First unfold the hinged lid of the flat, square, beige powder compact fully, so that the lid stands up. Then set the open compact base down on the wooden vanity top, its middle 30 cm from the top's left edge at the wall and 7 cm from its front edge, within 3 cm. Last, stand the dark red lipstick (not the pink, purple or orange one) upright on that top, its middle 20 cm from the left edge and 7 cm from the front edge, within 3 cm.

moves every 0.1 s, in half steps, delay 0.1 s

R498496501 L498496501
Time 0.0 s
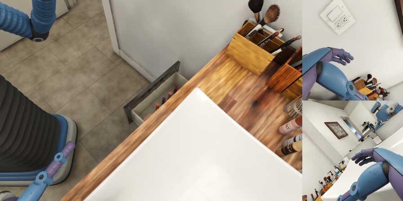C563 R475594259577497564563486423116t515473639i523611642m506611642r489611637e347692208 L477582406581490443442489419116t515527639i523389642m506389642r489389637e357687442

hold
L497496499r500512501
R497498499 Lr499550491
Li501500500r500573464
Lr502563437
Lr502531444
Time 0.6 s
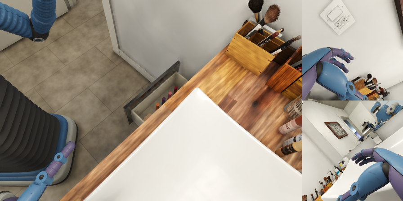C563 R475594259577497564563486423116t515473639i523611642m506611642r489611637e346692208 L477582406581490443442489419116t515527639i523389642m506389642r489438628e357687441

hold
Lr501500491
Lr500500497
R498484501 L502508493505502503500t500497501i500504500m500504500r500500499
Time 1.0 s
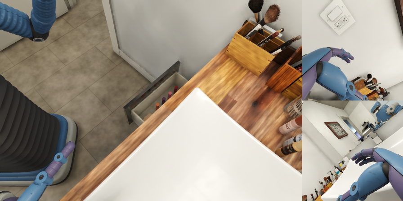C563 R475594259577497564563486423116t515473639i523611642m506611642r489611637e346692208 L477582406581490443442489419116t515527639i524389642m506389642r491469572e357687441

R498466501 L506526485515506506500t500493502i500507500m500507500
R498450501 L511542475523510511500t500490502i500510500m500510500
R497444499e550478486 L515554470528512514500t500489502i500510500m500511500e482472561
R497442499e553474482 L518560465533514516500t500490503i500511500m500511500
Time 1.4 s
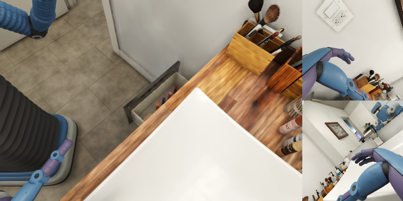C563 R475589259577497564563486423116t515473639i523611642m506611642r489611637e352690207 L478588403579499439439494421110t515522640i524396642m506396642r491469571e355685446

R498442501e554474486 L517562463533516516500t500490502i500511500m500511500
R498440501e556474490 L516562461533516516500t500488501i500511500m500511500
R497440499e555472488 L516562461533514516500t500489499i500511500m500511500
R497442499e553470489 L516560461533514516500i500511500m500511500
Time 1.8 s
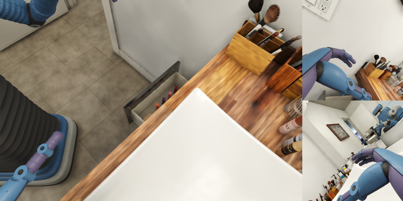C563 R475577259577497564563486423116t515473639i523611642m506611642r489611637e363684204 L482603395572523434432504427082t515507644i524410642m506410642r491469571e353678459

R497442499e554470491 L518560460533514516500i500511500m500511500
R497444499e551470494 L518562460533514516500i500505500m500505500
R497450499e546472493 L518560460533514516500t500495498i500505500m500505500
R497498499 L498494501499500498500t500495500i500502500
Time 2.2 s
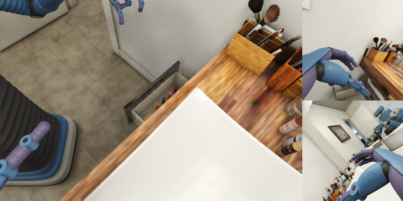C563 R475566260577497564563486424116t515473639i523611642m506611642r489612637e374678202 L486618387561546436424511436064t515502643i524423642m506423642r491469571e357671466

L489468516485494492500
Lt500495501
R497496499 Lt500499500i500501500
L499496498t500496501i500502500m500502500r500499498
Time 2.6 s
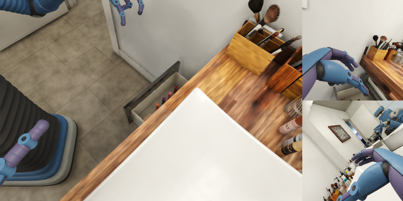C563 R475567260577497564563486423116t515473639i523611642m506611642r489612637e374678202 L486617387561546435424511436057t515497643i524425642m506425642r491469571e357671466

Lt500496501i500503500r500499496
R494504506509494501500 L502506493507502502500t499500500i500499500m500499500r500500499
R489512516520488502500 L507524483515506508500t500499500r500501502
R485520524526484502500 L512540473523510513500i500498500
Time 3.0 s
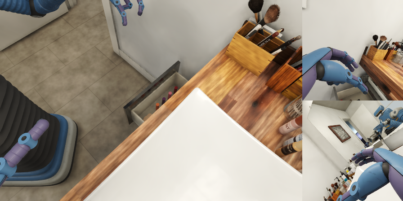C563 R475567260576496565564488424116t515473639i523611642m506611642r489612637e374679203 L486618386561547436424512437051t515493644i524427642m506427642r491468568e358670466

R484524528530482501500 L516550465528512516500
R483524531530482503500 L517552463530514515500
R483524531530482503500e462538551 L516554461532514515500e546472504
R481524532532480502500e457536548 L517554463533514516500
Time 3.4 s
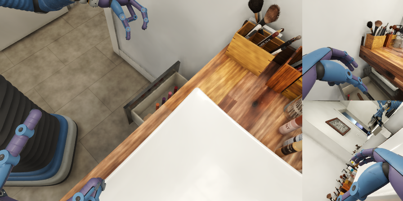C563 R471571267568483571573504432116t515473639i523611642m506611642r489612637e368687214 L489630380550564442417515446052t515492644i524425642m506425642r491469571e365666468

R481526532532480502500 L516554461531514517500
R483526531532480502500 L516558461530514515500
R483526531530482503500 L518560460530514515500
R484526533530482503500 L518564460530514515500
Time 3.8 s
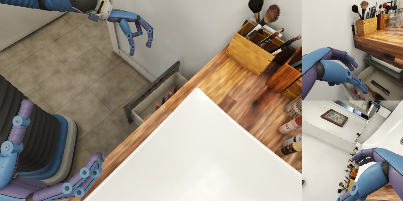C563 R468576273559469574580518443116t515473639i523611642m506611642r489612637e359695225 L492641374538579452411516456052t515492644i524425642m506425642r491469571e375661466

R484526533530480503500 L518570460530514515500
R484526533532480502500e449518523 L519578462531514517500e546494468
R482526533532480502500e448512501 L520584460533512516500e547496463
R480530534530480503500e446512503 L521590461530512513500e541502459
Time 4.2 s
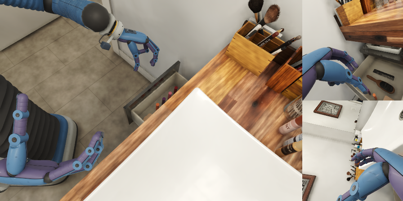C563 R464581281549451572587532463116t515473639i523611642m506611642r489612637e349700235 L496660366522593471405513471052t515492644i524425642m506425642r491469571e385660460

R480534536530482503500e445512506 L521596461528512514500e534508455
R480536540530482503500e445508493 L521598468525512513500e528510457
R478540543530480503500e444506495 L520600470522510510500e522512457
R477546544530480503500e438508510 L517602475520508508500e516516459
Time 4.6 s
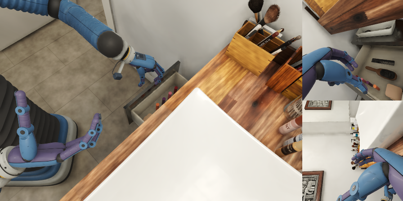C563 R460588289540436566590540483116t515473639i523611642m506611642r489612637e338702235 L500681359510599489402508482052t515492644i524425642m506425642r491469571e392661451

R475550546530482503500e438508516 L516602478518508509500e513518458
R473560551528482501500e435506507 L515600482515506508500e511518458
R470570556528482501500e436500492 L515596482515506506500e511518458
R468578557526484502500e439496480 L511578484512506504500e509514463
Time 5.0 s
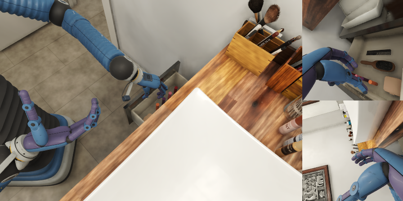C563 R455597297534425556590543502116t515473639i523611642m506611642r489612637e324704238 L503700356504600501401504487052t515492644i524425642m506425642r491469571e395664443

R468582555522486501500e449492466 L509556489508504504500e508510472
R467586553515490501500e463488451 L504530494
R469590552511492501500 L501510496502500499500
R468588551510492499500
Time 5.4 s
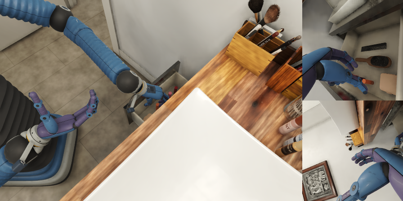C563 R448616309530416545588542520116t515473639i523611642m506611642r489612637e312703233 L505716353500600508400501491052t515492644i524425642m506425642r491469571e397666438

R470588550511492501500e498486450
R470586548509494501500e507488458
R471582547509494501500e512490466
R477566539506494500500e514494479
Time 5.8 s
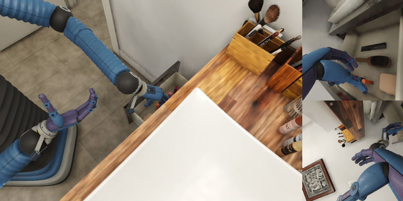C563 R442635320528412539587540528116t515473639i523611642m506611642r489612637e310700224 L505716353500600509400501491052t515492644i524425642m506425642r491469571e397666437

R482546529504496499500e513496487
R488524515502498499500
R496508506
hold
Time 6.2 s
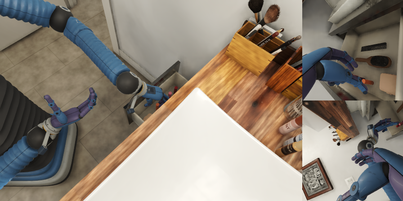C563 R438646326527411537586539531116t515473639i523611642m506611642r489612637e312699221 L505716353500600509400501491052t515492644i524425642m506425642r491469571e397666437

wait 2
R497496499
hold
R497494499 L498492501
R497492499
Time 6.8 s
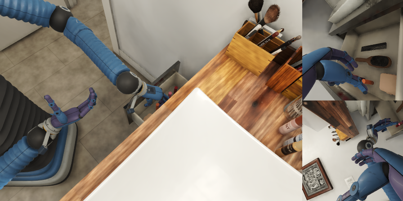C563 R438646326527411537586539532116t515473639i523611642m506611642r489612637e312699221 L505716353500600509400501491052t515492644i524425642m506425642r491469571e397666437

hold
hold
hold
L496516493501500502500
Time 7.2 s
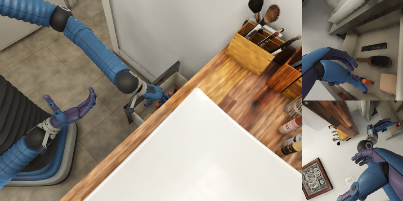C563 R438645326527411537586539532116t515473639i523611642m506611642r489612637e312699221 L505716353500600509400501491052t515492644i524425642m506425642r491469571e397666438

L492538488499500503500
L488562483499500504500
L487574481499500504500e492522475
L487580479499502504500e493522473
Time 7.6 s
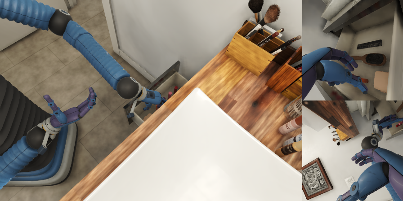C563 R438645326527411537586539532116t515473639i523611642m506611642r489612637e312699221 L504724352498600509400499491052t515492644i524425642m506425642r491469571e396669435

L489582485e489522474
L491576491e489520472
L494570494500500500500e489518474
L497560497e492516477
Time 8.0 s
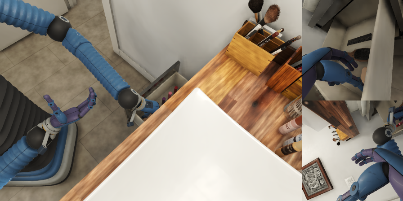C563 R438645326527411537586539532116t515473639i523611642m506611642r489612637e312699221 L502743348496600508400497491052t515492644i524425642m506425642r491469571e394673430

L495552497e494514481
L497536499
L500522500
L500510500
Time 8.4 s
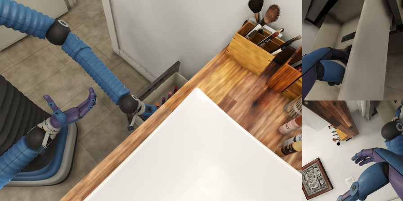C563 R438645326527411537586539532116t515473639i523611642m506611642r489612637e312699221 L501753347496600508400496491052t515492644i524425642m506425642r491469571e392676426

L498502501
hold
hold
L497502503496500499500
L497502505491498499500i500499501
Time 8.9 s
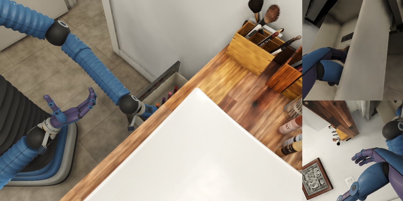C563 R438645326527411537586539532116t515473639i523611642m506611642r489612637e312699221 L501754347496600508400497491052t515492644i524426642m506425642r491469571e392676425

L500502506494494500500
L505500509498490501500
L508500512500488500500
L511500515500484500500i500497501
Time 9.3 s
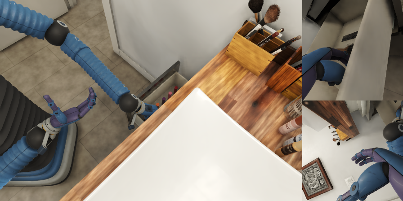C563 R438645326527411537586539532116t515473639i523611642m506611642r489612637e312699221 L502754348497600504401498488051t515492644i524427642m506425642r491469571e390677426

L511500515501482502500i500496501
L511500515501482502500
L509502514501484502500i500495501
L508502512500488500500
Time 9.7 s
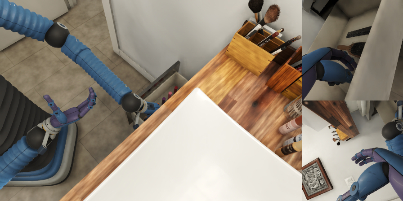C563 R438645326527411537586539532116t515473639i523611642m506611642r489612637e312699221 L505754351497600503403498477052t515492644i524427642m506425642r491469571e391678424

L504502507502492499500
Li500495501
Li500501500
Lt500499500i500503499
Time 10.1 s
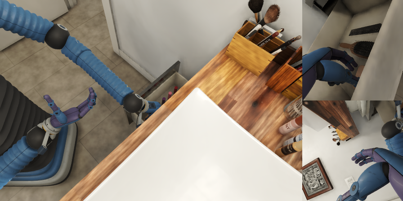C563 R438645326527411537586539532116t515473639i523611642m506611642r489612637e312699221 L506754352497600503404498471054t515493644i524422643m506425642r491469571e391678422

hold
L499492503t500504499i500497499m500496500
L498482501500502500500t500508499i500492500m500492500
L498478501500504500500t500513498i500489500m500489500
L495482497501510502500t500512498i500489500m500489500e508490512
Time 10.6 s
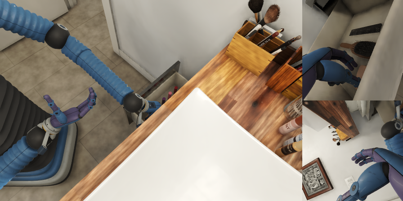C563 R438645326527411537586539532116t515473639i523611642m506611642r489612637e312699221 L506753352496600503404498471059t515496643i524421642m506421642r491469571e391678422

L495488497503514501500t500511499i500489500m500489500
L495492497503514501500t500509501i500489500m500489500
L495494497503514501500t500509499
L495496497503516501500
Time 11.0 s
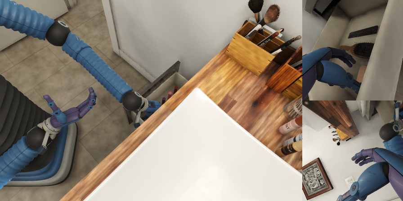C563 R438645326527411537586539532116t515473639i523611642m506611642r489612637e312699221 L505751352496600505402497479088t515510642i524407642m506407642r491469571e392676425

L494496496503516501500
L494496496503516501500t500501500
L494494496503516501500
L493496498503516501500t500500499
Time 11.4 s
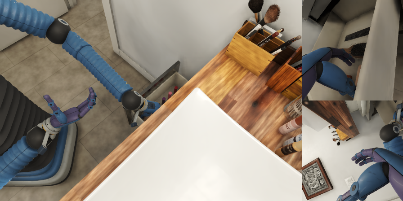C563 R438645326527411537586539532116t515473639i523611642m506611642r489612637e312699221 L504751351496600507401496489097t515515643i524403642m506403642r491469571e392675427

L492496496503516501500
L493498498503516501500
L495496497502514499500
L495496497500512500500
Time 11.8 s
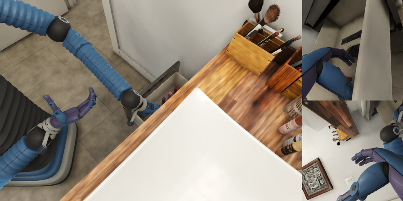C563 R438645326527411537586539532116t515473639i523611642m506611642r489612637e312699221 L503751351496599510400496502097t515515642i524403642m506403642r491469571e393674430

L497500497501508502500
L497508499
L497514499e504500494
L498516501
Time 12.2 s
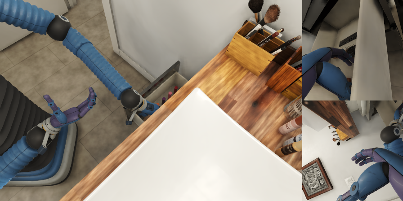C563 R438645326527411537586539532116t515473639i523611642m506611642r489612637e312699221 L502752350496599511400495508096t515515642i524403642m506403642r491469571e393673430

L501514502
L500514500
L500510500
hold
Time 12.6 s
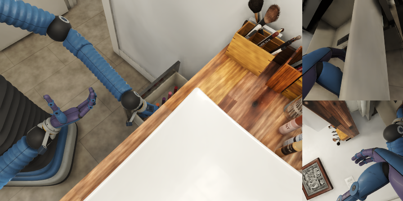C563 R438645326527411537586539532116t515473639i523611642m506611642r489612637e312700221 L502756350496599511400495508096t515515642i524403642m506403642r491469571e393673429

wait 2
Lt500498500i500504500m500503500
Lt500497502i500506500m500505500
hold
Li500504500m500505500
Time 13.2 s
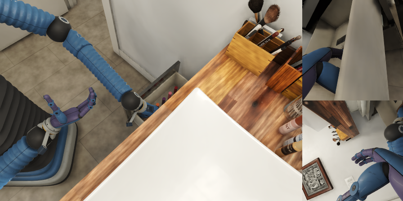C563 R438645326527411537586539532116t515473639i523611642m506611642r489612637e312700221 L502757350496599511400495508091t515513643i524407642m506406642r491469571e393674429

Lt500498500
Lt500495500i500501500m501500500
Lt500493501i500503500m500502499r500499498
Lt500498498i500501500m500501500r500499500
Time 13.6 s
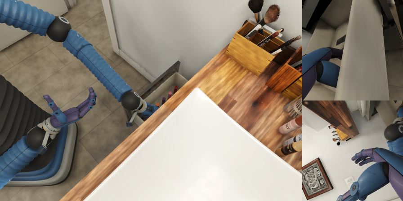C563 R438645326527411537586539532116t515473639i523611642m506611642r489612637e312700221 L502757351496599511400495508087t515512643i524410642m506410642r491469571e393674429

Lt500500499m500501500
Lt500498501i500502500m500502500r500500499
Lt500495501m500502500r500500496
Li500503500
Lm500502500r500499496
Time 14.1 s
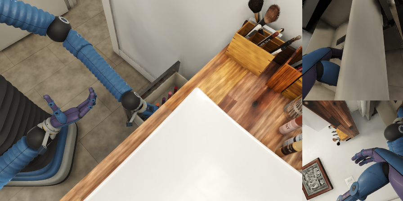C563 R438645326527411537586539532116t515473639i523611642m506611642r489612637e312700221 L502757351496599511400495508082t515508643i524411642m506411642r491468570e393674429

Lr500499496
hold
Li499503500r500499497
Lt501497501
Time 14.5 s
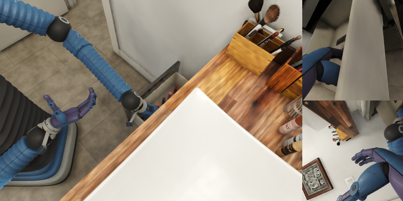C563 R438645326527411537586539532116t515473639i523611642m506611642r489612637e312700221 L502757351496599511400495508080t515507642i524412642m506412642r491467564e393674429

hold
Lt501496501i500502500
hold
L503498501499498498500
L506498504499494498500m500502500
L509498508500490500500
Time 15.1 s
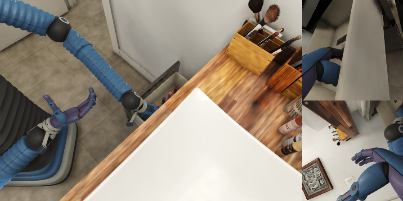C563 R438645326527411537586539532116t515473639i523611642m506611642r489612637e312700221 L503757351496599511400495507079t515507642i524412642m506412642r491466562e393674429

L509498509500488500500
L509498509502488499500
L509498509502488499500t500496501i500503500
L512496511500488500500
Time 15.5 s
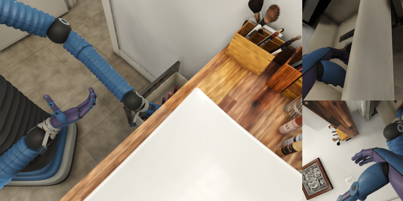C563 R438645326527411537586539532116t515473639i523611642m506611642r489612637e312700221 L505757353495599511400495499078t515507642i524413642m506413642r491466562e394674427

L512498511500488500500
L509498509500490500500
L506498506499492498500t500496501
hold
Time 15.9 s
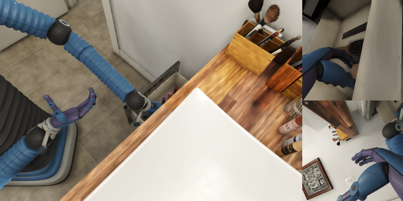C563 R438645326527411537586539532116t515473639i523611642m506611642r489612637e312700221 L507757355494599510401495491078t515506642i524413642m506413642r491466562e394675425

hold
L500496500502500499500t500495501
hold
Li499503500
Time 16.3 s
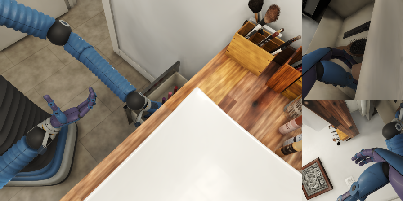C563 R438645326527411537586539532116t515473639i523611642m506611642r489612637e312700221 L507757355494599510401495489077t515506642i524413642m506413642r491466562e394675425

L500498500t500498501i500501500
Lt500501500i501500500
Li500499500m500499500
Lt500501501
Lt500502503i499498500m500498500
Lt500502502i500498500m500498500
Lt500507496i500495500m500494500
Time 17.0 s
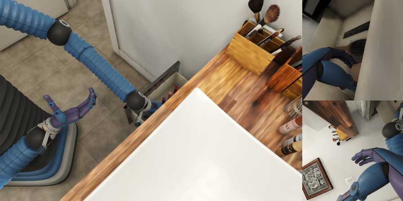C563 R438645326527411537586539532116t515473639i523611642m506611642r489612637e312700221 L508757355494599511401495489081t514508644i524412642m506412642r491466562e394675425

Lt501510496i500490500m500489500r500501504
Lt501509498i500489500m500489500r500502506
Lt501504500r500502506
Lt500503500r500501505
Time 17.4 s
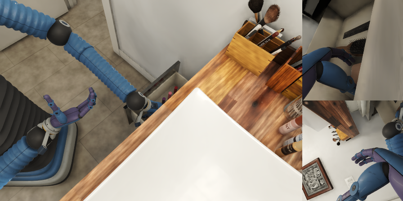C563 R438645326527411537586539532116t515473639i523611642m506611642r489612637e312700221 L508757355494599511401495489099t515517641i524402642m506402642r491467565e394675425

Lt500500499
L498488501
L498474501
L501460502500498500500
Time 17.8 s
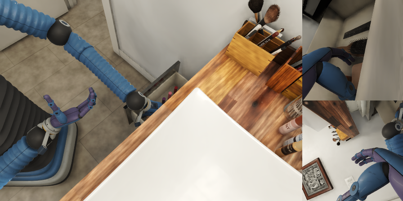C563 R438645326527411537586539532116t515473639i523611642m506611642r489612637e312700221 L507756355494599511401495490103t515518641i524399642m506400642r491469570e394675425

L503454501500496500500e508488510
L503458501499492498500e508490506
L502466499499486496500
L502474499499482496500
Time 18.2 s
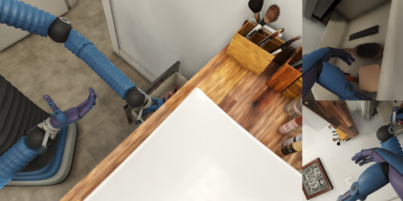C563 R438645326527411537586539532116t515473639i523611642m506611642r489612637e312699221 L508748355495599510401496485103t515518641i524399642m506400642r491468570e395673427

L504478501499480496500
L503482501499482496500
L503484501501484496500
L501488502501490496500
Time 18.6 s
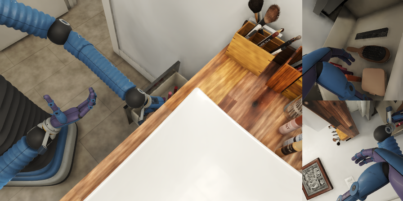C563 R438645326527411537586539532116t515473639i523611642m506611642r489612637e312699221 L509744355496600508404499472103t515518641i524399642m506400642r491468570e395674425

L500492500499494498500
hold
L499496498500500500500
hold
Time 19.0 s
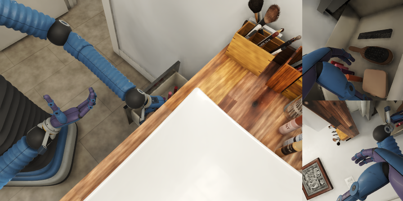C563 R438645326527411537586539532116t515473639i523611642m506611642r489612637e312699221 L509743355497600508405500468103t515518641i524399642m506400642r491468570e395674424

L497500499
L492514494497498499500
L485530488495496497500
L482540485493494498500
L485540486495494497500e487516485
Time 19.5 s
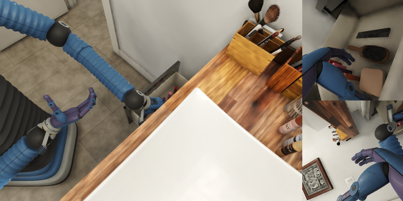C563 R438645326527411537586539532116t515473639i523611642m506611642r489612637e312699221 L508747354498600506406500467103t515518641i524399642m506400642r491468570e393676423

L489538491497496497500e492510488
L493534498
L497526499
L500520500
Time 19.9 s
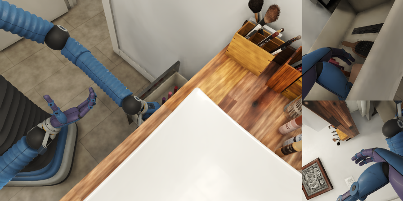C563 R438645326527411537586539532116t515473639i523611642m506611642r489612637e312699221 L506755352499600504407500464103t515518641i524399642m506400642r491468570e391679421

L500510500
L500500500
hold
hold
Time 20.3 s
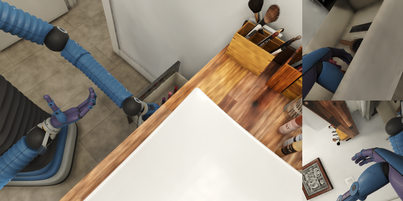C563 R438645326527411537586539532116t515473639i523611642m506611642r489612637e312699221 L506759352499600504407500464103t515518641i524399642m506400642r491468570e390679419

Lt500496500i500504500m500503500
Lt500497501i500502500m500502500
Lt500493502i499504501m500504500r500500497
Lt500499500i500502500m500502500r500500501
Lt500498500r501500500
Lt500495501i500503500m500503500r500499498
Lt500493501r500500496
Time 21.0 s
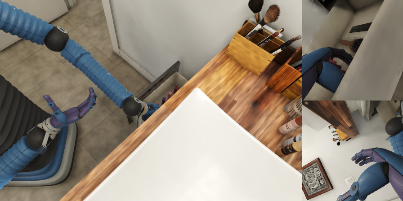C563 R438645326527411537586539532116t515473639i523611642m506611642r489612637e312699221 L506759352499600504407500464095t515514642i524403642m506403642r491469570e390679419

Lt500493501i499504500m500504500r500500496
Lr500499496
Lr500499496
Lt500494501
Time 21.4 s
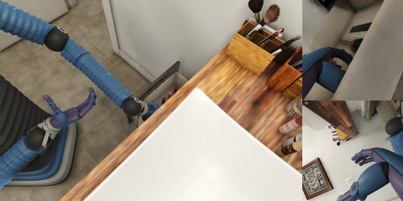C563 R438645326527411537586539532116t515473639i523611642m506611642r489612637e312699221 L506759352499600504407500464092t515511642i524404642m506404642r491468565e390679419

Lr500499497
Rr500498500 Lt500495501r500499497
Rr499475500
Rr500439483 Lr500499498
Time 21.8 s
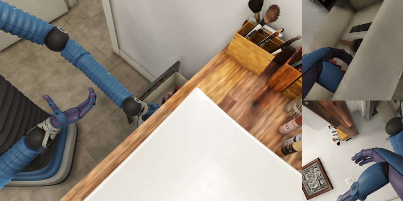C563 R438645326527411537586539532116t515473639i523611642m506611642r489611637e312699221 L506759352499600504407500464092t515512642i524404642m506404642r491466561e390679419

Ri501500500r501428452 Lt500492500i500505500m501505499r500498498
Rr502449437
Rr502480452
hold
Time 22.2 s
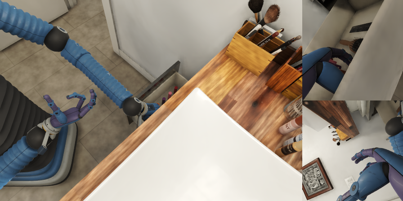C563 R438645326527411537586539532116t515473639i524611642m506611642r490535593e312699221 L506759352499600504407500464091t515511641i524405642m506405642r491464558e390679419

Rr501499493
Rt500502501i500498500m500498500r500500498 Lt500495501i499503500m500503500
Rt500505502i500495500m500495500r500500499 L500486500t500498501i500501500m500501500
Rt500508503i500492500m500492500 L500474500t500499500i500499500m500499500
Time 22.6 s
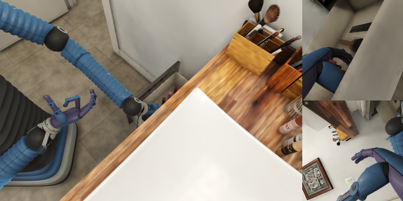C563 R438645326527411537586539532116t515473639i524610642m506611642r491531571e312699221 L506759352499600504407500464091t515512641i524405642m506405642r491464558e390679419

Rt500510502i500490500m500490500 L500460500m501500500
Rt500504501i500499500m500499500 L498448501m500501500
Rt500505501i500497500m500497500r500500498 L498428501i500501500m500501500e509486520
Rt500500499i500498500m500498500r500500499 L500410500e515480525
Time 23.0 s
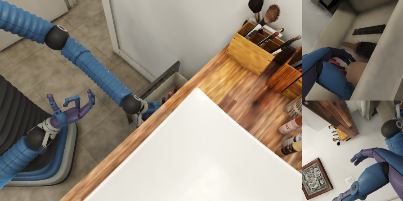C563 R438645326527411537586539532103t515483642i524601642m506601642r491531571e312699221 L506752352499600503407501464093t515512641i525404642m506404642r491464558e391679421

Rt500503500i500495500m500495500r500500501 L501398502t500498501e517478526
Rt500501500i500499500m500499500r500500501 L498396501499502503500i500502500e515480525
Rt500506501i500497500m500497500r500500498 L497390505m500502500e516478524
Rt499500500i500499500m500499500r500500499 L495390504500504500500i499502500e516476524
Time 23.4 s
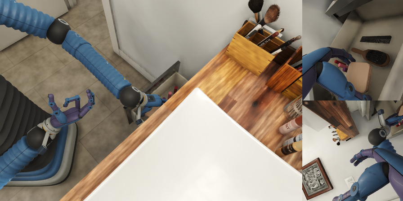C563 R438645326527411537586539532098t515485642i524598642m506599642r491531571e312700221 L506732352499600503406500465093t515512641i525404642m506404642r491464558e393674427

Rt500503500i500497500m500497500r500500499 L491392505500506500500t501497500e515474527
Rt500498499i500501500m501500500r500500502 L487392511500508500500e513472532
Ri500501500 L478394516500512500500e507472540
R499500503i500501500m500501500 L468400519498516501500e501474548
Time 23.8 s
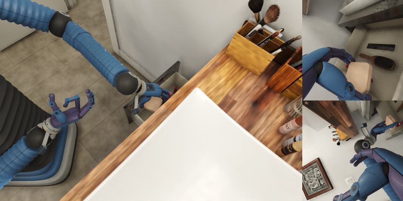C563 R438645326527411537586539532094t515488642i524596642m506597642r491531569e312699221 L504710353500600503405501469092t516511641i524404642m506404642r491464558e396669434

R508510512503498501500 L461404523498520501500m501502500e495474554
R520524523506496500500t500499500 L456406527498520501500t499501500m501500500r500502505e492472558
R530538534511494501500 L453410528498522501500t499502500i500499500m500499500r500502506e489468561
R538550544511492501500 L448414528498524501500r500502507
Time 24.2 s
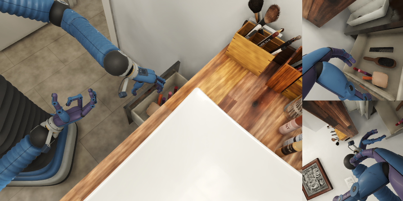C563 R440648328527410535586539534096t515486641i524597642m506598642r491531571e316700222 L497690358500600502402501481090t516511643i524406642m507406642r491465559e395663445

R542552549513492500500 L448412528498524501500t500499498r500502506
R542552549513492502500 L448412528499522503500r500502506
R542554549513492502500 L450414527499522503500t500501498
R542554549511492503500 L454420526498522501500e488460552
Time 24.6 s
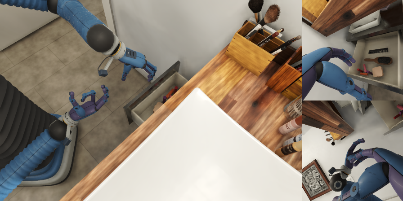C563 R447658336525408529584536541097t515485641i524597642m506598642r491531571e331701226 L487675363501600501400501496090t515511644i524405642m506405642r491468567e391656458

R544550549511494503500 L463436521498518501500r500500501
R544548549511494501500 L473454515498512501500
R544540551511492501500 L485476505
R547530552511492501500e573492549
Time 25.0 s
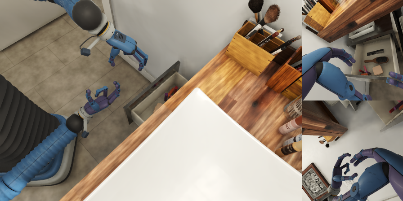C563 R457671348525406521581532549097t515485641i524597642m506598642r491531571e345701236 L478659369501600500401501511092t515512641i524405642m506405642r491468570e389650467

R547516552509494501500e585484541 L499496498
R549504551507496502500e594476534
R547494547507496502500e578478539
R542488545507496502500e556484547
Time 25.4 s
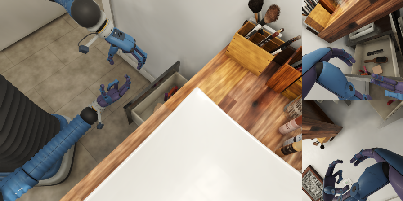C563 R467676359524404516578529555097t515485641i524597642m506598642r491531571e362698244 L478659369500600499401501512092t515512641i524405642m506405642r491468570e389649467

R536484539
R528484528503498501500
R515488514
hold
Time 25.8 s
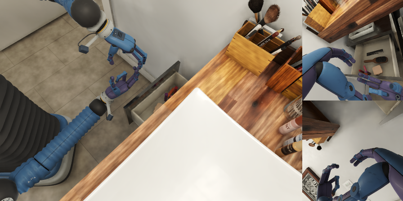C563 R476674367525404513577527557097t515485641i524597642m506598642r491531571e371695253 L478659369500600499401500511092t515512641i524405642m506405642r491468570e389649467

hold
hold
R485504486 L520496496502496499500t500502500i500498500m500498500
R470514472 L546498493503488501500t500505500i500495500m500495500
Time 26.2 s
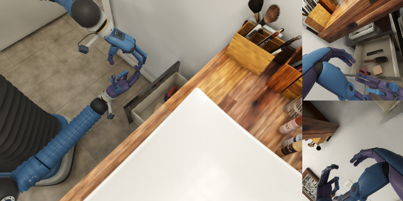C563 R476673367525404513577528558097t515485641i524597642m506598642r491531571e372695253 L478659369500600500401500511092t515512641i524405642m506405642r491468570e389649467

R453518454e473506450 L574502488504482501500t500505500i500494500m500494500
R443510443e480498429 L592506486504478501500t500504500i500496500
R439492436e475496420 L599522486506474500500
R436474435 L595540487506472498500
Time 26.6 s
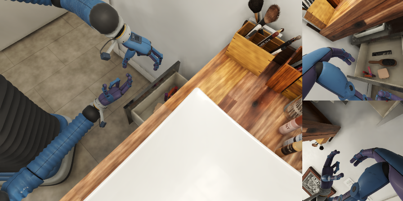C563 R466676358525404513577528558097t515485641i524597642m506598642r491531571e367696243 L495660367499600502400499497104t515518641i524399642m506399642r491468570e398650458

R436462435 L579566491506474498500
R437456437 L561584494506476498500
R438456440 L540600495504480499500e502528461
R443460443 L526606496504482499500
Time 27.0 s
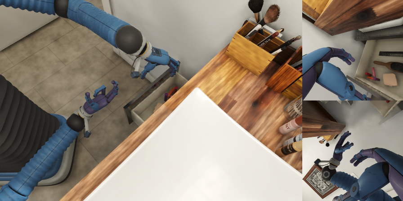C563 R453669344526404513577528558097t515485641i524597642m506598642r491531571e357696226 L510675366498600505402499479104t515518641i524399642m506399642r491468570e405653446

R455466454 L518608498504484499500
R468476466 L518608498504486499500
R482486483 L516608499504486499500e491532465
L514604497501488497500e493528466
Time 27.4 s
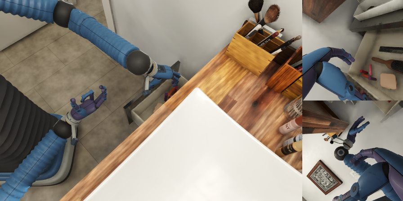C563 R445663336526404513577528558097t515485641i524597642m506598642r491531571e348694215 L515699365497600508405499468104t515518641i524399642m506399642r491468570e403660438

L510600499501490497500e490526470
L504596499
L500590500502498499500
L498588501
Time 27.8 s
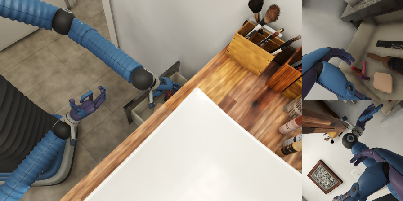C563 R445663335525404513577528558097t515485641i524597642m506598642r491531571e348694215 L517720365497600508407500463104t515518641i524399642m506399642r491468570e401665432

L500586500e490520476
L498584501e491518478
L498568501e493514479
L499546498e496512482
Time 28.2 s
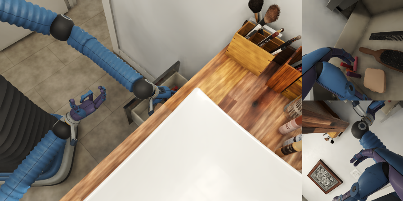C563 R445663335525404513577528558097t515485641i524597642m506598642r491531571e348694215 L517739365496600509407500463104t515518641i524399642m506399642r491468570e399670428

L500520500e499506490
L498506501
hold
hold
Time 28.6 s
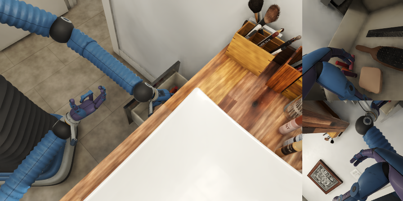C563 R445663335525404513577528558097t515485641i524597642m506598642r491531571e348694215 L517744365497600509407500463104t515518641i524399642m506399642r491468570e398671426

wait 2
L499510498
L499526496
L498542494499498498500
L498546494
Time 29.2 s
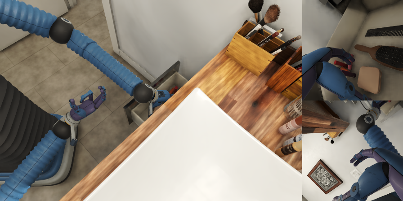C563 R445663335525404513577528558097t515485641i524597642m506598642r491531571e348694215 L517747365497600509407500463104t515518641i524399642m506399642r491468570e398672424

L496540495
L497528499
L500522500
L499518498
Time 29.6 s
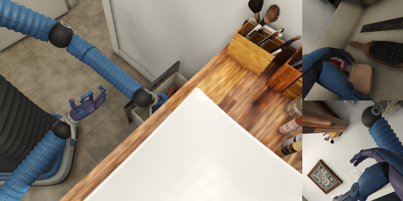C563 R445663335525404513577528558097t515485641i524597642m506598642r491531571e348694215 L517755364497600508408501462104t515518641i524399642m506399642r491468570e397674421

L497510499
hold
hold
hold
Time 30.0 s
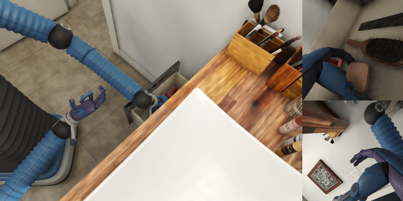C563 R445663335525404513577528558097t515485641i524597642m506598642r491531571e348694215 L517759364497600508408501462104t515518641i524399642m506399642r491468570e397675419

L500496500t500495500i500504500m500504500
Lt500494501i500505500m500505500
L500496500498500501500t500495502i500505500m500505500
Lt500496500i500505500m500505500e506494500
Lt500496502i500501500m500501500
Lt500494500i500502500m500502500r500500497
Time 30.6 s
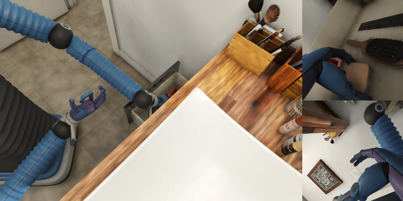C563 R445663335525404513577528558097t515485641i524597642m506598642r491531571e348694215 L517759364497600508408500462094t515513642i524404642m506403642r491468570e397675420

Lt500493501i499503500m500503500r500500496
Lt500492500i499505500m500506500
Lt500494501i500504500r500499496
Lt500496503i500503500m500504500r500499496
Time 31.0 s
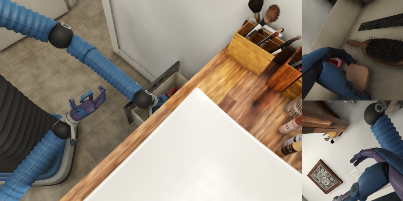C563 R445663335525404513577528558097t515485641i524597642m506598642r491531571e348694215 L517759364497600508408500462085t515507643i523408642m506406642r491468567e397674420

Lt500495501i500503500m500503500
Lt500496498i500502500m500502500r500499497
Lt500498498i500501500r500499497
Lt500498499i500499500m500501500r500499499
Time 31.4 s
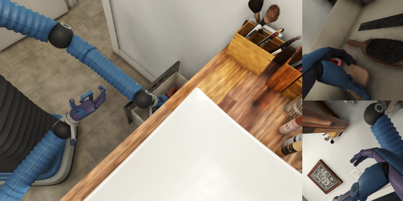C563 R445663335525404513577528558097t515485641i524597642m506598642r491531571e348694215 L517758364497600508408500462083t515507644i524410642m506408642r491467563e397674420

Lt501498500r500500501
Lr500501503
Lt500499500r500501504
Lt500497501
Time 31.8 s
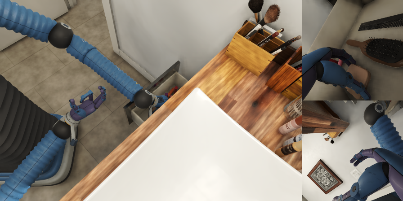C563 R445663335525404513577528558097t515485641i524597642m506598642r491531571e348694215 L517758364497600508408500462086t515509641i524409642m506407642r491467562e397674420

L497496499t500494502i500501500m501502500r500500501
L496496495i500502500r500499498
L496498493i500503500m500504500
L495498491r500499498
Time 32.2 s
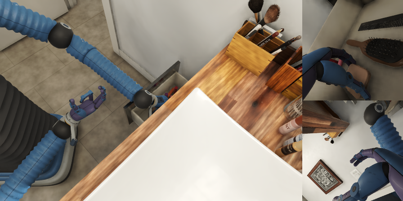C563 R445663335525404513577528558097t515485641i524597642m506598642r491531571e348694215 L516758364497600508408500462085t515508642i524409642m506406642r491467565e397674420

L496496493r500500498
L496496493i499502500
L496498495
hold
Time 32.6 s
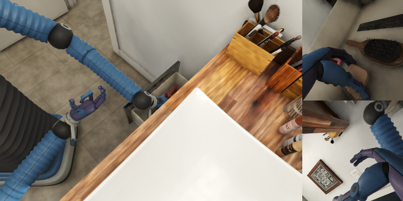C563 R445663335525404513577528558097t515485641i524597642m506598642r491531571e348694215 L516758362497600508408500462083t515507642i524410642m506407642r491466562e397675419

L497496499
hold
hold
L500498500
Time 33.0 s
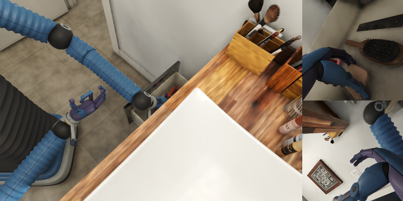C563 R445663335525404513577528558097t515485641i524597642m506598642r491531571e348694215 L515758362497600508408500462083t515507642i524410642m506407642r491467561e397675419

hold
L500496500500504500500
L500496500500510500500
L501498502501516497500
L501498502501520497500
L501498504500520500500
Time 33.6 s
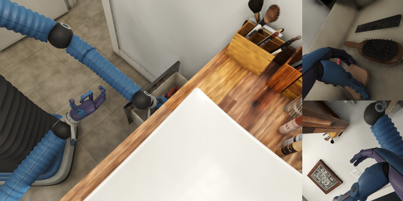C563 R445663335525404513577528558097t515485641i524597642m506598642r491531571e348694215 L516758362498600508405501468083t515507642i524410642m506407642r491467561e396674421

L501496504500516500500
L499496503500512500500
hold
hold
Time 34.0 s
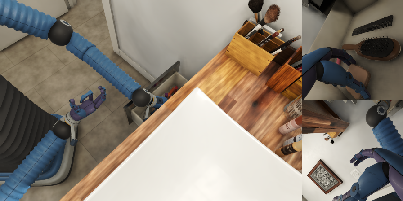C563 R445663335525404513577528558097t515485641i524597642m506598642r491531571e348694215 L516758362499600509402501479083t515507642i524410642m506407642r491467561e396673424

hold
Lt500498501i500501500m501502500
Lt501500500i500501500m500501500
Lt500501500i500499500m500499500
Lt500503502
Li500498500m500498500
Lt500502500i500498500
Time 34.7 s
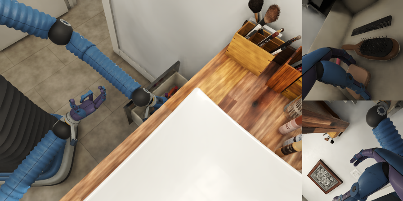C563 R445663335525404513577528558097t515485641i524597642m506598642r491531571e348694215 L516758362499600509402500480086t516509643i524410642m506406642r491467561e396673424

Lt500505498i500494500m500495500
Lt500507498i500490500m500493500r500501504
Lt500506499m501495500r500502506
Lt500505499r500501507
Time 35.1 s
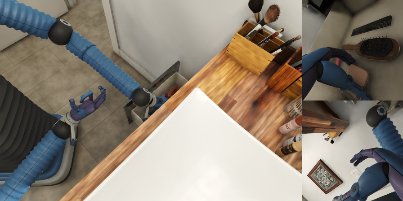C563 R445663335525404513577528558097t515485641i524597642m506598642r491531571e348694215 L516758362499600509402501480099t515515642i524402642m506400642r491467563e396673424

Lt500502499r500501505
hold
hold
Lr500500501
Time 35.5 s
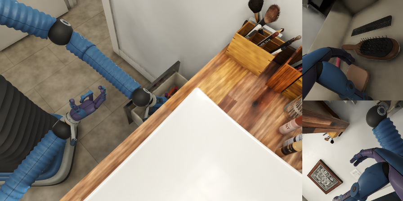C563 R445663335525404513577528558097t515485641i524597642m506598642r491531571e348694215 L516758362499600509402501480103t515517642i524399642m506399642r491469570e396673424

hold
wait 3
L500486500
L500466500
L503458501497492499500
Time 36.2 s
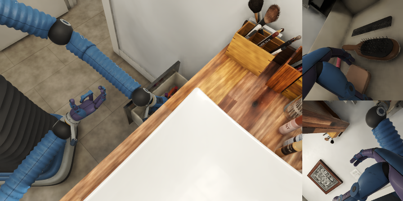C563 R445663335525404513577528558097t515485641i524597642m506598642r491531571e348694215 L516757362499600509402501480104t515518641i524399642m507399642r491469570e396673424

L505466503496478495500e504500492
L509480501496468495500e505504477
L511488503496464493500
L511492503494462494500
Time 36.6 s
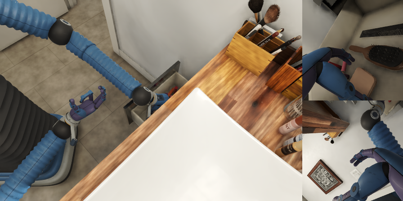C563 R445663335525404513577528558097t515485641i524597642m506598642r491531571e348694215 L518751363501600506407503464104t515518641i524399642m507399642r491469570e397673424

L509494503496462493500
L511492503496464495500
L509494501496468495500
L507494502498478494500
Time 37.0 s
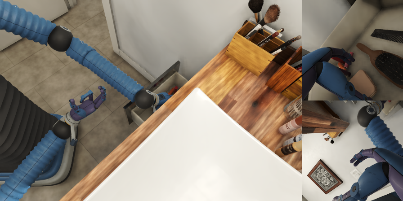C563 R445663335525404513577528558097t515485641i524597642m506598642r491531571e348694215 L520751363504600502420504441104t515518641i524399642m507399642r491469570e397676416

L503496501499490498500
hold
L498496501500500500500
hold
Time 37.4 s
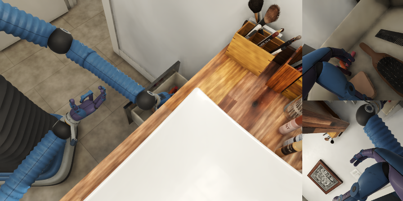C563 R445663335525404513577528558097t515485641i524597642m506598642r491531571e348694215 L521750363505600501424505435104t515518641i524399642m507399642r491469570e397676413

L497498499
L499512498501500497500
L497526499503500497500e504500488
L497530499
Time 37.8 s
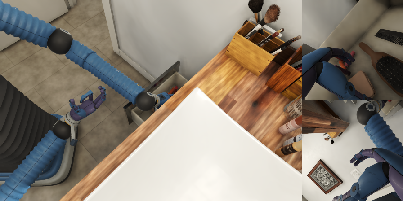C563 R445663335525404513577528558097t515485641i524597642m506598642r491531571e348694215 L521753363506600502424506435104t515518641i524399642m507399642r491469570e397676413

L500524500501500497500
L497518499
L498514501
hold
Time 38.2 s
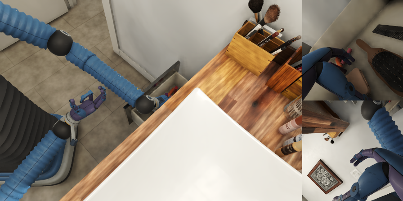C563 R445663335525404513577528558097t515485641i524597642m506598642r491531571e348694215 L521758363507600503425507435104t515518641i524399642m507399642r491469570e397677411

L498500501
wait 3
L498502501
L498504501t500501500
hold
hold
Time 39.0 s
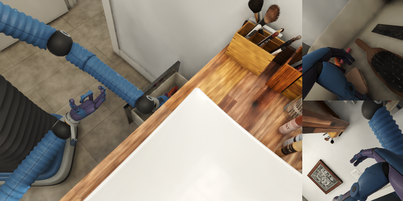C563 R445663335525404513577528558097t515485641i524597642m506598642r491531571e348694215 L521759363507600503424507435104t515518641i524399642m507399642r491469570e397677410

hold
Lt500496500i500504500m500503500
Lt500494502i500507500m500507500
Lt500492502i500510500m500510500
Lt500487501i500511500m500511500
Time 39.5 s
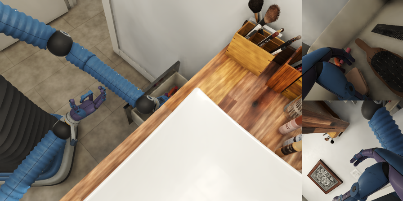C563 R445663335525404513577528558097t515485641i524597642m506598642r491531571e348694215 L521759363506600502424506435100t515517641i524402642m506402642r491469570e397677410

Lt501489500i500511500m500511500
Lt501489500i500511500m500511499
Lt501491500i500511500m500511499
Lt500491501i500511500m500511500
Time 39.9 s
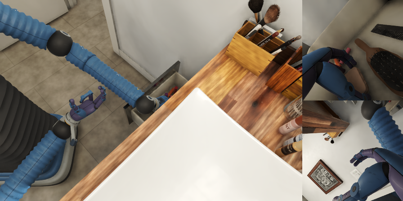C563 R445663335525404512577528558097t515485641i524597642m506598642r491531571e348694215 L521759362506600502424506435078t515510641i524416642m506416642r491469570e397677410

Li500511500m500511500
Lt500495502i499500500m500499500
Lt501493501i499501499m500500499r500500498
Lt502492503i499502499r500500496
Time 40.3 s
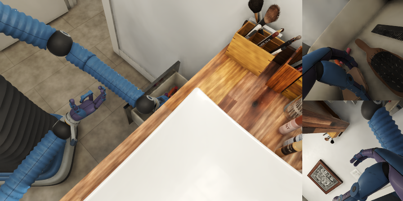C563 R445663335525404513577528558097t515485641i524597642m506598642r491531571e348694215 L521758362506600502424506435078t514515640i524422643m507422643r491469570e397677410

Lt502493502
Lr500499497
hold
Lr500499498
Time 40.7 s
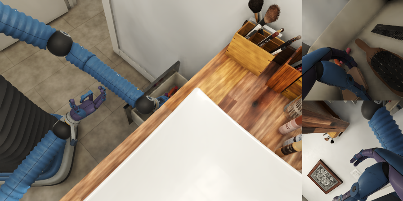C563 R445663335525404512577528558097t515485641i524597642m506598642r491531571e348694215 L521759362507600502424507435080t515515640i524421642m507421642r491468566e397677410

L499504503502500499500
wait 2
L499496503
L499490503
L499492503
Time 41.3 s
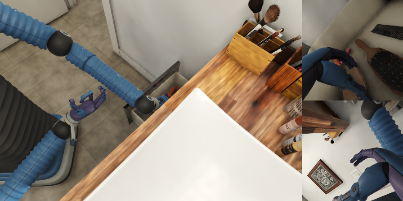C563 R445663335525404513577528558097t515485641i524597642m506598642r491531571e348694215 L521758363506600503424507435079t515515640i524420642m507421642r491467565e397677410

L499494503
hold
hold
Lt499493502m500503499r500499499
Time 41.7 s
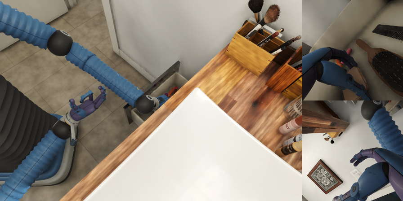C563 R445663335525404513577528558097t515485641i524597642m506598642r491531571e348694215 L521758363507600503424507435078t516514641i524420642m507420642r491467565e397677411

Lt500497504i500502500m500501500r500500499
Lt500501500i500501500m500500501r500501500
Lt500502501i500499500m500499500r500501501
hold
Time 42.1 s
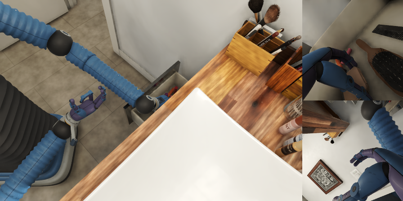C563 R445663335525404513577528558097t515485641i524597642m506598642r491531571e348694215 L521758363507600503424507435079t515514642i524420643m507420643r491468564e397677411

Lt500502499i500498500m500498500
Li500497500m500497500
Lt500505498i500491500m500490500r500500503
Lt500505500i500486500m500485500r500501504
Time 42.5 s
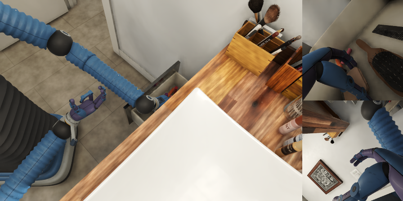C563 R445663335525404513577528558097t515485641i524597642m506598642r491531571e348694215 L521758363507600503424507435085t515517641i524417643m507417643r491468565e397677411

Lt500506500i500484500m500484500r500501504
Lt500507498i500486500m500487500r500500503
Lt500507497i500488499m500489499r500500502
Lt500504498i500489499m500489499
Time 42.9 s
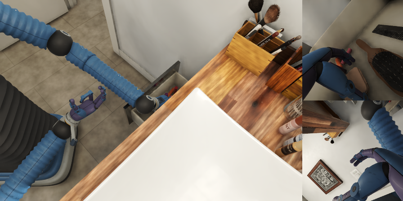C563 R445663335525404513577528558097t515485641i524597642m506598642r491531571e348694215 L521758363507600503424507435110t515524640i524398643m507399643r491468570e397677411

hold
Li500496500
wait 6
L501494502
L504494507501498497500
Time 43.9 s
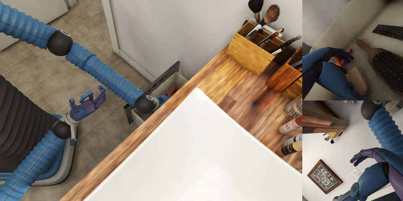C563 R445663335525404513577528558097t515485641i524597642m506598642r491531571e348694215 L521758363507600503424507435116t515527638i524389642m507390642r491469570e397677411

L508492512503496497500
L508492512503494497500
L508492510503496497500
hold
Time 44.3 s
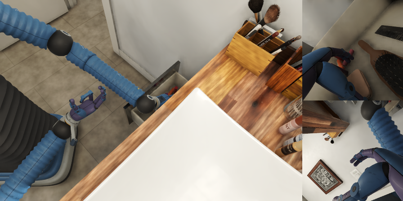C563 R445663335525404513577528558097t515485641i524597642m506598642r491531571e348694215 L522757365508600505426509433116t515527638i524389642m507390642r491469570e398676411

hold
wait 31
L500502500
L501510502
L500510500
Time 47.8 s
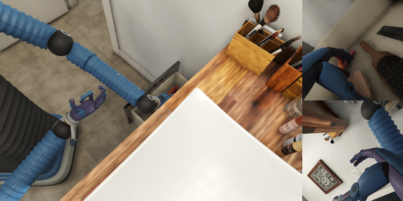C563 R445663335525404513577528558097t515485641i524597642m506598642r491531571e348694215 L523757366509599506427511433116t515527638i524389642m507390642r491469570e398676410

L500508500
hold
hold
L498502501499500498500
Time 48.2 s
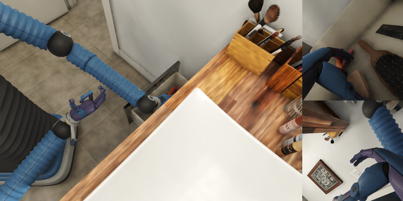C563 R445663335525404513577528558097t515485641i524597642m506598642r491531571e348694215 L523759366509599506426510433116t514527638i524389642m507390642r491469570e398676409

Lt501499500
Lt502498501
Lt502490504i500502500m500502500
Lt501479503i500505500m500505500
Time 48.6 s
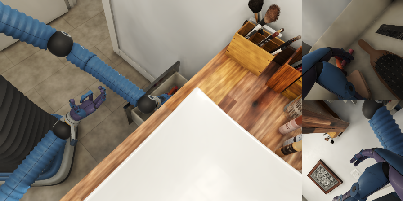C563 R445663335525404513577528558097t515485641i524597642m506598642r491531571e348694215 L523759366509600505426509433116t514527638i524389642m507390642r491469570e398676410

Lt501480503i500508500m500509500
Li500510500m500510500
Lt500488501i500511500m500511500
Lt500487502i500511500m500511500
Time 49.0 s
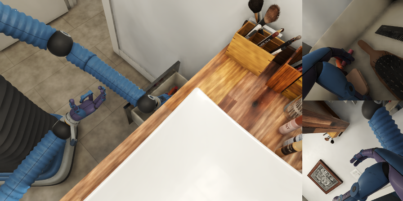C563 R445663335525404512577528558097t515485641i524597642m506598642r491531571e348694215 L523758365508600504426509433101t515514641i524397642m507398642r491469570e398676410

Li500511500m500511500
Li500511500m500511500
Li500511500m500511500
Li500511500m500511500
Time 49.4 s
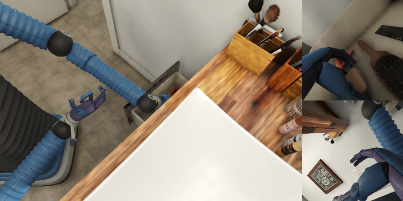C563 R445663335525404512577528558097t515485641i524597642m506598642r491531571e348694215 L523758365508600504426508433082t515509642i524412642m507412642r491469570e398676410

Lt500497501i500511500m500511500
Lt500504499i500511500m499500500
Lt500503500i500511500
Li499512500m500499500
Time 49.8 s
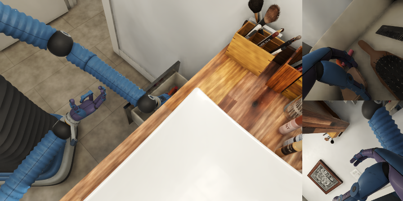C563 R445663335525404512577528558097t515485641i524597642m506598642r491531571e348694215 L524758366509600504426509433075t515511642i524425642m506417642r491469570e398676410

Li499512500
Li499512500
Lt500496503i500500499m500502499
Lt500494501i500495499r500500498
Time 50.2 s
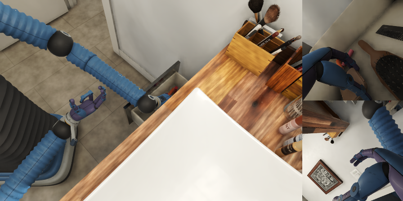C563 R445663335525404513577528558097t515485641i524597642m506598642r491531571e348694215 L524759366509600505426510433071t515513641i524438643m506416642r491469570e398676410

Lt500493501i500495500m500504500r500499497
Li499500500m500503500
Lt500494501i500502500r500499498
hold
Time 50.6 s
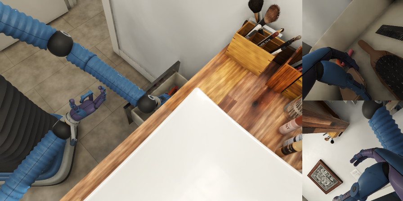C563 R445663335525404513577528558097t515485641i524597642m506598642r491531571e348694215 L523759366509600504426510433071t515511641i523435642m506416642r491468567e398676410

Lr500500499
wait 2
L496496501t500493502i500501500m500505499r500500499
L496492501502502499500t500492502i500502500m500506499r500500498
L492492496502506499500r500499497
L490492489502510499500m500506499r500499497
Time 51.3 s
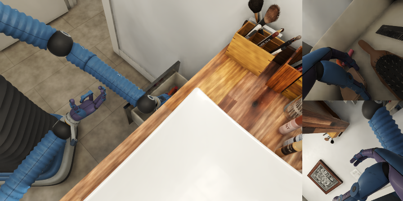C563 R445663335525404513577528558097t515485641i524597642m506598642r491531571e348694215 L523758366509599505426510433069t515510641i524436642m506415643r491468566e398677410

L484494482500514500500
L480496479500516500500r500499498e492502515
L479498475500518500500e491502518
L482498477499518498500e492502513
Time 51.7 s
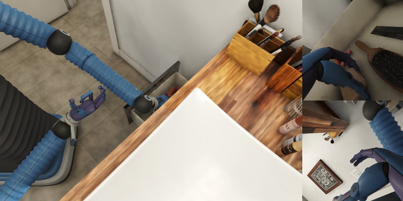C563 R445663335525404513577528558097t515485641i524597642m506598642r491531571e348694215 L521758363509599505421510439067t515508641i524437642m506415643r491467563e396677413

L484498484500514500500
L489496491500508500500
L494498494500504500500
hold
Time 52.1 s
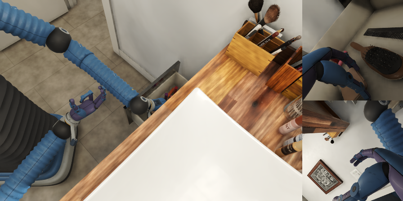C563 R445663335525404513577528558097t515485641i524597642m506598642r491531571e348694215 L517758359510599504415511449067t515508641i524437642m506415643r491466562e394678416

hold
hold
Lt500497501m500503500
Lt500499500m500501500
Lt500501500i500499500m500499500
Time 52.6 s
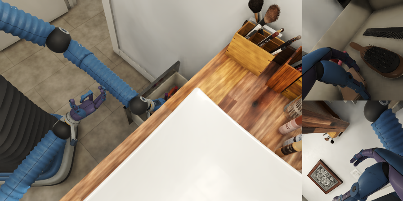C563 R445663335525404513577528558097t515485641i524597642m506598642r491531571e348694215 L517758358510599504414511449067t515508641i524437642m506415643r491466562e394678416

Lt500501500
Lt500502502i500498500m500499500
Lt500502503i500498500m500499500
Lt500504499i500494500m500495500
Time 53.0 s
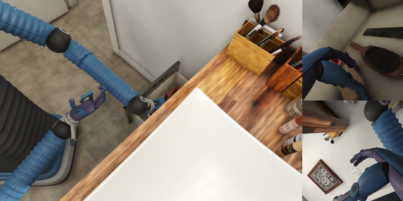C563 R445663335525404513577528558097t515485641i524597642m506598642r491531571e348694215 L517758358510599504414511449070t515510641i524436642m506413643r491466562e394678416

Lt500508497i500488500m500492499r500502504
Lt501507498i500485500m500490499r500502506
Lt501506500i499483500m500490499r500502506
Lt501506500i500479501m500490500r500501505
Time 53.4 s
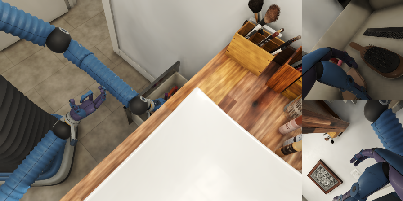C563 R445663335525404513577528558097t515485641i524597642m506598642r491531571e348694215 L517758358510599504414511449087t515517641i524425642m506405642r491468565e394678416

Lt500506498i500478500m500489500
Lt500510496i500479500m500490500
Lt500506498i500486499r500500501
Lt500503499i500491500
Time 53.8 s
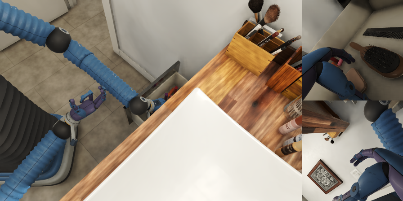C563 R445663335525404513577528558097t515485641i524597642m506598642r491531571e348694215 L517758358510599504414511449114t515524640i524398643m506392642r491469570e394678416

hold
Li500498500
hold
L503492508498492501500
L507488515498482501500
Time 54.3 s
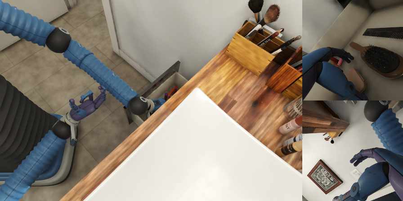C563 R445663335525404513577528558097t515485641i524597642m506598642r491531571e348694215 L517758358510599504414511449116t515527639i524389643m506389642r491469570e394678416

L511490520500478500500
L511494520500478500500
L508498516500482500500
L503502509502488499500
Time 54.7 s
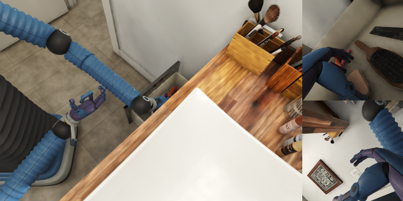C563 R445663335525404513577528558097t515485641i524597642m506598642r491531571e348694215 L519757362509599504422510438116t515527639i524389642m506389642r491469570e395678413

L501506502503494497500
L499510503503498497500
L498510501503500497500
L498508501503500497500
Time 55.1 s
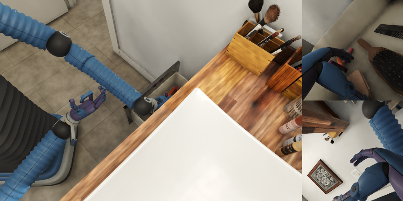C563 R445663335525404513577528558097t515485641i524597642m506598642r491531571e348694215 L520758363510599506426511434116t515527639i524389642m506389642r491469570e396678410

L498510501503500497500
L496512501503500497500
Lt501498501
Lt501497501
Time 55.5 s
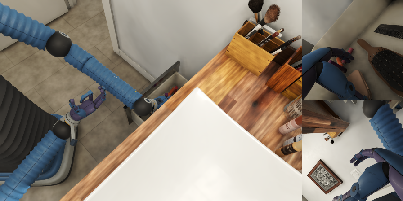C563 R445663335525404513577528558097t515485641i524597642m506598642r491531571e348694215 L520759363511599506426512433116t514529638i524389642m506389642r491469570e396678410

L496512501
Lt501496502
Lt501495502
Lt502494503
Lt502495502
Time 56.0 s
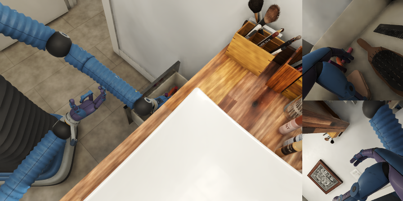C563 R445663335525404513577528558097t515485641i524597642m506598642r491531571e348694215 L520759363510599506426511434116t514529638i524389642m506389642r491469570e396678410

hold
Lt502495502
hold
Lt502495503
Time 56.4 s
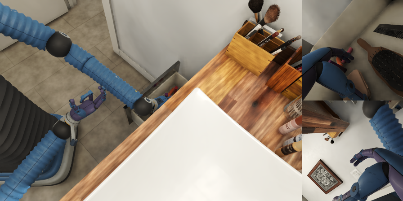C563 R445663335525404512577528558097t515485641i524597642m506598642r491531571e348694215 L520759363510599506426511434116t515528638i524389642m506389642r491469570e396678410

L494514502506500494500
L494518502508500491500t502494503
Lt503493503
L494520500t503492503
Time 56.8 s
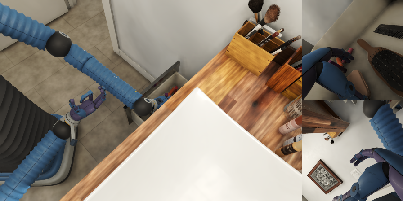C563 R445663335525404513577528558097t515485641i524597642m506598642r491531571e348694215 L520759363511599506426513434116t514529638i524389642m506389642r491469570e396678410

hold
L494520502t503492503
Lt504492503
Lt502494502i500502500m500502500
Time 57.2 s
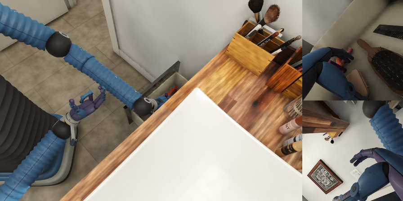C563 R444663335525404512577528558097t515485641i524597642m506598642r491531571e348694215 L520759363511599506426512434116t514528638i524389642m506389642r491469570e396678410

Lt501494503i500506500m500506500
Lt501491503i500509500m500509500
Lt501488503i500510500m500511500
Li500504500m500505500
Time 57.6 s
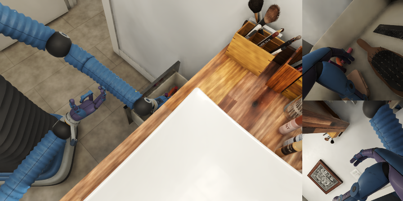C563 R445663335525404512577528558097t515485641i524597642m506598642r491531571e348694215 L520759363511599506426512434116t514529638i524395642m506395642r491469570e396678410

Lt501487504i500504500m500505500
Lt502486505i500503500
Lt502487504
hold
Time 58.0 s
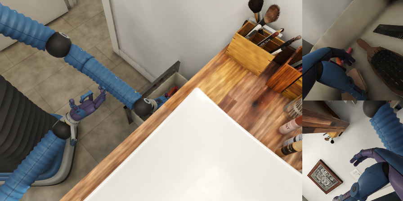C563 R445663335525404512577528558097t515485641i524597642m506598642r491531571e348694215 L520759363511599506426512434107t514525637i524402642m506403642r491469570e396678409

Lt502487504
Lt502483504
Lt502488500
Rt500498500i500504499m500501500
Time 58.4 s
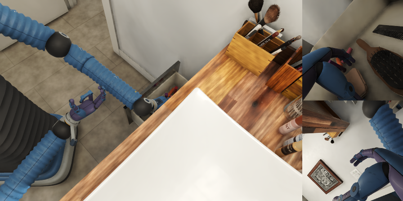C563 R444663335525404512577528558097t515485641i524597642m506598642r491531571e348694215 L520759362510599505426511434106t513524638i524403642m506403642r491469570e396678410

Rt500489498i500513496m500509498r500500508 Lt502492500
Rt500478492i500527489m500521492r498515538 L498520507
Rt501474487i499529487m500526489r496561557 Lt502493502
Rt501478485i499519490m500524488r497594542 Lt502494502
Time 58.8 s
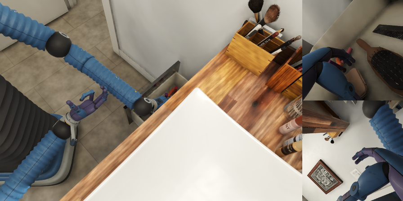C563 R445663335525404512577528558116t515474639i524611638m506607640r491532583e348694215 L520759362510599505426511434104t514522636i524403642m506403642r491469570e396678410

Rt500485488i499511493r500589511 Lt502495502
Ri500506495m500510494 Lt502496502
Ri500505497m500506496 L496522506t502497502
Rr501504497 Lt501498502
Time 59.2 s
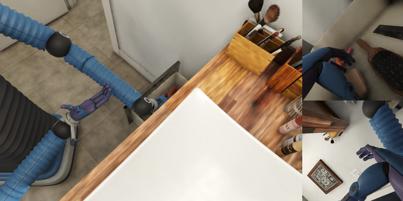C563 R445663335525404512577528558116t515453625i523633625m506632627r489633622e348694215 L520759363511599505426512434104t514522637i524403642m506403642r491469570e396678410

Rt500503503i500499502m500498503r500498502 L495520504t501499501i500499500m500499500
Rt500507506i500494505m500493506r500494505 L494512502503500495500t501501501i500498500m500497500
Rt500510509i500491508m500490509r500491508 L494502500497504499500
Rt500510507i500489508m500489508r500489509 L493494498497504499500e498498513
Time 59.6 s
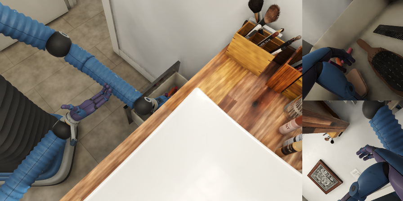C563 R445663335525404513577528558116t515456628i523631628m506630630r489631624e348694215 L520759363510599503426510434105t514522639i524402643m506401642r491469570e396678410

Rt500508505i500489508m500489508r500489508 L497486497497504497500t501501500
Rt500508504i500489507m500488507r500489507 L505486496497506497500t501500500
Ri500489507m500488506r500489506 L509492497499508498500t500495502
Rt500505503i500489505m500489503r500489504 L513496500t500494502
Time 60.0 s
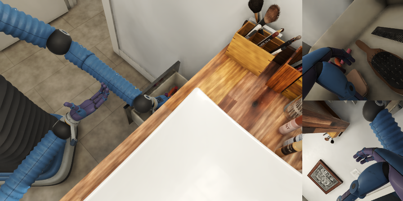C563 R445663335525404513577528558116t516467635i523618638m506616640r489617634e348694215 L520757362510600500423508437107t516523639i524401643m506400642r491469570e395678413

Ri500489503m500489502r500489502 L516498503t499494502
Rt500502502i500489501m500489501r500489501 L518498504
Rt499502501i500489500m500489500r500489500 L520498504
Rt499504502i500489500m500489500r500489500 L520496504497502499500
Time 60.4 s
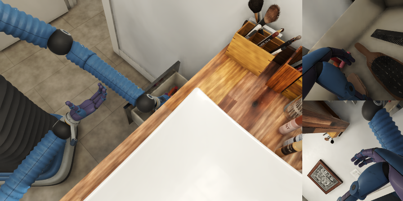C563 R445663335525404513577528558116t516471638i523603642m506602643r489603637e348694215 L524757363510599501422508438101t515517641i524401643m506400642r491469570e397676412

Rt500507503i500489500m500489500r500489500 L518496504
Rt500509503i500490500m500495500r500495500 L516496505499500498500
Rt500510502i500495500m500495500r500495500 L511498503
Rt500510501i500497500r500497500
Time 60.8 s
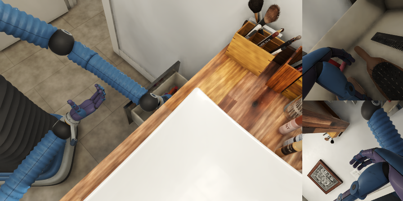C563 R445663335525404513577528558096t515479641i523590642m506591642r490592637e348694215 L528757363511599500422508438101t515517641i524401643m506400642r491469570e400675410

Rt500508502
Rt500510500
Rt500506503i500497500m500498500
Rt500500501i500499500m500500499
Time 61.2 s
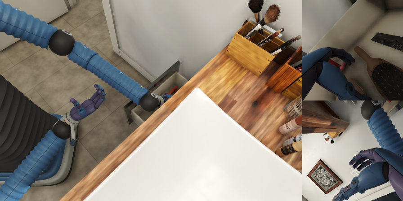C563 R445663335525404513577528558084t515489643i523588642m506588642r490589637e348694215 L529757363511599500422509438101t515517641i524401643m506400642r491469570e400675410

Rt500503498
Rm500501500
R499498503
Rt500501500
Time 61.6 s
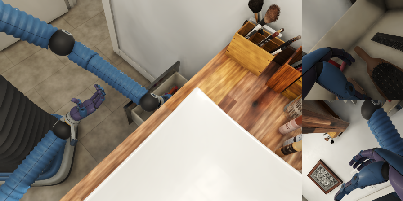C563 R445663335525404513577528558080t515493642i523587642m506588642r490589637e348694215 L529757363511599500422509438101t515517641i524401643m506400642r491469570e400675410

R498498501t500503501i500498500m500498500
Rt500501500i500501500m500499500
Ri500501500
R500498500m500501500
Rt500499500i500502500
Rt500494500i500508500m500505500r500489498
Rt500490501i500512501m500512501r500462483
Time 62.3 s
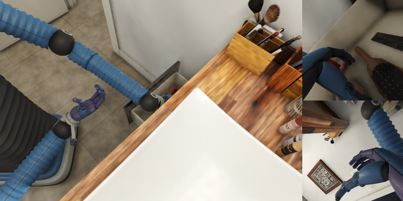C563 R445663336525404513577528558078t515495642i523588642m506588642r490589637e348694215 L529757363511599500422509438101t515517641i524401643m506400642r491469570e400675410

Rt500484498i501518500m500519500r501445455
Rt500483497i501512500m500518500r501456440
Rt500489497i501510499m500512499r502481453
Rt500493498
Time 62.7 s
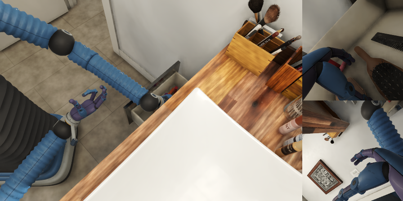C563 R445663336525404513577528558111t515480641i524606643m506606643r490534595e348694215 L529757363511599500422509438101t515517641i524401643m506400642r491469570e400675410

Rr501500493
Rt500502501i499500500m500499500 Li500499500
Rt500505502i500496500m500496500 L503496501t500502500i500498500m500499500
Rt500504502i500495500m500495500 L508496504
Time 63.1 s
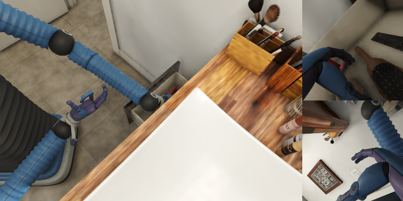C563 R445663336525404513577528558116t515474639i524610642m506611642r492531571e348694215 L529757363511599500422509438101t515517641i524401643m506400642r491469570e400675410

Rt500504501i500495500m500495500 L510496505
Rt500504501i500495500m500495500 L510496505
Ri500495500m500495500 L505484503
Rt500505501i500498500m500498500r500501499 L500468500
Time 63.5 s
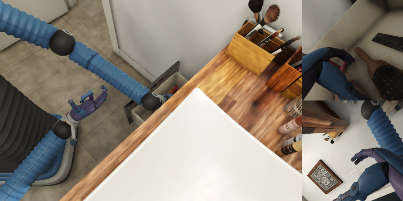C563 R445663336525404513577528558111t515479641i524605642m506606642r492531571e348694215 L530757364511599500422509438104t515519641i524399643m506400642r491469570e401674409

Rt500501500i500499500m500499500 L486462503501506504500
Rt500501500i500498500m500498500 L469470508505516509500e494496538
Rt499498499i500499500m500499500 L458484514509522514500e490494546
L454494513512526517500e490496541
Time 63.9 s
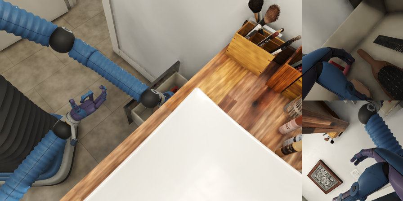C563 R445663336525404513577528558103t515483642i524601642m506602642r492532570e348694215 L528752365508600501419507442104t515519641i524399643m506399642r491469570e400674414

R498498501 L456500513511526515500e490498535
L462500513509522514500
L475498506505514509500
L488498502502506506500
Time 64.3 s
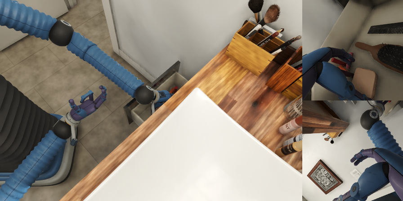C563 R445663336525404513577528558104t515482641i524601642m506601642r492532570e348694215 L519752368500600508410503456104t515519641i524399643m506399642r491469570e397673423

L496498499501502502500
hold
hold
L497510499500502500500
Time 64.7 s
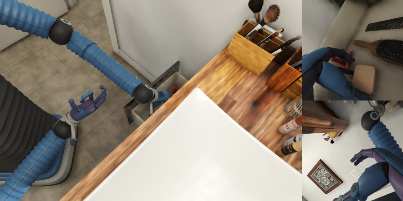C563 R445663336525404513577528558104t515482641i524601642m506601642r492532570e348694215 L517752368497599509408501461104t515519641i524399643m506399642r491469570e397673424

L497524497500504500500
L497530497500504500500
L499524498
L500514500
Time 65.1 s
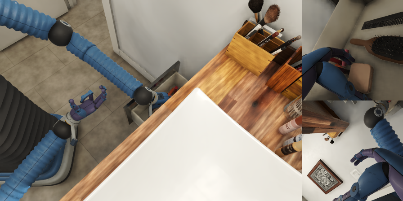C563 R445663336525404513577528558104t515482641i524601642m506601642r492532570e348694215 L516757368496599509407500463104t515519641i524399643m506399642r491469570e396674423

hold
L500496500499500498500
hold
hold
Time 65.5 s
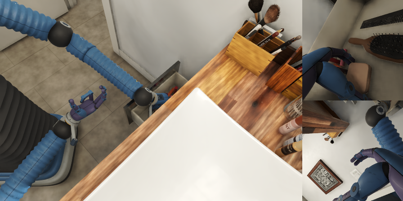C563 R445663336525404513577528558104t515482641i524601642m506601642r492532570e348694215 L517759368497600509407501463104t515519641i524399643m506399642r491469570e396674422

Lt500496500i500502500m500504500
Lt500497501i500500499m500501500
Lt500493502i500503500m500503500r500500498
Lt500498500i500501500r500500501
Lt500499500m500501500r500500501
Lt500497500i500502500m500503500r500500499
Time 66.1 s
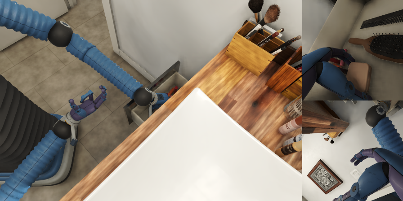C563 R445663336525404513577528558104t515482641i524601642m506601642r492532570e348694215 L517759368497600509407501463096t515513642i524402642m506402642r491469570e396674422

L498496501t500494501i500504500m500505500r500500496
Li500504500m500504500
Lt500494501i500504500m500504500r500500496
Lr500499496
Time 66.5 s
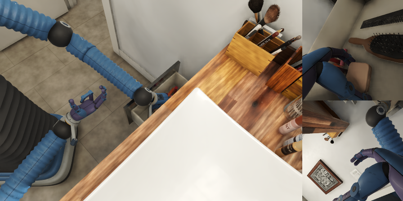C563 R445663336525404513577528558104t515482641i524601642m506601642r492532570e348694215 L516759368497600509407501463093t515512642i524403642m506404642r491469567e396674422

hold
Lt500495501r500499497
Lt500496500r500499497
Lt500497500i499502500m500503500
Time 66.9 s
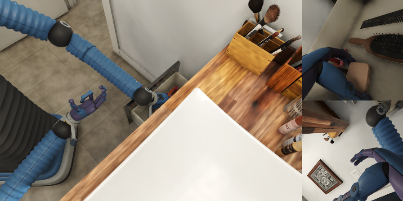C563 R445663336525404513577528558104t515482641i524601642m506601642r492532570e348694215 L516759368497600509407501463092t515512642i524404642m506404642r491467563e396674422

Lr500499499
Lt500498501m500501500
Lt500499500i500501500
Lt500499500i501500500m500499500r500501500
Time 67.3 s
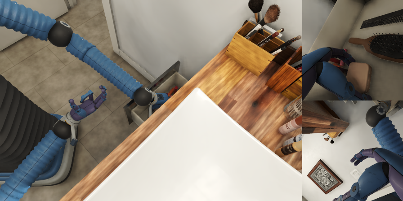C563 R445663336525404513577528558104t515482641i524601642m506601642r492532570e348694215 L517759368497600509407501463093t515513642i524404642m506405642r491466561e396674422

Lt500500501i500499500
Lt500501500i500498500m500498500
Lt500501500
hold
Li500498500m500498500r500500502
Li500499500r500501505
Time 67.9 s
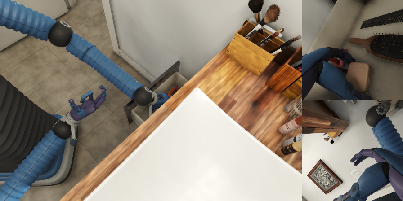C563 R445663336525404513577528558104t515482641i524601642m506601642r492532570e348694215 L516759368497600509407501463097t514514642i524402642m506402642r491467561e396674422

L500496500500502500500t500501500r500501507
Lr500501506
Lt501502500r500500504
L498496501
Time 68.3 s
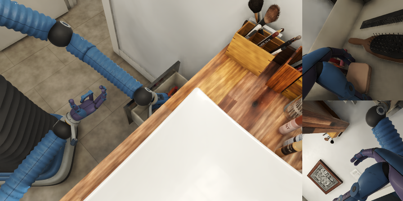C563 R445663336525404513577528558104t515482641i524601642m506601642r492532570e348694215 L517759368497600509407501464099t514515642i524401642m506401642r491469568e396674422

Lm501500500r500500502
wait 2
Lt500497500i500502500m500503500
Lt500496501m500502500r500500499
Lt500500499m500501500r500500499
Lt499500500i499501500m500501500r500500499
Lt500496501i499503501m500503500r500500499
Lt500499500i500501500m500501500r500500501
hold
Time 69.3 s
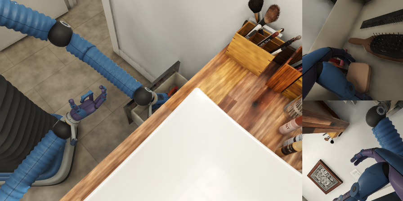C563 R445663336525404513577528558104t515482641i524601642m506601642r492532570e348694215 L517759368497600509407501464096t515515641i524403642m507403642r491469570e396674422

hold
hold
hold
hold
hold
hold
Lt500499500
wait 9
Lm499500500
Lt499499500
hold
hold
Lm501500500
hold
hold
Lt501500500
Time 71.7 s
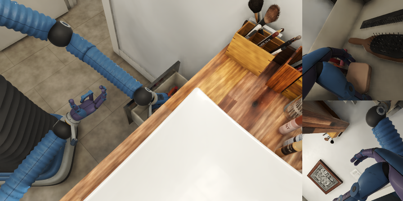C563 R445663336525404513577528558104t515482641i524601642m506601642r492532570e348694215 L517759368497600509407501464095t514513641i524404642m506403642r491469571e396674422

Lm500501500
Li499500500
hold
hold
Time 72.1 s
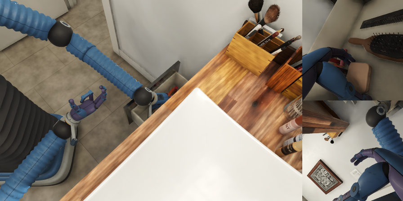C563 R445663336525404513577528558104t515482641i524601642m506601642r492532570e348694215 L517759368497600509407501464095t515514641i524403642m506403642r491469571e396674422

Lt500496501i500502500
Lt500492502i500504501m500503500r500500498
Lt500490502i500505501m500505500r500500496
Li500505500
Lt500492501r500500496
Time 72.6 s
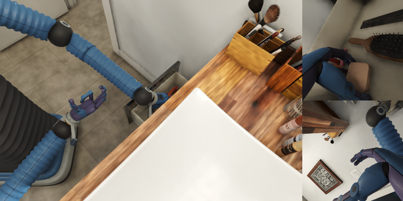C563 R445663336525404513577528558104t515482641i524601642m506601642r492532570e348694215 L517758368497600509407501464092t515511642i524404643m506404642r491468568e396674422

Lr500499496
Li499504500
Lr500499497
Lr500499497
hold
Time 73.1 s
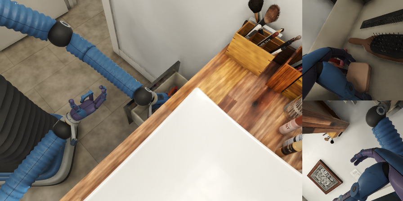C563 R445663336525404513577528558104t515482641i524601642m506601642r492532570e348694215 L517759368497600509407501464092t515511642i524405642m506404642r491467563e396674422

Lr500499497
hold
L499490498r500499498
L499484496r500498498
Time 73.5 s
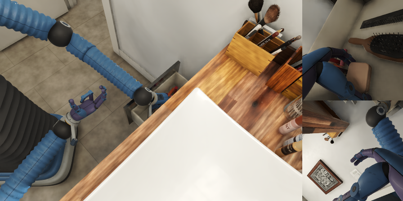C563 R445663336525404513577528558104t515482641i524601642m506601642r492532570e348694215 L517759368497600509407501464092t515511642i524405642m506404642r491466560e396674422

L500478494
L499476492
L499474492
L500478494e509494501
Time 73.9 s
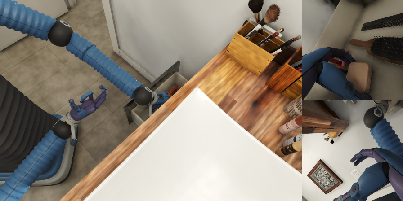C563 R445663336525404513577528558104t515482641i524601642m506601642r492532570e348694215 L517755367497600509407501464092t515511642i524405642m506404642r491464558e396674423

L499486496
hold
hold
hold
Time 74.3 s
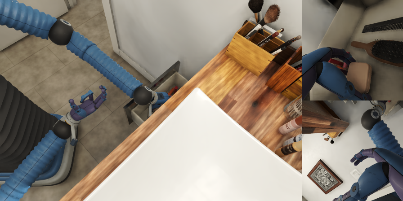C563 R445663336525404513577528558104t515482641i524601642m506601642r492532570e348694215 L517753366497600509407501464092t515511642i524405642m506404642r491464558e397673424

L499474498
L501452496
L500426494
L498414494e511482522
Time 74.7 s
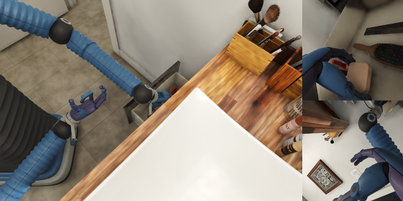C563 R445663336525404513577528558104t515482641i524601642m506601642r492532570e348694215 L517747365497600509407501464092t515511642i524405642m506404642r491464558e397672425

L495400497500504500500e512476530
L494394500e511476532
L492392503498506501500t501493501i498504500e510476530
L489394504499506503500e510476530
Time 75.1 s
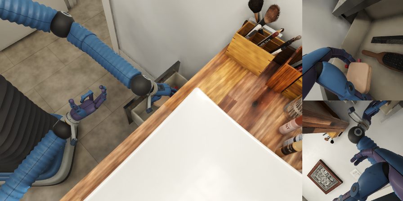C563 R445663336525404513577528558104t515482641i524601642m506601642r492532570e348694215 L516727365498600509406501466092t515511642i524405642m506404642r491464558e399668431

L484392503501508502500e509474533
L478392503500510500500e507474534
L468396504500512500500e501474540
L458400506498514501500e496474544
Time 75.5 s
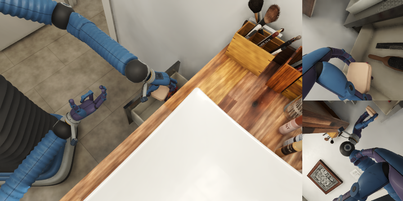C563 R445663336525404513577528558104t515482641i524601642m506601642r492532570e348694215 L513708366498600509404501471092t515511641i523405642m506404642r491464558e400663439

L447408505498518501500e489478548
R501498502 L439412506498520501500e485478551
R513508513 L434414505498522501500e483478552
R525520525 L432414506498522501500e483474550
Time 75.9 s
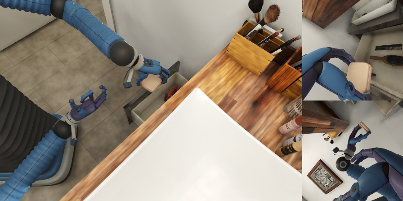C563 R445664336525404513577528558104t515482641i524601642m506601642r492532570e348694215 L501686367500600508401501485092t516511641i523405642m506404642r491464558e397658450

R543532541 L432414504498522501500e483472546
R554540554 L432416504499520503500e487472542
R560542560 L434420505499520503500e488472540
R560538560 L440424503498520501500e489474537
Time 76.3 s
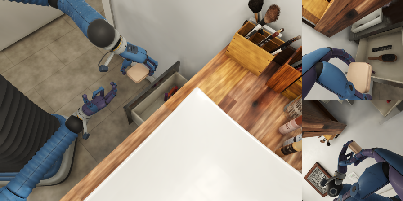C563 R455672346525404512577527558104t515482641i524601642m506601642r492532570e356696225 L487669368501600507400501500092t516511641i523405642m506404642r491464558e394652460

R562520560 L452436501498516501500
R559506558 L466456501499510503500t499493501m501504499
R557492557 L483476499
R553484552 L493490498500502500500
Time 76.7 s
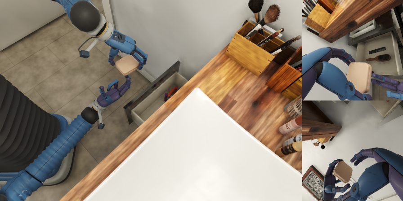C563 R468676359524404512577527558104t515482641i524601642m506601642r492532570e367696240 L478658369501600506401500510092t515511641i523405642m506404642r491464558e392647466

R544480542
R532484532
R516488516
R504492505
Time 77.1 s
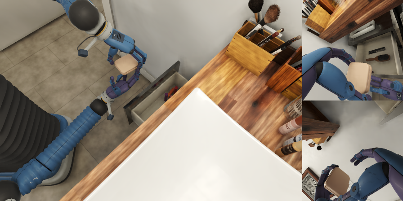C563 R476673367525404512577527558104t515482641i524601642m506601642r492532570e374694251 L478658369501600506401501511092t514511641i523405642m506404642r491464558e392647467

hold
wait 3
R499496496
hold
L497496499
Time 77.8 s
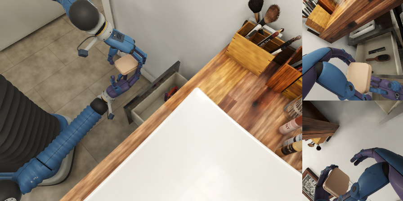C563 R476673367525404513577528558104t515482641i524601642m506601642r492532570e375694251 L478658369501600506401501511092t514511641i523405642m506404642r491464558e392647467

R497496499499500498500
hold
R499496498
R501490502t500503500i500497500m500496500
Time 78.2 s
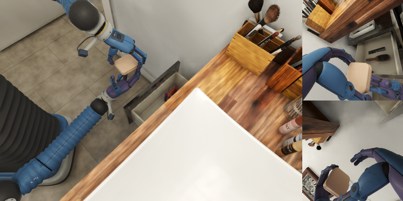C563 R476673367524404513577527557104t515482641i524601642m506601642r492532570e375694251 L477658369501600506401501511092t514511641i523405642m506404642r491464558e392647467

R499478504t500505501i500498500m500498500
R497464505502502499500t500502500i500499500
R497454503t500502500i500499500m500499500
R499450503t500500499
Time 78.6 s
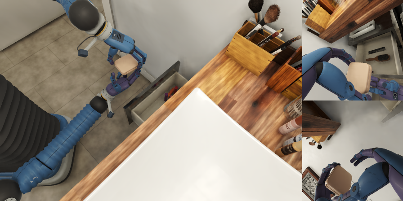C563 R476668368524404512578527557098t515486641i524599642m506599642r492532570e375694251 L477658369501600506401501511092t514511641i523405642m506404642r491464558e392647467

R498452501
R499462498t500499500
R497474499
R497484499
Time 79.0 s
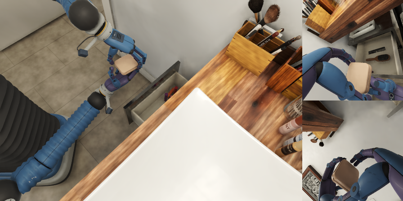C563 R476660368524404512578527557097t515486641i524598642m506598642r492532570e374694251 L477658369501600506401501511092t514511641i523405642m506404642r491464558e392647467

hold
hold
hold
Rt500503502i500496500m500496500
Rt500504502i500495500m500495500
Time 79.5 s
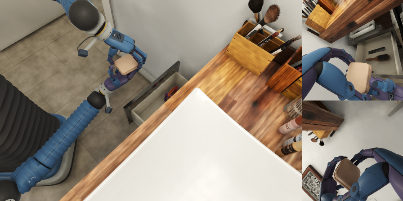C563 R476659368524404512578527557097t515485641i524598642m506598642r492532570e374694251 L477658369501600506401501511092t514511641i523405642m506404642r491464558e392647467

Rt500504500i500495500m500495500
Rt500504499i500495500m500495500
Rt500504498i500495500m500496500
Rt500503499i500501500m501500500
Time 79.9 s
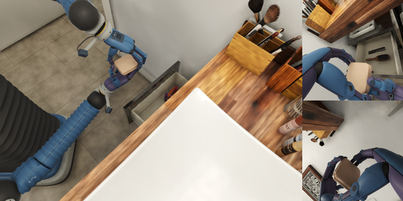C563 R476659368524404512578527557087t515491642i524592642m506592642r492532570e374694251 L477658369501600506401501511092t515512641i523405642m506405642r491464558e392647467

Ri500501500m500501500
Rt500503502i500498500m500499500
Rt500504505i500494500m500495500r500500498
Rt500504504i500493500m500494499r500500496
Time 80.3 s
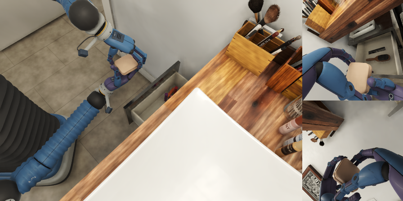C563 R476659368524404512578527557085t515492643i524593642m506593642r492532570e374694251 L477658369501600506401501511092t514512641i523405642m506404642r491464558e392647467

Rt500502501i500496500
Rt500502500i500496500r500500496
Rt500504498i500498500m500498500r500501496 Lt501495504i501503500m500503500
Lt501495503i501504500
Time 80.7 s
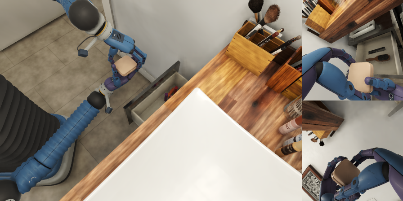C563 R476659368524404512578527557079t515494645i524589642m506587641r492532565e374694251 L477658369501600506401501511086t514508642i523407642m506406642r491464558e392647467

Rr500501497
Rm500498500r500501497 Lt502493499
R499496498 L497496499t503493500i499503500
Rt501510503r499502498
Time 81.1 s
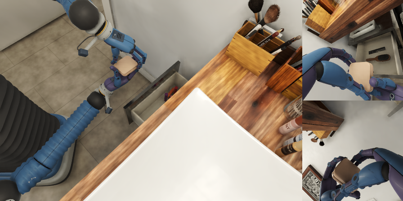C563 R476659368524404512578527557086t515489641i524591642m506589642r492533561e374694251 L478658369501600506401501511087t513509642i524407642m506406642r491464558e392647467

Li499504500m501504500
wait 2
Rt500512503i499493500m500495499 Lt501497501i499503500m500503500
Rt500519504i499490499m500492498 Lt500499500i500501500m500501500
Rt500523504i499488499m500490498 Lt500501502i500499500m500499500
Rt500522504r500500499 Lt500502502
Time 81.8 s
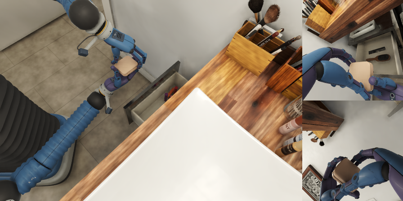C563 R476660368524404512578527557084t516492642i524592642m506590642r491535559e374694251 L478658369501600506401500511087t514507642i524406642m506405642r491464558e392647467

Rt500520504i499487499 Lt501501500i500499500m500499500
Ri499486499m500488498 Lt501503498i500499500
Lt501504497i500496500m500497500
Lt501509497i500494500m501494500r500502505
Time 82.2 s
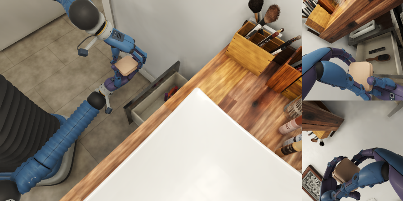C563 R476659368524404512578527557082t515494643i524592642m506590642r491535558e374694251 L478658369501600506401501511092t514510642i524404642m505403642r491464558e392647467

Lt501509496m501494500r500502506
R497496499 L499496498t500506498i499498500r500502506
Lm500501500r500501507
Lr500502506
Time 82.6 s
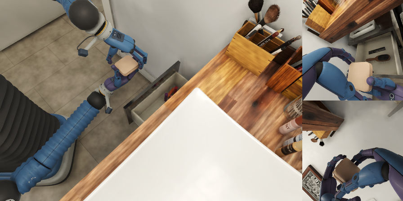C563 R476659368524404512578527557082t515494643i524592642m506590642r491535558e374694251 L478658369501600506401501511106t515519640i524399642m506397642r491466563e392647467

Lr500502505
hold
Rt502519503r500501499
Lr500500501
L497490499
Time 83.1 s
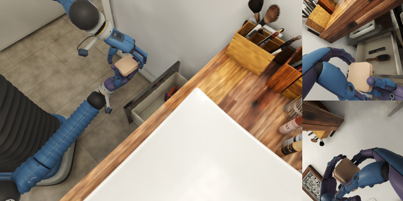C563 R476659368524404512578527557082t515494643i524592642m506591642r491535558e374694251 L478658369501600506401501511104t515518641i523399642m506398642r491469570e392647467

L496472501499502498500
Rt500521504 L494462502499508496500
L494470502495520491500
L494486502489528487500
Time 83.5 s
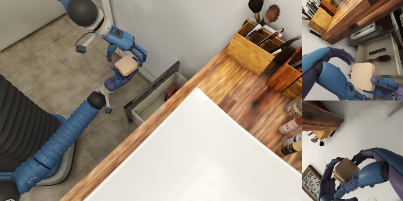C563 R476659368524404512578527557082t516494643i524593642m506590642r491536558e374694251 L477654369503600505401502513104t515518641i523399642m506398642r491469571e392646468

L495496504489532485500
L494500502489532485500
L494500502489532485500
L494504502489532485500
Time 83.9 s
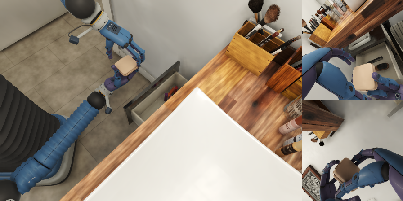C563 R476659368524404512578527557081t515495643i524593642m506591642r491536558e374694251 L477653369513599496407513534104t515518641i523399642m506398642r491469571e384644476

L497502503489534485500
L497502503489534485500
L497502503489532485500
L496502501489530487500
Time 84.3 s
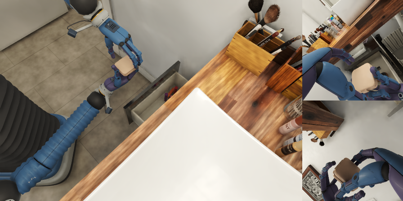C563 R476659368524404512578527557081t515495643i524593642m506591642r491536558e374694251 L477654370521596485420526554104t515518641i523399642m506398642r491469571e374642483

L499502503489528487500
L498502501492524490500
hold
L497496499497504499500
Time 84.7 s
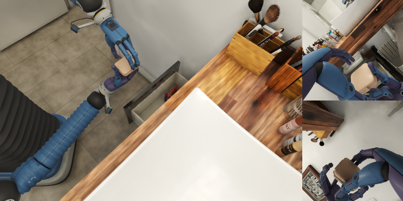C563 R476659368524404512578527557081t515495643i524593642m506591642r491536558e374694251 L477655370526593474435537567104t515518641i523399642m506398642r491469571e369638489

hold
hold
L500504500503500503500t500499500i500501500
L503512501506500504500t500497500i500504500m500504500
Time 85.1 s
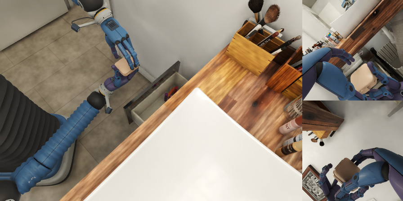C563 R476659368524404512578527557081t515495643i524593642m506591642r491536558e374694251 L477655370526592472437538567104t515518641i523399642m506398642r491469571e368637489

L502520499508502504500t500495501i500503500m500502500r500500499
L501522497506502504500t500498500m500501500r500499500
L499518496t500499500i500501500m500501500r500499500
L499510496t500501500r500500501
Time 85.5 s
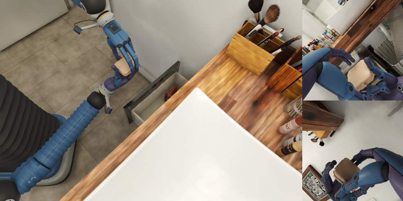C563 R476659368524404512578527557081t515495643i524593642m506591642r491536558e374694251 L477659370523594476436533569097t515514642i523402642m506401642r491469570e370638488

L499504498m500502500
hold
hold
hold
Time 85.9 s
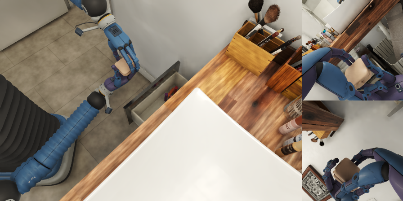C563 R476659368524404512578527557081t515495643i524593642m506591642r491536558e374694251 L477661370522594476436533569097t515515642i523403642m506403642r491468571e370638488

Lt500498500i500504500m500503500
Lt500497502i500508500m500507500
Lt500491500i500510500m500510500
Lt500491500i500506500m500505500
Lt500495498i500499500m501500500
L497496499t500501499i500498500m500498500
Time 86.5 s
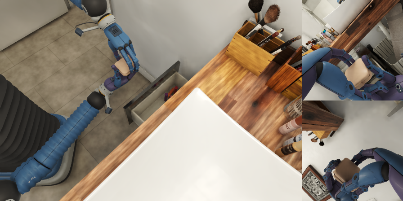C563 R476659368524404512578527557081t514495643i524593642m506591642r491536558e374694251 L477661370522594476436533569081t515507642i523410642m506410642r491468571e370638488

Lt500500498m500499500
Lt501496498
Lt500500501i500501500
Lt500497502i500504500m500504499r500500498
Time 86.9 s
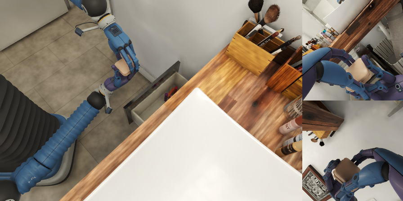C563 R476659368524404512578527557081t515495643i524593642m506591642r491536558e374694251 L477661370522594476436533569085t515508641i523408642m506408642r491468571e370638488

Lt500493503i500507500m500506499r500500496
Lt500491502m500506499
Li500506500r500500496
Lm500506499r500499496
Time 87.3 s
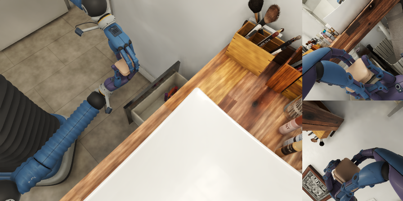C563 R476659368524404512578527557081t515495643i524593642m506591642r491536558e374694251 L477661370522594476436533569081t515506643i524410642m506409642r491468568e370638488

Lm500506500
Lr500499496
Lr500499497
hold
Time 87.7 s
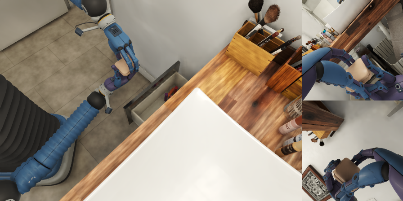C563 R476659368524404512578527557081t515495643i524593642m506591642r491536558e374694251 L477661370522594476436533569082t515506643i524410642m506410642r491467563e370638488

Lr500499497
Rt502525504i499483499m499484497r500499501 Lt500488503i499508500m500508499r500499498
Rt503543503i499475497m499477494 Lt501471505i499517499m500516497
Rt503556500i498469495m499471492 Lt501451503i498526497m500525494
Ri498468495 Lt502449501i498528495m500527493r500499499
Rt503554499r500501499 Li498529495m499528493
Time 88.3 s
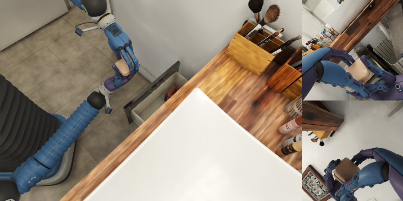C563 R476659368524404512578527557078t515499645i524593642m506591642r491535558e374694251 L477661370522594476436533569076t514501645i524410642m506410642r491466559e370638488

Li498530495
Lt503454500
L499490498503500501500r499499499
L499486498506500504500
L499482498506500506500
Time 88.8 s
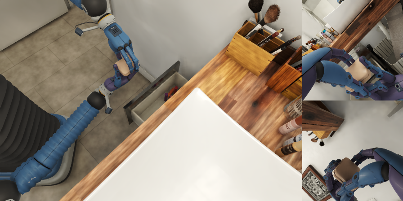C563 R476659368524404512578527557075t515502646i524593642m506591642r491536558e374694251 L477661370522595476436532569074t514499645i524410642m506410642r491465558e370638488

L499480498506500504500
L499478498506500504500
L497478497506500504500
Rt502550498m500470491 L499476496506500504500e517484501
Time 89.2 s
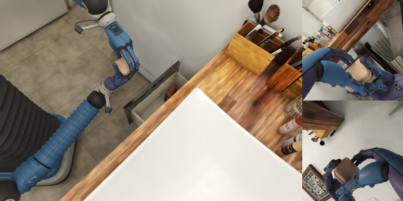C563 R476658368524404512578526557075t515502646i524593642m506591642r491536558e374694251 L477659370518596480434526571074t514499645i524410642m506410642r490464557e373637487

L497478499e515486499
L497484499503500501500
Lt505457500i498524496m500523494
Lt504454498i498522496m500521494
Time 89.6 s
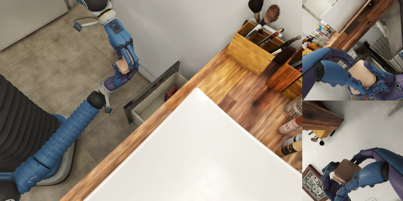C563 R476659368524404512578527557076t513502645i524593642m506592641r491536558e374694251 L477657370516597483434523571059t512493645i523419642m506418641r490464557e376635487

Rt508550498 L496504501t503467493i498525494m500524494
Lt502478496i499522496m500522496r500499499
L496506501t502489498i499519497m500519497r500499498
Rt509551499 L496508501501500502500t502502500i500512498m500513497
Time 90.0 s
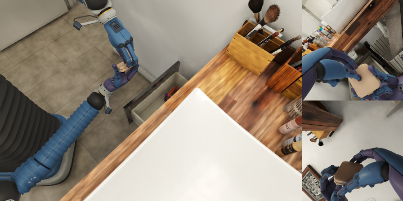C563 R475661369524404513577527557077t511502645i524594642m506594641r491536558e374694251 L478655370516597483434523571012t514459645i523432641m506431641r490464557e377634487

Lt501511500i500507499m500508498r500499498
Lt501517500i500504499m500504499r501500500
L494506502t500519501i500501500m500501500r500501502
Rt509549498 L496500499t500527502i500488501m500488501r500502506
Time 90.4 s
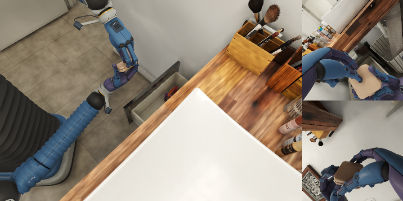C563 R475661369525404513577527557075t512503646i524594642m505593641r491536558e374694251 L478655370516597483434523571021t515469645i524433642m507433642r491463556e377634486

L497496499t500529500i501475501m500475501r500504511
L501492497t500533496i500473499m500474499r500503508
L501486497t500525494i499479498m500479498r500501507
Rt502550498i497466494 L499484498499500498500t500516496i499491499m500491499r500501505
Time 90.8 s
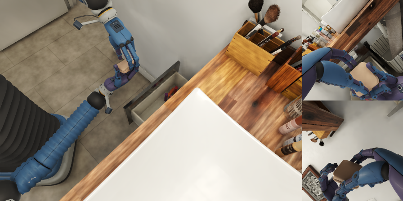C563 R476660368524404512578527557076t518502646i524594642m506593641r491536558e374694251 L478655370515597483434523571067t515497646i524414644m507414643r491467564e378634486

L496486501t500507498i500498500
Rt501550498 L494488506497500499500
L492486509497500497500i500501500
L490488508t500499499
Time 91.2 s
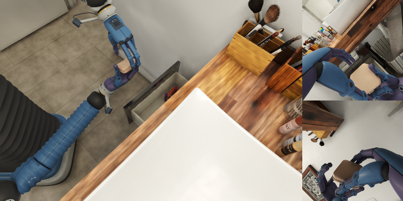C563 R476659368524404512578527557076t518502646i523594642m506593641r491536558e374694251 L478652370516597482434524571101t515517642i524401642m507400642r491468570e377633487

Rt501550498 L489488506497500497500
L492490507t500499500
L491492509497500497500
L491496509
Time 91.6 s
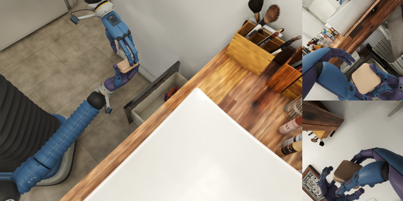C563 R476659368524404512578527557077t516502645i523594642m506593641r491536558e374694251 L476650372518596480435527571100t515516641i524401642m507400642r491468570e374632489

L490500508
L491502505499500498500
L491502505
L490502508499500498500
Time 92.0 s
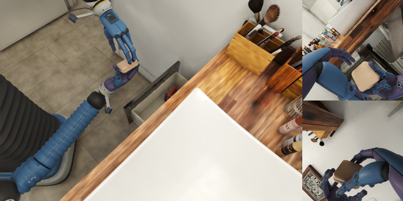C563 R476659368524404512578527557077t515502645i523594642m506593642r491536558e374694251 L475651374519596479435529570100t515516641i524401642m507400642r491468570e371631491

Rt502550498 L490504508497500499500
L490504508
L491502505
L491502505499500498500
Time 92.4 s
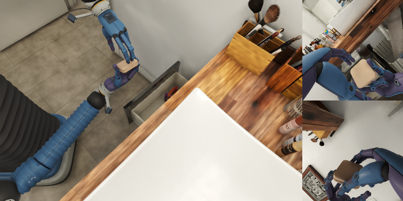C563 R476659368524404512578527557078t514501645i523595642m506593642r491536558e374694251 L473652376520595478435530570100t515516641i524401642m507400642r491468570e368631493

L491504505
L490504508499500498500
L492502507
L492502507499500498500
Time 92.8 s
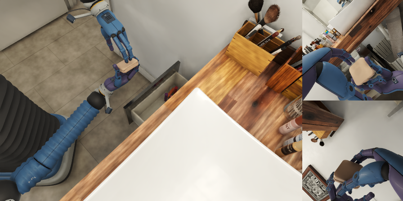C563 R476659368524404512578527557078t514501645i523595642m506594642r491536558e374694251 L471653377521595477436531570100t515516641i524401642m507400642r491468570e365630495

L491504505497500499500
L489504506
L491502505
hold
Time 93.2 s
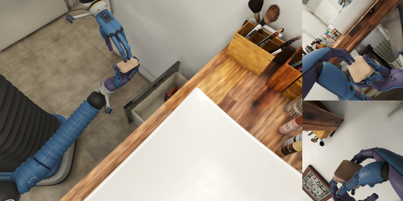C563 R476659368524404512578527557078t514501645i523595642m506594642r491536558e374694251 L470655379522595476436533569100t515516641i524401642m507400642r491468570e362629497

hold
hold
hold
Rt502548500i499469496m500470492 L501498496
Rt502538502i499473497m500474494 L504500494
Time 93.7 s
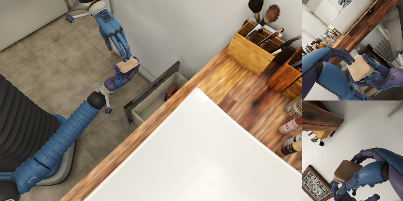C563 R476659368524404512578527557078t514501645i523595642m506594642r491536558e374694251 L470655379522595476436533569100t515516641i524401642m507400642r491468570e361629497

Rt501529502i499477498m501478495 L506502492
Rt501522501i499479498m500480495 L506502492
Rt501519502i499481499m500481496 L506502494
Rt502519502i499482499m500482496 L504502494
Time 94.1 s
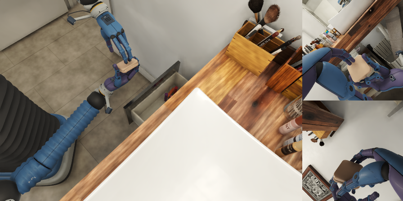C563 R476659368524404512578527557079t514501645i524595642m506594642r491536558e374694251 L471656378522595476436533569100t515516641i524401642m507400642r491468570e363630496

Rt502519503 L504502492
Rt502517502 L502502493
Rt501517502 L502502493
Rt501516502i499484499m500484497 L502502493
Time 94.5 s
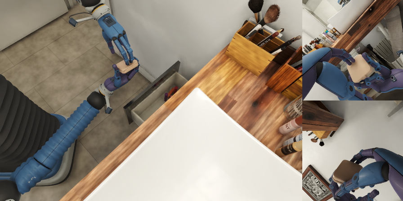C563 R476660368524404512578527557079t515499645i524593642m506592641r491536558e374694251 L472657377522595476436533569100t515516641i524401642m507400642r491468570e364631495

Rt500516502m500485497 L502502493
L502504493i500499500
Ri499485499 L502504493
L502504493
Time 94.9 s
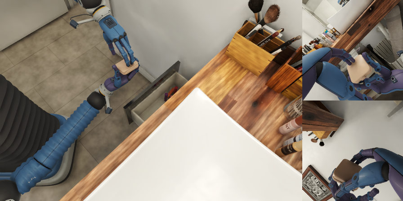C563 R476660368525404512578527557080t516497645i524593642m507592641r491536558e374694251 L473658376522594475436533569100t515516641i524402642m507400642r491468570e364633494

L502506493
L502506493
L502506493i500499500
L503506495m499501500
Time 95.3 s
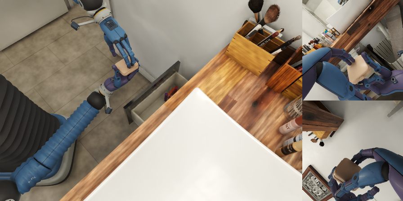C563 R476660368525404512578527557080t516497644i525593642m507592641r491536558e374694251 L474660375522594475436533569100t515516641i524401642m507401642r491468570e365634493

L501506496
L501506496
Lm500500501
L499502496
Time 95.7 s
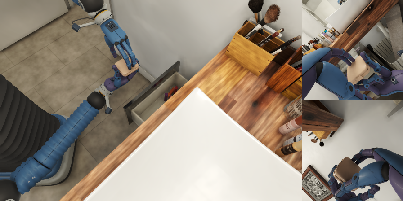C563 R476660368525404512578527557080t516497644i524593642m507592641r491536558e374694251 L474661375522594475436533569100t515516641i524400642m506401641r491468570e365635492

hold
L499500498i500501500
L499500498
Lm500501501
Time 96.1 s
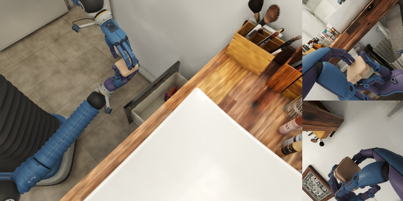C563 R476660368525404512578527557080t516497644i524593642m507592641r491536558e374694251 L474661374522594475436533569101t515516641i524401642m506400642r491468570e365635492

hold
hold
L499502498
L499506496
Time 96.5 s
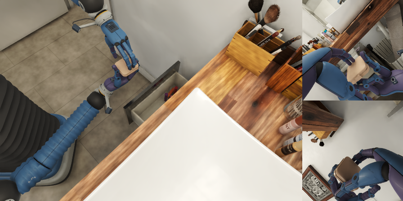C563 R476660368525404512578527557080t516497644i524593642m507592641r491536558e374694251 L474661374522594475436533569100t515516641i524401642m506400642r491468570e365635492

L499506496m500502500
L499506496
hold
hold
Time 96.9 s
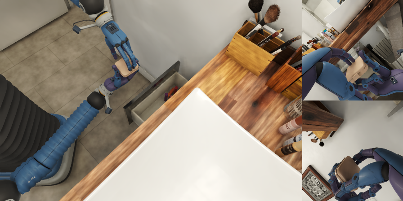C563 R476660368525404512578527557080t515497644i524593642m507592641r491536558e374694251 L474663374522594475436533569100t515516641i524401642m506401642r491468570e365636492

L499494498
L501488496
L505488490
L510490486501502502500
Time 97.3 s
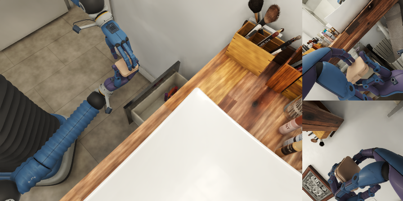C563 R476660368525404512578527557080t515497644i524593642m507592641r491536558e374694251 L475661374522594475436533569100t515516641i524401642m506402642r491468570e366636491

L511492484499502503500
L511492482499502503500
L510496484499502503500m500499500
L506500487499502503500
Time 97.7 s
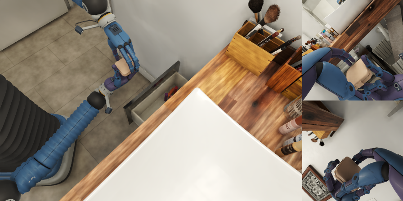C563 R476659368524404512578527557080t515497644i524593642m507592641r491536558e374694251 L477661371520595475436533570099t515516641i524401642m506402642r491468570e370637489

L502506493499502503500
L499510496
L496510501
L496510501
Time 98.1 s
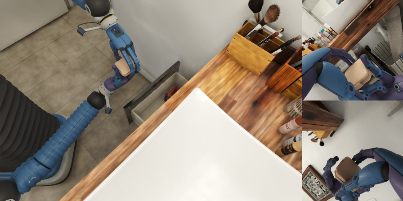C563 R476659368524404512578527557080t515497644i524593642m507592641r491536558e374694251 L478663369518595474437532570100t515516641i524401642m506401642r491468570e371638488

L498504501501500502500
L497500499
hold
hold
hold
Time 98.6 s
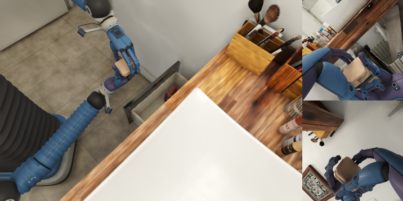C563 R476659368524404512578527557080t515497644i524593642m507592641r491536558e374694251 L477664370517595474436531570100t515516641i524401642m506401642r491468570e370638488

Rt501517502 L497492499494502494500t500497500i500504500m500503500
L497490499489504491500t500495503i500508500m500507500
Lt500490500i500510500m500510500
Lt500491500i500505500m500511500
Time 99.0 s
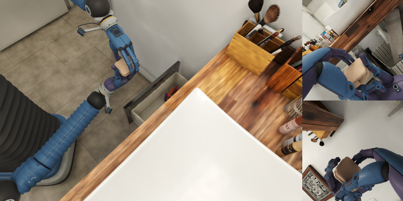C563 R476659368524404512578527557082t515495643i524592642m507591641r491536558e374694251 L477663370520593469439537570092t515514643i524407642m506406642r491468570e368638489

L499496498499500498500t500495498i500505500m500505500
Lt500500501i500501500m500500499
Lt500497501i500502500m500501499r500500499
Lt500492501i500504500m500504499r500500496
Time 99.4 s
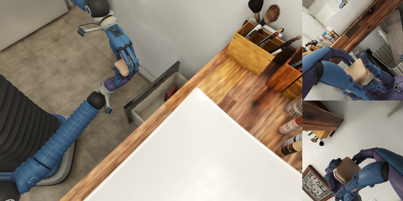C563 R476659368524404512578527557082t515495643i524592642m507591641r491536558e374694251 L477663369521592468439538570083t515509643i524411642m506410642r491468570e368639489

Lt500489501i499507500m500507499
Lr500500496
Lt500490504i499508500m500508499r500499496
Lt500489504
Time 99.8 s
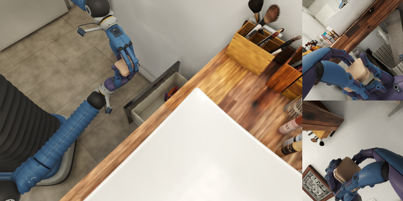C563 R476659368524404512578527557082t515495643i524592642m507591641r491536558e374694251 L477663370521592468439538570082t515508642i523411642m506411642r491468566e368638489

Lr500499497
Lr500499497
L497496499r500499497
Lr500499497
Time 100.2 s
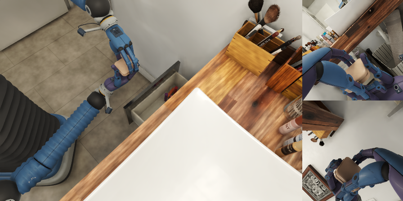C563 R476659368524404512578527557082t514495643i524592642m506591641r490536558e374694251 L477663370521593468439538570079t515506644i523413642m506412642r491467562e368638489

Rt503520504m499487498 Lr500499497
Lr500499498
Lr500498498
Lt500483503i500510499m500510498r500499500
Lt500476504i500513499m500513498
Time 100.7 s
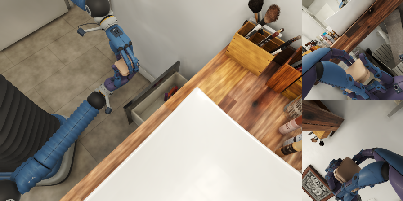C563 R476659368524404512578527557080t515497644i524593642m505591641r490536558e374694251 L477663370521593468439538570079t515506644i523413642m506412642r491464558e368638489

hold
Lt500476502i499514498m499514497
Li499514498
Lr500500499
Lt501477503
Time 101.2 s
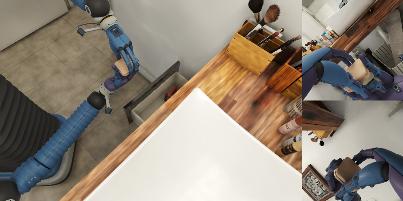C563 R476659368524404512578527557080t515497644i524593642m505591641r490536558e374694251 L477663370521593469439537570078t514506643i524412642m506412642r491464558e368638489

Lm500514498
hold
Rt501514502i499488500m500489499
Rt500509501i499490500m501491499
Rt500506500i499492500m501493499
Rt500505501i500493500m500494500
R499496498500498500500t500504501i500494500r500499501
R501498497491494499500t500504501m500495500r500499502
R503498497484488495500t500503500i500495500r500498503
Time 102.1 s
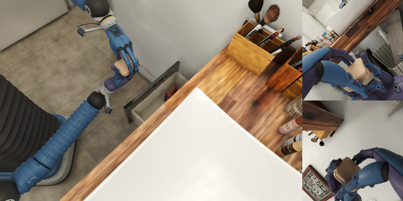C563 R476659368524404512578527557084t515493643i524592642m506591642r491536558e374694251 L477663370521592468439538570079t515506643i524412642m506411642r491464557e368638489

R504498494481486494500m500496500r501499503
R504500494479484494500r501499503
R503500497482486496500t502504501i499497500r500499503
R503498497486490496500 L497494497
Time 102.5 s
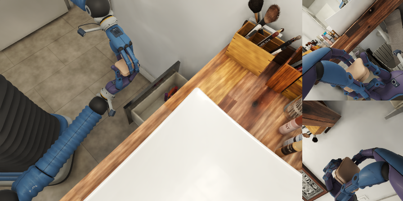C563 R477660369519406527573532560086t513490641i524591642m507591642r491534561e381690241 L478664370521592468439538569079t515506643i523411642m506411643r491464557e368639489

Rm499497499r500499502
Ri500498500 L495494497500502500500
R499496498504502501500
R499496498509504501500m500497500r500500501
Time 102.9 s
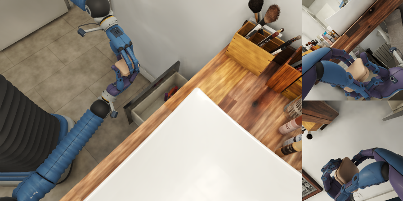C563 R477660369517407533571535561086t513489641i524591642m506591642r491533564e384687237 L478664370521592468439538569079t515505643i523411642m505411643r491464557e368639489

Lt500477504m501516497
hold
R499496498
hold
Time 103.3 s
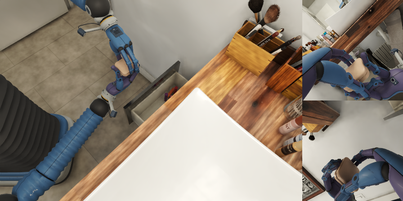C563 R477660369518406529572533561086t513489641i524591642m506591642r491533565e382688239 L477663370521592468439538569078t515504644i524411642m506411643r491464557e368639489

hold
R501494497499500509500
R499494498496500514500
R499494498496500514500
R499494498499500511500
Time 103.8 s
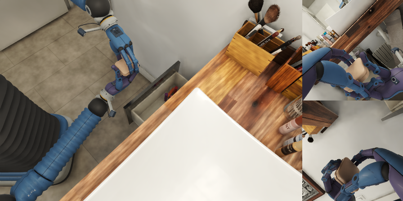C563 R477660369523408531571537560086t513489641i524591642m506591642r491533565e379690239 L477663370521592468439538569077t515504644i524411642m506411643r491464557e368638489

R499496498500500506500
hold
R501496497501500496500
R501496497502500493500
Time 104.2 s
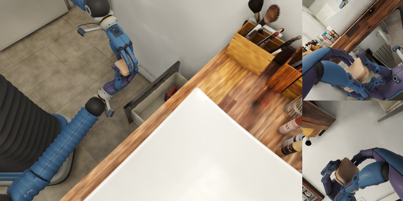C563 R477660369527409531569541559086t513489641i524591642m506591642r491533565e376691239 L477663370521592468439538569077t515504644i524411642m506411643r491464557e368638489

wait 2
Rt503508503i500497500m500496499r500499501
Rt504518505i499493500m500492499r500499500
Rt504529506i499487499m500486497r500501498
Rt504534506i499484499m499483497r500501497
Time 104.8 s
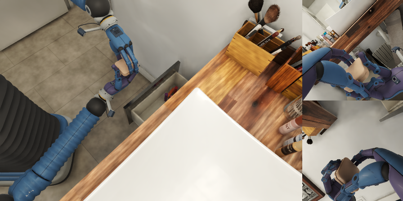C563 R477660369525408531570539560085t514490641i524590642m506591642r491532565e378691239 L477663369521592468439538569077t515504644i524411642m506411643r491464557e368638489

Rr500501497
Ri499483498m499482496r500501497 L497496497
Rt503526502i498482498m500481496r500501497
Rr500501497
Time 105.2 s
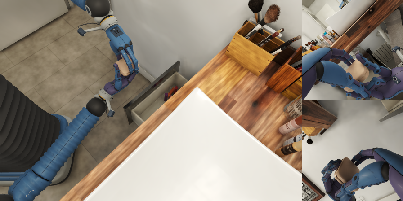C563 R477660369525408531570539559077t515498645i524590642m506591642r491534562e378691239 L478663370521592468439538569077t515504644i524411642m506411643r491464557e368639489

hold
Rt504530504i499483498m500482496r500501498
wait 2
R499496498500500500500
hold
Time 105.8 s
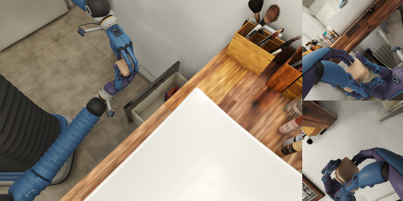C563 R477660369525408531571539559079t515496644i524590642m506591642r491535558e378691239 L478663370521592468439538569077t515504644i524411642m506411643r491464557e368639489

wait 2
Rt503535503i498479498m499478495 L497496499t501473503i499520498m500519496r500500501
Rt504551501i498472496m499471492 Lt502454501i498529495m499527492
Rt504553500i498471495 Lt502451501i498530495m499528492
Rt504553499i498470495m500470491 Lt502451501m500529492
L499492496503502501500
L499488496503502503500
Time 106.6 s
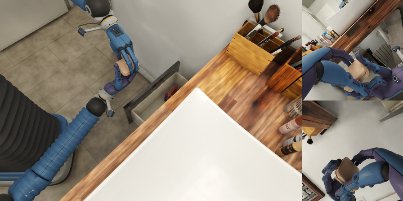C563 R477660368525408531571539559077t515499645i523591642m506591642r491535558e378691239 L478663370521592468439538569075t515502645i523411642m505411643r491464558e368638489

L499486496506502504500
L497484499506502504500
L497484499505502503500
L499484496505502503500i498531494r500500499
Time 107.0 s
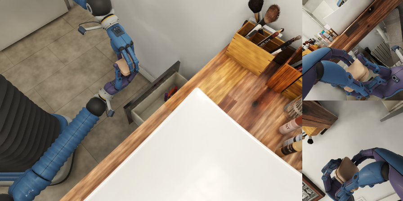C563 R477659369525408530571539559078t515498644i524591642m507591642r491535558e378691240 L478662370518594471438534571075t515501645i523411642m506411643r491464558e370637488

hold
L497486497
hold
hold
hold
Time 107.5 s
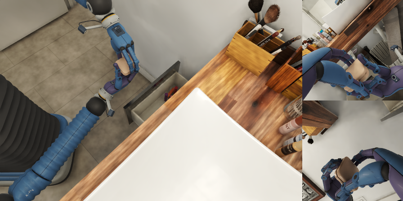C563 R477659369525408530571538559078t515498644i524591642m507591642r491535558e378691240 L478662370516595473438531572075t515501645i523411642m506411643r491464557e372637488

L497484499503502501500
L497480499
L499480496503502503500
L499480496
L499480498
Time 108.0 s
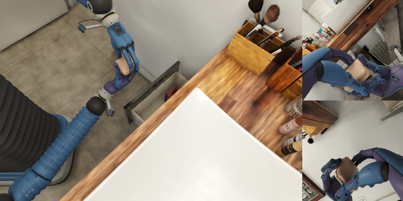C563 R477658369525408530571538559078t515498644i524591642m507591642r491535558e378691240 L478661370515596474438529573075t515501645i523411642m506411643r491464557e373636488

hold
L497482499
hold
R497512497 L497484499502500499500
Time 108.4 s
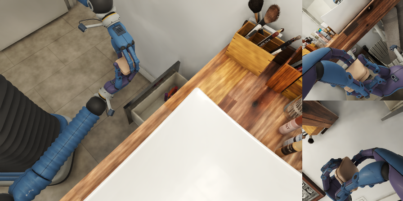C563 R477658369524408530571538559078t515498644i524591642m507591642r491535558e378691240 L478661370514596475437528573075t515501645i523411642m506411643r491464557e373636487

hold
hold
Rt504554500m499469490r500501500
L497482499
L497480499503502503500t501454500
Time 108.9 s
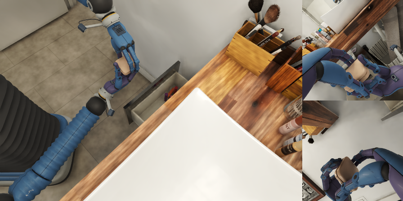C563 R477658369524408530571538559076t516499645i524591642m507591642r491536558e378691240 L478661370514596475437528573075t515501645i523411642m506411643r491464557e374636487

Rt501550499i498471496m499472493 L497478499506502504500t502449500i498529495m500528492
L499478498
L499478498503502501500
hold
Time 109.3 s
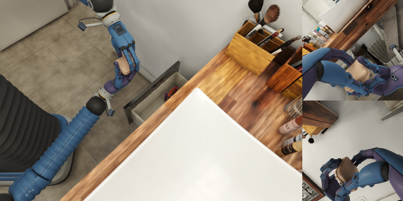C563 R477658369524408530571538559075t515501646i524591643m506591643r491536558e378691240 L478660370512597478437525574071t514497646i523411643m506411643r491464557e375635487

hold
hold
L496492499497500497500
L494500500494500494500
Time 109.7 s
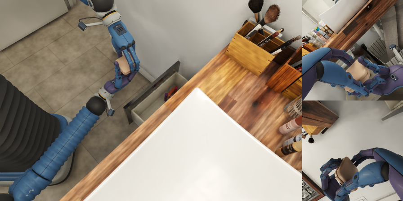C563 R477657369524408530571538559075t514501646i524591643m506591643r491536558e378691240 L478660370512597478437524574072t514498646i523411643m506411643r491464557e376635487

L494506500491500492500
L496506499491500492500
L495506497494500494500
L495506497496500495500
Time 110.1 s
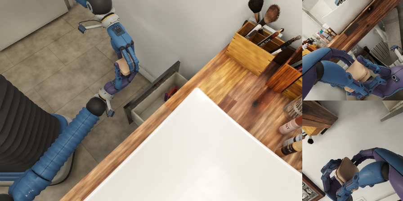C563 R477659368525408530571539559075t514501646i524591643m506591643r491536558e378691239 L478662370517595472438532572072t514498646i523411643m506411643r491464557e372637488

hold
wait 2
Rt502524502i499485499m500485497 Lt503459500i499526496m499525493
Rt501500500i500500501m500499500 Lt503465500i499523496m499523494
Rt500500501i500501500m500501500 Lt503468501i499522497m500521495
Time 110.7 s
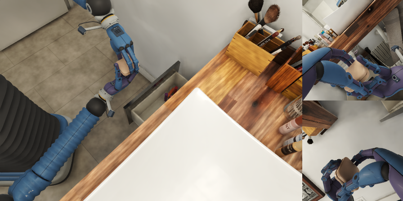C563 R477660368525408531571539559076t513500645i524591643m507592643r491536558e378691239 L478662370519594471439534571072t514498646i523411643m506411643r491464557e370638488

Rt500501499 Lt503470501i499520497m500520495
Rt499500499i500501499m500501500 Lt503470503i499519498m500518496
Ri500501500 Lt502471503i499518498
Rt499498499i500505500m500505500r500500501 Lt502472503m500517496
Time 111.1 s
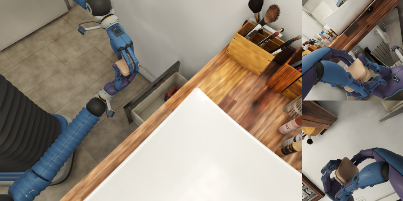C563 R477660368525408531571539559084t513494643i524593643m507594643r491536558e378691239 L478663370518594471439534571076t514502645i523411642m506411643r491464557e370638488

Rt500490497i500508500m500508499r500498505
Rt501485495i500506499m500506499r500498506
Rt502488496i499502499r500498507 Lt502473503i499517498
Rt502497500r500498506 Lt502473503m500517496
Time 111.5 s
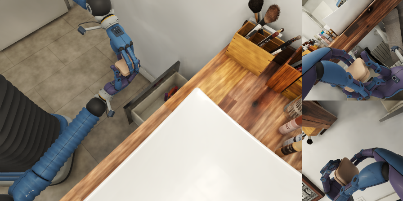C563 R477660369525408531570539559099t513486641i524600642m507601642r491534562e378691239 L478663370518594471439534571077t515502644i523410642m506411643r491464557e370638488

Rm500499500r500498505 Lt502474503
Rr500498504 Li499518498
hold
hold
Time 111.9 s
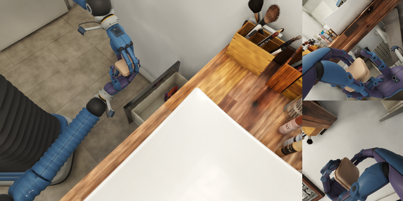C563 R477660369525408531570539559102t515483641i523600642m507600642r491531570e378691239 L478663370518594471439534571076t515501645i523410642m506410643r491464557e370638488

Rr500500501
hold
hold
Lt500474502
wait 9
R499504498
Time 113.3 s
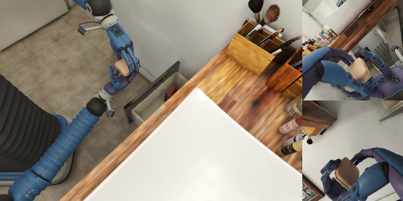C563 R477660369525408531570539559102t515483641i523600642m507600642r491531571e378691239 L478663370518594471439534571078t515503644i523410642m506410643r491464557e370638488

R499520498
R497534497502498499500
R496542495504500501500
R496542495507502502500
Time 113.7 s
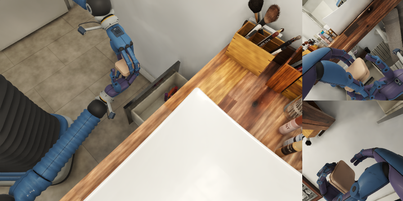C563 R477666368525408530570538560102t515483641i523600642m507600642r491531571e378690239 L478663370518594471439534571078t515503644i523410642m506410643r491464557e370638488

R493538498507502502500
R496524499505502503500
R497508499
hold
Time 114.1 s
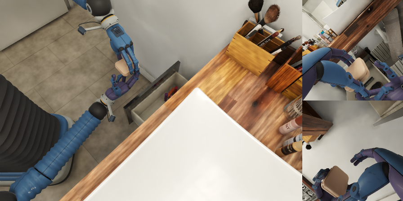C563 R476673368527407526570537561102t515483641i523600642m507600642r491531571e377691242 L478663370518594471439534571078t515503644i523410642m506410643r491464557e370638488

R499496498
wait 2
Rt500499500i500502500m500501500r500500501 Lt501471503i499517498m501517496
Rt500496500i500505501m500504500r500498515
Rt500492499i500509501m499507500r498516548
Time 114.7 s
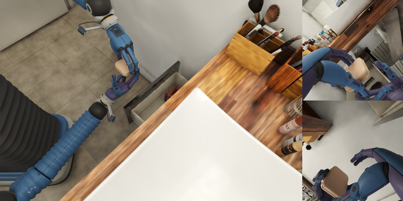C563 R476673368527407526570537560103t515482641i523601642m507600642r491531571e377691242 L478663370518594471439534571078t515503644i523410642m507410643r491464557e370638488

Rt500492498i500509500m499509500r497552563
Rt500494498m500507500r497580548
Rm500504500r500565519
hold
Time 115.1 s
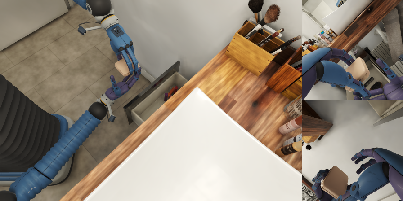C563 R476673368527407526570537560116t515474639i523610642m506609642r488577636e377691242 L478663370518594471439534571078t514502644i524409642m507410643r491464557e370638488

Rr501510499
R497494499502500499500t500502501i500498500m500499500r501498500
R498486501504500499500t500505502i500495500m500495500r500493500
R497478505504502501500t500508503i500491500m500492500r500489500
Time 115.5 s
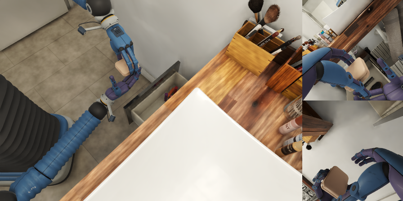C563 R476673368527407526570537561116t515473639i523610642m506610642r489611638e377692242 L478663370518594471439534571078t514502644i524409642m507410643r491464557e370638488

R498470507507504502500t500510502i500495500m500490500r500495500 Lt502471503i498518498
R496468508507504502500t500504501i500495500m500495500r500496500
R497468505506504500500t500504500i500495500m500496500
R497468503504502501500t500505502i499494501
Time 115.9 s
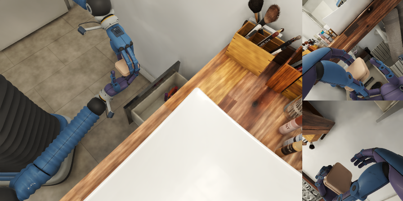C563 R476667369528406521572535561104t515482642i523602642m506600642r489601637e375693245 L478663370518594471439534571077t515502644i523409642m507410643r491464557e370638488

R499472503t500501500i500499500m500499500
R498476501t500504501i500497500m500499500
R500478500t500512502i500493500m500496500
R500480500t500499499i500501500m500499500
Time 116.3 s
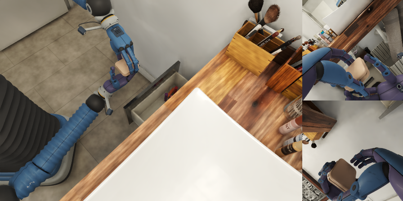C563 R476662370529406519572534561097t515486642i523597642m506599642r489600637e374693247 L478663370518594471439534571077t515502644i523409642m507410643r491464557e370638488

R499486498i500503500
Rm500502500
hold
hold
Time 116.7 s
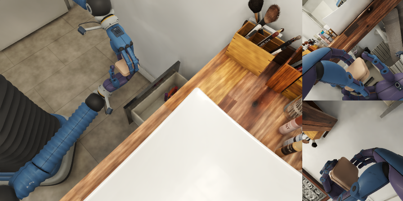C563 R476660370529406519572534561098t515485641i523598642m506598642r489600637e374693247 L478663370518594471439534571077t515502644i523409642m507410643r491464557e370638488

R497496499498500501500t500503500i500497500m500496500r500496500
R497494499496500501500t500504503i500493500m500493500r500493500
Rt500509500i500490500m500490500r500490500
Rt500509500i500489500m500489500r500490500
R499496498t500510499i500495500m500495500r500495500 Lt502470503m499518495
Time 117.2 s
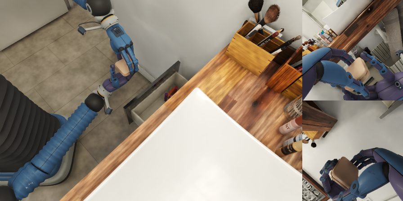C563 R476660370529407521572536560088t515488644i523592642m506592642r490593637e374694246 L478663370518594471439534571077t515502644i523409642m507410643r491464557e370638488

Rt500503503i500499500m500500499r500495500
Rt500503501i500497500m500500499r500499500
Rt501513501i499492499m500497499r500498500
Rt500518501i499488499m500493499r500497500
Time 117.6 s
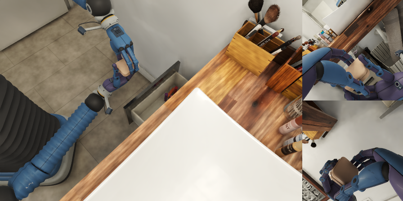C563 R476660370529407521571536560080t515494645i523589642m506589642r489588638e374694246 L478663370518594471439534571076t516500645i523409642m506409642r491464557e370638488

Lt500486502i500510499m500510498
Rt500521505i499487499r501497500 Lt501500500i501500500m500501500
Rt501521505m500492499 Lt500501501i500499500m500499500
Lt501500500
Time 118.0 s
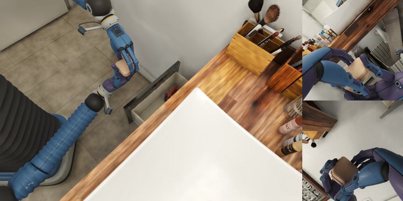C563 R476660370529407521572536560081t514493643i523589642m506590642r489589638e374694246 L478663370518594471439534571078t515501645i523408642m506408642r491464557e370638488

Rt501515502i499486499m500491499r500496499 Lt500501499i499500500
Lt500502498i500499500m500499500
Lt500507498i500495500m500495500r500500501
Lt500512496i501494500m500493500r500502506
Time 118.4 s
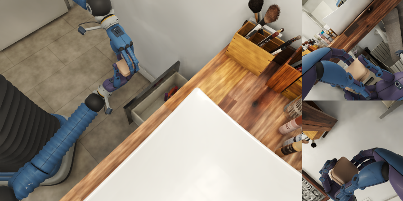C563 R476660370529407521572536560078t515496645i523589642m506589642r489589637e374694246 L478663370518594471439534571083t516504644i523406642m506407642r491464557e370638488

Lt499513496m500495500r501504508
Lt499506498i501499500m500499500r501504508
Lt500501501i500501500r500501507
Lt500499500r500500505
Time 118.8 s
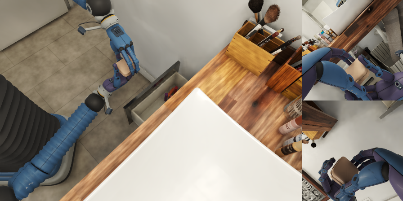C563 R476660370529407521572536560078t515496645i523589642m506589642r489589637e374694246 L478663370518594471439534571101t515516642i524401642m506401642r492468565e370638488

hold
Rt499517503m500492499r501496500
hold
Lr500500501
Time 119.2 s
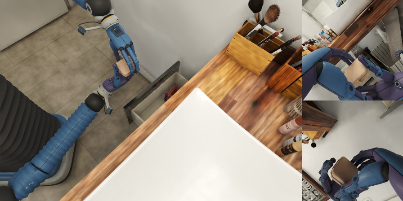C563 R476660370529407521571536560077t515496645i523588643m506589642r489589637e374694246 L478663370518594471439534571098t515515642i524402642m506401642r492468570e370638488

hold
hold
L499496498497498499500
L499498498492498496500
L499500498488498496500
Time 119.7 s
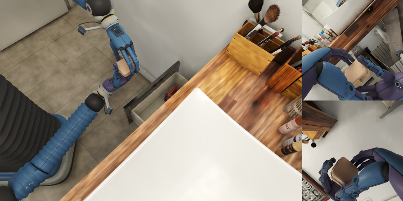C563 R476660370529407521571536560075t514498646i523588643m506588642r489588637e374694246 L478663370519594471438534571099t515515642i524402642m506401642r492468571e370638488

L497502499485498494500
L499502498487496494500
L497502499490498495500
L497498499492498496500
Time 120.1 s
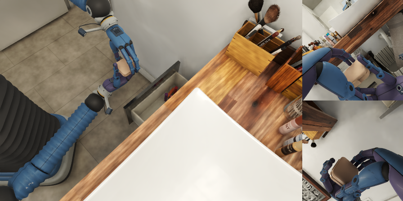C563 R476660370529407521571536560075t514498646i523588643m506588642r489588637e374694246 L478663369523590463439543566099t515515642i524402642m506401642r492468571e366640489

hold
hold
L499496498
Rt501514502r501496500
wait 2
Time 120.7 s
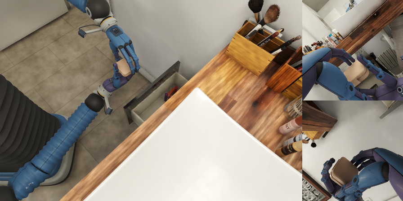C563 R476660370529407521571536560075t514498646i523587643m506588642r489588638e374694246 L478664369525588460439546564099t515515642i524402642m506401642r492468571e364641489

L497496499500502500500t500498500i500504500m500503500
Lt500496502i500507500m500507500
L499496498501502497500t500491500i500510500m500510500
Lt500491500i500510500m500511500
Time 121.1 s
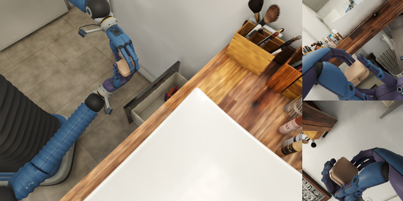C563 R476660370529407521571536560075t515498646i523587643m506588642r490588638e374694246 L478664369524588459439546565091t515513643i524407642m506406642r492468571e364640489

Lt500492499i500499500m500505500
Lt500496502i500501500m500500499
L496498499t500497501i500502500m500502499r500500498
Lt500490500i500508500m500507499r500500496
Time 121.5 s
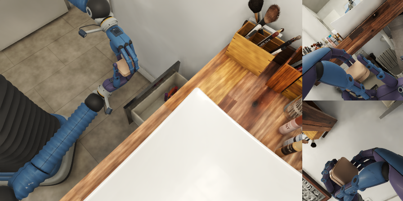C563 R476660370529407521571536560075t515498646i523587643m506587642r490588638e374694246 L478664369525588460440547565082t515507644i524409642m506409642r492468571e364640489

Lt501483501i499512499m500513498
Lt501489501i499509500m500509499r500500496
Lt501491502i499507500m500507499r500499496
Lt501494502i500506500m500506499
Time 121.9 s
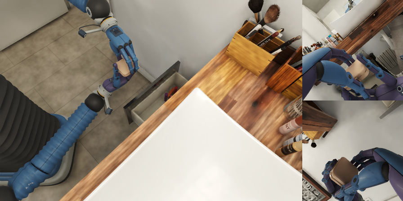C563 R476660370529407521571536560075t515497646i523587643m506587642r490588638e374694246 L478664369525588460440547565082t515507642i524409642m506409642r492468566e364640490

Lt501496502i500505500m500505499r500499497
L499498496t501497502i500504500m500504500r500499497
L497500497t501498501m500503499
L497502497t501499501i500502500r499499498
L497504497r499500500
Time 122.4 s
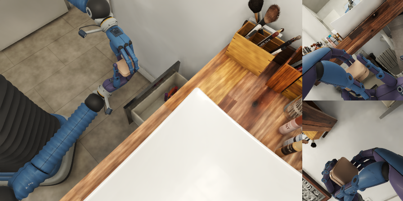C563 R476660370529407521571536560075t515497646i523587643m506587642r490588638e374694246 L478664369525588460440547565083t515507643i524409642m506409642r492466561e364640489

Lr500500502
L497500499t499500500m500502500
L497496499r500501503
L497494499
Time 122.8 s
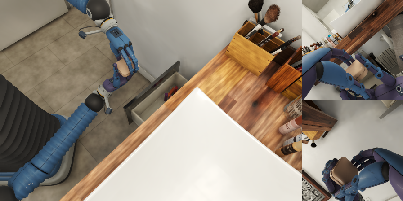C563 R476660370529407521571536560075t514497646i523587643m506587642r490588638e374694246 L478665369525588460440547565083t516507643i524409642m506409642r491466562e364641489

Lt500501500
Li500501500r500500501
Li500502500
hold
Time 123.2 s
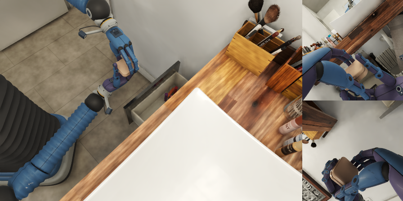C563 R476660370529407521571536560075t514497646i523587643m506587642r490588638e374694246 L478665369525588460440547565084t515508643i524409642m506409642r491467564e364641489

Lr500500501
hold
hold
hold
hold
hold
hold
hold
hold
hold
Rt502514502i500488499m499494500r500496499
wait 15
Lt500498500i500503500m500503500
Lt500485501i499510499m500509499
Lt501469501i499517498m500517497r500500498
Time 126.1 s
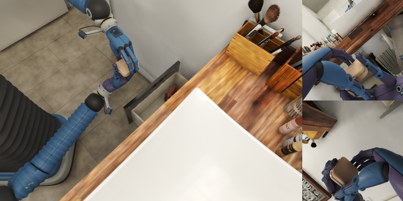C563 R476660370529407521571536560076t515496645i523587643m505587643r489587637e374694246 L478665369525588460440547565084t515508643i524409642m506409642r491467565e364641489

Lt502459499i498523497m500523495r500499497
R497496499499500498500t500516502m500495499 L497494499t502461500i498524497r500499497
Lt501466500i498528497m500527494r500499497
Rt497516502 Li498531496r500499497
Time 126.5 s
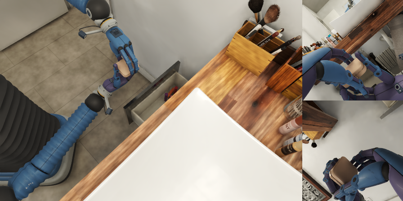C563 R477660369529407521572536560076t517496645i524587643m505587643r489587637e374694246 L478665369525588460440547565079t515499643i524405642m506406643r491466563e364641489

Lr500499497
hold
Lr500499498
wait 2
Rt497529503i498483497m500492498r501496500
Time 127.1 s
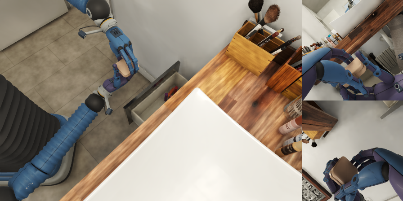C563 R476660369529407521572535560078t516495645i524587643m505587643r489587637e374693246 L478665369525588460440547565078t515499643i524405642m506406643r491464558e364641490

Rt498541502i498477495m500488497r501494500
Rt498542502i498476495
Ri498474495m500486497
R497502503m500485497r501493499
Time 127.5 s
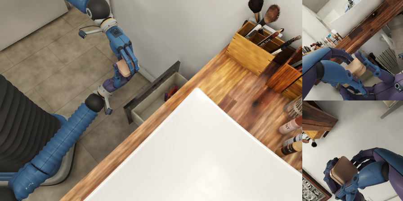C563 R476660369529407521572535560075t515498645i524588642m506588643r489587638e374693245 L478665369525588460440547565078t514499643i524405642m506406643r491464558e364640490

R497506503
R496510501
R494512502i497473495m499484497r501494499
R494514502
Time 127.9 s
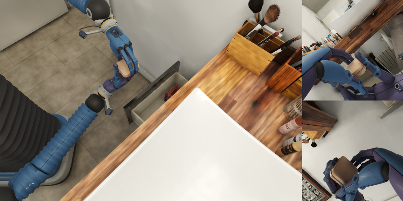C563 R476661369528406521572535560075t514499646i524588642m506588643r489584637e374693245 L478666369525588460440546565078t514499643i524405642m506405643r491464558e364641490

R494514502
R494514502t500539501r501499500
L501484496
Lt504469499m499529492
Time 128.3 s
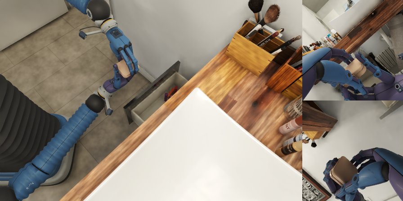C563 R476661369528406521572535560075t514498645i524588642m506588643r489582637e374693245 L478666369524588460440546565079t514499643i524405642m506406643r491464558e363641489

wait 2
Lt503461498i498535495m500533491
Lt503459497i498536495m500534491
L500480494
L499478496501500502500
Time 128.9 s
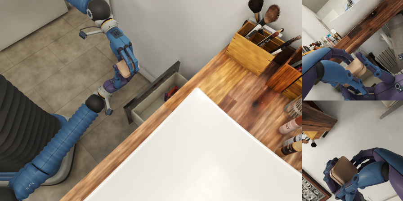C563 R476661369528406521572535560076t515497645i524588642m506588643r489582637e375693245 L478666369524588460440546566079t515499643i524405642m506406643r491464558e363641489

L499476496503500503500
R496512501 L497474499503498503500t502457496i498533495m499531492
L497474497503498503500
Rt502542501i498474495m500486496r501496500
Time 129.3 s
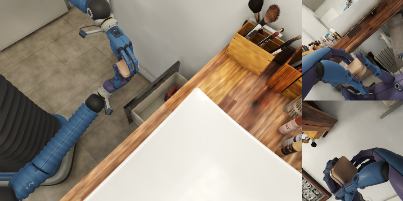C563 R476661369528406521572535560076t515497645i524588642m506588643r489582637e375693246 L478666369523589461440544566079t514499643i524405642m506406643r491464558e364640489

hold
L499478496499500498500
Rt502543502i497474496r501501500
hold
hold
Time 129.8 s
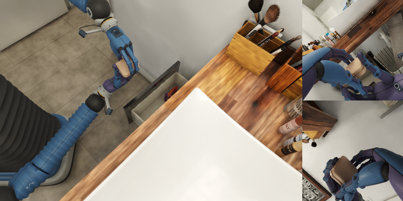C563 R476661370528406521572535560079t514495644i524589643m507589643r489581638e374693246 L477666370522590462439543567079t512499643i524405642m506405643r491464558e365640489

Rt502551501i497469494m499482496r501497499
Rt502552501i497468494r501496499
Rt502553500m499482495
Rr501499500
hold
R497518499
R496520499
R496522499i497467493r501497499
R496522501
L499474496
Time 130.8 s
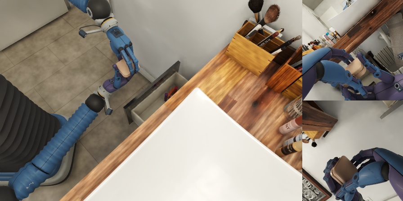C563 R476661369528406520572535560078t514497644i524590643m506590643r489582638e374693246 L477666370522590462439543566079t512499643i524405642m506405643r491464558e365640489

hold
R497520499
Rr501501500
hold
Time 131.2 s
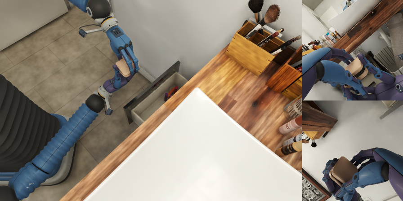C563 R476662369528406521572535560078t514497644i524590643m506590643r489581637e375693246 L477665370522590462439543566078t512499643i524405642m506406643r491464558e365640489

hold
Rr501498500 L498476494503500503500
L498474494508500506500
L500472494511502509500
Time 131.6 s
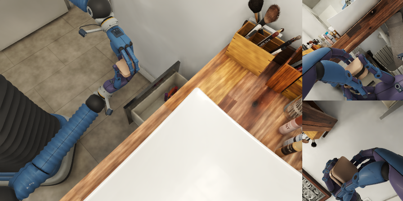C563 R476662369528406521572534560078t514497644i524590643m506591643r489581637e375693246 L477665370520591464438540567078t512499643i524405642m506405643r491464558e366640489

Rr501501500 L500472494514502510500
L502472493514502510500
L501472491514502510500
L499470492514502510500
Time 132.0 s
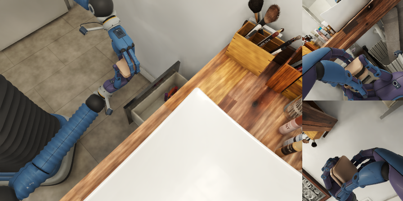C563 R476662369528406520572534560078t514497644i524590643m506591643r489581637e375693246 L477665370512595473436529572079t512499643i524405642m506405643r491464558e371638488

L500470494511500509500
L500472494508500504500
Rm499479496r501496500
hold
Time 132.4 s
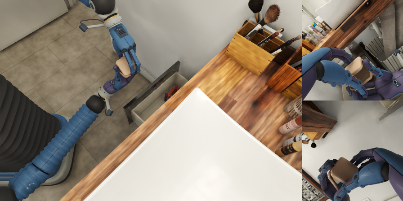C563 R476663369528406521572535560078t514498644i524591643m506592642r489582637e374693246 L477662370507598480435520573078t512498643i524405642m506405643r491464558e377636486

hold
R499496498500500500500r500501500
Rr500503500
hold
Rt503550500m500479496r501497500
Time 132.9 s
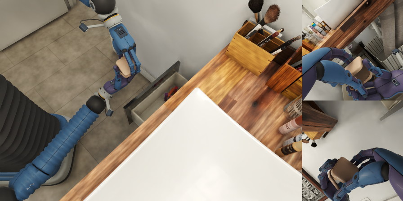C563 R476663369527406521573534560078t513498644i524591643m506592643r489582637e375693245 L477662370507598480435519574078t512498643i524404642m506405643r491464558e377636486

Rt503549500r501494500
Rt503542502i498470495m500481497r501496500 L500490494503500503500t504466499i498530497m500529494
Rt503537502i498473495m500483497r501502500 L502490493511500509500t504470500i498528497m500526494
Rt502534503i498475496r501504500 L503490491518502515500t504475501i498526498m500525495
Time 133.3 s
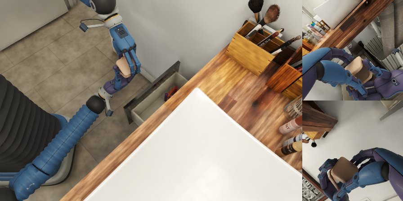C563 R476663369527406521572534560077t514499645i524591643m506591643r489580637e375693245 L477662370504598483435516574078t513497643i524403642m506404643r491464558e378635485

Rt501530502i497476496m499484497 L505488490523502518500t503479501i498526498m500524495
Rt501529503m499485498r501500500 L505486490525502519500t502480501i499525498
Rt500527502i498477497r500498500 L505486490528500520500t501481501
Rt500526503 L505486490528502522500t501481501m500523495
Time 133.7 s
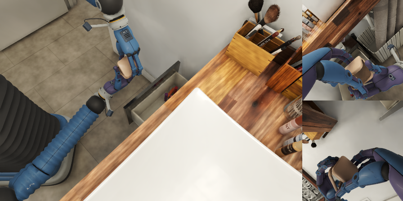C563 R476663369527406521572535560078t515498645i524591643m506592643r489582637e375693245 L478662370493600497435498576078t514497643i524403642m506404643r491464558e389633480

Rm500486498r501501500 L507486489528502522500t501481501
Rt501526503i498478497r501502500 L507484489525502519500t501482501i498524498
L505484490523500518500
L502488493515500512500
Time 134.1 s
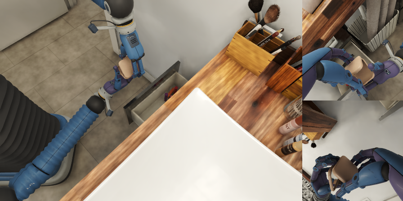C563 R476663369528406521572535560078t514498645i524591643m506592643r489582637e375693245 L479659370476595518439471574079t514498643i525404642m507404643r491464558e402628471

Rt501525502r501499500
hold
L497496499502500499500t501482501i499523499m499522496
R497496499i498479497m499487498r501502500
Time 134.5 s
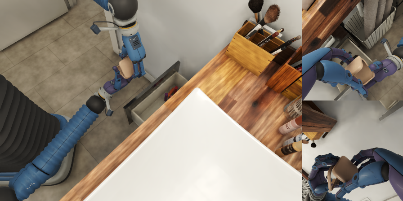C563 R476663369528406521572535560081t514496643i524591643m506592643r489581637e375693245 L479658369472594522440465572079t513498643i524404642m506405643r491464558e406627468

L499496496
R499496498
Rr501499500 Lt500488505i499515500m500514498
Lt500498502i500503500m500503500
Lt500500499i500499500m500499500
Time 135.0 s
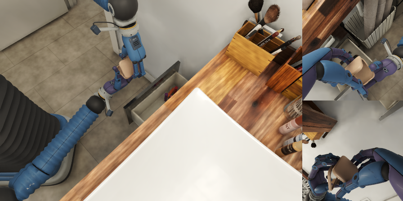C563 R476663369528406521572535560081t514496643i524592643m506592643r489582637e375693245 L479658369472593522440465572079t513499643i525405642m506405643r491464558e406627468

Li500496500m500497501
Lt501500498m500498500
Rt502527504r501501500 L497496499t501500500i500499500m500499500
Lt501503500i500497500m500497500
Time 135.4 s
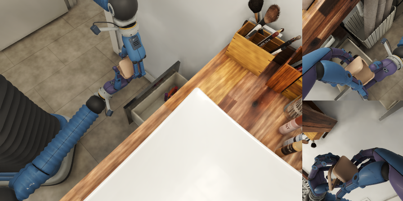C563 R476663369528406521572535560081t514496643i524592643m506592643r489581638e375693245 L479658369472593522440465572084t513500642i525401642m506402644r491464558e406627468

Lt502510498i500493500m500493499r500502504
Rm500486498r501499499 Lt502514500i499492500m500493499r500503508
Lt502510499i499497500m500496499r501504508
Lt500506499i499501499m500501499r500501507
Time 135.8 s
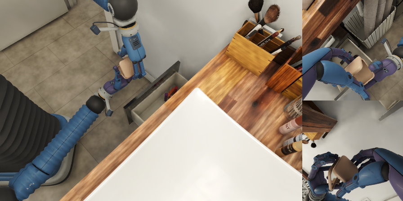C563 R476663369528406521572535560079t514498644i524592642m506592643r489582637e375693245 L479658369472593522440465572099t514509642i524395642m506396643r491467562e406627468

Li500503500m500503500r500501505
Li500503500m500503500
Li500503500m500503500
L499494498497500499500i500503500m500503500
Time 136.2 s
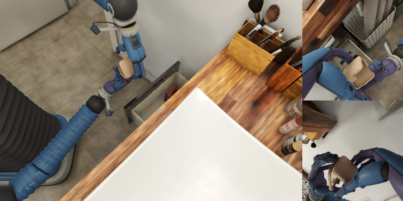C563 R476663369528406521572535560079t514498644i524592642m506592643r489582637e374693245 L479658369472593522440465572103t515515641i524396642m506397642r491469570e406627468

L501490496489502493500i500503500m500503500
L504484494484502489500i500503500
L504482494479502486500i500503500m500502500
L504480494474504485500
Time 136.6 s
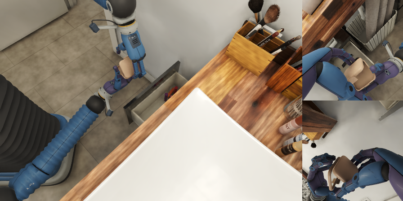C563 R476663369528406521572535560079t514498644i524592642m506592643r489582637e375693245 L479658368475595518440470574100t515515641i524400642m506400642r491469570e404628470

L502480493472504486500m500502500
L503480495473504488500m500501500
L501482496476502491500
L501486496481502494500
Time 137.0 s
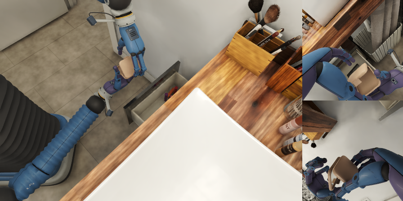C563 R476663369528406521572535560079t514498644i524592642m506592643r489582637e374693245 L481654366486599498440493580098t515515641i524402642m506402642r491469570e397631474

L499492496
hold
hold
Rt503524503 L497494503488500496500t500498502i500501500m500501500
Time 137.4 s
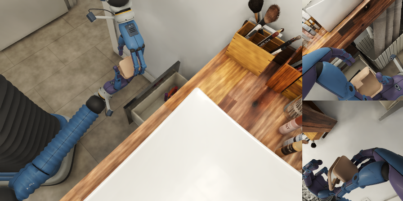C563 R476663369528406521572535560079t514498644i524592642m506592643r489582637e375693245 L482652365489599490441501580098t515515641i524402642m506402642r491469570e394633475

L494492508475500494500t500495502i500504500m500504500
L493492511468502492500t500492500i500505500m500505500
L495492510465502490500i500505500m500505500
R499496498 L495492510463500491500i500505500m500505500e446526520
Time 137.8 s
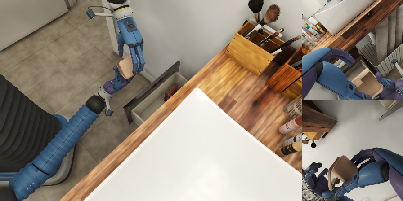C563 R476663369528406521572535560079t515498644i524592642m506592643r489581637e375693245 L481651366493597476441516580089t515510643i524405642m506406642r491469570e387636479

Rt500524503 L495492510464500493500i500505500m500505500
L495492510463500491500i500505500m500505500
L495494510463500491500i500505500m500505500
L494494508463500491500t501495499i500505500m500505500
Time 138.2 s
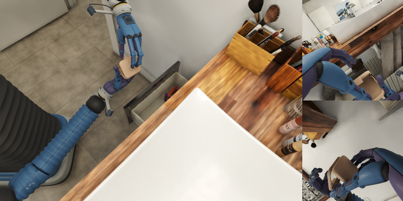C563 R476663369528406521572535560079t515498645i524592642m506592643r489581637e375693245 L481650367499587452444539573083t514510643i524412642m506412642r491469570e376642482

L494496506464500493500t500496500i500505500m500505500
L496500506465500495500t500495501i500505500m500505500
L499502503463498496500i500505500m500505500
L500504500463496497500t500495501i500505500m500505500
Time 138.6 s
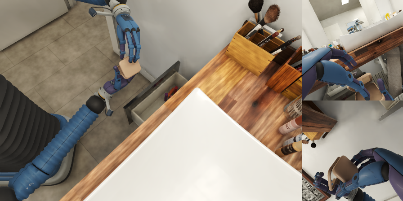C563 R476663369528406521572535560079t514498645i524592642m506592643r489581637e375693245 L480648368503572431446560559071t515504642i523418642m506418642r491469570e366653479

L499506498464494499500t500495501i500505500m500505500
L499506498464494499500t500495501i500505500m500505500e463576439
L499508498463494497500t500495501i500505500m500505500
L499508498464494499500t500495501i500505500m500505500
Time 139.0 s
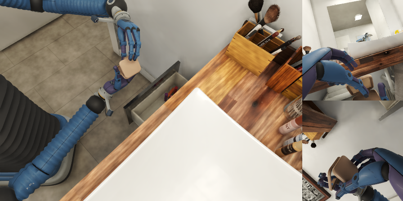C563 R476663369528406521572535560079t514498645i524592642m506592643r489581637e375693245 L481649368507554416445572542061t515499643i523423642m506423642r491469570e358668469

L499508496464494499500t500499500i500505500m500505500
L501508496464494499500t500502499i500505500m500505500
L503508495467494502500t500503499i500505500m500505500e478556421
L506502487483496512500i500505500m500505500e496516476
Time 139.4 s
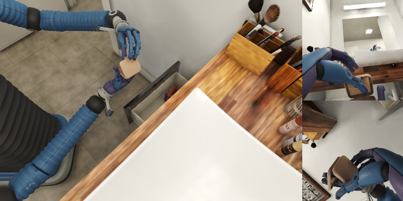C563 R476663369528406521572535560079t514498645i524592642m506592643r489581637e375693245 L481650367511527404445582516050t515496643i523430642m506430642r491469570e350684452

L511496484503498522500i500505500m500505500
L513490481518500523500t500501500i500505500m500505500
L511490484527502523500i500505500m500505500
L511490484529502524500i500505500m500505500
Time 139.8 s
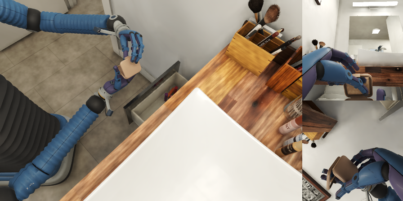C563 R476663369528406521572535560079t514498645i524592642m506592643r489581637e375693245 L484650364510526404434574513045t515497643i523436642m506437642r491469570e352681456

R497496499 L513490483531502523500i500505500m500505500
L511492482531502523500i500505500m500505500
L511490482528502522500i500505500m500505500
Rt500523502 L511492484528502522500i500505500m500505500e568392553
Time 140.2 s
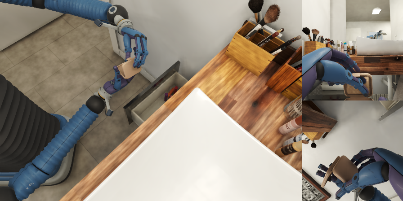C563 R476663369528406521572535560079t514498645i524592642m506592643r489581637e374693245 L486650361502547411423557529039t515497643i524443642m506443642r491469570e364660475

L513492483528502522500i500505500m500505500e568400539
L512492485528500520500i500505500m500505500e559420520
L508494487523500518500i500505500m500505500e548446505
L504494492514500510500i500505500m500505500
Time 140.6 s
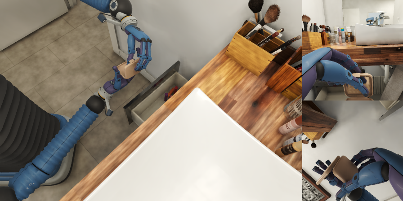C563 R476663369528406521572535560081t513496643i524591642m506592643r489581637e374693245 L488651359492562422416538539033t515497643i524449642m506449642r491469570e377639483

L501496496t500499500i500500499m500501499
Lt500492501i499502498m500503498r500500499
Lt500499500i500502500m500502500r500500501
Lt500497500
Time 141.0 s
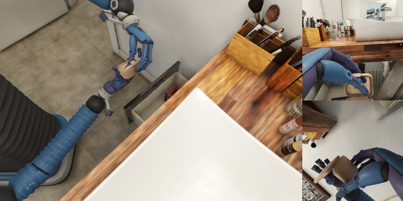C563 R476663369528406521572535560081t513496643i524591642m506592643r489581637e374693245 L489651358489566426414531541029t515497643i524452642m506453642r491469570e381635483

Rt503525504m500487499 Lt500496500r500500501
hold
Lt500495500
Lt500495500
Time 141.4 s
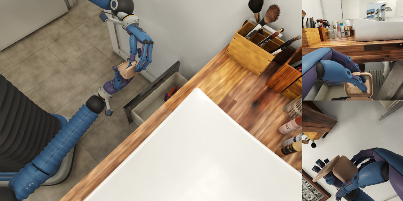C563 R476663369528406521572535560079t514497644i524592642m507592643r489581637e374693245 L489651358489567426414531541019t515490644i524455642m506455642r491469571e381635483

Lt500495500
Lt500495500
Li500502500m500502499
Lt500491501i498505498m500506497r500499497
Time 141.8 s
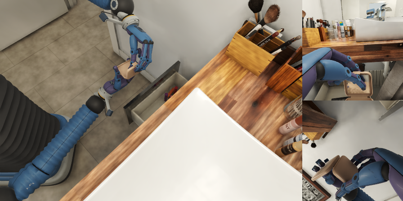C563 R476663369528406521572535560079t515498645i524592642m507592643r489581637e374693245 L489651358489566426414531541014t515484644i524455642m506455642r491469571e381635483

Lt500485501i497508496m500509495r500500496
Lt501484501i497508496r500500496
Lt501485500i498510496m499510495r500499496
Lt501485500m498511495r500499496
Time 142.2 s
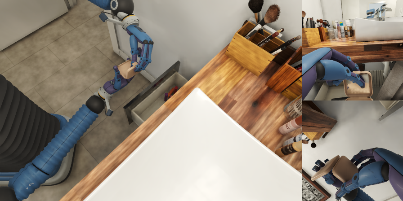C563 R476663369528406521572535560079t515498645i524591642m507592643r489581637e374693245 L489651358489566426414532541007t514479645i523456642m507457642r491468568e381636483

hold
Lr500499497
Lt502485499r500499497
hold
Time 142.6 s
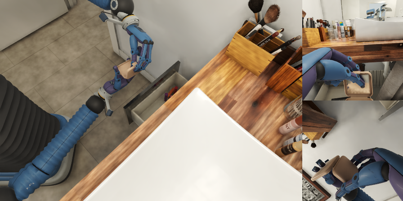C563 R476663369528406521572535560079t515498645i524591642m507592643r489581637e374693245 L489651358489566426414532541006t514478645i524457642m506458642r491467563e381636483

Lm500509494r500499497
Lt502483500i496510495m500510494r500499497
Lt502481500i496511494m499511493
L499496498503502501500t502479500i495512494m498512493r500498499
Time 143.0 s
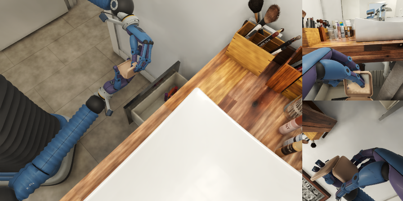C563 R476663369528406521572535560079t514498645i524591642m507592643r489581637e374693245 L489651358489566426414532541006t515478645i524457642m507458642r491466559e381636483

Rt500523502m499486498r500500501 L501496496508502506500
L504496492512500511500t502479499
L505496490515500512500
L506496492514502510500
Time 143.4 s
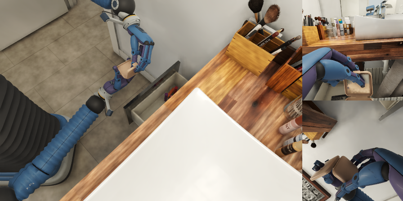C563 R476663369528406521572535560080t514496644i524591642m506592643r489582638e375693245 L489651357486569429414526543005t515478645i522457642m509458642r491464558e383633483

L502496493509502508500
Rt502524504r501501500 L501494496506500504500
hold
Lt503479499i498511494m496513492
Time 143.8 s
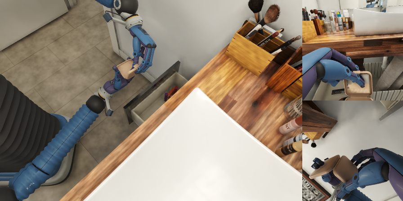C563 R476663369528406521572535560081t513496643i524591642m506592643r488582638e375693245 L490652357482572433413519545005t515478645i522457642m509458642r491464558e387631482

hold
hold
Li495509495
hold
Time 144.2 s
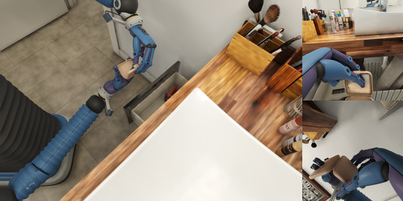C563 R476663369528406521572535560079t514498644i524591642m506592643r489582638e375693245 L490652357482573434412519544005t515478645i525458642m509458642r491464558e387631482

hold
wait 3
L500492500
Lt504479499m496513491
hold
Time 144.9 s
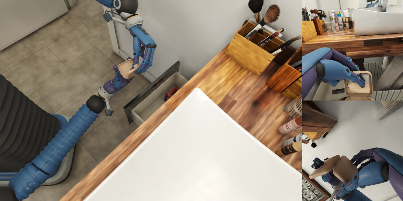C563 R476663369528406521572535560079t514498644i524591642m506592643r489582638e375693245 L490652357482573434412519544005t515478645i523457642m509458642r491464558e387631482

hold
R499496498
hold
hold
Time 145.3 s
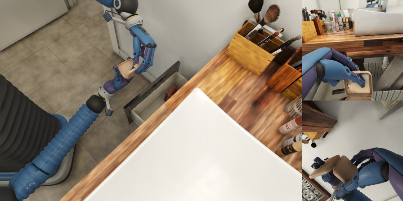C563 R476662369528406521572535560079t514498645i524591642m506592643r489582638e375693245 L490651357482573434412519544005t515477645i523457642m507458642r491464558e387631482

L497496499
R497496499
Rt500523503i497478498r501500499
hold
R499498498
Rt500520502i498480498m500488499r501500500
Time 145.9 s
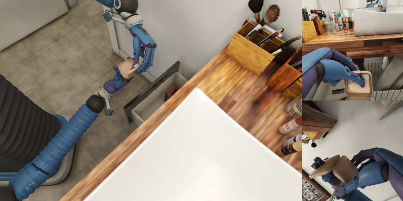C563 R476662369528406521572535560078t514498645i523591642m506592643r489582637e375693245 L490652357482573434412519545005t515477645i523457642m507458642r491464558e387631482

Rt500509502i499491500m500494500
Rt500500501i500501500m500500501r500501500
Rt500499501m500501500
Rt500499499i500501500 Li498509495
Rt500499497i500501500m500501499r500502500
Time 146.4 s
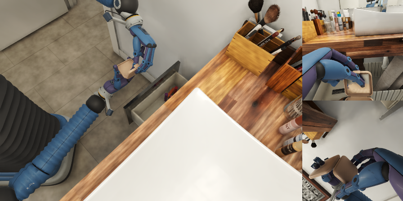C563 R476662369528406521572535560080t514497645i524593642m506593644r488582637e375693245 L490652357482573434412519545005t515477645i523457642m507458642r491464558e388631482

Rt501499498i500502500m500502500r500503500
Rt500492498i500506500m500507499r501509500
Rt502490498i499507500m500507499r501513500
Rt501487497r502517499 Li497508496
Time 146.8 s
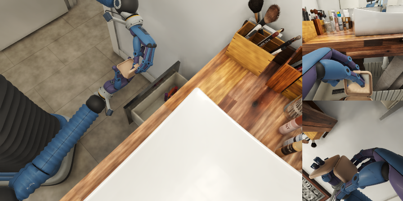C563 R476662369528406521572535560088t514493643i524596643m506596643r488585637e375693245 L490651357482573434412519545005t515477645i524457642m507457642r491464558e388631482

Rt501494499i499501500m500501500r502518499
Rr501511499
Rr500501500 Lt502485500i498507497m498510495r500500499
Rr499495501 Lt502488500i498506497m498508495
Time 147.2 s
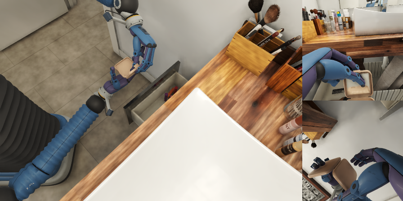C563 R476662369528406521572535560102t515484642i523600643m507601643r490606636e375693245 L490651357481573434412518545005t517477645i524456643m507459642r491464558e388631482

hold
Lm499508495
Rr500499500 Lt501488500m499507496
hold
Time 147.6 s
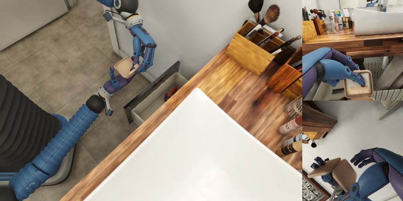C563 R476662369528406521572535560102t515483641i523600643m507601643r489601638e375693245 L490651357481573434412518545005t517478645i524456643m507459642r491464557e388630482

hold
hold
hold
R496514499501500502500 Lt500488500m500506497
R492536503
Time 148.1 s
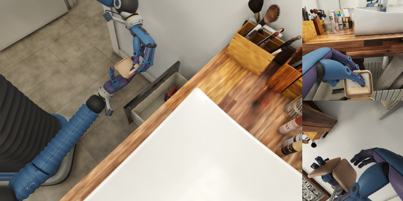C563 R476662369528406521572535560102t515483641i523600643m507601643r490601637e375693245 L490651357481573434412518545005t517477645i524456643m505459642r491464557e388630482

R491552503
R492556501
R494550500
R496538499
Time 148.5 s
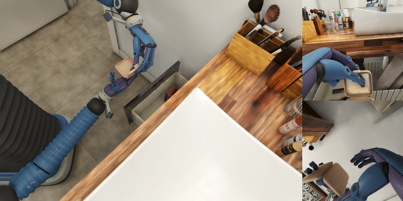C563 R475673370529407521572535560102t515483641i523600643m507601643r490601637e374694247 L490651357481573434412518545005t516477645i524456643m506458643r491464557e388630482

R496522499
hold
hold
hold
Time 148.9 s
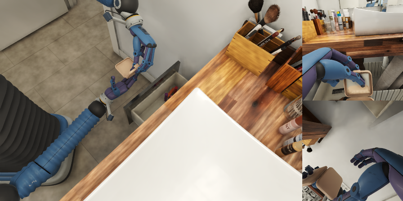C563 R475679370529407521572535560102t515483641i523600643m507601643r490601637e374694248 L490651357481573434412518545005t516477645i524456643m506458643r491464557e388630482

hold
R487498485 L497474499499500498500
R471498470 L499450498499500496500t499489500m500507496
R453500453 L503426497498498494500
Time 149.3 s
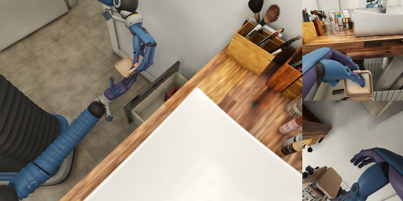C563 R473679368529407521572536560102t515483641i523600643m507601643r490601637e374694247 L490649357482573434413519545005t516477645i524456643m506458643r491464557e388630482

R441498442 L508412493498498494500t499487500i498507497
R432500434 L516402491498498494500t500484500i498508497m499509495
R429500433 L523398488496498495500t500482500i497509496m498510494e534470489
R429502431 L532402483496498495500t501480499m498511493e541470482
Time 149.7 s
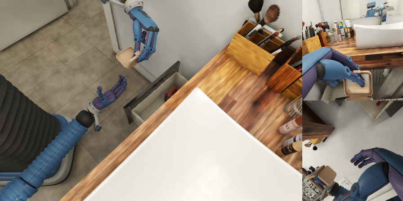C563 R461679356529407521572536560102t515483641i523600643m507601643r490601637e364695234 L493631355486572432413523543005t515477645i524456643m507458643r491464557e391625482

R431500430 L542404480498498494500e548472473
R434500435 L553416470498498494500i497509495m501509494e558480460
R439500442 L563432460i497510495m503508495e563486449
R451502455 L570454449499498496500e568492437
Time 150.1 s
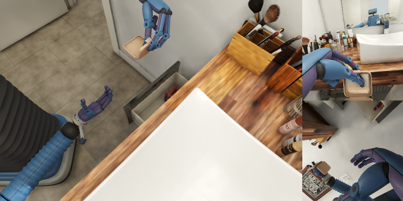C563 R447680342529407521572536560102t515483641i523600643m507601643r490601637e352694219 L503613350489571431413527542004t515477645i524456643m503458642r491464557e401619477

R468498466 L574472444e565496430
R482498483 L575490441499498498500t501482500m498512493e563500424
L575500439e561502423
L577506439499498498500e558502420
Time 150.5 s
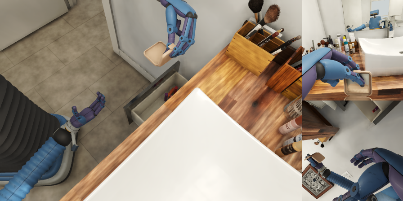C563 R441680336529407521572536560102t515483641i523600643m507601643r490601637e347693211 L519608339490571430413529541004t515476645i525457643m504458643r491464557e415617463

L577506439t501481499i496509495m503507495e555500418
L575502439e552496415
L574506437499498498500e549496412
L575504439499498496500i496510495m501510494
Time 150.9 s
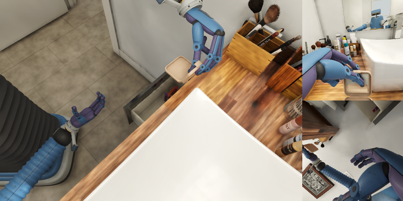C563 R441680336529407521572536560102t515483641i523600643m507601643r490601637e347693211 L534610328491571430413529541004t515476645i524456643m504458643r491464557e426617447

R499496498 L571506441
L560522451
L546534461
L527540480
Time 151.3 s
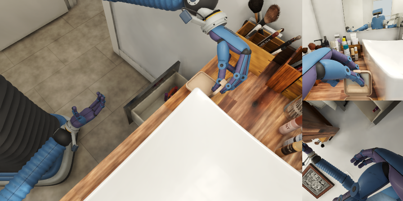C563 R441680336529407521572535560102t515483641i523600643m507601643r490601637e347693211 L550614315492570429414530540004t515476645i524456643m506457643r491464557e435615429

L508536493
L500520500t500486500i497510495m499509495
Lt500490500i498508496m500507496
hold
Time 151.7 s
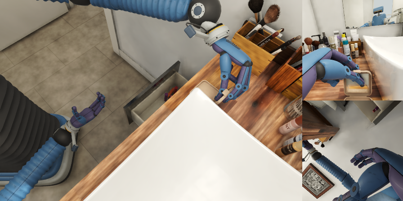C563 R441680336529407521572535560102t515483641i523600643m507601643r490601637e347693211 L553621313492570429414531540004t515476645i524456643m506457643r491464557e436619423

Lt500490500
Li497507497
hold
hold
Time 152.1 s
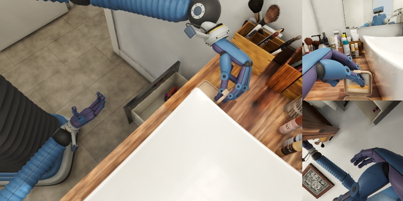C563 R441680336529407521572535560102t515483641i523600643m507601643r490601637e347693211 L553621313492570429414531540005t515477645i525456643m507457643r491464557e436619423

R499498503 L497498503
hold
R499496503
hold
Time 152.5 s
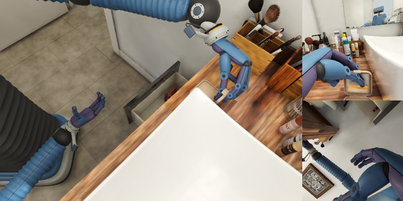C563 R441680336529407521572535560102t515483641i523600643m507601643r490601637e347693211 L553621314492570429413531540005t515477645i525456643m507457643r491464557e436619424

hold
hold
L498502501502498506500
L498506501504496511500t501489500m498508495
L499508498504494513500
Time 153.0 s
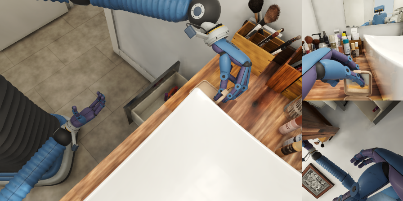C563 R441680337529407521572535560102t515483641i523600643m507601643r490601637e347693212 L553621314492571430413529539005t515477645i525456643m507457643r491464557e436619424

L499506498504494511500e507486496
L498502501t501486500i497509495m500508495
Lt502484500i496510495m500509495
L497496499502500499500t502481500m500510494
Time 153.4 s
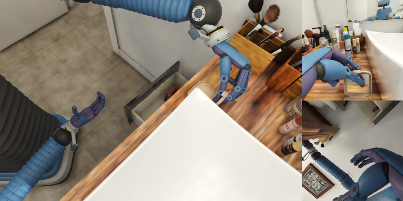C563 R441680337529407521572535560102t515483641i523600643m507601643r490601637e347693211 L553624314489571431410522537005t515477645i525456643m505458643r491464557e437616424

R498498501
Li496511494
hold
L498498501
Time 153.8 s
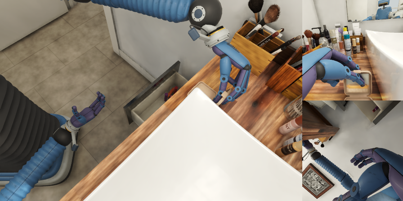C563 R441680337529407521572535560102t515483641i523600643m507601643r490601637e347693212 L553624313489572431410521537004t516476645i525456643m506458643r491464557e437616424

L498500501
hold
L497500499
hold
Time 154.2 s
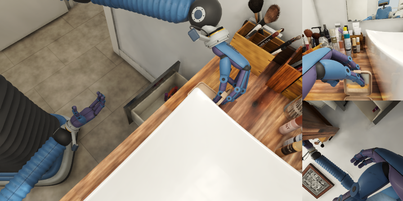C563 R441680337529407521572535560102t515483641i523600643m507601643r490601637e347693212 L553624314489572431410521537004t516476645i525457642m506458643r491464557e437616424

L496500501
L496500501
L498500501
hold
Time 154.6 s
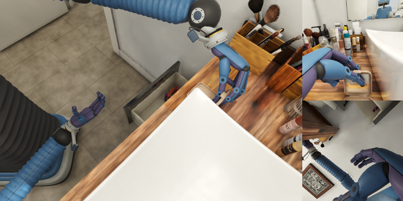C563 R441680337529407521572535560102t515483641i523600643m507601643r490601637e347693212 L553625314489572431410522537004t516476645i525457642m506458643r491464557e436617424

L498500501
hold
L498496501
hold
L497496499
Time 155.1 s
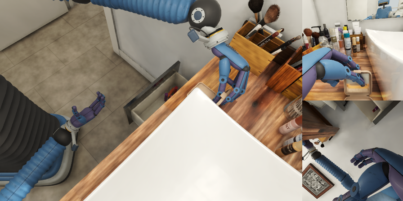C563 R441680337529407521572535560102t515483641i523600643m507601643r490601637e347693212 L553625314489572431410521537004t516476645i525457643m506458643r491464557e436617424

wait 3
Lt501485499i496509495m499508495
Lt500494500i498503498m500503498
Lt500501500i500499500m501500500
Lm500499500
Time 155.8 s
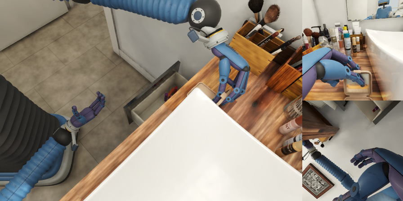C563 R441680337529407521572535560102t515483641i523600643m507601643r490601637e347693212 L553625314489572431410521537005t516477645i525456643m506457643r491464557e436617424

hold
Lt500501500i500499499m499499499
Lt500502500i500497499m500497499
Lt500507500i501492499m500492499r500502503
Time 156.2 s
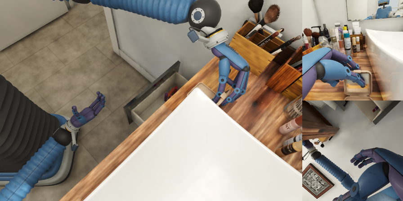C563 R441680337529407521572535560102t515483641i523600643m507601643r490601637e347693212 L553625314489572431410521537008t516478645i525455643m506456643r491464557e436617424

Lt500513499i499487500m500485499r500502506
Lt499514499i500483501m500482500r500502506
Lt499513498i500483500m501482500r500502507
Lt500511498i499485500m501485500r500502506
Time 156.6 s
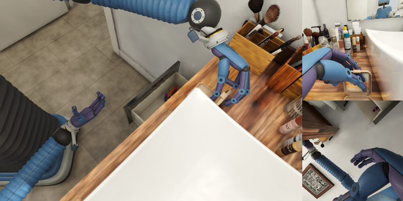C563 R441680337529407521572535560102t515483641i523600643m507601643r490601637e347693212 L553625314489572431410521537033t515490645i525441642m506441642r491466562e436617424

Lr500502506
Lt500503499m500495500r500501504
Lt500499500
hold
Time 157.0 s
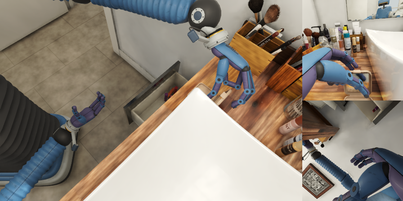C563 R441680337529407521572535560102t515483641i523600643m507601643r490601637e347693212 L553625314489572431410521537058t515500643i524427642m507427642r491468569e436617424

Lt500498500
Lt500498500
Lt500497500
Lt499498500
Lt499498500
Lt499498500
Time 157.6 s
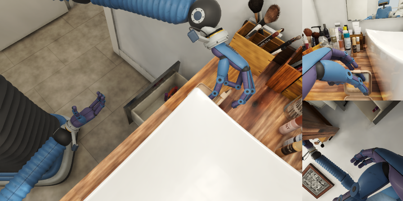C563 R441680337529407521572535560102t515483641i523600643m507601643r490601637e347693212 L553625314489572431410521537053t515494644i524427642m506426642r491469570e436617424

Lt500498500
Lt500498500
L496496501
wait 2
L496494501
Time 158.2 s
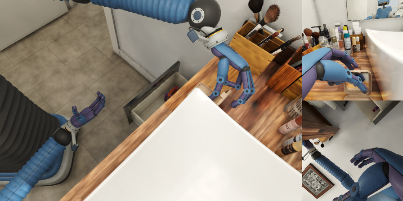C563 R441680337529407521572535560102t515483641i523600643m507601643r490601637e347693212 L552625314489572431410521537050t515491644i524427642m506426642r491469570e436617424

hold
L497494503
L497496503
L495496504
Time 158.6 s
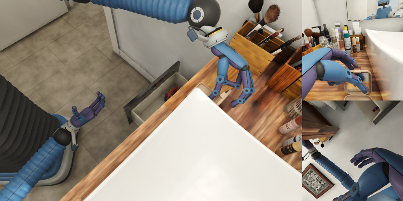C563 R441680337529407521572535560102t515483641i523600643m507601643r490601637e347693212 L552625314489572431410521537049t515491644i524427642m506426642r491469570e436617425

L494496502
L494494502
L494494502
hold
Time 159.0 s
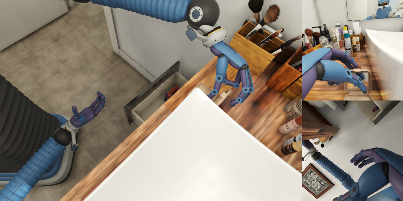C563 R441680337529407521572535560102t515483641i523600643m507601643r490601637e347693212 L552625315489572431410521537049t515491644i524427642m506426642r491469570e436617425

L497494503
L500486500
L501476496
L502470493
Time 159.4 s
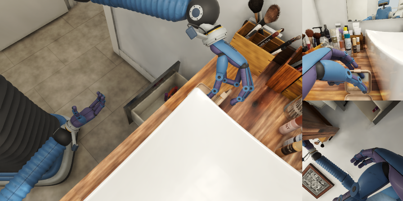C563 R441680337529407521572535560102t515483641i523600643m507601643r490601637e347693212 L552623315489572431410521537049t515491644i524427642m506426642r491469570e436617426

L503472495
L501482497
L499492498
hold
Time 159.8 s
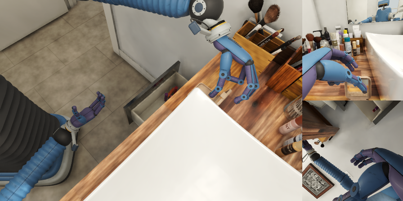C563 R441680337529407521572535560102t515483641i523600643m507601643r490601637e347693212 L552619314489572431410521537049t515491644i524427642m506426642r491469570e437614425

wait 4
L497496499
hold
hold
L497496499
hold
hold
L499474498t500497500i500503500m500503500
L498454501t500499500i500501500m500501500
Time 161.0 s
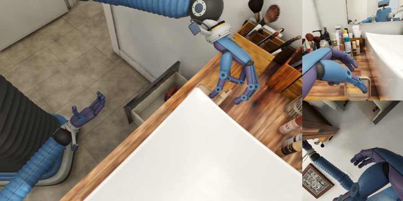C563 R441680337529407521572535560102t515483641i523600643m507601643r490601637e347693212 L552619314489572431410521537049t515491644i524427642m506426642r491469570e437614424

L489446516504498499500t500493501i500504499m500503499r500500499
L477456537508496499500t500499500i500501500m500501500r500500501
L460470564514492497500t500498500r500500501e480474572
L448482585518490498500t500490501i499505499m500505499r500500498e468476593
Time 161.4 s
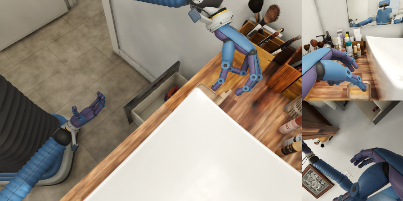C563 R441680337529407521572535560102t515483641i523600643m507601643r490601637e347693212 L550611317490574433409521536042t515486645i524430642m506429641r491469570e437610428

L441490595520490497500t500499500i500501500m500501500r501500500e461478597
L440496594520492497500t500497500i500501500m500501500r501500500e459482592
L442494591520490497500t500505499m500499501r500500501
L441494589520490497500
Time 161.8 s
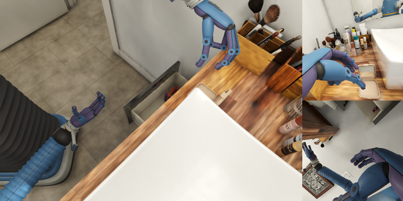C563 R441680337529407521572535560102t515483641i523600643m507601643r490601637e347693211 L540610336497582443407518532037t515483645i524431642m506431641r492469570e429604449

L441492589522490497500t500503500
L442494591522490497500
L445504590522490497500e451476567
L453518587525488498500
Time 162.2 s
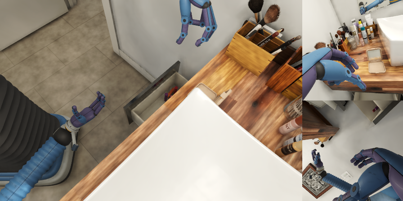C563 R441680337529407521572536560102t515483641i523600643m507601643r490601637e347693211 L528610356503590456405516527040t515486644i524431642m506431642r491469570e418601467

L469544578528486497500
L485570564532486496500
L504588545532486496500
L517594532530484496500e505518490
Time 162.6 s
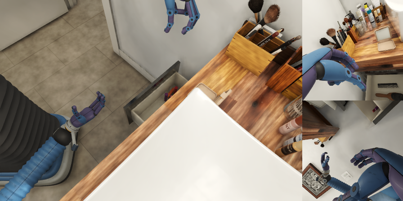C563 R441680337529407521572536560102t515483641i523600643m507601643r490601637e347693212 L521619374509596475403514520040t515486644i524431642m506431642r491469570e409598477

L523600524528484497500e513522481
L522600522528486497500e515528476
L521602520528486495500e516534473
L524600522530486494500e517534469
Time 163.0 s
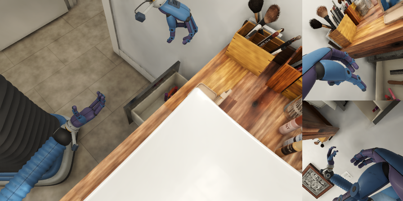C563 R441680337529407521572536560102t515483641i523600643m507601643r490601637e347693212 L526641382513599497402513512040t515486644i524431642m506431642r491469570e410603474

L525602523530486494500e520538464
L524602522528486495500e521538461
L523606520526488496500e520542460
L522604516524488496500e519544456
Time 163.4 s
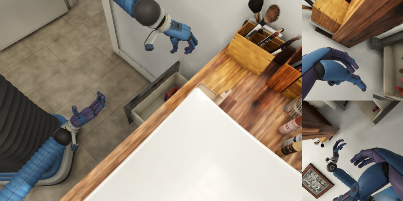C563 R441680337529407521572536560102t515483641i523600643m507601643r490601637e347693212 L532663388515597518401514505040t515486644i524431642m506431642r491469570e413610468

L517604513520490496500e515546457
L514606510516492497500e511548458
L511608507511494496500e510550459
L507604502509496497500e506550460
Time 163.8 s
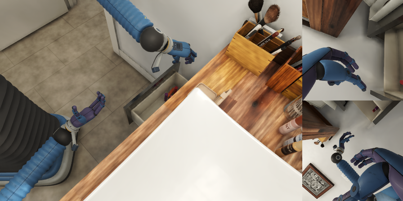C563 R441680337529407521572536560102t515483641i523600643m507601643r490601637e347693212 L536686392515593533401516500040t515486644i524431642m506431642r491469570e417619460

L504602499e502550461
L501596497e501546464
L501574497
L499548496
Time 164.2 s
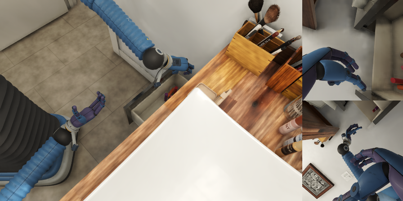C563 R441680337529407521572535560102t515483641i523600643m507601643r490601637e347693212 L537708393515592537401517499040t515486644i524431642m506431642r491469570e417628453

L499522498
hold
hold
hold
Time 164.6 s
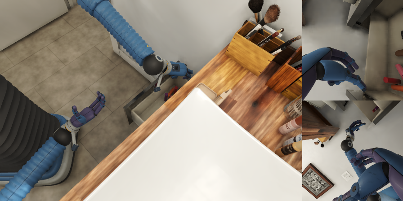C563 R441680337529407521572535560102t515483641i523600643m507601643r490601637e347693212 L537715392515592537401517499040t515486644i524431642m506431642r491469570e417632450

hold
L499514498
L500536500
L498562501e501528472
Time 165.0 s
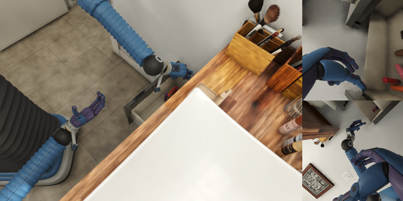C563 R441680337529407521572535560102t515483641i523600643m507601643r490601637e347693212 L538718392515592537401517499040t515486644i524431642m506431642r491469570e417633450

L500574500e501532466
L500578500e500538462
L498574501e499538460
L497562499e500532462
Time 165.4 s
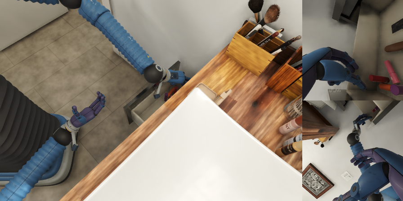C563 R441680337529407521572536560102t515483641i523600643m507601643r490601637e347693212 L538734393515592537401517499040t515486644i524431642m506431642r491469570e417639444

L497552499e499528466
L499540498
L498528501
L498512501
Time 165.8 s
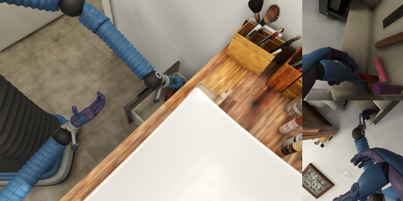C563 R441680337529407521572536560102t515483641i523600643m507601643r490601637e347693212 L538745393515592537401517499040t515486644i524431642m506431642r491469570e416644439

hold
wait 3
L500496500
L502494499
hold
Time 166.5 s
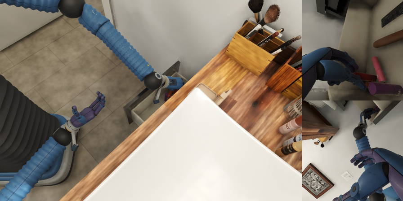C563 R441680337529407521572535560102t515483641i523600643m507601643r490601637e347693212 L538746393516592537401517499040t515486644i524431642m506431642r491469570e416645438

hold
hold
L496498501t500499500i500501500m500502500
L494498500t500495500i500504500m500505500
L496498499t500492500i500508500m500508500
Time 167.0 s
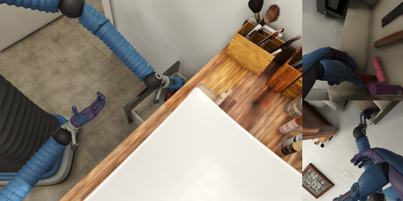C563 R441680337529407521572535560102t515483641i523600643m507601643r490601637e347693212 L538746393516592537401517499039t515486644i524432642m506432642r491469570e416645438

Lt500489500i500510500m500510500
Lt500489499i500511500m500511500
Lt500499500i500501500m500501500
Lt500496500i500501499m500502498r500500499
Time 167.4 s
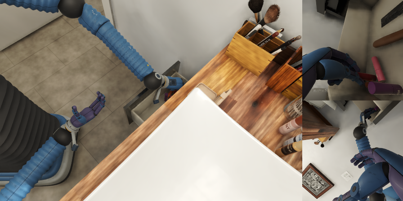C563 R441680337529407521572535560102t515483641i523600643m507601643r490601637e347693212 L537746393516592537401517499017t515474644i524443642m506442643r491469570e416646438

Lt500492500i499503498m500504497r500500496
Lt501486500i499505498m500506497
Lr500500496
Lt500488500i499506499m499508498r500499496
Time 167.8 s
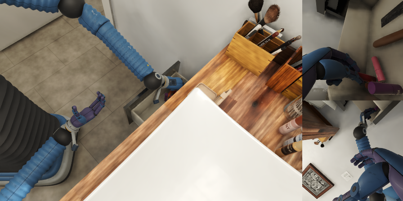C563 R441680337529407521572535560102t515483641i523600643m507601643r490601637e347693212 L537746393516592537401517499015t515472645i524442641m507441642r491469567e416646438

Li499507498
Lt500492500i499506499r500499497
Lt500494499i499504498m500506497r500499497
Li499504499r500499497
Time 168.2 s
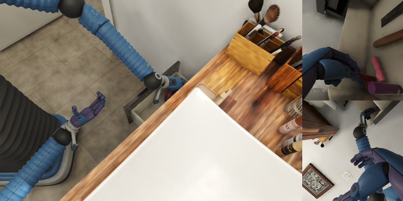C563 R441680337529407521572535560102t515483641i523600643m507601643r490601637e347693212 L537746393516592537402517499014t515472645i524443642m506442643r491467562e416646438

L498486501i499503499r500499497
L498468501m500505498r500499497
L500446500
L499430498t500493500r500498499e508470523
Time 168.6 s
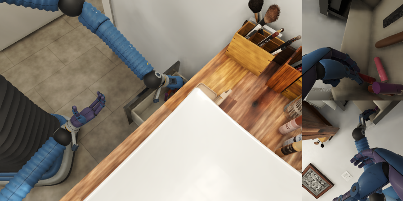C563 R441680337529407521572536560102t515483641i523600643m507601643r490601637e347693212 L537743393516592537402517499015t515472644i523443642m506442642r491466559e415645439

L498416501e508462531
L499400498e509458533
L497392499e505458534
L496388495500502500500e504456532
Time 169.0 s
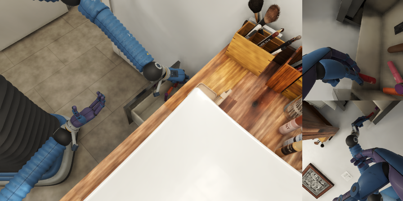C563 R441680337529407521572536560102t515483641i523600643m507601643r490601637e347693212 L537725393516591537402518499015t515472644i523443642m506442643r491464558e416637447

L491388492500506500500t500490500i499505498m500507497e502456533
L489388485500508500500e502456533
L482390478500510500500t500489500m500508496e502458531
L479390473498512501500t500489500i499505498e501458529
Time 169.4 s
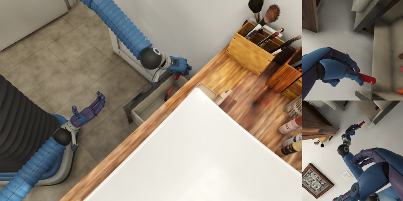C563 R441680337529407521572536560102t515483641i523600643m507601643r490601637e347693212 L536702390518591536402518503014t515472644i523443642m506442643r491464558e416627455

L477388470497514499500e499456528
L475388470497514499500e500456525
L475390468497514499500e501458523
L475390468498514501500e503458520
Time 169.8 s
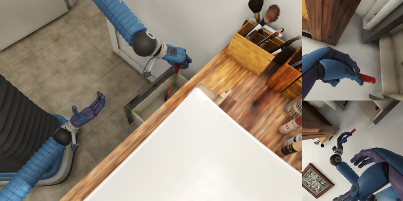C563 R441680337529407521572535560102t515483641i523600643m507601643r490601637e347693212 L531680384522592533403519513014t515472645i523444641m506442642r491464558e416617462

L479388467497516499500e503456516
L482386470497516499500e501456516
L485386475497516499500e503454514
L491388478497516499500e506454511
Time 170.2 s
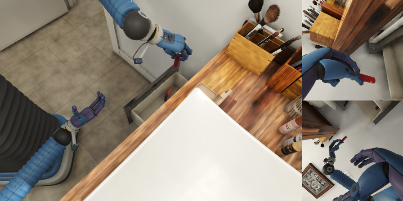C563 R441680337529407521572535560102t515483641i523600643m507601643r490601637e347693212 L528660379526592529405520522013t515472645i523444641m506442642r491464558e415608467

L497386480497516499500e507452508
L502386480497518499500e506454506
L505382484497518499500e508452504
L507384483497518499500e507454502
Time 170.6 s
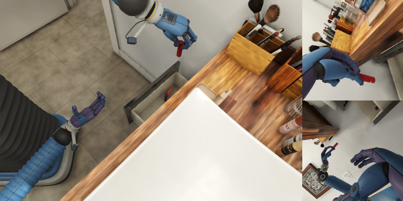C563 R441680337529407521572536560102t515483641i523600643m507601643r490601637e347693212 L527634374531592523409522535014t515472645i523444641m506442642r491464558e416598469

L513390477497516499500e514456491
L523400467497516499500e524460477
L537420454497512499500e537470458
L553446443497508499500e546480443
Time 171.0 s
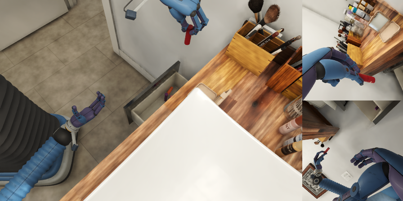C563 R441680337529407521572535560102t515483641i523600643m507601643r490601637e347693212 L532612368534592518414523545014t515472645i523444641m506442642r491464558e419588468

L560470434499506498500t499489499m500509496
L562492433
L562500433
L563504435
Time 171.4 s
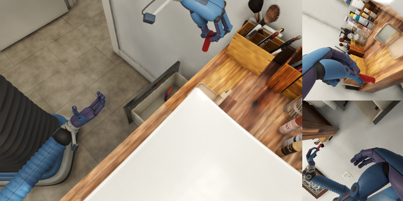C563 R441680337529407521572536560102t515483641i523600643m507601643r490601637e347693212 L545608355535592516415524548014t514472644i523445641m506442642r491464558e429584455

L558512439e539504422
L549528446i500503499e532510430
L536536463
L517544482
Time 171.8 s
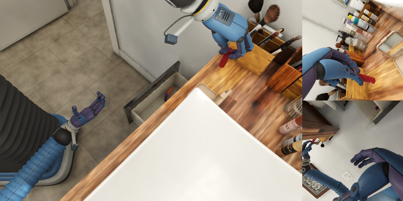C563 R441680337529406521572535560102t515483641i523600643m507601643r490601637e347693212 L557613343535592516415524548014t514472644i523445641m506442642r491464558e437585439

L504532494
L498514501
hold
hold
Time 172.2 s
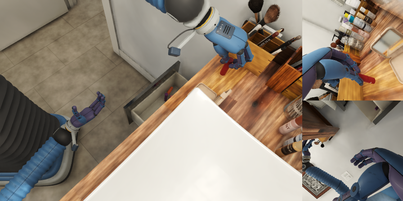C563 R441680337529407521572535560102t515483641i523600643m507601643r490601637e347693212 L558619342536592516416524548014t514472644i523445641m506442642r491464558e438589436

L497496499
hold
hold
L496496501
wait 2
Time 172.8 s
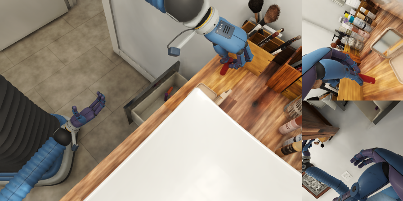C563 R441680337529407521572535560102t515483641i523600643m507601643r490601637e347693212 L558619342536592516416524548014t514472644i523445641m506442642r491464558e438589436

L497498499
hold
hold
hold
L498496501499500503500
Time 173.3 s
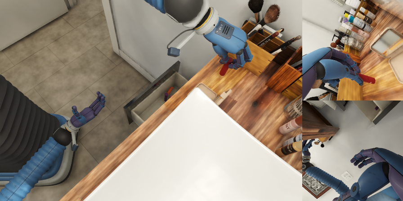C563 R441680337529407521572535560102t515483641i523600643m507601643r490601637e347693212 L558619342536592516416524548014t514472644i523445641m506442642r491464558e438589436

L498500501
L497504499497500503500
L497508497496500506500
L497508499496500506500
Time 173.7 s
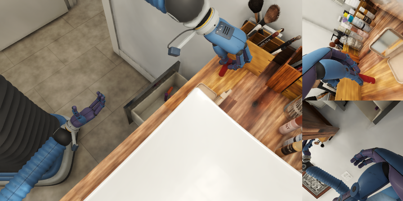C563 R441680337529407521572535560102t515483641i523600643m507601643r490601637e347693212 L558620341534593515415523547014t514472644i523445641m506442642r491464558e438589436

L497506499
hold
L498498501
L498498501
L498500501
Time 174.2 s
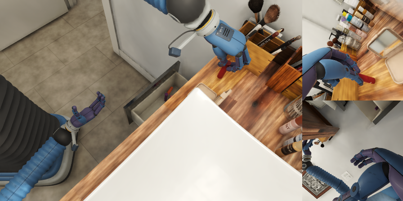C563 R441680337529407521572535560102t515483641i523600643m507601643r490601637e347693212 L558622341532594513415522547014t514472644i523445641m506442642r491464558e438591436

hold
L497498499
L497498499
L497500499
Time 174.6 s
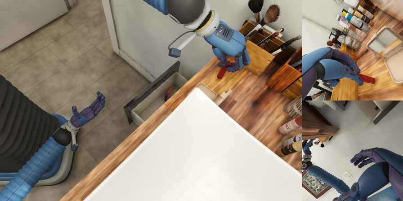C563 R441680337529407521572535560102t515483641i523600643m507601643r490601637e347693212 L558622341532594513415522547014t514472644i523445641m506442642r491464558e438591436

hold
L498498501
L498498501t501488500i499502499m500510495
L498500501
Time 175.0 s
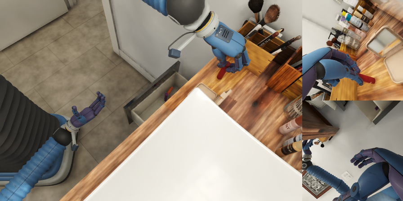C563 R441680337529407521572535560102t515483641i523600643m507601643r490601637e347693212 L558623341532594513415522547014t514472644i523445641m506442642r491464558e438591436

hold
L497498499
L497498499
hold
hold
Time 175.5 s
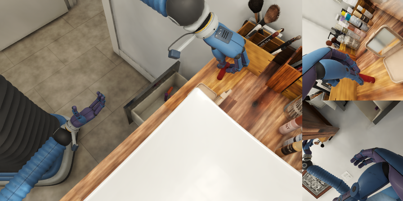C563 R441680337529407521572535560102t515483641i523600643m507601643r490601637e347693212 L558624341532594513415522547014t515472645i523444641m506442642r491464558e438592436

Lt500492500i500502500m500507497
L500498500t500498500i500501500m500502499
Lt500501500i500499500m500499500
hold
Lt500501500i500499500m500499500
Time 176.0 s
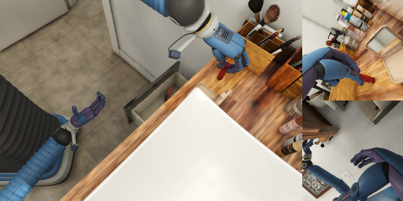C563 R441680337529407521572535560102t515483641i523600643m507601643r490601637e347693212 L558624341532594513415522547016t515473645i523444641m506440643r491464558e438592436

Lt500501500i500499500
Lt500504501i500496500m500497500
Lt500509500i500492500m500493499r500502504
Lt500512500i500489501m500491500r500503507
Lt500509499i500492501m500494500r500504508
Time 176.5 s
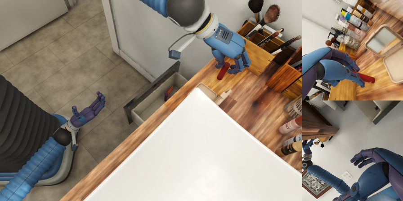C563 R441680337529407521572535560102t515483641i523600643m507601643r490601637e347693212 L558624341532594513415522547028t515480645i523437641m506435642r491465560e438592436

Lr500501507
Lr500501505
Lr500500504
Lr500501502
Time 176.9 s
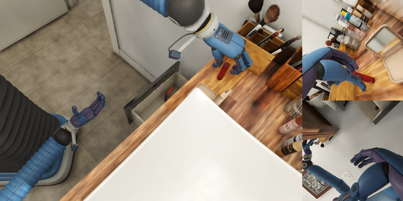C563 R441680337529407521572535560102t515483641i523600643m507601643r490601637e347693212 L558624341532594513415522547040t515486644i523431642m506431642r491468569e438592436

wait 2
L497492499
L497476499
L497458499e503480497
L496444501e505470496
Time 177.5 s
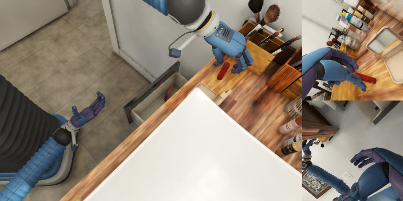C563 R441680337529407521572535560102t515483641i523600643m507601643r490601637e347693212 L558621341532594513415522547040t515486644i523431642m506431642r491469570e438591436

L492440507501498502500
L477444527501494502500
L459456547500490500500
L444466565500486500500
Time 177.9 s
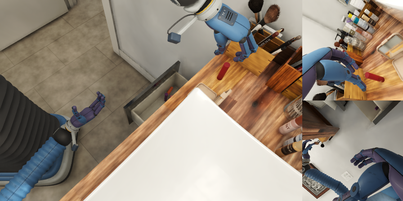C563 R441680337529407521572535560102t515483641i523600643m507601643r490601637e347693212 L555611345531594514413521545040t515486644i523431642m506431642r491469570e438585438

L437474569500484500500e467492566
L437480569503482501500e468490561
L443480563503484501500e470492554
L456486546501488502500
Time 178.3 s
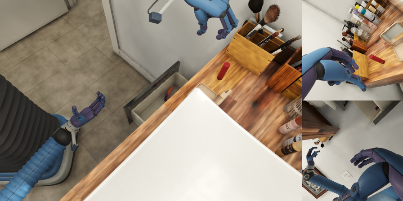C563 R441680337529407521572535560102t515483641i523600643m507601643r490601637e347693212 L542606359529594518409522534040t515486644i523431642m506431642r491469570e431583452

L470490531501492502500
L484494514
hold
hold
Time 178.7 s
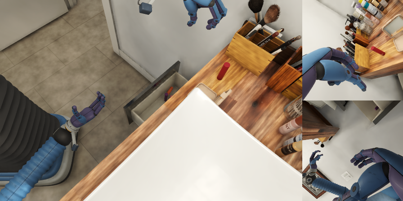C563 R441680337529407521572536560102t515483641i523600643m507601643r490601637e347693212 L537605365528594520407521530040t515486644i523431642m506431642r491469570e427582458

hold
hold
hold
L499496496
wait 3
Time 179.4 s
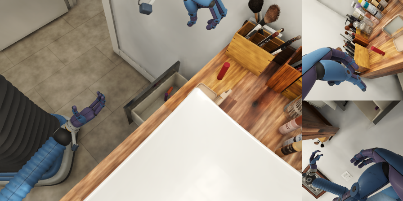C563 R441680337529407521572535560102t515483641i523600643m507601643r490601637e347693212 L537605365527594520407521530040t515486644i523431642m506431642r491469570e427582458

L490512508500494500500
L483530518500488500500
L474554530502480499500
L467568534502476499500e486532515
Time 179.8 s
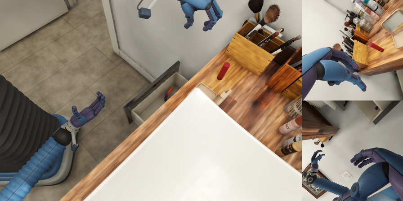C563 R441680337529407521572535560102t515483641i523600643m507601643r490601637e347693212 L535608367527594521406521526040t515486644i523431642m506431642r491469570e426584460

L467584534502472499500e485536513
L473588532502470499500e491538505
L478596524503470501500e496548495
L484600516503470501500e503552484
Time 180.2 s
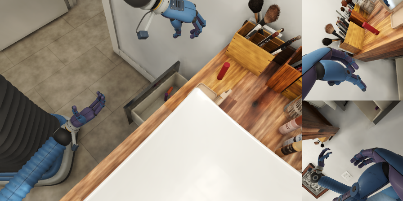C563 R441680337529407521572536560102t515483641i523600643m507601643r490601637e347693212 L529628375522594527402521505040t515486644i523431642m506431642r491469570e422591463

L491602509503470501500e508552474
L494602506503470501500e512552466
L497600503502470499500e511552465
L496602501502472499500e512554460
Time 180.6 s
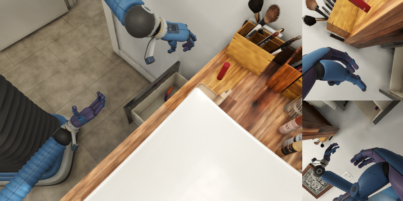C563 R441680337529407521572536560102t515483641i523600643m507601643r490601637e347693212 L527650378514594532403520484040t515486644i523431642m506431642r491469570e423601459

L495602504502474499500e509554463
L495600504502478499500e505554465
L495602504502482499500e501554466
L495600504502486499500e499552466
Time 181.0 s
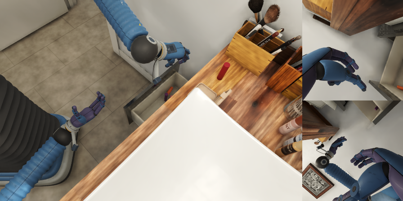C563 R441680337529407521572536560102t515483641i523600643m507601643r490601637e347693212 L526672379508593535408520467040t515486644i523431642m506431642r491469570e425612452

L493602504502488499500e497552472
L493602504500492500500e495552472
L492602503500494500500e493550473
L495596504500496500500e493548473
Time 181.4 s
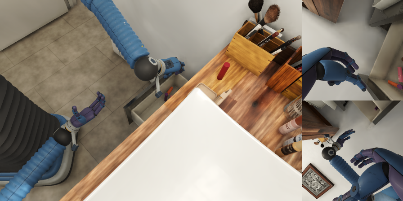C563 R441680337529407521572536560102t515483641i523600643m507601643r490601637e347693212 L525694380505593536411520460040t515486644i523431642m506431642r491469570e424623447

L492596503500496500500e492548471
L493590504502496499500e492544471
L497566503e496534474
L496546501500498500500e496526480
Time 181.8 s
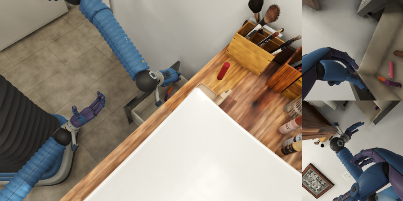C563 R441680337529407521572535560102t515483641i523600643m507601643r490601637e347693212 L524714381503593537412520457040t515486644i523431642m506431642r491469570e422632442

L498520501e498514488
hold
hold
hold
hold
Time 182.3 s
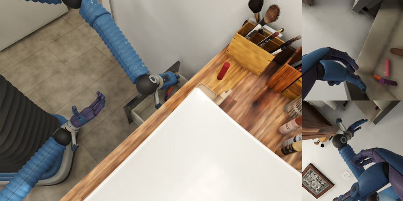C563 R441680337529407521572535560102t515483641i523600643m507601643r490601637e347693212 L523719381503593536412520456040t515486644i523431642m506431642r491469570e422635440

hold
L499496503
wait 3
L499512498
L499532498499500498500
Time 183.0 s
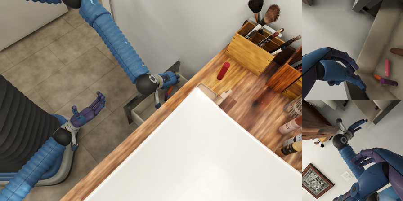C563 R441680337529407521572535560102t515483641i523600643m507601643r490601637e347693212 L523719382503593536412520456040t515486644i523431642m506431642r491469570e421635440

L497554499
L500564500e498530469
L499570498e499530465
L500566500e497530465
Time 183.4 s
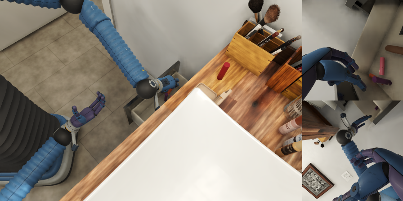C563 R441680337529407521572535560102t515483641i523600643m507601643r490601637e347693212 L523728381504593536412520456040t515486644i523431642m506431642r491469570e420640436

L498556501e496528470
L497546499e497524472
L498534501
L498524501
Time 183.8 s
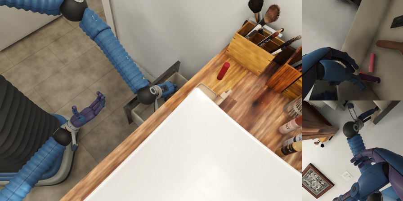C563 R441680337529407521572535560102t515483641i523600643m507601643r490601637e347693212 L524742382504593536412520456040t515486644i523431642m506431642r491469570e420645431

hold
L497502499
hold
hold
Lt500496500i500504500m500504500
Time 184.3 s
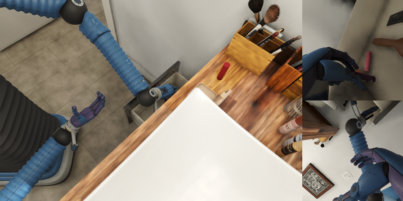C563 R441680337529407521572535560102t515483641i523600643m507601643r490601637e347693212 L523746381504593536412521456040t515486644i523431642m506431642r491469570e419647429

Lt500493500i500507500m500508500
L498498501t500490500i500510500m500510500
Lt500489500i500511500m500511500
Lt500489500i500507500m500506500
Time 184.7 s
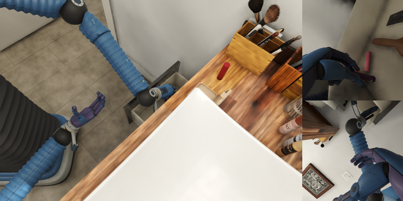C563 R441680337529407521572535560102t515483641i523600643m507601643r490601637e347693212 L523747381504593536412521456023t515478644i523440642m506440642r491469570e419647429

Lt500499500i500506500m500506500
L500496500t500498500i500502499m500502498
Lt500493500i499504498m500505497r500499498
Lt501486500i499504497m500505496r500500496
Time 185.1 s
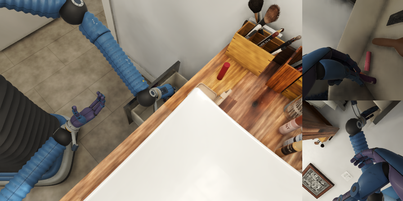C563 R441680337529407521572535560102t515483641i523600643m507601643r490601637e347693212 L523747381504593536412521456017t515476644i524444643m506444643r491469570e419647429

hold
Lt501487500i499506498m499507497r500500496
Lr500499496
hold
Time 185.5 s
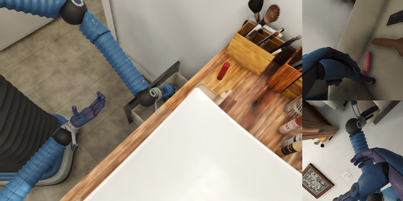C563 R441680337529407521572535560102t515483641i523600643m507601643r490601637e347693212 L523747381504593536412521456014t515473645i524444642m506443642r491468565e419647429

Lt500491499i499506498m500507497r500499497
Lr500499497
Lr500499497
Li499505498r500499497
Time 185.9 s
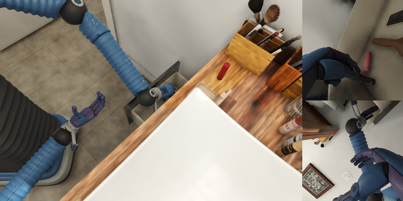C563 R441680337529407521572535560102t515483641i523600643m507601643r490601637e347693212 L523747381504593536412521456014t515473644i524444642m506443642r491467562e419647429

hold
Lr500498498
hold
hold
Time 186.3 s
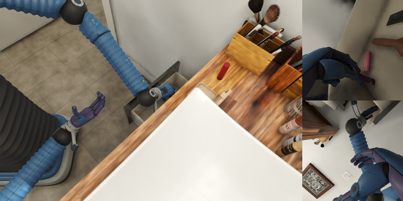C563 R441680337529407521572535560102t515483641i523600643m507601643r490601637e347693212 L523747381504593536412521456014t515473644i524445642m506443642r491465558e419647429

hold
hold
hold
hold
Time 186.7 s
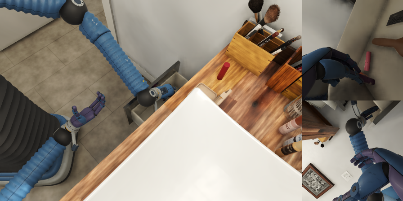C563 R441680337529407521572535560102t515483641i523600643m507601643r490601637e347693212 L523747381504593536412521456013t515472644i524445642m506443642r491464558e419647429

hold
hold
L497486497501496497500
L494478494501492496500t500490500m500509496
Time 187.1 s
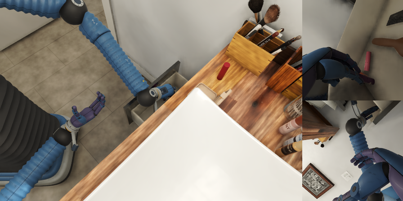C563 R441680337529407521572535560102t515483641i523600643m507601643r490601637e347693212 L523747381504593536412521456013t515472644i524445642m506442643r491464558e419647429

L491482484499484492500
L486492477501476489500t500489500
L484498472501472489500
L485498473501472489500e507518451
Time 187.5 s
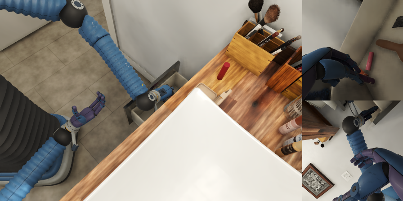C563 R441680337529407521572535560102t515483641i523600643m507601643r490601637e347693212 L521745378505593537421526445013t515473644i524446642m506442643r491464558e419648426

L489502478501478491500
L490506482502486493500
L494504494501492496500
hold
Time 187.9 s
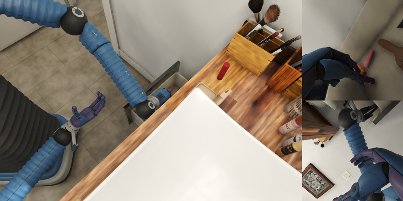C563 R441680337529407521572535560102t515483641i523600643m507601643r490601637e347693212 L519746374505592538431531435013t515472644i524446642m506442643r491464558e420651419

hold
hold
L500498500501500502500
L503498501497500505500
L504498501494500506500
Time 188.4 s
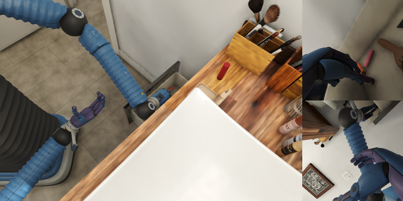C563 R441680337529407521572535560102t515483641i523600643m507601643r490601637e347693212 L519746374504592538431530434013t515473644i524446642m506442643r491464558e420652418

L503498503
L501500502499500503500
L498500501
L499500498
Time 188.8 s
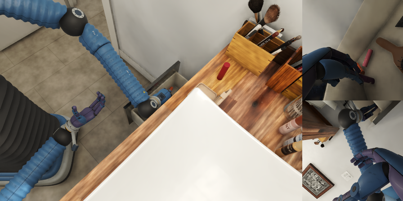C563 R441680337529407521572535560102t515483641i523600643m507601643r490601637e347693212 L520747374501593536430526433013t515473644i524446642m506442643r491464558e420652418

L498500501
L498500501
L498496501
hold
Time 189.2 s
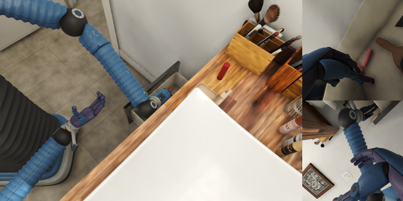C563 R441680337529407521572535560102t515483641i523600643m507601643r490601637e347693212 L520747374501593536430526433013t515472644i524446642m506442643r491464558e420652417

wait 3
Lt499489500i499502500
hold
Lt499495500i500501500m500504498
Lt501500500i500500499m500500501
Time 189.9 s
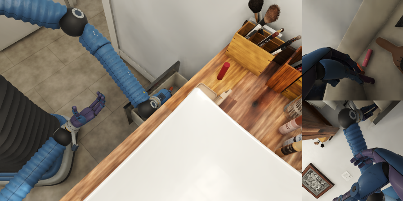C563 R441680337529407521572535560102t515483641i523600643m507601643r490601637e347693212 L520747374501593536430526433013t515472645i523445642m506442643r491464558e420652417

Lt500501500m500499500
Li500499500
Lt500501500i500499500m500499499
Lt500502500i500498500m500499500
Lt500506500i500494500m500495500r500501501
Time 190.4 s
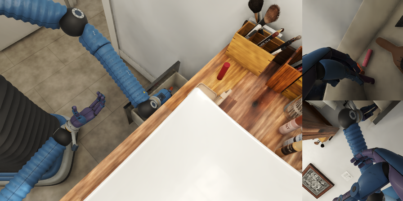C563 R441680337529407521572535560102t515483641i523600643m507601643r490601637e347693212 L520747374501593536430526433017t515474645i524444642m506440643r491464558e420652417

Lt500510500i500490500m500492499r500502506
Li500491500r500504508
Li500494500r500503508
Lm500499500r500502506
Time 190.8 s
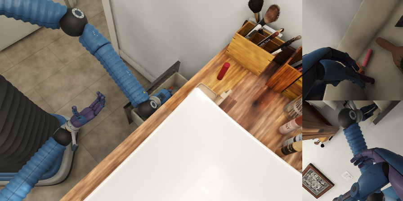C563 R441680337529407521572535560102t515483641i523600643m507601643r490601637e347693212 L520747374501593536430526433031t515481645i524437642m506434642r491466561e420652417

Lr500500504
Lr500500503
hold
hold
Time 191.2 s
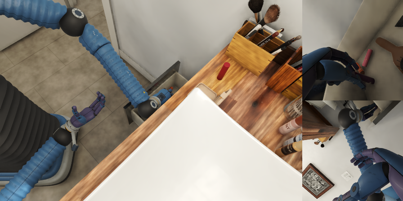C563 R441680337529407521572535560102t515483641i523600643m507601643r490601637e347693212 L520747374501593536430526433037t515485645i524433642m506432642r491469570e420652417

hold
L498484501
L498466501
L503452503497498499500
L508446504495494497500
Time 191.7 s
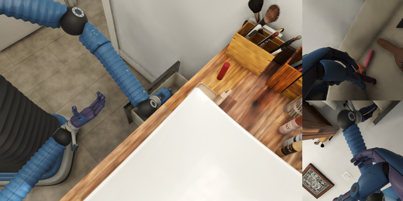C563 R441680337529407521572535560102t515483641i523600643m507601643r490601637e347693212 L520744374501593536430526433037t515485645i524433642m506432642r491469570e420651419

L519456513489488497500
L530476520482480496500
L535490524477476495500e506496492
L535492522475474494500
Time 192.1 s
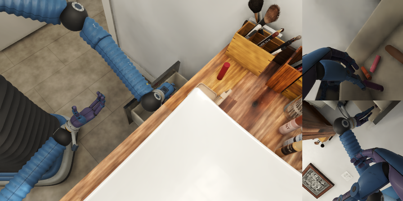C563 R441680337529407521572535560102t515483641i523600643m507601643r490601637e347693212 L523736376501596528437522426037t515485645i524433642m506432642r491469570e420649422

L538490525475474494500
L535494524477474493500
L535500524477474493500
L535506524477474493500
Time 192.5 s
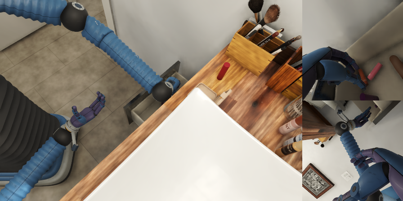C563 R441680337529407521572535560102t515483641i523600643m507601643r490601637e347693212 L531736380501599511453510412037t515485645i524433642m506432642r491469570e421648421

L530522520479478494500
L523540513484484497500
L516550510489490497500
L508544506492494496500
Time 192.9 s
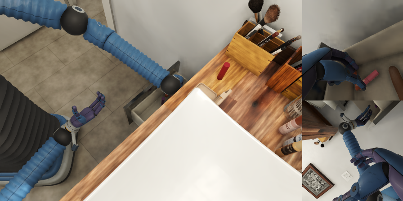C563 R441680337529407521572535560102t515483641i523600643m507601643r490601637e347693212 L538741383504600496468497405037t515485645i524433642m506432642r491469570e422650415

L503528503497496497500
Le506496481
hold
hold
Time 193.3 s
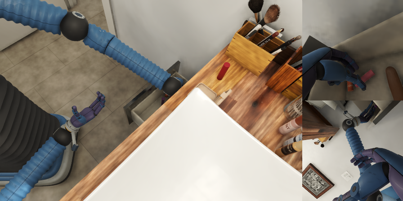C563 R441680337529407521572535560102t515483641i523600643m507601643r490601637e347693212 L540749384505600493471494404037t515485645i524433642m506432642r491469570e422651411

hold
hold
L498498501
L500510500501500502500
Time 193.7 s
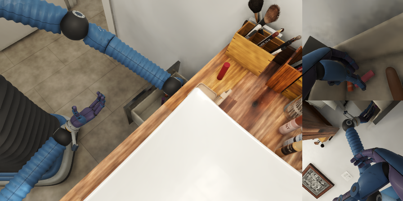C563 R441680337529407521572535560102t515483641i523600643m507601643r490601637e347693212 L540748384505600493471495405037t515485645i524433642m506432642r491469570e422651411

L502524499501500504500
L501532497
L500530500
L498526501
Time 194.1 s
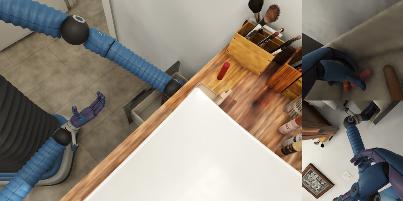C563 R441680337529407521572535560102t515483641i523600643m507601643r490601637e347693212 L540753384504600493471494404037t515485645i524433642m506432642r491469570e424651405

L500518500
L498510501
hold
hold
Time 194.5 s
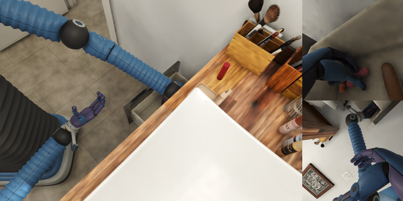C563 R441680337529407521572535560102t515483641i523600643m507601643r490601637e347693212 L540758384504600493471495404037t515485645i524433642m506432642r491469570e424652400

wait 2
L497496499
L497498499
L498500501
L498500501
hold
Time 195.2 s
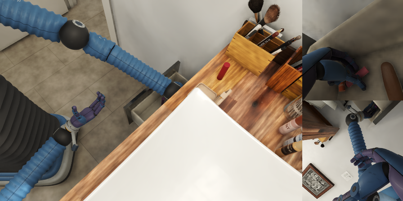C563 R441680337529407521572535560102t515483641i523600643m507601643r490601637e347693212 L540759384504600493471495404037t515485645i524433642m506432642r491469570e424652399

hold
L498496501m500500501
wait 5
Lt500498500i500502500m500503500
Lt500495500i500506500m500506500
Lt500491500i500509500m500510500
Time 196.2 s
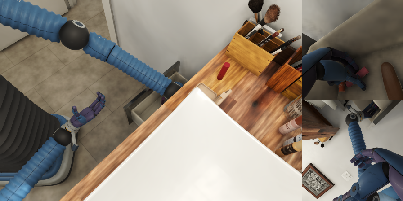C563 R441680337529407521572535560102t515483641i523600643m507601643r490601637e347693212 L541759384504600494471495404035t515484645i524434642m506434642r491469570e424652399

Lt500489499i500511500m500511500
Lt500489499i500510500m500506500
Lt500501500i500501500m500499500
Lt500497500i499502498m500502498
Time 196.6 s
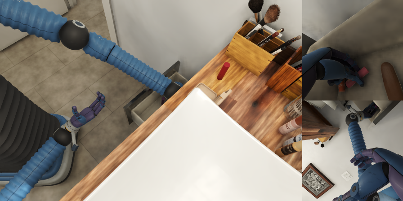C563 R441680337529407521572535560102t515483641i523600643m507601643r490601637e347693212 L541759384504600493471495404017t515475644i525443643m506442643r491469570e424652399

Lt500492500i498504497m500506497r500499497
Lt501485500i499506498m500507497r500500496
Lr500500496
Li499506498m500507498r500499496
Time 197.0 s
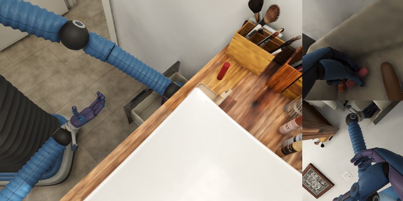C563 R441680337529407521572535560102t515483641i523600643m507601643r490601637e347693212 L541759384504600493471495404017t515475644i524443642m507443642r491468567e424652399

Li499507498r500499496
hold
Lm499507497r500499497
Lr500499497
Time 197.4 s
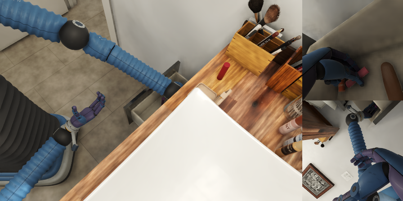C563 R441680337529407521572535560102t515483641i523600643m507601643r490601637e347693212 L541759384504600493471495404017t515475645i524443642m507443642r491467563e424652399

hold
Lr500499497
hold
hold
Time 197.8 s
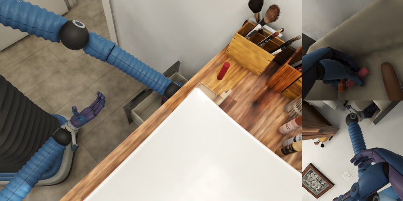C563 R441680337529407521572535560102t515483641i523600643m507601643r490601637e347693212 L541759384504600493471495404017t515475645i524443642m506443642r491466560e424652399

Lr500498499
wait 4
L496496501
hold
hold
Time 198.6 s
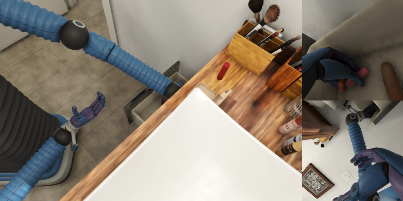C563 R441680337529407521572535560102t515483641i523600643m507601643r490601637e347693212 L540759384504600493471495404017t515475645i524443642m506443642r491464558e424652399

hold
L498486501
L497472499
L496460499
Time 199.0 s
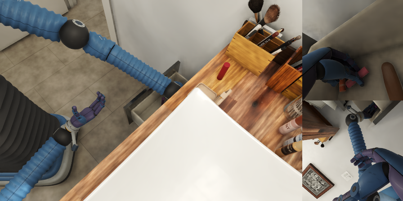C563 R441680337529407521572535560102t515483641i523600643m507601643r490601637e347693212 L540758384504600493471495404017t515475645i524443642m506443642r491464558e424652400

L493454498
L494456496
L496460495
L497474497
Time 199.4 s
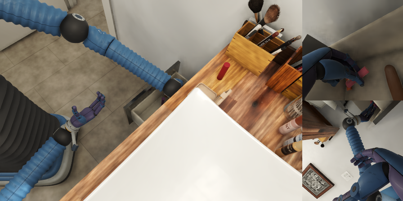C563 R441680337529407521572535560102t515483641i523600643m507601643r490601637e347693212 L539749383504600494471495404017t515475645i524443642m506443642r491464558e423651408

hold
L498496501
hold
hold
L496472499499502498500
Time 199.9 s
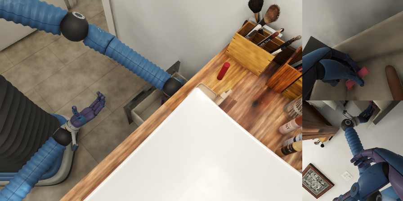C563 R441680337529407521572535560102t515483641i523600643m507601643r490601637e347693212 L539748383504600493471495404017t515475645i524443642m506443642r491464558e422651410

L491446499496504493500
L487420500492504488500e483492577
L485404501491504486500e480486585
L485390499490506482500e476486586
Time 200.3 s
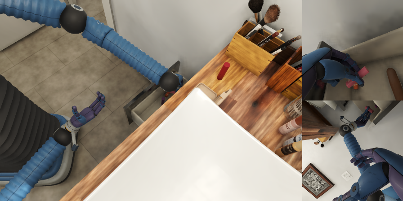C563 R441680337529407521572535560102t515483641i523600643m507601643r490601637e347693212 L538739383508599491469494405017t515475645i524443642m506443642r491464558e420651420

L482388497487506481500e473488583
L482388497484506478500e468488582
L482388497483506474500e464488577
L480390496482508470500t502486500i498507497e461490574
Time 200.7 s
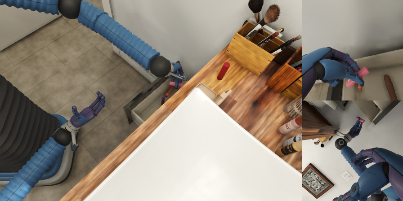C563 R441680337529407521572536560102t515483641i523600643m507601643r490601637e347693211 L535713382524595480463490408017t515475645i524443642m506443642r491464558e414647439

L482390496479508469500e459490568
L482396496479508469500e459494562
L484396495479508467500e459494556
L483400493479508467500e462496551
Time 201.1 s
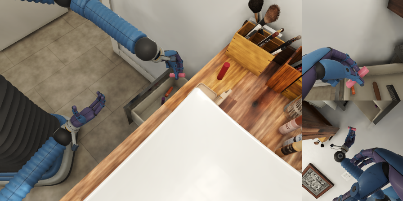C563 R441680337529407521572535560102t515483641i523600643m507601643r490601637e347693212 L532690380543584466455487411016t516474645i523443642m506443642r491464558e405645454

L485400492479508467500e464496544
L485406488481508468500e468500536
L488408483480508466500e471502527
L491410478480508466500e475506519
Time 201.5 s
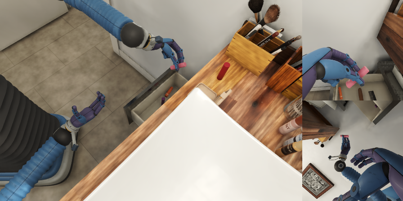C563 R441680337529407521572536560102t515483641i523600643m507601643r490601637e347693212 L530669377559566452447486416016t516474645i523443642m506443642r491464558e397644464

L492414477480508466500e477510512
L496418474480508466500e480516504
L496420470482510466500e484522497
L497424465482510466500e488526489
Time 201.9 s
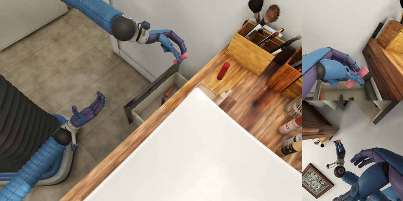C563 R441680337529407521572536560102t515483641i523600643m507601643r490601637e347693212 L530651372569543441440488421016t516474645i523443642m506443642r491464558e392645468

L499424465482508466500e489532480
L500424462482508466500e492536471
L502426461482508464500t500487499e496542463
L508430455480508466500e498564435
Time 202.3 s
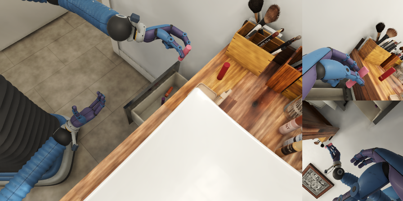C563 R441680337529407521572535560102t515483641i523600643m507601643r490601637e347693212 L530634364572518433433495426016t516474645i523443642m506443642r491464558e390651465

L518440448483506468500e503580406
L533460441488504477500e515572392
L545484439491502486500e521562386
L550502441496502493500e527542396
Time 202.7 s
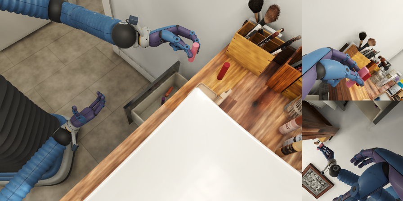C563 R441680337529407521572535560102t515483641i523600643m507601643r490601637e347693212 L534623355570498429429501430017t515475644i523443642m506443642r491464558e391663449

L548512448e529524417
L535520465e519514443
L518526479e506514462
L508518491e499510479
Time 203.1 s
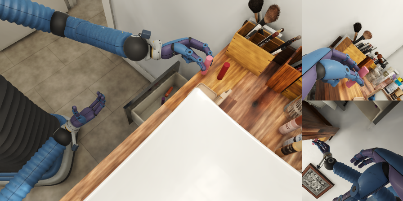C563 R441680337529407521572535560102t515483641i523600643m507601643r490601637e347693212 L544627344569495428428501430017t515475644i523443642m506443642r491464558e397669433

Le501504491
L498496501500498500500
hold
L497496499
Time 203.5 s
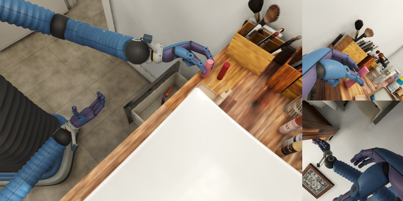C563 R441680337529407521572535560102t515483641i523600643m507601643r490601637e347693212 L545628344570495429429501430017t515475644i523443642m506443642r491464558e396671430

hold
L497502499
L498504501
L500504500
hold
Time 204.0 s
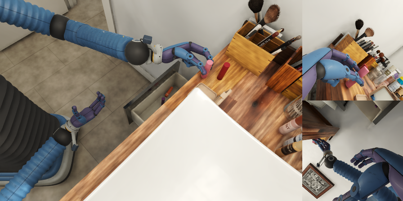C563 R441680337529407521572535560102t515483641i523600643m507601643r490601637e347693212 L545629343570495429429501430017t515475644i523443642m506443642r491464558e396671430

L497500499
L497500499
L497500499
L498500501
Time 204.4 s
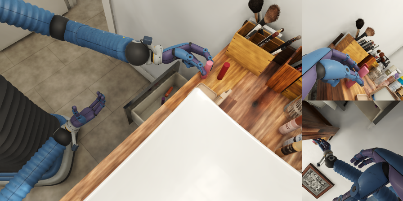C563 R441680337529407521572535560102t515483641i523600643m507601643r490601637e347693212 L545630343570495429429501430017t515475644i523443642m506443642r491464558e396672429

L498500501
L498502501
L498496501
hold
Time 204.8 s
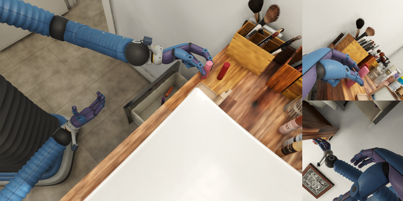C563 R441680337529407521572535560102t515483641i523600643m507601643r490601637e347693212 L545630343570495429429501430016t515475644i523443642m506443642r491464558e395672429

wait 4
Lt500492500i500504498m500505498
Lt500498500i500501500m500501500
Lt500501500i500499500m500499500
hold
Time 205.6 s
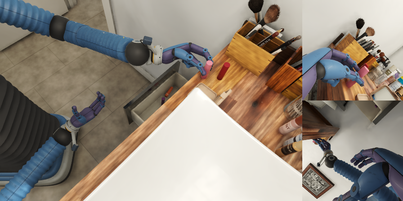C563 R441680337529407521572535560102t515483641i523600643m507601643r490601637e347693212 L545630344570495429429501430017t515475644i524442642m506443642r491464558e395672429

Lt500501500i500499500m500499500
Lt500501500
Lt500504500i500496500m500496500
Lt500508500i500493500m500492499r500502505
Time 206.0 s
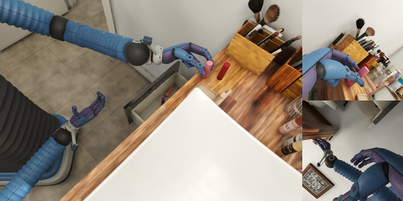C563 R441680337529407521572535560102t515483641i523600643m507601643r490601637e347693212 L545630344570495429429501430021t515477644i524440642m506441643r491464558e395672429

Lt500510500i500491500m500490499r500504508
Lt500507500r500504508
Lm500497500r500502506
Lr500501505
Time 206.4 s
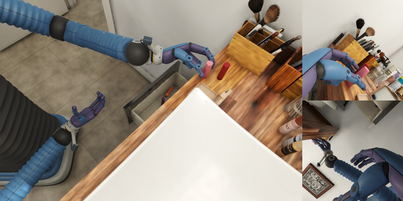C563 R441680337529407521572535560102t515483641i523600643m507601643r490601637e347693212 L545630344570495429429501430039t515486644i524432642m506431642r491468565e395672429

hold
hold
Lr500500501
hold
L497490499
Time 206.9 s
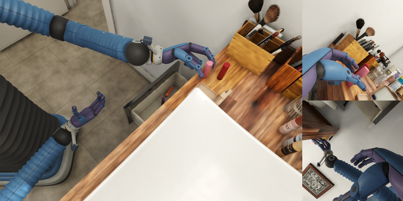C563 R441680337529407521572535560102t515483641i523600643m507601643r490601637e347693212 L545630344570495429429501430041t515487644i524431642m506431642r491469570e395672429

L494474502
L490456508
L489442510e515474527
L489438510504502499500
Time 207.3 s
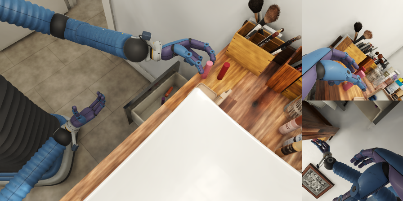C563 R441680337529407521572535560102t515483641i523600643m507601643r490601637e347693212 L544626344570495429429501430041t515487644i524431642m506431642r491469570e396671431

L492446509516508497500
L496458506527512498500
L499468504533514498500
L498476501535516497500e531412574
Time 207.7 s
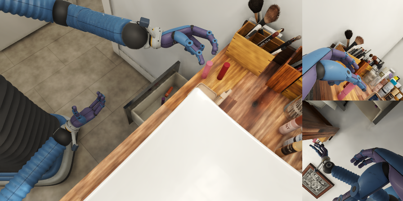C563 R441680337529407521572535560102t515483641i523600643m507601643r490601637e347693212 L543616346567501426426509433041t515487644i524431642m506431642r491469570e401661441

L498480501537516496500e530406570
L500480500537514498500
L500478500535514499500
L499480498535516497500
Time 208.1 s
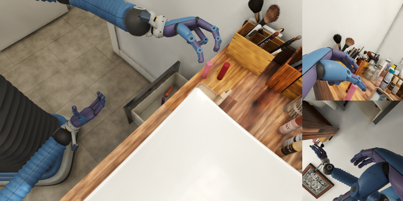C563 R441680337529407521572535560102t515483641i523600643m507601643r490601637e347693212 L543613346558522422419528448041t515487644i524431642m506431642r491469570e407642455

L499480498535516497500
L501480497535516499500e526394540
L501480497537514498500e526388534
L499478498537514496500
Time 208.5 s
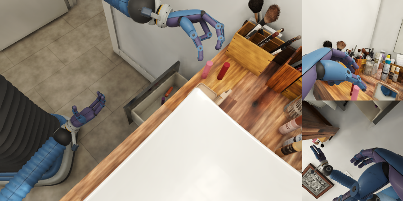C563 R441680337529407521572536560102t515483641i523600643m507601643r490601637e347693212 L543611346550541424415540465041t515487644i524431642m506431642r491469570e412623464

L499478496535516497500
L498482494535516499500
L500484494535514499500
L500486494535514499500
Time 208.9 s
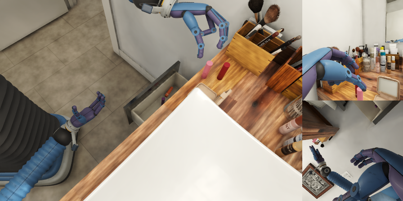C563 R441680337529407521572536560102t515483641i523600643m507601643r490601637e347693212 L543609345544558431414549486041t515487644i524431642m506431642r491469570e416601469

L499490492535516497500e521392493
L501492491537516496500
L501496491537514498500
L501496491535514499500
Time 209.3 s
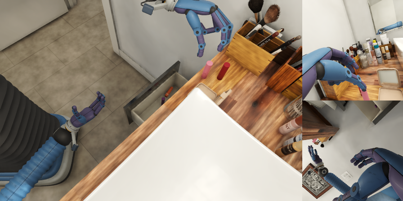C563 R441680337529407521572536560102t515483641i523600643m507601643r490601637e347693212 L543609345539573444415551508041t515487644i524431642m506431642r491469570e420579468

L501498491535514497500
L501498489535514497500
L501500491535514499500
L501498489537514498500e517392442
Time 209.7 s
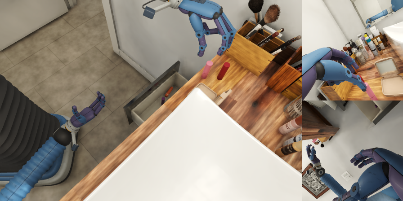C563 R441680337529407521572536560102t515483641i523600643m507601643r490601637e347693212 L544610344535585460417548529041t515487644i524431642m506431642r491469570e423560463

L501500489537514496500e513392437
L501500491535514497500e512406435
L501498491535514497500e513430439
L501502489537514498500e517454442
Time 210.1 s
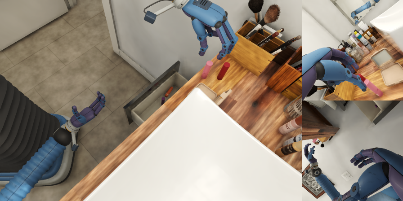C563 R441680337529406521572535560102t515483641i523600643m507601643r490601637e347693212 L544611344534592479423540549041t515487644i524431642m506431642r491469570e425539452

L501506489537514498500e517474450
L499502490535514497500e516488461
L497502492531512498500e515504474
L499500492525510498500e513514483
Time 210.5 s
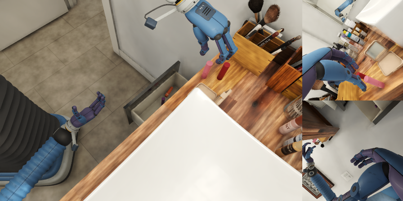C563 R441680337529407521572535560102t515483641i523600643m507601643r490601637e347693212 L545613343535594500429527565041t515487644i524431642m506431642r491469570e427531443

hold
L497498499504502499500
hold
hold
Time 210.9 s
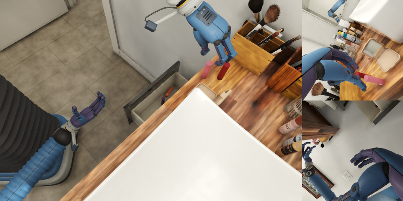C563 R441680337529407521572535560102t515483641i523600643m507601643r490601637e347693212 L545613343535593506432521570041t515487644i524431642m506431642r491469570e428532441

L498512501
L498528501
L499538503498500501500
L499534503
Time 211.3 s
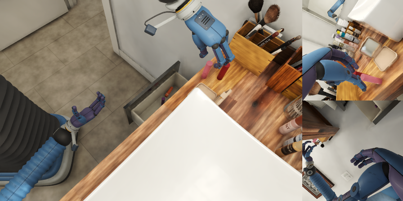C563 R441680337529407521572536560102t515483641i523600643m507601643r490601637e347693212 L545618343535593506432521570041t515487644i524431642m506431642r491469570e429534441

L498530501
L497520499
L497510499e506510494
Le506504492
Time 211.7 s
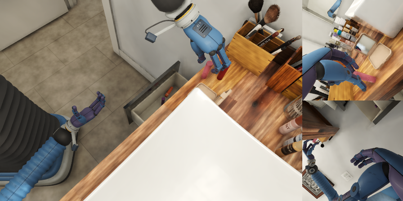C563 R441680337529407521572535560102t515483641i523600643m507601643r490601637e347693212 L545624343535594505431522570041t515487644i524431642m506431642r491469570e430539442

hold
hold
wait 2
Lt500499500i500503500m500502500
Lt500495500i500506500m500505500
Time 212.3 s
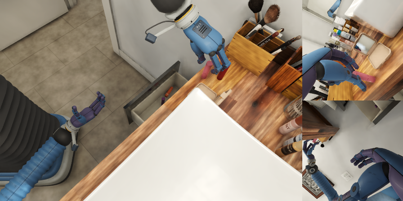C563 R441680337529407521572535560102t515483641i523600643m507601643r490601637e347693212 L545624343535594505432522570041t515487644i524431642m506431642r491469570e431539441

Lt500492500i500509500m500508500
Lt500489500i500510500m500510500
Lt500489500i500511500m500511500
Lt500490500i500506500m500505500
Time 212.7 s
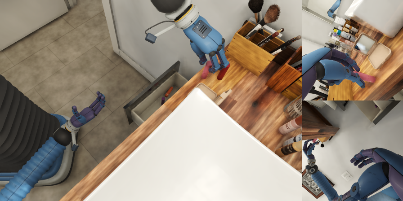C563 R441680337529407521572535560102t515483641i523600643m507601643r490601637e347693212 L545624343535593505432522570021t515477645i524441643m506440642r491469570e431539441

Lt499500500i500501499m500501500
Lt500496500i499502498m500502498r500500499
Lt500492500i499505498m500505497r500500496
Lt501488500i499505498m500506497
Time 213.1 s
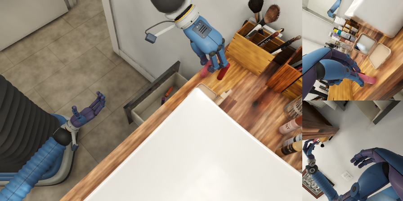C563 R441680337529407521572535560102t515483641i523600643m507601643r490601637e347693212 L545624343535593505432522570017t515475644i524444642m506442642r491469570e431539441

Lr500500496
Lt501488500i499505498m499507497r500499496
Lm499508497
Li499505499r500499497
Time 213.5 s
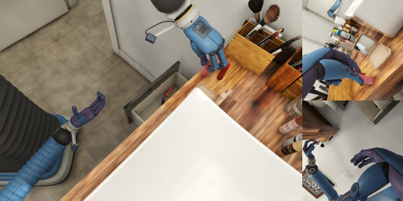C563 R441680337529407521572535560102t515483641i523600643m507601643r490601637e347693212 L545624343535594505432522570014t515473645i524446642m506442642r491468565e431539441

Lr500499497
hold
Lt500489499r500499497
hold
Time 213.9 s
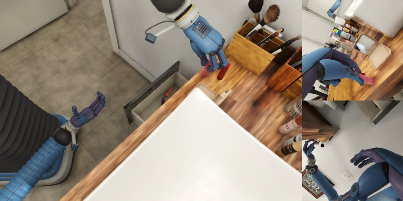C563 R441680337529407521572535560102t515483641i523600643m507601643r490601637e347693212 L545624343535594505432522570013t516473645i524446642m506443642r491467561e431539441

Lr500499498
hold
Lt499489500i499503499r500498499
hold
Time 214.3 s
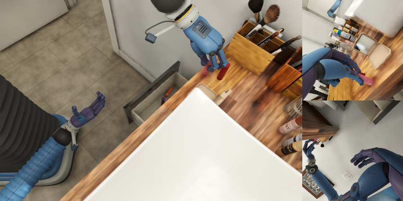C563 R441680337529407521572535560102t515483641i523600643m507601643r490601637e347693212 L545624343535594505432522570013t516473644i524447642m506442643r491466559e431539441

hold
hold
hold
hold
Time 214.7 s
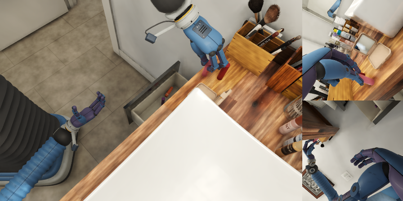C563 R441680337529407521572535560102t515483641i523600643m507601643r490601637e347693212 L545624343535594505432522570013t515473644i523446642m506442643r491464558e431539441

hold
L497480499
L496464501
L484454516499496498500e485478513
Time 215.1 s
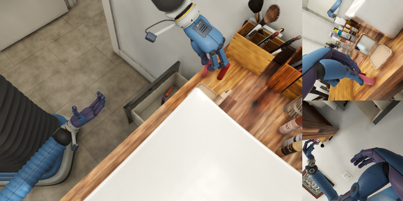C563 R441680337529407521572536560102t515483641i523600643m507601643r490601637e347693212 L545622343535594505432522570013t515473644i523446642m506442643r491464558e430539441

L468458532499490498500m500509496
L452464554500486500500
L440472568500480500500
L435488576500474500500e456502570
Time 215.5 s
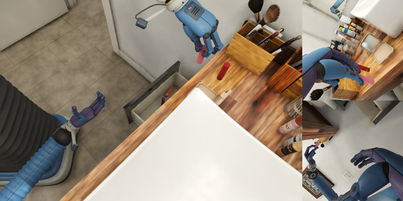C563 R441680337529407521572535560102t515483641i523600643m507601643r490601637e347693212 L538615352535593508427523564013t515473644i523447642m506442643r491464558e425534449

L438510573498470501500e463514561
L454538559498466501500e482532542
L470562544499464498500e504544518
L480582530500462500500e519552500
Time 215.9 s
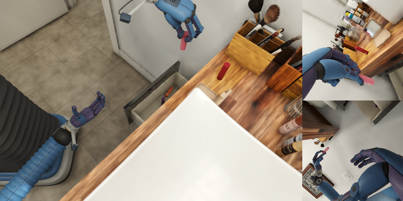C563 R441680337529407521572536560102t515483641i523600643m507601643r490601637e347693211 L527619366533593514414524545013t515473644i523447642m506442643r491464558e417537462

L487586523500462500500e528558489
L489590523499462498500e530560484
L489588523501462497500e531556479
L487590523499462498500e533558472
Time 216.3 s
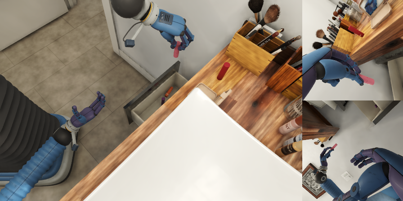C563 R441680337529407521572535560102t515483641i523600643m507601643r490601637e347693212 L524638372529593522405525520013t515473644i523447642m506442643r491464558e420548462

L490590522499462498500e532556470
L492590521500462500500e533556466
L496590518500462500500e534562461
L498590513499462498500t498489499i500502499m500509495e535564455
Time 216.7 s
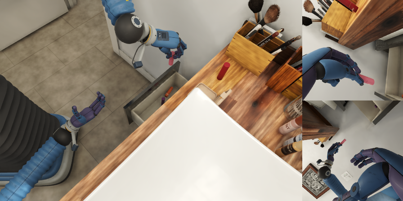C563 R441680337529407521572536560102t515483641i523600643m507601643r490601637e347694212 L522658378522593528403525493013t515473644i523447642m506442643r491464558e426559457

L499596511501462497500e536572450
L506596506501462497500e536576444
L510594505499462498500e533576441
L511596503499462498500e531580435
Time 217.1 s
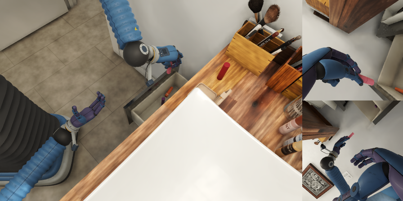C563 R441680337529407521572536560102t515483641i523600643m507601643r490601637e347693212 L523679380515593533410526466013t514472644i524447642m506442642r491464558e433573448

L515598499499462498500e529586429
L516600497499462498500e525590424
L517600494499464498500t500490500m500511495e520592422
L516596492499468498500e514590422
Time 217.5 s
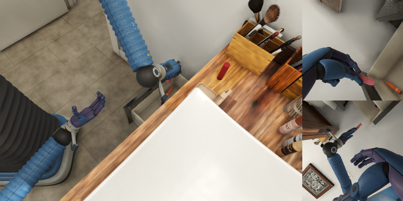C563 R441680337529407521572536560102t515483641i523600643m507601643r490601637e347693212 L526700381506594535423526442013t514472644i524447642m506442642r491464558e439589435

L515598489499474498500e509590419
L516592484499482498500e505584420
L516588478499490498500e499580422
L513582477e497574427
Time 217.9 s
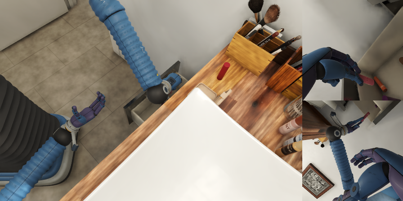C563 R441680337529407521572535560102t515483641i523600643m507601643r490601637e347693212 L529721378500594535434526430013t514473644i524447642m506442642r491464558e441606419

L512574479e494568432
L508566485t501489500i499501500e490562444
L502560493500500500500e488554451
L499550498
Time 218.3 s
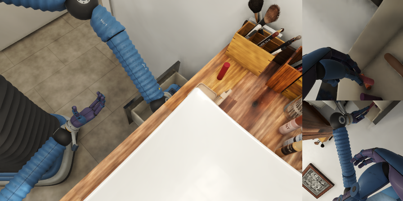C563 R441680337529407521572535560102t515483641i523600643m507601643r490601637e347693212 L531737374500594535435526429013t514473644i524447642m506442642r491464558e440620406

L500538500
L498520501
hold
hold
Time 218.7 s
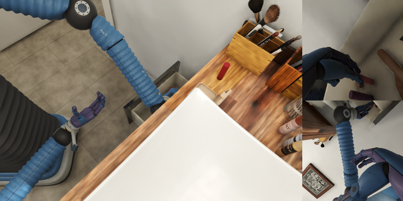C563 R441680337529407521572535560102t515483641i523600643m507601643r490601637e347693212 L531745374499594535435526429013t515472644i523446642m506442642r491464558e438626401

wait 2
L500498500499500498500
L500500500499496498500
L501502502497492499500
L501502502497490499500
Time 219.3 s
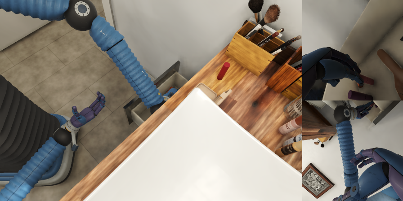C563 R441680337529407521572535560102t515483641i523600643m507601643r490601637e347693212 L531745374500594535436526428013t515472644i523446642m506442642r491464558e438627400

L501500502497492499500
L500500500
L499500503499498498500
L498502501
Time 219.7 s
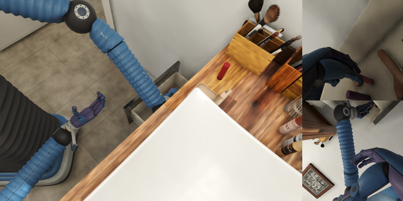C563 R441680337529407521572535560102t515483641i523600643m507601643r490601637e347693212 L532746374499594533440526424013t515472644i523446642m506442642r491464558e437629399

hold
L498500501
hold
L498502501
L498496501
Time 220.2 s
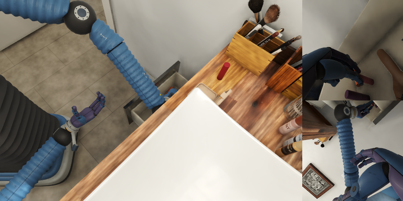C563 R441680337529407521572535560102t515483641i523600643m507601643r490601637e347693212 L532747374499594533440526424013t515472644i523446642m506442642r491464558e437629398

hold
hold
hold
hold
hold
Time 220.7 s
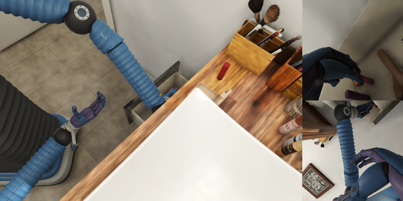C563 R441680337529407521572535560102t515483641i523600643m507601643r490601637e347693212 L532747374499594533440526424013t515472645i523446642m506442642r491464558e437629398

Lt500494500i500501500m500507497
Lt500499500i500501500m500501500
Lt500501500i500499500m500499500
hold
Lt500501500i500498500m500499500
Lt500501500i500498500
Lt500505500i500495500m500496499
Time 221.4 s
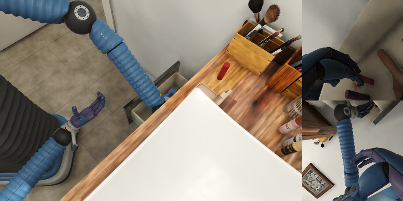C563 R441680337529407521572535560102t515483641i523600643m507601643r490601637e347693212 L532747374499594533440526424016t515474644i523445642m506440643r491464558e437629398

Lt500509500i500490500m500492499r500502505
Lt500510500i500490500m500491499r500504508
Lm500496500r500504508
Lt500503500i500497500r500502507
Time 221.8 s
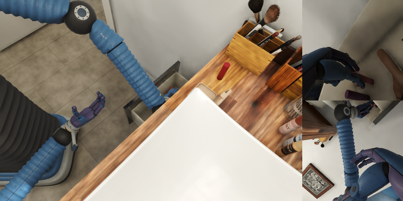C563 R441680337529407521572535560102t515483641i523600643m507601643r490601637e347693212 L532747374499594533440526424032t515482645i523436642m506433642r491466562e437629398

hold
Lr500500503
Lr500500502
hold
hold
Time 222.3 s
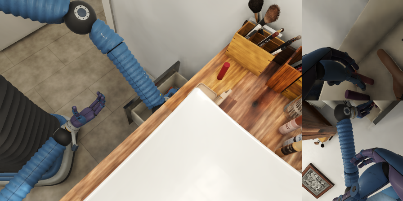C563 R441680337529407521572535560102t515483641i523600643m507601643r490601637e347693212 L532747374499594533440526424037t515485645i523433642m506432642r491469570e437629398

L498488501
L498470501
L499454504501502502500
L499446509502508506500
L497452518501516510500
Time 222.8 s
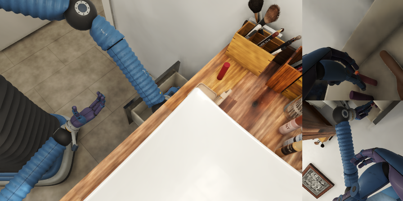C563 R441680337529407521572535560102t515483641i523600643m507601643r490601637e347693212 L532742374499594533440526425037t515485645i523433642m506432642r491469570e438626402

L496470527501524515500e506466542
L498484532501530516500
L496488533502534518500
L496488533502534518500
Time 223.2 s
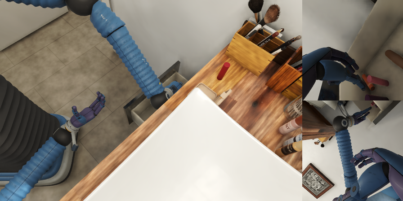C563 R441680337529407521572535560102t515483641i523600643m507601643r490601637e347693212 L531736378496594535428522434037t515485645i523433642m506432642r491469570e439618412

L495488535502534518500
L496492533501534516500e497478537
L496500533501532516500
L494516527501530516500
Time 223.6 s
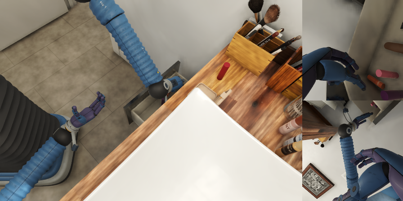C563 R441680337529407521572535560102t515483641i523600643m507601643r490601637e347693212 L530734386493592538412512454037t515485645i523433642m506432642r491469570e438612422

L494538519503524514500
L495552510501518510500
L493552504500514506500e496536480
L495536504499508504500
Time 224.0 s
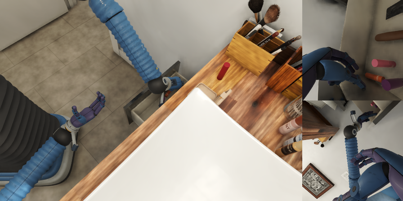C563 R441680337529407521572536560102t515483641i523600643m507601643r490601637e347693212 L529742391490591541403501474037t515485645i523433642m506432642r491469570e437615424

L498516501501504502500
hold
hold
hold
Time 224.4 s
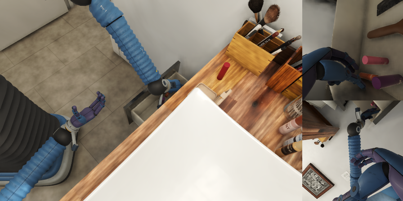C563 R441680337529407521572535560102t515483641i523600643m507601643r490601637e347693212 L529747391490590542402499478037t515484645i523433642m506432642r491469570e437618422

L496498499
L495502497497498499500
L497504497495498497500t499501499
L497506497
L496506495497498499500
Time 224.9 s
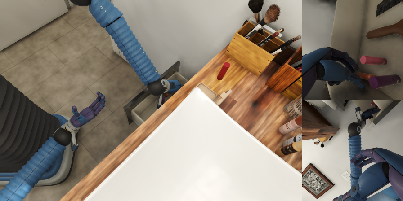C563 R441680337529407521572535560102t515483641i523600643m507601643r490601637e347693212 L529749391490591540403500477037t515485644i523433642m506432642r491469570e436618423

L496506495497498499500t500501500
L497506497497498499500
L497506497
L496506495497500499500
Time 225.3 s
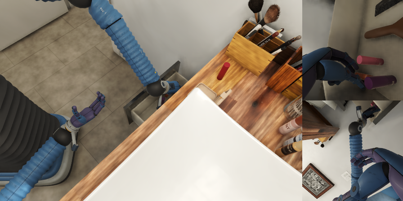C563 R441680337529407521572535560102t515483641i523600643m507601643r490601637e347693212 L528751390490592538403500476037t515484644i523433642m506432642r491469570e436620422

L495506497497500499500
L495508497497498499500
L495508497
L497508497
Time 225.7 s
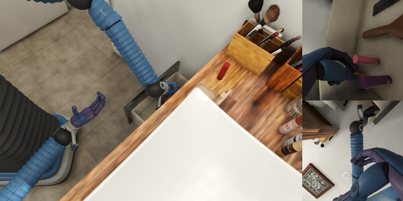C563 R441680337529407521572535560102t515483641i523600643m507601643r490601637e347693212 L527753389491593536403500475037t515485644i523433642m506432642r491469570e435622422

L497506499
L497506499
L497506499
L497508499
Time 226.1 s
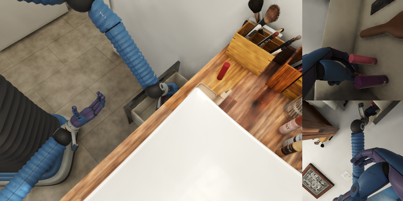C563 R441680337529407521572535560102t515483641i523600643m507601643r490601637e347693212 L527756389491593536403500475037t515485644i523433642m506432642r491469570e435624421

L497508499e501512483
L500508500499498498500e501510483
L502504499e499512485
L501502502498494494500e497514491
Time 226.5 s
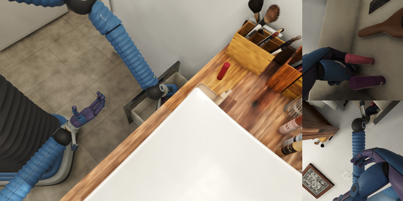C563 R441680337529407521572535560102t515483641i523600643m507601643r490601637e347693212 L527758388491593536403501474037t515485644i523433642m506432642r491469570e435625419

L503496503495490491500
L505494503493488492500
L505494503491488492500
L504494501492488494500
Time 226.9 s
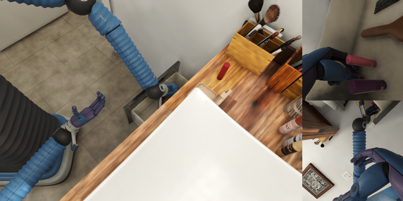C563 R441680337529407521572535560102t515483641i523600643m507601643r490601637e347693212 L528758389493595532406504467037t515485644i523433642m506432642r491469570e434626420

L505494503492490496500
L503496501495494497500
hold
hold
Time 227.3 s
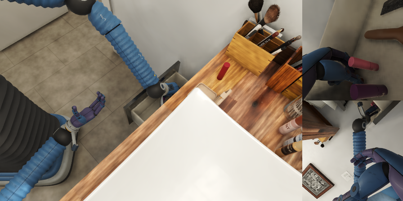C563 R441680337529407521572535560102t515483641i523600643m507601643r490601637e347693212 L529758389494596527408505462037t515485644i523433642m506432642r491469570e434627421

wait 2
L497494499
L496492499503504503500
L494490502506510504500
L495488504506512506500
L496488506504512507500
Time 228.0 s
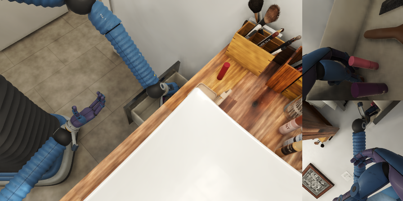C563 R441680337529407521572535560102t515483641i523600643m507601643r490601637e347693212 L529757389493595529407504465037t515485644i523433642m506432642r491469570e434626421

L500488506504512507500
L503490508504512505500
L505492509503508503500
L506494511501504502500
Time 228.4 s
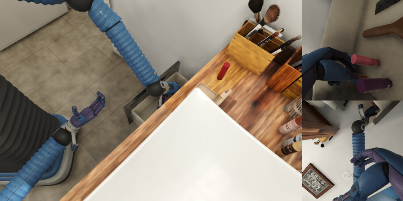C563 R441680337529407521572535560102t515483641i523600643m507601643r490601637e347693212 L529756390492594533404501473037t515485644i523433642m506432642r491469570e434624422

L506496506
L505498503
L503498497
L505496496
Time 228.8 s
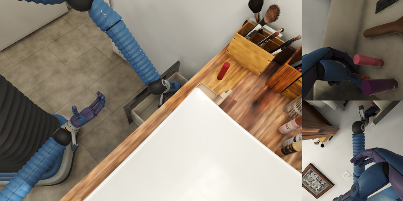C563 R441680337529407521572535560102t515483641i523600643m507601643r490601637e347693212 L530756392491594533403500475037t515485644i523433642m506432642r491469570e434624422

L505494496
L505494496e504504480
L505494496
L507492496
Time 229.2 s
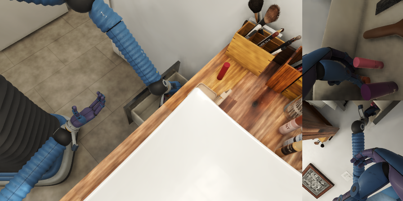C563 R441680337529407521572535560102t515483641i523600643m507601643r490601637e347693212 L531756391491594533403500475037t515485644i523433642m506432642r491469570e435624421

L504494494
L506494494
L505494496
L504496499
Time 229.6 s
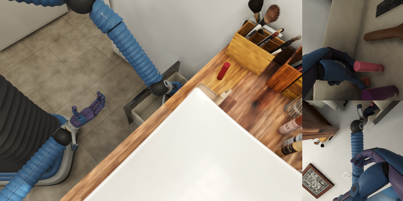C563 R441680337529407521572535560102t515483641i523600643m507601643r490601637e347693212 L533755390491594533403500475037t515485644i523433642m506432642r491469570e435624419

L502494499
hold
L498490501
L494490502
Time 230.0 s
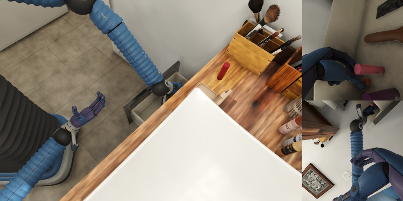C563 R441680337529407521572535560102t515483641i523600643m507601643r490601637e347693212 L534755390491594533403500475037t515485644i523433642m506432642r491469570e435624418

L493490504
L491494505
L491494505
hold
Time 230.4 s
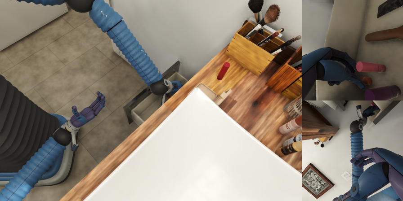C563 R441680337529407521572535560102t515483641i523600643m507601643r490601637e347693212 L532754391492594533403500475037t515485644i523433642m506432642r491469570e435623420

hold
hold
hold
hold
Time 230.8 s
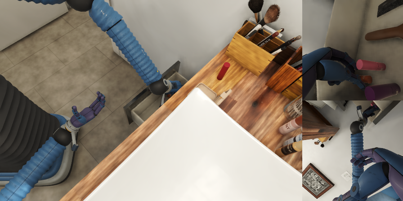C563 R441680337529407521572535560102t515483641i523600643m507601643r490601637e347693212 L532754391491594533403500475037t515485644i523433642m506432642r491469570e435623421

hold
L498496501
L496500501502502499500
L495504504504502499500
L493506504506504498500
L495506504
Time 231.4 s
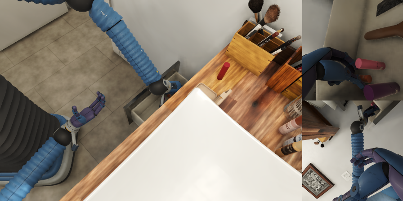C563 R441680337529407521572535560102t515483641i523600643m507601643r490601637e347693212 L531754391492593535403501476037t515485644i523433642m506432642r491469570e435623421

L496508501504502499500
L499508503504502499500
L498508501
L502506499
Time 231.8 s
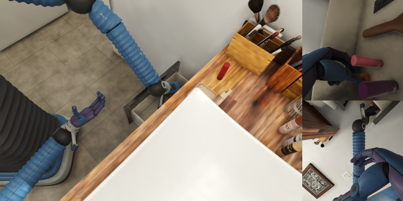C563 R441680337529407521572535560102t515483641i523600643m507601643r490601637e347693212 L531757392494592538403502478037t515485644i523433642m506432642r491469570e434625420

L505504496497500499500
L508498497497500497500
L508496499497502497500
L508494497495504497500
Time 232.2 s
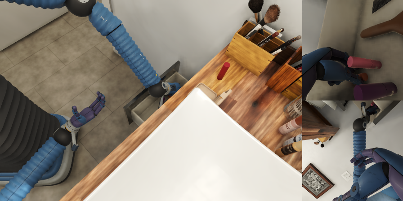C563 R441680337529407521572535560102t515483641i523600643m507601643r490601637e347693212 L532758392494593537403503478037t515485644i523433642m506432642r491469570e434627418

L507494496495508497500e501500497
L507494496496510499500e501498497
L506496494496510499500e501502496
L507498496496510501500
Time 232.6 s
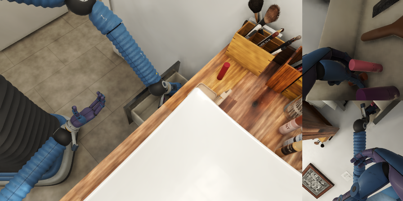C563 R441680337529407521572535560102t515483641i523600643m507601643r490601637e347693212 L534758391497594534402504482037t515485644i523433642m506432642r491469570e434626419

L508496497498510501500
L508496497500508500500
L500496500502506499500
L494494502502506499500
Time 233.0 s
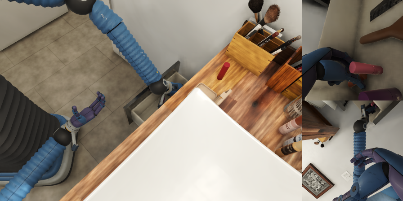C563 R441680337529407521572535560102t515483641i523600643m507601643r490601637e347693212 L536758390499595533401503489037t515485644i523433642m506432642r491469570e434625419

L494494506501504497500
L495496504
hold
hold
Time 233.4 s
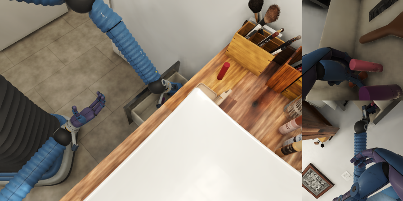C563 R441680337529407521572535560102t515483641i523600643m507601643r490601637e347693212 L535758391501594534400504492037t515485644i523433642m506432642r491469570e434625421

hold
L499494503501502504500
L497496505503506508500
L498496507503508509500
L497496509504508511500
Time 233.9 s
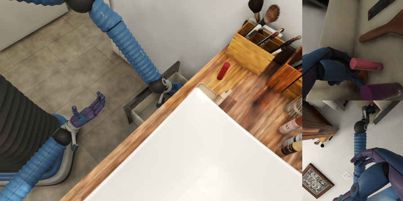C563 R441680337529407521572535560102t515483641i523600643m507601643r490601637e347693212 L535758391500594534400502493037t515485644i523433642m506432642r491469570e434624421

L498496507501508510500e496512499
L497498505500506506500
L497500505501504504500e491520499
L498496501500500500500e499508492
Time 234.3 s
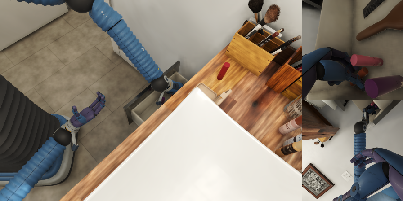C563 R441680337529407521572535560102t515483641i523600643m507601643r490601637e347693212 L535758393495593536400495500037t515485644i523433642m506432642r491469570e434625422

L497496499499498498500
hold
hold
hold
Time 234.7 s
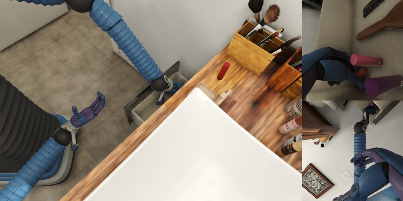C563 R441680337529407521572535560102t515483641i523600643m507601643r490601637e347693212 L535758393495593536400495499037t515485644i523433642m506432642r491469570e434625422

hold
L499496503t500499500i500502500m500501500
L499496503501500502500t500495500i500505500m500505500
L499496503t500491500i500508500m500508500
Lt500489500i500510500m500510500
Lt500489500i500511500m500511500
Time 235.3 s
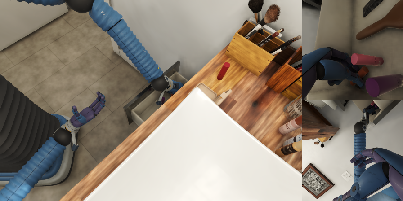C563 R441680337529407521572535560102t515483641i523600643m507601643r490601637e347693212 L535758393494593536400494499025t515479644i523439642m506438642r491469570e434625422

Lt500495500i500505500m500505500
Lt500498500i500501499m500500499
Lt501492500i499503498m500501498r500500498
Lt501486500i499505497m500504497r500500496
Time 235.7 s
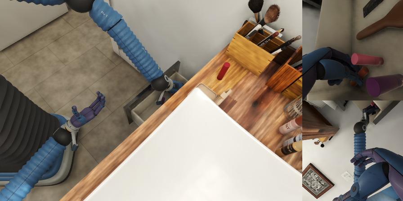C563 R441680337529407521572535560102t515483641i523600643m507601643r490601637e347693212 L535758393494593536400494499017t514475644i524443643m506443642r491469570e434625422

Lt501485500i499506498m500505498
Li499507498m500506498r500500496
Li499508497r500499496
hold
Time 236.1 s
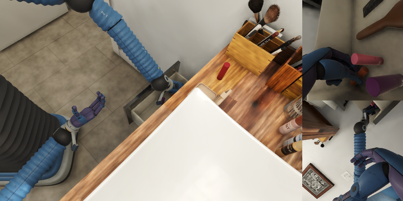C563 R441680337529407521572535560102t515483641i523600643m507601643r490601637e347693212 L535758393494593536400494499014t514473645i524443643m506443642r491468566e434625422

Li498508497r500499497
Lt502486499r500499497
hold
Lr500499497
L498494501
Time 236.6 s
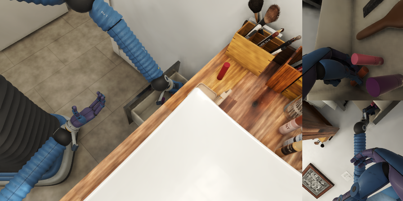C563 R441680337529407521572535560102t515483641i523600643m507601643r490601637e347693212 L535758393494593536400494499014t514473644i524444642m506443642r491467561e434625422

L498492501r500499498
L500488500
L499482498t502487500r500498499
L499476498
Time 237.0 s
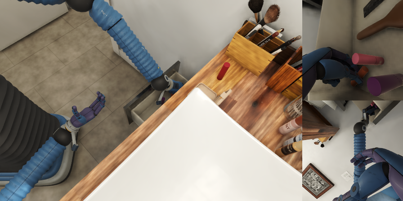C563 R441680337529407521572535560102t515483641i523600643m507601643r490601637e347693212 L535757393494593536400494499014t514472644i524443642m506443642r491466559e434624422

L499470498
L501468497
L499466498
L500472500
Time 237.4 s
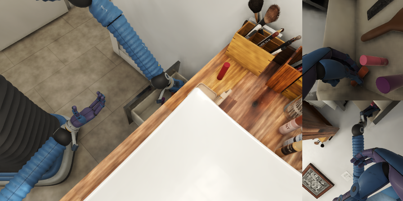C563 R441680337529407521572535560102t515483641i523600643m507601643r490601637e347693212 L535752393494593536400494499014t515473644i524443642m506444642r491464558e434621425

L500476500
L500484500
hold
L497494499
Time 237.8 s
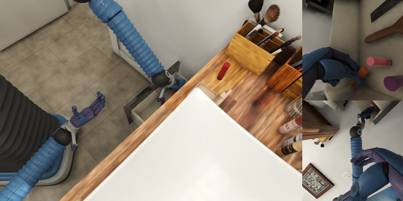C563 R441680337529407521572535560102t515483641i523600643m507601643r490601637e347693212 L535748393494593536400494499014t515473644i524443642m506444642r491464558e435618427

hold
hold
L496474495502502499500e506484498
L491450491503504497500e507466515
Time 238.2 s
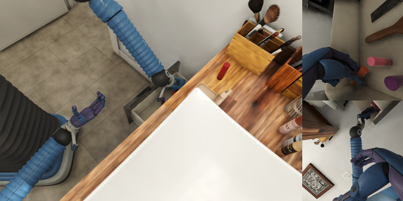C563 R441680337529407521572535560102t515483641i523600643m507601643r490601637e347693212 L535748393494593536400494499014t515473644i524443642m506444642r491464558e435618428

L486424484501508491500e503450535
L479414482502514487500e497448547
L479414480504520480500e492450551
L474424479504524475500e487462551
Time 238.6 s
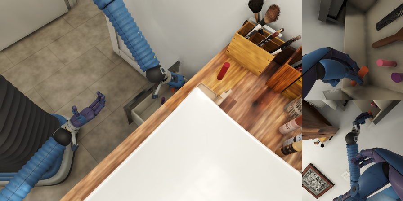C563 R441680337529407521572535560102t515483641i523600643m507601643r490601637e347693211 L533732390504592538400502507014t515473644i524443642m506444642r491464558e435607435

L474438479504526473500e484476547
L477442480506526473500
L475448483506526473500
L475450483506526473500
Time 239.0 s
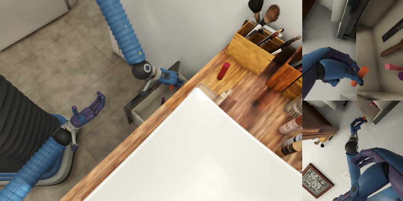C563 R441680337529407521572535560102t515483641i523600643m507601643r490601637e347693211 L529719385529588538406520526014t515473644i524443642m506444642r491464558e432600446

L478450484506526473500e478496537
L480450484506528473500e481496532
L480450485506528473500e479496532
L480452484504526473500e477504533
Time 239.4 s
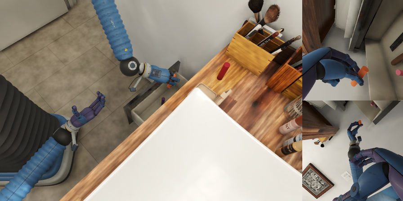C563 R441680337529407521572535560102t515483641i523600643m507601643r490601637e347693212 L526709382553578534418536545014t515473644i524443642m506444642r491464558e427598455

L482452485504526473500e478504530
L483452487505528471500e480502528
L488450489505528471500e481500525
L488452489506526473500e481502525
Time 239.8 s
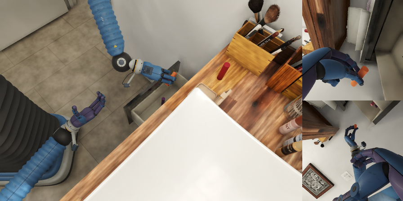C563 R441680337529407521572536560102t515483641i523600643m507601643r490601637e347693212 L523698378573564524437549560014t515473644i524444642m506444642r491464558e422597462

L488454489506526473500e477512527
L490454489505528471500e465528535
L493452492505528471500
L493454492505528471500
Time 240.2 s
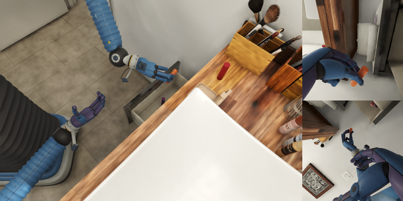C563 R441680337529407521572536560102t515483641i523600643m507601643r490601637e347693212 L522688375588547510461557572014t515473644i524444642m506444642r491464558e416599469

L497452491505528471500
L497456492506526473500
L497454492506526473500e501490502
L497454491503528472500e506484498
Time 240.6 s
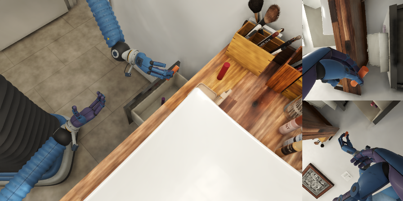C563 R441680337529407521572536560102t515483641i523600643m507601643r490601637e347693212 L522678373596529494487559580014t515473644i524444642m506444642r491464558e412599473

L499452492503528472500
L499456492506528473500
L501452491506528473500
L499452492506526473500e501502497
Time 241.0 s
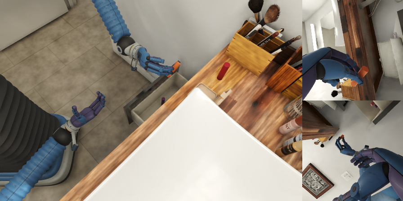C563 R441680337529407521572536560102t515483641i523600643m507601643r490601637e347693212 L522668371596510475515556582014t515473644i524444642m506444642r491464558e413596474

L499454492505526471500e503504495
L502454493505526471500
L505450490505528471500
L509450489506528473500
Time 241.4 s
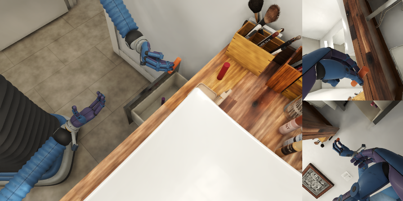C563 R441680337529407521572536560102t515483641i523600643m507601643r490601637e347693212 L522658368590492457541547578014t515473644i524444642m506444642r491464558e414594473

L513448487506526473500
L514448485506526473500e523502473
L519446481506526473500e527506468
L525446479506526473500t503487500m500505498
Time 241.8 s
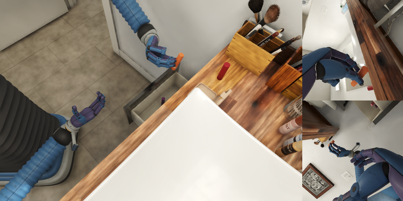C563 R441680337529407521572536560102t515483641i523600643m507601643r490601637e347693212 L524647365577477440564533569014t515473644i524444642m506444642r491464558e418590468

L533438472504526473500
L539440470504526473500
L541444470504524475500
L542448467505520477500
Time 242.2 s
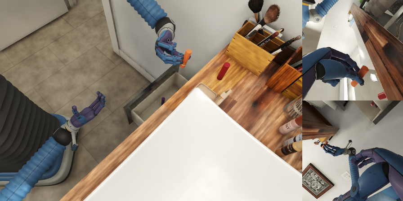C563 R441680337529407521572535560102t515483641i523600643m507601643r490601637e347693211 L531636359558466426581517556014t516473645i524443642m507444642r491464558e426588458

L539460464503514482500
L534476463501510489500
L527492466
L523498467
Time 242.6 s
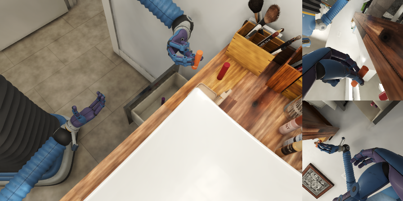C563 R441680337529407521572536560102t515483641i523600643m507601643r490601637e347693212 L538629351546462420588507547014t516473645i524443642m507444642r491464558e434587445

L519502468499500498500t500487499m499504498
L516502473
L509500482
hold
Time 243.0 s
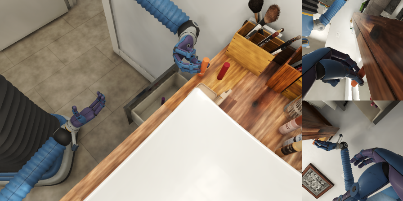C563 R441680337529407521572535560102t515483641i523600643m507601643r490601637e347693212 L542630346546462420588506547014t515473644i524443642m506444642r491464558e438590436

L497496499
hold
hold
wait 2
L499500498
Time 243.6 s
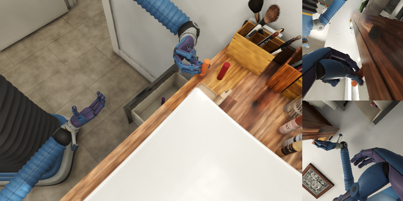C563 R441680337529407521572535560102t515483641i523600643m507601643r490601637e347693211 L542630345546462420588506547014t514472644i524443642m506444642r491464558e438591436

L499504498499500496500
L499506498498500494500
L499504498
L499500498
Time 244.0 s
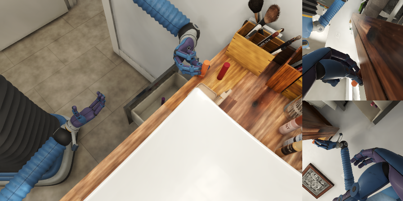C563 R441680337529407521572536560102t515483641i523600643m507601643r490601637e347693212 L543632345545460420588505547014t514472644i524443642m506444642r491464558e438592434

L499498498
L497498499
L497500499
L498500501
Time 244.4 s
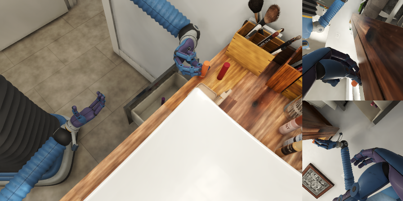C563 R441680337529407521572535560102t515483641i523600643m507601643r490601637e347693212 L543632345545460420588505547014t514472644i524443642m506444642r491464558e439593434

L498500501
L497500499
L497496499
hold
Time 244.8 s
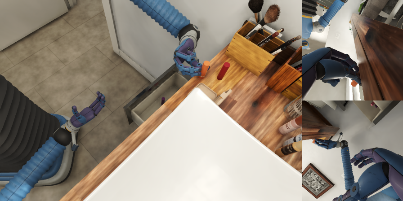C563 R441680337529407521572535560102t515483641i523600643m507601643r490601637e347693212 L543633345545460420588505547013t514472644i523443643m506444642r491464558e439594433

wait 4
Lt502490500i499507497m500503499
Lt501496500i500503499m500501500
Lt500501500i500499500m500499500
hold
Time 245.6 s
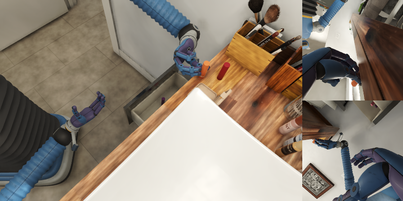C563 R441680337529407521572535560102t515483641i523600643m507601643r490601637e347693212 L543633345545460420588505547014t514472644i524443643m506444642r491464558e439593434

Lt500501500i500499500m500499500
Lt500501500i500499500m500499500
Lt500503500i500498500m500497500
Lt500508500i500494499m500493500r500502503
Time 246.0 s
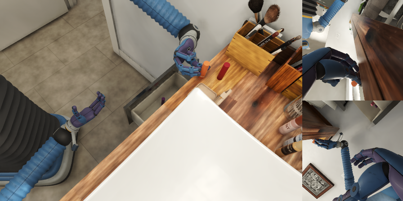C563 R441680337529407521572535560102t515483641i523600643m507601643r490601637e347693212 L543633345545460420588505547017t514474644i524441643m506443642r491464558e439593434

Lt501510500i500492499m500490500r500503507
Lt501510500i500492500m500491500r500504508
Li500495500r500502508
Lr500501505
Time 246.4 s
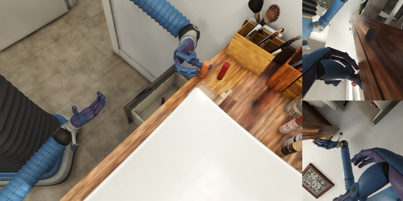C563 R441680337529407521572535560102t515483641i523600643m507601643r490601637e347693212 L543633345545460420588505547032t514482644i524435642m506434642r491467563e439593434

Lr500500504
hold
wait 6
L497496497
hold
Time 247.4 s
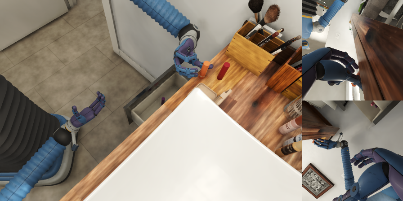C563 R441680337529407521572535560102t515483641i523600643m507601643r490601637e347693212 L543633345545460420588505547040t515486644i524431642m506431642r491468570e439593434

hold
hold
L492484509
L487472519500498500500
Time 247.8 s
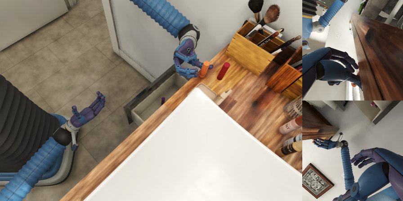C563 R441680337529407521572535560102t515483641i523600643m507601643r490601637e347693212 L543633345545460420588505547040t515486644i524431642m506431642r491468570e439593434

L483458525494492506500
L479452520488484515500
L480452517485480520500
L481450513484478522500
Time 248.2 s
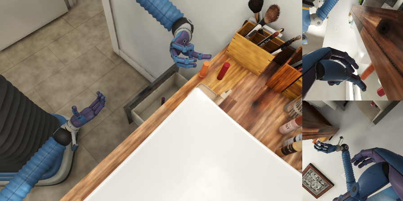C563 R441680337529407521572535560102t515483641i523600643m507601643r490601637e347693211 L540626349552459425584511552040t515486644i524431642m506431642r491468570e434588444

L484454508482476523500
L485462505482476523500
L487470500482476523500
L491476497484478522500
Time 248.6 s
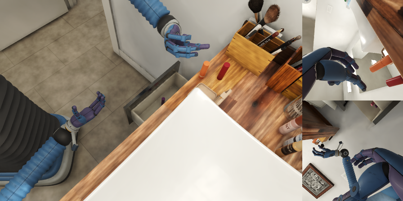C563 R441680337529407521572536560102t515483641i523600643m507601643r490601637e347693211 L538617353572461443569534564040t515486644i524431642m506431642r491468570e427586458

L493482492484478522500
L494486489482476523500
L494490489482476523500
L496490489484476522500
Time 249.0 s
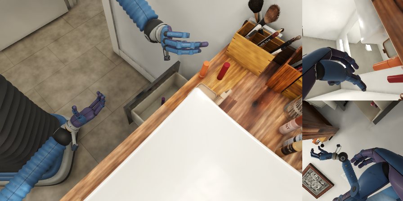C563 R441680337529407521572535560102t515483641i523600643m507601643r490601637e347693212 L538614352587469461550553569040t515486644i524431642m506431642r491468570e422589464

L496490489484476522500e493526504
L496490489482476523500e496526499
L496490487482476523500
L497486486482476523500
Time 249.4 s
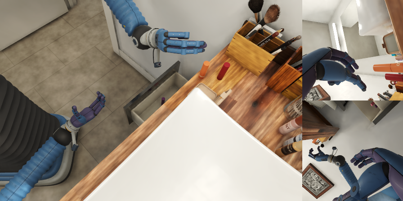C563 R441680337529407521572536560102t515483641i523600643m507601643r490601637e347693212 L538613351596481480527568568040t515486644i524431642m506431642r491468570e419595466

L498490488482476523500
L498488488484476522500
L498488488484476522500
L498486488482476523500e516508478
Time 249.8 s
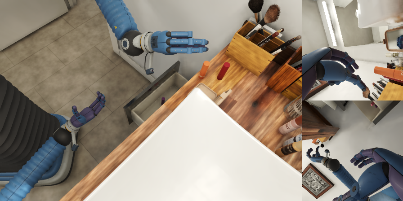C563 R441680337529407521572536560102t515483641i523600643m507601643r490601637e347693212 L539613350600496499504578562040t515486644i524431642m506431642r491468570e419600465

L499488490482476523500
L501486489482476523500
L501486489483476525500
L501486489485474524500
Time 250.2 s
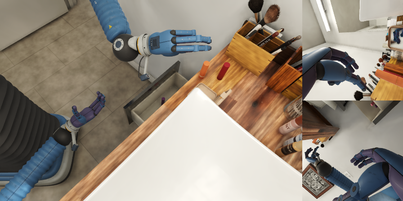C563 R441680337529407521572535560102t515483641i523600643m507601643r490601637e347694212 L539612349598514515480584550040t515486644i524431642m506431642r491468570e422601461

L501488489484474522500e527502460
L501490489482476523500e526500458
L503488489482476523500e525500456
L503488491484476522500
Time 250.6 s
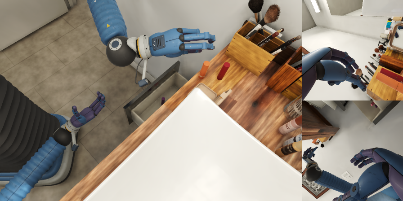C563 R441680337529407521572535560102t515483641i523600643m507601643r490601637e347693212 L539611348590533529458584534040t515486644i524431642m506431642r491468570e427601453

L505490490484476522500
L505492490483476525500
L505492490483474525500
L505494490484474522500
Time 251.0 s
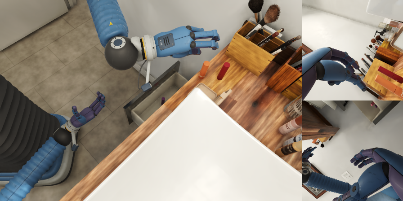C563 R441680337529407521572535560102t515483641i523600643m507601643r490601637e347693212 L540611347577552538440578515040t515486644i524431642m506431642r491468570e432602444

L508494491484476522500e525500448
L508494491482476523500e523498448
L506494492482476523500e522500446
L506494492484476522500
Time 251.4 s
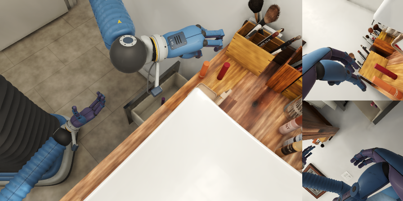C563 R441680337529407521572535560102t515483641i523600643m507601643r490601637e347693212 L541612345559568543427568494040t515486644i524431642m506431642r491468570e437602434

L506494494485476524500
L508494493483476525500
L509494495482476523500
L509496495484476522500
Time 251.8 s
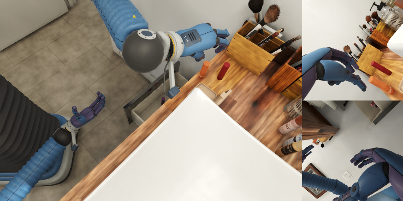C563 R441680337529407521572535560102t515483641i523600643m507601643r490601637e347693212 L542612344538582542419552473040t515486644i524431642m506431642r491468570e441602423

L507496496484476522500
L507496496484476522500
L507496496482476523500
L508498497484476522500e511488446
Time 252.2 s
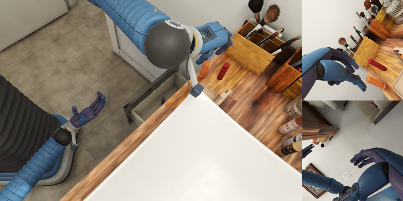C563 R441680337529407521572535560102t515483641i523600643m507601643r490601637e347694212 L543613342520591537418536455040t515486644i524431642m506431642r491468570e444602412

L508498497486478521500
L506496498487482517500
L502498499492490509500
hold
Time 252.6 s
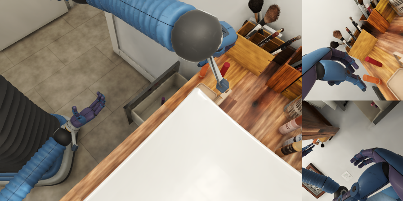C563 R441680336529406521572535560102t515483641i523600643m507601643r490601637e347693212 L543614341499596527423517439040t515486644i524431642m506431642r491468570e446599402

L497494503500500500500
hold
L498496501
L498506501
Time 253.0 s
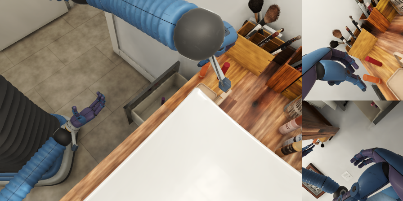C563 R441680336529407521572535560102t515483641i523600643m507601643r490601637e347693212 L543613341498596527423516438040t515486644i524431642m506431642r491468570e446599401

L499520503500502500500
L499532504
L499536504499502498500
L497532505499502498500
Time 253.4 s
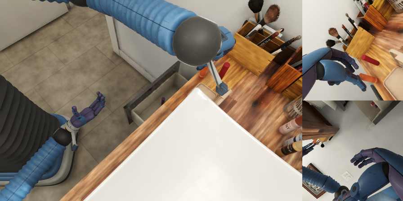C563 R441680336529407521572535560102t515483641i523600643m507601643r490601637e347693212 L544619341498596527422516439040t515486644i524431642m506431642r491468570e445602401

L497526503
L498514501
L498506501
hold
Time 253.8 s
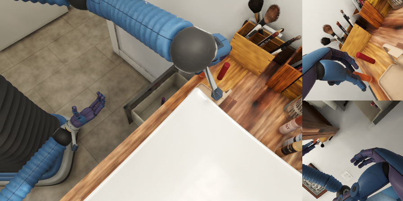C563 R441680337529407521572535560102t515483641i523600643m507601643r490601637e347693212 L544624341499596527422517440040t515486644i524431642m506431642r491468570e444606402

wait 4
L497496503
hold
hold
hold
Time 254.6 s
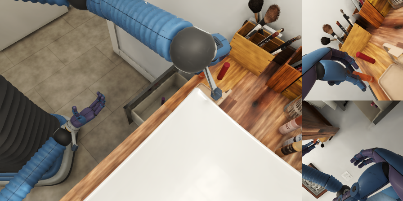C563 R441680336529407521572535560102t515483641i523600643m507601643r490601637e347693212 L543624342499596527422516440040t515486644i524431642m506431642r491468570e444606403

Lt500496500i500503500m501503500
L498498501t500493500i500507500m501507500
Lt500490500i500510500m500510500
Lt500489500i500511500m500511500
L498496501t500489499i500511500m500511500
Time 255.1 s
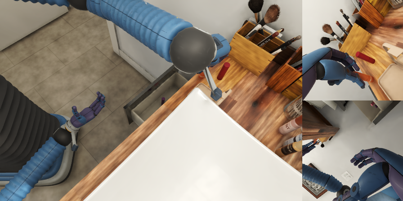C563 R441680336529407521572535560102t515483641i523600643m507601643r490601637e347693212 L543624341499596527422516440024t515478644i524439642m506439642r491468570e444606403

Lt500497500i499501499m500501499
Lt500494500i499501498m500501497r500500497
Lt500491500i498503497m499504496r500500496
hold
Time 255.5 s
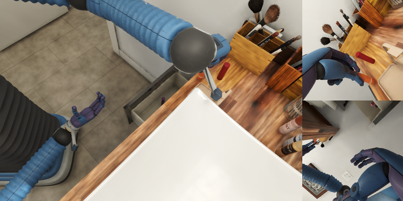C563 R441680336529407521572535560102t515483641i523600643m507601643r490601637e347693212 L543624341499596527422516440017t515473644i524442642m506441642r491468569e444606402

Lt500490500i499507499m500508498r500499496
Lr500499496
hold
Lt500490500r500499497
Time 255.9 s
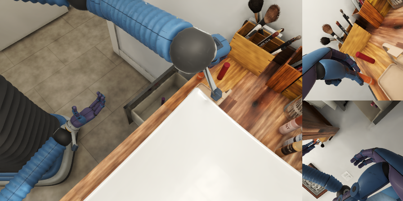C563 R441680336529407521572535560102t515483641i523600643m507601643r490601637e347693212 L543624341499596527422516440015t515472645i524443642m506442642r491467564e444606402

Lr500499497
hold
Li499505498r500499497
hold
R495496497 L497486503
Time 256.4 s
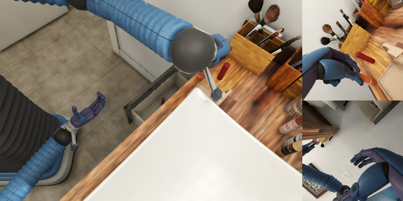C563 R441680336529407521572535560102t515483641i523600643m507601643r490601637e347693212 L543624341499596527422516440015t515472645i524444642m506442642r491466560e444606402

R489496493 L496468506r500498499e505482503
R485498488 L484458520500504500500
R485498486 L463466546502508499500
R485496486 L449484568502510499500
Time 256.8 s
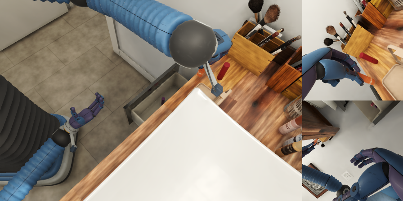C563 R439680335529407521572535560102t515483641i523600643m507601643r490601637e346693210 L542620343500596527421517440015t515472645i524444642m506442642r491464558e445604405

R484496489 L441506576500512500500
R483498487 L442530574499514498500e461540599
R485498486 L445554569501514497500e454546597
R485498486 L449572561502516499500e449550588
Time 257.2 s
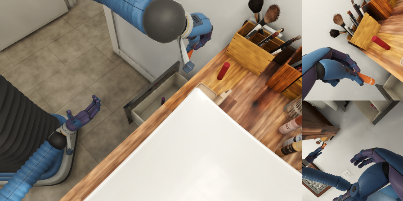C563 R436680332529407521572536560102t515483641i523600643m507601643r490601637e343692207 L531621357504596528417518448014t515472645i524444642m506442642r491464558e438610425

R485498486 L452584554502518499500e447552581
R485496486 L458588544502518499500e446550571
R484496484 L465596533499518498500e448550559
R484496484 L475600521499520498500e453548547
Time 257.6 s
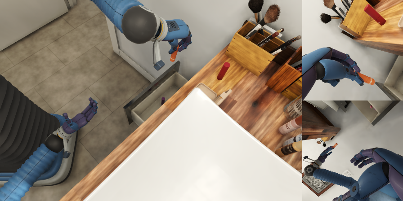C563 R433680329529407521572536560102t515483641i523600643m507601643r490601637e341691203 L522638369508595529411520459014t515472645i524444642m506442642r491464558e427620443

R485500486 L482606510501520497500t502489500e458548533
R488498489 L489606497501520497500e465546520
L492606490501520497500e468542513
L494608489501520497500e471542508
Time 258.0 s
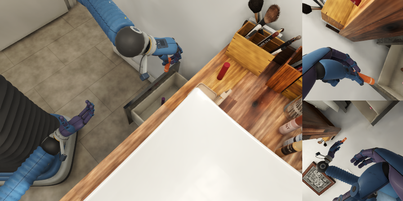C563 R431680326529407521572536560102t515483641i523600643m507601643r490601637e339690201 L518660371514595528406522472014t516472645i524443642m506442642r491464558e418629451

L496606489501520497500e472540505
L494606487501520497500e473540502
L495602485501520496500t500490499e477538499
L495600485501518496500e479536494
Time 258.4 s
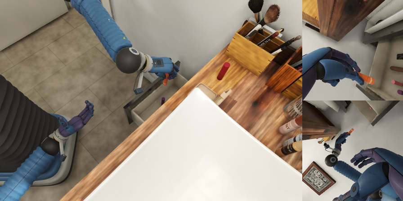C563 R430680326529407521572536560102t515483641i523600643m507601643r490601637e339690200 L518684368519594527404523487014t516472645i524443642m506442642r491464558e412637453

L496598482499516498500e483536487
L497590480499512498500e487536481
L495590478499512498500e488536477
L497586478501510497500e489536474
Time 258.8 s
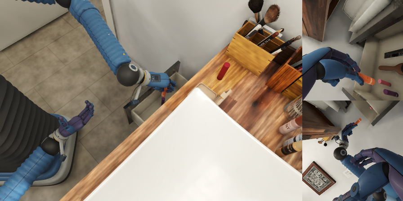C563 R430680326529407521572535560102t515483641i523600643m507601643r490601637e339690200 L518705365524594525403525498015t516472644i524443642m506442642r491464558e409644451

L497584480501510497500e492534471
L496580480499508498500e492534471
L498570488499504498500e494528475
L499560490499502498500
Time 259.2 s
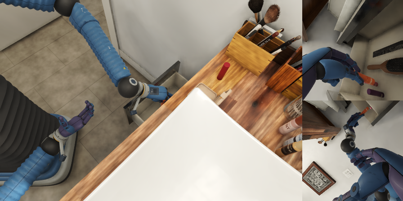C563 R430681326529407521572535560102t515483641i523600643m507601643r490601637e339690201 L517724360526594523404526505015t516472644i524443642m506442642r491464558e407651445

L499552496
L497546499500502500500
L497542499
L497540499e498514482
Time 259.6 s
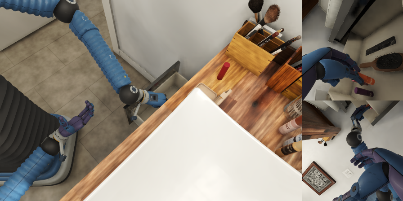C563 R430680326529407521572535560102t515483641i523600643m507601643r490601637e339690200 L517736359527593523404526506015t516472644i524443642m506442642r491464558e405656441

L499538503e498512482
L501526502t499489500i499504498e499510485
hold
hold
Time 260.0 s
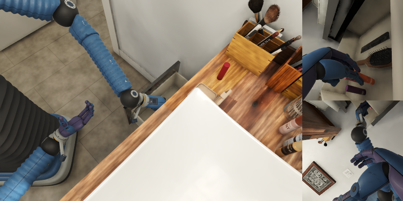C563 R430680326529407521572535560102t515483641i523600643m507601643r490601637e339689201 L517744359527594523404526506014t515472644i524443642m506442642r491464558e405659438

hold
hold
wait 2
L499498498
hold
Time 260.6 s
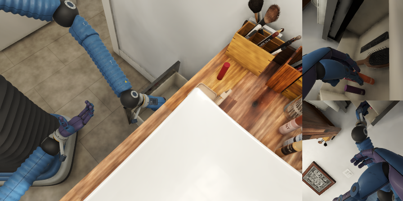C563 R430680326529407521572535560102t515483641i523600643m507601643r490601637e339690201 L517744359527594523404526506014t514472645i524443642m506442643r491464558e405659438

hold
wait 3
L498500501499500498500
L498504501
L496506501t501490500m499508496
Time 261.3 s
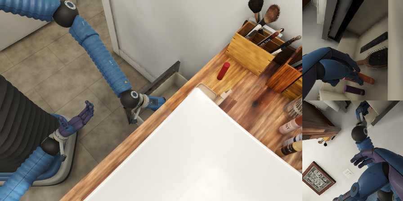C563 R430680326529407521572535560102t515483641i523600643m507601643r490601637e339690201 L517745359527593523404527506014t514472645i524443642m506442643r491464558e405659438

L498504501
L498504501
hold
L500500500
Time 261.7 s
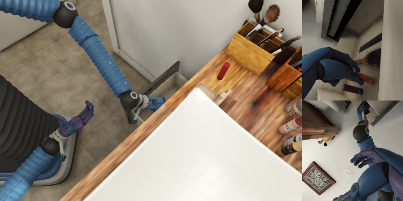C563 R430680326529407521572535560102t515483641i523600643m507601643r490601637e339690201 L517747359528593523404527506014t515472645i524443642m506442642r491464558e404660437

hold
L497500499
L497500499
L498502501
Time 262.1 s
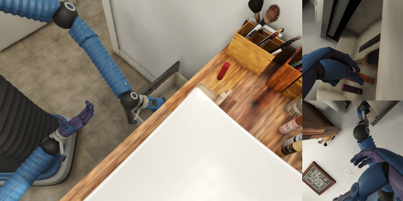C563 R430680326529407521572535560102t515483641i523600643m507601643r490601637e339690201 L517747359528593523404527506014t515472645i524443642m506442642r491464558e404660437

L498496501
L498496501
hold
hold
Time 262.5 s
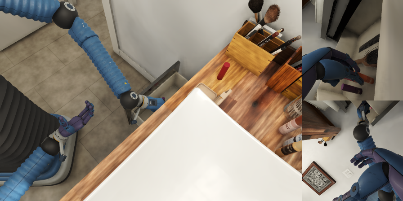C563 R430680326529407521572535560102t515483641i523600643m507601643r490601637e339690201 L517747359528593523404527506014t515472645i524443642m505442642r491464558e404660437

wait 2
Lt500495499i500502499m500504498
Lt500499500i500501500m500501500
Lt500501500i500499500m500499500
hold
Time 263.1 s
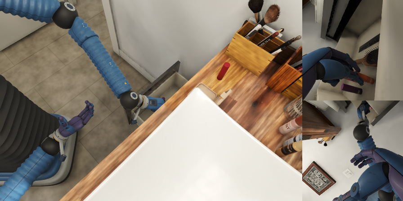C563 R430680326529407521572535560102t515483641i523600643m507601643r490601637e339690201 L517747359528593523404527506015t515473645i524443642m505442642r491464558e404660437

Lt500501501i500499500m500499500
Li500499500
Lt500505500i500495499m500496499
Lt500510499i500492500m500491499r500503505
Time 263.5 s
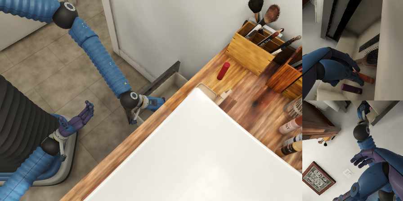C563 R430680326529407521572535560102t515483641i523600643m507601643r490601637e339690201 L517747359528593523404527506018t515474646i524441642m505440643r491464558e404660437

Lt500510499i500492500r500504508
Lm501495500r500504508
Lr500501507
Lr500501505
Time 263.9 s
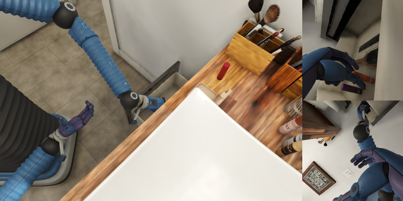C563 R430680326529407521572535560102t515483641i523600643m507601643r490601637e339690201 L517747359528593523404527506036t515484645i524433642m506432642r491468565e404660437

hold
hold
hold
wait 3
L500478500t500505499i500496500m500497500
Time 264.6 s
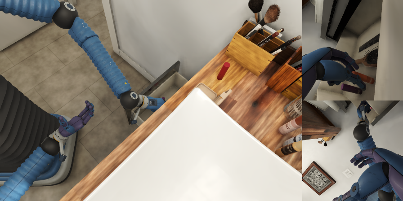C563 R430680326529407521572535560102t515483641i523600643m507601643r490601637e339690201 L517747359528593523404527506037t515485645i524432642m506432642r491469570e404660437

L500458500t500508499i500493500m500493500
L502442499499500498500t500511499i500490500m500490500
L499436498t500511498i500489500m500489500e508480516
L498422501500500494500t500511498i500489500m500489500e508476525
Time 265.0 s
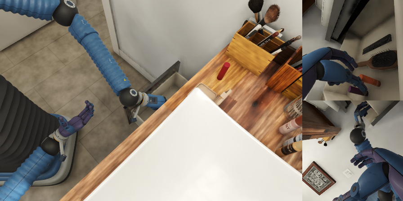C563 R430680326529407521572535560102t515483641i523600643m507601643r490601637e339690200 L517739359528593522404528506055t515493644i524424642m506423642r491469570e404659440

L496406501499498490500t500511498i500489500m500489500e504476530
L493400504498498488500t500513498i500489500m500489500e499478534
L493394511497498486500t500512501i500491500m500491500e496474537
L487400523497498484500e487474544
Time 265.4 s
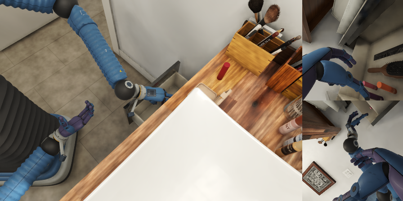C563 R430680326529407521572535560102t515483641i523600643m507601643r490601637e339690200 L517720360535591522406535505082t515507642i524410642m507409642r491469570e404653446

L481406538497498484500e478476554
L475416552496498482500t500501500e466478564
L470424563496498482500e459476568
L469428571496498482500e454474572
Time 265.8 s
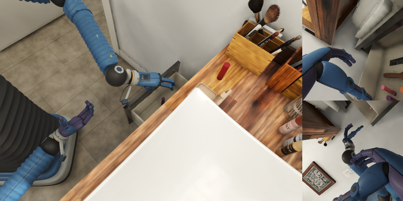C563 R430680326529407521572535560102t515483641i523600643m507601643r490601637e339690201 L513701368546587520411546502091t515512644i524406642m507406642r491469570e400648458

L469428571498498482500e451472569
L470434567498498482500e452474564
L474436561496498482500e456472557
L478454549497498486500
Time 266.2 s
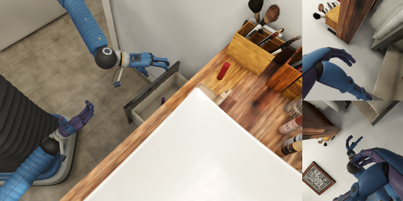C563 R430680326529407521572535560102t515483641i523600643m507601643r490601637e339689200 L507687383557580518418557500090t515512644i524406642m507406642r491469570e390642473

L486464534499498490500
L492482515
L497490503
hold
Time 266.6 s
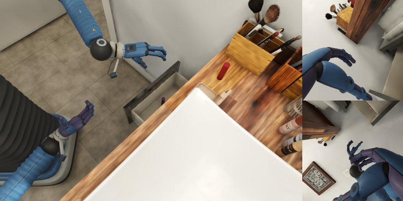C563 R430680326529407521572536560102t515483641i523600643m507601643r490601637e339690201 L505681389561577518422562499090t515512644i524406642m507406642r491469570e384638480

hold
hold
hold
hold
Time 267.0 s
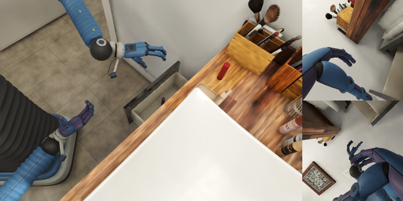C563 R430680326529407521572536560102t515483641i523600643m507601643r490601637e339690201 L505681389561577518422562499090t515512644i524406642m507406642r491469570e384638480

L499496498
hold
hold
hold
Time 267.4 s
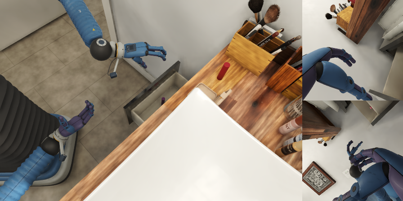C563 R430680326529407521572536560102t515483641i523600643m507601643r490601637e339690201 L505681389561577518422562499090t515512644i524406642m507406642r491469570e384638480

done
